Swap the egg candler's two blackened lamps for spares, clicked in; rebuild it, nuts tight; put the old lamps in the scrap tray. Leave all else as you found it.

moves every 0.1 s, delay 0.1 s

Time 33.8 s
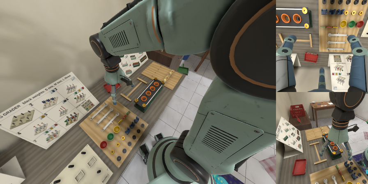C554 R474599329499600501409500459142t500418647i571541647m429541647e536506275

hold
B500498504
B502492514
B503484526
B505477538
B506472547
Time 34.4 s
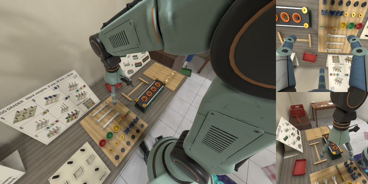C554 R474599329499600501409500459142t500418647i571541647m429541647e535506275

B507469553
B507469553
B507470551
B506474544
B505480536
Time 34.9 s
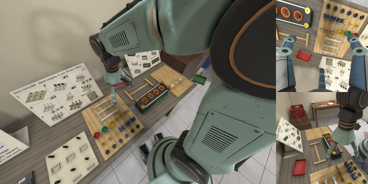C554 R474599328499600501409500459142t500418647i571541647m429541647e534506274

B503486525
B502494511
hold
hold
hold
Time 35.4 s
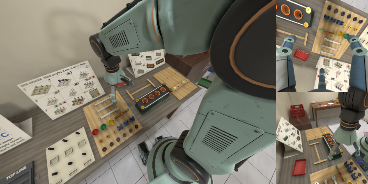C554 R474599329499600501409500459142t500418647i571541647m429541647e536506275

hold
hold
hold
hold
R503494501500505500500t500509500i492495500m508495500
R507488503499510499500t500512500i490494500m510494500
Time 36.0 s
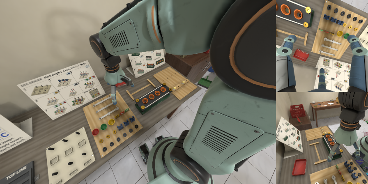C554 R474599329499600501409500459142t500418647i571541647m429541647e536506275

R508490503499513499500t500511500i491495500m509495500
R507496503500515499500t500508499i491495499m509495499
R506500502500516500500t500506500i491495500m509495500
R505500502500516500500t500505500i491495500m509495500
R505500502500516500500t500506500i490494500m510494500
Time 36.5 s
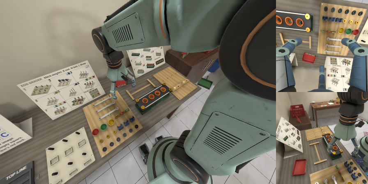C554 R478596330500600500402500483114t500434647i556532647m444532647e538505274

R505500502501516500500t500507500i490494500m510494500
R505500502501515500500t500508500i490494500m510494500
R505500502500516500500t500508500i490494500m510494500
R505500502500516499500t500508500i490494500m510494500
R506500502500516499500t500508500i489494500m511494500
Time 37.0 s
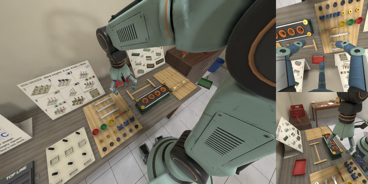C554 R480596331500600500401500513085t500444647i541524647m459524647e539505273

R506500501500516500500t500508500i489494500m511494500
R505500501500516500500t500511500i489494500m511494500
R505500502500516500500t500512500i489494500m511494500
R505500503500515500500t500512500i495497500m505497500
R505500502500515500500t500512500i495497500m505497500
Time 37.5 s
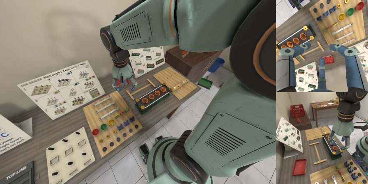C554 R483596332500600500410500543051t500459647i526515647m474515647e540505272

R505500502500516500500t500513500
R505500502500516500500t500505498i491495497m509495497
R505500502500516500500t500516493i477487488m523487488
R505500502500516500500t500503500i501500500m499500500
R506500502500516499500t500500502m493504503
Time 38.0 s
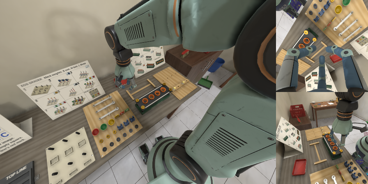C554 R486596333500600500426500568021t500476644i514508644m486508644e540505272

R507500502500515499500
R508501502500515500500
R509502503501516500500
R511503504501516500500
R513504505500516500500
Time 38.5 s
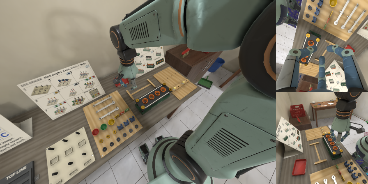C554 R490596334500600500450500587031t500476646i520511646m480511647e541504271

R514507505500516500500
R515514505500516500500
R514522505500515500500
R510531504500516499500
R506537502500516499500
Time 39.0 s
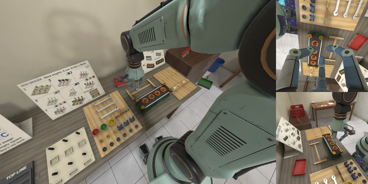C554 R498603337499600500478500598031t500476646i521511646m480512647e541504272

R502542500500516500500
R500544500501515500500
R500544500501515500500
R501542499500515500500
R501535499500514500500
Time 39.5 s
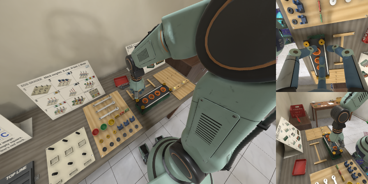C554 R499626338500600500508500600031t500476646i521511646m480512647e535508282

R500525500501511500500
R500513499501506500500
hold
R500500500
hold
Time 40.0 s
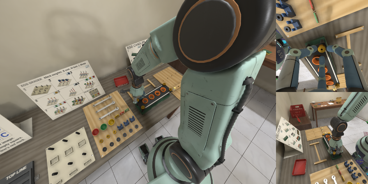C554 R499637338500600500524500597031t500476646i521511646m480512647e531511289

hold
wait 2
R501505500
R501510500
R501511500
R500510499
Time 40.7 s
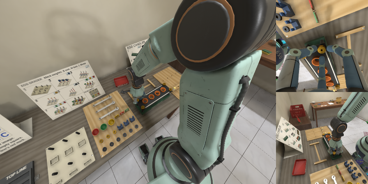C554 R499639338500600500524500597031t500476646i521511646m480512647e530512290

R500507499
hold
hold
hold
Rt500505500i496498500m504498500
hold
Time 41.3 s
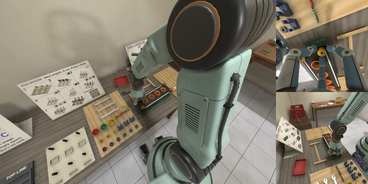C554 R500642338500600500524500597031t500476646i521511646m480512647e529513292

Rt500505500i496498500m504497500
Ri496498500m504498500
Rt500503498i496498498m504498498
Rt500507497i492495496m508495496
Rt500510495i488493493m512493493
hold
R500499501500488500500t500510496i488494494
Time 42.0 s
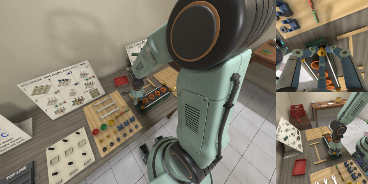C554 R500642338500600500524500597020t500481646i516509646m485509646e529513292

R500499501500466501500m512493493
R500499500500450501500t500511495i488493493m513493492
R500499500500445500500t500512494i487492492m515493491
R500499501500444500500t500513494i486491492m516492491
R500499501499444500500
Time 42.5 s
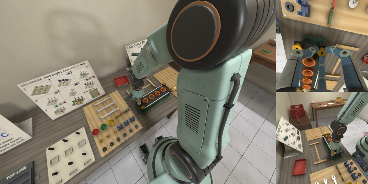C554 R500642338500600500461500592019t500482646i515509646m485508646e529513292

R500499501499444501500
R500499501500444501500
R500499500500445501500
R500499500500445500500
R500499501500444500500
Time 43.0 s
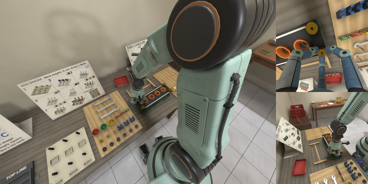C554 R500642338500600500401500512019t500482646i516508646m485508645e529513292

R500499500500444500500
R500499500500444501500
R500499501500445501500
R500499501500445500500
R500499500500445500500i484491491
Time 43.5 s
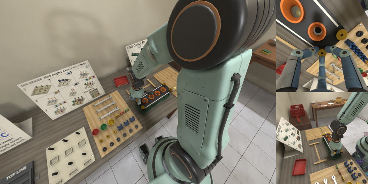C554 R500642338500600500440500420019t500482646i516509646m485509646e529513292

R500499500499445500500
R500499500499445501500
R500499500500457501500
R500499500500480500500
hold
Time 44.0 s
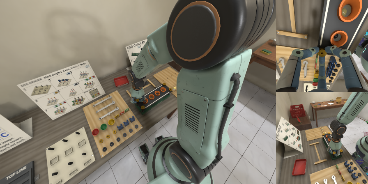C554 R500642338500600500532500405019t500482646i515509646m485509646e529513292

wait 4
R500498500
hold
hold
R500498500t500509496i489492494m512493494
R500497500500504500500t500503499i496497498m504498498
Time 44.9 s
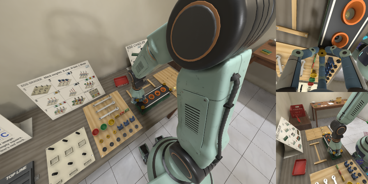C554 R500642338500600500536500407019t500482646i515509646m485509646e529513292

R500497500500523500500t500499500i501501500m499500500
R500497500501543500500t500497500i502502500m497501500
R500497500501554499500i502502500
R500499500500556499500
R500500500500555500500t500499500m499500500
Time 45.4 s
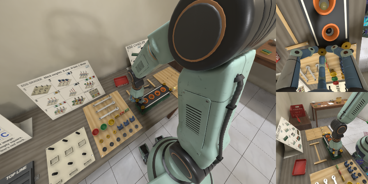C554 R499641338500600500472501404026t500479646i518510646m482510646e530512291

R500500500500554500500t500499500i501501500m499501500
R500500500500555500500t500498500i501501500m499501500
R500500500500555499500m499501500
R500500500500555499500
R500500500500556500500
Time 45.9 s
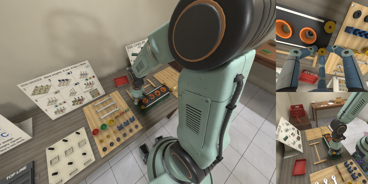C554 R499641338500600500403500475029t500477646i520511646m481511646e530512291

R500500500500556500500
R500500500500556499500
R500500500500555499500
R500500500501555500500
R500500500501556500500
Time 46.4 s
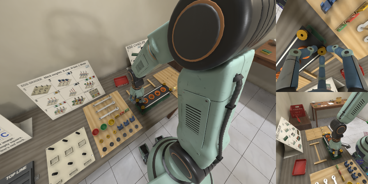C554 R500641338500600500430500572030t500477646i520512646m480511646e530512291

R500500500500556500500
R500500500500555500500
R500500500500555499500
R500500500500554499500
R500500500500555500500
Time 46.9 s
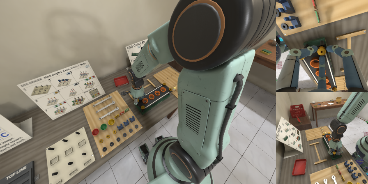C554 R499641338500600500527500596030t500477646i520512646m480511646e530512291

R500501500501556500500
R500501500501555499500
R500501499500556499500
R500501500500556500500
R500501500501556500500
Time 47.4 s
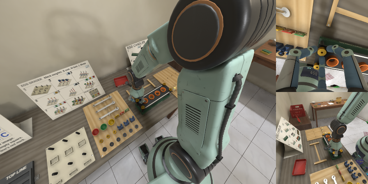C554 R499641338500600500597500524030t500477646i520512646m480511646e529512291

R500501500501555499500
R500500500500556499500
R500500500500551500500
R500501500500531500500
R500500500500511500500
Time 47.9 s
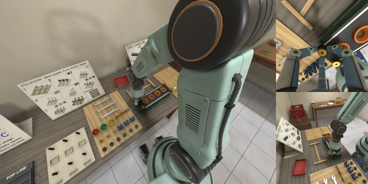C554 R500642338500600500574500433030t500477646i520512646m480511646e529512291

R500500500
hold
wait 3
R500501500
hold
hold
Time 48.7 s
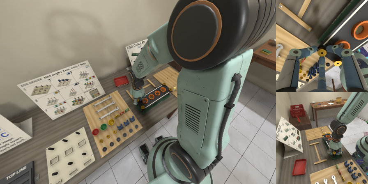C554 R500642338500600500571500430030t500477646i520512646m480511646e529513291

hold
Rt500504500i496498500m504498500
hold
Ri496498500m504498500
Rt500504500i496498500m499500500
Rt500501499i497498498m503498498
Rt500505498i492495496m509495496
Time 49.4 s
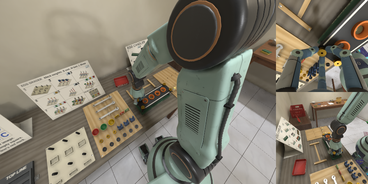C554 R500642338500600500571500430022t500482646i516510646m483510646e529513291

Rt500506497i491494495m511494495
hold
R500499500500487500500m509495496
R500499500500465500500
R500500500500450500500
R500500500500445501500t500507497i490494495m510495495
R500499500500444501500i489493494m511494494
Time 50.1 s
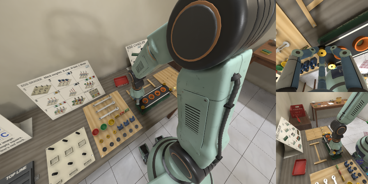C554 R500642338500600500595500468020t500482646i515509646m484509646e529513291

R500499500500444500500t500509496i488492493m513493494
R500499500499445500500
R500499500499444501500
R500500500500445501500
R500499500500445500500
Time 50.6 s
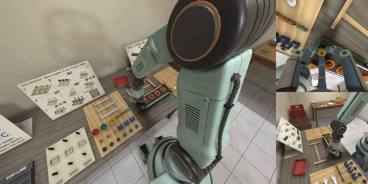C554 R500642338500600500575500566020t500482646i515509646m484509646e529513291

R500499500500445500500
R500500500499444501500
R500499500499445501500
R500499500500444500500
R500499500500445500500
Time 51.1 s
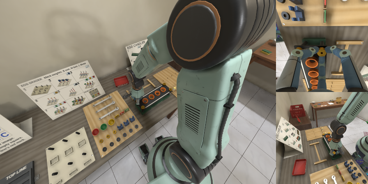C554 R500642338500600500481500598019t500482646i515509646m485509646e529513292

R500499500499445500500
R500500500499445501500
R501499500500444501500
R501499500500445501500
R500500500500445500500
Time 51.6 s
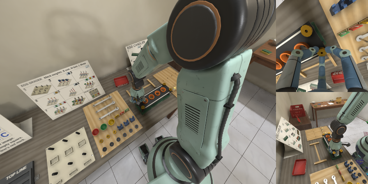C554 R500642338500600500405500532020t500482646i516509646m485509646e529512291

R500499501500444500500
R500499501500445500500
R500500501500445500500
R500499501499445500500
R500499501499444501500
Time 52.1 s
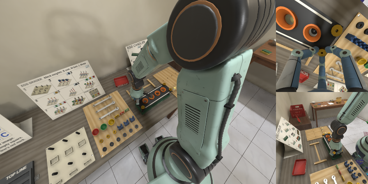C554 R499642338500600500424500434020t500482646i516509646m485509646e529513291

R500500501500444501500
R500499501500444501500
R500499501500444500500
R500500501500457500500
R500499500500480500500i489491494m511492494
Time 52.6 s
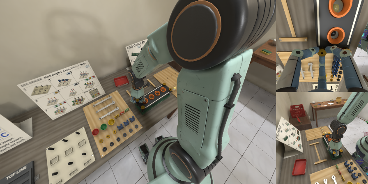C554 R500642338500600500520500402020t500483645i515510646m485509646e529513292

hold
hold
R500499501t500507497i492493495m509494495
R500498501500504500500t500502499i497498499m503498499
R500498501500523500500t500499500i501501500m499500500
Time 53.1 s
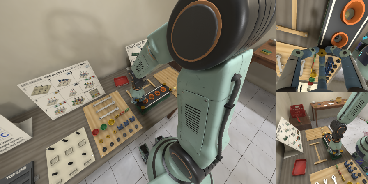C554 R500642338500600500537500407020t500482646i515509646m484509646e529512291

R500498501501544500500t500497500i503502500m497501500
R500498500501553499500t500497500
R500499499500555499500
R500500500500555500500i501501500m498501500
R500500500500556500500t500498500i501500500
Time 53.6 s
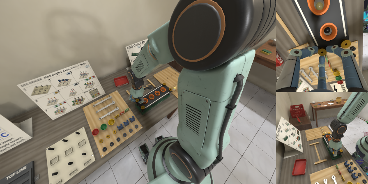C554 R500641338500600500463500407026t500479646i518511646m481510646e530512291

R500500500500556499500t500498501i501500500
R500500500500555499500i501500500
R500501500500556500500
R500500500500555500500
R500500500500555499500
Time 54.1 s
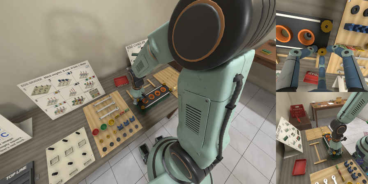C554 R500641338500600500401500486030t500477647i520511646m480511647e530512291

R500500500500555499500
R500500500501555500500
R500500500501555500500
R500500500500556500500
R500500500500555499500
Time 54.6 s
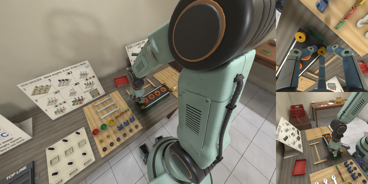C554 R500641338500600500438500579030t500477647i520511646m480511647e530512291

R500500500500555499500
R500500500500555500500
R500500500501555500500
R500500500501556500500
R500500500500555500500
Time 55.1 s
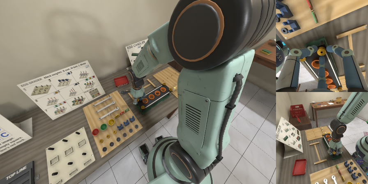C554 R500641338500600500537500593030t500477647i520511646m480511647e530512291

R500500500500555499500
R500501500500555499500
R500501499500555500500
R500501500501556500500
R500501500501555499500
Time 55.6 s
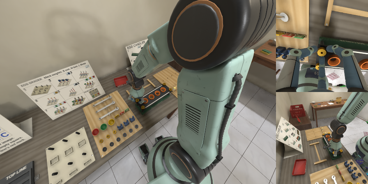C554 R500641338500600500599500514030t500477647i520511646m480511647e530512291

R500501500500555499500
R500501500500552500500
R500500500500532500500
hold
hold
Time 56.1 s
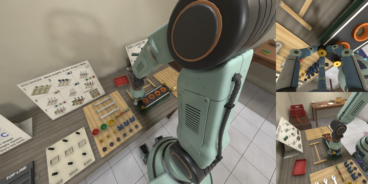C554 R500642338500600500573500431030t500477647i520511646m480511647e529512291

R500500500500500500500
Rt500505500i496498500m504498500
hold
Rt500505500i496498500m504498500
Rt500501500i500499500m501500500
Rt500504498i496498498m505497497
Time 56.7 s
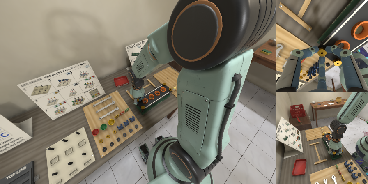C554 R500642338500600500572500430023t500481647i517510647m482510647e529512291

Rt500507496i492495495m509495495
R500500500500496500500t500508496i491495495m510494495
R500500500500477500500
R500500500500456500500
R500499500500446500500
R500499500500445501500t500508497i491494496m511495495
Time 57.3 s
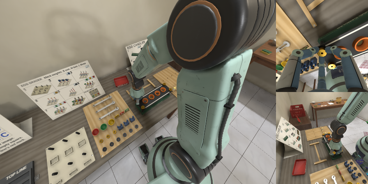C554 R499642338500600500595500468020t500482646i515509645m483508646e529513291

R500500500500445501500t500509496i490493495m513495494
R501499500500445500500m514494494
R500499500499444500500
R500500501499444501500t500510496m513495494
R500500501500445501500i489493494
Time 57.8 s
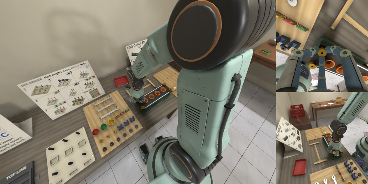C554 R499642338500600500575500566020t500482646i515509645m484508646e529512291

R500499501500445501500
R500500501500444500500
R500500501500444500500
R500499501499445501500
R500500501499444501500
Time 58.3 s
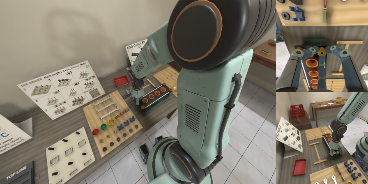C554 R500642338500600500480500598020t500482646i515509645m484508646e529512291

R500500500500445500500
R500499500500444500500
R500500501500444501500
R500500501500444501500
R500499500500444500500
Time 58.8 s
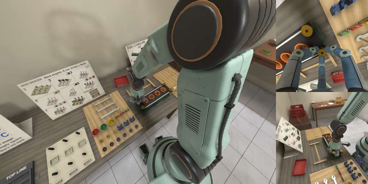C554 R500642338500600500405500532019t500482646i516509646m485508646e529512291

R499500500500445500500
R499500500499445500500
R500499500499444500500
R500500500500445501500
R500500500500445501500
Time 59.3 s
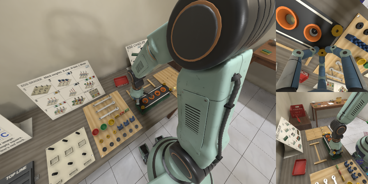C554 R500642338500600500425500434019t500483646i516509646m485509646e529513291

R500499500500444500500
R500500500500445500500
R500500500500445501500
R500499500499448501500
R500500500500468500500
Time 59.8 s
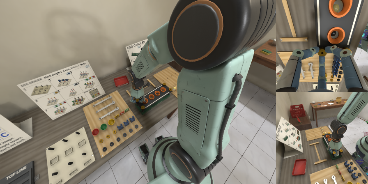C554 R499642338500600500518500402019t500483646i516509646m484509646e529512291

R500500500500488500500
Rt500508496i491494495m511496495
Rt500506497i493495497m509498497
Rt500505498i495496498m507498498
R501499500t500502499i498499499m502499499
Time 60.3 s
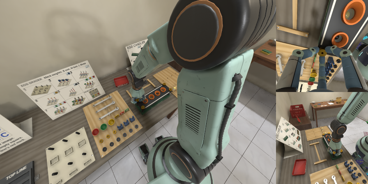C554 R499642338500600500537500407020t500483646i516509646m484510646e529512291

R501499500500504500500t500499500i501500500m499500500
R500499500500523500500t500497500i502501500m498501500
R500499500500544499500t500497500i503502500m497501500
R500499500500554499500
R500500500500556499500m499500500
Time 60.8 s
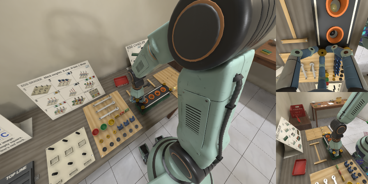C554 R500641338500600500494500400026t500479646i519511646m481511647e529512291

R500500500501556500500t500498500m499501500
R500500500501555500500
R500500500500555499500
R500500500500555499500
R500500500500555500500i501500500
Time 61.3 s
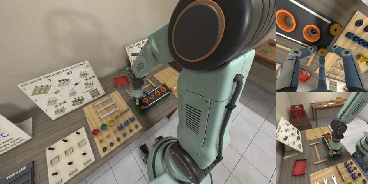C554 R500641338500600500410500456030t500477646i520512646m480512647e530512291

R500500500500556500500
R500500500500556500500
R500500500500555499500
R500500500500555499500
R500500500500555500500
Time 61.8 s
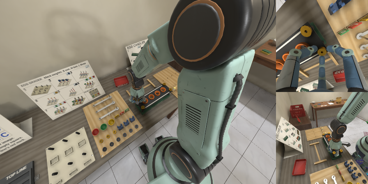C554 R500641338500600500417500556030t500477646i520512646m480512647e530512291

R500500500501555500500
R500500500501555499500
R500500500500555500500
R500500500500556500500
R500500500500556500500
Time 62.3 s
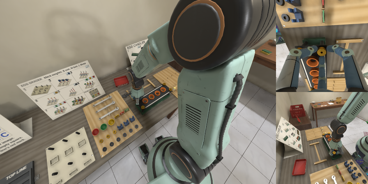C554 R500641338500600500507500600030t500477646i520512646m480512647e530512291

R500500500500555499500
R500500500500555499500
R500500500501556500500
R500500500501556500500
R500500499500555499500
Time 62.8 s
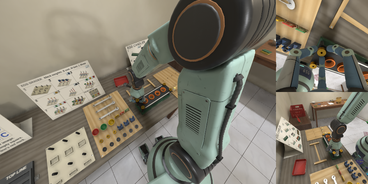C554 R500641338500600500590500544030t500477646i520512646m480512647e530512291

R500501500500555499500
R500501500501554500500
R500501500501555500500
R500500500500552499500
R500500500500532499500
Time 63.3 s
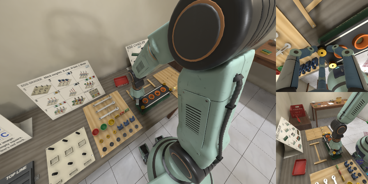C554 R500642338500600500584500445030t500477646i520512646m480512647e530512291

hold
R500500500500501500500
hold
Rt500505500i496498500m504497500
hold
Rt500505500m505497500
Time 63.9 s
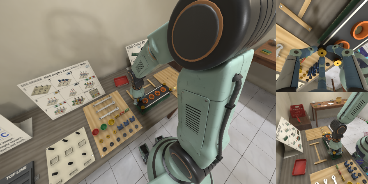C554 R500642338500600500572500430029t500478646i520511646m481511647e529512291

Rt500503500i496498500m501499500
Rt500502499i498499499m504498498
Rt500506497i493496496m509495495
Rt500507496i491495495m511494494
Rm510494495
R500500500500496500500
R500500500500477500500
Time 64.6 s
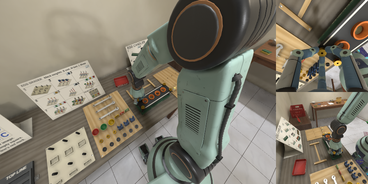C554 R500642338500600500572500431020t500483646i516509646m484509646e529512291

R500500500500457501500
R500499500500446501500
R500499500500445500500t500508497i491494496m512494495
R500500500499445500500t500509496i490494495m514494493
R500500500499445501500t500510496i489494495m514493493
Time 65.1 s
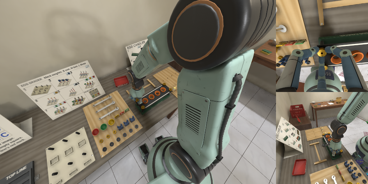C554 R499642338500600500600500509020t500482646i515509645m484508646e529512291

R500500500500445501500
R501499500500445501500
R501499500500444500500
R500500500500445500500
R500500500499444500500
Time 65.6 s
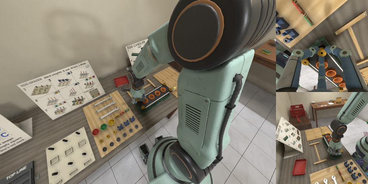C554 R500642338500600500542500591019t500482646i515508646m484508646e530512291

R501500501499445500500
R501500501500444501500
R500500501500445501500
R500500501500446500500
R500500501500445500500
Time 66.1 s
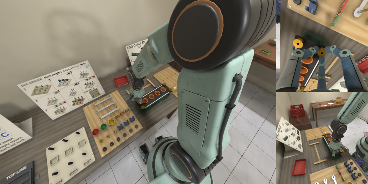C554 R499642338500600500443500582019t500482646i516508646m484508646e529512291

R500500501499444500500
R500500501499444500500
R500500501500444501500
R500499501500445501500
R500500501500445500500
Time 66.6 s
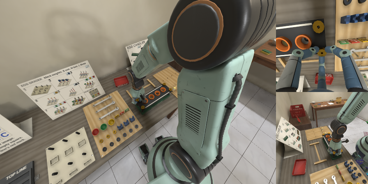C554 R500642338500600500400500492019t500482646i516508646m484508646e529512291

R500500501500444500500
R500499501500445501500
R499500501500444501500
R499500500500445500500
R499500500500445500500
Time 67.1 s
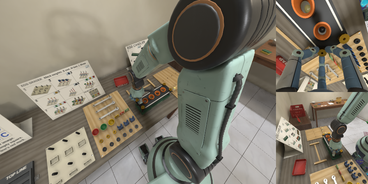C554 R500642338500600500458500409019t500483646i516509646m484509646e529512291

R500500500500444500500
R500500500500449500500
R500500500499467500500
hold
Rt500508496i491494495m511494495
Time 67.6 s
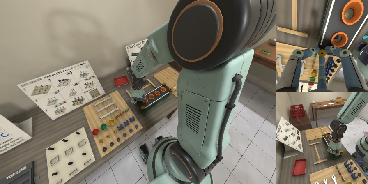C554 R500641338500600500537500407019t500483646i516509646m484509646e529512291

Rt500506497i493495496m509496496
Rt500505498i495497497m507497497
R500499500t500502499i498499499m503499499
R500498500500503500500t500499500i501501500m499500500
R500499500501523500500t500497500i502502500m498501500
R500499500501544500500t500497500i503502500m497502500
R500500500500553500500t500497500
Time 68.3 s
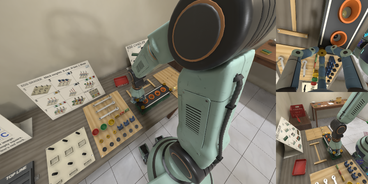C554 R500641338500600500523500403024t500481646i518510646m482510647e530512291

R500500500500556500500i501500500
R500500500500556499500t500498500i501500500
R500500500500555499500
R499500500500555500500i501501500
R500500500500556500500
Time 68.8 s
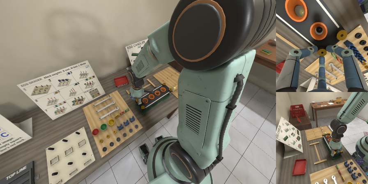C554 R500641338500600500429500430029t500477646i520511646m480511647e530512291

R500500500500556499500
R500500500500555499500
R500500500500555500500
R500500500501555500500
R500500500501556499500
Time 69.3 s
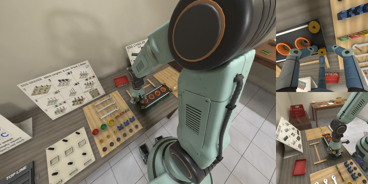C554 R500641338500600500404500527030t500477646i520512646m480511647e530512291

R500500500500555499500
R500500500500555500500
R500500500500556500500
R500500500500555500500
R500500500500555500500
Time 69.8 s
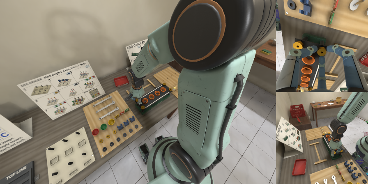C554 R499641338500600500476500597030t500477646i520512646m480511647e530512291

R500500500501556499500
R500500500501555499500
R500500500500555500500
R500500500500556500500
R500500500500556499500
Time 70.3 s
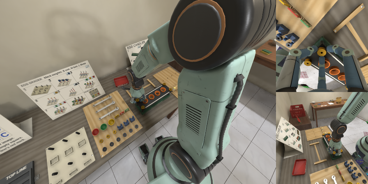C554 R500641338500600500571500570030t500477646i520512646m480511647e530512291

R500500500500556499500
R500500500501556500500
R500501500501555500500
R500501500500555499500
R500501500500552499500
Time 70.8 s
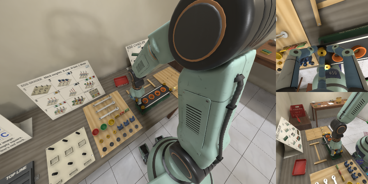C554 R499641338500600500596501474030t500477646i520512646m480511647e530512291

R500501500500533500500
R500500499500511500500
hold
hold
Rt500504501i497498501m505497500
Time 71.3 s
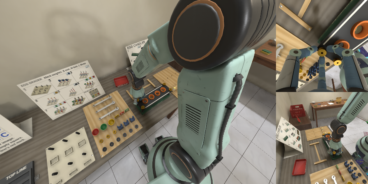C554 R499641338500600500572500430030t500477646i520512646m480511647e530512291

R500500499
Rt500505500i496498500m505497500
R500500499500496500500t500504500i495497500m501500500
R500500500500477500500t500504498i496498498m505497497
R500500500500456500500t500507497i492496496m509495495
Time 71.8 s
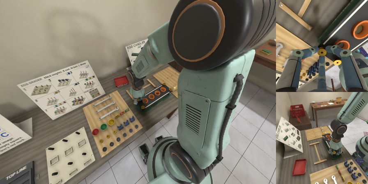C554 R499641337500600500573500432022t500481647i517510647m484509647e530512291

R500500500500447501500t500508496i492494495m511494495
R500500500500445501500t500509496i491493495m512494494
R500500500500444500500t500509495i490492494m512493493
R500499500500445500500t500510495i489491493m514492493
R500499500499445501500m513492493
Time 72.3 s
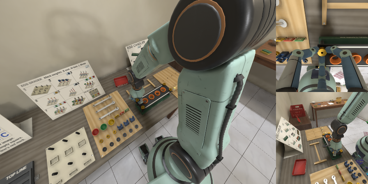C554 R500642337500600500598500520020t500482646i515510646m485509646e529512291

R500499500499444501500
R499499500500445500500
R499499500500445500500
R500499499499444501500
R500499499499444501500
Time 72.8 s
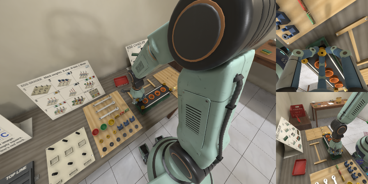C554 R500642338500600500533500595019t500482646i515510646m485509646e529512291

R499499499500445500500i490490494
R499499499500445500500
R500499499499445501500
R500499499499444501500
R500499499500444500500
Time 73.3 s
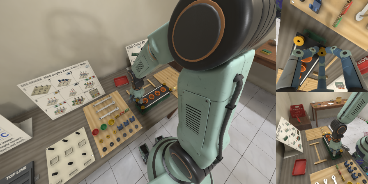C554 R500641338500600500435500576019t500482646i515510646m485508646e530512291

R500499498500445500500
R500499498499444500500
R501500499499445500500i492490494
R501500499500444500500
R501499499500444500500
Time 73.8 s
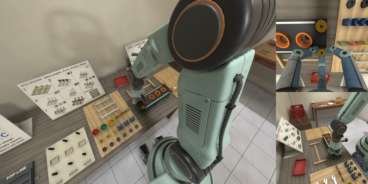C554 R499641338500600500402500481019t500482646i515510646m485508646e530512291

R501499499499445500500
R501500499499444500500
R501500499499445500500
R501500499500445500500
R501500500500445501500
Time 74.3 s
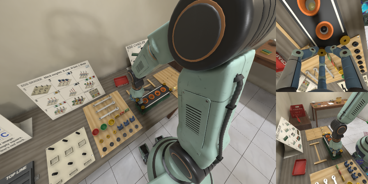C554 R499641338500600500468500405019t500482646i516509646m485509646e530512291

R501500500499448501500
R501500500500468500500
R501500500500489500500
R501500500500498500500
Rt500509496i491493496m509493495
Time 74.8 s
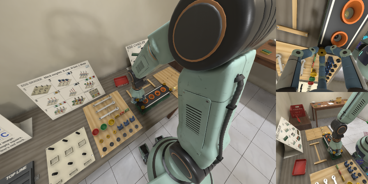C554 R500641337500600500537500407019t500482646i516508646m486508646e530512291

R500499500t500511495i489492494m511492493
R500496500
R501492501500501500500t500510496i491493495m509493495
R504486503500505500500t500508497i493495497m507494497
R509482507500508500500
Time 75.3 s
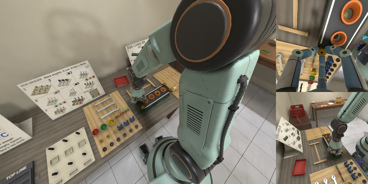C554 R500640337500600500537500407019t500481646i516508646m486508646e530511290

R523487518500511500500
R536496528500513500500i493494496m507494496
R543500533500515499500
R543501534500516499500t500510496i490493495m509493495
R543500534500516499500t500511495i489493494m510492494
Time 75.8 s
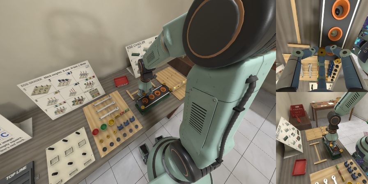C554 R514634349499600500516500401020t500481647i517508646m485508646e535511291

R543500533500516499500t500512495i488493494m511492494
R544501534501515499500
R545501534501515499500i489492494
R544500534500514499500
R544500534500512499500
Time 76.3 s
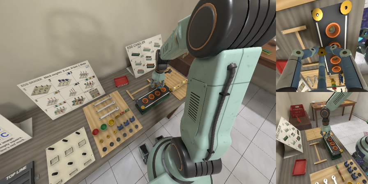C554 R538634367500600500486500401019t500482647i516509646m485508646e542515302

R544501535501511499500
R543501534501511499500
R543500534501512500500
R543500534501513500500
R544501534500514499500
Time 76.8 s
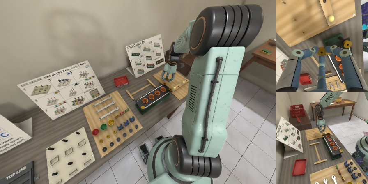C554 R561634386499600500465500406019t500481647i516508646m485508646e551524315

R544501534500514499500
R543501533501513499500t500511495i490493495m509492494
R543501533501513499500i489492494m511491493
R543502534501514499500m511491494
R541506532500514500500
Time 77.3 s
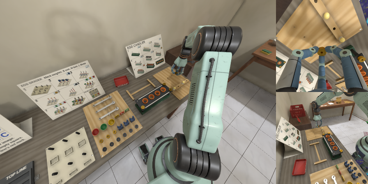C554 R586634404500600500442500419019t500481647i516508646m485508646e563539328

R534519526500514500500m510492494
R524533519501513499500
R513541510501512499500
R504543503501510499500
R499537501
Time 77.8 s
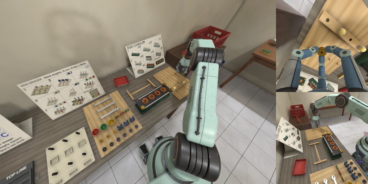C554 R601647416500600499423499436019t500481647i516508646m485507646e573561338

R499530500501502500500
R499520500
R500513500t500510495i491493495m508493495
Rt500508496i493495496m506494496
R500501500t500509496
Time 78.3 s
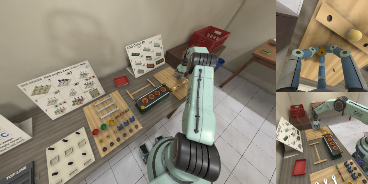C554 R601662417500600500420500440019t500481647i516508646m485507646e574567341

hold
Ri494495497
Rt500507497i495496498m505496497
Rt500502499i498499499m502499499
Rt500499500i501500500m499500500
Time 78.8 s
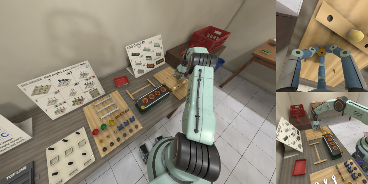C554 R601662417500600500420500440020t500481646i516509646m485508646e574567341

Rt500497500i503501500m497501500
Rt500495500i504502500m496502500
hold
Rm496503500
Ri501501500
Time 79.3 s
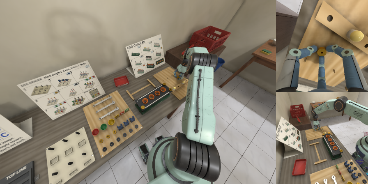C554 R601662417500600500420500440030t500476647i520511646m481510646e574567341

R500499500
R500491500i501501500
R500481500500501500500
R500470500500505500500m500501500
R500463499500511500500
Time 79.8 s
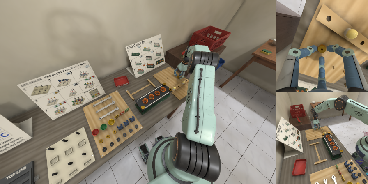C554 R601656417500600500419500441033t500475647i521512646m478512646e573565340

R498459498500515500500
R495459496499518500500
R488466488499518500500
R480474480500519500500
R474485474500519500500
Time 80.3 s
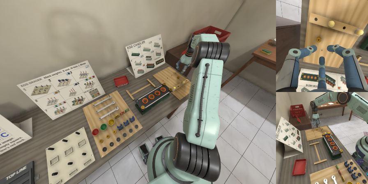C554 R597636413500600500405500468033t500475647i522512646m478512646e571552335

R472494473499519500500
R473499473499518500500
R473500473499518500500
R473500473499518500500
R472499472499519500500
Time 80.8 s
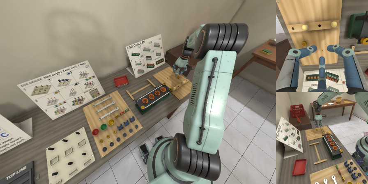C554 R583634398500600500400500504033t500475647i522512646m478512646e561534324

R473499472500519500500
R473500473500519500500
R473500473499518500500
R472500473499518500500
R473499473499518500500
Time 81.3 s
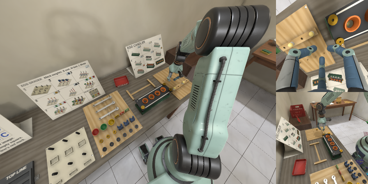C554 R568634383501600500408501538033t500475647i522512646m478512646e553523314

R473499473500518501500
R473500472500519501500
R473500473499519500500
R473499473499518500500
R473499473500518500500
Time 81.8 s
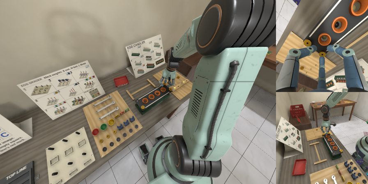C554 R553634368500600500427500568033t500475647i522512646m478512646e547516303

R473500473500519500500
R473500474499519500500
R473500473499519501500
R473500472500519501500
R473499472500518500500
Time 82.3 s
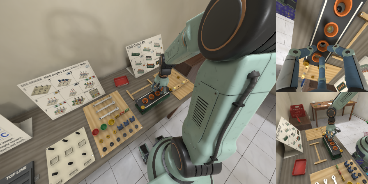C554 R538634353500600500455500589033t500475647i522512646m478512646e542511292

R472499473499518500500
R472500473499519500500
R473500473500519501500
R474500473500519501500
R473500473500519500500
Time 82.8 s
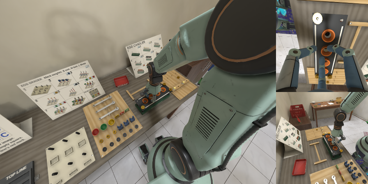C554 R523634338500600501489499599033t500475647i522512646m478512646e540507282

R473500473499518500500
R474501474499518501500
R481506481500516501500
R488511488500513501500
R494509494499508500500
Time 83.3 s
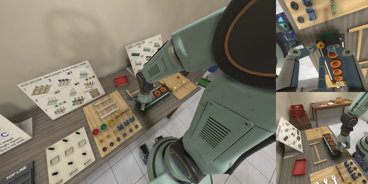C554 R510635325500600501521499598033t500475647i522512646m478512646e539506277

R498504499
hold
R501500500500500501500
hold
hold
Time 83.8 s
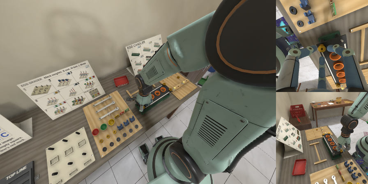C554 R509637324500600500526500597033t500475647i522512646m478512646e538506278

hold
R499505500t500502499i498499499m502499499
R500510500t500506498i493497498m507496498
R500512500t500502500i498499500m502499500
R500510500t500505499i494497498m506497498
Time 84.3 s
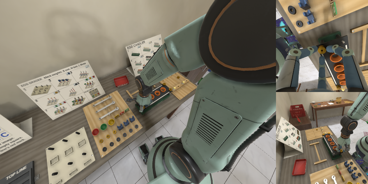C554 R509640324500600500526500597026t500479645i518511645m482511645e537507280

R500506499t500497501i503502501m497502501
hold
Rt500496501i504502502m495502502
Rm498501501
Rt500504501i497498501m503498501
Rt500505500m504498500
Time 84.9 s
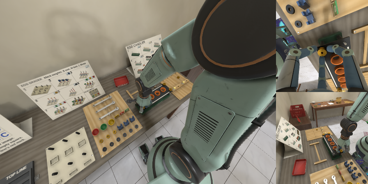C554 R509642324500600500526500597032t500476646i521512646m479512646e535508282

Rt500505500i495497500m504498500
Rt500505500i495497500m505497500
Rt500504498i495497497m505497498
Rt500508496i491495494m509495495
R500500500500496500500t500510495i488493493m511493493
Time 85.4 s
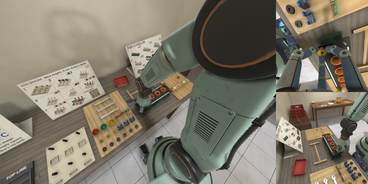C554 R509642324500600500526500597021t500481647i516509647m484509647e535508282

R500500501500477500500
R500499501500456500500
R500499500500446500500m511495495
R500499500500445501500t500511495i488492494m513495494
R500499501500445501500t500512494i487491492m515493492
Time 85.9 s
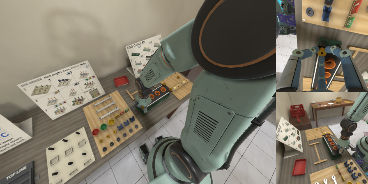C554 R509642324500600500462500592020t500482646i515509646m484508646e535508283

R500499501500445500500t500513493i485490491m517492491
R500499500500444500500m516492491
R500499500499443500500i484491491
R500499501499445500500t500513494
R499499500500444501500
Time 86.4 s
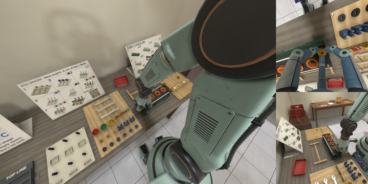C554 R509642324500600500401500513019t500483646i516508646m485509646e535508282

R499499500500445501500
R500499500500445500500
R500499500500445500500
R499499500500445501500
R499499500499445501500
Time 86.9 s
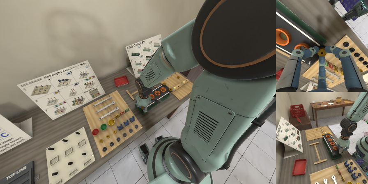C554 R509642324500600500438500421019t500482646i516508646m485509646e535508282

R500499500500444500500
R500499500500445500500
R500499500500449500500
R500499500500468500500
R500499499500489500500
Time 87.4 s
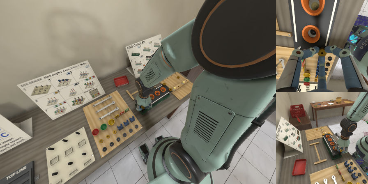C554 R509642324500600500531500405019t500483646i515508646m485509646e535508282

Rt500511495i487494493m513492493
Rt500509496i489495495m510494495
R500499500t500507497i491496496m509495496
Rt500503499i497498499m503498499
R500498500500503500500t500499500i501500500m499500500
R500498500500523500500t500497500i503501500m498501500
R500498500500544500500t500497499m498501499
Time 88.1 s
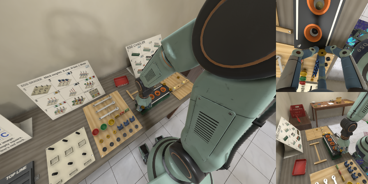C554 R509642324500600500533500406022t500481646i517509647m484510647e535508282

R500498500500553500500
R500499500500555500500t500499500
R500500500500556499500i501501499m499501500
R500500500500556499500t500499501i501502500
R499500500500555500500m498501501
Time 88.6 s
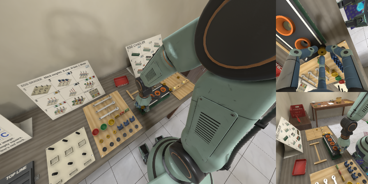C554 R509641324500600500443500418027t500478646i519510646m482511646e536508282

R500500500500554500500t500499501
R500500500500556499500t500499500
R500500500500556499500
R500500500500556500500
R500500500501556500500
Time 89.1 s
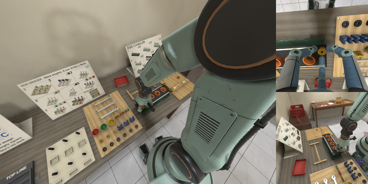C554 R509641324500600500400500508030t500477647i520511646m480511646e536508282

R500500500500555499500
R500500500500554499500
R500500500500556500500
R500499500501555500500
R500499500500556500500
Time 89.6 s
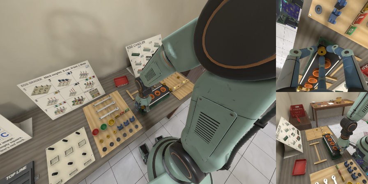C554 R509641324500600500456500590030t500477646i520511646m480511646e536508282

R500500500500556500500
R500501500500555499500
R500501500500555499500
R500501500501555499500
R500501500501555500500
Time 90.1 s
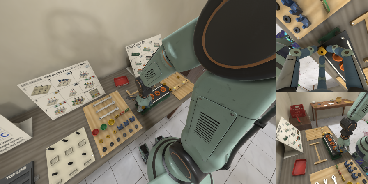C554 R509641324500600500557500582030t500477646i520511646m480511646e536508282

R500501500500556500500
R500500500500555499500
R500501500500556499500
R500501500501556500500
R500501500501556500500
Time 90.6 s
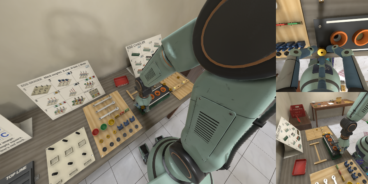C554 R509642324500600500600500492030t500477646i520511646m480511646e535508282

R500500499500551499500
R500500499500532499500
R500500500500511500500
hold
hold
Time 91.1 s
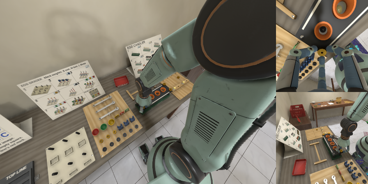C554 R509642324500600500570500429030t500477646i520511646m480511646e535508282

Rt500505500i496498500m504498500
hold
Rt500505500i496498500m504498500
Rt500501500i500499500m501499500
Rt500504498i495497497m506497497
Rt500508496i490494494m511494494
R500501500500496500500t500510495i487493493m514492493
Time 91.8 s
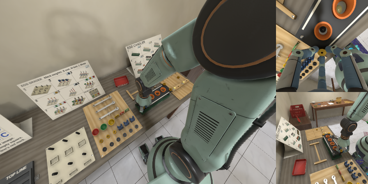C554 R509642324500600500570500429022t500481647i517510646m483510647e535508282

R500500500500477500500m512492494
R500499500500456500500
R500499500500447500500m512493494
R500500500500444501500i490492495
R500500500499445501500
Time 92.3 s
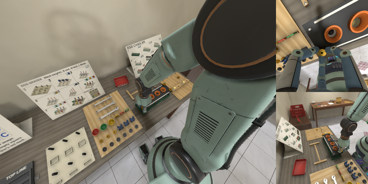C554 R509642324500600500597500477020t500482646i515510645m484509646e535508282

R500499500499445500500
R500500500500444500500
R500500500500444501500
R500499500500445501500
R500499500499444501500
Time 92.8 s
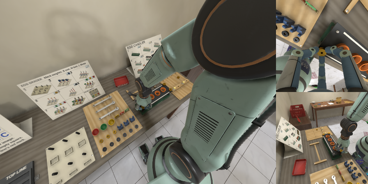C554 R509642324500600500569500572020t500482646i515510646m484509646e535508282

R500500500499445500500
R500500500500445500500
R500499500500445501500i490491494m512494494
R500500500499444501500
R500500500500445500500
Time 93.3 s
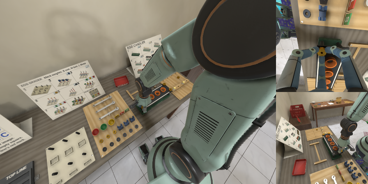C554 R509642324500600500471500596020t500482646i515509646m484509646e535508282

R500499500500445500500
R500500500500445500500
R500500500499444500500
R500499500499445500500
R500500500500444501500
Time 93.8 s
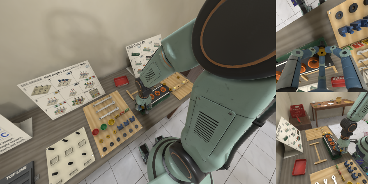C554 R509642324500600500403500524019t500482646i515509646m485509646e535508282

R500500500500444501500
R501499500500444500500
R500500500500444500500
R500500500500445500500
R500499501499445500500
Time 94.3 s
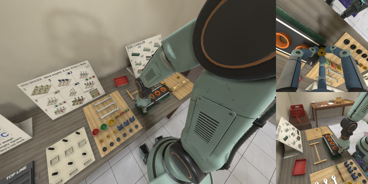C554 R509642324500600500431500427019t500482646i515509646m485509646e535508282

R500500501499444501500
R500500501500445501500
R500499500500448501500
R500499500500467500500
R500500501500488500500
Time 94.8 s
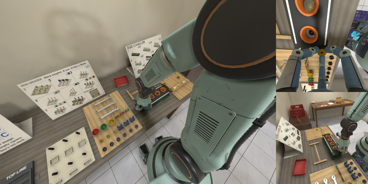C554 R509642324500600500525500403019t500482646i515509646m485509646e535508282

Rt500508496i492493495m509494495
Rt500507497i493493496m507494496
Rt500505498i494495497m506495497
R500499500t500502499i498498499m503498499
R500498500500504500500t500499500i501500500m500501500
R500498500500523500500t500497500i503501500m498502500
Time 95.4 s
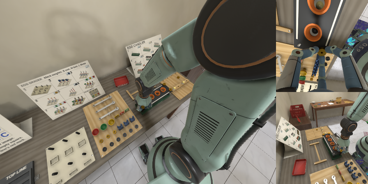C554 R509642324500600500535500406021t500481646i516509646m484509646e535508282

R500498500500544500500
R500499500500553499500
R500500500500556499500i501501500m499500500
R500500500501556499500t500499500i501501500m498500500
R500500500501555499500t500498500
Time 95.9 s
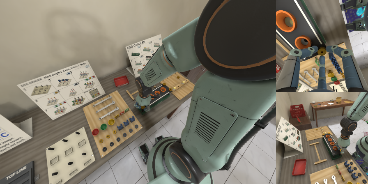C554 R509641324500600500452500412027t500479646i519510646m482511646e536508282

R500500500500555500500i501501500
R500500500500554500500t500499501i501501501
R500500500500555499500
R500500500500556499500
R500500500500556500500
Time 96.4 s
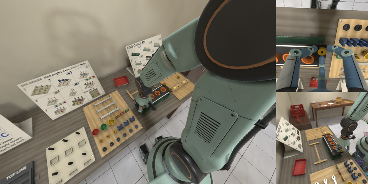C554 R509641324500600500400500498030t500477647i520512647m480511646e536508281

R500500500500554500500
R500500500500556500500
R500500500501556499500
R500500500501555499500
R500500500500555500500
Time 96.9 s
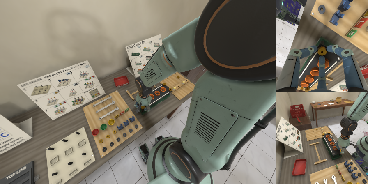C554 R509641324500600500448500585030t500477647i520512647m480511646e536508281

R500500500500556500500
R500500500500556500500
R500500500500555500500
R500500500500555499500
R500500500501556499500
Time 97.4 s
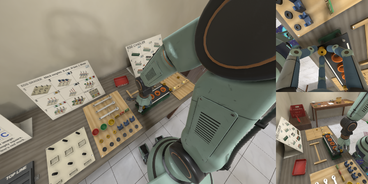C554 R509641324500600500548501587030t500477647i520512647m480511646e536508281

R500501500501555499500
R500501500500555500500
R500501500500556500500
R500501500501556499500
R500501500501556499500
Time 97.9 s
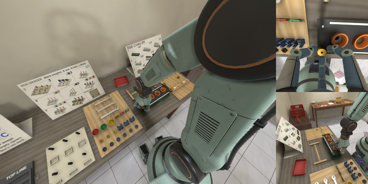C554 R509641324500600500600500502030t500477647i520512647m480511646e536508282

R500501500500555500500
R500500500500552500500
R500500500500532500500
R500500500500511500500
hold
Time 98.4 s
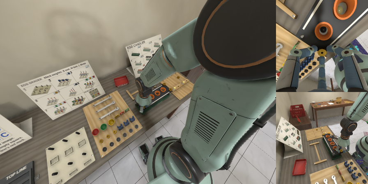C554 R509642324499600500571500430030t500477647i520512647m480511646e536508282

hold
Rt500506500i495497500m504498501
hold
Rt500506500i495497500m504498500
Rt500502499i498499499m502499499
Rt500506497i493496496m507496496
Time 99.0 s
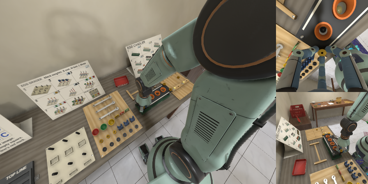C554 R509642324500600500571500429022t500481647i516510647m483510647e536508282

Rt500510495i488493493m512493493
R500500499500496500500t500511495i487492493m513492493
R500500499500477500500t500511495
R500499500500456500500
R500499500500447500500m512494494
R500499499500444500500
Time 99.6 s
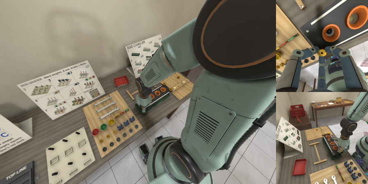C554 R509642324500600500594500467020t500482647i515509646m484508646e535508282

R500499499499445501500
R500500500499445501500
R500500500500445500500
R500499500500445500500
R501499500500445501500
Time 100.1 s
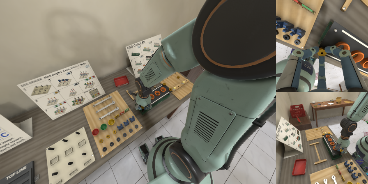C554 R509642324500600500576500564019t500482646i515509646m484509646e535508282

R501499500499444501500
R500499500499445500500
R500500500500445500500
R500499500500444501500
R500499501500445501500
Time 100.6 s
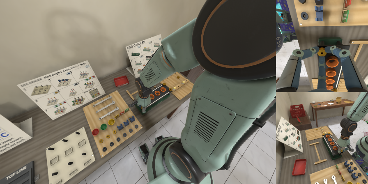C554 R509642324500600500482500598019t500482646i515509646m484509646e535508282

R500500501500445500500
R500499501500445500500
R500499501499445500500
R500500501499444500500
R500499501500445501500
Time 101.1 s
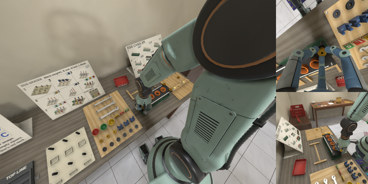C554 R509642324500600500406500533019t500482647i515509646m484508646e535508282

R499499500500445501500
R499500500500444500500
R499500501500444500500
R499499500500444501500
R500499500500445501500
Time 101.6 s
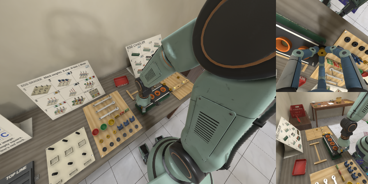C554 R509642324500600500424500435019t500482647i515509646m484508646e535508282

R500500500500445500500
R499500500500445500500i489492493m512495494
R499499500499444500500
R500499500499448500500
R500500500500468501500
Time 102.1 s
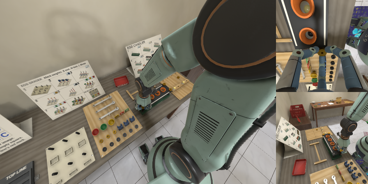C554 R509642324500600500517500401020t500482646i516509646m484509646e535508282

R500499499500488501500
R500499499500498500500
hold
hold
Rt500508496i491494495m509495496
R500498500500504500500t500503499i497498499m503498499
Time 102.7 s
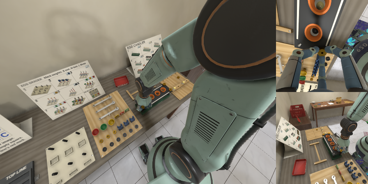C554 R509642324500600500536500407020t500482646i516508646m485509646e536508282

R500498500500523500500t500499500i501501500m499501500
R500498500500544500500t500497500i503502500m497502500
R500499500500554499500t500496500m496501500
R500500500500556499500
R500500500500555499500t500498500i501501500m499500500
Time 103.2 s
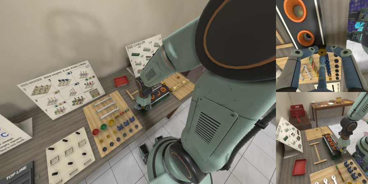C554 R509641324500600500481500402026t500479647i519510646m482511646e536508282

R500500500501555500500t500499500i501501500
R500500500501556500500t500499500m499500500
R500500500500555499500i501501500
R500500500500555499500
R499500500500556500500m500501500
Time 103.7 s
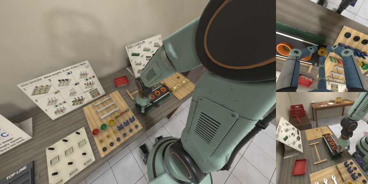C554 R509641324500600500406500467030t500477647i520511646m480511646e536508281

R500500500500555500500
R500500500500555500500
R500500500500555500500
R500500500500556499500
R500500500500555499500
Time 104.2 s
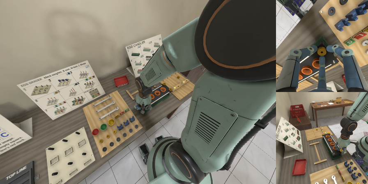C554 R509641324500600500424500565030t500477647i520511646m480512647e536508281

R500500500501555500500
R500500500501555500500
R500500500500555500500
R500500500500556499500
R500500500500556499500
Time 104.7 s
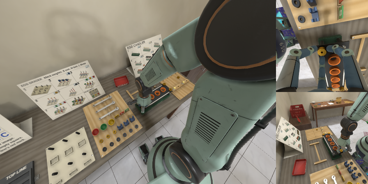C554 R509641324500600500518500598030t500477647i520511646m480512647e536508282

R500500500500556500500
R500500500501556500500
R500500500501555499500
R500500500500555499500
R500501500500556500500
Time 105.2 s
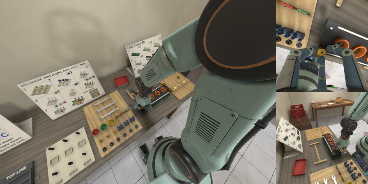C554 R509641324500600500594500534030t500477647i520511646m480512647e536508282

R500501500501556500500
R500501500500556499500
R500501499500552499500
R500500500500533500500
hold
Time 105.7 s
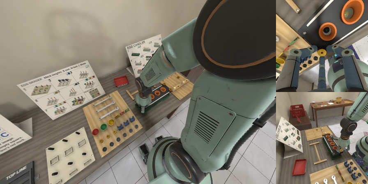C554 R509642324500600500577500437030t500477647i520511646m480512647e535508282

R500500500
hold
Rt500505500i496498500m504497500
hold
Rt500505500m504497500
Rt500504500i496498500m504498500
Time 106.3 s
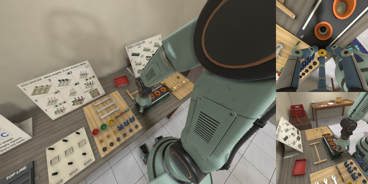C554 R509642324500600500571500429024t500480647i518510646m482510647e536508282

Rt500504498i496498498m505497498
Rt500507496i491495495m510494495
R500500500500497500500t500511494i487492492m514492491
R500500500500477500500t500510495m513492492
R500499500500456500500i488493494m512493493
R500499500500446500500
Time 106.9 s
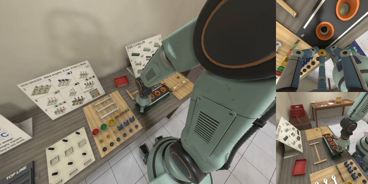C554 R509642324500600500580500440020t500483646i516510646m485509646e535508282

R500499500500445501500i489492494
R500499500500445501500
R500499500500445501500
R500499500500444500500
R500499500500444500500
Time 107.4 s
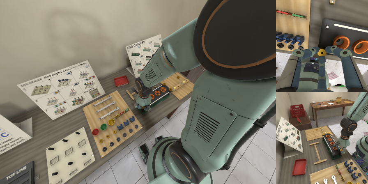C554 R509642324500600500593500538020t500483646i516510646m484509646e536508282

R500499500499445500500
R500499500499446500500
R500499500499444501500
R500499500500445501500
R500499500500444501500
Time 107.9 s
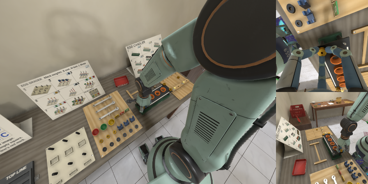C554 R509642324500600500514500599020t500483646i516510646m484509646e536508282

R500499500500445500500
R500499500499444500500
R500499500499445500500
R500499500500445501500
R500499500500444501500
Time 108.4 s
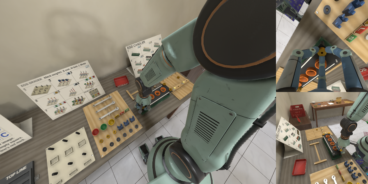C554 R509642324500600500421500561020t500482646i516509646m485509646e536508282

R500499500500445500500
R500499500500444500500
R500499500500445500500i490491494
R500499500500445500500
R500499500499444500500
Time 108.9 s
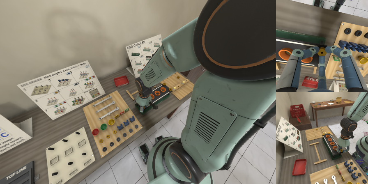C554 R509642324500600500407500462020t500482646i516509646m485509646e536508282

R500499500499445500500
R500499500500445501500
R500499500500444501500
R500499500500445500500
R500499500500449500500
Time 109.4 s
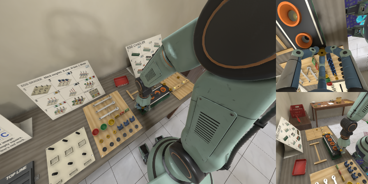C554 R509641324500600500487500401020t500482646i516509646m485509646e536508282

R500499500500468501500
hold
hold
hold
hold
hold
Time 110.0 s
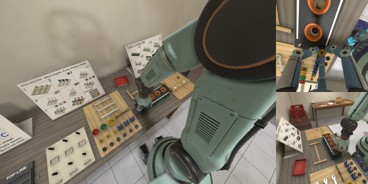C554 R509641324500600500535500406020t500482646i516509646m485509646e536508282

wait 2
R500498500t500505498i494496497m506496497
R500497500500503500500t500499500i499500500m501500500
R500497500500523499500t500498500i502501500m498501500
R500498500500544499500t500497500i503501500m497501500
R500500501500553500500
R500500501500556500500i501501500
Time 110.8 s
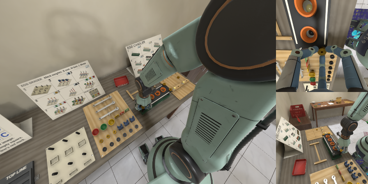C554 R509641324500600500502500400024t500480646i518510646m483511646e536507281

R500500500500555499500t500499500m499501500
R500500499500555499500t500499500i500501500m499501500
R500500500500556500500t500498500i501501500m499501500
R500500500500555500500m499501500
R500500500500555499500
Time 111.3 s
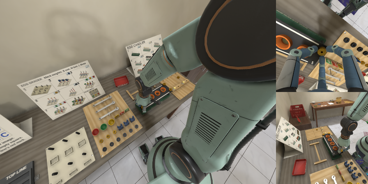C554 R509641324500600500414500449028t500478646i519511646m481511646e536507281

R500500500500555499500m499500500
R500500500501555499500
R500500500501555500500
R500500500500555500500
R500500500500555500500
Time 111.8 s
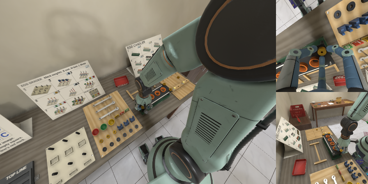C554 R509641324500600500412500548030t500477646i520511646m480512646e536507281

R500500500500556499500
R500500500500556499500
R500500500500554500500
R500500500501554500500
R500500500501555500500
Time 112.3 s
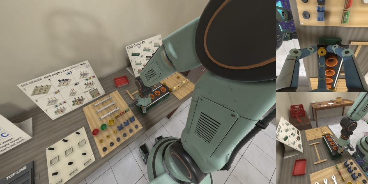C554 R509641324500600500498500600030t500477646i520511646m480512646e536507281

R500500500500556500500
R500500500500556499500
R500500500500556499500
R500500500501555500500
R500500500501555500500
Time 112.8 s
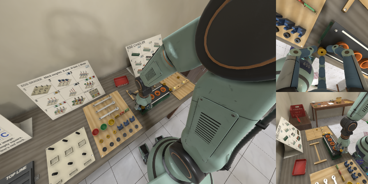C554 R509641324500600500586500552030t500477646i520511646m480512646e536507281

R500500500500555499500
R500501500500555499500
R500501500500556500500
R500501500500551500500
R500500500500532499500
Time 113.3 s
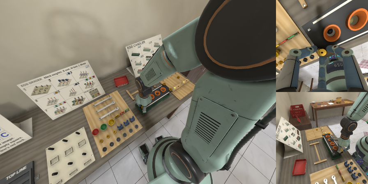C554 R509641324500600500588500452030t500477646i520511646m480512646e536508281

hold
R500500500501502500500
hold
hold
hold
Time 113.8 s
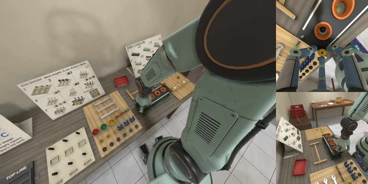C554 R509641324500600501570500429030t500477646i520511646m480512646e536507281

hold
R500501500
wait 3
Rt500504500i497498500m504498500
hold
Rt500504500i497498500
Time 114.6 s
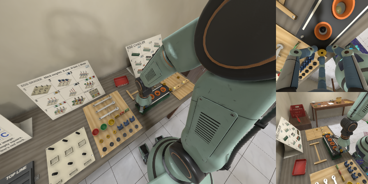C554 R509641324500600501570500429027t500479646i519511646m481511646e536508282

Rt500504500i497498500m504498500
Rt500499500i497498500m499500500
Rt500503499i497498499m504498498
Rt500506497i493496496m508495496
hold
R500500499499487500500t500506497m509495496
R500500500499465500500t500507497i493496496
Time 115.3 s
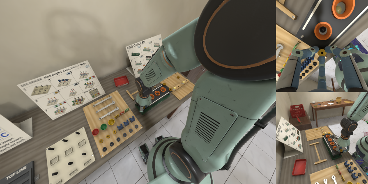C554 R509641324500600500572500431021t500481646i516509646m484509646e536508282

R500500500500450501500
R500500500500446501500t500508497i492495496m510496495
R500500500500444500500t500508496i490494495m512495494
R500500500500444500500t500510496i489493495m513494494
R500499500499444501500i489493494
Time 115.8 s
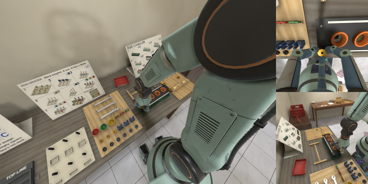C554 R509641324500600500598500518020t500482646i515509645m484508646e536508282

R500499500499445501500t500509496
R500500500500445501500
R500500500500445501500
R500500500500445500500
R500500500500445500500
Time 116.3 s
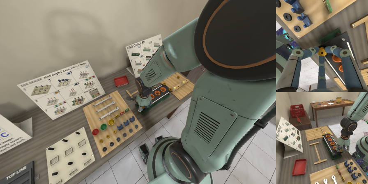C554 R509641324500600500534500594019t500482646i515509645m484508646e536508282

R500500500500444500500
R500500500499445500500i490492494m514495493
R500500500499444501500
R500500500499445501500
R500499500500446500500
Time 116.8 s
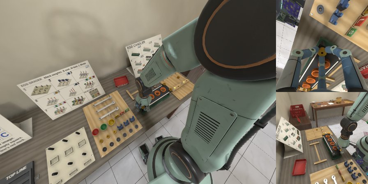C554 R509641324500600500435500576019t500482646i516509645m485509646e536508282

R499500500500445500500
R499500500500445501500
R500499500500444501500
R500500500500444500500m512496494
R500500499500445500500
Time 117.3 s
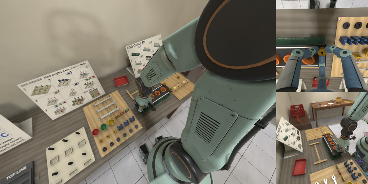C554 R509641324500600500402500482020t500482646i516508645m485509646e536508281

R500500500499445500500
R500500500499444500500
R500500499500445500500i488495494m511493494
R500499499500445501500
R500499500500445501500
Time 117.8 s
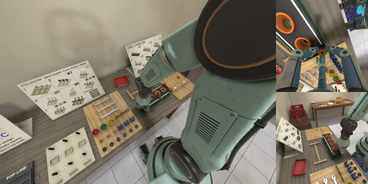C554 R509641324500600500466500406020t500482646i516508645m485509645e536508282

R500500500500445500500
R500500500500458500500
R500500500500479500500
R500500500500494500500
Rt500508497i490495496m509495496
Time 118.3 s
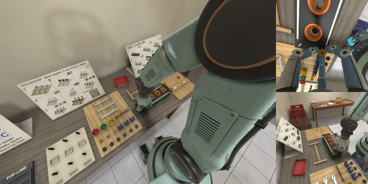C554 R509641324500600500535500406020t500482646i516508645m485509645e536508281

Rt500506498i492497497m507496497
R500498500
R501494500t500506497i491496496
R503490502500503500500
R506486507500509500500
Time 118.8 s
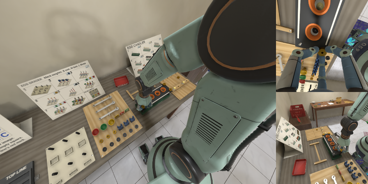C554 R510640324500600500535500406020t500482646i516509646m485509646e536507281

R515488516500514500500
R527494529500517500500
R535499537500519500500
R538500540500520500500t500507497i489495495m510494495
R538500540500519499500t500509496i488494494m511493494
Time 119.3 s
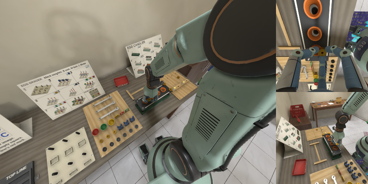C554 R522636337499600500507500400020t500482646i516509646m485509646e539507282

R539501540500519499500i487493494
R538501540500520499500m512493494
R538500539501520499500m512494494
R538500540501519499500
R538501539500519499500
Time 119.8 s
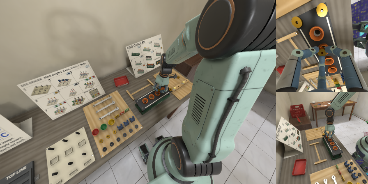C554 R543635359499600500470499405020t500482646i516509646m485509646e543512295

R537501539500519499500
R538501541501520499500
R538501540501519499500t500508497i489494495m511495495
R539500540501519499500t500509496i488493493m512494494
R538500539501519499500
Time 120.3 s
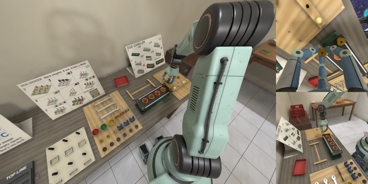C554 R564636381499600499438499421020t500482646i516509646m485509646e550521311

R538501540500520499500
R538502540500520499500
R537502539501519499500t500508497i489494495m511495495
R533510534501518499500t500509496i488494494m512494494
R527524528501519499500
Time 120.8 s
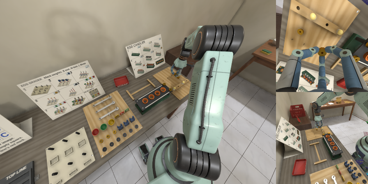C554 R584636402500600499414500449020t500482646i516509646m485509646e561536326

R517537518501518500500
R507542508501516500500
R501540501501511499500
R499532499
R499524499
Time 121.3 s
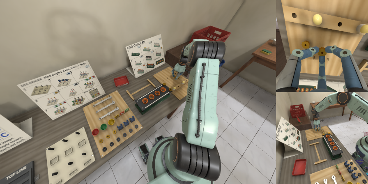C554 R590656409500600500403500474019t500482646i516509646m485509646e567552336

R500516500t500507497i490494495m510495495
R500509500t500505498i492495496m508496497
hold
Rt500506497i491495495m508496496
Rt500508497i490495495m510495495
Rt500509496i488494494m511495494
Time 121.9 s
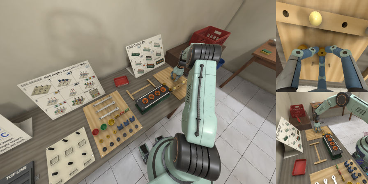C554 R590662409500600500403500474020t500482646i516509645m485509646e567555338

Rt500504498i494497497m506497497
Rt500499500i500500501m500500501
Rt500498500i502501500m498501500
Rt500496500i504502500m496502500
Rt500496500
Ri502501500
R500500500t500498500i502501500m498502500
Ri501501501m498501501
R500496500i501501501m498501501
R500488500t500499501i501501501
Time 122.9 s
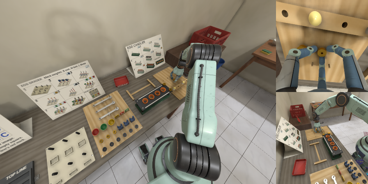C554 R590662409500600500403500474031t500476646i520511646m480512646e567556338

R500478500500503500500
R500470500500509500500
R500464500500514500500
R499461499499517500500
R495462496499519500500
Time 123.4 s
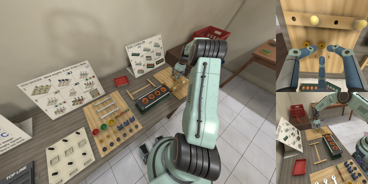C554 R590649409500600501401500486033t500475647i521512647m479512647e566549334

R488466490500520500500
R481475483500519500500
R475485479499519500500
R473494477499519500500
R473499477500520500500
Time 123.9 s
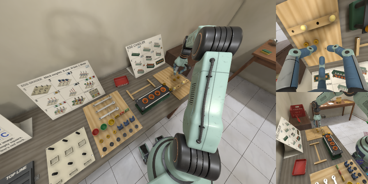C554 R582634402500600500402500522033t500475647i521512647m479512647e561536326

R473500477500520500500
R473499477499519500500
R473499477499519500500
R473500476500519500500
R473500476500519500500
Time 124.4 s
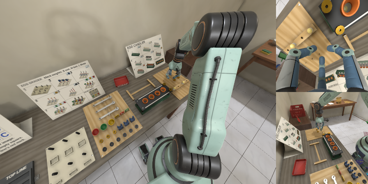C554 R568633389501600500417501556033t500475647i521512647m479512647e553526316

R473500477500519501500
R478503481499518501500
R485510487499516500500
R493511493500523500500
R498506498500536500500
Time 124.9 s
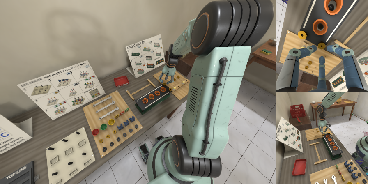C554 R555635378500600500441500581033t500475647i521512647m479512647e548520310

R500501500500547500500
R500500500500551500500
R500500500500551500500
R500500500500551500500
R500500500500550500500
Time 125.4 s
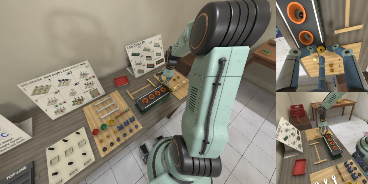C554 R555637378500600500521500598033t500475647i521512647m479512647e548521310

R500500500500550499500
R500500500500540499500
R500500500500520500500
R500500500
hold
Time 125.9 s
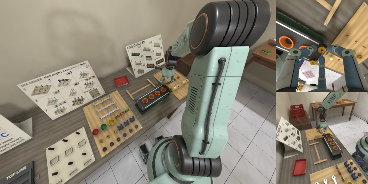C554 R555637378500600500582500558033t500475647i521512647m479512647e548521310

hold
hold
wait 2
R502504499t500501500m501500500
R503508498
R502511499
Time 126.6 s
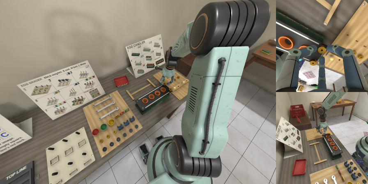C554 R555638377500600500582500558033t500476647i521512647m479512647e548521310

R501512500
R500508500
hold
hold
hold
Rt500506500i495498500m504497500
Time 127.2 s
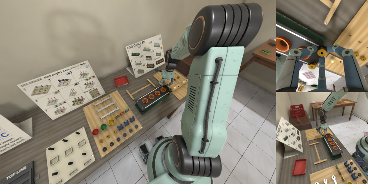C554 R556642377500600500582500558032t500476647i521512647m479512647e548522312

hold
Rt500506500i495497500m505497500
Rt500502499i499499499m501499499
Rt500505497i495497497m506497497
Rt500511494i488493493m512493493
Rt500515493i483490491m517490491
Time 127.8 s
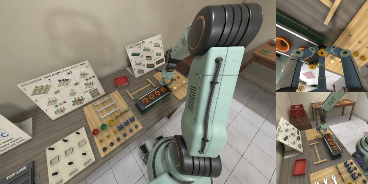C554 R556642377500600500582500558021t500481647i516509646m484509646e548522312

Rm516491491
R500499500500487500500
R500499500500465500500i485492492
R500499500500450501500
R500499500500446501500
R500499501500444500500i487489492m517494491
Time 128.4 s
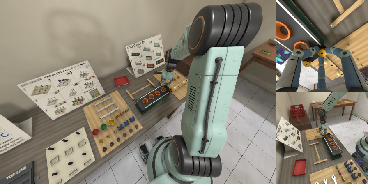C554 R555642377500600500549500587019t500483646i514510646m484507646e548522312

R500499501500445500500
R500499500500446501500
R500499500500445501500
R500499500500445500500
R500499500500445500500
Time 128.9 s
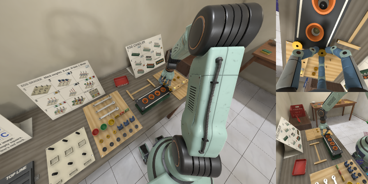C554 R556642377500600500449500586019t500482646i515510646m484508645e548522312

R499499500500445501500
R499499500500445501500
R500499500500444500500
R500499500500445500500i486488492m517494492
R499499500500445501500
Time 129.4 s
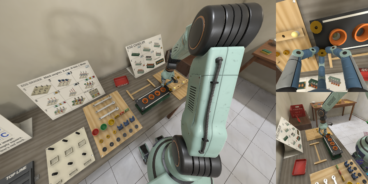C554 R556642377500600500400500499019t500483646i515510646m484508645e548522312

R500499500500445501500
R500499499500443500500
R500499499500444500500
R500499499500457500500
R500500499500479500500
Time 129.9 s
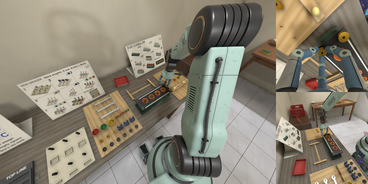C554 R556642377500600500450500413019t500482646i516509646m485508646e548522312

hold
hold
R500499500500500500500t500510496i489492494m512495494
R500498500500504500500t500503499i496497498m504498498
R500498499500523500500t500499500i501500500m499500500
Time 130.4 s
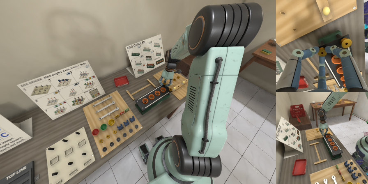C554 R555642377500600500467500406019t500482646i516509646m485508646e548522312

R500498500500544500500t500497500i503502500m497502500
R500498500500554500500t500497500m497502500
R500498500500555500500t500497500m498501500
R500499500500556499500i501501500
R500500500500555499500i501501500m499501500
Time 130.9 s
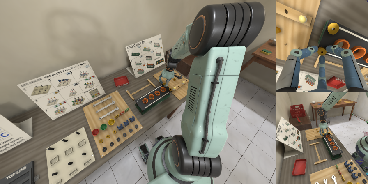C554 R556641377500600500407500463027t500478647i519511646m482511646e548522312

R500500500500555500500i501501500m498501500
R500500500500556500500t500499500
R500500500500555499500
R500500500500555499500
R500500500500555500500
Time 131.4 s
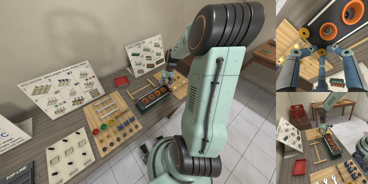C554 R555641377501600500421500562030t500477647i520512646m480512646e548522312

R500500500500556500500
R500500500500556500500
R500500500500555500500
R500500500500555500500
R500500500500555499500
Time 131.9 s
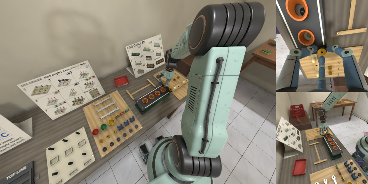C554 R555641377500600500514500599031t500476647i520512646m480512646e548522312

R500500500500556499500
R500500500500555500500
R500500500500555500500
R500500500500556499500
R500501500500555499500
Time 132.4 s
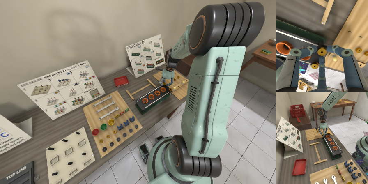C554 R555641377500600500593500537031t500476647i520512646m480512646e548522312

R500501500500555500500
R500501500500555500500
R500501500500556499500
R500501500500555499500
R500501500500555499500
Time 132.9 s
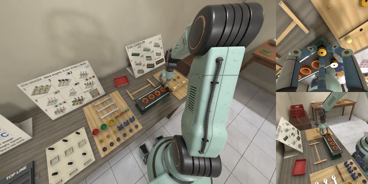C554 R555642377500600500578500438031t500476647i520512646m480512646e548522312

R500501500500555499500
R500501500500551499500
R500500500500532500500
R500500500500511500500
hold
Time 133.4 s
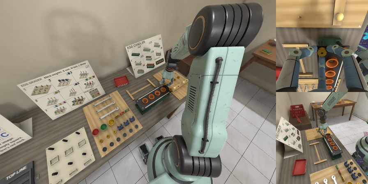C554 R556642377500600500510500400031t500476647i520512646m480512646e548522312

hold
Rt500505500i496498500m504498500
hold
Rt500505500i496498500
Rt500504500i496498500m504498500
Rt500502499i497498499m502499499
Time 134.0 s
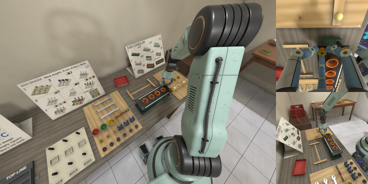C554 R556642377500600500510500400023t500481647i517510647m483510647e548522312

Rt500505497i493496496m506496497
R500500500500496500500t500508496i490494494m509495495
R500500500500477500500
R499499500500457501500
R499499500500447501500i491494495m510495495
R500499500500444501500t500509496i489493494m511494494
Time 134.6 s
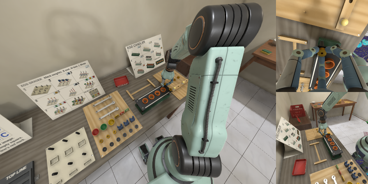C554 R556642377500600500542500409020t500482646i516510646m484509646e548522312

R500499499500445500500t500510496i488492494m512493494
R500499499500444501500
R500499500500444501500m512494494
R500499500500445501500t500510495
R500499499500445501500
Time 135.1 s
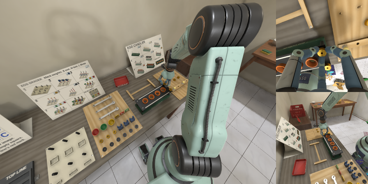C554 R556642377500600500600500491020t500482646i515509646m484509646e548522312

R500499499500444501500
R500499500500445500500
R500499500500444500500
R500499500500444501500
R501499500500445501500
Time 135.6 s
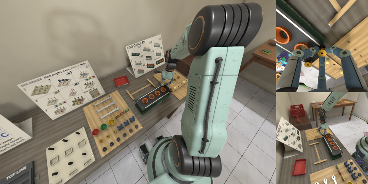C554 R555642377500600500557500582020t500483646i515509646m484509646e548522312

R501499500500445501500
R500499500500444500500
R500499500500446500500
R500499500500445501500
R501499500500445501500
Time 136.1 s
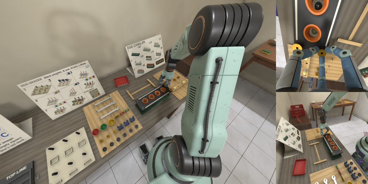C554 R555642377500600500458500591020t500483646i515509646m484509646e548522312

R500499501500444500500
R500499501500445500500
R500499500500445501500
R500499500500445501500
R500499501500444500500
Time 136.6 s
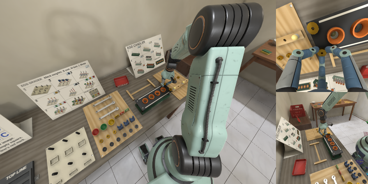C554 R556642377500600500400500510020t500483646i516509646m484509646e548522312

R500500501500445500500
R500499500500445501500
R500499500500445501500
R499500500500449500500
R499499500501467500500
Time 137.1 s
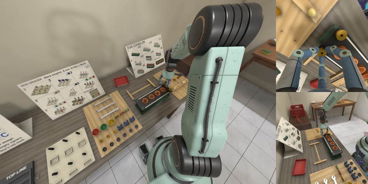C554 R556642377500600500442500419020t500483646i516509646m484509646e548522312

hold
hold
hold
Rt500505498i494496497m506497497
R500498500500504500500t500501500i499500500m501500500
R500498500500523500500t500498500i502501500m498501500
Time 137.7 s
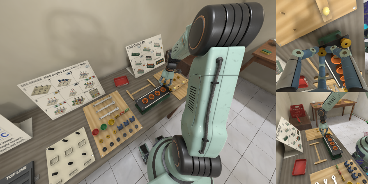C554 R556642377500600500468500405020t500483646i516509646m484509646e548522312

R500498500500544500500t500496500i503502500m497502500
R500498500500554500500
R500499500499554499500
R500500500499555499500t500499500m499500500
R500501500500555500500t500499500i501500500
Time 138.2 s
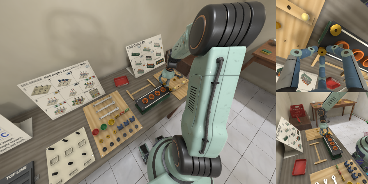C554 R556641377500600500411500454028t500478646i519511647m481511646e548522312

R500500500500555500500t500499500m499500501
R500500500500556499500t500499500
R500500500500555499500
R500500500500556499500
R500500500500555500500
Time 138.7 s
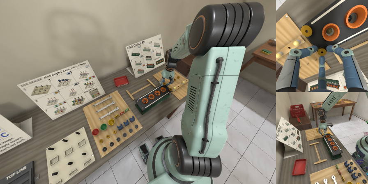C554 R556641377500600500415500553030t500477646i520511647m480512647e548522312

R500500500500554500500
R500500500500555499500
R500500500500555499500
R500500500500555500500
R500500500500556500500
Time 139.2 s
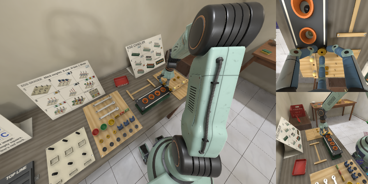C554 R556641377500600500504500600030t500477646i520511647m480512647e548522312

R500500500500555499500
R500500500500555499500
R500500500500555499500
R500500500500555500500
R500500500501555500500
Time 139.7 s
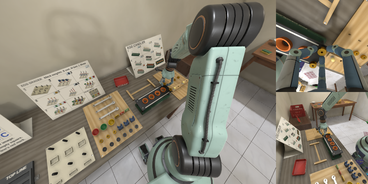C554 R556641377500600499588500547030t500477646i520511647m480512647e548522312

R500500500500556499500
R500501500500556499500
R500501500500555499500
R500501500500555499500
R500501500500556499500
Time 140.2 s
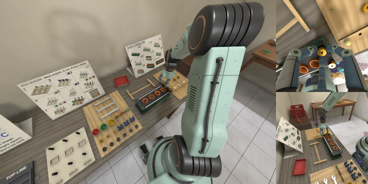C554 R556641377500600500585500447030t500477646i520511647m480512647e548522312

R499501500500556499500
R500501500500551500500
R500500500500532500500
hold
hold
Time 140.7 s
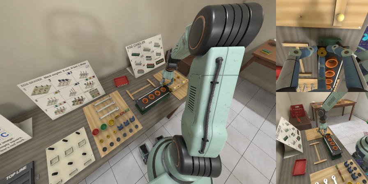C554 R556642377500600500511500401030t500477646i520511647m480512647e548522312

R500500500500500500500
hold
Rt500505500i496498500m505497500
hold
Rt500505500i496498500m505497500
Rt500501499i499499499m503499498
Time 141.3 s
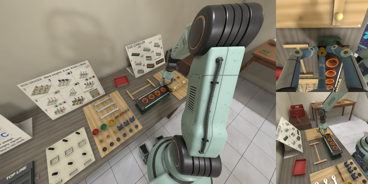C554 R556642377500600500509500400024t500480647i518510647m483510647e548522312

Rt500503498i495497497m507496496
Rt500507497i491495495m510494494
R500500500500496500500t500507497m510494495
R500500500500477500500
R500500500500456500500
R500499500500446501500i492494496m511495495
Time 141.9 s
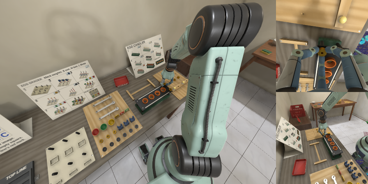C554 R555642377500600500533500406020t500482646i516510646m484509646e548522312

R500499500500446501500t500507497i491493495m512495494
R500500500500445501500t500508496i489493494m513494493
R500499500500444501500t500509496m514494493
R500499500500444501500
R500499500501445501500
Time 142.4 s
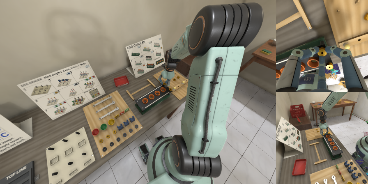C554 R555642377500600500598500481020t500483645i516509645m484509646e548522312

R500499500501445501500i489493494
R500499500500445500500
R500499501500444500500
R500500501500444501500
R500499500500444501500
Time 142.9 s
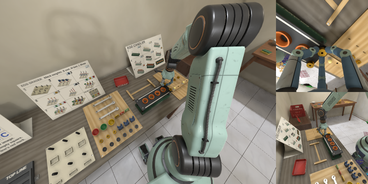C554 R555642377500600500566500575020t500482646i515509645m484508646e548522312

R500499500500444500500
R500500501500445500500
R500499500500445501500
R500499500500445501500
R499500500500444500500
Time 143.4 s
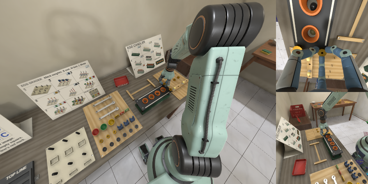C554 R556642377500600500468500595020t500482646i516509645m484508646e548522312

R499499500500445500500
R500499500500444500500
R500500500500444501500
R499499500500444501500
R500499500500445500500m514495494
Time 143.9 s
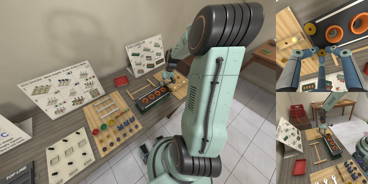C554 R556642377500600500402500520019t500482646i516509645m484508646e548522312

R500499500500445500500
R500499500500445500500
R500500499500445500500
R500500499500445501500
R500499500500449501500
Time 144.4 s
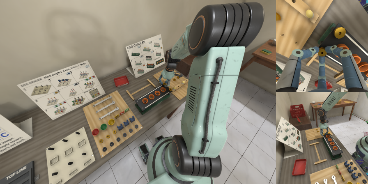C554 R555642377500600500434500425019t500483646i516509645m485509646e548522312

R500499500500468500500
hold
Rt500507497i491494496m512496495
R500500499500500500500t500505498i493495497m509497496
hold
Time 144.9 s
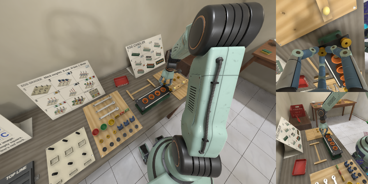C554 R555641377500600500468500405020t500483646i516509646m485509646e548522312

Rt500504498i494496497m507498497
R501499500t500502499i498499499m502499499
R501498500500504500500t500499500i501501500m499501500
R500498500500523500500t500497500i503502500m498502500
R500499500500544500500m498501500
R500500500500553499500
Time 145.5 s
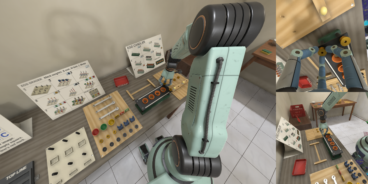C554 R556641377500600500454500411024t500480646i518510646m483510647e548522312

R500500500499555499500t500499500m498501500
R500500500500555500500t500499500m498501500
R500500500500555500500t500498501
R500500500500556499500i501501501
R500500500500555499500
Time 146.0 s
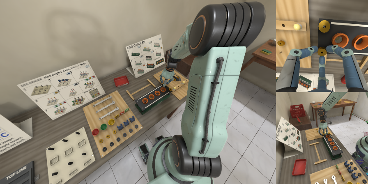C554 R556641377500600500400500494029t500478646i519511646m480512647e548522312

R500500500500555500500
R500500500500555500500
R500500500500555499500
R500500500500556499500
R500500500500556500500
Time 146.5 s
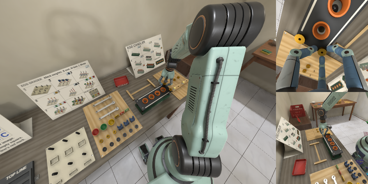C554 R556641377500600500444500583031t500477647i520512647m480512647e548522312

R500500500500555500500
R500500500500555500500
R500500500500556500500
R500500500500555499500
R500500500500556499500
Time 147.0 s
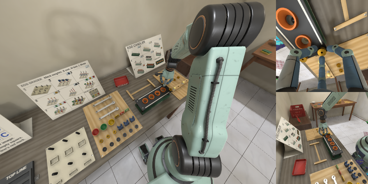C554 R556641377500600500544500590031t500477647i520512647m480512647e548522312

R500500500500555500500
R500500500500555500500
R500500500500555499500
R500500500500555499500
R500500500500555499500
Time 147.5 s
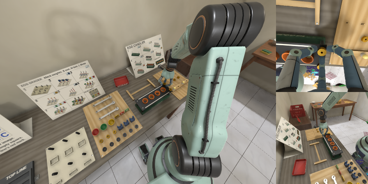C554 R556641377500600500600500507031t500477647i520512647m480512647e548522312

R500500500500555499500
R500501500500555499500
R500501500500555500500
R500501500500555500500
R500501500500552499500
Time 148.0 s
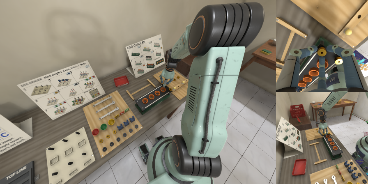C554 R556641377500600500556500417031t500477647i520512647m480512647e548522312

R500500500500532499500
R499500500500512500500
R500500500500502500500
hold
R500500500t500506500i495497500m504497500
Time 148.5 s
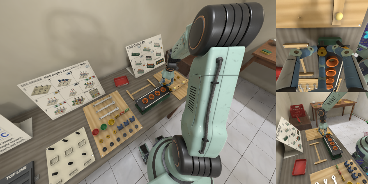C554 R556641377500600500509500400031t500477647i520512647m480512647e548522312

hold
Rt500506500i495497500m504497500
Rt500502499i497498499m502499499
Rt500505497i493496496m506497497
Rt500508496i490494494m510495495
R500500500500496500500
R500499500500477500500
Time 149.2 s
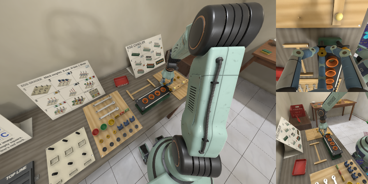C554 R556642377500600500509500400020t500482646i516509646m484509646e548522312

R500499500500456500500m508495496
R499499500500446501500m509495496
R500499499500446501500t500509496i490494495m511495495
R500499499500445501500i488493494m512494494
R500499499500444501500t500510495m513494493
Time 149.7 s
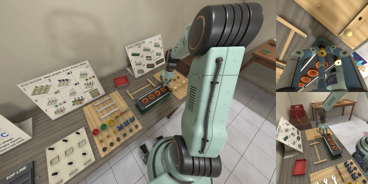C554 R555642377500600500575500434020t500482646i516509646m484509646e548522312

R500499500500444501500i488493493
R500499500500445500500
R500499500500444500500
R500499500500445501500
R501499500500444501500
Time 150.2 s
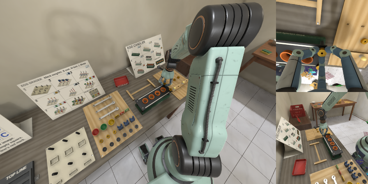C554 R555642377500600500595500532019t500483646i515509646m484509646e548522312

R501499500500445501500
R500499500500445501500
R500499500500445501500
R500499500500444500500
R500499500500445500500
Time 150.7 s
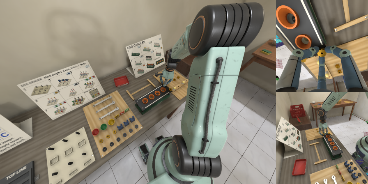C554 R555642377500600500519500598019t500482646i515509646m484508646e548522312

R500499500500445501500
R501499500500445501500
R500499500500445500500
R500499501500444500500
R500499501500444501500
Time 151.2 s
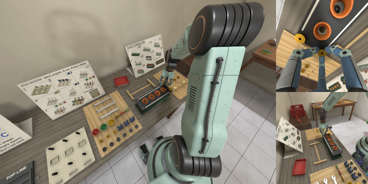C554 R556641377500600500425500566019t500482646i516509646m484509646e548522312

R500499500500445501500
R500499500500445500500
R500499500500445500500
R500499500500444501500
R500499500500444501500
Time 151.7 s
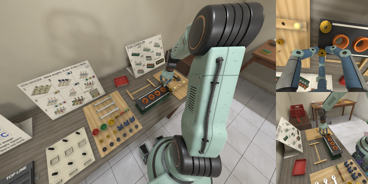C554 R556641377500600500405500468019t500483646i516509646m484509646e548522312

R499499500500445500500
R499499500500448500500
R500499500500468501500
hold
R499499500500498500500t500508496i490494495m510494495
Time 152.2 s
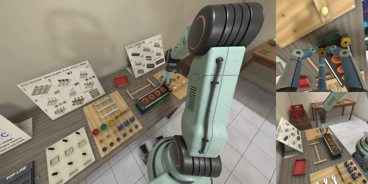C554 R556641377500600500466500406019t500483646i516509646m484509646e548522312

Rt500507497i492495496m508495496
Rt500505498i494497498m506497498
Rt500502499i498499499m502499499
R500498500500504500500t500499500i500501500m499501500
R500498500500523500500t500497500i502501500m497502500
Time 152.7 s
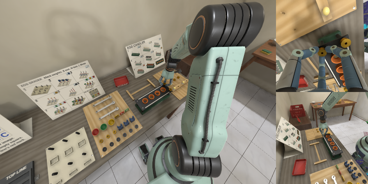C554 R555641377500600500467500406021t500482646i517509647m484509646e548522312

R500499500500544499500
R500500500500553499500i501501499
R500500500500555500500t500498500
R500500500500555500500i501501500
R500500500500555499500t500498500m499500500
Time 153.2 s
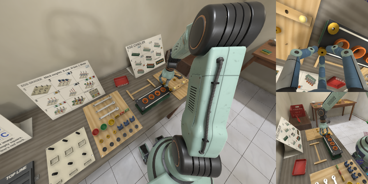C554 R556641377500600500407500464027t500478646i519511646m481511646e548522312

R500500500500555499500i501501500m499501500
R500500500500555500500i501501500
R500500500500554500500
R500500500500556500500
R500500500500556500500
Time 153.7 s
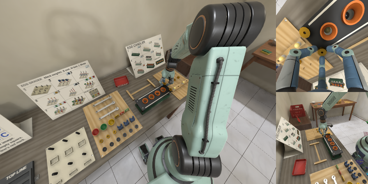C554 R556641377500600500421500561030t500477646i520512646m480512646e548522312

R500500500499556499500
R500500500499556499500
R500500500500555500500
R500500500501555500500
R500500500500555499500
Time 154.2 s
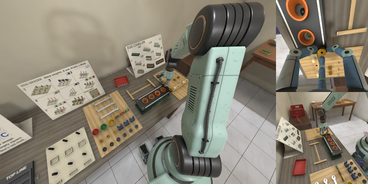C554 R556641377500600500514500599030t500477646i520512646m480512646e548522312

R500500500500556499500
R500500500500556499500
R500500500500555500500
R500500500500556500500
R500500500500556499500
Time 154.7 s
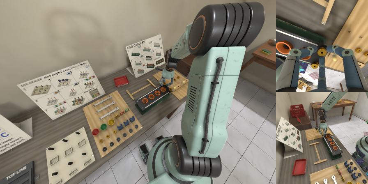C554 R556641377500600500593500538030t500477646i520512646m480512646e548522312

R500500500500555499500
R500500500500555499500
R500500500500555499500
R500500500500555499500
R500501500500555499500
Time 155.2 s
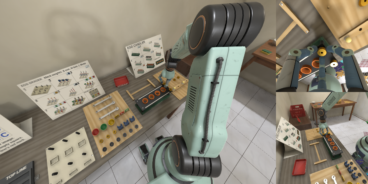C554 R556641377500600500579500438030t500477646i520512646m480512646e548522312

R500501500500555499500
R500501500501551499500
R500500500501532500500
R499500499500511500500
hold
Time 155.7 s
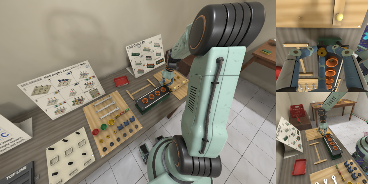C554 R556641377500600501509501400030t500477646i520512646m480512646e548522312

R500500500
Rt500504500i497498500m503498500
hold
Rt500504500i497498500m503498500
Rt500504500i497498500m503498500
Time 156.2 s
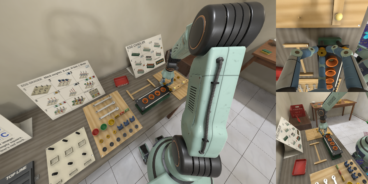C554 R556641377500600500509500400024t500480646i517510646m482510646e548522312

Ri497498500m501499500
Rt500502499i497498499m503498499
Rt500505497i493496496m507495496
Rt500507496i492495495m510494495
R500500500500496500500m509495496
R500500500500477500500
R500500500500456501500
R500500500500446501500
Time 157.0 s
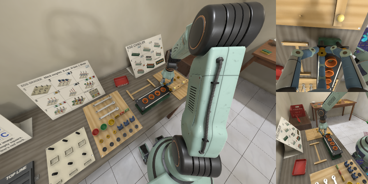C554 R556641377500600500524500403020t500482646i515509645m484509646e548522312

R500500500500445501500t500507497i491494496m510494495
R500499500500445500500t500509496i490493495m512494494
R500500500500444500500
R500500500500444501500
R500499500500445501500
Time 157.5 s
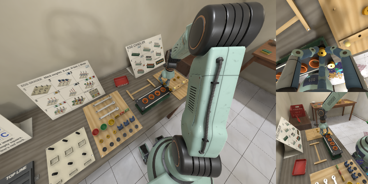C554 R556641377500600500596500471020t500482646i515509645m484509646e548522312

R500500500500444501500m512493494
R500500500500444501500
R500499500500445501500
R500500500500444500500
R500500500500445500500
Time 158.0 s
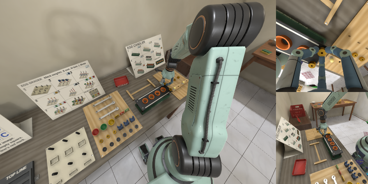C554 R556641377500600500573500568020t500482646i515509645m484509646e548522312

R500500500500445501500
R500500500500445501500
R500500500500444500500
R500500500500444500500
R500500500500444501500i490492495m512494494
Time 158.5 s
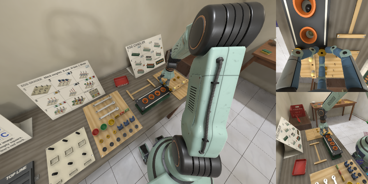C554 R556641377500600500478500598020t500482646i515509645m484509646e548522312

R500500500500444501500
R500500500500444500500
R500500500500445500500
R500500500500445500500
R500500500500445500500
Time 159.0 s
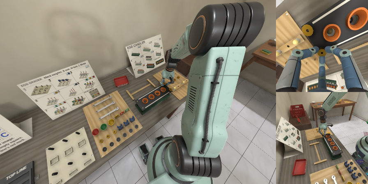C554 R556641377500600500405500530020t500482646i516508646m485509646e548522312

R500500500500444500500
R500500500500444501500
R500500500500445501500
R500500500500444500500
R500500500500449500500
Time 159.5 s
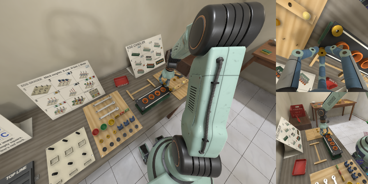C554 R556641377500600500427500432020t500482646i516508646m485510646e548522312

R500500500500469500500
R500500500500488500500
Rt500507497i491494495m509494495
Rt500506497i493496496m507495496
R500499500
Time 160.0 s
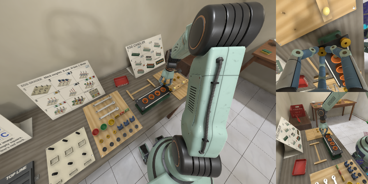C554 R555641377500600500468500405020t500482646i516508646m485510646e548522312

R500496500t500506498m507495497
R501492500500501500500
R503488502500505500500
R505486505500511500500
R508491509500515500500
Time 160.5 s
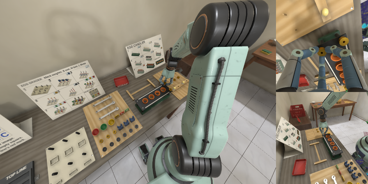C554 R556638377500600500465500406020t500482646i516509645m484509646e548521310

R511497511500517500500
R513500512500518500500
R513500513500518500500
R512500513500518500500
R512500513500518499500
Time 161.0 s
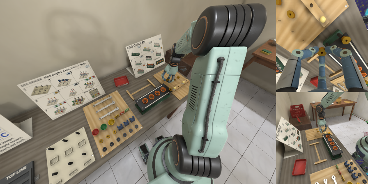C554 R562636383500600500437500422020t500482646i516509645m484509646e551523313

R513500513500518499500
R513500512500518500500
R513500512500518500500
R513500512501518500500
R512501513501518499500
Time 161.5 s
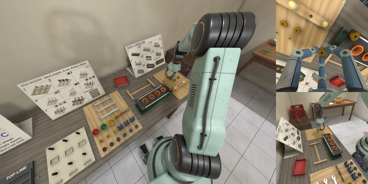C554 R569635390500600500415500448020t500482646i516509645m484509646e554527318

R513502513500518499500
R515505514500518500500
R516509515500518500500
R514518514500518500500
R511528511500518500500
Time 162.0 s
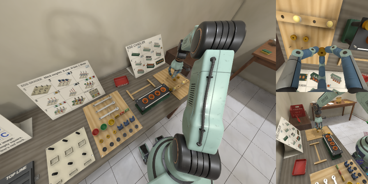C554 R576638398500600500402500480020t500482646i516509645m484509646e558534324

R506536506501516499500
R502540502501513499500t500507497m508494496
R500535500t500509496i491495496m509494495
R500527500500502500500t500510495i490494495m511493494
R500518500i489494495
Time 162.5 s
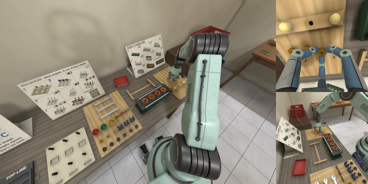C554 R579656401500600500400500505020t500482646i516509645m484509646e561544332

R500512499t500508496i491495496m509494495
R500506499
hold
hold
Rt500506498i494495497m507495497
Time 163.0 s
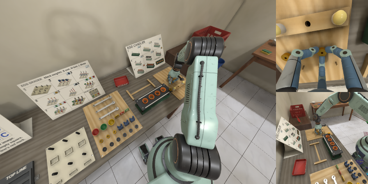C554 R579662401500600500400500506020t500482646i516509646m484509646e561547334

Rt500502499i498498499m502498499
Rt500499500i501501500m499501500
Rt500497500i503502500m497502500
Rt500496500i503502500m497502500
hold
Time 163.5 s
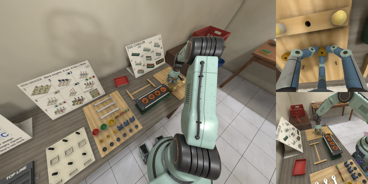C554 R579662401500600500400500506024t500480646i517510646m483510646e561547334

Ri502501500m498501500
Rt500498500i502501500m498501500
R500499500
R500492500i502501501
R500484500500501500500
R500475501500506500500t500499501m499500501
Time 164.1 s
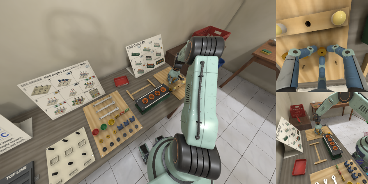C554 R579661401500600500400500506032t500476646i521512646m479512646e561547334

R500468500500511500500
R500464499500515500500
R499462498500518500500
R496464492500520500500
R494469484499520500500
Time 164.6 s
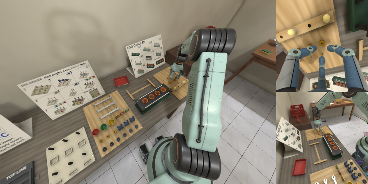C554 R579643400500600500404500527034t500475647i522512647m478512647e560538327

R491480477499519500500
R489489473500519500500
R489496472500519500500
R490499471499520500500
R490500472499519500500
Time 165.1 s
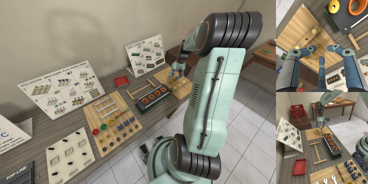C554 R575634388500600501421500561034t500475647i522512647m478512647e556526316

R489499472500519500500
R489499472500519500500
R489500472499519500500
R489500472499519500500
R490501473499519500500
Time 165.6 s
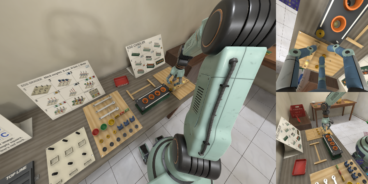C554 R569634373500600501448500585034t500475647i522512647m478512647e552518306

R493507480499517500500
R496512488500517500500
R498509495500527500500
R499503499499538500500
R500500500500544500500
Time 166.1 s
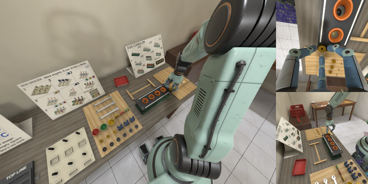C554 R565637363500600500485500599034t500475647i522512647m478512647e551515302

R500500500500545500500
R500500500500545500500
R500500500500545499500
R500500500500545499500
R500500500500541500500
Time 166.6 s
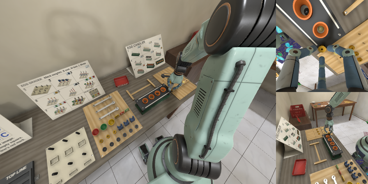C554 R565637363500600500564500577034t500475647i522512647m478512647e551515302

R500500500500526500500
hold
R500500500500501500500
hold
hold
hold
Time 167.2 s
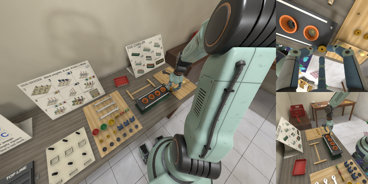C554 R565637363500600500589500546034t500475647i522512647m478512647e551515302

hold
R500505500t500501500i499500500m501500500
R500510500
R500511500
R500510500
R500506500
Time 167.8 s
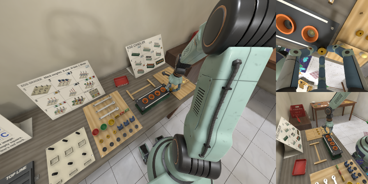C554 R565641363500600500589500546032t500476647i521512647m479512647e551516304

hold
hold
Rt500506500i496497500m505497500
hold
Rt500506500i495497500m505497500
Rt500501500i495498500m504498500
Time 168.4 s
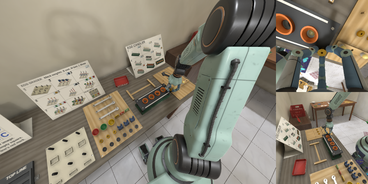C554 R565642363500600500589500546024t500480647i518510647m483510647e551517305

Rt500505498i496498498m505497498
Rt500509495i490495494m510494494
Rt500513493i486492491m515491490
Rt500513494i485492492m515491491
R500499500500496500500i486492492
R500499500500477500500
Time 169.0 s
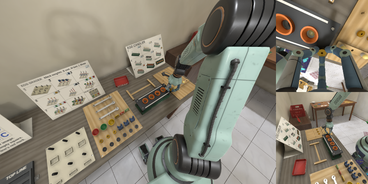C554 R565642363500600500588500547019t500482646i516509646m485509646e551517305

R501499500500456500500
R501499500500446501500t500511495i488493494m513493493
R500499500500445501500t500512494i486493493m515492492
R500499500500445501500t500514494i485492492m516491491
R500499500500444500500
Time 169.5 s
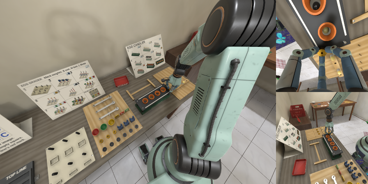C554 R565642363500600500523500597019t500482646i516509646m485509646e551517305

R501499500500445500500
R500499501500445501500i485491491
R500499501500445501500
R500499501500445501500
R500499500500444501500
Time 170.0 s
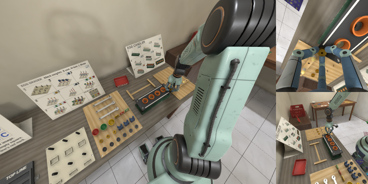C554 R565642363500600500427500568019t500483646i516508646m485509646e551517305

R500499500500445501500
R500499500501445500500
R500499500501444500500
R500499500500445501500
R500499500499445501500
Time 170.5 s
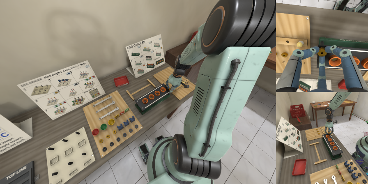C554 R566642363500600500404500471019t500483646i516509646m485509646e551517305

R500499500500444501500i484492491m516489490
R500499500500449500500
R500499500500468500500
hold
Rt500511495i488492493m514491492
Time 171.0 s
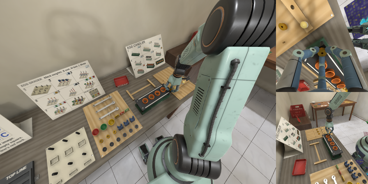C554 R566642363500600500455500411019t500483646i515509646m484509646e551517305

Rt500508496i490494495m512493494
R500499500500500500500
Rt500509496
Rt500505498i495497497m506496497
Rt500501500i500499500m501500500
R500498500500512500500t500498500i502501500m498501500
R500498500500535500500t500496500i503502500m497502500
R500498500500550499500
R500499500500555499500
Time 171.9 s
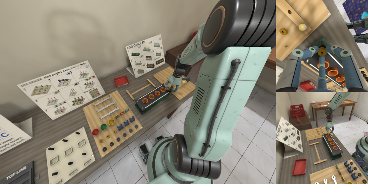C554 R566641363500600500435500424025t500480647i518510646m482511647e551517305

R499500500500556500500t500498500m499500500
R500500500500555500500m499500500
R500499500500555499500i501500500
R500499500500555499500t500499500
R500500500500556500500
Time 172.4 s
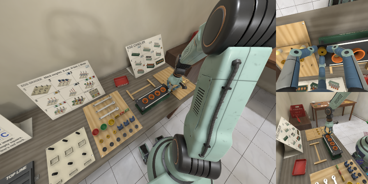C554 R566641363500600500402500517029t500477647i519512646m480511647e551517304

R500500500500555500500
R500500500499555500500
R500500500500555500500
R500500500500555499500
R500500500500556499500
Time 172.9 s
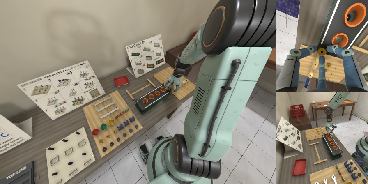C554 R566641363500600500466500594030t500477647i520512646m480511647e551517304

R500500500500555500500
R500500500500555500500
R500500500500556499500
R500500500500555499500
R500500500500555500500
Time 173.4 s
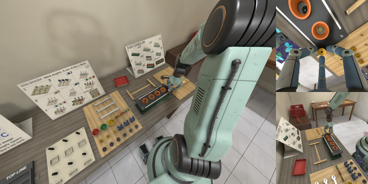C554 R566641363500600500565500576030t500477647i520512646m480511647e551517304

R500500500500556500500
R500501500500555499500
R500501500500554499500
R500501500500555499500
R500501500500555499500
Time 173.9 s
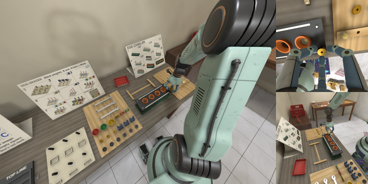C554 R566641363500600500598500482030t500477647i520512646m480511647e551517304

R500501500500556499500
R500501500500555500500
R500501500500556500500
R500501500500555499500
R500501500500543499500
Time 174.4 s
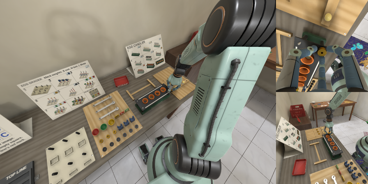C554 R566642363499600500534500406030t500477647i520512646m480511647e551517305

R500500500500521499500
hold
R500500500500500500500
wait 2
Rt500505500i497498500m505497500
hold
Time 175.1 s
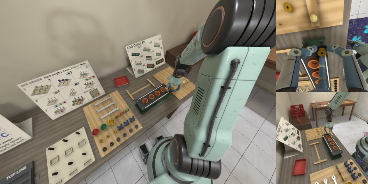C554 R566642363500600500496500400030t500477647i520512646m480511647e551517305

Rt500505500i497498501
Rt500504500i496498500m500500499
R500500500t500501500i499500500m503498499
Rt500505498i495497497m509495496
Rt500508496i491495495m513493494
hold
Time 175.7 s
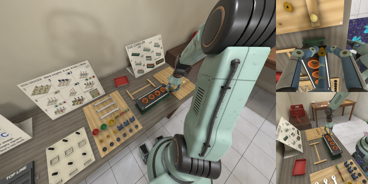C554 R566642363500600500496500400021t500482647i516509646m483510647e551517305

R500500500500488500500i492495496
R500499500500466501500m510493495
R500499500500450501500
R500500500500444500500m511493495
R500499500500444500500t500508496i491494495m513493494
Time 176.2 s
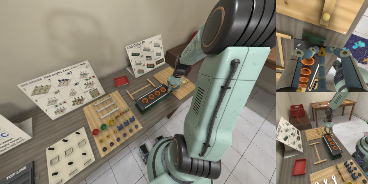C554 R565642363500600500548500412020t500483646i515510646m483509647e551517305

R500499500500444501500t500510495i490493494m515493493
R501500500500445501500i489492494m515492492
R500499500500444501500
R500499500500444501500
R500499500500445501500
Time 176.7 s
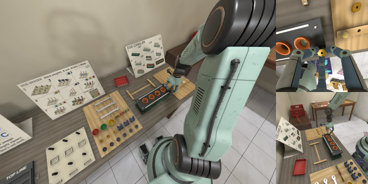C554 R565642363500600500600500498020t500483646i515509646m484509647e551517305

R500499500500444501500
R500499500500444501500
R500499500500445501500
R500499500501444501500
R500499500501443501500
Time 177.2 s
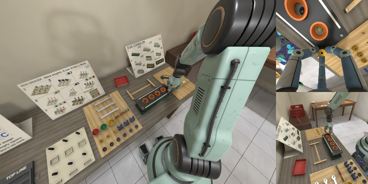C554 R565642363500600500552500585020t500482646i515509646m484509647e551517305

R500499500500445500500
R500499500500445500500
R500499500500444500500
R500499500500445501500
R500499500500445501500
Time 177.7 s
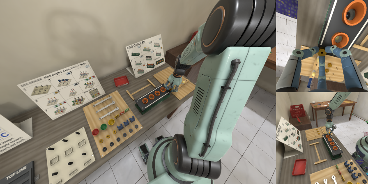C554 R565642363500600500452500587020t500482646i516509646m484509646e551517305

R500499500500445500500
R500499500500445500500
R500499500500444500500
R500499500500445500500
R500499500500445501500
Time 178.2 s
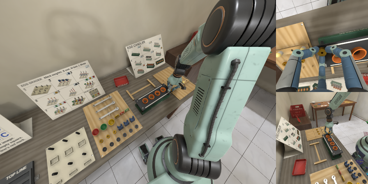C554 R565642363500600500400500502020t500482646i516509646m485509646e551517305

R500499500500445501500t500511495i489493494m513491493
R501499500500444500500
R500499500500444500500
R500499500500457500500
R500499500500480500500
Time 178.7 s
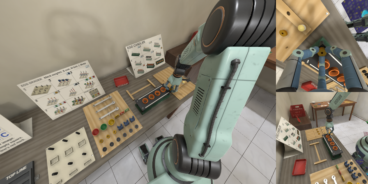C554 R565642363500600500446500416020t500483646i515509646m484509647e551517305

Rt500509496i492493496m512493494
Rt500507497i494494497m510494496
hold
Rm510494495
Rt500506497i495496497m508495496
Rt500502499i498499499m503498499
R501498500500504500500t500499500i501501500m499501500
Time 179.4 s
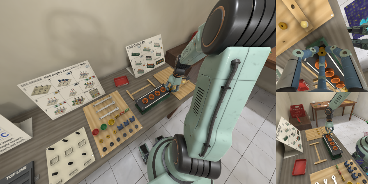C554 R565642363500600500455500411020t500482646i516509646m484509647e551517305

R501498500500523500500t500497500i503502500m497502500
R500499500500543500500t500496500i504502500m497502500
R500499500500553499500i502501500
R500499500500555499500m497501500
R500500500500555500500t500499500m499500499
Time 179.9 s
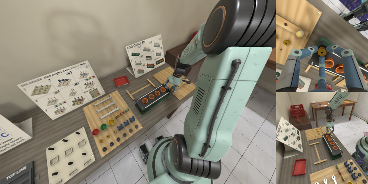C554 R566641363500600500415500448029t500478646i520511646m481511647e551517304

R500500500500556500500i501500500
R500500500500556499500
R500500500500554499500
R500500500500556500500
R500500500500555500500
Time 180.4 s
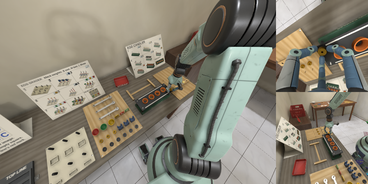C554 R566641363500600500412500548030t500477646i520511646m480511646e551516304

R500500500500555500500
R500500500500555500500
R500500500499556499500
R500500500499556499500
R500500500500555500500
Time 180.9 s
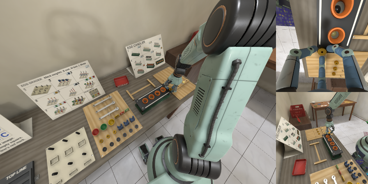C554 R566641363500600500497500600030t500477647i520511646m480511646e551517304

R500500500501555500500
R500500500500555499500
R500500500500555499500
R500500500500555500500
R500500500500555500500
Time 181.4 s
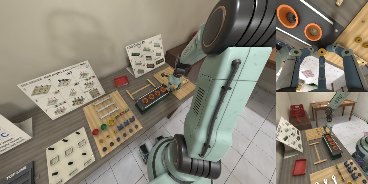C554 R566641363500600500585500553030t500477647i520511646m480511646e551517304

R500500500500555499500
R500501500500555499500
R500501500500555499500
R500501500500555499500
R500501500500555500500
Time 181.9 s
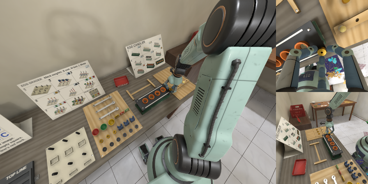C554 R566641363500600500588500452030t500477647i520511646m480511646e551517304

R500501500500554500500
R500501500500556499500
R500500500500552499500
R500500500500533500500
hold
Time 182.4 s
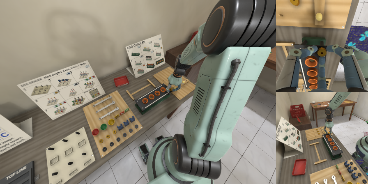C554 R566642363500600500506500400030t500477647i520511646m480511646e551517305

hold
hold
Rt500505500i496498500m504498500
hold
Rt500505500i496498500m504498500
Rt500501500i496498500m504498500
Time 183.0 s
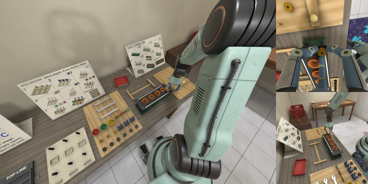C554 R566642363500600500496500400024t500480647i518510646m482510647e551517305

Rt500503498i497498498m504498498
Rt500506497i493496496m508495496
Rt500508496i491495495m510494494
Ri492496496m509495495
R500500500500488500500t500507497
R500500500500466500500
R500499500500450500500i493496497
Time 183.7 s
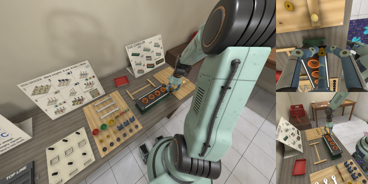C554 R566642363500600500503500400020t500482646i515509646m484509646e551517305

R500499500500445500500
R500500499500445501500t500508497i491494496m511494495
R500500499500445501500t500509496i490494495m513494494
R500499500500444501500t500510495i489493494
R500499500500445501500
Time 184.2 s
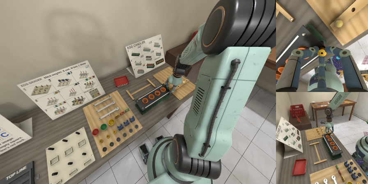C554 R565642363500600500586500448020t500482646i515508646m484508646e551517305

R501500500500445501500t500510496
R501499500500444500500
R501499500500444500500
R500500500500445501500
R501500500500446501500
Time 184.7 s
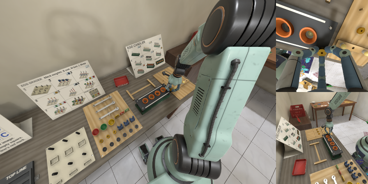C554 R566642363500600500587500549020t500482646i515508646m484509646e551517305

R501499500500445501500
R500499500500445501500
R501500500500444501500
R501500500500445500500
R500499501501445500500
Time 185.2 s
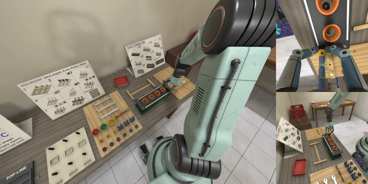C554 R565642363500600500502500600020t500482646i516508646m485509646e551517305

R500499501500444501500m511493494
R500500501500445501500
R500500501500445500500
R500499500500445500500
R500499500500444501500
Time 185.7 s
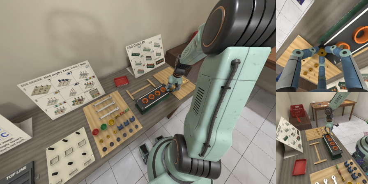C554 R566642363500600500415500552020t500482646i516508646m484508646e551517305

R500500500500444501500
R500500500500444501500
R500499500500445500500
R500500500500444500500
R500500500500445501500
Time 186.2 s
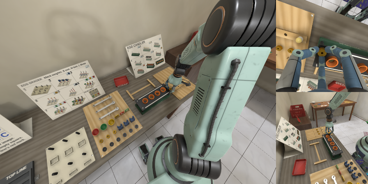C554 R566641363500600500412500452020t500482646i515509646m484508646e551517305

R500499500500458501500
R500500500500479500500
hold
hold
R500499500t500508497i492495496m509495496
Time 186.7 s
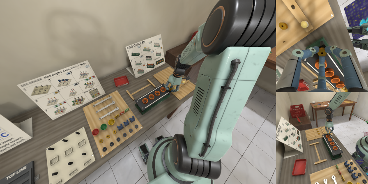C554 R566642363500600500455500411020t500482646i515509646m484508646e551517305

R500498500500504500500t500503499i497498499m503498499
R500498500500523500500t500499500i501501500m499500500
R500499500500544500500t500497500i503502500m497501500
R500499500500553500500t500497499m497501499
R500499500500555499500t500497500
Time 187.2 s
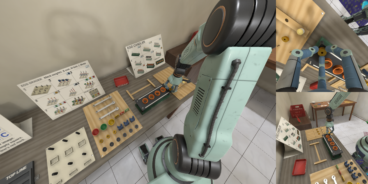C554 R566641363500600500421500439025t500480646i518510646m482510646e551517304

R500500500500556499500
R500500500500556499500i501501500m499501500
R500500500500554500500t500499500m499501501
R500500500500555500500t500499500
R500500500500556500500i501501501
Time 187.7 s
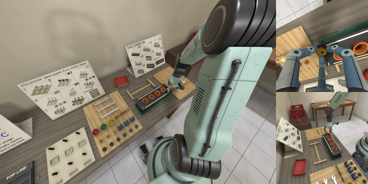C554 R566641363500600500407500538029t500478646i519511646m480511646e551517304

R500500500500555499500
R500500500500554499500
R500500500500555500500
R500500500500555500500
R500500500500555500500
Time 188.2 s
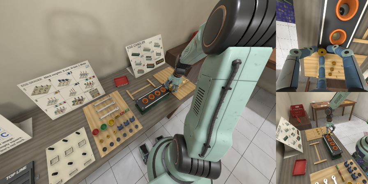C554 R566641363500600500486500599031t500477646i520512647m479511647e551517304

R500500500500556500500
R500500500500556499500
R500500500500555499500
R500500500500556500500
R500500500500554500500
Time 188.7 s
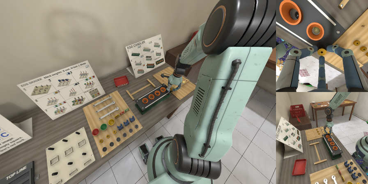C554 R566641363500600500579500561031t500477646i520512647m479511647e551517304

R500500500500555499500
R500500500500555499500
R500500500500555500500
R500500500500555500500
R500501500500555499500
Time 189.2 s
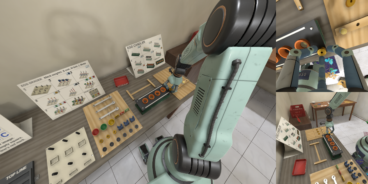C554 R566641363500600500593500463031t500477646i520512647m479511647e551517304

R500501500500556499500
R499501500500555499500
R500501500500556499500
R500501500500551500500
R500500500500533500500
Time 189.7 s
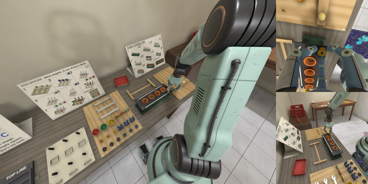C554 R566641363500600500514500401031t500477646i520512647m479511647e551517304

hold
hold
hold
Rt500504500i495497500m504498500
hold
Rt500504500i495497499m505498500
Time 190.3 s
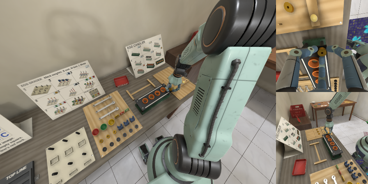C554 R566641363500600500496500400027t500479646i518511647m481511647e551517304

Ri498499499m502499500
Rt500502499i495497497m504498498
Rt500505497i491494495m508495495
R500500500500488500500t500507497i489494495m510495495
R500500500500466500500
R500500500500450501500
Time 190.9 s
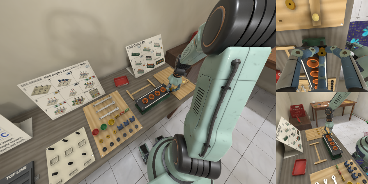C554 R566641363500600500510500400020t500482646i515510646m484509646e551517304

R500500500500445501500i490493495
R500499500500444501500t500507497i489492494m511495495
R500499500500444500500t500509496i488492493m513494494
R500500500500444501500
R500500500500445501500
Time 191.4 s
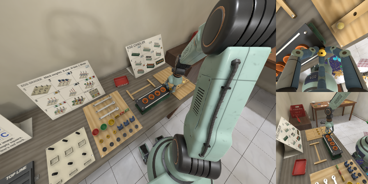C554 R566641363500600500591500457020t500482646i515509646m484508646e551517304

R500499500500445501500
R500499499500445501500
R500500499500443501500
R500500500500445500500
R500499500500444500500
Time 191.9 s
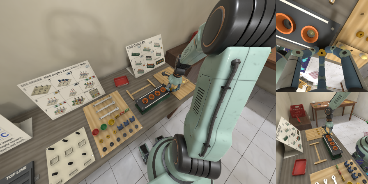C554 R565641363500600500582500557020t500482646i515509646m484508646e551517305

R500499500500445501500
R501500500500445501500
R501500500500444501500
R500499500500444501500
R501499500500444501500
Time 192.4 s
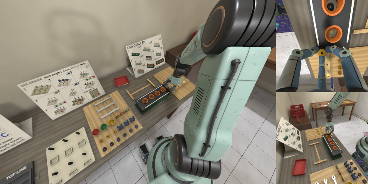C554 R565641363500600500492500600020t500482646i515509646m484508646e551517305

R501500500500445500500
R500500500500444500500
R500499500500444501500
R501499500500445501500
R501500500500445500500
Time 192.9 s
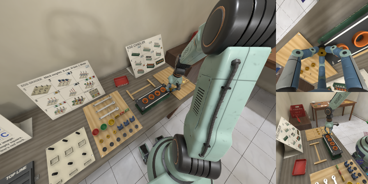C554 R565641363500600500409500542020t500482646i516509646m484509646e551517305

R500500500501445500500
R500499501500444501500
R500499501500445501500
R500500501500445500500
R500500500500445500500
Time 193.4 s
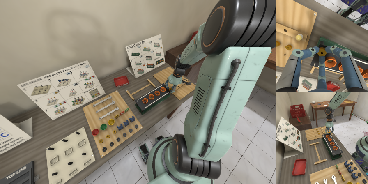C554 R565641363500600500418500443020t500482646i516509646m484509646e551517304

R500499500500457501500
R500499500500480501500
R500500500500495500500
hold
Rt500507497i490492495m510496495
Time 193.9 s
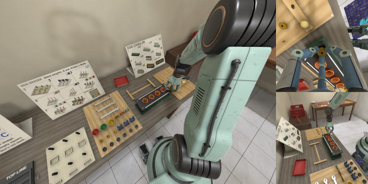C554 R566641363500600500455500411020t500482646i516509646m484509646e551517304

R500499500t500504499i495496498m505498498
Rt500501500i499500500m500499500
R500499500500512500500t500498500i501501500m498501500
R500499500500535500500t500497500i503502500m497502500
R500499500500550499500i502501499
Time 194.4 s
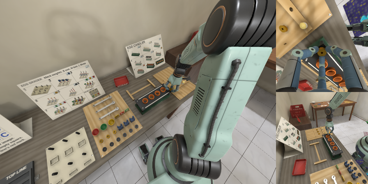C554 R566641363500600500443500418024t500481646i517510647m482510647e551517304

R500500500500555499500
R500500500500555499500t500499500i501501500
R500500500500556499500t500498500i501501500
R500500500500556500500m499500500
R500500500500555500500i501500500
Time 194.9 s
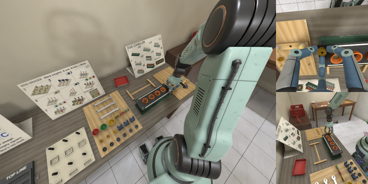C554 R566641363500600500400500508028t500478646i519511646m481511646e551516304

R500500500500555499500
R500500500500555499500m500501500
R500500500500555500500
R500500500500556500500
R500500500500555500500
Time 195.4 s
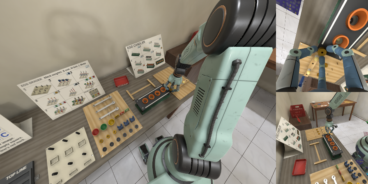C554 R566641363500600500457500590030t500477646i520511646m480512646e551516304

R500500500500555500500
R500500500500556499500
R500500500500556499500
R500500501500556500500
R500500500500555500500
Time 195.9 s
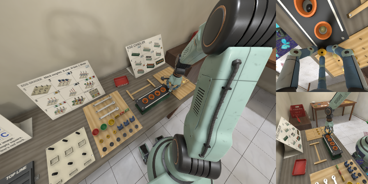C554 R566641363500600500557500582030t500477646i520511646m480512646e551516304

R500500500500555499500
R500500500500554499500
R500500500500554500500
R500500500500555500500
R500500500500555499500
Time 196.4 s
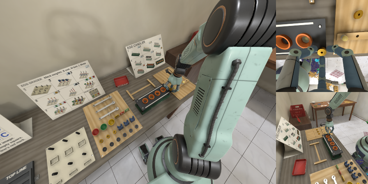C554 R566641363500600500600500493030t500477646i520511646m480512646e551517304

R500500500500555499500
R500500500500556499500
R500500500500555499500
R500501500500555500500
R500501500500555500500
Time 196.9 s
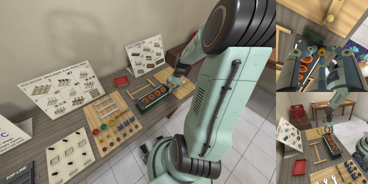C554 R566641363500600500543500410030t500477646i520511646m480512646e551517304

R500501500500542499500
R500500500500521499500
hold
hold
hold
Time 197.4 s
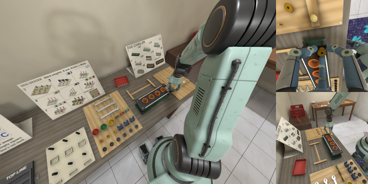C554 R566641363500600500495500400030t500477646i520511646m480512646e551517304

Rt500504500i497498500m504497500
hold
Rt500504500i497498500m504497500
Rt500504500i496498500m500499500
Rt500501500i499500500m503498499
Rt500504498i495497498m507496497
Rt500507496i492495495m511494494
Rm511494495
R500500500500488500500t500506497m510495495
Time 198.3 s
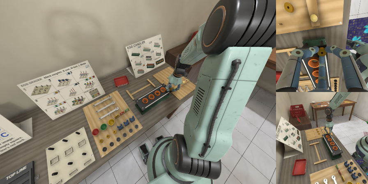C554 R566641363500600500496500400021t500482646i516509646m483509647e551517304

R500500500500465501500
R500500500500450501500i493496497
R500500500500445500500i492495496m510495495
R500500500500445500500t500507497i491495496m512495495
R500500500500445501500t500509497i489494495m513494494
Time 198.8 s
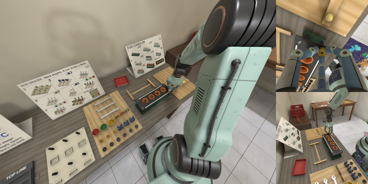C554 R565641363500600500557500418020t500482646i516509645m484509646e551517304

R501500500500445501500t500509496i489493494m514494493
R501500500500445501500
R500500500500444501500
R500500500500444501500
R500500500500445501500
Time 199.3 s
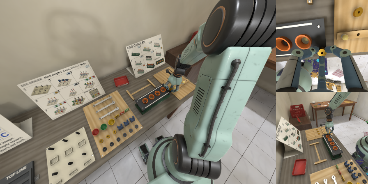C554 R565641363500600500600500509020t500482646i515508645m484509646e551517304

R500500500500444500500
R501500500500445500500
R500500500500445501500
R500500501500445501500
R500500501500445501500
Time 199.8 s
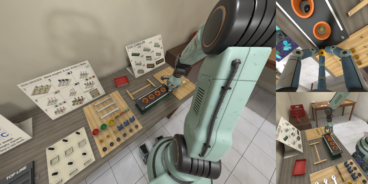C554 R566641363500600500543500590020t500482646i516508645m484509646e551517304

R500500500500445501500
R500500500500444500500
R500500500500445500500
R500500500500445501500
R500500500500445501500
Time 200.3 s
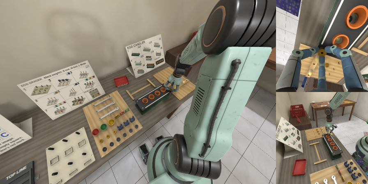C554 R566641363500600500443500582020t500482646i516508645m484509646e551517304

R500500500500444500500
R500500500500444500500
R500500500500445501500
R500500500500446501500
R500500500500445500500
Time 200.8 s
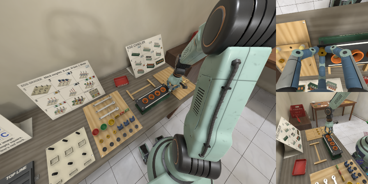C554 R566641363500600500400500492020t500482646i516508645m485509646e551517304

R500500500500444500500
R500500500500444501500
R500500500500457501500i488495494m512493494
R500500500500480500500
hold
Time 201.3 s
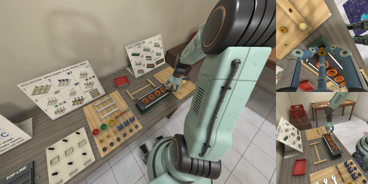C554 R566641363500600500451500413020t500482646i516508645m485509646e551517304

Rt500507497i490495496m510495496
Rt500506498i492497497m508496497
R500498500
R500494500i492496496m509496496
R500490502500503500500
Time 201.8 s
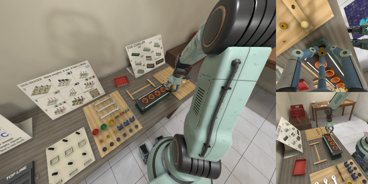C554 R565641363500600500455500411020t500482646i516509646m484509646e551517304

R501486505500507500500
R502488510500512500500
R502494516500516500500
R502499521500517500500
R503500522500517500500
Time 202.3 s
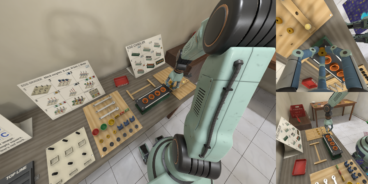C554 R566635368500600500440500420020t500482646i516509646m484510646e551516304

R503500522500517500500
R503500521500518500500
R502501521501517499500
R502501522501517499500
R503503523500518500500
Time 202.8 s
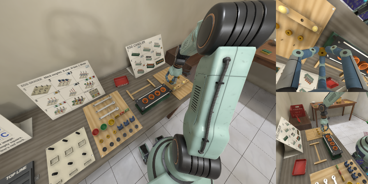C554 R567636379500600500418500443020t500482646i516509646m484510646e552521311

R503507524500518500500
R503515522501517500500
R502525518501517500500
R501533512500516500500
R500539505500514500500t500507497i490495496m510494495
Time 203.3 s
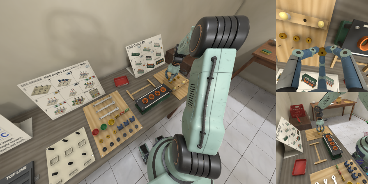C554 R569642391500600500404500473020t500482646i516509646m484510646e554530321

R500538501501510500500t500508496i489495494m511493494
R500531500t500509496i487494494m513493494
R500522499
R500515499t500507497i490495495m511494495
R500508500t500505498i492496497m509496496
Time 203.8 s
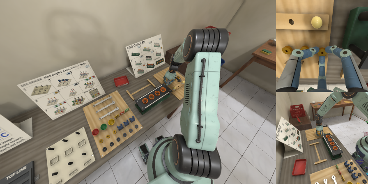C554 R569660393500600500401500488020t500483646i516509646m484509646e555540329

hold
Ri492496496
Rt500507497i490495495m510495495
Rt500508496i488494494m511494494
R500501499499500500500t500504498i494497497m506497497
Rt500499500i500500501m500500501
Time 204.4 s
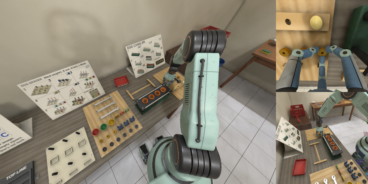C554 R569662393500600500401500488020t500483646i516509646m484509646e556541330

R500500500t500498500i502501500m498501500
Rt500496500i504502500m497502500
Rt500489500i510506500m491506499
Rt500477500i520512500m480512499
R500495500t500469500i527516500m473516500
R500487500t500465500i532518500m468518500
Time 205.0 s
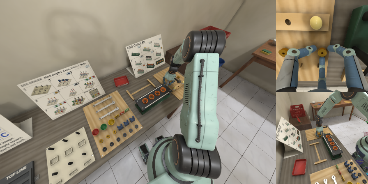C554 R569662393500600500401500488044t500470646i526515646m475515646e556541330

R501478500500502500500t500463500i533519500m467519500
R501468500500505500500t500471500i527516500m473515500
R499463499500507500500i520512498
R496460497500509500500t500493500i514511496
R492463494500511499500t500498500i510509495
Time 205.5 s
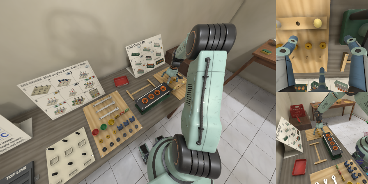C554 R569649393500600500400500494142t500420647i567536649m431540647e555534325

R486472488499511499500i508509495
R483480485499511500500i505506496
R482490483500511500500i502504497
R483495484500511499500i500502499
R482497483500511499500i501502498
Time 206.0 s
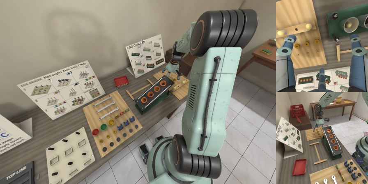C554 R563635387500600500401500513142t500418647i574544645m429541647e551525315

R482498483500511500500i501501499
R482499483500511500500
R483499483500510499500i502500499
R483499483501510499500
R482499483501510499500i501499499
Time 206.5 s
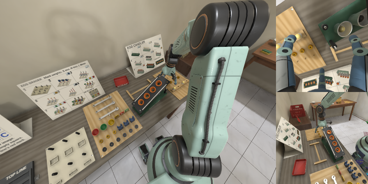C554 R555635378499600499406500533142t500418647i573544646m429541647e548521310

R483499483501510499500i500499500
R483498483501511499500i499498501
R482500483501511498500
R482501482502510498500i498498501
R482501482502509498500
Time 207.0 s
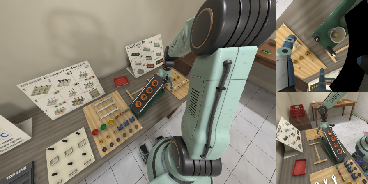C554 R546635371498600498415500552142t500418647i573542646m429541647e544517304

R480504480502510496500i498499501
R478506480503510493500
R479507478503510491500
R480507479503510491500
R481507480503511491500
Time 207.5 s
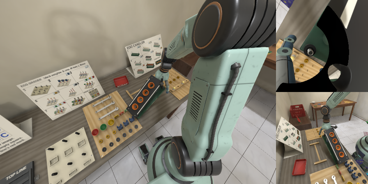C554 R538633363492600497426497567142t500418647i571541647m429541647e542514299

R480509479503511490500
R481512482504510489500
R483522484504506488500
R481527488505502489500i494501502
hold
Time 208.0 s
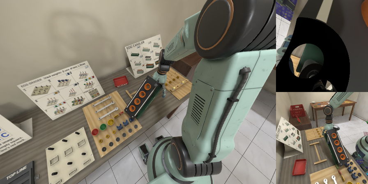C554 R534632357491599494443500582142t500418647i576540645m429541647e540513296

Ri490501504
R470521493509492489500i488500505
Ri486500505
Ri484500506
Ri480502506
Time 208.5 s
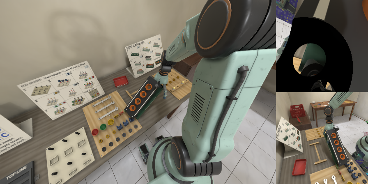C554 R536634356491599493448501586142t500418647i581539643m429541647e541513297

Ri479502507
Ri477502507
Ri475502507
Ri473503507
Ri484501505m500500499
Rm508496503
hold
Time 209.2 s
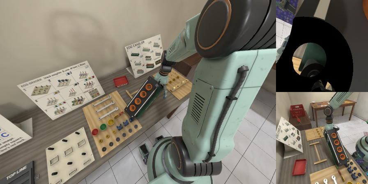C554 R537634356491599493449502586142t500418647i580540643m429541647e541513297

Rm508496503
Rm507495502
R466519493i491501504m507495502
Rm508495502
Rm508496502
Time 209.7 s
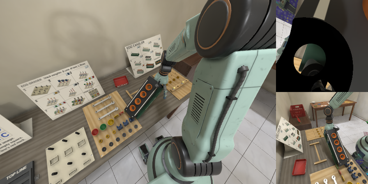C554 R536634356491599493448502586142t500418647i581540643m440534651e541513297

Rm508496502
Rm508496501
Ri494501502m508495501
Rm508495501
Rm508495500
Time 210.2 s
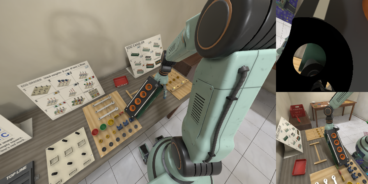C554 R536634356491599493448501586136t500418647i581539643m452528653e541513297

Rm500500499
Ri494501503m508495500
Ri496500502m508496500
hold
Rm508496499
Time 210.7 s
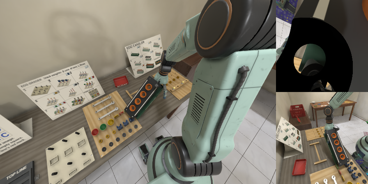C554 R536634356491599493448501586128t500418647i581539643m462522653e541513296

Rm507495499
Rm507495499
Rm507495499
Ri498500501m508496498
Rm508496498
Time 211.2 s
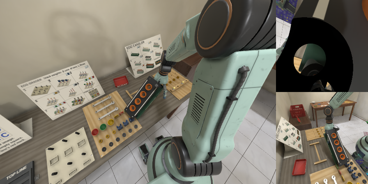C554 R536633356491599494448501586120t500418647i582539643m472516652e541513296

Rm507496498
Ri497501501m507496498
Rm507496497
Ri498500501m507496498
Rm507496497
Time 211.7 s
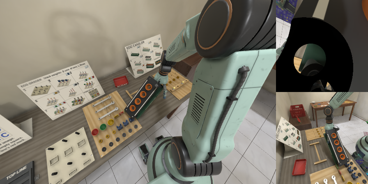C554 R536633356491599494448501586112t500418647i582539643m483510649e541513296

Rm507496497
Rm507496497
Rm507496496
Ri499500501m507496496
Rm506496496
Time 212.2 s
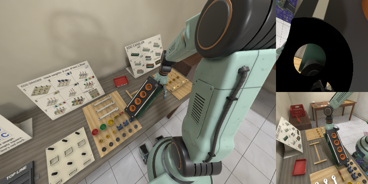C554 R536633356491599494448501586104t500418647i582538643m493504645e541513296

Rm506496496
Rm506496496
Rm506497495
Rm506497495
Rm505497495
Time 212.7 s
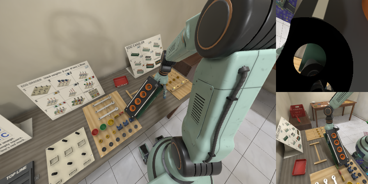C554 R536633356491599494448501586102t500418647i583538643m502498638e541513296

Rm504498496
Rm504498496
Rm504498496
hold
Rm504498496
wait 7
R470519492507491491500
R473517493506492492500
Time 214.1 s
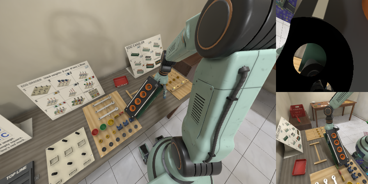C554 R536633356491599494448501586105t500418647i583538643m506496635e541513296

R477514494505493492500
R482512495505495492500
R488511495505496491500
R494509495505497490500
R498507496504498490500
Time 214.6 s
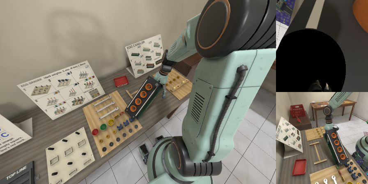C554 R534633356485599492447499585102t500418647i582538643m504496636e542513297

R502506497503499490500
R504503498502503492500i499500500
R505501498502504494500
R503499499
hold
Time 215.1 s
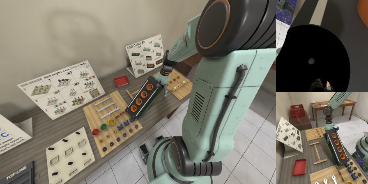C554 R537634356487599492447500585102t500418647i581538644m504497636e544513297

hold
hold
hold
R499501500501501498500i499500501
R500502500500501499500
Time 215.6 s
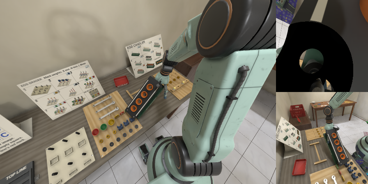C554 R538634356489599493448500585102t500418647i581538643m504498637e544513297

R501504501i498500501
R502506501499501500500
R503507501498501501500
R505509502498502501500
R505510503498502502500
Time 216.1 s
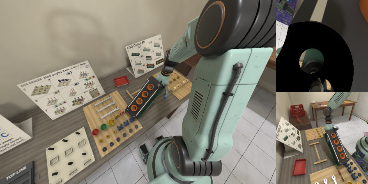C554 R539636357486599490448501586101t500418647i581538644m504498637e545515300

R506511503498502503500
R507512503497502503500
R507513502496502503500
R507514502496502504500
R508514502496501504500
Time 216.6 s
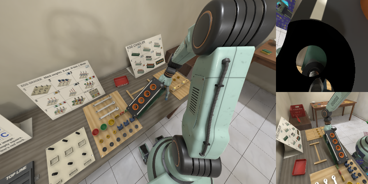C554 R543643358478596484451504587101t500418647i581538644m503498637e548520309

R508515502496502504500
R507515502496502505500
R507515501496502505500
R507514501496502505500
R506513501497502505500
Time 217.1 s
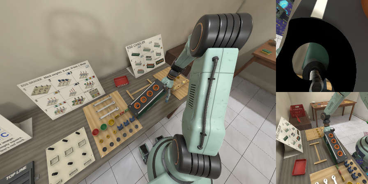C554 R547652359467591475453507588100t500418647i581538644m502498638e554529319

R506513500497502504500
R506512500497501504500
R505512499497501504500
R504510500497502504500
R504508499497502503500
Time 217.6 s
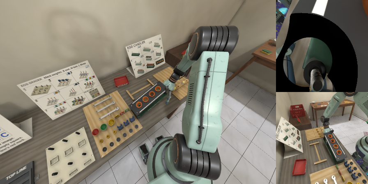C554 R549660359458586470454508588100t500418647i581538644m502498638e559537327

R504507500498501502500
R503505500499501502500
R502502500
R502501500500500501500
hold
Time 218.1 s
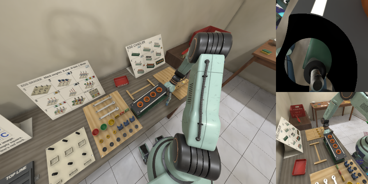C554 R550664358453582467455510589100t500418647i581538644m502498638e562543331

R501498500
R501497500500500499500
hold
hold
R501495500
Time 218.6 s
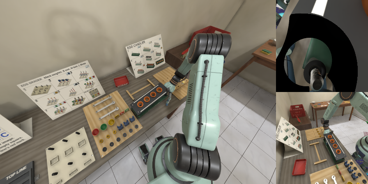C554 R551665358452581467455510589100t500418647i580538644m502498638e563544331

R501493500
R501492500
R501492500
R501493501
R501493501i501500500
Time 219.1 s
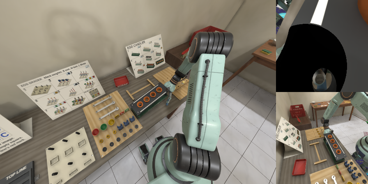C554 R550663358452582467455510589099t500418647i580538644m501499639e562542330

hold
hold
Ri499500500
hold
hold
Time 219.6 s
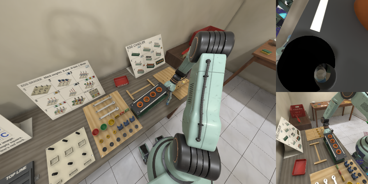C554 R550661358452581467455510589098t500418647i580537644m501499639e562541330

Ri501501499
hold
Ri502501499m509495491
hold
Ri494509500m493504506
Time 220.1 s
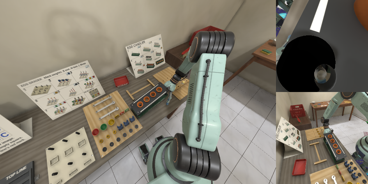C554 R551661358452581467455510589099t500418647i581538644m500499639e562541330

Ri491512500m488507504
Ri492512499
Ri493511498m492506499
Ri498505498m493507498
Ri504498499m494508498
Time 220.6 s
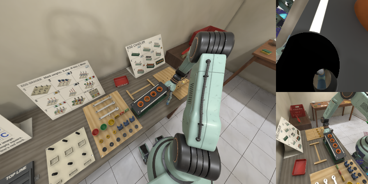C554 R551661359452581466455510589111t500418647i570552643m481509645e563542330

Ri507492500m495509498
Ri506492501m501506499
Rm508502500
Rm511498502
hold
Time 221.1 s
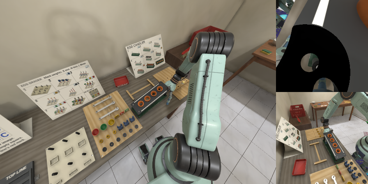C554 R551661359451580466455511589121t500418647i577545643m471518646e563542330

hold
hold
R500499499
R501499500
R502499500
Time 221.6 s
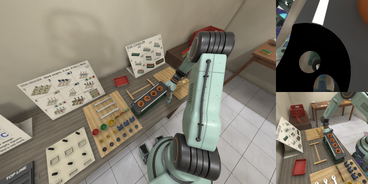C554 R551661359452581467455510589119t500418647i577544644m473518648e563542330

R503499501
R504498501
R505498502
R505498502
R505498502m506498498
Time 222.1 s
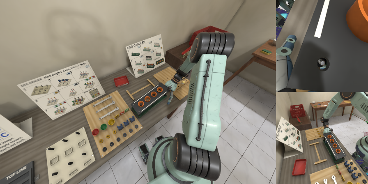C554 R553661360452581466455510589118t500418647i577544644m476518649e564543330

R505498502i499499501
R505498502
R505498502i499499501
R505498503
R505498503
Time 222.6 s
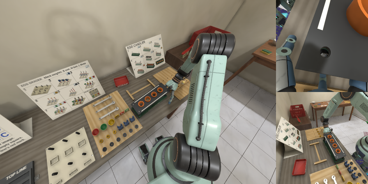C554 R555661361452581466455510589117t500418647i575543645m476519649e565543331

R505498502i501501499
Ri502501498
Ri503502498m505499500
Ri503502498m506499500
Rm508499500
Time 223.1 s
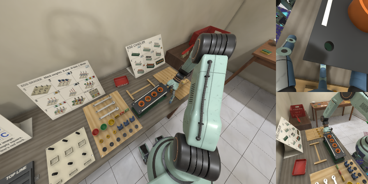C554 R557661362453582467455510589117t500418647i577545643m479517648e566543331

Rm508499500
R499500499i499499501m509498500
Ri497497502
Ri496496503m509498499
R498500499i496496503
R500499500500499500500i497498502
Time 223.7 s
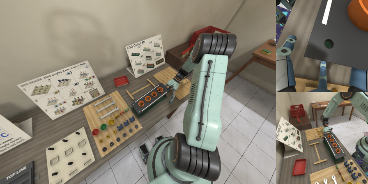C554 R557661362453582467456510589113t500418647i575542645m481517650e566543330

R503498501501499499500i500500501m509499498
R505497502502499498500i503503498m509499499
R506497503502498497500i506505495m507498499
R507497504502498497500i507506494
R507497504502498498500i507506493m502499500
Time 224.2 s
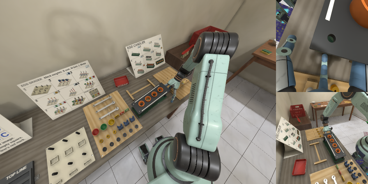C554 R560659363457584469454509588110t500418647i576544644m490516649e566542330

R508496504503497497500
R508495505504496495500i501500499
R507494506505495495500i497495504
R507494506505495495500
R508494505505495495500
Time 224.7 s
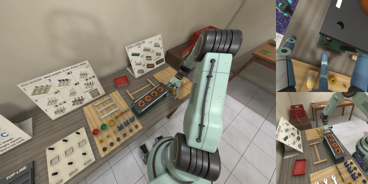C554 R565657366465589472448507585111t500418647i579546641m491515650e565539328

R508494505505495495500
R507495506505495495500
R507496507505493495500
R507495507505493495500
R507495507506493496500
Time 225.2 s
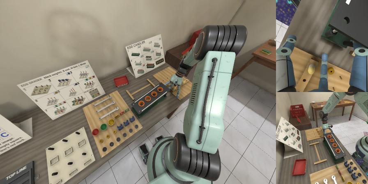C554 R569655370476594477440504580109t500418647i577544644m491515650e563536325

R507495507506493496500
R507495507506493496500
R505496507505494496500
R504497506504495497500
R504497506504495497500
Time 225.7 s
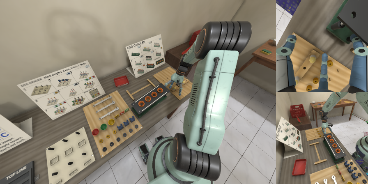C554 R573652374486598485431501572109t500418647i576543644m491515650e561533323

R505497506504496498500
R505497506504496498500
R505498507504496498500
R504498506503497498500
R505498505503498498500
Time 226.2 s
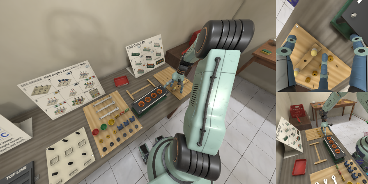C554 R575651377491599491426499567109t500418647i576543644m491515650e560531322

R506498505503499498500
R506498505503499499500
R506498505503499499500
R505498505502499498500
R503498503
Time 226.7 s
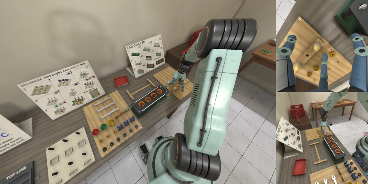C554 R579650380494600496424498565109t500418647i577543644m491515650e561531321

R501499501501500500500
hold
hold
hold
R500491500500500499500t500510500i485493503m463515501
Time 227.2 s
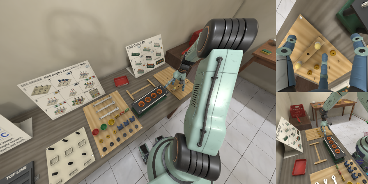C554 R579649381494600497424498565109t500418647i577543644m491515650e561531321

R500481500t500501500i494498503m438526497
R499473500501500499500t500498500
R498472499
R486476492500501498500t500498500
R472484485500503498500
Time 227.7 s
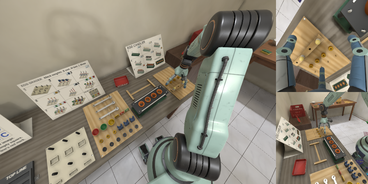C554 R578638380496600498424498565142t500418647i571541647m431540648e559526316

R460492479500504499500
R457497476500503499500
R456499475501503499500
R456500476501504499500
R456500476500504499500
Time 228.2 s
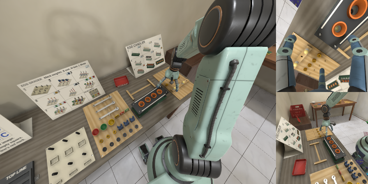C554 R556635368499600500429499570142t500418647i571541647m430541647e549517304

R456500476500504499500
R456500476500504500500
R456500476499504500500
R458500477499504501500
R461501478500504501500
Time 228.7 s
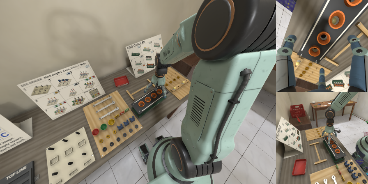C554 R532635355501600500434501575142t500418647i571541647m430541647e541512294

R473507485500504501500
R486511493
R495509498499501501500
hold
hold
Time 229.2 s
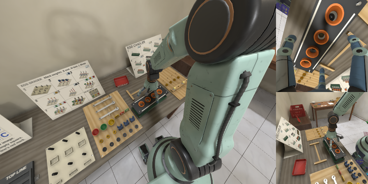C554 R522638349500600500438500578142t500418647i571541647m430541647e537512293

R500500499500500500500
R500500500
hold
hold
hold
R500507500
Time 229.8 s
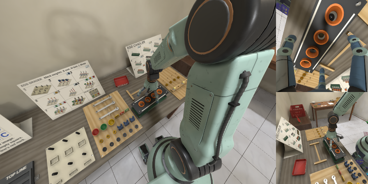C554 R522638349500600500438500578142t500418647i571541647m430541647e537512293

R499514499
R499517499
R500515500
R500509500
hold
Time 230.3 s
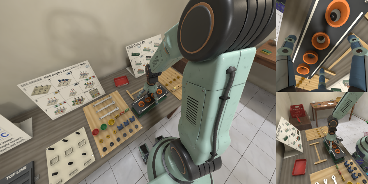C554 R522645349500600500438500578142t500418647i571541647m429541647e536514297

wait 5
Rt500512500i490494500m510494500
hold
Rt500510499i491494499m509495499
Rt500501501i500499501m500499501
Rt500508504i492493504m508494504
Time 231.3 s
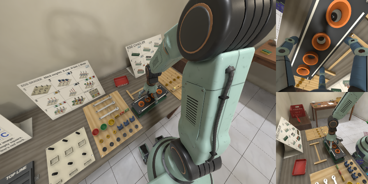C554 R522646349500600500438500578130t500424646i562537646m438537647e535514298

Rt500516505i482488505m517488505
R500498500t500518504i481487504m519487504
R500495500t500523502i483486501m517486501
R500493500i489486500m511486500
R500491500t500521502i492485500m507485500
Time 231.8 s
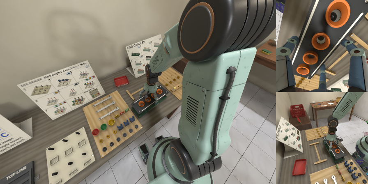C554 R522645349500600500438500578118t500424648i553535650m448535650e536514297

R500490500i494484500m505484500
R500489500
R500490500i496483500m505483500
hold
Ri497484500m503484499
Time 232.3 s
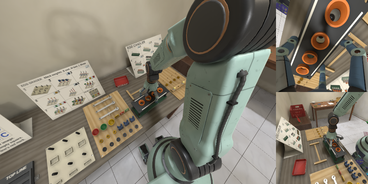C554 R522639349500600500438500578117t500423646i552533649m448533650e537512293

hold
Rt500524504i498484500m501484500
R499496503
R496489508i500485500m500485500
R492488518500501500500
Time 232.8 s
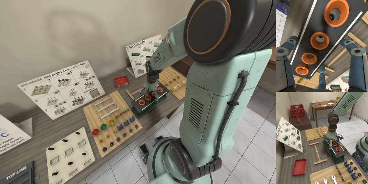C554 R522639350500600500438500578118t500422646i553532649m447532649e537512293

R486494529
R483499537500501500500
R482501539500501500500
R482500538500501500500
R482500538500501500500t500526504i499484500m501485500
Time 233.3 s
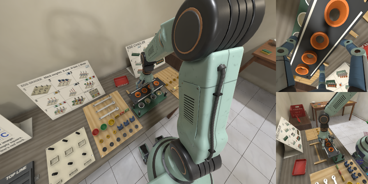C554 R514636365500600500439500579118t500422646i553532649m447531649e533517302

R483504537500501500500
R483510536501501500500
R486520529501501500500
R492531518501501500500
R497538508501501500500
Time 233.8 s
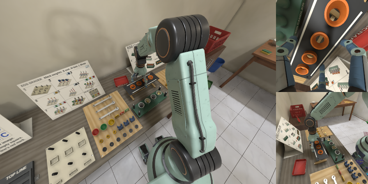C554 R505641384500600499441501581118t500422646i553532649m447531649e527529316

R499540502
R500534500
R500524499500501500500
R501516499
R501511500
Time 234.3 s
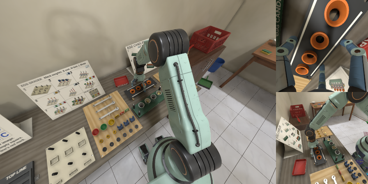C554 R504659386500600499442501582118t500422646i553532649m447531649e524540325

R500507500
hold
R500503500
hold
Rt500528504i499485500
R500503500500500500500t500514503i498495500m502495500
Rt500499500i500499500m500499500
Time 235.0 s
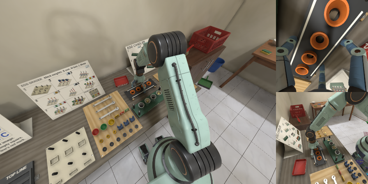C554 R504662387500600500442500582119t500421646i553532649m447531649e524541326

Rt500498500i502501501m498501501
Rt500496500i504502501m496502501
Rt500493499i512506500m488506500
Rt500495500i513506498m486507498
Rt500500501i511505498
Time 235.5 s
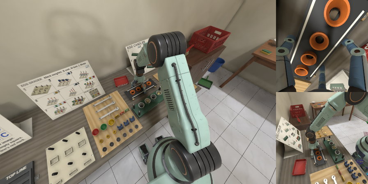C554 R504663386500600500442500582131t500415645i559535650m442535650e524541326

Rt500504502i506503498m494503498
R500496500t500504501m497501498
R500489500t500503501i502501499m498501499
R500485500
R500485500
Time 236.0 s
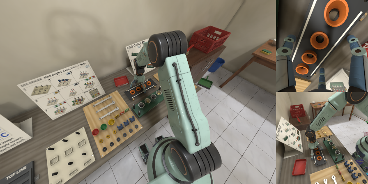C554 R504660386500600500442500582142t500417646i570541647m430540647e524540325

R500489500m499500500
R500494500
hold
hold
hold
R500489500500498500500t500512500i490494500m511494500
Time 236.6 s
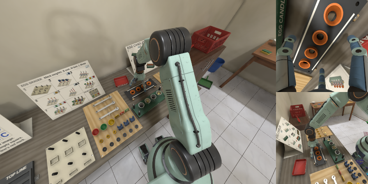C554 R504656386500600500442500582142t500418647i571541647m429541647e525538323

R500477498500497500500
R501470493500497500500t500510499i492495499m509495499
R501468487500496500500t500507499i492495499m508495499
R501472481500496500500t500506500i492495500m509495500
R501479478500496500500t500506500i491494500m510494500
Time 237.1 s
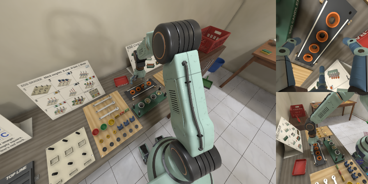C554 R504644383500600500438500579120t500431647i559534647m442534647e527530317

R501485475499496500500t500506500i490494500m510494500
R501491475499496500500t500507500i491495500m510494500
R501496476499496500500t500508500i490495500m510494500
R502498477499496500500t500508500i490494500m510494500
R501499478500496500500t500508500i490494500m510494500
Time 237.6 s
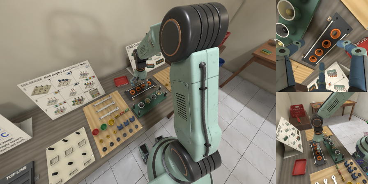C554 R505637370500600500432500574090t500442647i545526647m457525647e529521306

R501499478500496500500t500508500i490494500m511494500
R501500478500495500500t500508500i490494500m509495500
R501500478499495500500t500512500i495497500m505497500
R501500479499496500500t500512500i496498500m503498500
R502500478500496500500t500511500
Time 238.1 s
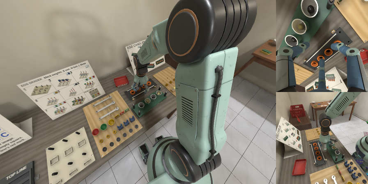C554 R506636358500600500426500568060t500456647i531518647m470517647e531516299

R502500478500496500500t500503499i492496498m507496498
R501500479499496500500t500504500i499499500m501500500
R501500478499496500500t500502500m499501500
R501499478500496500500
R501499478500496500500
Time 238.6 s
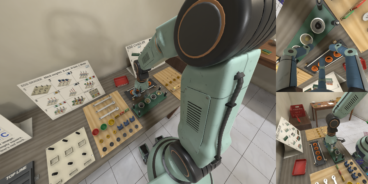C554 R507636346500600500421500562048t500466647i527516647m473516646e533512292

R501500479500496500500
R502500479500496500500
R502501479499496500500
R501507482499496500500
R500511488500497500500
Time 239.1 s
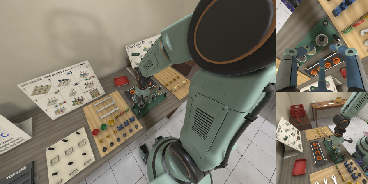C554 R507637334500600500417500556050t500467647i528516647m471517646e535509284

R500508494
R500503498
hold
hold
hold
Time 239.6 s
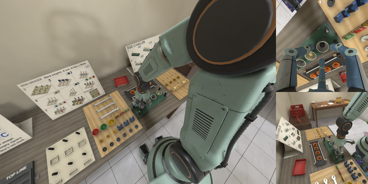C554 R507640331500600500415500553050t500467647i528516647m471517646e534509285

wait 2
R499504500
R498509500
R498514500
R500516499
R500515500
R500512500
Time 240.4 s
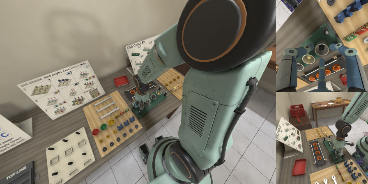C554 R507645331500600500415500553050t500467647i528516647m471517646e532511289

R500507500
hold
hold
hold
Rt500505500i495497500m504498500
hold
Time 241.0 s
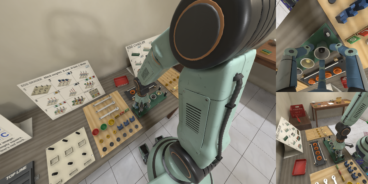C554 R507649331500600500415500553050t500467647i528516647m471517646e530512291

Rt500505500i495497500m504498500
Rt500505500i495498499m504497500
Rm504497500
Rt500501500i497498499m502499500
Rt500504498i493495497m506497497
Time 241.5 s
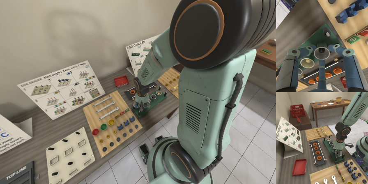C554 R507649331500600500415500553038t500473647i523514647m476514647e530512291

Rt500508496i489493495m510494495
R500495500t500509496i488493495m511494495
R500486500
R500477500
R500470500
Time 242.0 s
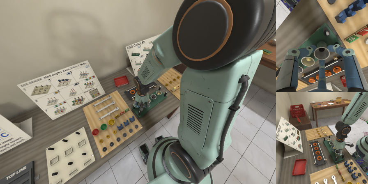C554 R507646331500600500415500553036t500474646i522512646m477514646e532511289

R504468502
R512468506
R524476512
R538488518
R545498521
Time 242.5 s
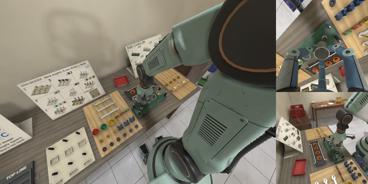C554 R512630334499600500415499553036t500474646i522512646m477514646e539506278

R547501522
R547501522
R548500522
R547501522500500499500
R547501522
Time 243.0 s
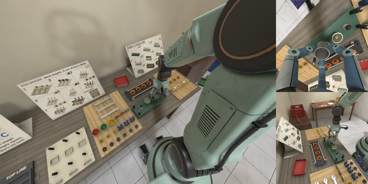C554 R538629345499600500415499553036t500474646i522512646m477514646e543507283

R547501522
R548501523
R549501523
R548501523
R548501523
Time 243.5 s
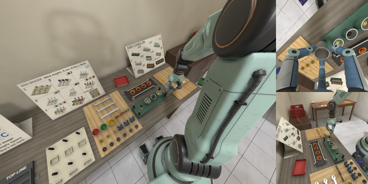C554 R563629358499600500415500553036t500474646i522512646m477514646e549511293

R548501522
R548501523
R547501522
R547503522
R547505522
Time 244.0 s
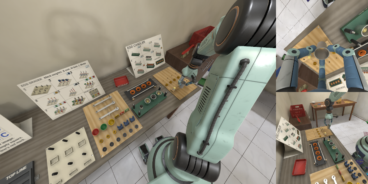C554 R589629370500600500415500553036t500474646i522512646m477514646e560518305

R540515519
R527528513
R514537507
R505541502
R501536500
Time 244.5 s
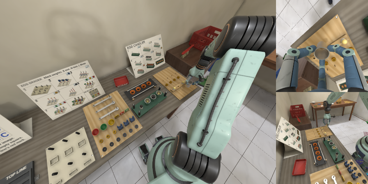C554 R607640378500600500415500553036t500474646i522512646m477514646e571529317

R499525499
R499517499500500500500
R499512500
R500508500
R500504500
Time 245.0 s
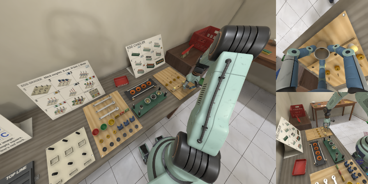C554 R607653379500600500415500553036t500474646i522512646m477514646e574535322

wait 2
Rt500504499i494497498m505497498
Rt500501500i499500500m501500500
Rt500498500i502501500m498501500
Rt500496500i504502500m497502500
Rt500496500m497502500
Ri504502500
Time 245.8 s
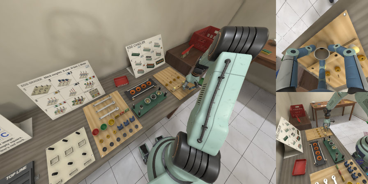C554 R607654378500600500415500553042t500471646i525514646m475515646e574535322

Rt500498500i503502500m498501500
hold
R500495500t500499500
R500487500t500499500m499500500
R500477500500498500500
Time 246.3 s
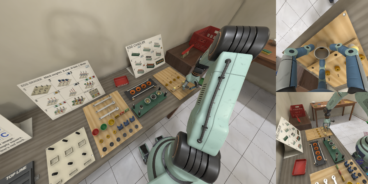C554 R607653378500600500415500553048t500468646i528516647m472516646e573535322

R500469500500495500500
R493466498500492500500
R479470492500490500500
R464479487500489500500
R454491483500489501500
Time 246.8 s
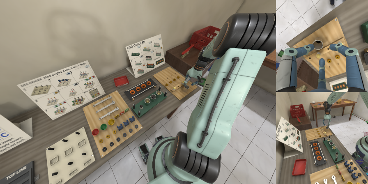C554 R601637376501600501409500542049t500467646i528516647m472516646e568526314

R451498482499489501500
R451500482499489500500
R450500481500489500500
R449500481500489501500
R450500481499488501500
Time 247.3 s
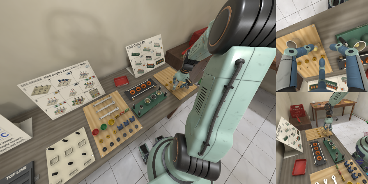C554 R574636366501600501402501522049t500467646i528516647m472516646e555517305

R450500481499488501500
R450499481499489501500
R449499482500489501500
R450500482500489501500
R451500482500489501500
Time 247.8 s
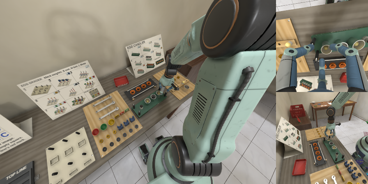C554 R546636356501600501400501500049t500467646i528516647m472516646e545512295

R460504485499490501500
R474510491499491501500
R488511497500494501500
R496506499500497501500
hold
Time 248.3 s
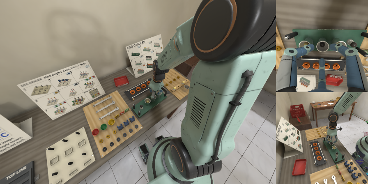C554 R531640350500600500401500485049t500467646i528516647m472516646e540511293

R500500500500500500500
hold
hold
hold
hold
R500505499
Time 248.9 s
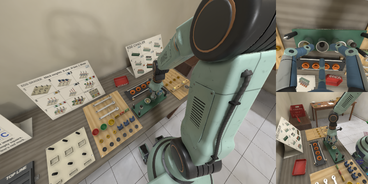C554 R531640350500600500401500484049t500467646i528516647m472516646e539512294

R500511499
R500515499
R500515500
R500513500
R500511500
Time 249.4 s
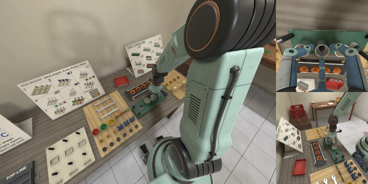C554 R531646349500600500401500484049t500467646i528516647m472516646e539514298

R500507499
hold
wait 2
Rt500504500i496498500m503498500
hold
Rt500504500i496498500
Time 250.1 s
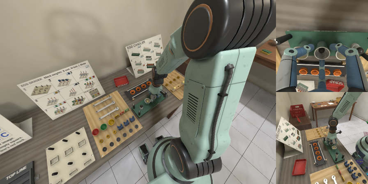C554 R531649349500600500401500484048t500468646i528516646m472516646e538515300

Rt500504500i496498500m503498500
Rt500504500i496498500m503498500
Rt500499500i499500500m501500500
Rt500502499i496498498m503498499
Rt500506498i492495496m508496497
Rt500509497i489493495m511494496
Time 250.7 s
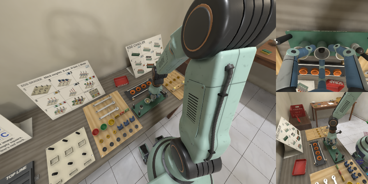C554 R531648349500600500401500484039t500472646i523513646m475514646e538515300

Ri490494496
R500495500
R500486500
R500477501
R500471500
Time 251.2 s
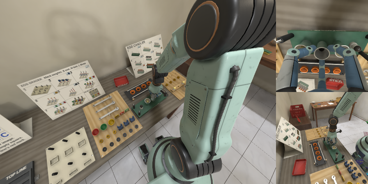C554 R531644349500600500401500484037t500473646i523513646m476514646e539514298

R504468501
R512467504
R525475508
R539489512499501500500
R547498514
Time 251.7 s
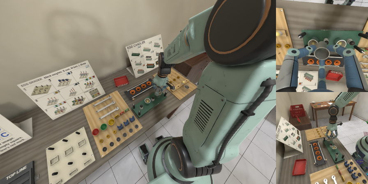C554 R539629352500600500401500484037t500473646i523513646m476514646e542509287

R549501515500501500500
R549501514
R549500514
R550501514500501499500
R550501514
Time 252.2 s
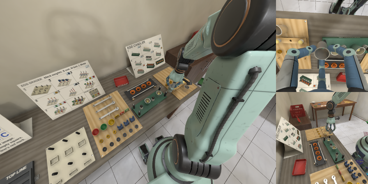C554 R566629360499600500401499486037t500473646i523513646m476514646e549511294

R550502515
R548506514501501499500
R539516511
R527529508
R515538504500501499500
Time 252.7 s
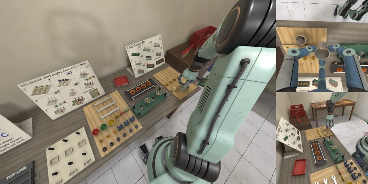C554 R590634367499600500401499488037t500473646i523513646m476514646e560517304

R505540502
R500535500
R499525499
R499517499
R499511500
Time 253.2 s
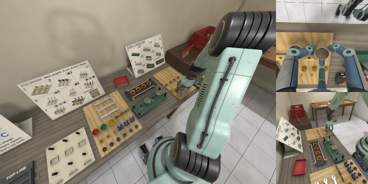C554 R592652367500600500401500488037t500473646i523513646m476514646e565526315

R500508500
hold
hold
hold
Rt500506498i493496498m507495497
Rt500502499i498499499m503498499
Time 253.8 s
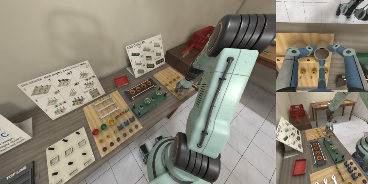C554 R592654368500600500401500488037t500474646i523513646m476514646e566527316

Rt500499500i501500500m499501500
Rt500497500i503501500m497502500
Rt500496500i503502500m497502500
hold
Rt500498500i502502500
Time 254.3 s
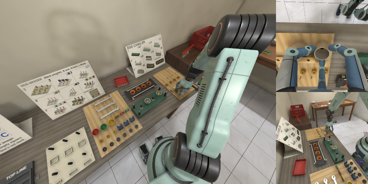C554 R592654367500600500401500488044t500470646i526514646m473516646e565527316

Rt500498500i502501500
R500499500m499500500
R500492500i501501500
R500482500t500499501
R500473500500501500500
R497467499500503500500
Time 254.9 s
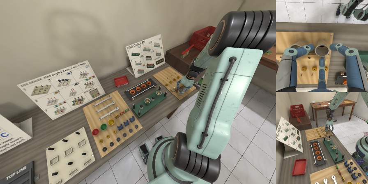C554 R592649367500600500401500488049t500467646i528516646m472516646e565525314

R486469495500504500500
R472474489500504500500
R461486483499504500500
R454495480499504500500
R451499480500504500500
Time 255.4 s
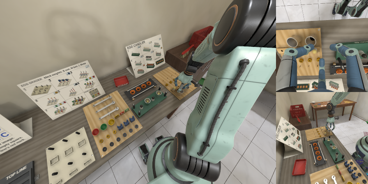C554 R579637362501600500400501496049t500467647i528516646m472516646e557516303

R450500479500505501500
R452500479499505501500
R452500480499504501500
R451500480500504500500
R451500479500504500500
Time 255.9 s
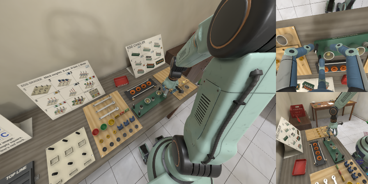C554 R552636350501600500400501504049t500467647i528517646m472516646e546511293

R451500479500504501500
R451500480500505501500
R451500480499505501500
R451501479499504501500
R451501480500504501500
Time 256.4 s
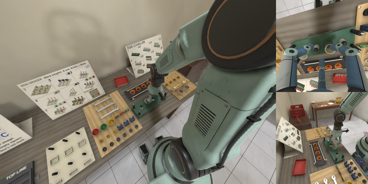C554 R525636339501600500401501513049t500467647i528517646m472516646e540508285

R454501482500504501500
R467506487499504501500
R482512493499503501500
R492510497500502501500
hold
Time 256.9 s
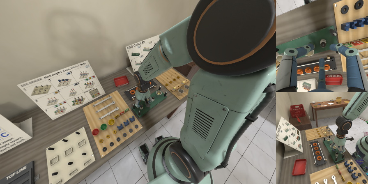C554 R508640331501600500402501519049t500467647i528517646m472516646e535509285

hold
hold
hold
hold
hold
R499504501t500506500i492495501m508496501
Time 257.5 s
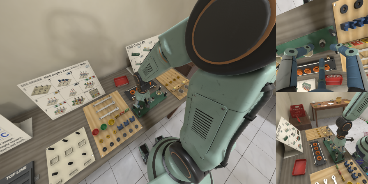C554 R507640331500600500402500520049t500467647i528517646m472516646e534509285

R498510502
R499514502t500506500i496497500m504498500
R500517500i498499499m501499499
R500518500t500505499i494497498m506497498
R500517500t500501500i499500500m501500500
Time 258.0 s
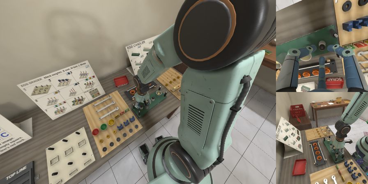C554 R507647331500600500402500520035t500474647i522512646m478513646e531511290

R500516500t500504499i496498499m504498499
R500514499t500501500i501501501m499500501
R500508499
hold
Ri501500500
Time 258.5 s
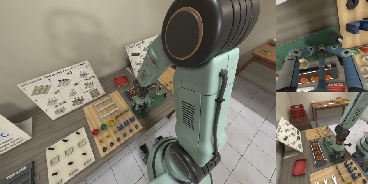C554 R507653331500600500402500520030t500477646i520512647m480511647e528515295

hold
Rt500504500i496497500m505498500
hold
Rt500505500i496497500m505497500
Rt500505500i495497500m505497500
Rt500504500
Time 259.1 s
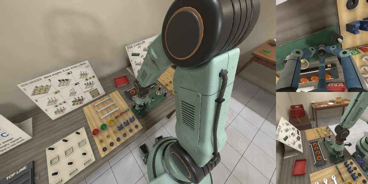C554 R507653331500600500402500520021t500481646i516509647m484509647e528515295

Rt500502499i496498498m503498498
Rt500507496i490495494m509495494
Rt500512494i484491490m515491491
R500499501t500511495i486492492m513492493
R500494501t500510495m512493493
R500488500
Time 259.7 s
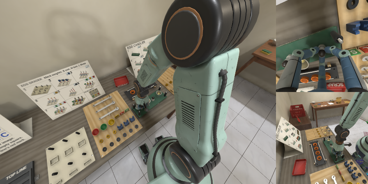C554 R507653331500600500402500520015t500483646i514508646m487507646e528515296

R500483500
R500479501
R502470502
R507464504499499500500i487492492
R521471512t500510495i486491492m513493493
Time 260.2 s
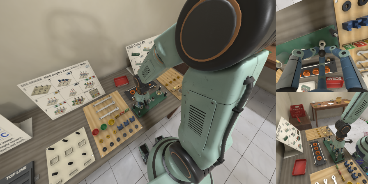C554 R507643332500600500402500520015t500484646i514508646m487507646e533510287

R534483522500499500500t500512494i484490490m515492491
R541493528500499500500t500514493i482489489m517491490
R544499529i481488488m517490489
R546501529500499499500
R546501529
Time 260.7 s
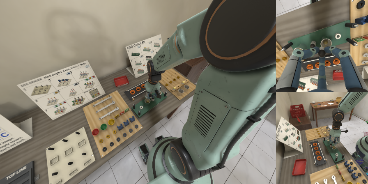C554 R525634343499600500402499518015t500484646i514508646m487507646e540508285

R547501530500499499500
R547501530
R546501530501499499500
R545501530501499500500
R546501530500499500500
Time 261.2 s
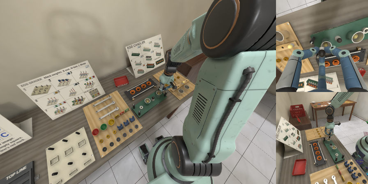C554 R550633360500600500401500516015t500484646i514508646m487507645e545512296

R546501529500499499500
R546501530501499499500
R546502530501499499500
R545504529
R543509528500499499500
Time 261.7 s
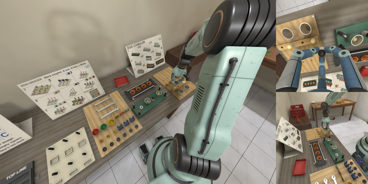C554 R575634376499600500401499514015t500484646i514508646m487507645e556520309

R536521523
R525531516501499499500
R514531509
R505525503501499500500
R500514500t500512494i485490491m514492493
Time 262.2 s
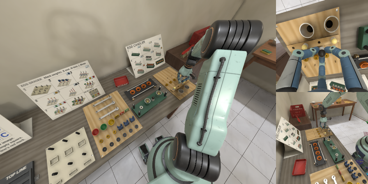C554 R592645387500600499401500512015t500484646i514508646m488507645e565532322

Rt500510495i488491492m511494494
R500500500
hold
hold
hold
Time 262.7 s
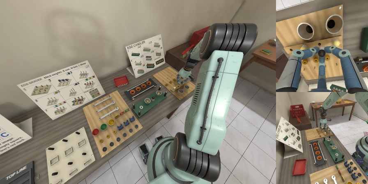C554 R592648387500600500401500511015t500483646i514507646m487507646e566534323

hold
R503505502
R507510504
R506515503
R502517501
R500514500
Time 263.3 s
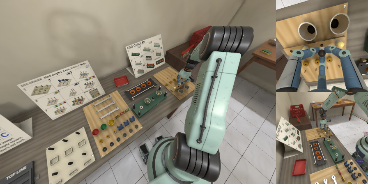C554 R594652388500600500401500511015t500483646i514507646m487507646e567537325

R500510500
R500508500
R500507500
R500505500
hold
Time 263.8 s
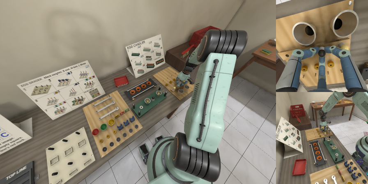C554 R594658388500600500401500511015t500483646i514507646m487507646e568540327

hold
Rt500508496i490493495m508495496
Rt500503499i497498499m503498499
Rt500499500i501501500m499501500
Rt500497500i503501500m497502500
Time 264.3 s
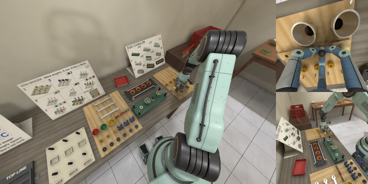C554 R594659388500600500401500511016t500483646i515508646m487507646e568540328

Rt500495500i504502500m496502500
hold
Rt500498500m496502500
Rt500499500i501501500m497502500
R500499500i501501500
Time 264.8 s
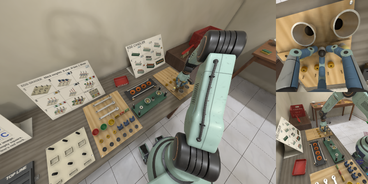C554 R594659388500600500401500511026t500478646i519510646m483510646e568540328

R500493500i501501500m498501500
R500486500t500499500i501501500
R500482500
R499480499
R493480495
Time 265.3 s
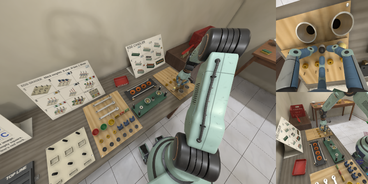C554 R594654388500600500401500511030t500477646i520511646m480512646e567537326

R485482489
R476490483
R471498480
R479506485
R490511492
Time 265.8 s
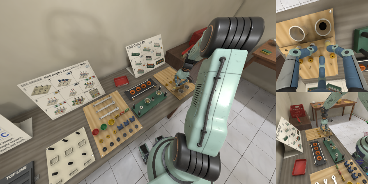C554 R585647381500600500401500511030t500477646i520511646m480512646e561529319

R497508498
R499503500
hold
hold
hold
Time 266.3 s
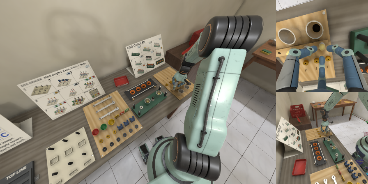C554 R582650379500600500401500511030t500477646i520511646m480512646e560529319

hold
hold
R500505500
R500511500
R500514500
R500514500
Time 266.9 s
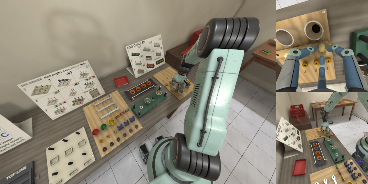C554 R582653379500600500401500511030t500477646i520511646m480512646e561530320

R500513500
R500511500
R500506500
R500502500
hold
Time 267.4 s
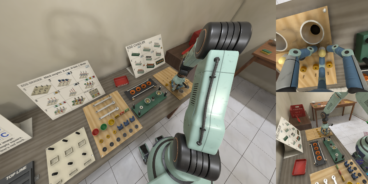C554 R582658379500600500401500511030t500477646i520511646m480512646e562533323

hold
Rt500509500i496498500m508495500
hold
Rt500504500i496498500m504498500
Rt500503500i496498500m503498500
Rt500499500i496498500m499500500
Rt500502499i497498498m503498498
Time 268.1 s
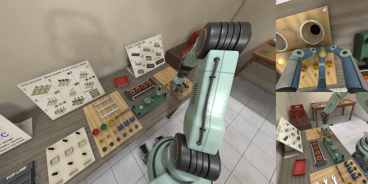C554 R582658379500600500401500511019t500483646i517509647m485508647e562533323

Rt500508496i490494494m511494494
Rt500512495i486492492m516492492
R500497500i487493493
R500490500t500510495
R500481500i486493493m514492492
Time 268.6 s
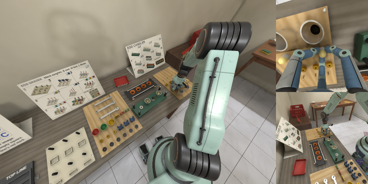C554 R582658379500600500401500511016t500485646i515508646m486508646e561533323

R500471500t500510495
R499464500m515492492
R497459499t500510495i485492492m516492491
R489463493500501500500t500511494i482492490m519492489
R476470485t500511494i479491488m521492488
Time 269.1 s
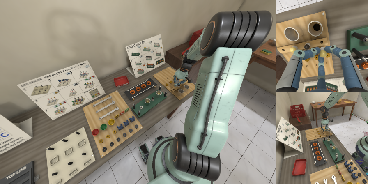C554 R582642379500600500401500511015t500487645i516507646m485506646e559525315

R465481478m522494488
R458492474499500500500t500508496
R455498472m523495488
R456500472499501500500i478492488m523496488
R455501472
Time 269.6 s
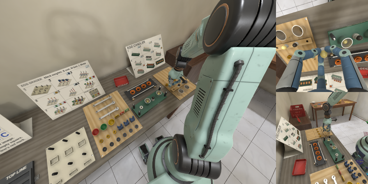C554 R563633367500600500401500512013t500489644i516507646m485504646e550515301

R456500472
R456500472i478493488m524497488
R455500472
R455500473m523498488
R455500472500501501500t500507497m523497488
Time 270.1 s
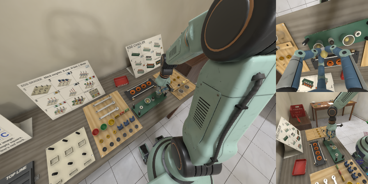C554 R539633352501600500401501513013t500490644i516508646m486505646e542510290

R457500472t500506497
R456500472i477493487
R458505474m524497487
R462515477499501500500t500505497
R472521484i476493487
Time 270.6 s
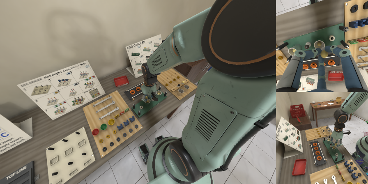C554 R515634336501600501401500514013t500490644i517508646m486506646e538507282

R486522492t500504498m524497487
R496517497
R499508500
R500502500500500501500
Rt500503498i475494486m524498487
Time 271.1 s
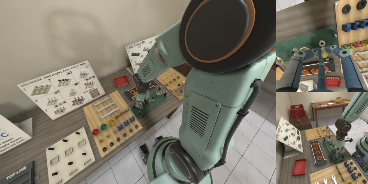C554 R507643331501600500401501515013t500490644i517508646m486506646e533510287

Rt500503499
hold
hold
hold
R501504500500500503500
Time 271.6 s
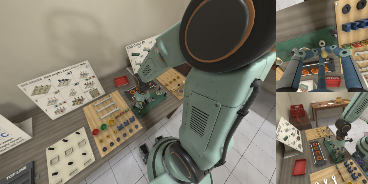C554 R507643331500600500401500515013t500489644i517508646m486506646e533510287

R502509500500500505500t500503499i474495486
R503511500500500506500t500502499
R503511501500500506500
R503510500501500506500
R502509500501500505500
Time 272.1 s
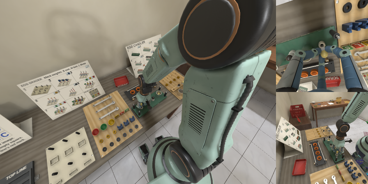C554 R508647332492600500401492515013t500489644i517508646m486507646e533511290

R501505500i474495486m524497487
R501502500
hold
hold
hold
R500502499
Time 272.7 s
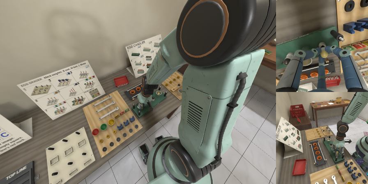C554 R509650332488599501402488515013t500489644i516508646m486506646e533512292

R500504499
R500505499
R500505500t500501500
R500505500
R500504500
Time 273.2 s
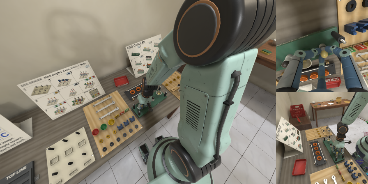C554 R509652331488599501402488515014t500489644i516508646m486506646e533513294

R500503500
hold
hold
hold
Ri487496494m512497495
Rt500500499i499500500m501500500
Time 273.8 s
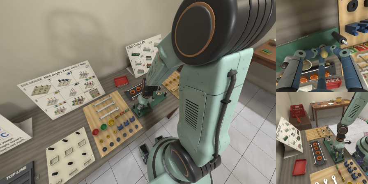C554 R509653331488599501402488515014t500489645i517508646m486506646e532513295

Rt500498500i502501500m498501500
Rt500496500i503502500m497503500
Rt500490501i506504500m494505500
Rt500490501i506505500m494506500
Rt500492501i502503500m496504500
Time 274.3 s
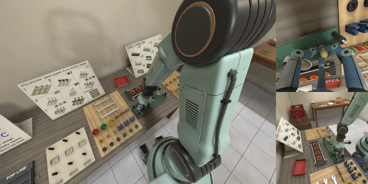C554 R509653331488599501402488515026t500482645i522511647m481509646e532513295

Rt500496501i499500500m499502500
R499500499499500498500
R497500499499500495500
R495500500500500492500i499500500
R495500501500500492500
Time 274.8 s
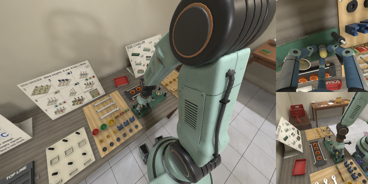C554 R508653331492600500401493515033t500476646i522512647m479512646e531514295

R497500501500500494500
R499500500500500497500
hold
R500500500
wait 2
Rt500510500i491495500m509495500
Rt500503499i495497498m504497498
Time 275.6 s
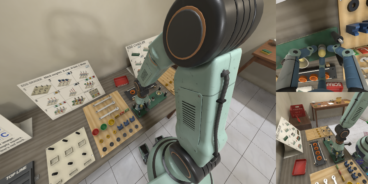C554 R507653331500600500401500515033t500476646i521512647m479512646e528514295

Rt500503500i497498500m503498500
Rt500504500i496498500m503498500
Rt500503501i497499501m502499501
Rt500504500i496498500m503498500
Rt500503498i495497497m504498498
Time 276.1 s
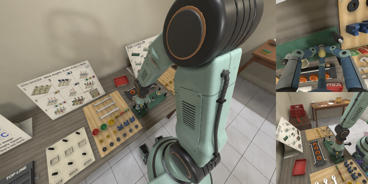C554 R507653331500600500401500515019t500483647i515509647m485509646e528514295

Rt500509495i488493493m511494494
Rt500515492i481489488m518490489
Rt500515492i481489488m519489488
Rm518490489
hold
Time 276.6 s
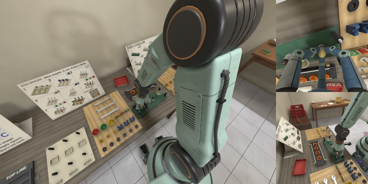C554 R507653331500600500401500515015t500485646i513508646m486508645e528514295

R500501500t500510496i487492493m512493494
R500503500
R500505500
R500506500t500511495i486491492m513493493
R500507500t500512494i485490491m515492492
R500509500t500514493i483489489m517491490
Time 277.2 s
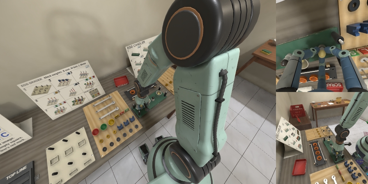C554 R507653331500600500401500515015t500484646i513508646m486508645e528515296

R500509500i482489489
Rt500514493m517490490
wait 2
R500505500
R500502500
R500500500
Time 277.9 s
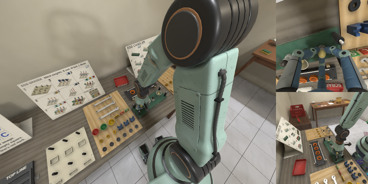C554 R507654331500600500401500515015t500485645i513508645m487507645e528515296

R500499500
R500499500
Rt500510496i487492493m512493494
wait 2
Rt500505498i493496497m507496497
Rt500500499i499500500m501500500
Rt500498500i502501500m498501500
Rt500496500i503502500m497502500
Ri503502499m497502499
Rt500497500
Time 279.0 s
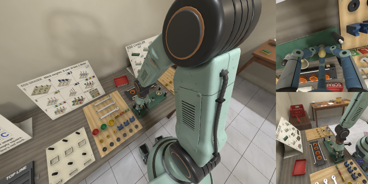C554 R507653331500600500401500515020t500482646i516509646m484509646e528515295

Rt500498500i503501500m498501500
Rt500498500m498501501
R500495500t500498500i502501501m498501501
R500487500m498501501
R500480500
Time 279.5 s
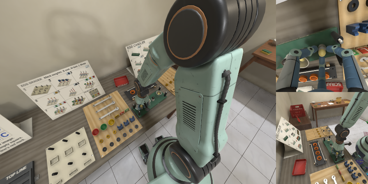C554 R507652331500600500401500515028t500477646i519511646m481511646e529514295

R500476501
R504473504500498500500
R512472510500495500500
R523478518500492500500
R534490526500490499500
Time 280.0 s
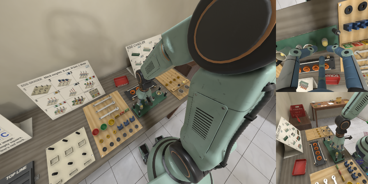C554 R511638334499600500401499510030t500477646i520511647m480511646e535509285

R539499530499488499500
R540501531500488500500
R533504525500489500500
R521511515500490499500
R509512507501493499500
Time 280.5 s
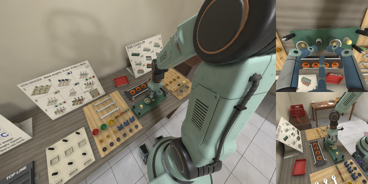C554 R529637349499600499401499489030t500477646i520511647m480511646e539510291

R503506502
hold
hold
hold
hold
hold
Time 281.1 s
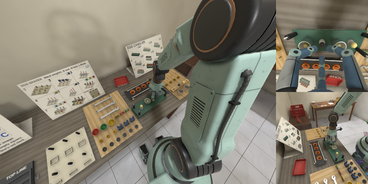C554 R531640350500600500401500485030t500477646i520511647m480511646e540512294

hold
R499506501
R499513501
R499516500
R500516500
R500516500
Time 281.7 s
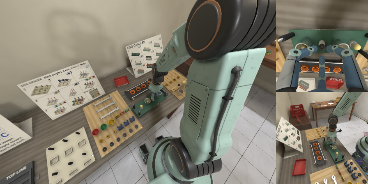C554 R531645350500600500401500485030t500477646i520511647m480511646e539513297

R500516500
R500515500
R500512500
R500507500
hold
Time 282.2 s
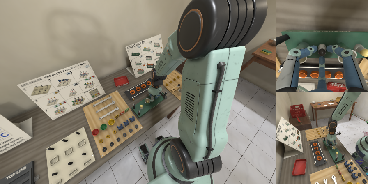C554 R531653350500600500401500485030t500477646i520511647m480511646e537517303

hold
Rt500504500i496498500m504498500
hold
Rt500504500i496497500m504498500
Rt500504500i496497500m504498500
Rt500504500i496497500m504498500
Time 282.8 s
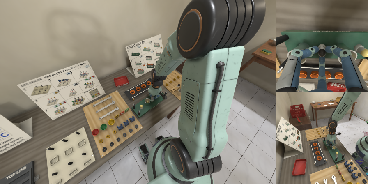C554 R531653350500600500401500485021t500481646i516509647m484509647e537517304

Rt500499500i499499499m501500499
Rt500504498i493496496m506497497
R500501500t500509496i488493493m510494494
Rt500511495i486492492m513493493
hold
R500499500m511493494
R500495500
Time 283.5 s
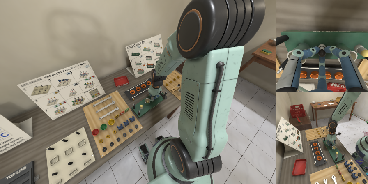C554 R531653350500600500401500485016t500483646i514508646m488508645e537517304

R500489500
R500484500t500511494i485491491m513492492
R500482500t500509496i487492493m511494494
R501473501
R504466503t500509496
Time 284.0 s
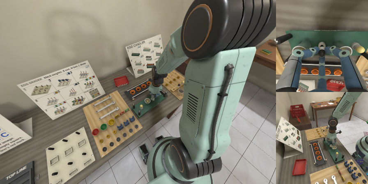C554 R531647350500600500401500485015t500483646i514508646m487507645e538515299

R516470509t500510495i487491492m512493493
R530478517t500512494i485490491m514492492
R539490523t500514493i483489489m516491490
R543498525i482488489
R544500525m516490490
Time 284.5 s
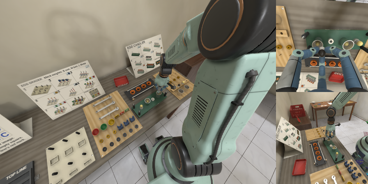C554 R542634357500600500401500485015t500483646i514508646m488507645e543511294

R545500525
R544501525
R544502525
R543505525
R541510523
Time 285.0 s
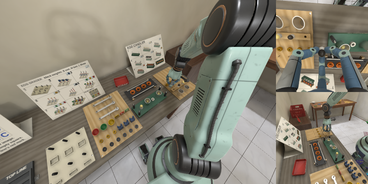C554 R567634370500600500401500485015t500483646i514508646m488507645e552517305

R533521518
R523531512
R511530507
R504523503
R500512500t500512494i486490492m513493493
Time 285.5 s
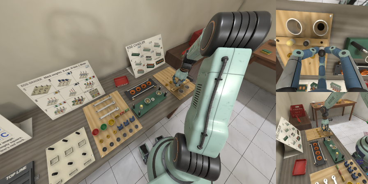C554 R582645379500600500401500485015t500483646i514508646m488507645e560527317

R499503499500500500500t500510495i489492493m510494494
hold
R500500500i488491493
hold
hold
hold
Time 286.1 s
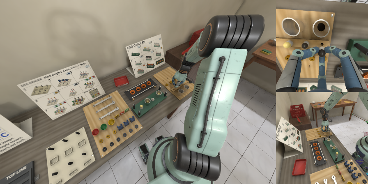C554 R582649379500600500401500485015t500483646i514508646m487507645e560528319

R500507501
R499513501
R499516500
R500515500
R500512500
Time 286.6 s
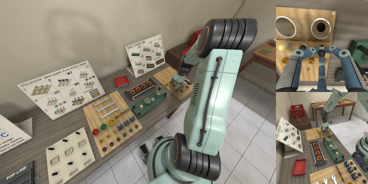C554 R582654379500600500401500485015t500483646i514508646m487507645e561531321

R500510500
R500508500
R500507500
hold
hold
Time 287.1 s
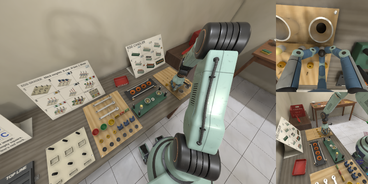C554 R582659380500600500401500485015t500483646i514508646m487507645e561533323

Rt500511495i487491493
Ri488491493m510494495
Rt500508496i491493495m507496496
Rt500503499i497498499m503498499
Rt500499500i501500500m499500500
Rt500497500i503501500m497501500
Rt500496500i503502500m497502500
hold
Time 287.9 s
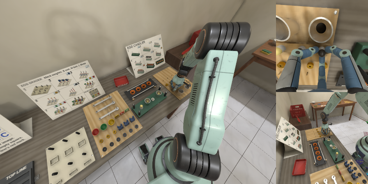C554 R582659379500600500401500485020t500481646i516509646m485508645e561533323

Ri503502500m497502500
Rt500499500m497502500
R500499500t500499500i502501500m497502501
R500493500
R500485500t500499501m498501501
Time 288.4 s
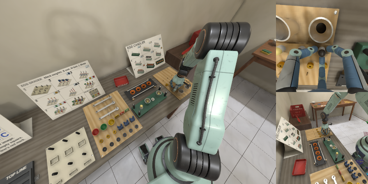C554 R582658379500600500401500485028t500478646i519511646m481511646e561533323

R500479500
R502478502
R512480508
R523484516
R532492523
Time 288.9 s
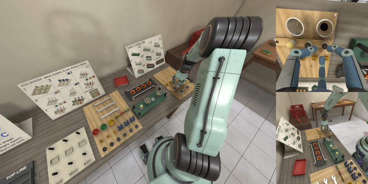C554 R586647382500600500401500485030t500477647i520511646m480512646e561529320

R538498527
R539501528
R536502525
R524507517
R513512509
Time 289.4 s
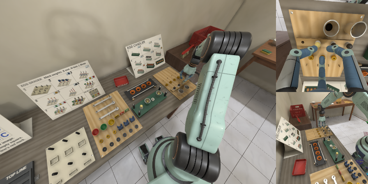C554 R605647395500600499401500485030t500477647i520511646m480511646e571540327

R504509503
R501503501
R500500500
hold
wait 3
R500505499
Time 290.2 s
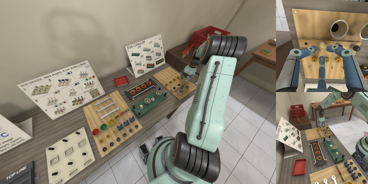C554 R607650397500600500401500485030t500477647i520511646m480511646e574544329

R500511499
R500514499
R500514500
R500514500
R500512500
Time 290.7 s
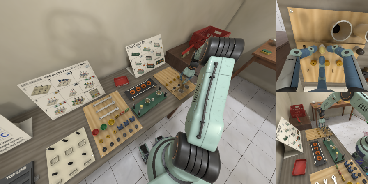C554 R607655397500600500401500485030t500477647i520511646m480511646e574547331

R500506500
hold
hold
Rt500506500i496498500m504498500
hold
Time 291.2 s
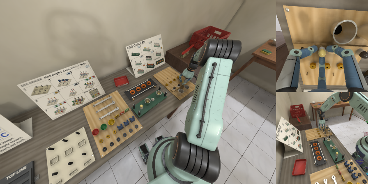C554 R607658397500600500401500485029t500477647i520511646m480511646e575548332

Rt500506499m504498500
Rt500505500i496498500m504498500
Ri496498500m504498500
Rt500501500i499499500m501499500
Rt500506496i492495495m508495495
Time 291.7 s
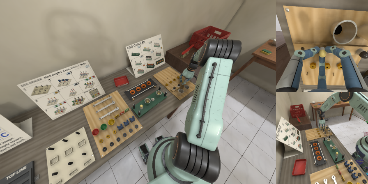C554 R607658397500600500401500485018t500484647i516509647m485509647e575548332

R500501500t500512493i485491491m514492491
Rt500511494i487492492m513493492
Rm512494494
R500496500
R500490500
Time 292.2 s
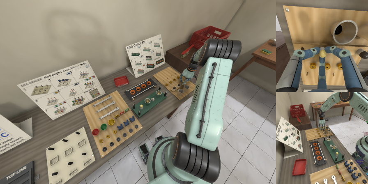C554 R607658397500600500401500485015t500485646i515509646m487508645e575548332

R500482500500498500500m511493494
R500473500500494500500
R498466499500491500500
R496461498500489500500
R487465492500488501500
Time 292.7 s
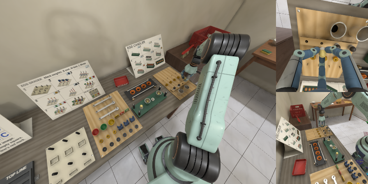C554 R606645396501600500403501475015t500485646i515509646m486508646e573542328

R474475484500487501500
R463487478500487500500
R458494475499488500500i486491492m513493493
R457498474499488500500
R457500474500487500500t500512494i485490491m514492492
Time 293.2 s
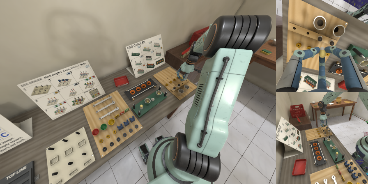C554 R589635386500600500412501453015t500485646i515508646m486508646e564528318

R457500473500487501500t500514493i483489490m516491491
R457499473499488501500t500515492i482489489m517490490
R457499474499488500500
R456500474499487500500
R457500474499487501500t500512494i484491491m514492492
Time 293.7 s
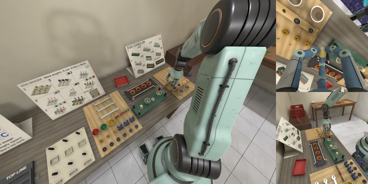C554 R565635371501600500426501433015t500486646i515508646m487508645e552518306

R458500474500488501500t500514493i482489490m516491491
R456500474500488501500i482489488m517490490
R457499474499487501500t500513493i483490490m515492491
R458502475499487501500t500514492i482489488m516490490
R461508476500487501500i482489489
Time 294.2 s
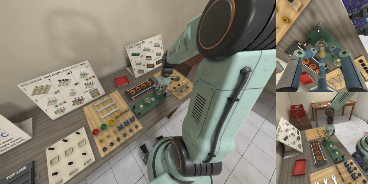C554 R542635356501600500444501417015t500485646i514508646m487508645e543512296

R470514482500488500500
R484517490499490500500
R495515497499493501500t500512494i485491491m514492492
Rt500510495i488492493m511494494
hold
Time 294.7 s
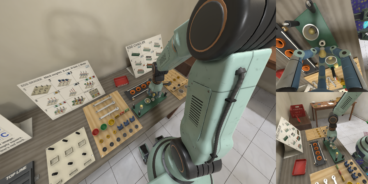C554 R531643350500600500460500408015t500485646i515508646m487508645e539513295

Ri487492493
hold
hold
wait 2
R500507501
R501514501
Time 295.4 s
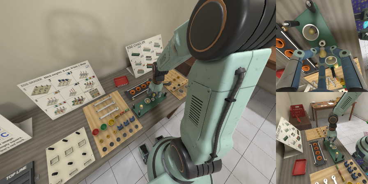C554 R531643350500600500460500409015t500485646i515508646m487508646e539513296

R501518501
R500518500
R500514499
R500510500
R500508500
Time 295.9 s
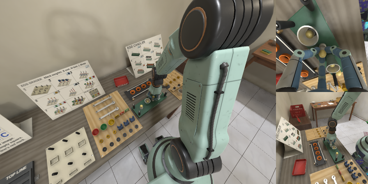C554 R531651350500600500460500409015t500485646i515508646m487508646e538516302

R500507500
R500507500
R500506500
R500508500t500511495i485491492m512492494
R500509500t501512494i483489490m514491492
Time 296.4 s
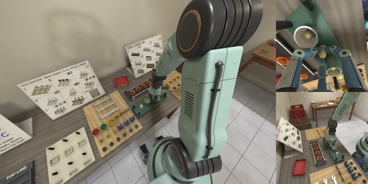C554 R531654350500600500460500409015t500486645i515508645m487508645e537518305

Rt500514493i482489489m517489489
R500508501
Rm517490490
Ri482489490
R500507500
R500505500
R500502500
R500500500
R500499500
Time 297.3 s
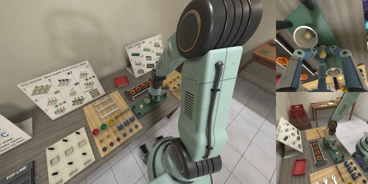C554 R531654350500600500460500409015t500486645i515509645m487508645e537518305

R500499501
Rt500509496i487492494m512493494
hold
Rt500510495i485491492m514491492
Ri486491492m513492492
Rt500512494i484490491m515491491
Rt500509495i487492493m512492493
R500499500t500503499i495497498m504497498
Rt500499500i501501500m499501500
Rt500497500i503502500m497502500
R500499500t500495500i504502500m496502500
Rt500483500i514508500m486507500
R500498500t500485501i511506501m488506501
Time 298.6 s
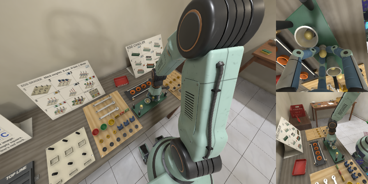C554 R531653350500600500460500409022t500483646i518511646m484510646e537517304

R500491500
R500483500
R500475500i501500500m498501500
R502472500500501500500t500499500
R511475503500505500500
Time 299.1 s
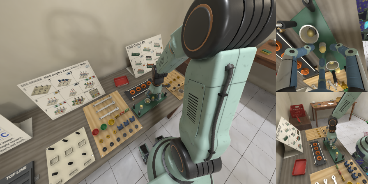C554 R531646350500600500460500409049t500468647i528517647m472516646e539514299

R521481506500510500500
R527490508499514500500
R531497509499517500500
R532500509500518499500
R532501509500518499500
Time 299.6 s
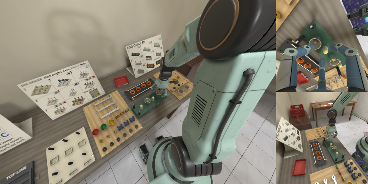C554 R542638353499600500442499419050t500467647i529516647m471517646e543512294

R531501509500518499500
R531500509500518499500
R531500508500517499500
R532500509500517499500
R532500509500518500500
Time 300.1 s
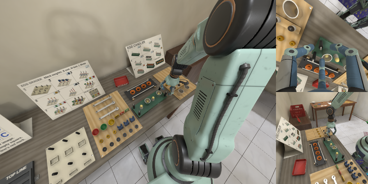C554 R560638358500600500418500443050t500467647i529516647m471517646e549513299

R531500509500518500500
R531500509501518499500
R531501508500517499500
R532501509500517499500
R532503509500518499500
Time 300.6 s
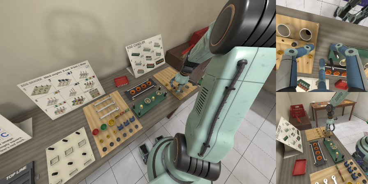C554 R577638363500600500404500473050t500467647i529516647m471517646e555516304

R530510509500518499500
R526519507500517500500
R517523505500515500500
R508522502500513499500
R502513500500508499500
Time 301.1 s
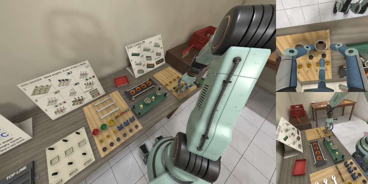C554 R592645368499600500400499506050t500467647i529516647m471517646e563523311

R500504500
hold
hold
hold
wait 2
R499506500
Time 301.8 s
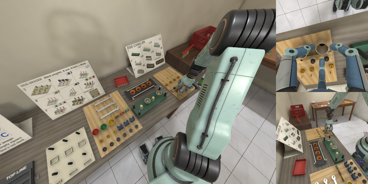C554 R592648368500600500401500513050t500467647i529516647m471517646e564524313

R499512499
R500514499
R500512500
R500508500
hold
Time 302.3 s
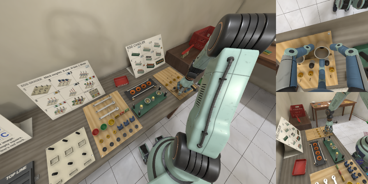C554 R592654367500600499401500513050t500467647i529516647m471517646e565527316

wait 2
Rt500505500i495497500m504498500
hold
Rt500505500m504498500
Rt500505500i495497500m504498500
Rt500504500m504498500
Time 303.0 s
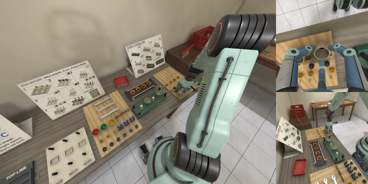C554 R592654368500600500401500513041t500472647i524514647m475515646e565527316

Rt500501500i499499500m501499500
Rt500503498i495497497m504497498
Rt500507497i491495496m508495497
Rt500510496i488493494m511494495
Rt500509497i489494496
R500494500
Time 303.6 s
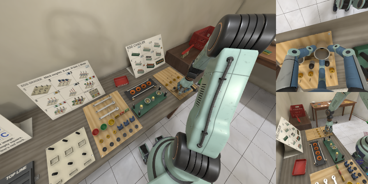C554 R592654368500600500401500513036t500474646i522513646m477513646e565527316

R500485500m510494496
R500474500501499500500
R500463500500498500500
R495458499500496500500
R487459497500495500500
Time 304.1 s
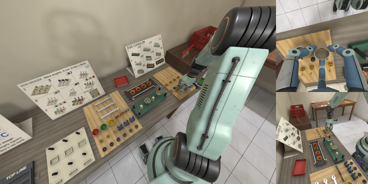C554 R592643368500600500401500511036t500474646i522513646m477513646e563522310

R475467493499495500500
R461480489499495500500
R452492487500495500500
R448497486500495501500
R448499485499495501500
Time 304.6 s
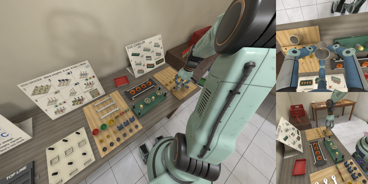C554 R576629363501600500400501502036t500474646i522513646m477513646e553513298

R448500485499495501500
R448501485500495501500
R447500485500495501500
R448503486500495500500
R451507487500495500500
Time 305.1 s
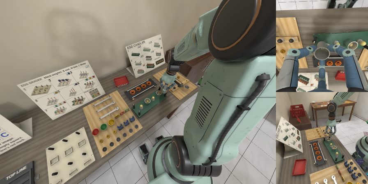C554 R547629355501600500400501492036t500474646i522513646m477513646e544509289

R462513490499496501500
R479518494499496501500
R493517498500497501500
hold
R500502500
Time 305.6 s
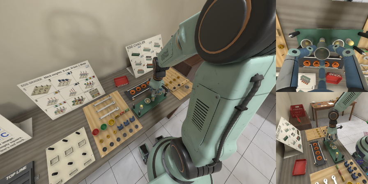C554 R531635350501600500401501484036t500474646i522513646m477513646e540510291

R500500500500500501500
hold
hold
hold
R499508500
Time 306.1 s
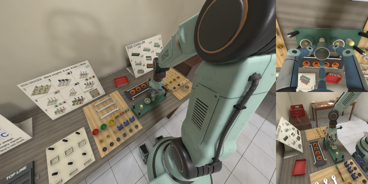C554 R531636350500600500401500484036t500474646i522513646m477513646e540510291

R499516500
R500520500
R500521500
R500518499i490493495
R500513499
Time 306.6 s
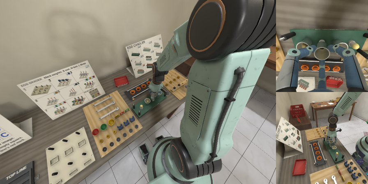C554 R531644350500600500401500484036t500474646i522513646m477513646e539513297

R500510500
R500509500
hold
hold
hold
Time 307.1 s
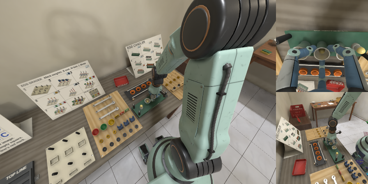C554 R531649350500600500401500484035t500474646i522512646m478513646e538516301

R500501501t500506498i492496498m507496498
Rt500502499i497499499m502499499
Rt500499500i501500500m499500500
Rt500497500i502501500m497501500
Rt500495500i504502500m496502500
Rm496502500
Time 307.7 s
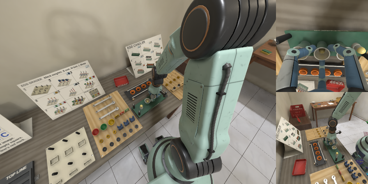C554 R531649350500600500401500484039t500472646i524513646m476514646e538516301

Rm498501500
Ri501502500m499501500
R500498499t500499500i501502500m499501500
R500491500
R500483500i501501500m499501501
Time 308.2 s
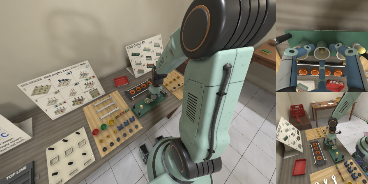C554 R531649350500600500401500484047t500468646i528516646m473516646e538515301

R504475502
R510473504
R526482510
R542495515500501500500
R549500518500502500500
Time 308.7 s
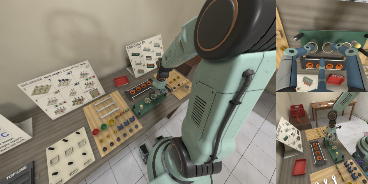C554 R539638353500600500401500484049t500468646i528516646m472517647e541511294

R550501518500503499500
R551500519500503499500
R551501519500503499500
R551501519
R550501518500502499500
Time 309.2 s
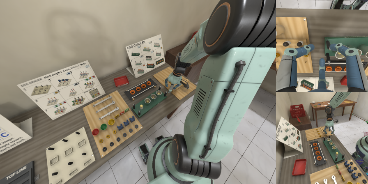C554 R566638363500600500401500489049t500467646i528516646m472517647e550515302

R550500518500503499500
R550500519500503499500
R551501519500502500500
R549503518501502500500
R544510516501503499500
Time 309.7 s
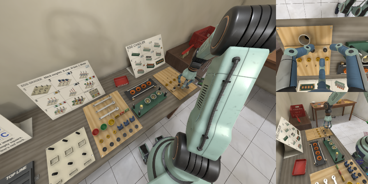C554 R594638374499600499400499494049t500467646i528516646m472517647e563522311

R537519513500503499500
R523523508500502499500
R509522504501502499500
R501513500
hold
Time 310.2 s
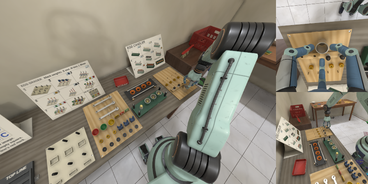C554 R608648379500600500400500498049t500467646i528516646m472517647e573532319

hold
hold
hold
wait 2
R500506501
R501512501
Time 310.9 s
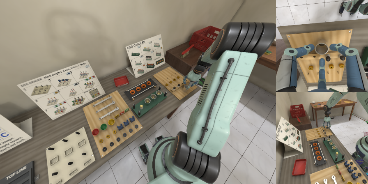C554 R608648379500600500400500498049t500467646i528516646m472517647e573532319

R501514501
R500512500
R499508500
hold
R500500500
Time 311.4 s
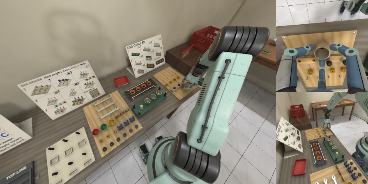C554 R608654379500600500400500498049t500467646i528516646m472517647e574535322

hold
Rt500504500i496498500m504497500
hold
Rt500504500m504497500
Rt500504500i496498500m505497500
Rt500504500i496498500
Rt500502500i499499500m501500500
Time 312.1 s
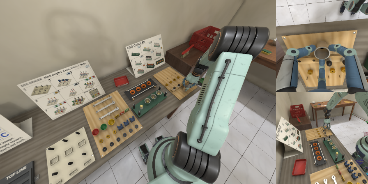C554 R608654379500600500400500498039t500473646i524514647m476513647e574535322

Rt500503499i496498499m505497498
Rt500506498i492495497m509495496
R500498500t500508497i489494495m512493495
R500490500
R500480500
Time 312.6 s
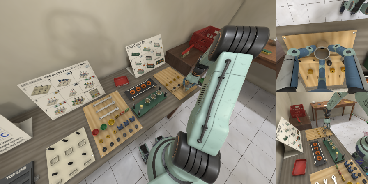C554 R608653379500600500400500498036t500474646i523513646m478513646e574535322

R500469500
R499460500499501500500m510494496
R492457496
R483460492500502500500
R469474486
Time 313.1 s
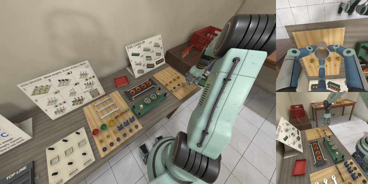C554 R605634377500600500400500499036t500474646i523513646m478512646e570527315

R458488481499501500500
R452495478499501500500
R451498478500502501500
R451500477500502501500
R451500477
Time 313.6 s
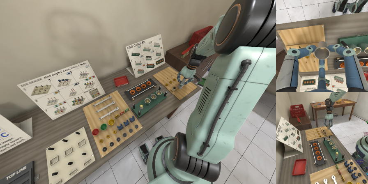C554 R581629366501600501400501503036t500474646i523513646m478512646e557516302

R451500477499501501500
R450500477499502501500
R451500477499502500500
R452500478
R451500478500501501500
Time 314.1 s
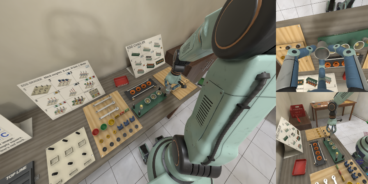C554 R555629354501600500400501505036t500474646i523513646m478512646e547509290

R451500478500502501500
R451500477
R451499478499502501500
R451500478
R451501479500501501500
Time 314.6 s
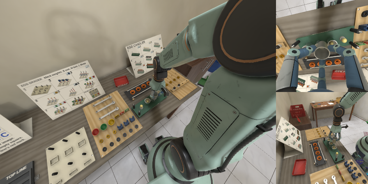C554 R528629341501600500400501509036t500474646i523513646m478512646e542507280

R453505479500501501500
R458509481500502501500
R472515488
R487519495499501501500
R496513499
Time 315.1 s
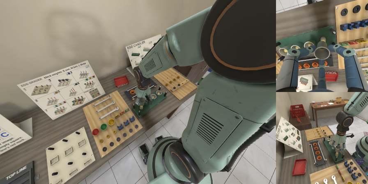C554 R508634332501600500401501511036t500474646i523513646m478512646e537507280

hold
hold
hold
hold
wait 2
R500508500
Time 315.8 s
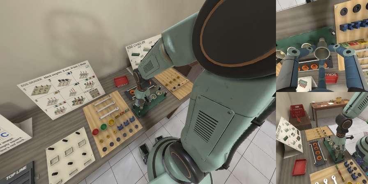C554 R507636332500600500401500511036t500474646i523513646m478512646e536508283

R500516501
R500520501
R500520500
R500517499
R500513500
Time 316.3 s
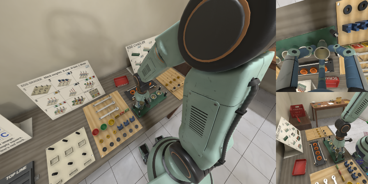C554 R507644332500600500401500511036t500474646i523513646m478512646e532511289

R500510500
R500509500
R500505500
hold
R500501500
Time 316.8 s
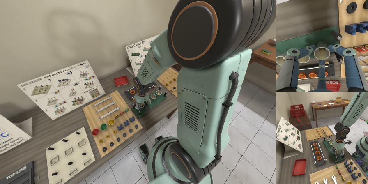C554 R507649332500600500401500511036t500474646i523513646m478512646e530513293

Rt500508497i491495497m509494496
Rt500506498i493496498m507496498
Rt500502499i498499499m502499499
R500500501t500499500i501501500m499501500
Rt500497500i502502500m497502500
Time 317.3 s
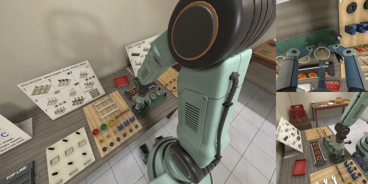C554 R507649332500600500401500511036t500473646i524513646m478512646e530513293

Rt500495500i504502500m496502500
Rt500482500i515509500m485509500
R500498499t500473500i524514500m476514500
R500492499t500466500i530518500m469518500
R500485501500501500500t500464500i533519500m466519500
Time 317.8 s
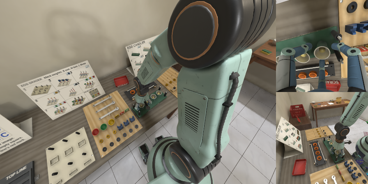C554 R507649332500600500401500511069t500456647i537521647m465521647e530513292

R500481506500504500500t500474500i524514500m474515500
R499482512500507500500
R498489521500509500500t500495499m495503499
R499497527500511500500t500499500
R499500530500512500500
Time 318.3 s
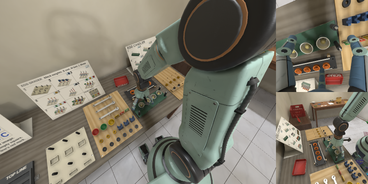C554 R506641337500600500402500521142t500419647i571541647m429541647e533511289

R499500531500512500500
R499500531500512500500
R499501530501511500500
R499501531501511499500
R499500531500512499500
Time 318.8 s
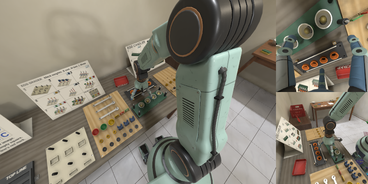C554 R506641354500600500409500542142t500418647i571541647m429541647e530516299

R498500530500512500500
R498500530501512500500
R499501531501512500500
R499502531501511500500
R499506531501511500500
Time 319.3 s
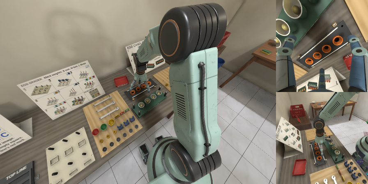C554 R505641370500600499421501561142t500418647i571541647m429541647e528523309

R499511530501512500500
R499521525500512500500
R499528518500511500500
R500527511501510500500
R500521504501508500500
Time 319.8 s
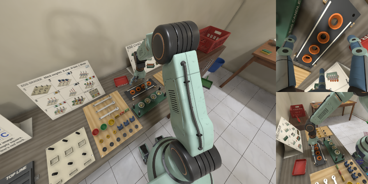C554 R504649385500600499436501577142t500418647i571541647m429541647e526534320

R500511500501505500500
hold
R500501500
hold
R500500500
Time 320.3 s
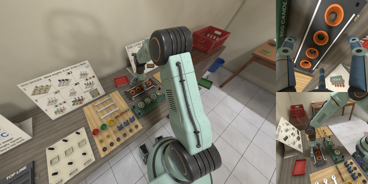C554 R504655386500600500443500582142t500418647i571541647m429541647e525537323

hold
hold
hold
R500507500
R500513500
R500516499
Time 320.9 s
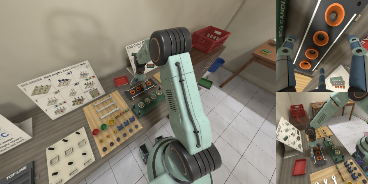C554 R504657386500600500443500582142t500418647i571541647m429541647e525537323

R500514500
R500508500
hold
hold
R500500500
hold
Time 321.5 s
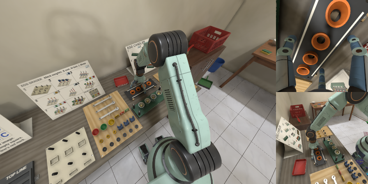C554 R504662386500600500443500582142t500418647i571541647m429541647e524540325

hold
Rt500512500i490494500m510494500
hold
Rt500510499i491495499m510495499
Rt500500501i500499501m501498501
Rt500508503i491493504m509492504
Rt500516505i482487505m517487505
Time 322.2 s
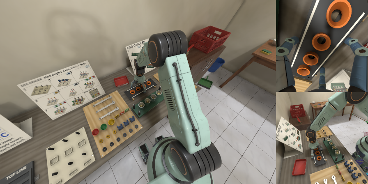C554 R504662386500600500443500582131t500425646i563538646m438538646e524540325

R500496500t500518504i480486504m519486504
R500488500t500522502i483485501m518485501
R500477500t500521502i484487500m517487500
R500466500500499500500i487486500m513488500
R501459498i491487500m510486500
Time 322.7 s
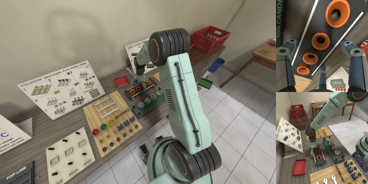C554 R504657386500600500443500582116t500424647i550534650m450535649e525537323

R503457494500499500500m507485500
R507464485i493485500
R512474475499499500500t500520503i494485501m505485501
R516485466499499500500t500519503i497487501m503486501
R518493462t500517502i501489500m499488500
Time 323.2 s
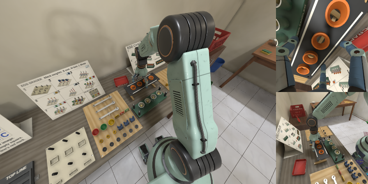C554 R507637379500600500441500581115t500424647i549534650m450534649e529525312

R518498460500499500500t500515503i503490500m498489500
R518499460499498500500t500516503i502489500
R518499461i503490500m498490500
R518500461499499499500t500516503i504491500m497491500
R514504468i505492500m496491500
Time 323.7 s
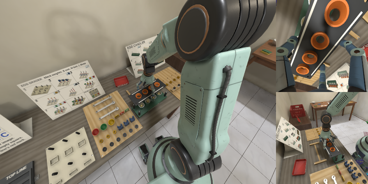C554 R517636358499600500439499580117t500422646i551533650m449533649e535514297

R507512483499499500500i496494500m505494500
R502513494499499500500t500518504i492492501m508492501
R501507499t500520504i490490501m510490501
R500501500t500518503i493490501m507489501
hold
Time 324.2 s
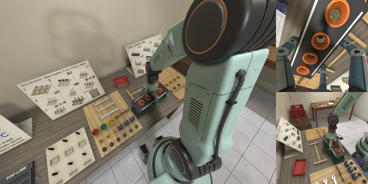C554 R522640349500600500438500579115t500424646i549534650m451535649e537512294

Ri494489501m507488501
hold
Ri495489500m506488500
Rt500517503m505488500
hold
Rt500516503i497490501m503489501
Rt500514503i500491501m501491501
R500500500t500511502i503493500m497493500
R501502500t500512502i501492500m500492500
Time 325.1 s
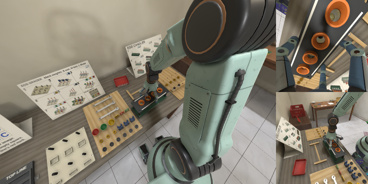C554 R522641349500600500438500579116t500423646i550534650m450534649e536512294

R501504500t500516503i496489500m504489500
R500505500m505489501
R500505500i497491501m503490501
R500505499t500514503i500492501m500491501
R500505500t500513503i502493500m499492500
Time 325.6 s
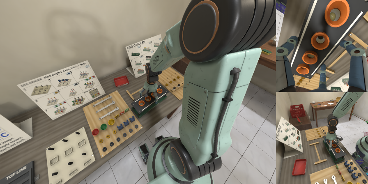C554 R522643349500600500438500579116t500423646i550534649m450534649e536513296

R500505500t500515503i499491500m502490500
R500504500t500518503i494488500m506488500
Rt500519504i492491501m508491501
Rt500517504i495493501m505492501
Rt500515503i499494501m502494501
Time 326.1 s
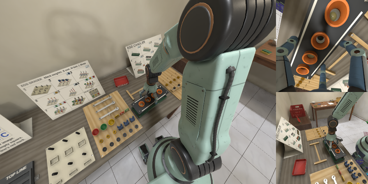C554 R522645349500600500438500579115t500423646i549534649m450534649e536514298

Rt500513502i501494500m500493500
Rt500515503i497491501m504491501
Rt500518503i493489501m508489501
Rt500509503i496494501m504494501
Rt500500501i501500500m499500500
R500501500t500498500i503502500m497501500
Rt500497499i505503500m495502500
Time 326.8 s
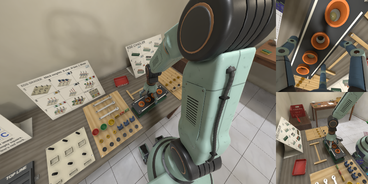C554 R522645349500600500438500579117t500422646i550535650m450535649e536514298

Rt500492499i513505500m487505500
Ri515505498m483506498
Rt500498501i513503498m487504498
Rt500503501i508501498m493501498
R500496500i505500498m496500499
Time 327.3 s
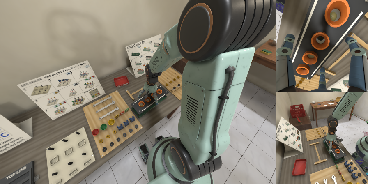C554 R522645349500600500438500579142t500415646i567541648m432541648e535514298

R500489500t500502500
R500484500i502500499
R500483500
R500487500
hold
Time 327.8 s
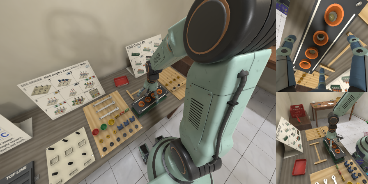C554 R522639349500600500438500579142t500418646i570541647m429541647e537512294

hold
hold
R504493504t500513501i490494500m510494500
R508488508t500513500
R513491511t500511500i491495500m508495499
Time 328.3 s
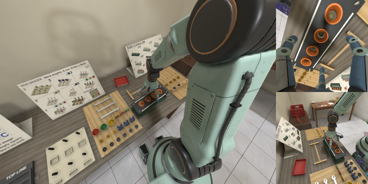C554 R523636350500600500438500578134t500425647i565537647m435538648e537511292

R515497514t500506499i491495499m508496499
R516500515t500505500i491495500m509495500
R516500515t500505500i491495500m509495500
R516500514t500506500i490494500m509494500
R516500514t500507500i490495500m509495500
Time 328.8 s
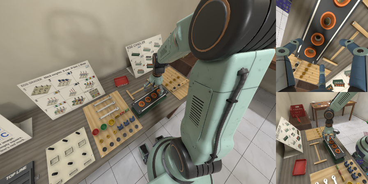C554 R531634358500600500438500579106t500436647i551529647m448530647e540512295

R516500515t500508500i490495500m509494500
R516500515t500508500i490494500m510494500
R516500515t500508500i490494500m510494500
R516501514t500508500i490494500m510494500
R516501515t500508500i489494500m511494500
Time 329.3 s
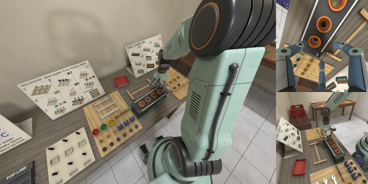C554 R540634366500600500438500578075t500448647i536521647m462522647e542515300

R516500515t500511500i489494500m511494500
R516500515t500512500i490494500m511494500
R516500515t500512500i495497500m505497500
R516500514t500512500i496498500m505497500
R516500515t500509500i499499500m502499500
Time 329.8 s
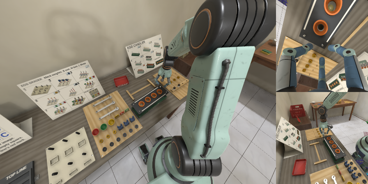C554 R549634374500600500438500579044t500465647i523514647m475514647e545518306

R516500515t500504498i493496497m508495497
R516501515t500505500i499499500m501499500
R517502515t500506498i493496497m507496497
R518504516t500511496i488493494m512493494
R518507517t500501501i502501501m498502501
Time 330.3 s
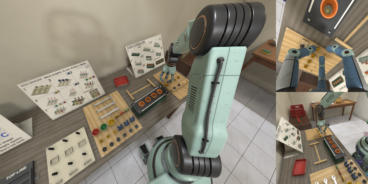C554 R558635383500600500438500578027t500476645i518510645m482510645e549522312

R518511517t500497502
R517518516i509505504
R516524515m496502501
R512531511
R508535507
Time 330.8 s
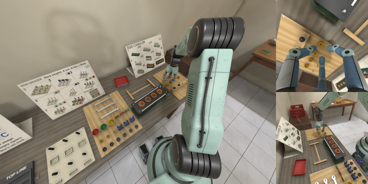C554 R567644391500600499438501578033t500475646i521512647m479512647e553530321

R504532503
R502524501
R500513500
hold
hold
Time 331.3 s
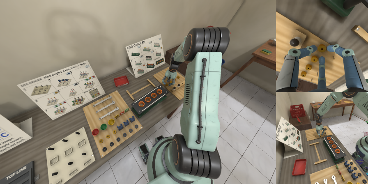C554 R569657393500600500438500579034t500475646i521512647m478512647e555538328

hold
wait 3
R500505500
R501511500
R501512500
R500510500
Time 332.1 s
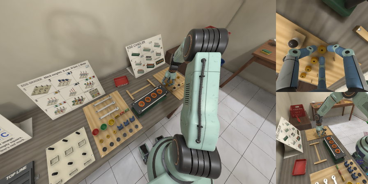C554 R569659393500600500438500579034t500475646i521512647m478512647e555539329

R500506500
hold
R500500500
hold
Rt500505500i496498500m504498500
hold
Rt500505500i495497500m504497500
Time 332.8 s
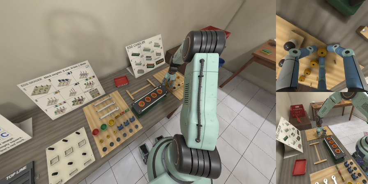C554 R569662393500600500438500579032t500476647i521512647m479512647e555541330

Rt500505500i495497500m504497500
Rm504497500
Rt500502499i496498498m504498498
Rt500505497i492495495m507496496
Rt500507496i491495494m509495495
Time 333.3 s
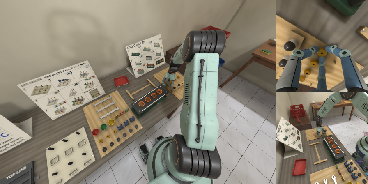C554 R569662393500600500438500579022t500481647i517510647m483509647e555541330

R500498500m508496496
R500490500t500506497i492496496
R500480500
R500469500
R500460500
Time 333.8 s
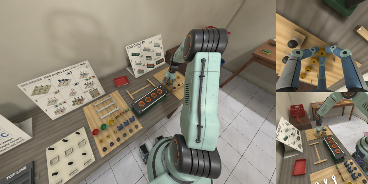C554 R569658393500600500438500579020t500482646i516509646m484509646e555539329

R499456498
R498456494m509495495
R494461482
R489470469t500507497i491495496m510494495
R485482459t500506498i492496497m508495496
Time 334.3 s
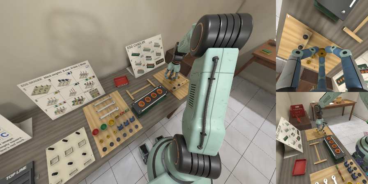C554 R567636389500600500438500579020t500482646i516509646m484509646e553526317

R483492453t500507497i490495496m510495495
R482498452t500508496i489494494m511494494
R483501453t500509496i488494494m512493494
R489507467
R494512481
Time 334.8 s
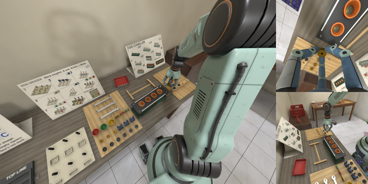C554 R559631364501600501438500578020t500482645i515508646m484509646e548513298

R497509493t500507497i491495496m510494495
Rt500505498i493497497m508496496
hold
hold
hold
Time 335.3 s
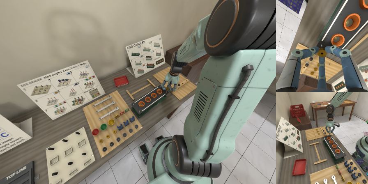C554 R557634359500600500438500579020t500482646i516509646m484509646e547512297

hold
hold
R501507499
R501514499
R500514499
R500511500
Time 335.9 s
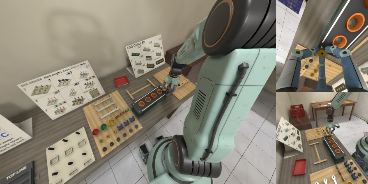C554 R557638359500600500438500579020t500482646i516509646m484509646e548513299

R500508500
R500506500
R500503500
hold
R500500500t500506497i492496496m508495496
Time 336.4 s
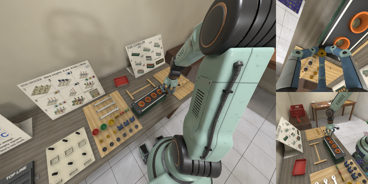C554 R557642359500600500438500579020t500482646i516509646m484509646e548515301

hold
Rt500507497i491496496m509494495
Rt500508497i490495495m510494495
R500500501
hold
R500500501500504500500
R500500501500524500500
R501500501500544500500t500509496i488496495m511493494
R500500500500553499500t500510495i486495493m512492493
R500500500500555499500t500512494i484494492m514491492
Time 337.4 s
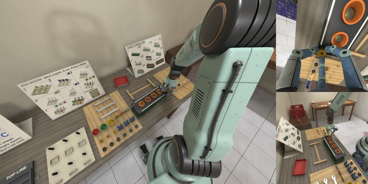C554 R558642359500600500469500595020t500482646i516508646m485509645e548515302

R500500500500556500500
R501500500500555500500
R501500501500556499500
R500499501500556499500
R500499500500555499500
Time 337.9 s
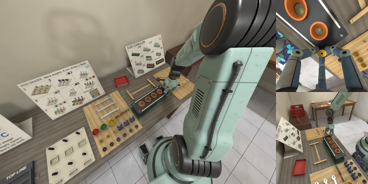C554 R558642359500600500566500575019t500482645i516508646m485508645e548515302

R501500500500555499500
R500500500500556499500
R500500500500556499500
R500500500501555499500i484494492m515490491
R500499500501555499500
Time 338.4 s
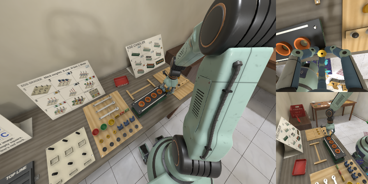C554 R557642359500600500598500480019t500482645i515508646m484509646e548515302

R500499500500555500500
R500500500500555500500
R500500500500555499500
R500499500500551499500
R500500500500533500500
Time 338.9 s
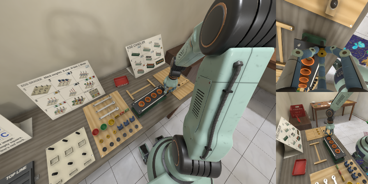C554 R558642359500600500532500405019t500483645i515509646m484508646e548515302

hold
Rt500509496i487495494m513491493
Rt500507497i490497495m510493494
Rt500505498i492497497m508495496
R500499500t500502499i497499499m503498499
R500498500500497500500t500499500i501500500m499500500
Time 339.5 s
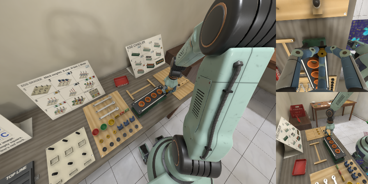C554 R558642359500600500504500400020t500482645i516509646m484509646e548515302

R500498500500477500500t500497500i502501500m498501500
R500498500500456500500
R500499500500446501500
R500500500500446501500t500501500
R500500500500445500500t500501500
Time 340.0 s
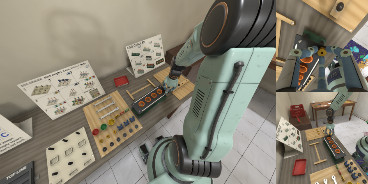C554 R558641359500600500564500423025t500479646i518510646m482510646e548515301

R500500500500444500500t500499500i501501500m499501500
R500500500500444501500
R500500500500445501500t500499500
R500500500500445501500t500499500i501501500
R500500500500445500500t500499500i502501500m499501500
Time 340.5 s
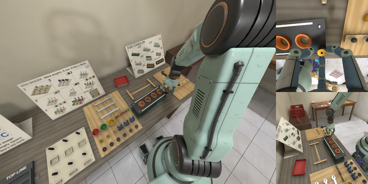C554 R557641359500600500599500517027t500478646i519511646m481511646e548515301

R500500500500445500500t500499501
R500500500500444501500t500499501
R500500500500444501500
R500500500500445501500
R500500500500446500500
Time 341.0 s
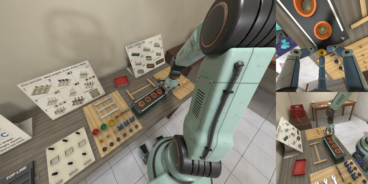C554 R558641359500600500535500594030t500477647i520512646m480512646e548515301

R500500500500444500500
R500500500500444500500
R500500500500445501500
R500500500500445501500
R500500500500444500500
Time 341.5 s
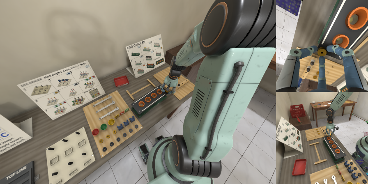C554 R558641359500600500437500577030t500477647i520512646m480512646e548515301

R500500500500444500500
R500500500500444500500
R500500500500444500500
R500500500500445501500
R500500500500446501500
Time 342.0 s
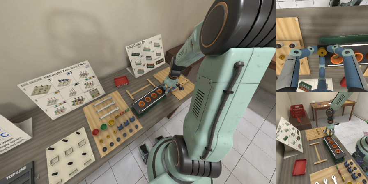C554 R558641359500600500401500484030t500477647i520512646m480512646e548515301

R500500500500444500500
R500501500500444500500
R500501500500449501500
R500500500500468500500
R500500500500489500500
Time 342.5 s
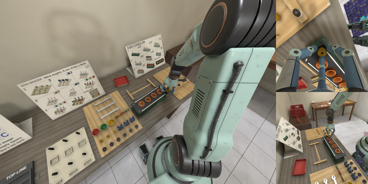C554 R558641359500600500459500409030t500477647i520512646m480512646e548515301

hold
hold
Rt500505500i496498500m503498500
hold
Rt500505500
Rt500503500i496498500m503498500
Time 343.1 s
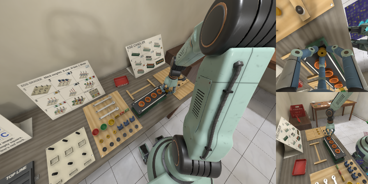C554 R558641359500600500462500407025t500481647i518511646m482510646e548515301

Rt500500499i497498500m504498500
Rt500505498i495497498m505497498
Rt500511495i489493493m512493493
Rt500515493i483490490m517491490
R500500500500504500500
R500500500500523500500
R500499500500544499500
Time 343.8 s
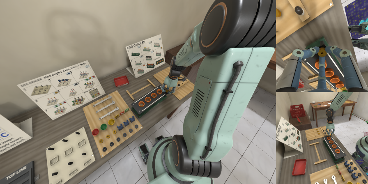C554 R558642359500600500456500410019t500483646i516509646m484509646e548515301

R500499500500554499500m515491492
R500500500500555499500
R500500500500555500500
R500499500500555500500
R500499500500556499500
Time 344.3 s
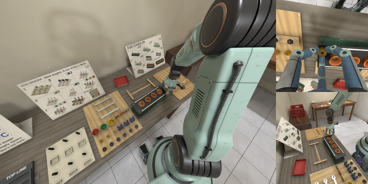C554 R558642359500600500401500488019t500483646i516509646m485509645e548515302

R500500500500556499500
R500500500500556500500
R500499500500555500500
R499499500500555499500
R499500500500556499500
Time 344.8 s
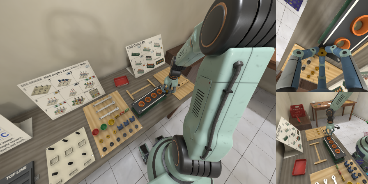C554 R558642359500600500441500580019t500483646i516508646m485509645e548515302

R500500500500555500500
R500499501500555500500
R500500501500555499500
R500500501500556499500
R500499501500556500500t500513494i483492490m514491492
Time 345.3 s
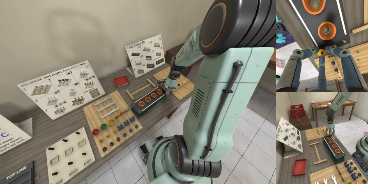C554 R558642359500600500540500592019t500483646i516508646m485509646e548515302

R500500501500556500500
R500500501500555499500
R500499501500556499500
R500499501500555499500
R500500501500555499500
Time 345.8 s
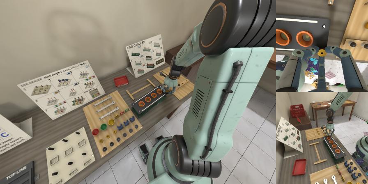C554 R558642359500600500599500511019t500483646i515509645m484508646e548515302

R500500501500555499500
R501499500500556499500
R501499500500556499500
R500500500500555499500
R500500500500556499500
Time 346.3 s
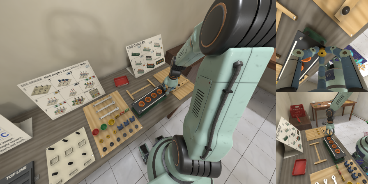C554 R558642359500600500560500420019t500483646i515509645m484508646e548515302

R500499500500552499500
R500499500500533499500i485491491m516492491
hold
R501500500500502500500
hold
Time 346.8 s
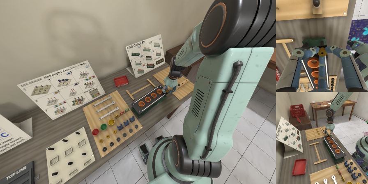C554 R557642359500600500504500400019t500483646i516509646m484509646e548515302

hold
R501499500t500510496i488493494m512494494
R500498500500496500500t500503499i496498498m504498498
R500498500500476500500t500499500i501501500m499500500
R501498500500455500500t500497500i503501500m497501500
R501499500500446501500t500497500i503501500m498502500
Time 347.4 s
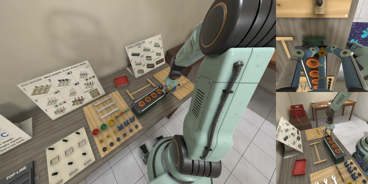C554 R557642359500600500518500402022t500482647i516510646m483509646e548515301

R500500500500445501500
R500500500500444501500i500500499m500501500
R500500500500445500500t500498500i500500499
R500500500500445500500i501500500m499500500
R500500500500444501500t500498500
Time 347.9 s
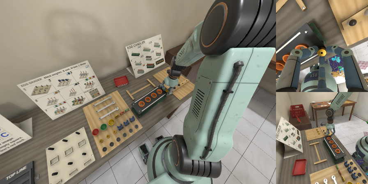C554 R558641359500600500593500465027t500479647i518511645m481511646e548515301

R500500500500445501500i501501501m499501500
R500500500500444501500t500499500i501501501
R500500500500444501500
R500500500500444500500
R500500500500444500500
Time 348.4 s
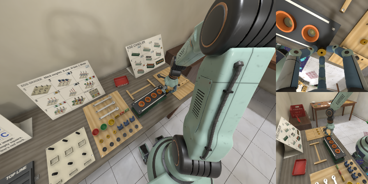C554 R558641359500600500578500563030t500477647i520512646m480512646e548515301

R500500500500444501500
R500500500500444501500
R500500500500445500500
R500500500500445500500
R500500500500445501500
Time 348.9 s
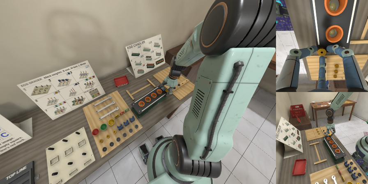C554 R558641359500600500483500599030t500477647i520512646m480512646e548515301

R500500500500445501500
R500500500500444500500
R500500500500445500500
R500500500500444500500
R500500500500445500500
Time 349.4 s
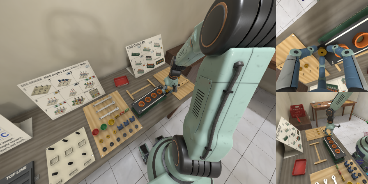C554 R558641359500600500406500535030t500477647i520512646m480512646e548515301

R500500500500445501500
R500500500500445501500
R500501500500445500500
R499501500500444500500
R500501500500448501500
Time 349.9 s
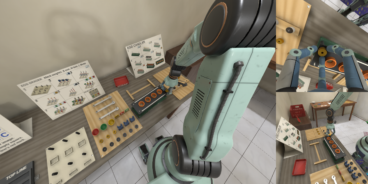C554 R558641359500600500422500437030t500477647i520512646m480512646e548515301

R500501500500468501500
R500500500500489500500
hold
hold
Rt500505500i496498500m503498500
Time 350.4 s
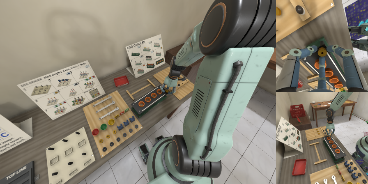C554 R557642359500600500462500407030t500477647i520512646m480512646e548515302

hold
Rt500505500i496497500m503498500
Rt500504500i500499500m504498500
Rt500501499i499499499m501499500
Rt500504498i493496497m505497498
Rt500508496i488493494m509495495
Rt500510496i486492494m511493494
R500500500500504500500i487493494
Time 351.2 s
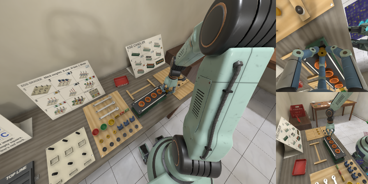C554 R558642359500600500462500407020t500483646i516509646m484509646e548515302

R500500500500523500500
R500500500500544499500
R500500500500553499500t500509496i487493493m511493494
R500500500500555499500t500511495i485492492m513492493
R500500500500555500500t500512494i483491491m514491492
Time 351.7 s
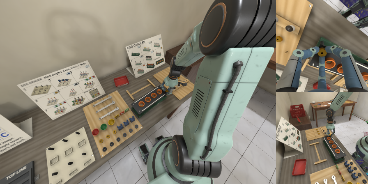C554 R558642359500600500414500449020t500483646i516509646m484509646e548515302

R500500500500556500500t500513493i483490490m515490491
R500500500500555499500
R500500501500556499500t500513494
R500500501500555499500
R500500500500555500500
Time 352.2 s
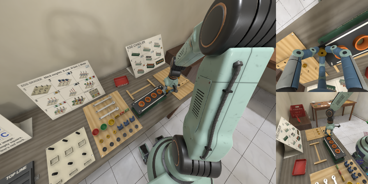C554 R558642359500600500413500550019t500483646i516509646m485509645e548515302

R500500500500555500500
R500500500500556499500
R500500501500556499500
R500500501500556500500
R500500500500556500500i483492491
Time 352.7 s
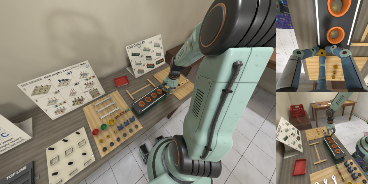C554 R558642359500600500500500600019t500483646i516508646m485509645e548515302

R500500500500555499500
R500500500500556499500
R500500500500555499500
R500500500500555499500
R500500500500555499500
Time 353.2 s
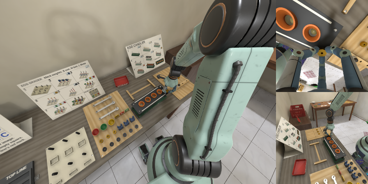C554 R557642359500600500586500551019t500483646i516509646m485509645e548515302

R500500500500555499500
R500500500500555500500
R500500500500555500500
R500500500500555499500
R500500500500555499500
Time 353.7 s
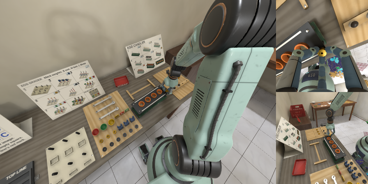C554 R557642359499600500587501451019t500483646i516509646m485509645e548515302

R500500500500556499500
R500500500500555499500
R500500500500552499500
R500500500500532500500
R500500500500512500500
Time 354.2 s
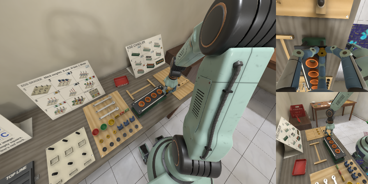C554 R558642359500600500508500400019t500483646i516509646m485509645e548515302

Rt500511495i487492493m511491494
Rt500509496i489493495m509492495
Rt500507497i492495497m507494497
R500499500t500503499i497498499m503498499
R500498500500496500500t500499500i500501500m500501500
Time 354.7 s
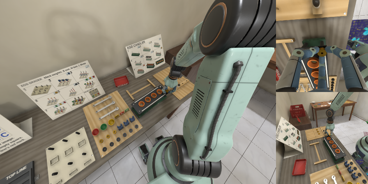C554 R558642359500600501504501400020t500483646i516509646m484509646e548515302

R500498500500477500500t500497500i502502500m498502500
R500499500500456500500t500497499i503502499m498502499
R500499500500447501500i502501499m498501499
R500499500500444501500t500499500
R500500500500445500500t500498500m499500500
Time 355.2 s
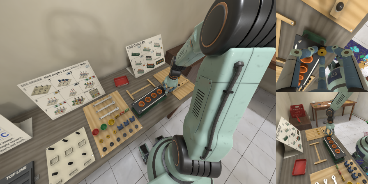C554 R558641359500600500564500423027t500479646i519512646m482511645e548515301

R500500500500445500500t500498501i501500501m499500501
R500500500500444501500
R500500500500444501500m499501501
R500500500500445500500
R500500500500444500500
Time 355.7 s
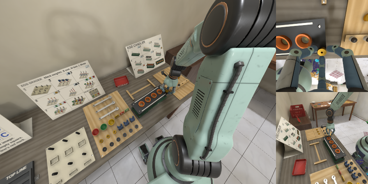C554 R557641359500600500599500517030t500477647i520512647m480511646e548515301

R500500500500445501500
R500500500500445501500
R500500500500444501500
R500500500500444500500
R500500501500444500500
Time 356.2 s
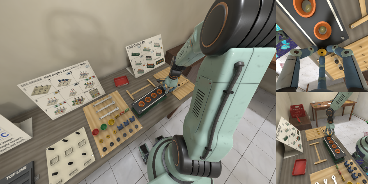C554 R557641359500600500535500594030t500477647i520512647m480512647e548515301

R500500500500444500500
R500500500500444501500
R500500500499445501500
R500500500500445500500
R500500500500444500500
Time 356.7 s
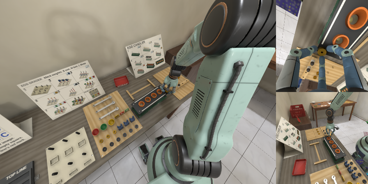C554 R558641359500600500437500578030t500477647i520512647m480512647e548515301

R500500500500444500500
R500501500500445501500
R500501500500445501500
R500501500500445500500
R500501500500445500500
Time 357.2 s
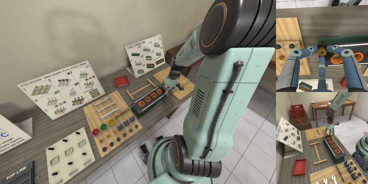C554 R558641359500600500401500484030t500477647i520512647m480512647e548515301

R500501500500444501500
R500501500500444501500
R500501500500448501500
R500500500500468500500
hold
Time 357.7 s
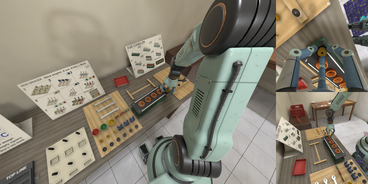C554 R558642359500600500459500409030t500477647i520512647m480512647e548515302

hold
R500500500500500500500
hold
Rt500506500i495497500m504497500
hold
Rt500506500i495497500m504497500
Rt500503499i497498499m503499499
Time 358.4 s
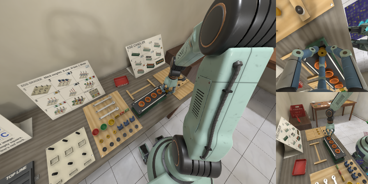C554 R558642359500600500462500407023t500481647i517510647m483510647e548515302

Rt500508496i490494495m509495495
Rt500512493i484491490m515491491
R500500500500504500500i485491491m514492492
R500500499500523500500t500509496i488493494m511494495
R500500500500544500500
R500499500500553499500i487493493m511494494
R500500500500555499500t500511495i485492492m513493493
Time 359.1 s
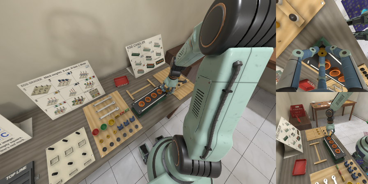C554 R558642359500600500433500425020t500482646i516509646m484509646e548515302

R500500500500555499500t500513494i484491491m514491492
R500499500500556500500i483491490m515491492
R500500500500556500500
R500500500500556499500m514491492
R499499500500555499500
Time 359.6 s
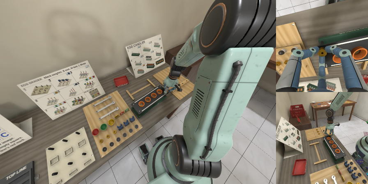C554 R558642359500600500402500520019t500483646i516508646m485509646e548515302

R500500500500555499500
R500500500500556500500
R500499501500555500500
R500499501500555499500
R500500501500556499500
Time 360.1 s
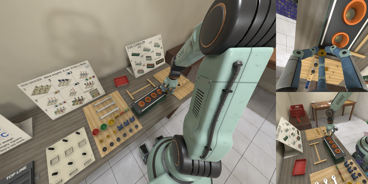C554 R558642359500600500468500595019t500482646i516508646m485508646e548515302

R500500501500556499500
R500499501500556500500
R500499501501556500500
R500500501501556499500
R500500501500555499500
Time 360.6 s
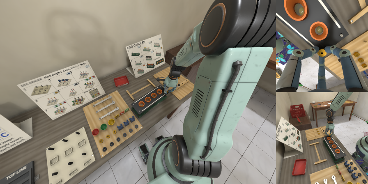C554 R557642359500600500567500575019t500482646i515508646m484508646e548515302

R500499501500555499500t500514493i484492491m515493492
R501499500500556499500
R501500500500555500500
R501500500500555500500
R501499500500556499500
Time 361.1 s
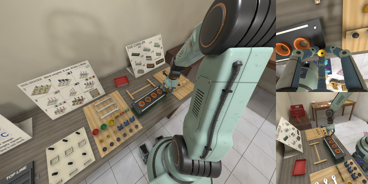C554 R558642359500600500598500480019t500482646i515508646m484508646e548515302

R500499500500556499500
R500500500500555499500
R501500500500555499500
R501499500500551499500
R500499500500532500500
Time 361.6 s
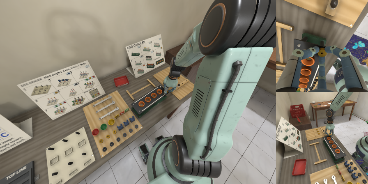C554 R558642359500600500532500405019t500483646i515509646m484509646e548515302

R500500500500511500500
Rt500511495i486493493m512492494
Rt500509496i489494494m510494495
Rt500507497i491496496m507495496
R500499499t500502499i497498499m503498499
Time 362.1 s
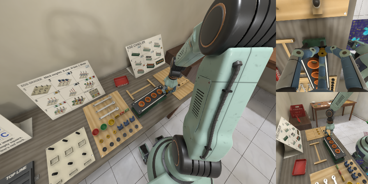C554 R558642359500600500504500400019t500483646i515509646m484509646e548515302

R500498499500496500500t500499500i501500500m499501500
R500498500500477500500t500497500i503501500m498502500
R500498500500456501500m498502500
R500499500500446501500t500498500i502501500
R500499500500446500500
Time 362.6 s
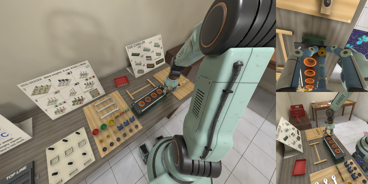C554 R557642359500600500538500407025t500480646i518510646m482510646e548515301

R500499500500445500500t500499500i501501500
R500499500500445501500t500498500i501501500m499501500
R501500500500445501500
R500500500500445501500m499501500
R500500500500445501500
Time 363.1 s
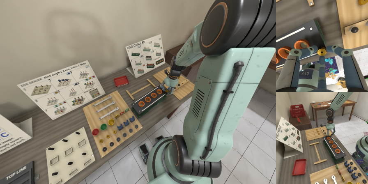C554 R558641359500600500599500486029t500477646i520511646m481511646e548515301

R500500500500444501500
R500500500500445500500
R500500501500445500500
R500500500500445501500
R500500500500444501500
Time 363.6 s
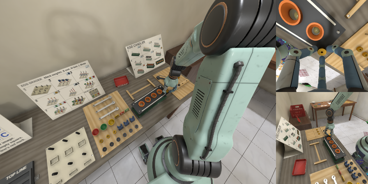C554 R558641359500600500563500578030t500477646i520511647m480512646e548515301

R500500500500445501500
R500500500500444500500
R500500500500445500500
R500500500500445501500
R500500500500445501500
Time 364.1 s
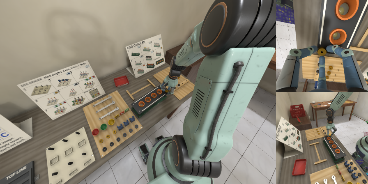C554 R558641359500600500463500593030t500477646i520511647m480512646e548515301

R500500500500445500500
R500501500500444500500
R500501500500445501500
R500501500500444501500
R500501500500445500500
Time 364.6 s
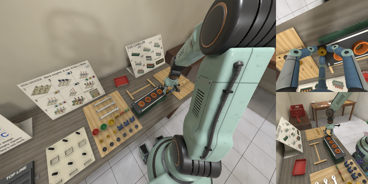C554 R558641359500600500401500515030t500477646i520511647m480512646e548515301

R500501500500445500500
R500501500500444501500
R500501500500444501500
R500501500500448500500
R500501500500469500500
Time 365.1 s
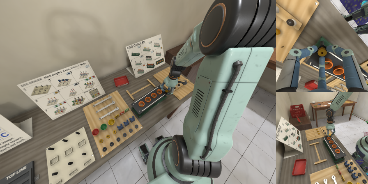C554 R558642359500600500438500421030t500477646i520511647m480512646e548515302

R500500500500489500500
hold
hold
Rt500505500i496498500m504497500
hold
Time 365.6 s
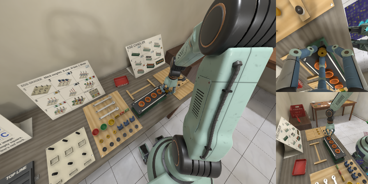C554 R558642359500600500462500407030t500477646i520511647m480512646e548515302

Ri496498500
Rt500501500i499499500m501500500
Rt500504498i494496497m506497497
Rt500509496i488493494m512493494
R500500500500503500500t500513494i482490490m517490490
R500500500500523500500
R500500500500544500500
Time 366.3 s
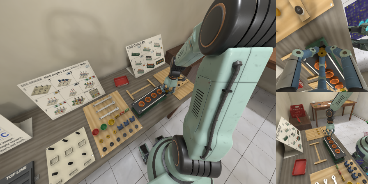C554 R558642359500600500461500408020t500483646i516509646m484510646e548515302

R500500500500553499500
R500499500500555499500
R500499500500555499500
R500500500500556500500
R500500500500555500500
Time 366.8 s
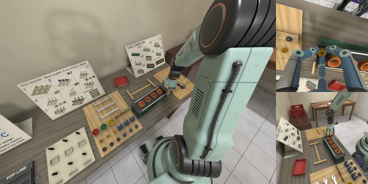C554 R558642359500600500402500479019t500483646i516509646m485510646e548515302

R500499500500556499500m514489492
R500499500500555499500
R500500500500556499500
R500500500500556500500
R500499500500555500500
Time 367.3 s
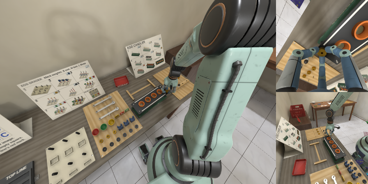C554 R558642359500600500432500574019t500483646i516509646m485509646e548515302

R500499500500555499500
R500500500500555499500
R500500500500555500500
R501499500500555500500
R500499500500555499500
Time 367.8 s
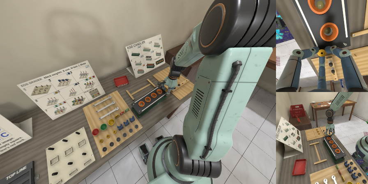C554 R557642359500600500530500595019t500483646i515509646m484509646e548515302

R500500500500556499500
R500500500500555499500
R500499500500556499500
R500499500500555499500
R500500500500555499500
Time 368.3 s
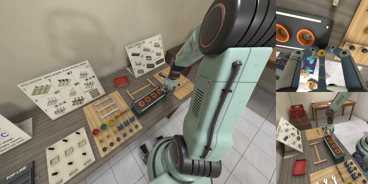C554 R558642359500600500598500522019t500483646i515509646m484509646e548515302

R500500500500556499500
R500499500501556499500
R500499500501556499500
R500500501500555500500
R500500501500552500500t500513493i483493491m513487491
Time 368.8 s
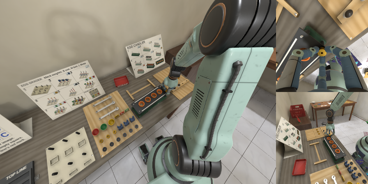C554 R558642359500600500568500427019t500483646i516507646m485510646e548515302

R501499501500545499500
R501500500500528499500i481496491m511486492
R501500499500511500500
Rt500511495i482500492m512484491
hold
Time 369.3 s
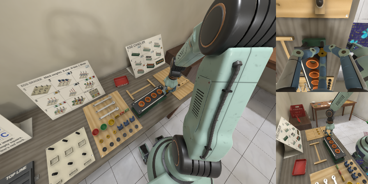C554 R558642359500600500510500401018t500484645i516504645m485511646e548515302

Rt500508496i488497495m509488494
Rt500503498i495500498m503496498
Rt500499500i501501500m499501500
Rt500497500i502502500m497502500
Rt500496500i504503500m496502500
hold
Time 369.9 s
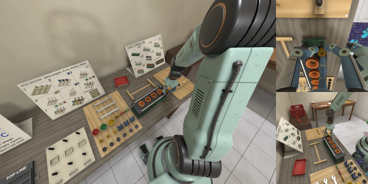C554 R558642359500600500510500401023t500480646i518504646m483513646e548515302

Ri503503500
Rt500498501i502505501m498500501
R500498500t500498501i501505501m498499501
R500491500t500497501i500504501
R500484502500499500500i500503500m499499500
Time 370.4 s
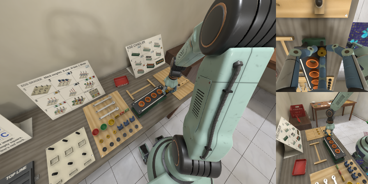C554 R558642359500600500510500401032t500477646i522510646m480513647e548515302

R504483508500494500500i500502500
R508486515500489500500m499500500
R512492522500484500500
R514497527500481500500
R515500528500481500500
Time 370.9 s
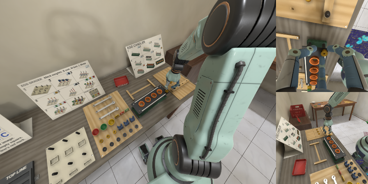C554 R562635367500600500529500404034t500475647i521512646m479513647e549515301

R515501528500481500500
R515501528500481500500
R515501528500481500500
R515501528500481500500
R515502528501481500500
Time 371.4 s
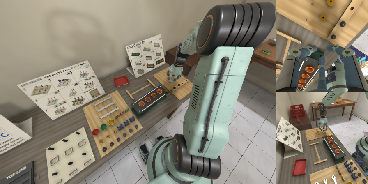C554 R570635382500600499562499421034t500475647i521512646m478513647e553522312

R515506528501481501500
R514511527501481501500
R514518525500481500500
R512525522500481500500
R509533517501480500500
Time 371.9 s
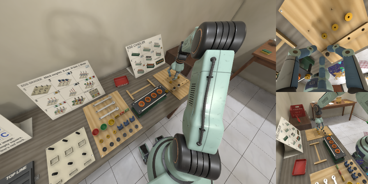C554 R577641397500600499586500449034t500475647i521512646m478513647e558533324

R506536511501481500500
R503531505501484500500
R500523501501484500500
R500512499501474500500
R500504499501462500500
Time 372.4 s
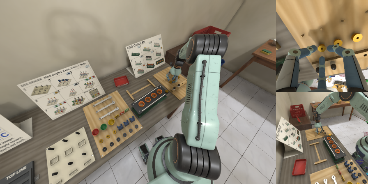C554 R579657401500600500598500482034t500475647i521512646m478513647e561544332

R500500500500458500500
R500500500500460501500
R500500500500475501500
hold
hold
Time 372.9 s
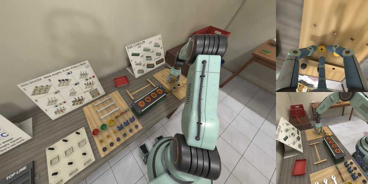C554 R580657401500600500591500542034t500475647i521512646m478513647e561545332

hold
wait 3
R500505500
R500510500
R500512500
R500510499
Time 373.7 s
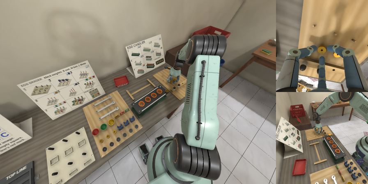C554 R580659401500600500591500542034t500475647i521512646m478513647e561546333

R500506500
R500502500
hold
hold
Rt500505500i496498500m505497500
hold
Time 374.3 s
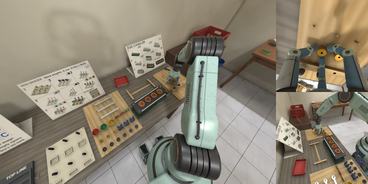C554 R580662401500600500591500542034t500475647i521512646m478513647e561547334

Rt500505500i496498500m505497500
Rt500505500i496498500m505497500
Ri496498500
Rt500502499i498499499m503498498
Rt500505497i494496497m507495496
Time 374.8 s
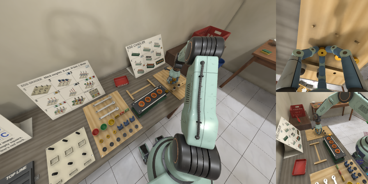C554 R580662401500600500591500542022t500481647i517510647m484510648e561547334

Rt500509495i490494494m512493493
R500499500i489494494
R500491500
R500481500500499500500t500506497i492496496m509494495
R500469500500494500500
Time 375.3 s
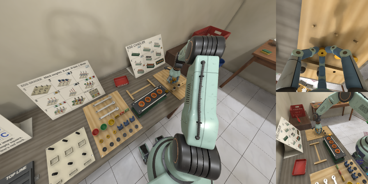C554 R580659401500600500591500542020t500482646i516509646m485509646e561546333

R500461500500488500500
R499458499500484500500
R496459497500482500500
R490465492500481500500t500508496i490495495m511494494
R484471487499481500500t500509496i489494494m512493493
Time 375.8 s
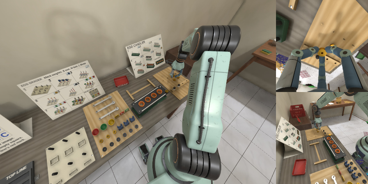C554 R578638400500600501577500564020t500482646i516509646m485509646e559536326

R479480483499481500500t500510496i488493494m513493493
R476489481500480500500
R475496480500480501500i488494494
R476498480499481501500
R476499480499481500500t500508497i490495496m510493495
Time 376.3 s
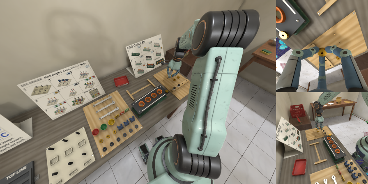C554 R566631390500600500548500588019t500482646i516509646m485509646e553526316

R477500480500481500500t500507497i491496496m509494495
R476500480500481501500t500506497i492496496m508494496
R476499480499481501500
R476499480499480500500m509495496
R477501481500481500500
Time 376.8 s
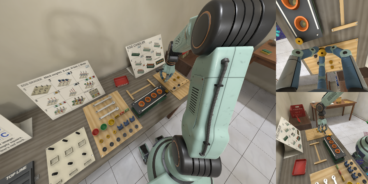C554 R553631378500600500513500599020t500482646i516509646m484509646e547519308

R483507485500484500500
R490511491500483500500
R495509497499473501500
R498503499499461501500
R500500500500457501500t500508497i491495496m510494495
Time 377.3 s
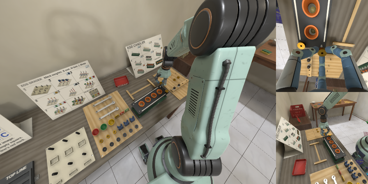C554 R546635373500600500469500595020t500482646i516509646m485509646e544518305

R501500500500459501500t500509497i490495495m512493494
R501500500500474500500t500510496i488494494m513492493
hold
Rt500508496i490495495m511493494
R500500500500500500500t500506498i492496497m509495496
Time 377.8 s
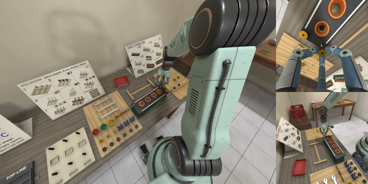C554 R547634373500600500429500570020t500482646i516509646m485509646e544517305

hold
Rt500506497
hold
hold
R501506499
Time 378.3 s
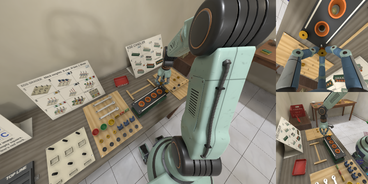C554 R547634373500600500429500570020t500482646i516509646m485509646e544518305

R501513499
R501514499
R500511500
R500508499
R500506500
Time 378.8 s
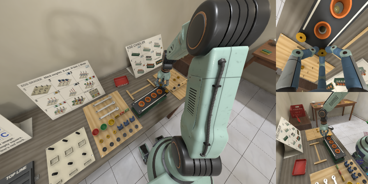C554 R547640373500600500429500570020t500482646i516509646m485509646e545519308

R500503500
R500501500
Rt500508497i490495495m510494495
Rt500507497i491496495
Rt500510496i488494494m513493493
Rt500513494i485492491m517491490
R499501501500504500500t500511495i487493493m514492492
R499501501500523500500t500508497i489495495m511493494
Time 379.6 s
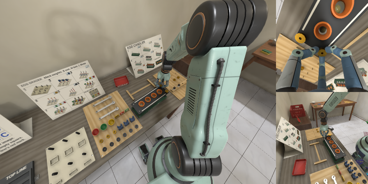C554 R547641372500600500429500571019t500482646i516509645m485509646e544520309

R500500501500544500500t500509496m512493494
R500500501500554499500t500511495i486495494m514492493
R500501500500556499500t500513494i484494492m515491491
R500501500500555500500m516490491
R500501501500555500500
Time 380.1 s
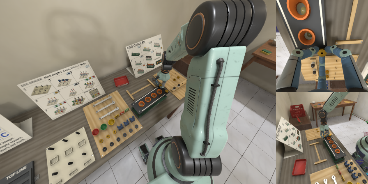C554 R547641373500600500507500600019t500482646i516508645m485509646e544520309

R500501501500556499500i484494492
R500500501500555499500
R500500501500555500500
R500501501501555500500
R500501500501555499500
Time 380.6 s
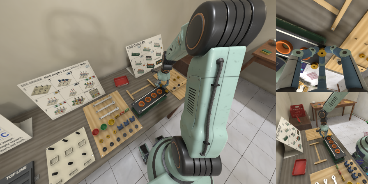C554 R547641373500600500590501543019t500482646i516508645m485509646e545520309

R500500500500555499500
R500501500500556499500
R500501500500555499500i484495492m516489490
R500500500500555500500
R500501500500556500500
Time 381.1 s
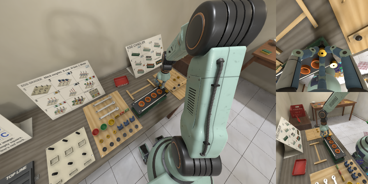C554 R547641373500600500583500444019t500483646i516508645m485509646e544520309

R500501500500555499500
R500500500500552499500
R500500500500532500500
R500501500500512500500
Rt500510495i486496493m513490492
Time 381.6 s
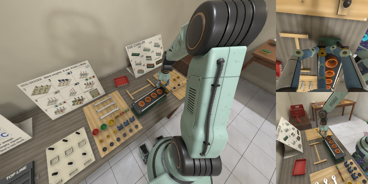C554 R547642373500600500517500401019t500483646i515509645m485509646e545520309

Rt500508496i489497495m511491494
Rt500507497i491497496m509493495
R500500500t500502499i497499499m503498499
R500499500500496500500t500499500i501500500m500501500
R500499500500477500500t500497500i503501500m498502500
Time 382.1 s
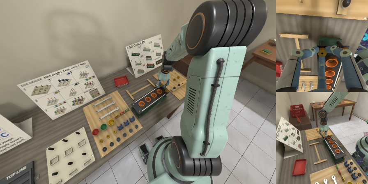C554 R547641373500600500518500402021t500482646i516509646m484509646e545520309

R500499500500456500500t500497500m498502500
R500500500500446500500
R500500500500444501500
R500500500500445501500m499501500
R500500500500445501500t500499501i501501501
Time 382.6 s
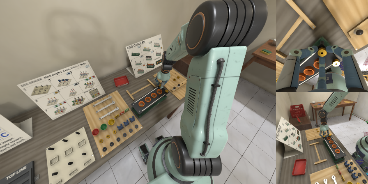C554 R547641373500600500586500449027t500478646i519510646m482511647e545520309

R500500500500445500500m498500500
R500500500500445500500i501501501m499500500
R500500500500445501500t500499500i501501500m499500500
R500500500500445501500
R500500500500446500500
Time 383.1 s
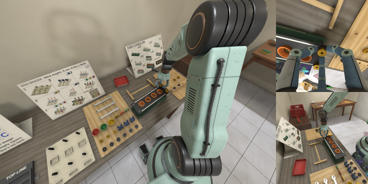C554 R547641373500600500587500549030t500477647i520511646m480511647e545520309

R500500500500446500500
R500500500499445501500
R500500500499445501500
R500500500500444501500
R500500500500444500500
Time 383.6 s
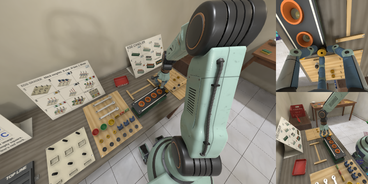C554 R547641373500600500502500600031t500477647i520512646m480512647e544520309

R500500500500444500500
R500500500500444501500
R501500500500444501500
R500500500500444500500
R500500500500444500500
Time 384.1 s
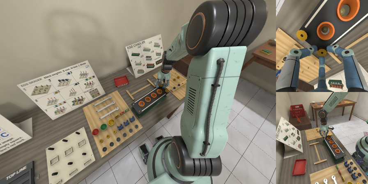C554 R547641373500600500414500551031t500477647i520512646m480512647e545520309

R500500500500445501500
R500500500500445501500
R500500500500445500500
R500500500500444500500
R500500500500445501500
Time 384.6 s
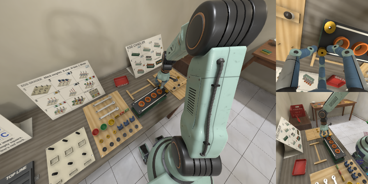C554 R547641373500600500413500451031t500477647i520512646m480512647e544520309

R500501500500445501500
R500501500500449500500
R500500500500467500500
R500500500
hold
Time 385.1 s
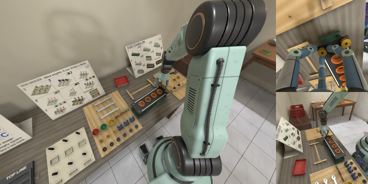C554 R547641373500600500475500403031t500477647i520512646m480512647e545520309

hold
Rt500505500i496498500m504498500
hold
Rt500505500i496498500m504497500
Rt500504500i496497500m504498500
Rt500503498i496498498m505497497
Rt500507496i491494495m510494494
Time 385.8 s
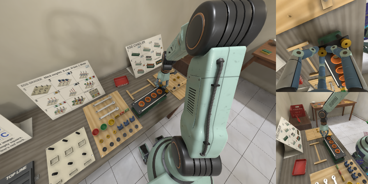C554 R547641373500600500475500403022t500482647i517510647m483510647e544520309

Rt500511494i486492491m515491491
Rt500511495i486492492
R500499500500512500500
R500499500500534500500t500508497i490494495m512494495
R500499500500550499500
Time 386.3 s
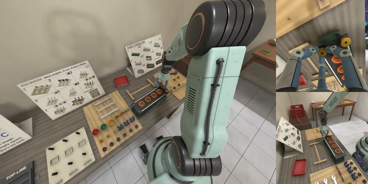C554 R547642373500600500461500408020t500483646i516509646m484509646e544520309

R500499500500555499500t500509496i488494494m512493494
R500500500500555499500t500511495i486493493m513491492
R500500500500556500500t500512494i484492491m515490491
R500499500500555500500t500513494i483492491
R500499500500556499500
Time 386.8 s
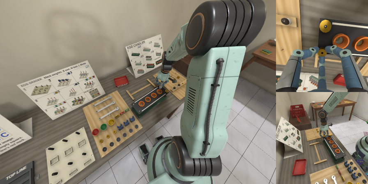C554 R547642373500600500401500486019t500483646i516509646m485509646e544520309

R500499500500556499500
R500499500500555499500
R500499500500554500500
R499499500500555500500
R499499500500556499500
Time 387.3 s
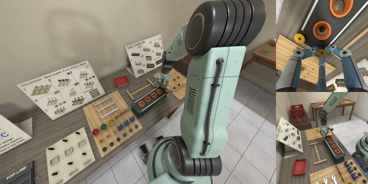C554 R547642373500600500438500579019t500483646i516509646m485509646e544520309

R499499500500555499500
R500499500500555500500
R500499500500555500500
R499500500500555499500
R499500501500556499500
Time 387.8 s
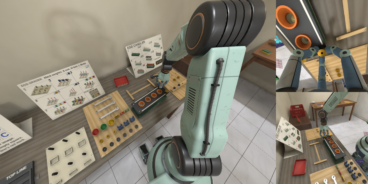C554 R547642372500600499537501593019t500483646i515509646m484508646e545520309

R500499501501555499500
R500499501501555499500
R500499500500556500500
R500499501500556500500
R500500501500556499500
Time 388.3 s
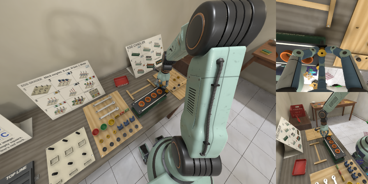C554 R547642372500600500599501514019t500483646i515509646m484508646e545520309

R500499501500555499500
R500499501500555499500
R500500500500555499500
R500499500501555499500
R500499500500555499500
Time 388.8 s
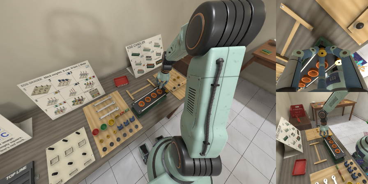C554 R547642373500600500562500422019t500483646i515509646m484509646e545520309

R500500500500544500500
R500499500500521500500
R500499500t500510495i487493493m513492493
Rt500508496i490494495m511493494
hold
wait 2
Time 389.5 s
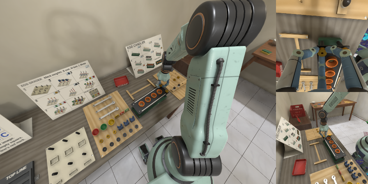C554 R547642373500600500517500401020t500483646i516509646m484509646e545520309

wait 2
R501498501t500504498i494497497m506497497
R501497501500496500500t500501500i499500500m501500500
R500498500500477500500t500498500i502501500m498501500
R500498500500456500500t500496500i504501500m497501500
R500499500500446501500m498501499
R500500500500445501500i501500500
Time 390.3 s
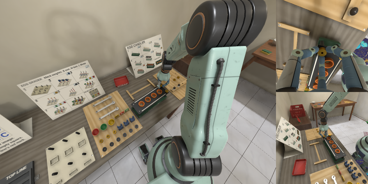C554 R547641373500600500549500413025t500480646i518511646m482510647e544520309

R500500500500445501500t500498500i501501500m499501500
R500500500500445501500
R500500500500445500500
R500500500500444500500
R500500500500444501500
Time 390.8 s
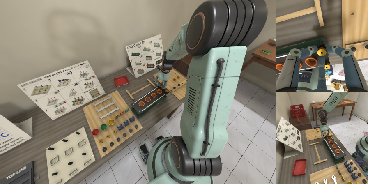C554 R547641373500600500600500498029t500477646i520512646m480511646e544520309

R500500500500445501500
R500500500500446501500
R500500500500444501500
R500500500500445500500
R500500500500445500500
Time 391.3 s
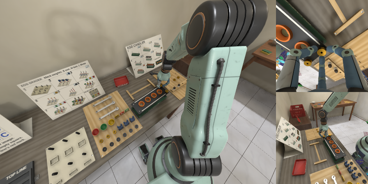C554 R547641373500600500551500586030t500477646i520512646m480511646e545520309

R500500500500445501500
R500500500500444501500
R500500500500444500500
R500500500500445500500
R500500500500445500500
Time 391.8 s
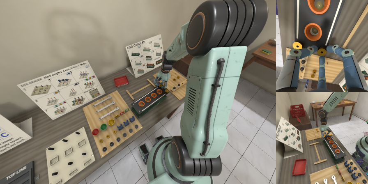C554 R547641373500600500451500587030t500477646i520512646m480511646e544520309

R500500500500444500500
R500500500500444500500
R500500500499445501500
R500500500499445501500
R500500500500445500500
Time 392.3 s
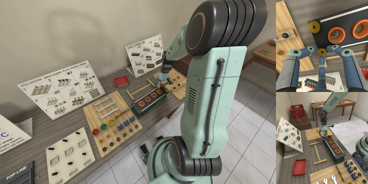C554 R547641373500600500400500501030t500477646i520512646m480511646e545520309

R500501500501444500500
R500501500500444501500
R500501500500445501500
R500501500500448501500
R500500499500467500500
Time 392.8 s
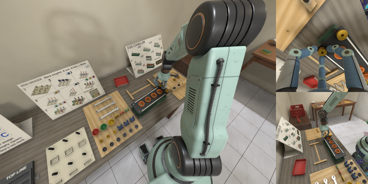C554 R547641373500600500448500415030t500477646i520512646m480511646e545520309

hold
R500500500
R500500500500500500500
hold
R500500500t500504500i496498500m504498500
hold
Rt500504500i496498500m504498500
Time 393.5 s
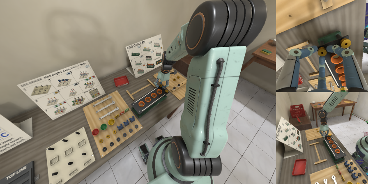C554 R547641373500600500475500403028t500478646i519511646m481511646e544520309

Rt500504500i499499500m504498500
Rt500503499i495497498m505498498
Rt500506497i491494495m509495495
R500500500500504500500t500508495i487492493m512493493
R500500500500523500500t500508496i488493494
R500500500500544500500i488494494m510494494
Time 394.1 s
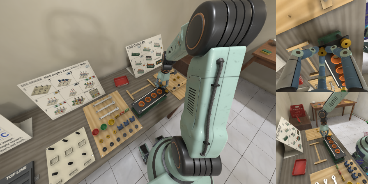C554 R547641373500600500473500404020t500482646i516509646m485509646e544520309

R500500500500554499500i487495494m511493494
R500500500500556499500t500510496i485494493m512492493
R500499500500555499500t500511495i484493492m514491492
R500499500500555500500i483493491m515490491
R500500501500555500500
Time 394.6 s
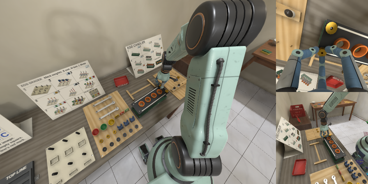C554 R547642373500600500406500466019t500482646i516509646m485509646e544520309

R500500501500555499500
R500499501500555499500
R500499501500555499500
R500500501500555500500
R500500501500556500500
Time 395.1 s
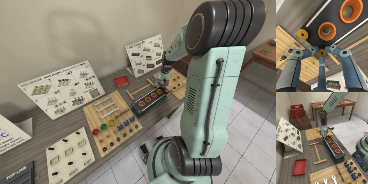C554 R547642373500600500423500564019t500482646i516508646m485508646e544520309

R500499501500555499500
R500499501500555499500
R500500500501555499500
R500500500501555499500
R500499500500555500500t500512494i484494492
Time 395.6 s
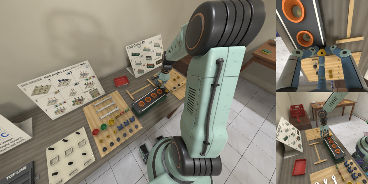C554 R547642373500600500517500599019t500482646i516508645m485508646e544520309

R500499501500555500500
R500500500500556499500
R500500500500555499500
R500499500500556500500
R500499500500556500500
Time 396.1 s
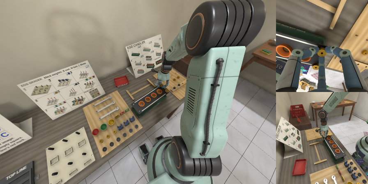C554 R547642373500600500594500535019t500482645i515509645m484508646e544520309

R500500500500555499500
R500500500500556499500
R500499500500555499500
R500499500500555499500
R500500500500555499500
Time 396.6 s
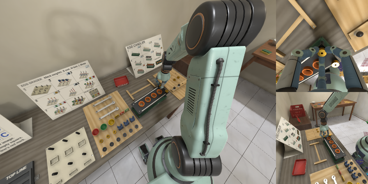C554 R547642373500600500577500436019t500482645i515509645m484508646e545520309

R500499500500552499500
R500499500500533500500
R500500500500511500500
Rt500509496i487495494m514492493
R500499500500500500500t500507497i490497496m511494495
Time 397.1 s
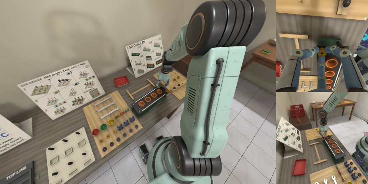C554 R547642373500600500517500401019t500483645i515509645m484508646e545520309

Rt500506498i492498497m508495496
R500499500t500502499i497499498m503498498
R500498500500496500500t500499500i501500500m499500500
R500498500500477500500t500497500i502501500m498501500
R500498500500456500500
R500499500500447501500
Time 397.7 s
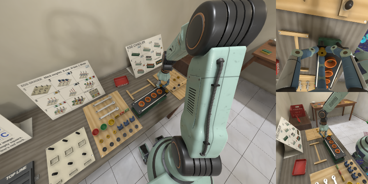C554 R547641373500600500531500405023t500480646i517510646m482509646e545520309

R500500500500444501500
R500500500500444501500
R500500500500444501500i501500500m499501500
R500500500500444501500t500499500i502501500
R500500500500444501500m499501500
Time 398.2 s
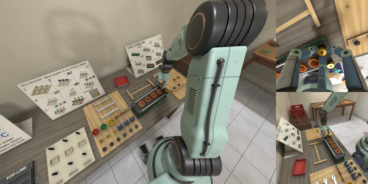C554 R547641373500600500597500478026t500479646i518511646m481510646e545520309

R500500500500445501500t500498500m499501500
R500500500500445500500
R500500500500445500500
R500500500500445501500
R500500500500444501500t500500501i501500500
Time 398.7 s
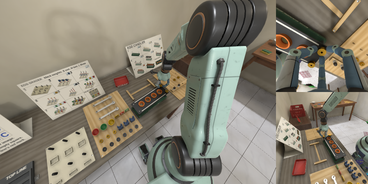C554 R547641373500600500568500573030t500477646i520511646m480511646e544520309

R500500500500445501500
R500500500500444501500
R500500500500446500500
R500500500500446500500
R500500500500444500500
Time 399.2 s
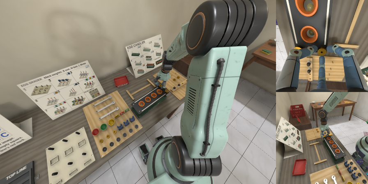C554 R547641373500600500471500596030t500477647i520511646m480511646e545520309

R500500500500444501500
R500500500500445501500
R500500500500445500500
R500500500500444500500
R500500500500444500500
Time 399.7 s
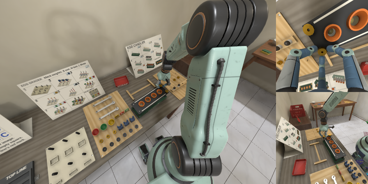C554 R547641373500600500403500523030t500477647i520511646m480511646e544520309

R500501500500445500500
R500501500500445501500
R500501500500445501500
R500501500500444500500
R500501500500448500500
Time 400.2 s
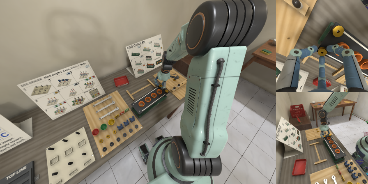C554 R547641373500600500431500427030t500477647i520511646m480511646e545520309

R500501500500468500500
R500500500500489500500
hold
R500500500
hold
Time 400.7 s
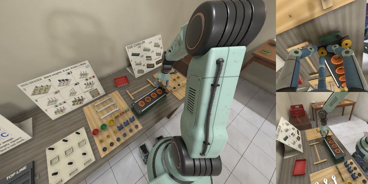C554 R547642373500600500475500403030t500477647i520511646m480511646e544520309

hold
hold
R500501500
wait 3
Rt500506499i496498500m504498500
Rt500506499
Rt500505500m504498500
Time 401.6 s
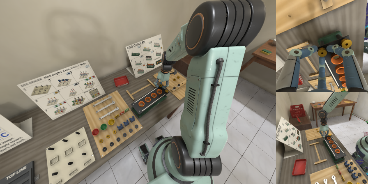C554 R547642373500600500475500403028t500478647i520511646m481511646e544520309

Rt500501500i496498500m504498500
Rt500501499i497499499m503498498
Rt500507497i491495496m510494495
Rt500512494i485491491m516491491
Rt500513493i484490490m517491490
R500500500500512500500t500512494
R500499500500534500500t500508497i490494495m511495495
R500499500500550500500i489494495
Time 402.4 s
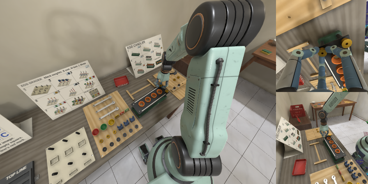C554 R547642373500600500468500405019t500483645i516509646m485509646e544520309

R500499500500555499500t500509496i488494494m511493494
R500500499500555499500t500510495i485493492m513492493
R500500499500556499500t500512494i484492491m514491492
R500499500500556500500i483492491m515491492
R500499500500556500500
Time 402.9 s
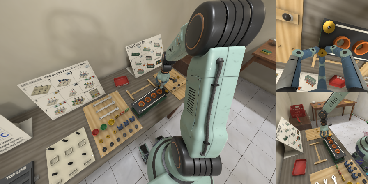C554 R547642373500600500403500475019t500483646i516508646m485508646e544520309

R500500500500556499500
R499500500500555499500
R499499500500555500500
R499499500500555500500
R499500500500555500500
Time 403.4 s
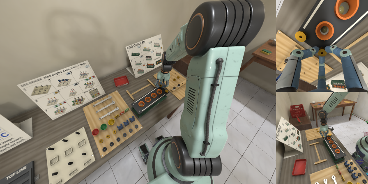C554 R547642373500600500430500572019t500483646i516508646m485508646e544520310

R499500500500556499500
R499499500500556499500
R499499501500556500500
R500500501500555500500
R500500501500556499500
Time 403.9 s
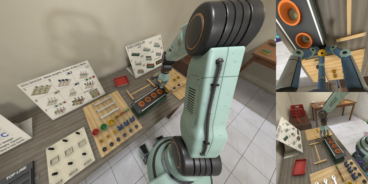C554 R547642372500600499527501596019t500483646i516508646m484508646e544520310

R499499501501555499500
R500499501501556499500
R500500501500556500500
R500500501500556500500
R500499501500556499500
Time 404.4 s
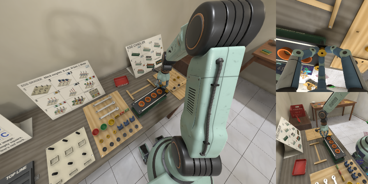C554 R547642372500600500597500525019t500483646i516508646m484508646e545520310

R500499501500555499500
R500500501500556499500
R501500501501556499500
R501499501501556499500
R501499500500555499500
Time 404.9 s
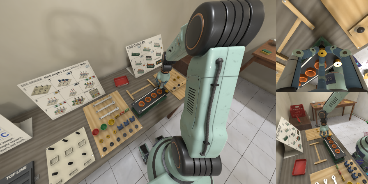C554 R547642373500600500569500428019t500483646i516509646m484508646e545520310

R501500500500543500500t500513494i485491492m516492491
R500500500500521500500
hold
hold
R501499500t500508496i490494495m510495495
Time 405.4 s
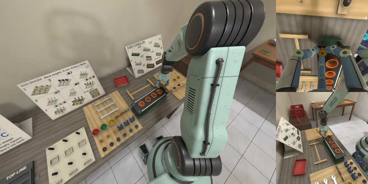C554 R547642373500600500516500401019t500483646i516508646m485508646e545520309

R501498500500496500500t500503499i496498499m503498499
R501498500500477500500t500499500i501500500m499500500
R501498500500456500500t500497500i503501500m498501500
R500498500500446501500t500497499i503501499m499502499
R500498500500445501500m500502499
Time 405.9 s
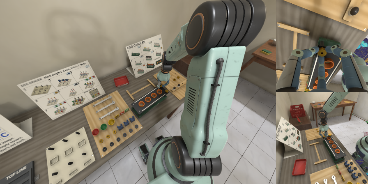C554 R547642373500600500549500413024t500481646i518510646m481509647e544520309

R500499500500445501500t500499500
R500500500500445500500t500499500i501500500m499501500
R500500500500445500500
R500500500500444501500t500499501i500500501
R500500500500445501500t500499501i500501501m499501500
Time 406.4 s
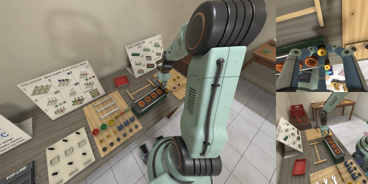C554 R547641373500600500600500499027t500479645i520510646m481511646e544520309

R500500500500444501500t500499501i500501501
R500500500500444500500t500499500
R500500500500445500500t500499500
R500500500499445501500
R500500500499445501500
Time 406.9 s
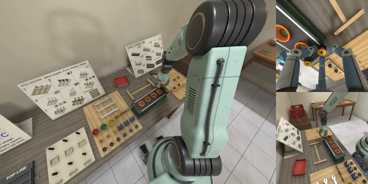C554 R547641373500600500551500586030t500477646i520511647m480512646e544520309

R500500500500444501500
R500500500500445501500
R500500500500445500500
R500500500500444500500
R500500500500445501500
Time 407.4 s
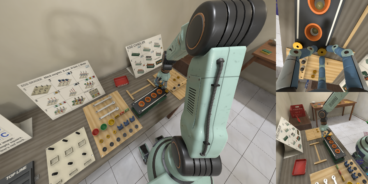C554 R547641373500600500451500587030t500477646i520511647m480512646e544520309

R500500500500446501500
R500501500500444500500
R500501500500444500500
R500501500500444501500
R500501500500446501500
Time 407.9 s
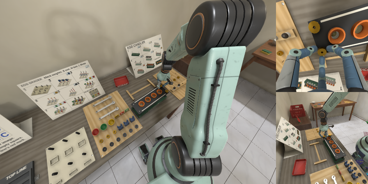C554 R547641373500600500400500501030t500477646i520511647m480512646e544520309

R500501500500445500500
R500501500500445500500
R500501500500444501500
R500501500500449501500
R500501500500467500500
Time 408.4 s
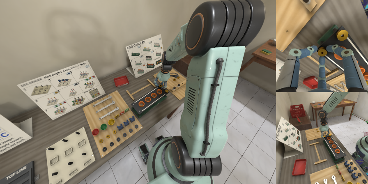C554 R547642373500600500448500415030t500477646i520511647m480512646e545520309

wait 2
R500500500500500500500
hold
Rt500505500i495498500m503498500
hold
Ri495497500m503498500
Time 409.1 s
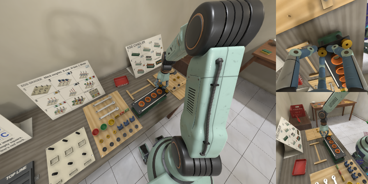C554 R547642373500600500475500403028t500478646i519511647m481511646e544520310

Rt500504500i500500499m503498500
R500500500t500501500i498499499m502499500
Rt500505498i491495496m506497497
Rt500509496i485491493m511494494
Rt500509496m512493494
R500499500500504500500
R500499500500523500500m511494495
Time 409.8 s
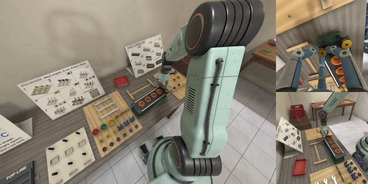C554 R547642373500600500474500403020t500483646i516509647m484509646e544520310

R500500500500544500500t500509496
R500500500500553500500t500510495i486492493m511493494
R500499500500556499500t500511495i484491492m512491493
R500499500500555499500t500512494i483490491m514490492
R500500500500554499500t500513493i482490490m515490491
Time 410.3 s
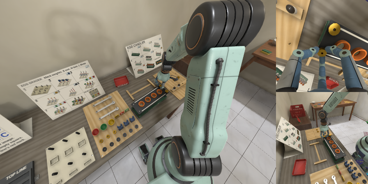C554 R547642373500600500410500456019t500483646i516509647m485510646e544520310

R500499500500556499500
R500499500500556500500
R500499500500556500500
R500499500500556499500
R500499500500556499500
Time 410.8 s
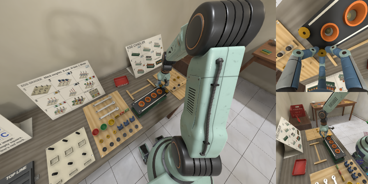C554 R547642373500600500417500556019t500483646i516509647m485509646e545520310

R500499500500556499500
R500499500500555499500
R500499500500556499500
R500499500500555500500m514490491
R500499500501556500500
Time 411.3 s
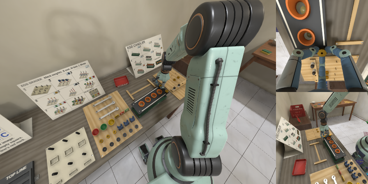C554 R547642373500600499507501600019t500483646i515509647m485509646e544520310

R500499500500556499500
R500499500500555499500
R500499500500554499500
R500499500500555500500
R500499500500556500500
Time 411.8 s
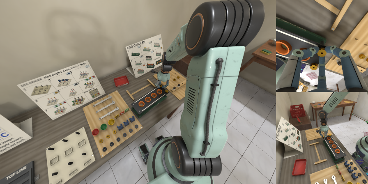C554 R547642373500600500590500544019t500483646i515509646m485509646e544520310

R500499500500556499500
R500499500500555499500
R500499500500555499500
R500499501500556499500t500511494i486492492m511490493
R500499501500555499500t500509496i488494494m508491495
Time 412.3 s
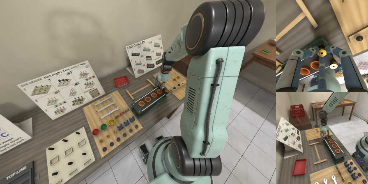C554 R547643372500600500583500444019t500483646i516508646m485510646e545520310

R500499501500551500500t500510495i487494493m508490494
R500499501500546500500t500511495i484495493m510488493
R501500500500529499500t500513494i481495491m512489492
Rt500508496i485500494m508490494
Rt500508496i485502494m510488493
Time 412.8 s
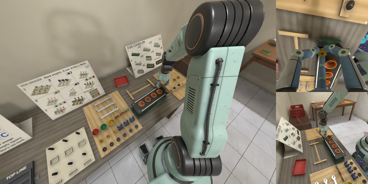C554 R547642373500600500524500403018t500484645i516504646m484510646e544520310

R500499499500500500500t500510495i483502493m511487492
Rt500508497i488497495m510491495
Rt500503499i495500499m503496499
Rt500499500i501501500m499501500
Rt500497500i502502500m497501500
Rt500496500i504503500m495502500
hold
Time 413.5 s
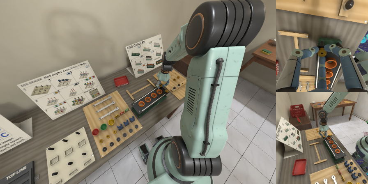C554 R547642373500600500524500403024t500481646i519505646m483511646e544520309

Rt500498500i504503500m499501500
Rt500497500i502504500m499500500
Ri501505500
Ri500504500
R500499500t500499501m499500501
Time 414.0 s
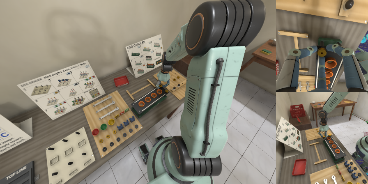C554 R547642373500600500524500403032t500476646i522510647m480512646e544520309

R500493500t500499501
R501485501500499500500i500501500
R508483507500495500500
R516485514500489500500
R523492520500484501500
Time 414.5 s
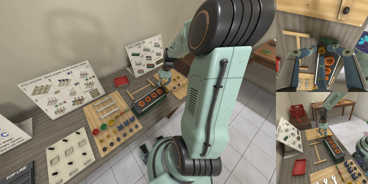C554 R550636375500600500529500404034t500475647i522512647m479513647e545519308

R528498524500482501500
R530500526500481500500
R531500526500480500500
R530500526500481500500
R530501526501481500500
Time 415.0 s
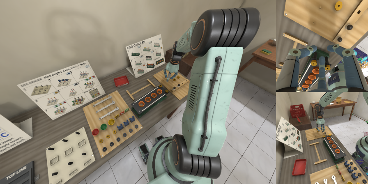C554 R565635388499600500560500420034t500475647i522512647m479513647e552525315

R531501526501481500500
R531502526500481500500
R530506525500480500500
R529511525501480500500
R526519522501481500500
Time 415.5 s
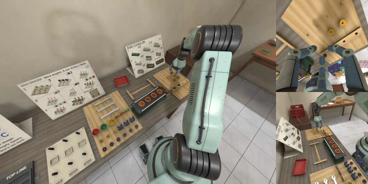C554 R581636402499600499585500448034t500475647i522512647m479513647e560536326

R522527518501481500500
R515534513501480500500
R509536508501481499500
R504530503501484499500
R501522501501483500500
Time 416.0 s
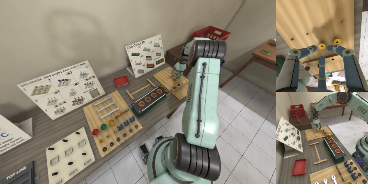C554 R590653410500600499598500481034t500475647i522512647m479513647e567551335

R500512500500474501500
R500504500500463500500
R500500500501459500500
R500499500501460501500
R500499500500475501500
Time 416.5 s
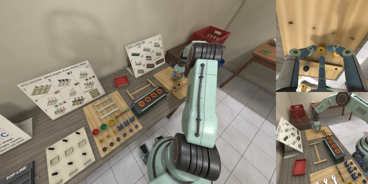C554 R590657410500600500592500540034t500475647i522512647m479513647e567554337

R500500500500491500500
hold
hold
hold
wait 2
R500504498
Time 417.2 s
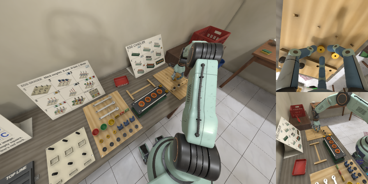C554 R590657410500600500585500553034t500475647i522512647m479513647e567554337

R500508496
R500511497
R500512499
R500508500
hold
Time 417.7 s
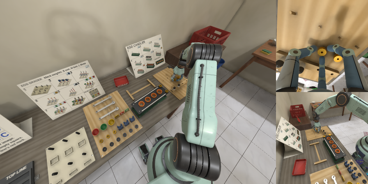C554 R590662409500600500585500553034t500475647i522512647m479513647e567555337

hold
Rt500506500i496498500m505497500
hold
Rt500506500i496498500m505497500
Rt500504500i496498500m504497500
Rt500501500i496498500
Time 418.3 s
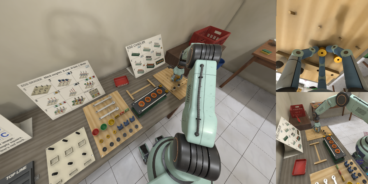C554 R590662409500600500585500553024t500481647i518510647m483510647e567555338

Rt500503499i498499499m503498498
Rt500506497i494497497m508495496
Rt500510495i490494494m512493493
R500498500t500511495i489494494m512492493
R500490500t500508497i492495496m510494495
R500480500500499500500m509494495
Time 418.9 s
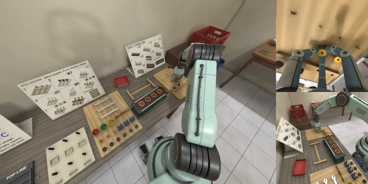C554 R590662409500600500585500553020t500483646i516509646m485509646e567555337

R500469500500494500500
R500459500500489500500t500508496
R499457498499485500500
R496458495499482500500
R489464489500480500500t500509496i491494496m510492495
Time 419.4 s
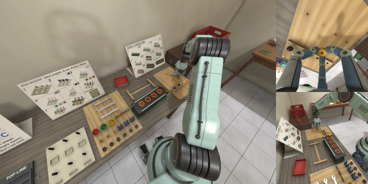C554 R590644408500600500576500565020t500483647i516509646m485509646e566547333

R482473482500480501500t500510496i490493495m511492494
R477483476499481501500t500511495i488493494m513491493
R475491474499481500500
R474496473500481500500
R473499472500481500500t500510495i491494495m510492494
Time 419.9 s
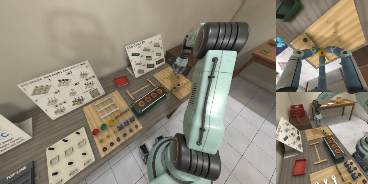C554 R580631398500600500547500588019t500483646i516509646m485509646e559532322

R474500473499481500500t500509496i492494496m509493495
R474500473499481500500t500510496i491494495m510492494
R474499473499481501500t500511495i489493494m512491493
R474499473499481501500t500510495i491494495m510492494
R474500474499481500500t500509496i492494496m509493495
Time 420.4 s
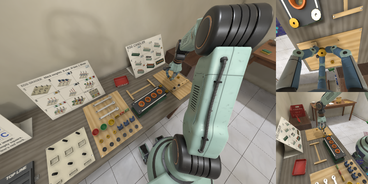C554 R566631383500600500512500599020t500482646i516509646m485509646e552521311

R474500473500481500500t500510496i491494496m510492495
R475499473500481501500t500508497i493495497m508493496
R475499473499481501500t500509496i492494496m510492495
R474499473499481500500t500508496i493495496m508493495
R474500473499481500500t500510496i491494496m510492495
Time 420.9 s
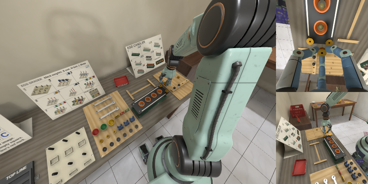C554 R552631368500600500475500597020t500482647i516509646m485509646e546514300

R474500473499481501500t500509496i493495496m508493495
R474500473500481501500
R474499473500480501500t500510496i492494496m510493495
R475499474499480500500t500509496m509493495
R475500474499481500500
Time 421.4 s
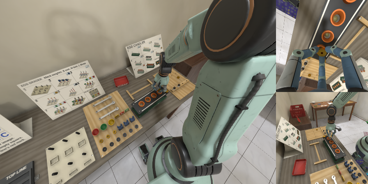C554 R538631353500600501442500581020t500482647i516509646m485509646e542510289

R475500473500482501500i493495497m508493496
R474500472500481501500t500510496i492494496m510492495
R474499473499481500500t500511495i490493495m511492494
R474499473499481500500t500512495i489492494m512491493
R475500474499481501500
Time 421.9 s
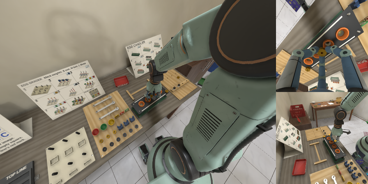C554 R523631338501600500417500555020t500482647i516509646m485509646e540506280

R474500474499481501500
R474500473499480501500
R474500473500480501500
R476501474500481501500
R482506481499484500500
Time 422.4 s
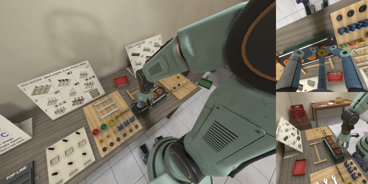C554 R509631323500600501402500521019t500482647i516509646m485509646e541505273

R489511489499487500500
R495509495499492501500t500510495i491493495m510492494
Rt500508496i494494497m508493496
Rt500509496
hold
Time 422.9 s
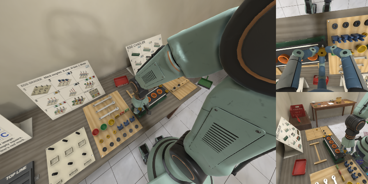C554 R504635317500600500400500501020t500482647i516509646m485509646e539505274

Ri493495496
hold
hold
R498507500
R497514501
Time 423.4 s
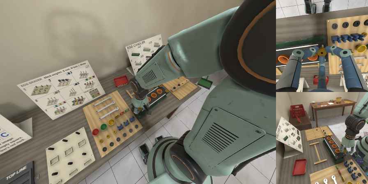C554 R504635317500600500400500501020t500482647i517509646m485509646e539505274

R498514501
R499511500
R500508499
R500506500
R500504500
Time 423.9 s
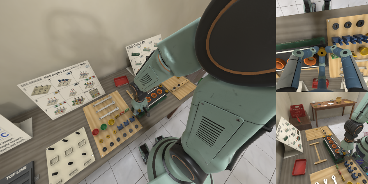C554 R503641317500600500400500501020t500482647i517509646m485509646e535507280

hold
Rt500510495i492494496m509492495
Rt500512495i490493495m510491494
Rt500514493i487491493m513489492
Rt500515493i486491492m515489491
R500500500500504500500i486490492
R500500500500523500500t500511495i491493495m510491494
R500500500500544500500
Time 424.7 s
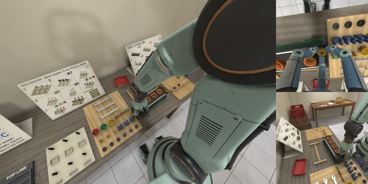C554 R503642317500600500400500504019t500482646i516508646m485509646e534507280

R500500500501553499500t500512495i490493495
R500501500501556499500t500514494i488492494m512489493
R500501500500556500500t500515493i486491493m514488492
R500500500500556500500t500516492i485491492m515488491
R499500500500555500500i486491492
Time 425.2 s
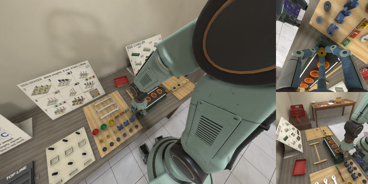C554 R503642317500600500444500583019t500482647i516508646m485508646e534507280

R499501500501556500500
R500500500501555500500
R499500500500555500500
R499501500500556500500
R499500500500555499500
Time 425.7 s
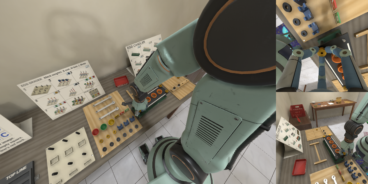C554 R503642317500600500544500590019t500483646i515509646m485508646e534507280

R499500500501556499500
R499501500501556500500
R499500500501555500500
R499500501500555500500
R499501501500555500500
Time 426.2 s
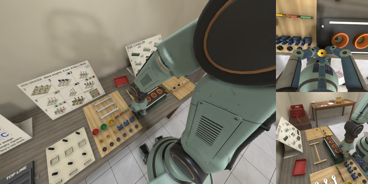C554 R503642317500600500600500507019t500483646i516509646m485509647e534507280

R500500501500551499500
R500500501500532499500
R499501501501511500500
hold
R500500501500500500500i487489492m515487490
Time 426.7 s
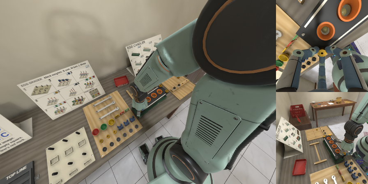C554 R503642317500600500580500440019t500483646i516509646m485509647e534507280

hold
hold
Rt500511495i490492495m512490493
R500499501500495500500t500504498i497497498m504496498
R500499501500476500500t500499500i501501500m499500500
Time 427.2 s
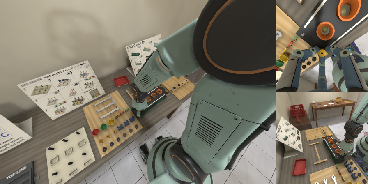C554 R503642317500600500580500440019t500483646i516509646m485509647e534507280

R500499501500456500500t500497500i503501500m497502500
R500499500500446500500t500496500i504501500m498502500
R500499500500444501500
R500500500499445501500i501500500
R500500500499445500500i499500500
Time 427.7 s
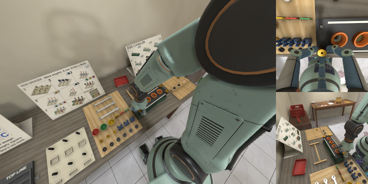C554 R503641317500600500597500523028t500478646i520511646m481511647e535507280

R500500500500445500500i499500500m498501500
R500500500500444501500t500499500i500501500
R500500500499444501500
R500500500499445500500i501501500
R500500500500444500500
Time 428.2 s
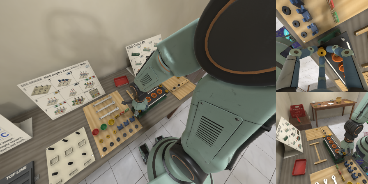C554 R503641317500600500530500595030t500477646i519512646m480512647e535507280

R500500500500444501500
R500500500499445501500
R500500500499445500500
R500500500500444500500
R500500500500444501500
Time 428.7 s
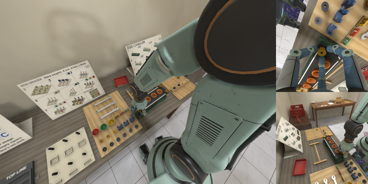C554 R503641317500600500432500573030t500477646i520512646m479512647e535507280

R500500500500445500500
R500500500500445500500
R500500500499444500500
R500500500499445500500
R500500500500445501500
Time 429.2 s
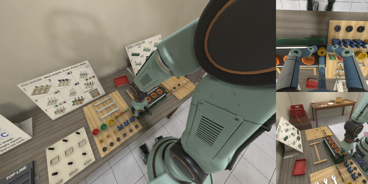C554 R503641317500600500402500478030t500477646i520512646m479512647e535507280

R500500500500444501500
R500500500500444500500
R500500500500445500500
R500500500500445501500
R500500500500444501500
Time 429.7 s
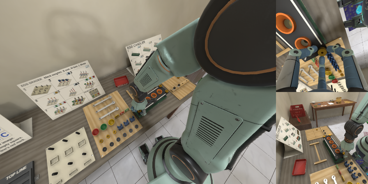C554 R503641317500600500470500405030t500477646i520512646m479512647e535507280

R500501500500445500500
R500501500500449500500
R500500500500468500500
R500500500500488500500
hold
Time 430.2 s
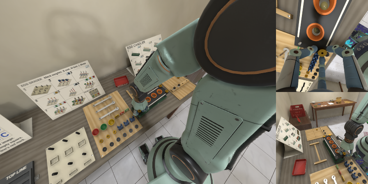C554 R503642317500600500548500412030t500477646i520512646m479512647e535507280

hold
Rt500504500i497498500m505497499
hold
Rt500504501i497498501m505497500
Rt500504500i497498500m504498500
Rt500502499i498498499m503498499
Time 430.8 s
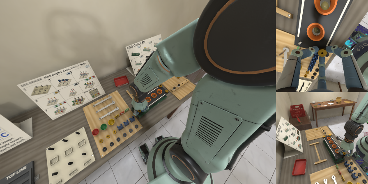C554 R503642317500600500549500413023t500481647i518511646m483510647e534507280

Rt500507496i491495495m510495494
Rt500511494i485491492m516491491
Rt500513494i483491491m517490490
R500499500500504500500t500512494
R500499500500523500500
R500500500500544500500
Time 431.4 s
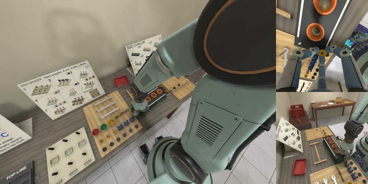C554 R503642317500600500547500411019t500483646i516509646m485509646e534507280

R500500500500554500500
R500499500500555499500
R500499500500556499500
R500500500501555499500
R500499500501555500500
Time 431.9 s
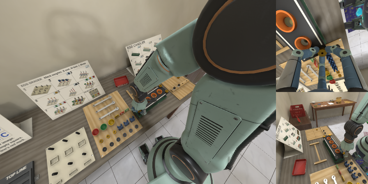C554 R503642317500600500456500410019t500483646i516508646m485509646e534507280

R499499500500556500500i483494491
R499500500500555500500
R499499500500556499500
R499499500500555499500
R499500500500556500500
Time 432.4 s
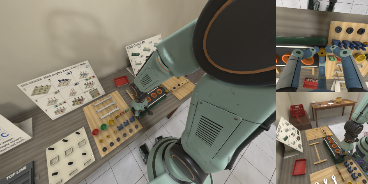C554 R503642317500600500400500493019t500483646i516508646m485508646e534507280

R500499500501556500500
R500499501501555500500
R499500501500554500500
R499499501500556500500
R500499501500555499500
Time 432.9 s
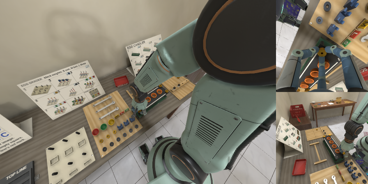C554 R503642317500600500444500583019t500482646i516508645m485508646e534507280

R500499500500556499500i484495492
R500499500501556500500
R500499501501555500500
R500499501500555500500
R500499501500555500500
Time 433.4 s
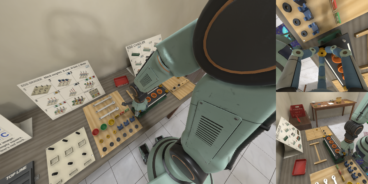C554 R503642317500600500544500590019t500482646i516509645m485508646e534507280

R500499500501555499500
R500499500501555499500
R500499501500555500500
R500499500500556500500
R500499500501556499500
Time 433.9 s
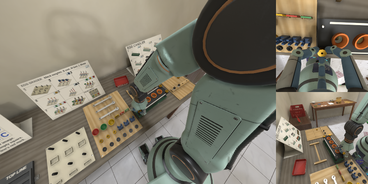C554 R503642317500600500600500507019t500483646i515509645m484508646e534507280

R500500500501552499500
R500499500500533500500
R500499500500511500500
hold
hold
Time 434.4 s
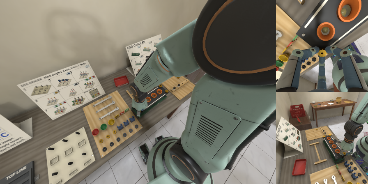C554 R503642317500600500580500440019t500483645i515509645m484508646e534507280

hold
Rt500511495m517490490
R500499500
R500498500
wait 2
R500498500t500509496i488496494m513492492
R500497500500496500500t500503499i496498498m505497498
R500497500500477500500t500499500i501501500m499501500
R500497500500457501500t500497500i503501500m498502500
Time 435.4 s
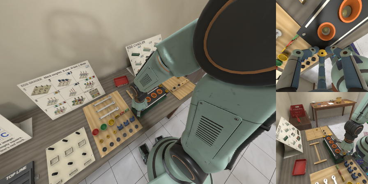C554 R503642317500600500584500446021t500482646i516510646m483508647e534507280

R500498500499447501500i503501500
R500500500499444500500
R500501500500444500500i501500500m500501500
R500500500500444501500i499500500
R500500500499445501500i499500500
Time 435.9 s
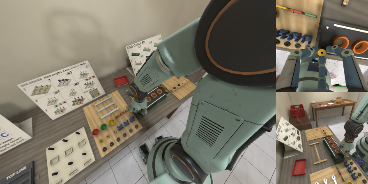C554 R503641317500600500591500542026t500479646i519511646m481510647e535507280

R500500500500444500500
R500500500500445500500t500499500m499500500
R500500500499445500500t500498500i501500500
R500500500499445500500m499501500
R500500500500445501500i502501501m499501500
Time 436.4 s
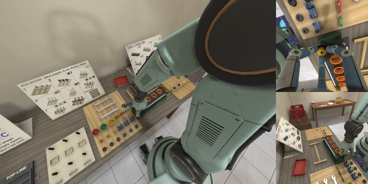C554 R503641317500600500509500600027t500478646i518511646m481511647e535507280

R500500500500445501500t500499501
R500500500500445500500
R500500500499445500500
R500500500499444500500
R500500500500444500500
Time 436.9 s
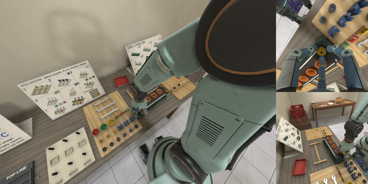C554 R503641317500600500418500558030t500477647i520512647m480512647e535507280

R500500500500445501500
R500500500499444501500
R500500500500444500500
R500500500500445500500
R500500500500445500500
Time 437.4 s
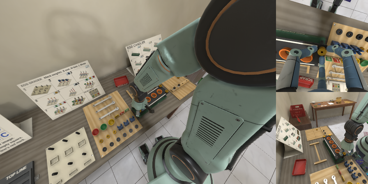C554 R503641317500600500409500458030t500477647i520512647m480512647e535507280

R500500500500444500500
R500500500499444500500
R500501500499444500500
R500501500500445501500
R500501500500444501500
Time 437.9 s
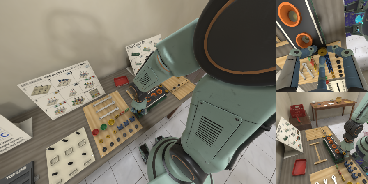C554 R503641317500600500491500400030t500477647i520512647m480512647e534507280

R500500500500448501500
R500500500500468500500
R500500500500489500500
hold
hold
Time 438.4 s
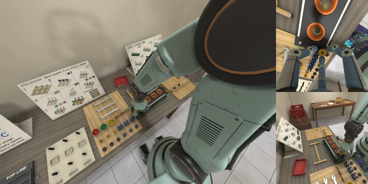C554 R503642317500600500549500413030t500477647i520512647m480512647e534507280

hold
hold
R501501500
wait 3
Rt500506500i496497500m505497500
hold
Rt500506500i496497500
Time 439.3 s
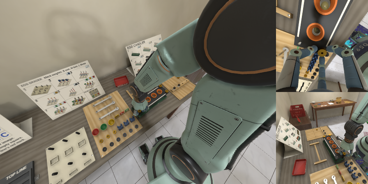C554 R503642317500600500549500413028t500478647i519511647m481511647e534507280

Rt500502499i498499499m503499499
Rt500506497i493496496m508496496
Rt500509495i488493494m513493493
R500500500500513500500t500510495i488493494
R500500500500535500500
R500500500500550499500m511493494
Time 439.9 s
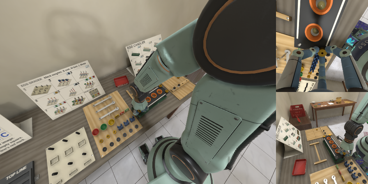C554 R503642317500600500535500406020t500483646i516509646m484509646e534507280

R500499500500554499500i487494494m512492494
R500499500500555500500t500511495i486493492m513491492
R500500500501555500500t500512494i484492491m515491491
R500500500501555499500t500513494i483492491m516490491
R500499500500556499500i483492491
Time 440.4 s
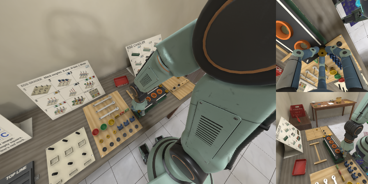C554 R503642317500600500438500421019t500483646i516508646m485509646e534507280

R499499500500556500500m515491491
R499499500500556500500
R500499500500556500500
R499500500500556499500
R499499500501555499500
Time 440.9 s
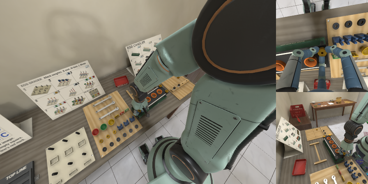C554 R503642317500600500401500515019t500483646i516508646m485508646e534507280

R499499500501555500500
R499500500501555500500
R499499500500556500500
R499499500500556500500
R499500501500555500500
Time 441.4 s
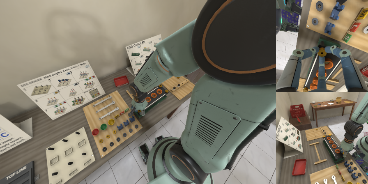C554 R503642317500600500463500593019t500483646i515509646m484508646e534507280

R499499501501555500500
R499499501501555499500
R499500501500556499500
R499499501500555500500
R500499501501556500500
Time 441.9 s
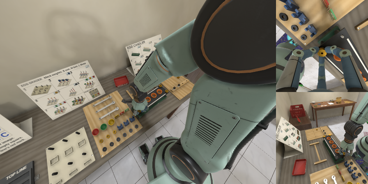C554 R503642317500600499561500579019t500483646i515509646m484508646e534508281

R500500501501556500500
R500499501501556499500
R500499501500556499500
R500500501500556500500
R500499500501555500500
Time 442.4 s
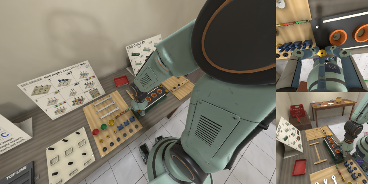C554 R503642317500600500599500486019t500483646i515509646m484508646e534508281

R500499500501543499500i485491491m517492491
R500500500500521499500
Rt500511495i487492493m514494493
Rt500509496i489494495m511495495
hold
R500499500t500504498i494497497m506497497
R500498500t500501500i499500500m500499500
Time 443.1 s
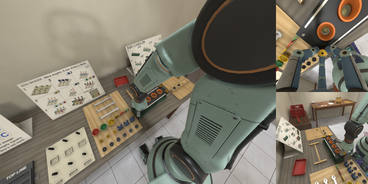C554 R503642317500600500580500441019t500483646i516509646m484509646e534508280

R500498500500488500500t500498500i502501500m498501500
R500498500500466501500t500496500i503502500m497502500
R500499500499450501500
R501499500499445500500
R500500500500445500500t500498500
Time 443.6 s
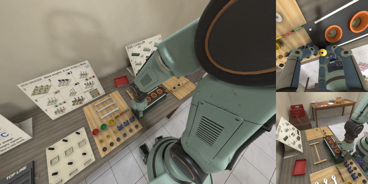C554 R503642317500600500598500481027t500479646i519511646m481511646e534507280

R500500500500444501500m499500500
R500500500499445501500i501500500
R500500500499445500500t500499500
R500500500500444500500
R500500500500444501500
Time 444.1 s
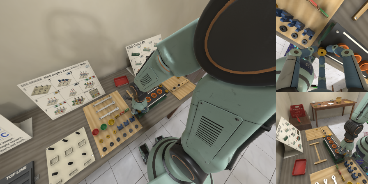C554 R503641317500600500566500575030t500477646i520511646m480511646e534507280

R500500500500444501500
R500500500499445500500
R500500500499445500500
R500500500500444501500
R500500500500445501500
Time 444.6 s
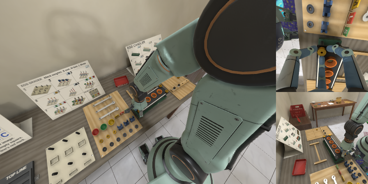C554 R503641317500600500468500595030t500477646i520511646m480511646e534507280

R500500500500444500500
R500500501500444500500
R500500500499444500500
R500500500499446500500
R500500500500444500500
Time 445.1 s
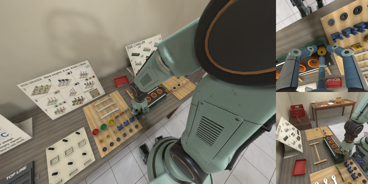C554 R503641317500600500402500520030t500477646i520511646m480511646e535507280

R500500500500444501500
R500500500500445501500
R500500500500445500500
R500501500500444500500
R500501500500444500500
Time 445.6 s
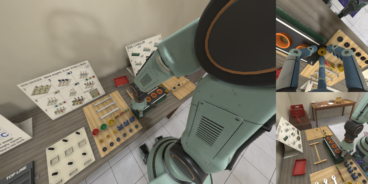C554 R503641317500600500434500425030t500477646i520511646m480511646e534507280

R500501500500445500500
R500501500499446500500
R500501500499445501500
R500501500500457501500
R500500500500479500500
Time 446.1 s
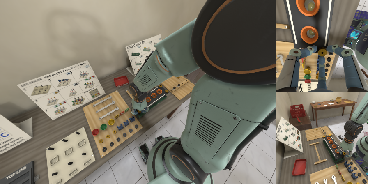C554 R503642317500600500531500405030t500477646i520511646m480511646e534508280

R500500500500495500500
hold
hold
R500500500500500500500t500505500i496498500m504498500
hold
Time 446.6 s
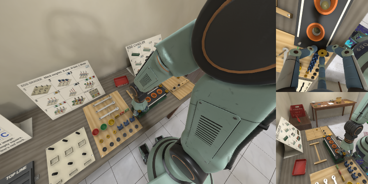C554 R503642317500600500549500413030t500477646i520511646m480511646e534508280

Rt500505500i496498500m504498500
Rt500501500i499500500m501500500
Rt500503498i494497497m505497497
Rt500507497i490494495m510495495
Rt500509495i487493493m512493493
R500499500t500508496m511494494
R500499500500512500500
R500499500500535500500t500507497m510494495
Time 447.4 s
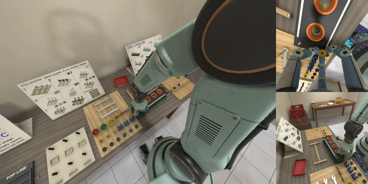C554 R503642317500600500547500412020t500483645i517509646m484509646e534508280

R500499500501550500500
R500499500501554499500t500508497m511493495
R500499500500556499500t500509496i486493493m512492493
R500499500500556500500t500511495i484492492m514491492
R500499500500556500500t500512494i483492491m515491491
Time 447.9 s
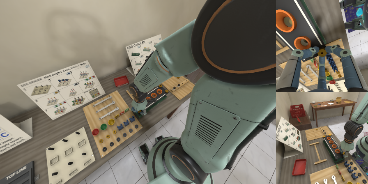C554 R503642317500600500456500410020t500483646i517509646m485509646e534508280

R500499500500555499500m514491492
R500499500500556499500
R499499500501555500500
R499499500501555500500
R500499500500555500500
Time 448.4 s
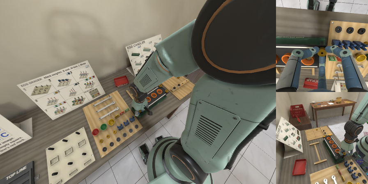C554 R503642317500600500400500494019t500483646i516509646m485509645e534508280

R500499500500555500500
R499499500500556499500
R499499500500556499500
R500499501500555500500
R500499501501555500500
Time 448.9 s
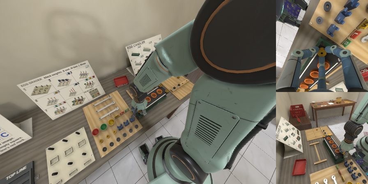C554 R503642317500600500445501583019t500483646i516509646m485508645e534508281

R499499500501555500500
R499499500500556500500
R500499500500556500500
R500499500500556499500
R500499500500555499500
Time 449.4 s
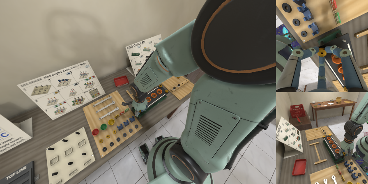C554 R503642317500600500544500590019t500483646i516509646m484508646e534508281

R500499500501555499500
R500499500501556500500
R500499500501555500500
R500499500500556500500
R500499500500555499500
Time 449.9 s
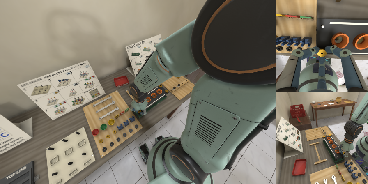C554 R503642317500600500600500507019t500483646i516509646m484509646e534508281

R500499500500555499500
R499499500500543500500
R500499500500521500500
Rm515490491
Rt500509495i487493493m512492493
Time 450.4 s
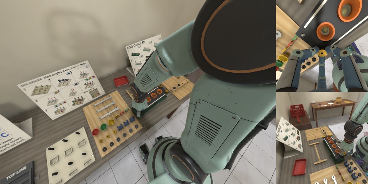C554 R503643317500600500580500440019t500483645i516509646m484509646e534508281

Rt500507497i490494495m510493495
hold
hold
R499498500
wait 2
Rt500507497i491495496m508494496
R500497501500496500500t500502499i497498499m503498499
R500497501500477500500t500499500i501501500m499501500
R500497500500456500500t500497500i503501500m498502500
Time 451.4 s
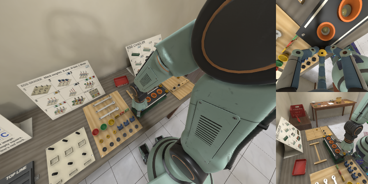C554 R503642317500600500582500442021t500482646i517509646m483509646e534508280

R500498499500446501500t500497500
R500499500500445501500t500498500i502501500
R500500500500445500500
R500500500499444500500m499500500
R500500500499445500500t500499500i501501500m499501500
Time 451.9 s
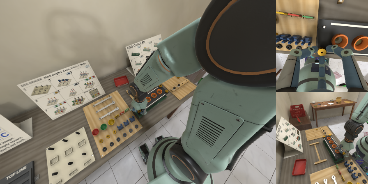C554 R503641317500600500595500532027t500479646i519510646m481511647e535507280

R500500500500445501500t500498500m499501500
R500500500500445501500
R500500500499444500500t500499501
R500500500499444500500m499500500
R500500500500445500500
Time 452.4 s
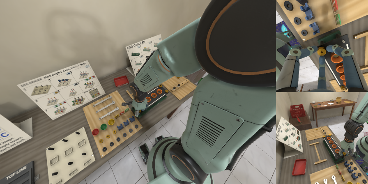C554 R503641317500600500519500598030t500477646i520511646m480511647e535507280

R500500500500446501500
R500500500499444501500
R500500500499445500500
R500500500500444500500
R500500500500445500500
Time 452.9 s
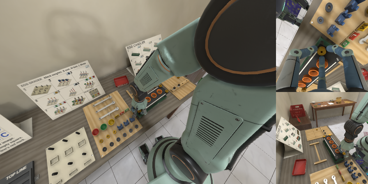C554 R503641317500600500424500565030t500477647i520511646m480511647e535507280

R500500500500444500500
R500500500500445501500
R500500500499445501500
R500501500499444500500
R500501500500444500500
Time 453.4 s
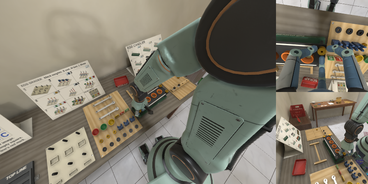C554 R503641317500600500405500468030t500477647i520511646m480511647e535507280

R500501500500445500500
R500501500500444501500
R500501500500444501500
R500501500500445500500
R500501500500446500500
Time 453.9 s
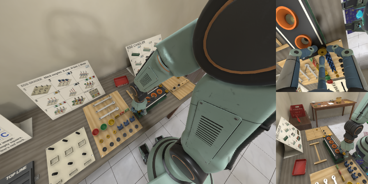C554 R503642317500600500481500402030t500477647i520511646m480511647e534507280

R500500500500448500500
R500500500500468500500
R500500500500489500500
hold
hold
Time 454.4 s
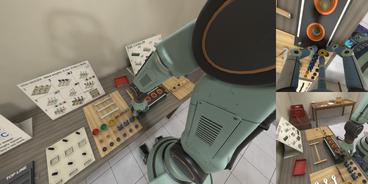C554 R503642317500600500549500413030t500477647i520511646m480511647e534507280

hold
hold
R500501500
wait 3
Rt500506500i496498500m505498500
hold
Rt500506500i496498500m505498500
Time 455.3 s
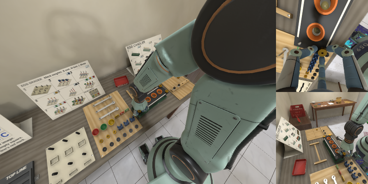C554 R503642317500600500549500413028t500478647i520511646m480511647e534508280

Rt500501500m502499500
Rt500506497i493496497m507496497
Rt500511494i487493493m513492492
Rt500515492i483490489m518490489
Ri483490490m517490490
R501500500500512500500t500513494m516491491
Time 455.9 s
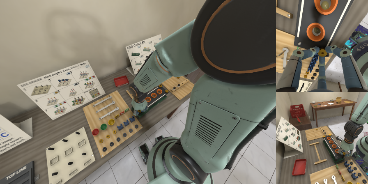C554 R503642317500600500549500413019t500484646i516509646m485509646e534508280

R501499500500535500500
R500499500500550500500i484491491
R500500500500555500500
R500499499500555500500
R500499499500555499500
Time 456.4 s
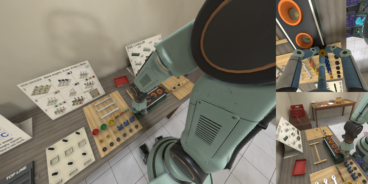C554 R503642317500600500475500403019t500483646i516509646m485508646e534508281

R500500499500556499500
R500500499500556499500
R500499499501555500500
R499499499501555500500
R499500500500555500500
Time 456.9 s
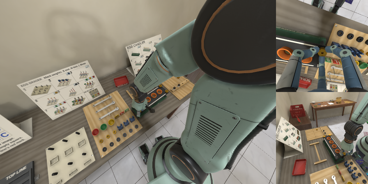C554 R503642317500600501404500473019t500483646i516508646m485508646e534508280

R499500500500555500500
R499499500500556499500
R499499500500556500500
R498500500501555500500
R498499500501555500500
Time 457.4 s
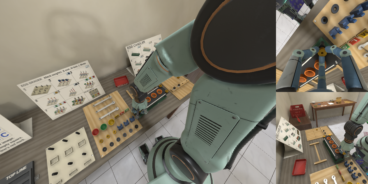C554 R503643317500600500428500569019t500483646i516508646m485508646e534508281

R499499501500556500500
R499500501500555500500
R499499501501555500500
R499499501501555500500t500514493m516493491
R499500501500556500500
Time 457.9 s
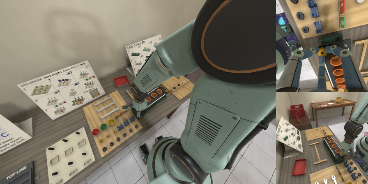C554 R503643317500600500525500597019t500483646i516508646m485508646e534508281

R499499501500555499500
R499499502501555499500
R499499502501555500500
R500499502501555500500
R500500501500555499500i483495492m514487491
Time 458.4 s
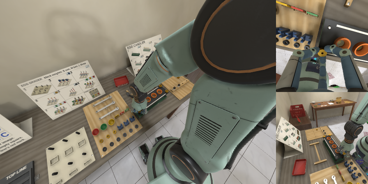C554 R503643317500600500596500527018t500484646i517505645m487512646e534508281

R500499500500553499500t500512494i484500493m511486492
R501499500501550500500t500510495i485502494m508485493
R501499500501537500500t500509496i485503495m507485494
R500499500500517499500t500510495i483503494m508483493
Rt500512494i481503492m510481491
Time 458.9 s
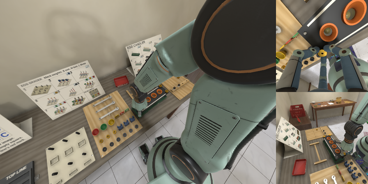C554 R503643317500600500585500447019t500484646i517504645m487513646e534508281

R500499500500501500500t501513494i480503492
Ri479503492m510479490
Rt501512494i479504492
hold
Rt501509496i485500494m510486493
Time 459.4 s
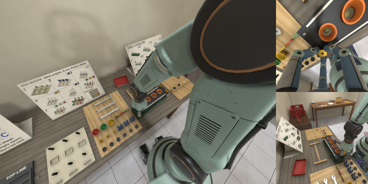C554 R503643317500600500584500446018t500484646i517504645m487513646e534508281

Rt500503498i495501498m503495498
Rt500499500i501500500m499501500
Rt500497500i503502500m497501500
Rt500495500i504503500m495502500
Rt500493500i504507500m493500500
Ri503507501m495499500
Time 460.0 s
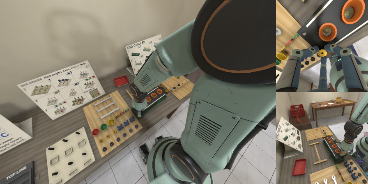C554 R503642317500600500584500446025t500481646i520505645m484515646e534508281

Ri501505501m497498500
R500499500
R500492500m499499500
R502484502500499500500
R511482510500495500500
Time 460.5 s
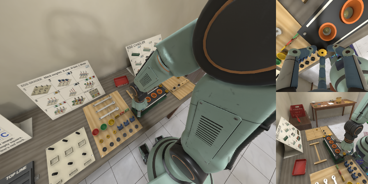C554 R503641317500600500584500446034t500475646i522512646m479513646e535507279

R522486521500490500500
R530493530500485500500
R536498537500483500500
R538500538500482500500
R539500539500481500500
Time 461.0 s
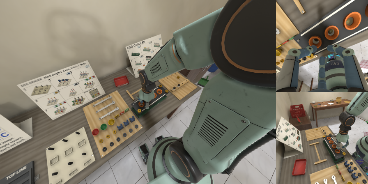C554 R515635330499600500593501464034t500475646i522512646m479513646e539506279

R539501539500482499500i499501500
R539501539501482499500
R538501539501482499500
R538501538500482499500
R539501539500482500500
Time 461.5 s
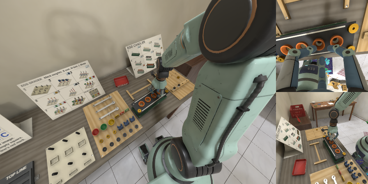C554 R537635351499600500600501498034t500475646i522513646m479513646e542510291

R539501539501482500500
R538501539501482499500
R539501539501482499500
R539501538501482500500
R539500538501482500500
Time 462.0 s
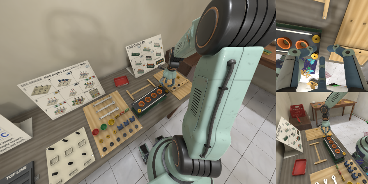C554 R558635373499600499595501532034t500475646i521513646m479513646e549518306

R539500539501482499500
R538501539500482499500
R538501538500482500500
R539501539501482500500
R539502539501482500500
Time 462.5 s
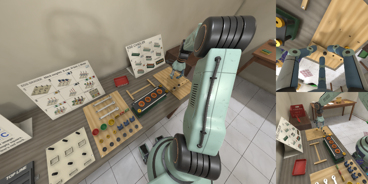C554 R579635394500600499578501562034t500475646i521513646m479513646e559531321

R537506537501482500500
R534515534501482500500
R529525530501482500500
R521535522501482499500
R512541513501482499500
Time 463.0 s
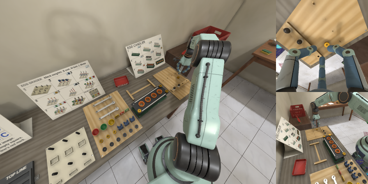C554 R598641413499600499553501585034t500475646i521513646m479513646e571553336

R505536506501484500500
R502526502501488500500
R500514501501493500500
hold
hold
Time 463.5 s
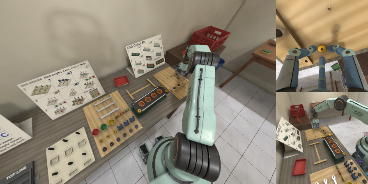C554 R602657417500600500529500596034t500475646i521513646m479513646e574565340

hold
hold
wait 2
R501505499
R501510499
R501512500
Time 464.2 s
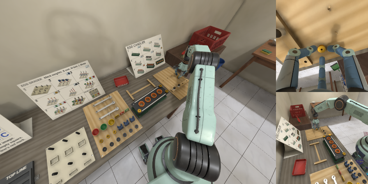C554 R602657417500600500529500596034t500475646i521513646m479513646e574566340

R500510500
R500506500
hold
hold
hold
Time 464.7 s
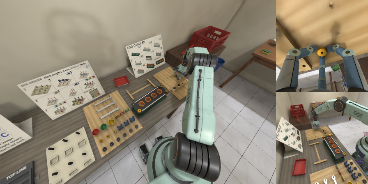C554 R602662417500600500529500596034t500475646i521513646m479513646e574568341

Rt500509500i496497500m503497500
hold
Rt500504500m503498500
Rt500503500i496498500m504498500
Ri496498500m504498500
Ri500499500m504498500
Rt500502499i496498498m503498498
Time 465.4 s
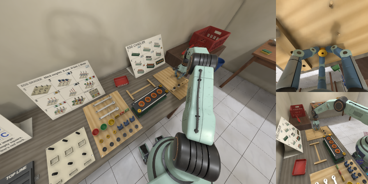C554 R602662417500600500529500596022t500483647i517510647m483510647e574568341

Rt500506497i491495495m508495496
Rt500507496i489494494m509495495
Ri490495496
R500495500t500506497
R500486500
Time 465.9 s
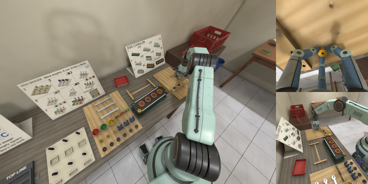C554 R602662417500600500529500596020t500484646i517510646m484509646e574568341

R500474500500497500500
R500464500500492500500
R499459499500488500500
R497456498500486500500
R490460493500484500500
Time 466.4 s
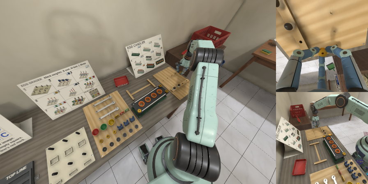C554 R601644417500600500516500599020t500484646i517510646m484509646e573560338

R480465484499483500500
R470476476499483500500
R463487471500483500500i490493495m509496496
R459496469500483501500t500507497i489493494m511496495
R458499467499483501500t500508496i487492493m512495494
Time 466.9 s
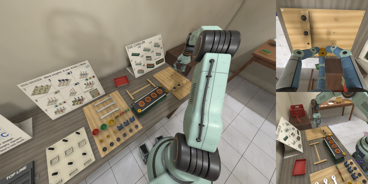C554 R587631405500600501484499599020t500484646i517509646m484509646e565540329

R458499467499484500500t500509496m512494494
R458499467499484500500
R459499468499483501500
R458499467499483501500i486492493
R458500467499483500500
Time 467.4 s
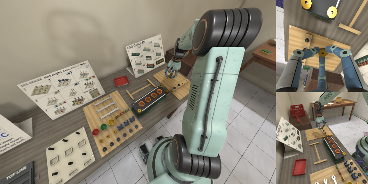C554 R564631387500600500454500589019t500484646i517509646m484509646e553525315

R459500468500483500500
R460499468500484501500
R459499468499484501500
R458499468499483500500
R459500468499483500500
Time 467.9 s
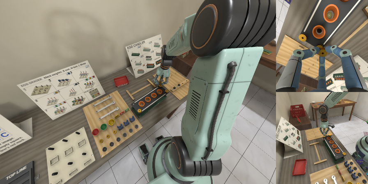C554 R542631369501600501429500570019t500484646i517509646m484509646e543515302

R459500468499483501500
R460499468499483501500
R459499468499484501500
R458500468500484501500
R459500469500483501500
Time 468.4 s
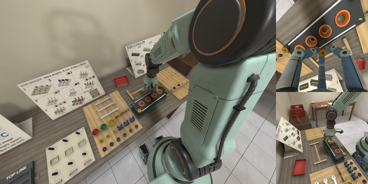C554 R519631351501600500410500544019t500485645i517509646m484508646e538510291

R459499468499483501500
R460500468499484500500
R460500469499483500500
R466503475499484501500
R479510485499487501500i486492492m512497494
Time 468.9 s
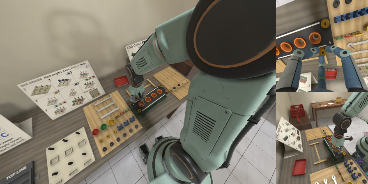C554 R497631334501600500401501513019t500485645i517509646m484508646e534508283

R491511493499491501500
R497506498500496501500
R499501500500499501500
R500500500
hold
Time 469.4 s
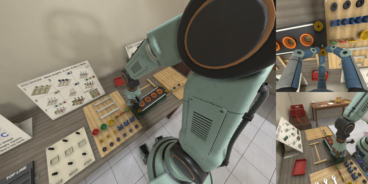C554 R493635331500600500400500502019t500485645i517509646m484508645e531509284

hold
hold
Ri485493492m512498495
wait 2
R500507501
R500513501
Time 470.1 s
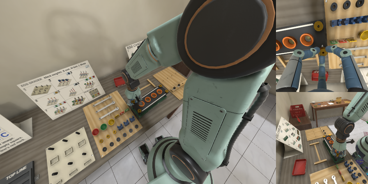C554 R493635331500600500400500503019t500485645i517510646m485509645e531509284

R500513501t501507497
R501510501
R501508500
R500506500
hold
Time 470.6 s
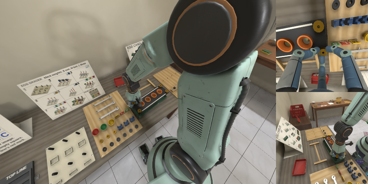C554 R493641331500600500400500502019t500485645i518510646m485509645e528511288

hold
R498502500t501509496i481491490m513496495
R497502499t501510495i479491489m514495494
Rt501511495i479491489
R498502499500504500500t501511494
R498502500500523500500t501511495i481492490
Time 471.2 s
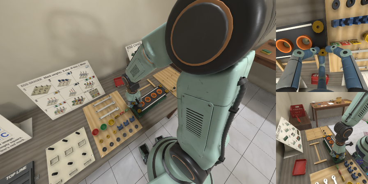C554 R493641331500600500400500502018t500484646i517509646m485508645e528512288

R498502500500544500500t501511495
R498502500500553500500
R498502500501556499500t501512494i480492489
R498502500501556499500
R498502501500557500500
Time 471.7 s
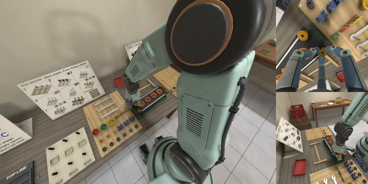C554 R493641331500600500428500570018t500484646i517508646m485508645e528512288

R498502502500556500500
R498502502501556500500
R499502502501556500500
R499502502500556500500
R499502502500556500500t501512494i481492490m515498493
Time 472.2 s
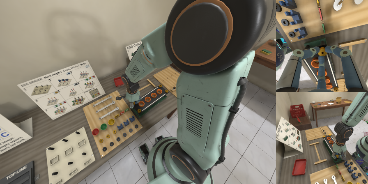C554 R493641331500600500525500597018t500484646i516509645m484507645e528512289

R500502502501556499500
R500502502501556499500
R500502502501557500500
R501502502500557500500t501511495
R501502501500555499500
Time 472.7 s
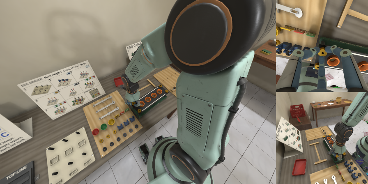C554 R492641331500600500596500526018t500484645i516509645m484508645e528512289

R501502501500555499500
R502502501501553499500
R502502500500534500500
R502502500500512500500t501511495i481490490
Rt501511495i482491490
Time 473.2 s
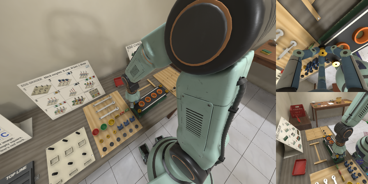C554 R492641331499600500581501441018t500485645i516509645m484508645e528512289

hold
Rt501508496i486493493m512497495
Rt500503499i495497498m504499499
R501501499500496500500t500499500i501500500m499501500
R501501499499477500500t500497500i503502500m498502500
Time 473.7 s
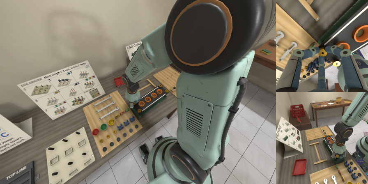C554 R492641331499600500580501440020t500484646i517509646m483508645e528512288

R501501500499456500500m498502500
R501501500500447500500
R500500500500446500500i499500500
R500500500500444500500i499499500m501500500
R500500500500445501500
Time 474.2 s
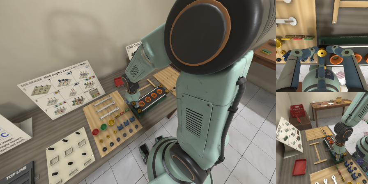C554 R493641331500600500598500521025t500480646i519511645m481510646e528512289

R500500500499444501500
R500500500499445500500
R500500500500445500500
R500500500500445501500
R500500500499445501500
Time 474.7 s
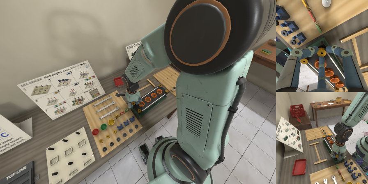C554 R493641331500600500530500595025t500480646i518510645m481510646e528512289

R500500500499445500500
R500500501500444500500
R500500500500445501500
R500500500500445501500
R500500501500445500500t500501499
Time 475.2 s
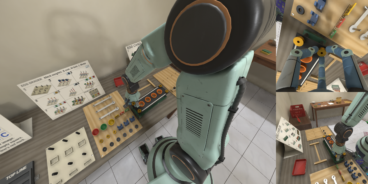C554 R493641331500600500433500574025t500480646i518510645m482510646e528512289

R500500501500445500500
R500500500499446500500t500502499
R500500500499444500500
R500500500500444500500
R500500500500445501500
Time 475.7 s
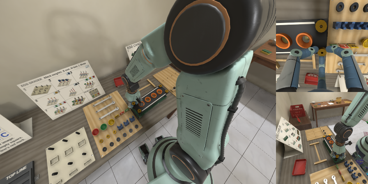C554 R493641331500600500402500479024t500481645i518510645m482510646e527512289

R500500500500445501500
R500500500500445500500
R500500500500444500500t500501500
R499500500500444500500
R500500500500445500500
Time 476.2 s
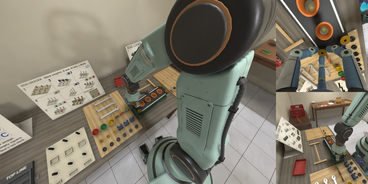C554 R493641331500600500470500405024t500481645i518510646m482510646e528512288

R500501500499445500500
R500501500499449500500
R500501500500468501500
Rt500499500
R500500500500499500500
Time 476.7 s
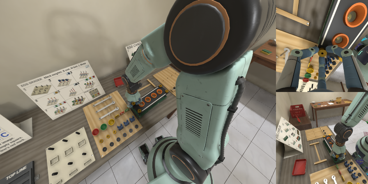C554 R493642331500600500548500412024t500481645i518510646m482510646e527512289

hold
R500500500t500502501i498499501m503499501
hold
Rt500503501i497498501m503499501
Rt500501499i497498498m504499498
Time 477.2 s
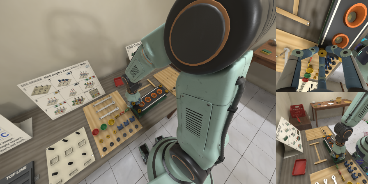C554 R493642331500600500548500412023t500482647i518510647m483509647e527512289

Rt500506496i490495494m510495494
Rt500511493i484491490m516491490
R500500500500503500500t500512494i484491491m516491490
R500499500500523500500m516491491
R500499500500544500500
R500499500501553500500i484493492m515490492
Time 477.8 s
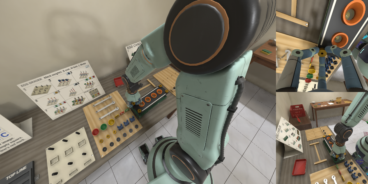C554 R493642331500600500534500406019t500483645i517508645m485509645e527512289

R500499500501556499500
R500499500500555499500
R500499500500555500500
R500499500500556500500
R499499500500556500500
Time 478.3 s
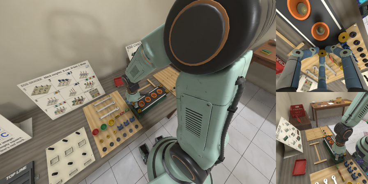C554 R493642331500600500438500422019t500483645i516509645m485509646e528512289

R499500500500555499500
R500499500500555499500
R500499500500555500500
R500500500501555500500
R500499500501556499500
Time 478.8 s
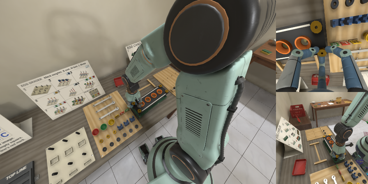C554 R493642331500600500401500515019t500483645i516508645m485509646e527512289

R499499501500555499500m514490492
R500500501500555500500
R500499500500556500500
R500499500500555500500
R500500501501556500500
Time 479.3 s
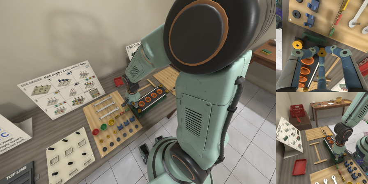C554 R493642331500600500463500593019t500483645i516508645m484508646e527512289

R500500500501556499500
R500499500500556499500
R500499500500556500500
R500500500501555500500
R500500500501556500500
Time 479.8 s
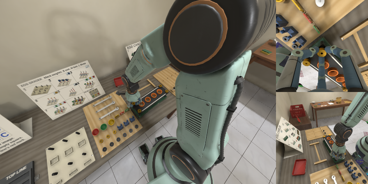C554 R493642331500600500562500578019t500483645i516508645m484508646e527512289

R500499500500555500500
R500499500500555499500
R500500500500556499500
R500500500501555500500m515490491
R500499500501552500500
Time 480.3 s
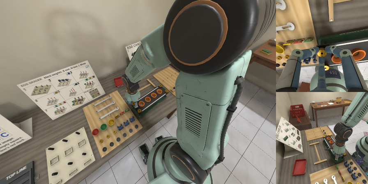C554 R493642331500600500599500485019t500483645i516509645m484508646e527512289

R500499500500532500500
hold
hold
hold
hold
hold
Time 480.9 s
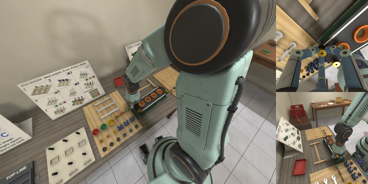C554 R493642331499600500580500440019t500483645i516509645m484508646e528512289

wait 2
R499498500t500506498i493496497m508495496
R499497500500497500500t500501500i499500500m501500500
R500498500500477500500t500498500i502501500m498501500
R500498500500456500500t500497499i502501499m498501499
R500499500500447500500m499501499
R500500500500445500500t500499500
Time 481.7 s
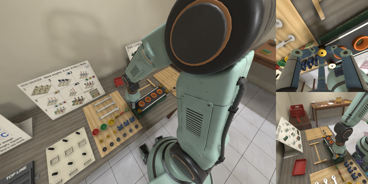C554 R493641331500600500595500470024t500480646i517510646m481509646e528512288

R500500500499445500500
R500500500499445501500m499501500
R500500500499445501500t500499501i501501501
R500500500500445500500t500498501m499502501
R500500500500444500500i502501501
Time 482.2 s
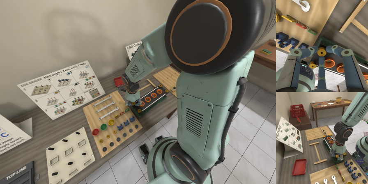C554 R493641331500600500574500567027t500479646i518511645m480510646e528512288

R500500500499444501500
R500500500499444501500t500499500
R500500500500446500500
R500500500500445500500
R500500500499444501500
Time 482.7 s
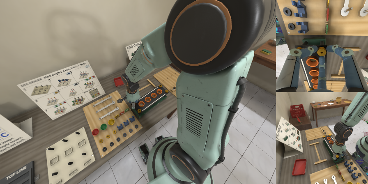C554 R493641331500600500479500598030t500477646i520511646m480512647e528512288

R500500500499444501500
R500500500500444500500
R500500500500444500500
R500500500500444500500
R500500500500446501500
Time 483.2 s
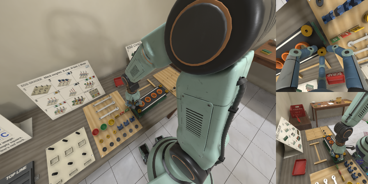C554 R493641331500600500405500530030t500477646i520511646m480512647e528512288

R500500500499445501500
R500500500500445500500
R500500500500445500500
R500500500500445500500
R500500500500445500500
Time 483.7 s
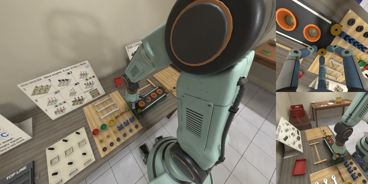C554 R493641331500600500426500433030t500477646i520511646m480512647e528512288

R500500500500444500500
R500501500499445501500
R500501500499445501500
R500501500500449500500
R500500500500468500500
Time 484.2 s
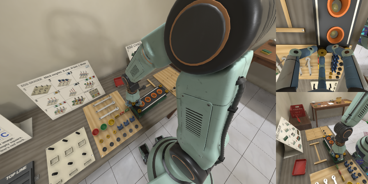C554 R493642331500600500521500402030t500477646i520511646m480512647e528512289

R500500500500489500500
hold
hold
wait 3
R500501500
hold
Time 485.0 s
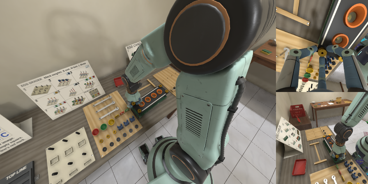C554 R493642331500600500548500412030t500477646i520511646m480512647e527512289

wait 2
Rt500505500i496498500m505497500
hold
Rm505497500
Rt500504500i496498500m501499499
Rt500503498i496498498m506497497
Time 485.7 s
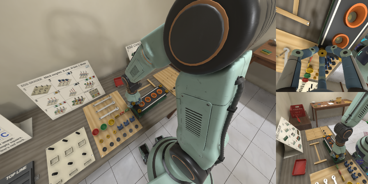C554 R493642331500600500548500412022t500482647i517510647m483510647e527512289

Rt500506497i492495496m510494495
Rt500509495i488493493m514492493
Ri489494494
R500499500500513500500
R500499500500535500500m512494494
R500499500501550500500
R500499500501555500500i488494493m512493493
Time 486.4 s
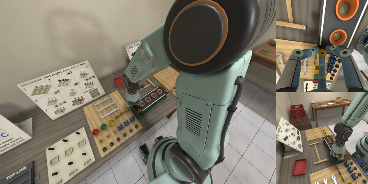C554 R493642331500600500515500401020t500483646i516509646m485509646e527512289

R500500500500554500500t500510495i486493492m514491492
R500500500500556499500t500512494i484492491m515490491
R500499500500556499500i483492491m516490491
R500499500500555500500
R500499500500556500500
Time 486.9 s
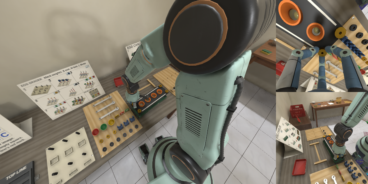C554 R493642331500600500423500437019t500483646i516508645m485508646e527512289

R500499499500556499500
R500499499500555499500
R500499500501555500500
R499499500501555500500
R499499500500556500500
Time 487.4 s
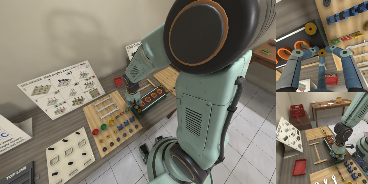C554 R493642331500600500406500535019t500482646i516508645m485508646e527512289

R499499500500557500500
R499499500500557499500
R499499500500555499500t500513494m516493491
R499499500501554500500
R499499501501556500500
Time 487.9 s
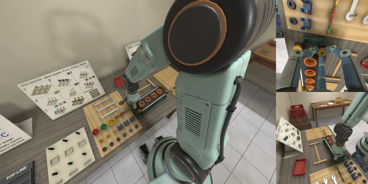C554 R493642331501600500484500599019t500482646i516508645m485508646e527512289

R499499501500556500500
R499499501500555500500
R500499501501556500500
R500499501501555499500
R500499501500555499500
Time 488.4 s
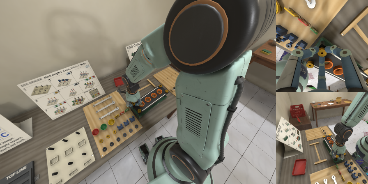C554 R493642331500600500577500563019t500482646i516508645m485508646e527512289

R500499501500556500500
R500499501501555500500
R500499501501556499500
R500499501501555499500
R500499501500542500500
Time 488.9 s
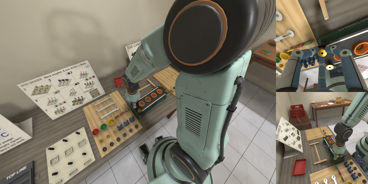C554 R493642331500600500593500464019t500483646i516509645m485508646e527512289

R501499500500520500500
hold
Rt500511495i486493492m515492492
R501499500500500500500t500512494i484492491m517492491
hold
Rt500506497i492496496m509496496
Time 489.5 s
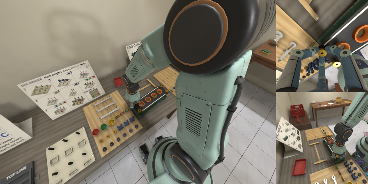C554 R493642331500600500580500439019t500483646i516509645m485508646e527512289

R500498500t500500501i500499500m501500500
R500498500500487500500t500498500i502501500m498501500
R501498500500465500500t500497500i503502500m497502500
R501498500500450500500
R500500500500445500500i501501500
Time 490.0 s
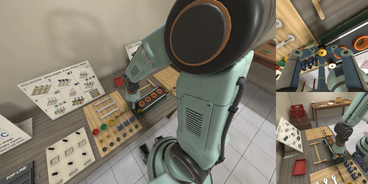C554 R493641331500600500595500470025t500480646i518510646m482510647e528512289

R500500500499445500500t500499500m499501500
R500500500499444501500t500498500i501500500m499501500
R500500500499444501500i501501501m499501500
R500500500500444501500
R500500500500444500500
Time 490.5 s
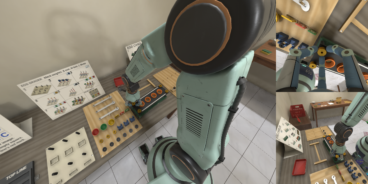C554 R493641331500600500574500568029t500477646i520511646m480511647e528512288

R500500500500445500500
R500500500499446501500
R500500500499446501500
R500500501500444500500t500499501
R500500500500444500500
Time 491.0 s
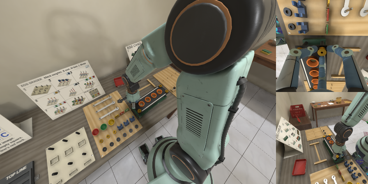C554 R493641331500600500479500598030t500477646i520512647m480512647e528512288

R500500500500444500500
R500500500499444500500
R500500500499445500500
R500500500500445501500
R500500500500445501500
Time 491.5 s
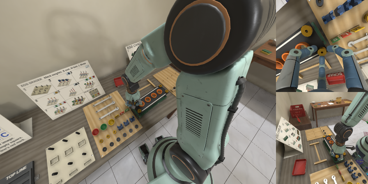C554 R493641331500600500405500530031t500476647i520512647m480512647e528512289

R500500500500445500500
R500500500500444500500
R500500500499444500500
R500500500499445500500
R500501500500444501500
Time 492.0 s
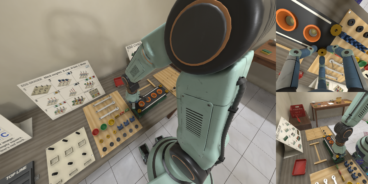C554 R493641331500600500426500433031t500476647i520512647m480512647e528512289

R500501500500445501500
R500501500500445500500
R500501500500444500500
R500501500500445501500
R500500500500457500500
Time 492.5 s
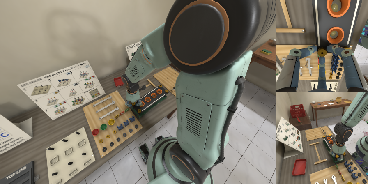C554 R493642331500600500521500402031t500476647i520512647m480512647e527512289

R500500500500480500500
hold
hold
R500500500500500500500
hold
hold
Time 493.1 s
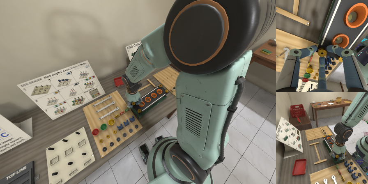C554 R493642331500600500548500412031t500476647i520512647m480512647e527512289

Rt500506500i495497500m504497500
hold
Rt500506500i495497500m505497500
Rt500502499i498498499m502499499
Rt500505497i492495496m508496496
Rt500510495i487492493m513493493
Rt500512494i484491491m515491491
hold
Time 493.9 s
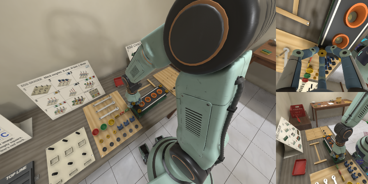C554 R493642331500600500548500412020t500483646i516509647m484509646e527512289

R500499500500513500500i484491491m515491492
R500499500500535500500
R500499500500549500500
R500499500500555499500i483491490m515490491
R500499500500556499500t500512494
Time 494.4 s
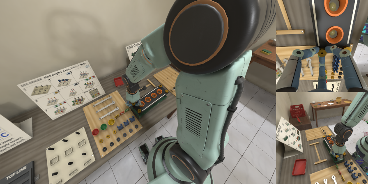C554 R493642331500600500496500400019t500483646i516509646m485509646e527512289

R500499500501556499500
R500499500501555500500
R500499500500555500500
R500499500500555500500
R499499500500556499500
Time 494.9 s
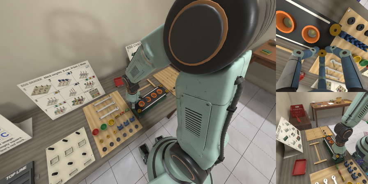C554 R493642331500600500411500454019t500483646i516509646m485509646e527512289

R499499500500555499500
R500499501500555500500
R500499501501556500500
R500499500501555500500
R500499500500556500500
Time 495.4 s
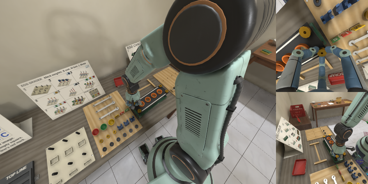C554 R493642331500600500416500554019t500483646i516509646m485509646e527512289

R500499500500556500500
R500499500500555499500
R500499500500556499500
R500499500501555500500
R500499500501555500500
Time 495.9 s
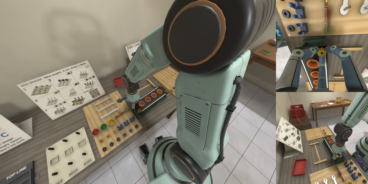C554 R493642331500600500505500600019t500483646i515509646m485509646e527512289

R500499500500555500500m514489492
R500499500500555499500
R500499500500556499500
R500499500501556500500
R500499500501556500500
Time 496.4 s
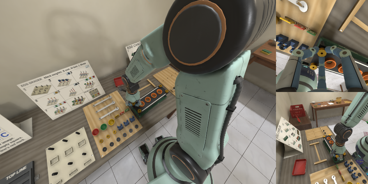C554 R493642331500600500589500546019t500483646i515509646m484508646e527512289

R500499500500555499500
R500499500500556499500
R500499500501555500500i485491491m516490491
R500499500501543500500
R500499500500522500500
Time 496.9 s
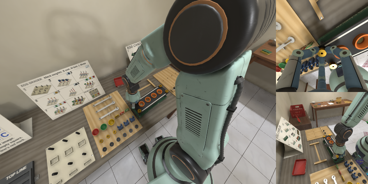C554 R493642331500600500586501448019t500483646i515509646m484508646e527512289

Rt500510495i487492493m513491492
Rt500508496i490494495m510493494
hold
Rt500504498i495497497m505496497
R499498500t500501500i499500500m501500500
R499498500500487500500t500498500i501501500m498501500
R500498500500465500500t500496500i502501500m497501500
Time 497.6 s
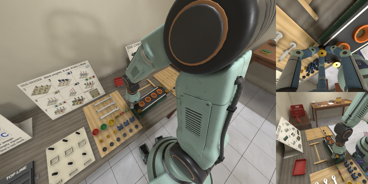C554 R493642331500600500580500440021t500482646i516510646m483509646e527512289

R500498500500450500500
R500499500499445500500t500498500
R500500500499445500500t500499500i502501500m499501500
R500500500500444501500t500499500m499501500
R500500500500445501500
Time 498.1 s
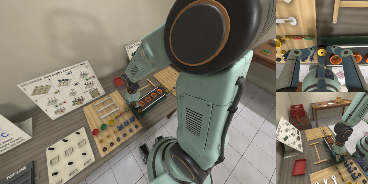C554 R493642331500600500598500522028t500478646i518511646m480510646e527512289

R500500500499445500500t500499500m500501500
R500500500499445500500i501500500
R500500500500445501500
R500500500500444501500
R500500500500444500500
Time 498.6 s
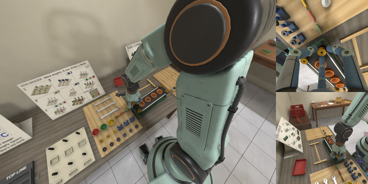C554 R493641331500600500531500595030t500477646i520512646m480511646e528512288

R500500500499444500500
R500500500499444500500
R500500500500444500500
R500500500500445501500
R500500500499444501500
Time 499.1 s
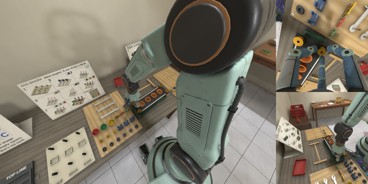C554 R493642331500600500433500574030t500477646i520512646m480512646e528512288

R500500500499445500500
R500500500500445500500
R500500500500444500500
R500500500500445500500
R500501500500444501500
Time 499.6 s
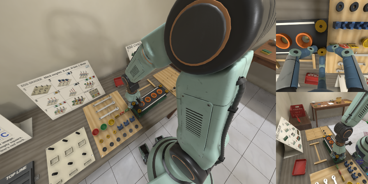C554 R493641331500600500402500479030t500477646i520512646m480512646e528512289

R500501500499444501500
R500501500500445500500
R500501500500445500500
R500500500500445500500
R500500500500445501500
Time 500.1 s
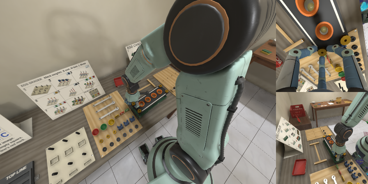C554 R493642331500600500469500405030t500477646i520512646m480512646e527512289

R500501500500445501500
R501501500500457500500
R500501500500480500500
R500500500
hold
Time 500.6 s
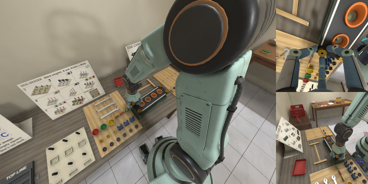C554 R493642331500600500547501412030t500477646i520512646m480512646e527512289

hold
Rt500504500i496498500m504498500
hold
Rt500504500i496498500m504498500
Rt500504500i496498500m504498500
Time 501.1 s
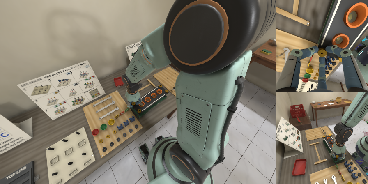C554 R493642331500600500547501412024t500480646i517510647m483510647e527512289

Rt500502499i496498498m504498498
Rt500505498i492495496m508495496
Rt500508496i488493493m512493493
hold
R500500500500512500500
R500500500500534499500
R500500500500550499500i489495495
R500499500500554500500t500508496i488495494m511493494
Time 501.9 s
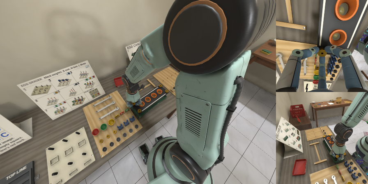C554 R493642331500600500515500401020t500482646i516508646m485509646e527512289

R500499500500555500500t500510495i486494493m513491493
R500500500500556499500t500511495i484493492m514490492
R500500500500555499500t500512494i483493491m515490491
R499499500501556500500
R499499500501555500500
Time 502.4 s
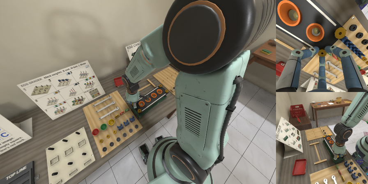C554 R493642331500600500422500437019t500482645i516508646m485509646e527512289

R500499500500555500500
R499499500500555500500
R499500500500556499500
R499500500500555499500
R499499501500555500500
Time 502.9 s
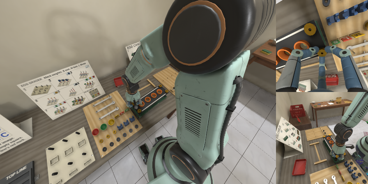C554 R493643331500600500406501535019t500482646i516508646m485509646e527512289

R500499501501556500500
R500499501501556500500
R500499501500555500500
R500499501500556500500i483495492m514490492
R500500501501555499500
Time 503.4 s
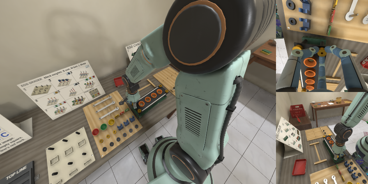C554 R493643331500600500485500599019t500482646i516507646m485509646e527512289

R500500500501554499500
R500499500500555500500
R500499501500556500500
R500500501500556499500
R500500500501555499500i485493492m516491491
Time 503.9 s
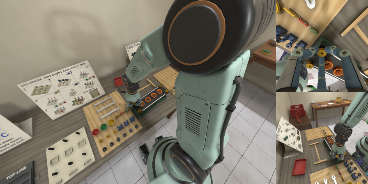C554 R493643331500600500577500563019t500482645i515508646m484508646e527512289

R500499500501555500500
R500499500500555500500t500507497i489498495m510492494
R500500500500556499500i487501495m508489494
R500500500501555499500i486503495m507487494
R500499500501544500500t500508496i484503494m508485493
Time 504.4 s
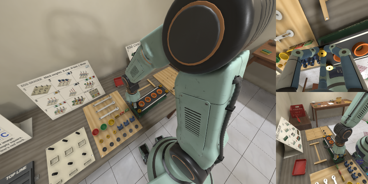C554 R493643331500600500594500465019t500483645i517504645m486513646e527512289

R500499499500521500500t500509496i482503493m510482492
Rt500511495i480502492m510479491
Ri483497492m508480491
Rm507479491
Rt500506497i491498496m506491496
R499499500t500500499i499500500m501500500
R499498500500488500500t500498500i502501500m498501500
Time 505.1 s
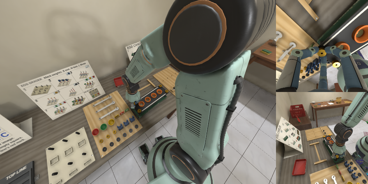C554 R493643331500600500580500440020t500482645i515509646m488514646e527512289

R499498500500466500500t500497500i502502500m497501500
R500499500500450501500
R500499500499444501500t500499500
R500499500499444500500
R500499500500445500500
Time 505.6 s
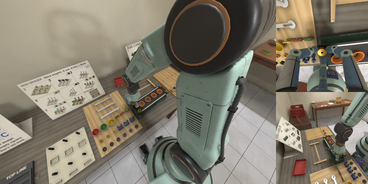C554 R493642331500600500599500511026t500479645i517511646m485515646e528512289

R500500500500445501500i501500500m498499500
R500500500499445501500t500499501i502501501m496498501
R500500500499444500500
R500500500500445500500t500499501i502501501m497498501
R500500500500444501500t500499500m498498500
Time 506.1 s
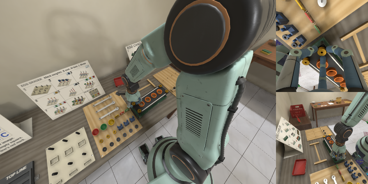C554 R493642331500600500540500591028t500478646i519511647m482513647e528512289

R500500500500445501500t500499500m498499500
R500500500500446500500i501500500
R500500500499444500500m499500500
R500500500499445500500
R500501500500445500500
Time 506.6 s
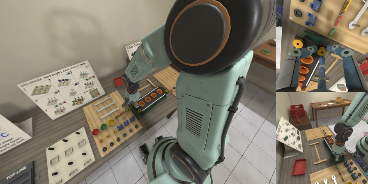C554 R493642331500600500441500581030t500477646i520512647m480512647e528512289

R500501500500445501500
R500501500499444501500
R500501500500444500500
R500501500500444500500
R500500500500445500500
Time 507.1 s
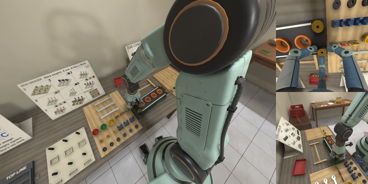C554 R493642331500600500401500489031t500477646i520512647m480512647e527512289

R500501500500446500500
R500501500499445500500
R500501500499445500500
R500500500500457501500
R500500500500479501500
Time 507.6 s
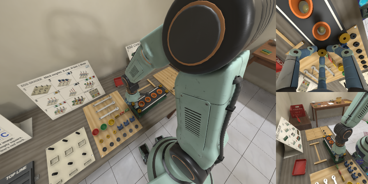C554 R493643331500600500457500410031t500477646i520512647m480512647e527512289

hold
hold
Rt500505500i495497500m504497500
hold
Ri495497500m505497500
Rt500501500i498499499m501499499
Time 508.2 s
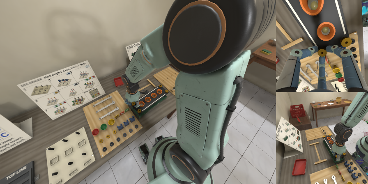C554 R493642331500600500467500406024t500480646i518510647m482510647e527512289

Rt500504498i493496496m506497497
Rt500508496i488493493m510494494
R500500500500504500500t500509496i487492493m512493494
R500500500500523500500
R500499500501544499500
R500499500500554499500i487495494m509492495
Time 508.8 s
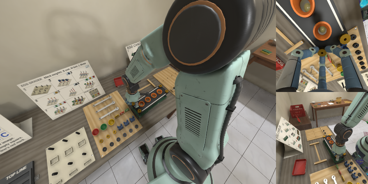C554 R493643331500600500445500416020t500482646i517507646m486511646e527512289

R501500500500555500500i485498494m507490495
R500500500500556500500t500510495i483500493m508489494
R499499500500556499500t500510495i481501493m509485493
R499499501500555499500t500512494i480504492m509481491
R499499501501556500500i479506492m508478491
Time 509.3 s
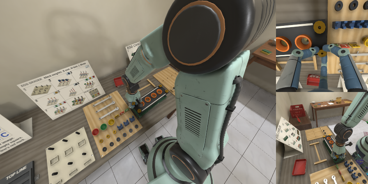C554 R493643330501600499400501505019t500483645i516500645m489516645e527512289

R499499502501556500500i481510494m506474491
R501500502500556500500i483507494
R502500502500555500500i485507495
R503499501500557499500
R504499500500557499500t501514494i491502497m503474492
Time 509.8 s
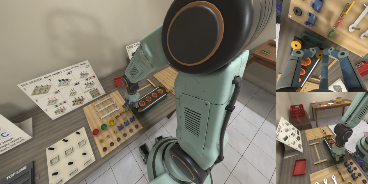C554 R492643331500600500454500589013t500483645i507508643m494516644e527512289

R503499500501556500500t501515493i493490494m500476494
R502499500501555500500t500511495i494491495m511490492
R501500499500555499500t500491505i510503505m495506504
R501500498500552499500i511503506m495506504
R500500498500546500500
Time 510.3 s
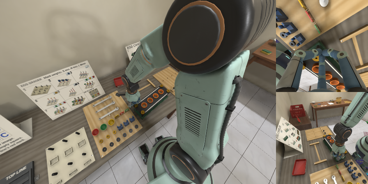C554 R493642331500600500553500585004t500489644i507507644m493506643e527512289

R501501498500528500500i505500502m492501504
Rm491501504
Ri501500500m489500504
Rm487500505
Rm485499505
R500500500500500500500m484498505
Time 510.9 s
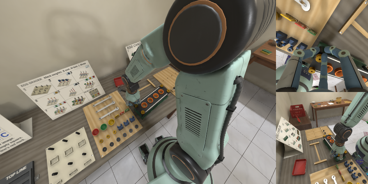C554 R493642331500600500578500562014t500484646i514508647m495511644e527512289

Rm482498505
Rm482498505
Rm482497505
Rm481497505
Rm481496504
R501498497m480496504
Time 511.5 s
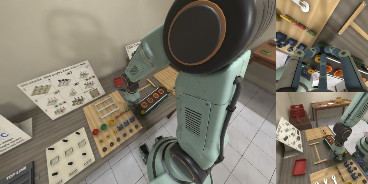C554 R492642332500600501578500562015t500484646i514508647m491510646e527512289

R500495497m479495504
R500492497499500500500m480495504
R501490498m485495502
R501492499m491496501
R500495500m498499500
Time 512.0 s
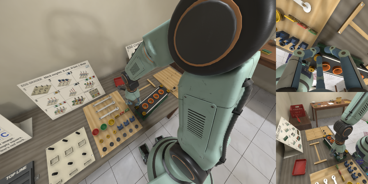C554 R492638332500600500578500562025t500484646i514508647m471504650e529511287

Rm511502498
Rm514502497
R500500500m513503497
hold
R501500499t500492500i507504500m497505499
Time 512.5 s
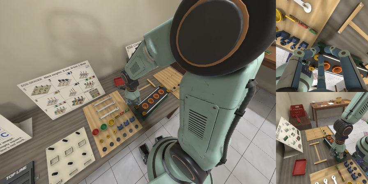C554 R492637332500600500578500562017t500484646i514508647m484507647e529511287

R504500496500499500500m495505500
R507500494
R509500493500499500500
R509500492500498500500
R508500492500498500500
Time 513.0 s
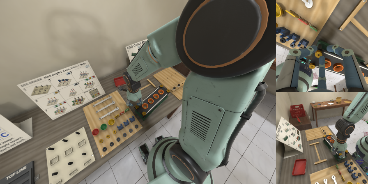C554 R495637329500600500577500564032t500476646i521512647m480512647e531510285

R507500493
R505500496500499500500
hold
R500500500
hold
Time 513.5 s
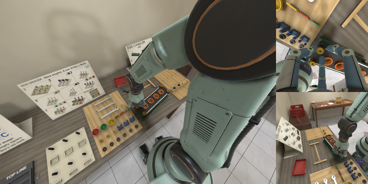C554 R498637327500600500576500565032t500476646i521512647m479512647e533508283

hold
hold
R503501497
R505503493
R504506494
R501509498
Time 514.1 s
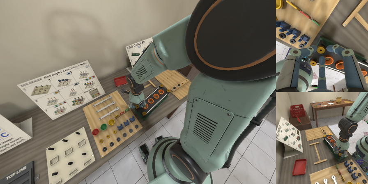C554 R499638325500600500576500565032t500476646i521512647m479512647e533508282

R500511500
R500510500
R500506500
hold
hold
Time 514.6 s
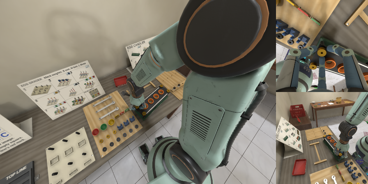C554 R499643325500600500576500565032t500476646i521512647m479512647e531510285

hold
Rt500505500i495497500m505497500
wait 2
Rt500501500
Rt500505498i494497497m506496497
Rt500508496i489494494m511493494
R500500500500513500500t500510495i488493493m513493493
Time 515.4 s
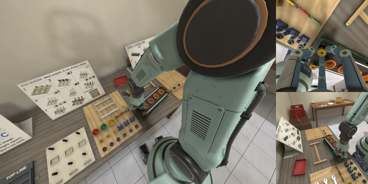C554 R499643325500600500576500565022t500480647i516509647m484510647e531510285

R500500500500535499500
R500499500500549499500t500508497i489495495m511493494
R500499500500554500500i488498495m509490494
R500499499501549500500i486501495m507487494
R500499499501538499500t500508497i485502495m506484494
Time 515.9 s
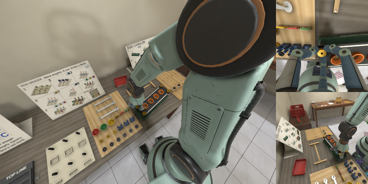C554 R499643325500600499600500505020t500482646i517504645m488514646e531510285

R500500499500526499500t500511495i485499494m505481493
Rt500512494i485499493m506479492
Rt500513494i484500493m506477492
Rm505476491
R498499498500501500500i484501494
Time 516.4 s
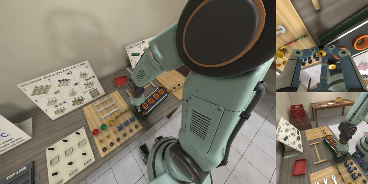C554 R500643325500600500594500467018t500482646i514505645m491515645e531510285

hold
Rt501513493i484503494
Rt500507497i493500497m503487496
Rt500500501i500500499m501500500
Rt500498500i502501500m498501500
Rt500496500i503502500m495501500
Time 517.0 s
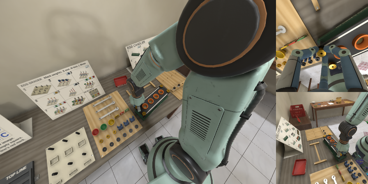C554 R499643325500600500594500466021t500481646i516505645m491517645e531510285

Ri501502500
R500500500t500498500
hold
Ri499501499
R500496500
R500488500
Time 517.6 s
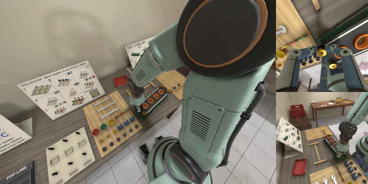C554 R499642325500600500594500466026t500478646i518507645m486517645e531510285

R506483504
R517484511i502502501m497498501
R528489518t500499500i502503501m495497501
R537495524i502504501m494496501
R542499528500500500500i502503502
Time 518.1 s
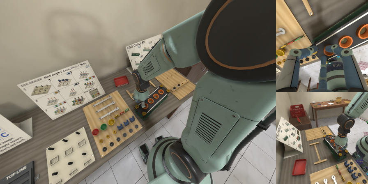C554 R508635331500600500594500466028t500477646i519509645m483515646e536507281

R544501529i501502501
R543501528i501501501
R542500528m499499500
R543500529
R543501529
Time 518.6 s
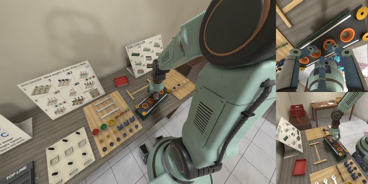C554 R532635346499600500594501466031t500477646i521512647m480512646e540509287

R544501529
R543500528
R543500529
R543501529
R544501529500500500500
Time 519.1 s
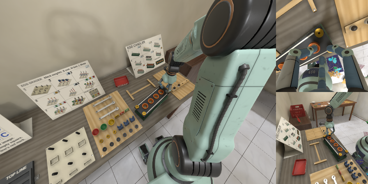C554 R555635362499600500594500466031t500477646i521512647m480512646e546513298

R544501529
R543501528
R543501529
R543502528
R542505527
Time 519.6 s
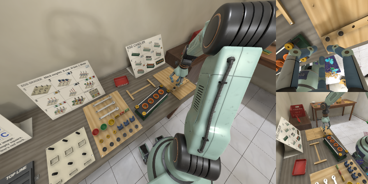C554 R579635378499600499594501466031t500477646i521512647m480512646e556521310

R536514524
R527527518
R516532511
R508527506
R502518501
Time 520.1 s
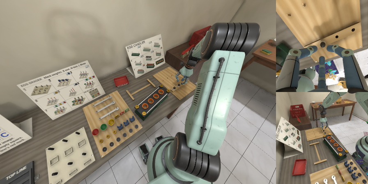C554 R594647388499600499594500466031t500477646i521512647m479512646e566533322

hold
hold
hold
hold
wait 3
R500505500
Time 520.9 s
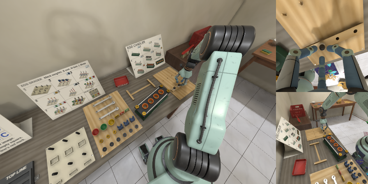C554 R594650388500600500594500466031t500477646i521512647m479512646e567535324

R501510499
R500513499
R500515499
R500515500
R500513500
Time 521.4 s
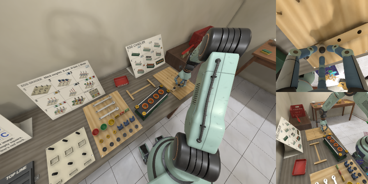C554 R594655388500600500594500466031t500477646i521512647m479512646e568538326

R500507500
hold
hold
Rt500505501i495498500m504498501
Rt500509501m508495501
Rt500505500i495497500m504498500
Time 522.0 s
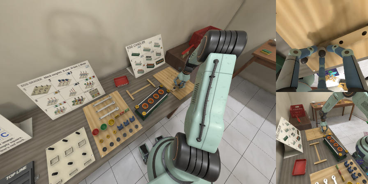C554 R594658388500600500594500466030t500478646i520511647m480511646e568540327

Rt500505500i495497500m506497500
Rt500502499i499499499m503499499
Rt500508497i492495496m510494495
Rt500514493i485491490m517490489
Rt500516492i480489488m520488487
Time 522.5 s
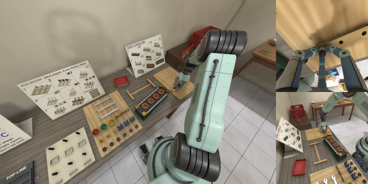C554 R594658388500600500594500466017t500484647i516509647m486508647e568540327

Rt500516492
hold
R500499500t500515492
R500493500
R500485500500499500500
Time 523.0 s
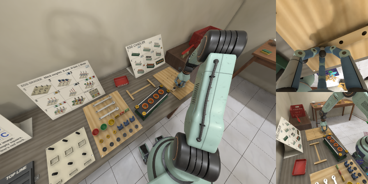C554 R594658388500600500594500466015t500486646i515508646m487508646e568540327

R500475500500495500500
R497468501500490500500
R481472502500487500500
R464481503500485500500
R453490504500484500500
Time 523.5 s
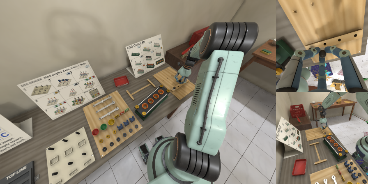C554 R589645388500600500598500482015t500486646i515508646m487508646e565533322

R449497505499484500500
R446500505499483500500
R446500505500484501500
R446499505500484501500
R448500505500484501500
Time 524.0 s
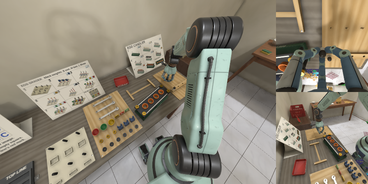C554 R560643391500600500599500513015t500486646i515508646m487508646e552530321

R448500505500484501500
R447500505500484501500
R447500505500484500500
R447501505500484500500
R447500505500484501500
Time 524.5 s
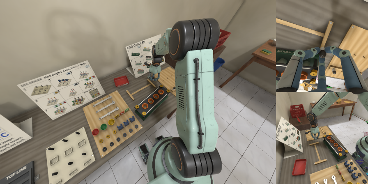C554 R531643393501600500591499542015t500486646i515509646m487507646e539531322

R448500505500484501500
R447500505500483501500
R447500505500484501500
R447501505500484501500
R448500505500484501500m520490488
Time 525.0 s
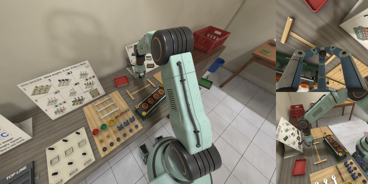C554 R502643395501600500573500568015t500486646i514509646m487507646e526537324

R447500505500484500500
R447500505500484500500
R447501505500484501500
R447501506500484501500
R448501505501484501500
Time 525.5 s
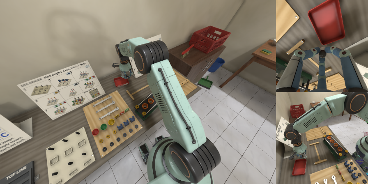C554 R472643398501600499549500587015t500486646i515509646m487508646e512549327

R451502505501484501500
R466507503500486501500
R481512502500488501500
R493509501
R498503500500498500500
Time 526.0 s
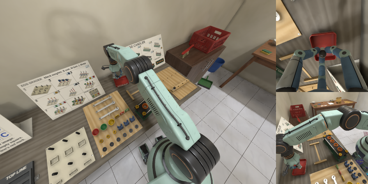C554 R454646399500600500525500597015t500486646i515509646m487508646e501566329

hold
hold
hold
R504508500t500515492m520491488
R507516500
R506523500
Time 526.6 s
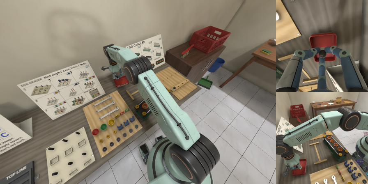C554 R454648399500600500525500597015t500486646i515509646m487508646e501567329

R504526500
R502523500
R501516500
R500510500
R500508499
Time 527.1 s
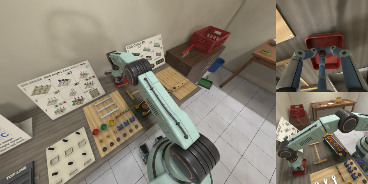C554 R456659400500600500525500597015t500486646i515509646m487508646e501570330

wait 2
R500503500500500500500
hold
Rt500511494i486492492m516493492
Rt500504498i495497498m506498498
Rt500499500i501500500m499500500
Rt500497500i502501500m497501500
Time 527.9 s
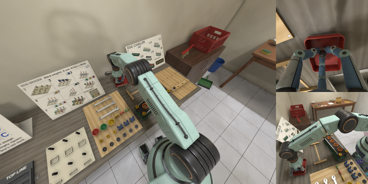C554 R456661400500600500525500597015t500486646i515509646m487508646e501571331

Rt500495500i504502500m496502500
Rt500492500i506503500m494503500
Ri504503500
Ri501501500m497502500
R500499500
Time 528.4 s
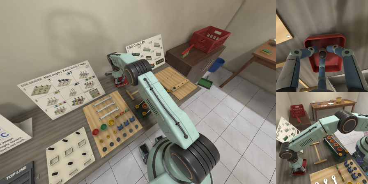C554 R456661399500600500525500597030t500478646i521512646m481511646e501571331

R500491500
R500483500
R500477500
R500472500
R502465500
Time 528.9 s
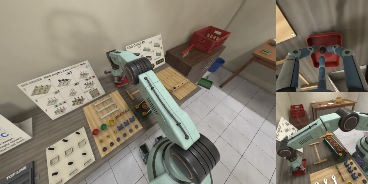C554 R456655399500600500525500597031t500476646i520512646m480512646e501568330

R508462499
R525470496
R542484493
R551493491
R553498491
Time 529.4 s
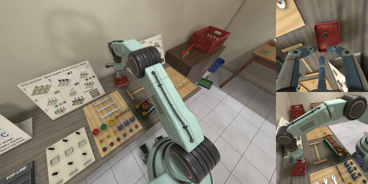C554 R466639398500600500525500597031t500476646i520512646m480512646e508552326

R553499491
R554499491
R553500491
R553500491
R553500491
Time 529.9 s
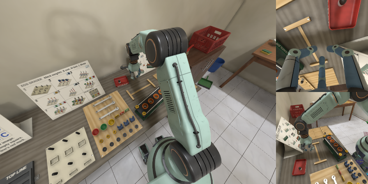C554 R495639393500600500525500597031t500476646i520512646m480512646e523536321

R554500491
R552500491
R552499491499500500500
R552499491
R554500491
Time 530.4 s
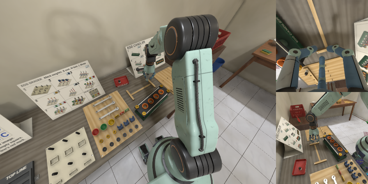C554 R524639389500600500525500597031t500476646i520512646m480512646e536528318

R554500491
R552500491
R552500491
R553500491
R553500491
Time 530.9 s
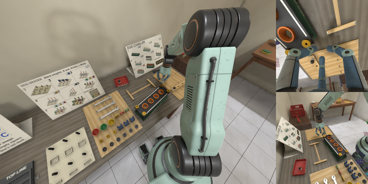C554 R554639384500600500525500597031t500476646i520512646m480512646e548524315

R551502492
R545512492
R537522494
R522525496
R509522498
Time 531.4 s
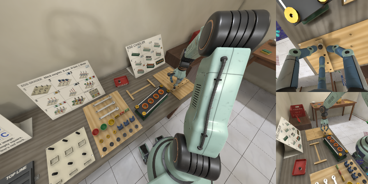C554 R580644380500600500524500597031t500476646i520512646m480512646e559526317

R502513499
R500504500
hold
hold
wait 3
R500506500
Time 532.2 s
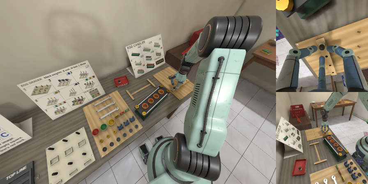C554 R582650379501600500525500597031t500476646i520512646m480512646e560529319

R501511500
R501514500
R500514501
R500514500
R500511500
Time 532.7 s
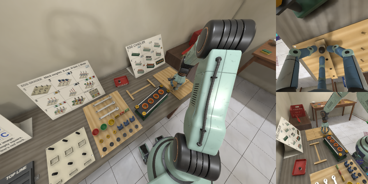C554 R582655379500600500525500597031t500476646i520512646m480512646e561532322

R500507500
hold
hold
hold
Rt500510500i492495500m508495500
Rt500503499i496498498m504497498
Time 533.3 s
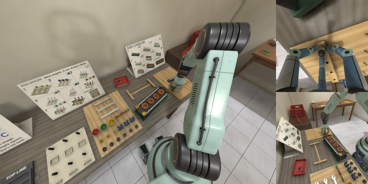C554 R582659380501600500525500597031t500476646i520512646m480512646e561533324

Rt500502500i498498500m503498500
Rt500504501i497498501m504498501
Rt500503501i499499501m502499501
Rt500504500i497498500m504498500
R500500500t500505498i494497497m506497497
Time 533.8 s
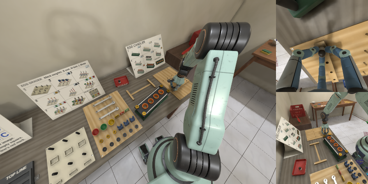C554 R582659379500600500525500597019t500483647i515509647m485508647e561533323

Rt500511494i487492492m513492492
Rt500516491i480489487m520489487
Ri481489488m519489488
hold
hold
R500496500
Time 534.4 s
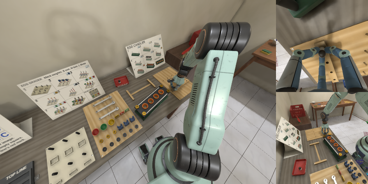C554 R582659379500600500525500597015t500485646i514508646m487507646e561533323

R500490500
R500480500500497500500
R500470501500492500500
R490468503500487501500
R474475506500483501500
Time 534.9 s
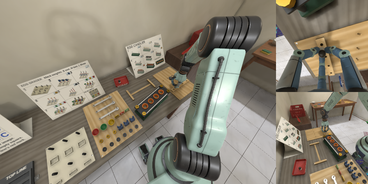C554 R582648380500600500516500599015t500485646i514508646m487508646e560529319

R460485509500482500500
R452494511500481500500
R448498512500481500500
R448500512500481500500
R448500512500481501500
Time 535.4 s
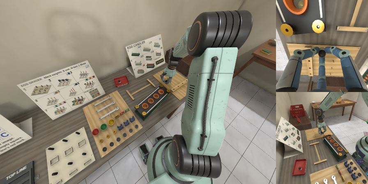C554 R558643385501600500482500598015t500485646i514508646m487508646e550526317

R447500512500481501500
R448500512500482501500
R448501512500482501500
R448501512500481500500
R449500512500481500500
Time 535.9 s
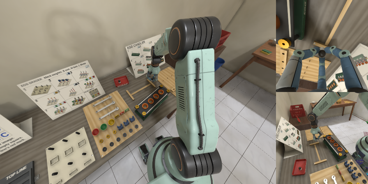C554 R529643391501600500448500586015t500485646i514508646m487508646e538530320

R449500512500482501500
R447500512500481501500
R448500512500481501500
R448500512500481501500
R448501512501482501500
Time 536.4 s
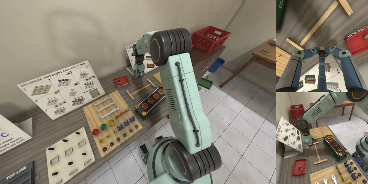C554 R501643397501600500422501562015t500485646i514508646m487508646e526538325

R448501512501482501500
R448501512500481501500
R448501513500481500500i482488489m518490489
R458504510500482500500
R474510506500485501500
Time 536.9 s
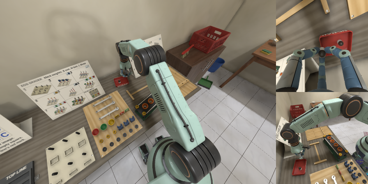C554 R472643403501600500405501531015t500485646i514508646m487508646e512554329

R489511503501490501500
R497506501
R499501500
hold
hold
hold
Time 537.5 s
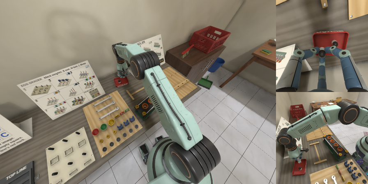C554 R467646405500600500402500519015t500485646i514508646m487508646e508561331

R499507501500495500500
R497516501500490500500
R497523500500491500500
R499526500500494500500
R500523500
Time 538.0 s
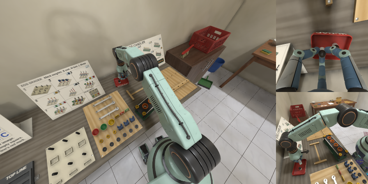C554 R467654405500600500400500508015t500485646i514508646m487508646e507565332

R500518500
R500511500
R500508500
hold
hold
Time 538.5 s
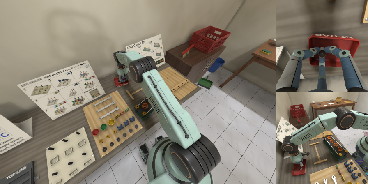C554 R466661405500600501400500507015t500485646i514508646m487508646e506569333

R500503500
hold
Rt500511495i486491492m514492492
Rt500504499i495497498m505497498
Rt500499500i501500500m499500500
Rt500497500i503502500m497502500
Rt500495500i504502500m496502500
Rt500493500i506503500m493504500
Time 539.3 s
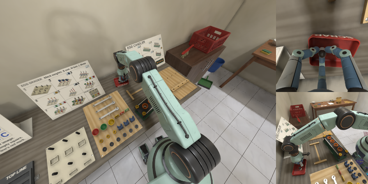C554 R466661405500600501400500507019t500483646i516509646m485508646e506569333

hold
hold
R500498500i501501501
R500492500
R500483500
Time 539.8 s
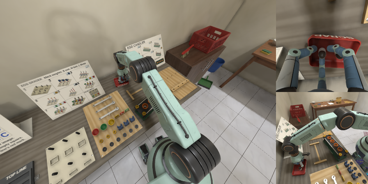C554 R467661405500600500400500507033t500476646i521512646m479512646e506569333

R500477500
R500472500
R499465500
R500460499
R503457496
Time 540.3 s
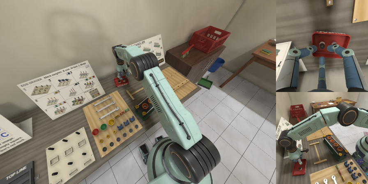C554 R466648405500600501400500507033t500476646i521512647m479512646e507563331

R506458491
R511466480
R515474471
R519481465
R520488464
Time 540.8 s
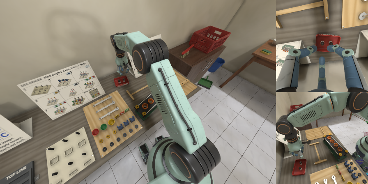C554 R471628397500600501400500507033t500476646i521512647m479512646e512544323

R517493470
R512495478
R506497488
hold
hold
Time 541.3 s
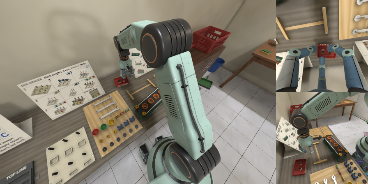C554 R479624383500600501400500507033t500476646i521512647m479512646e518529312

hold
R508500500
R517500501
R526500501
R533501501
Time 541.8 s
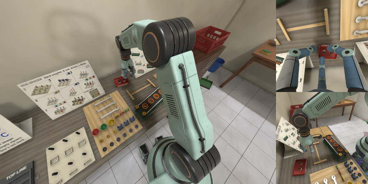C554 R482624383500600501400500507033t500476646i521512647m479512646e520528312

R537500501
R538499501
R536499500
R534500500
R527500501499500500500
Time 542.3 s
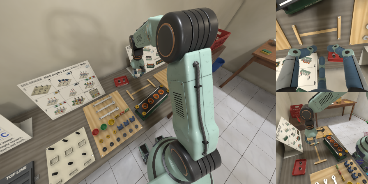C554 R501624384500600501400500507033t500476646i521512647m479512646e528524310

R519500501
R510500500
R503500500
hold
hold
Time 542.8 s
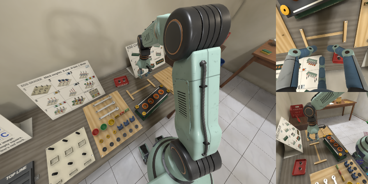C554 R510624384500600500400500507033t500476646i521512647m479512646e532522310

hold
hold
hold
hold
hold
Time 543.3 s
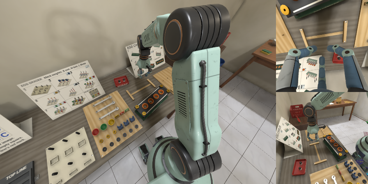C554 R510624384500600500400500507033t500476646i521512647m479512646e532522310

hold
hold
hold
hold
hold
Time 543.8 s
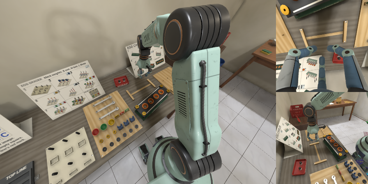C554 R510624384500600500400500507033t500476646i521512647m479512646e532522310

done
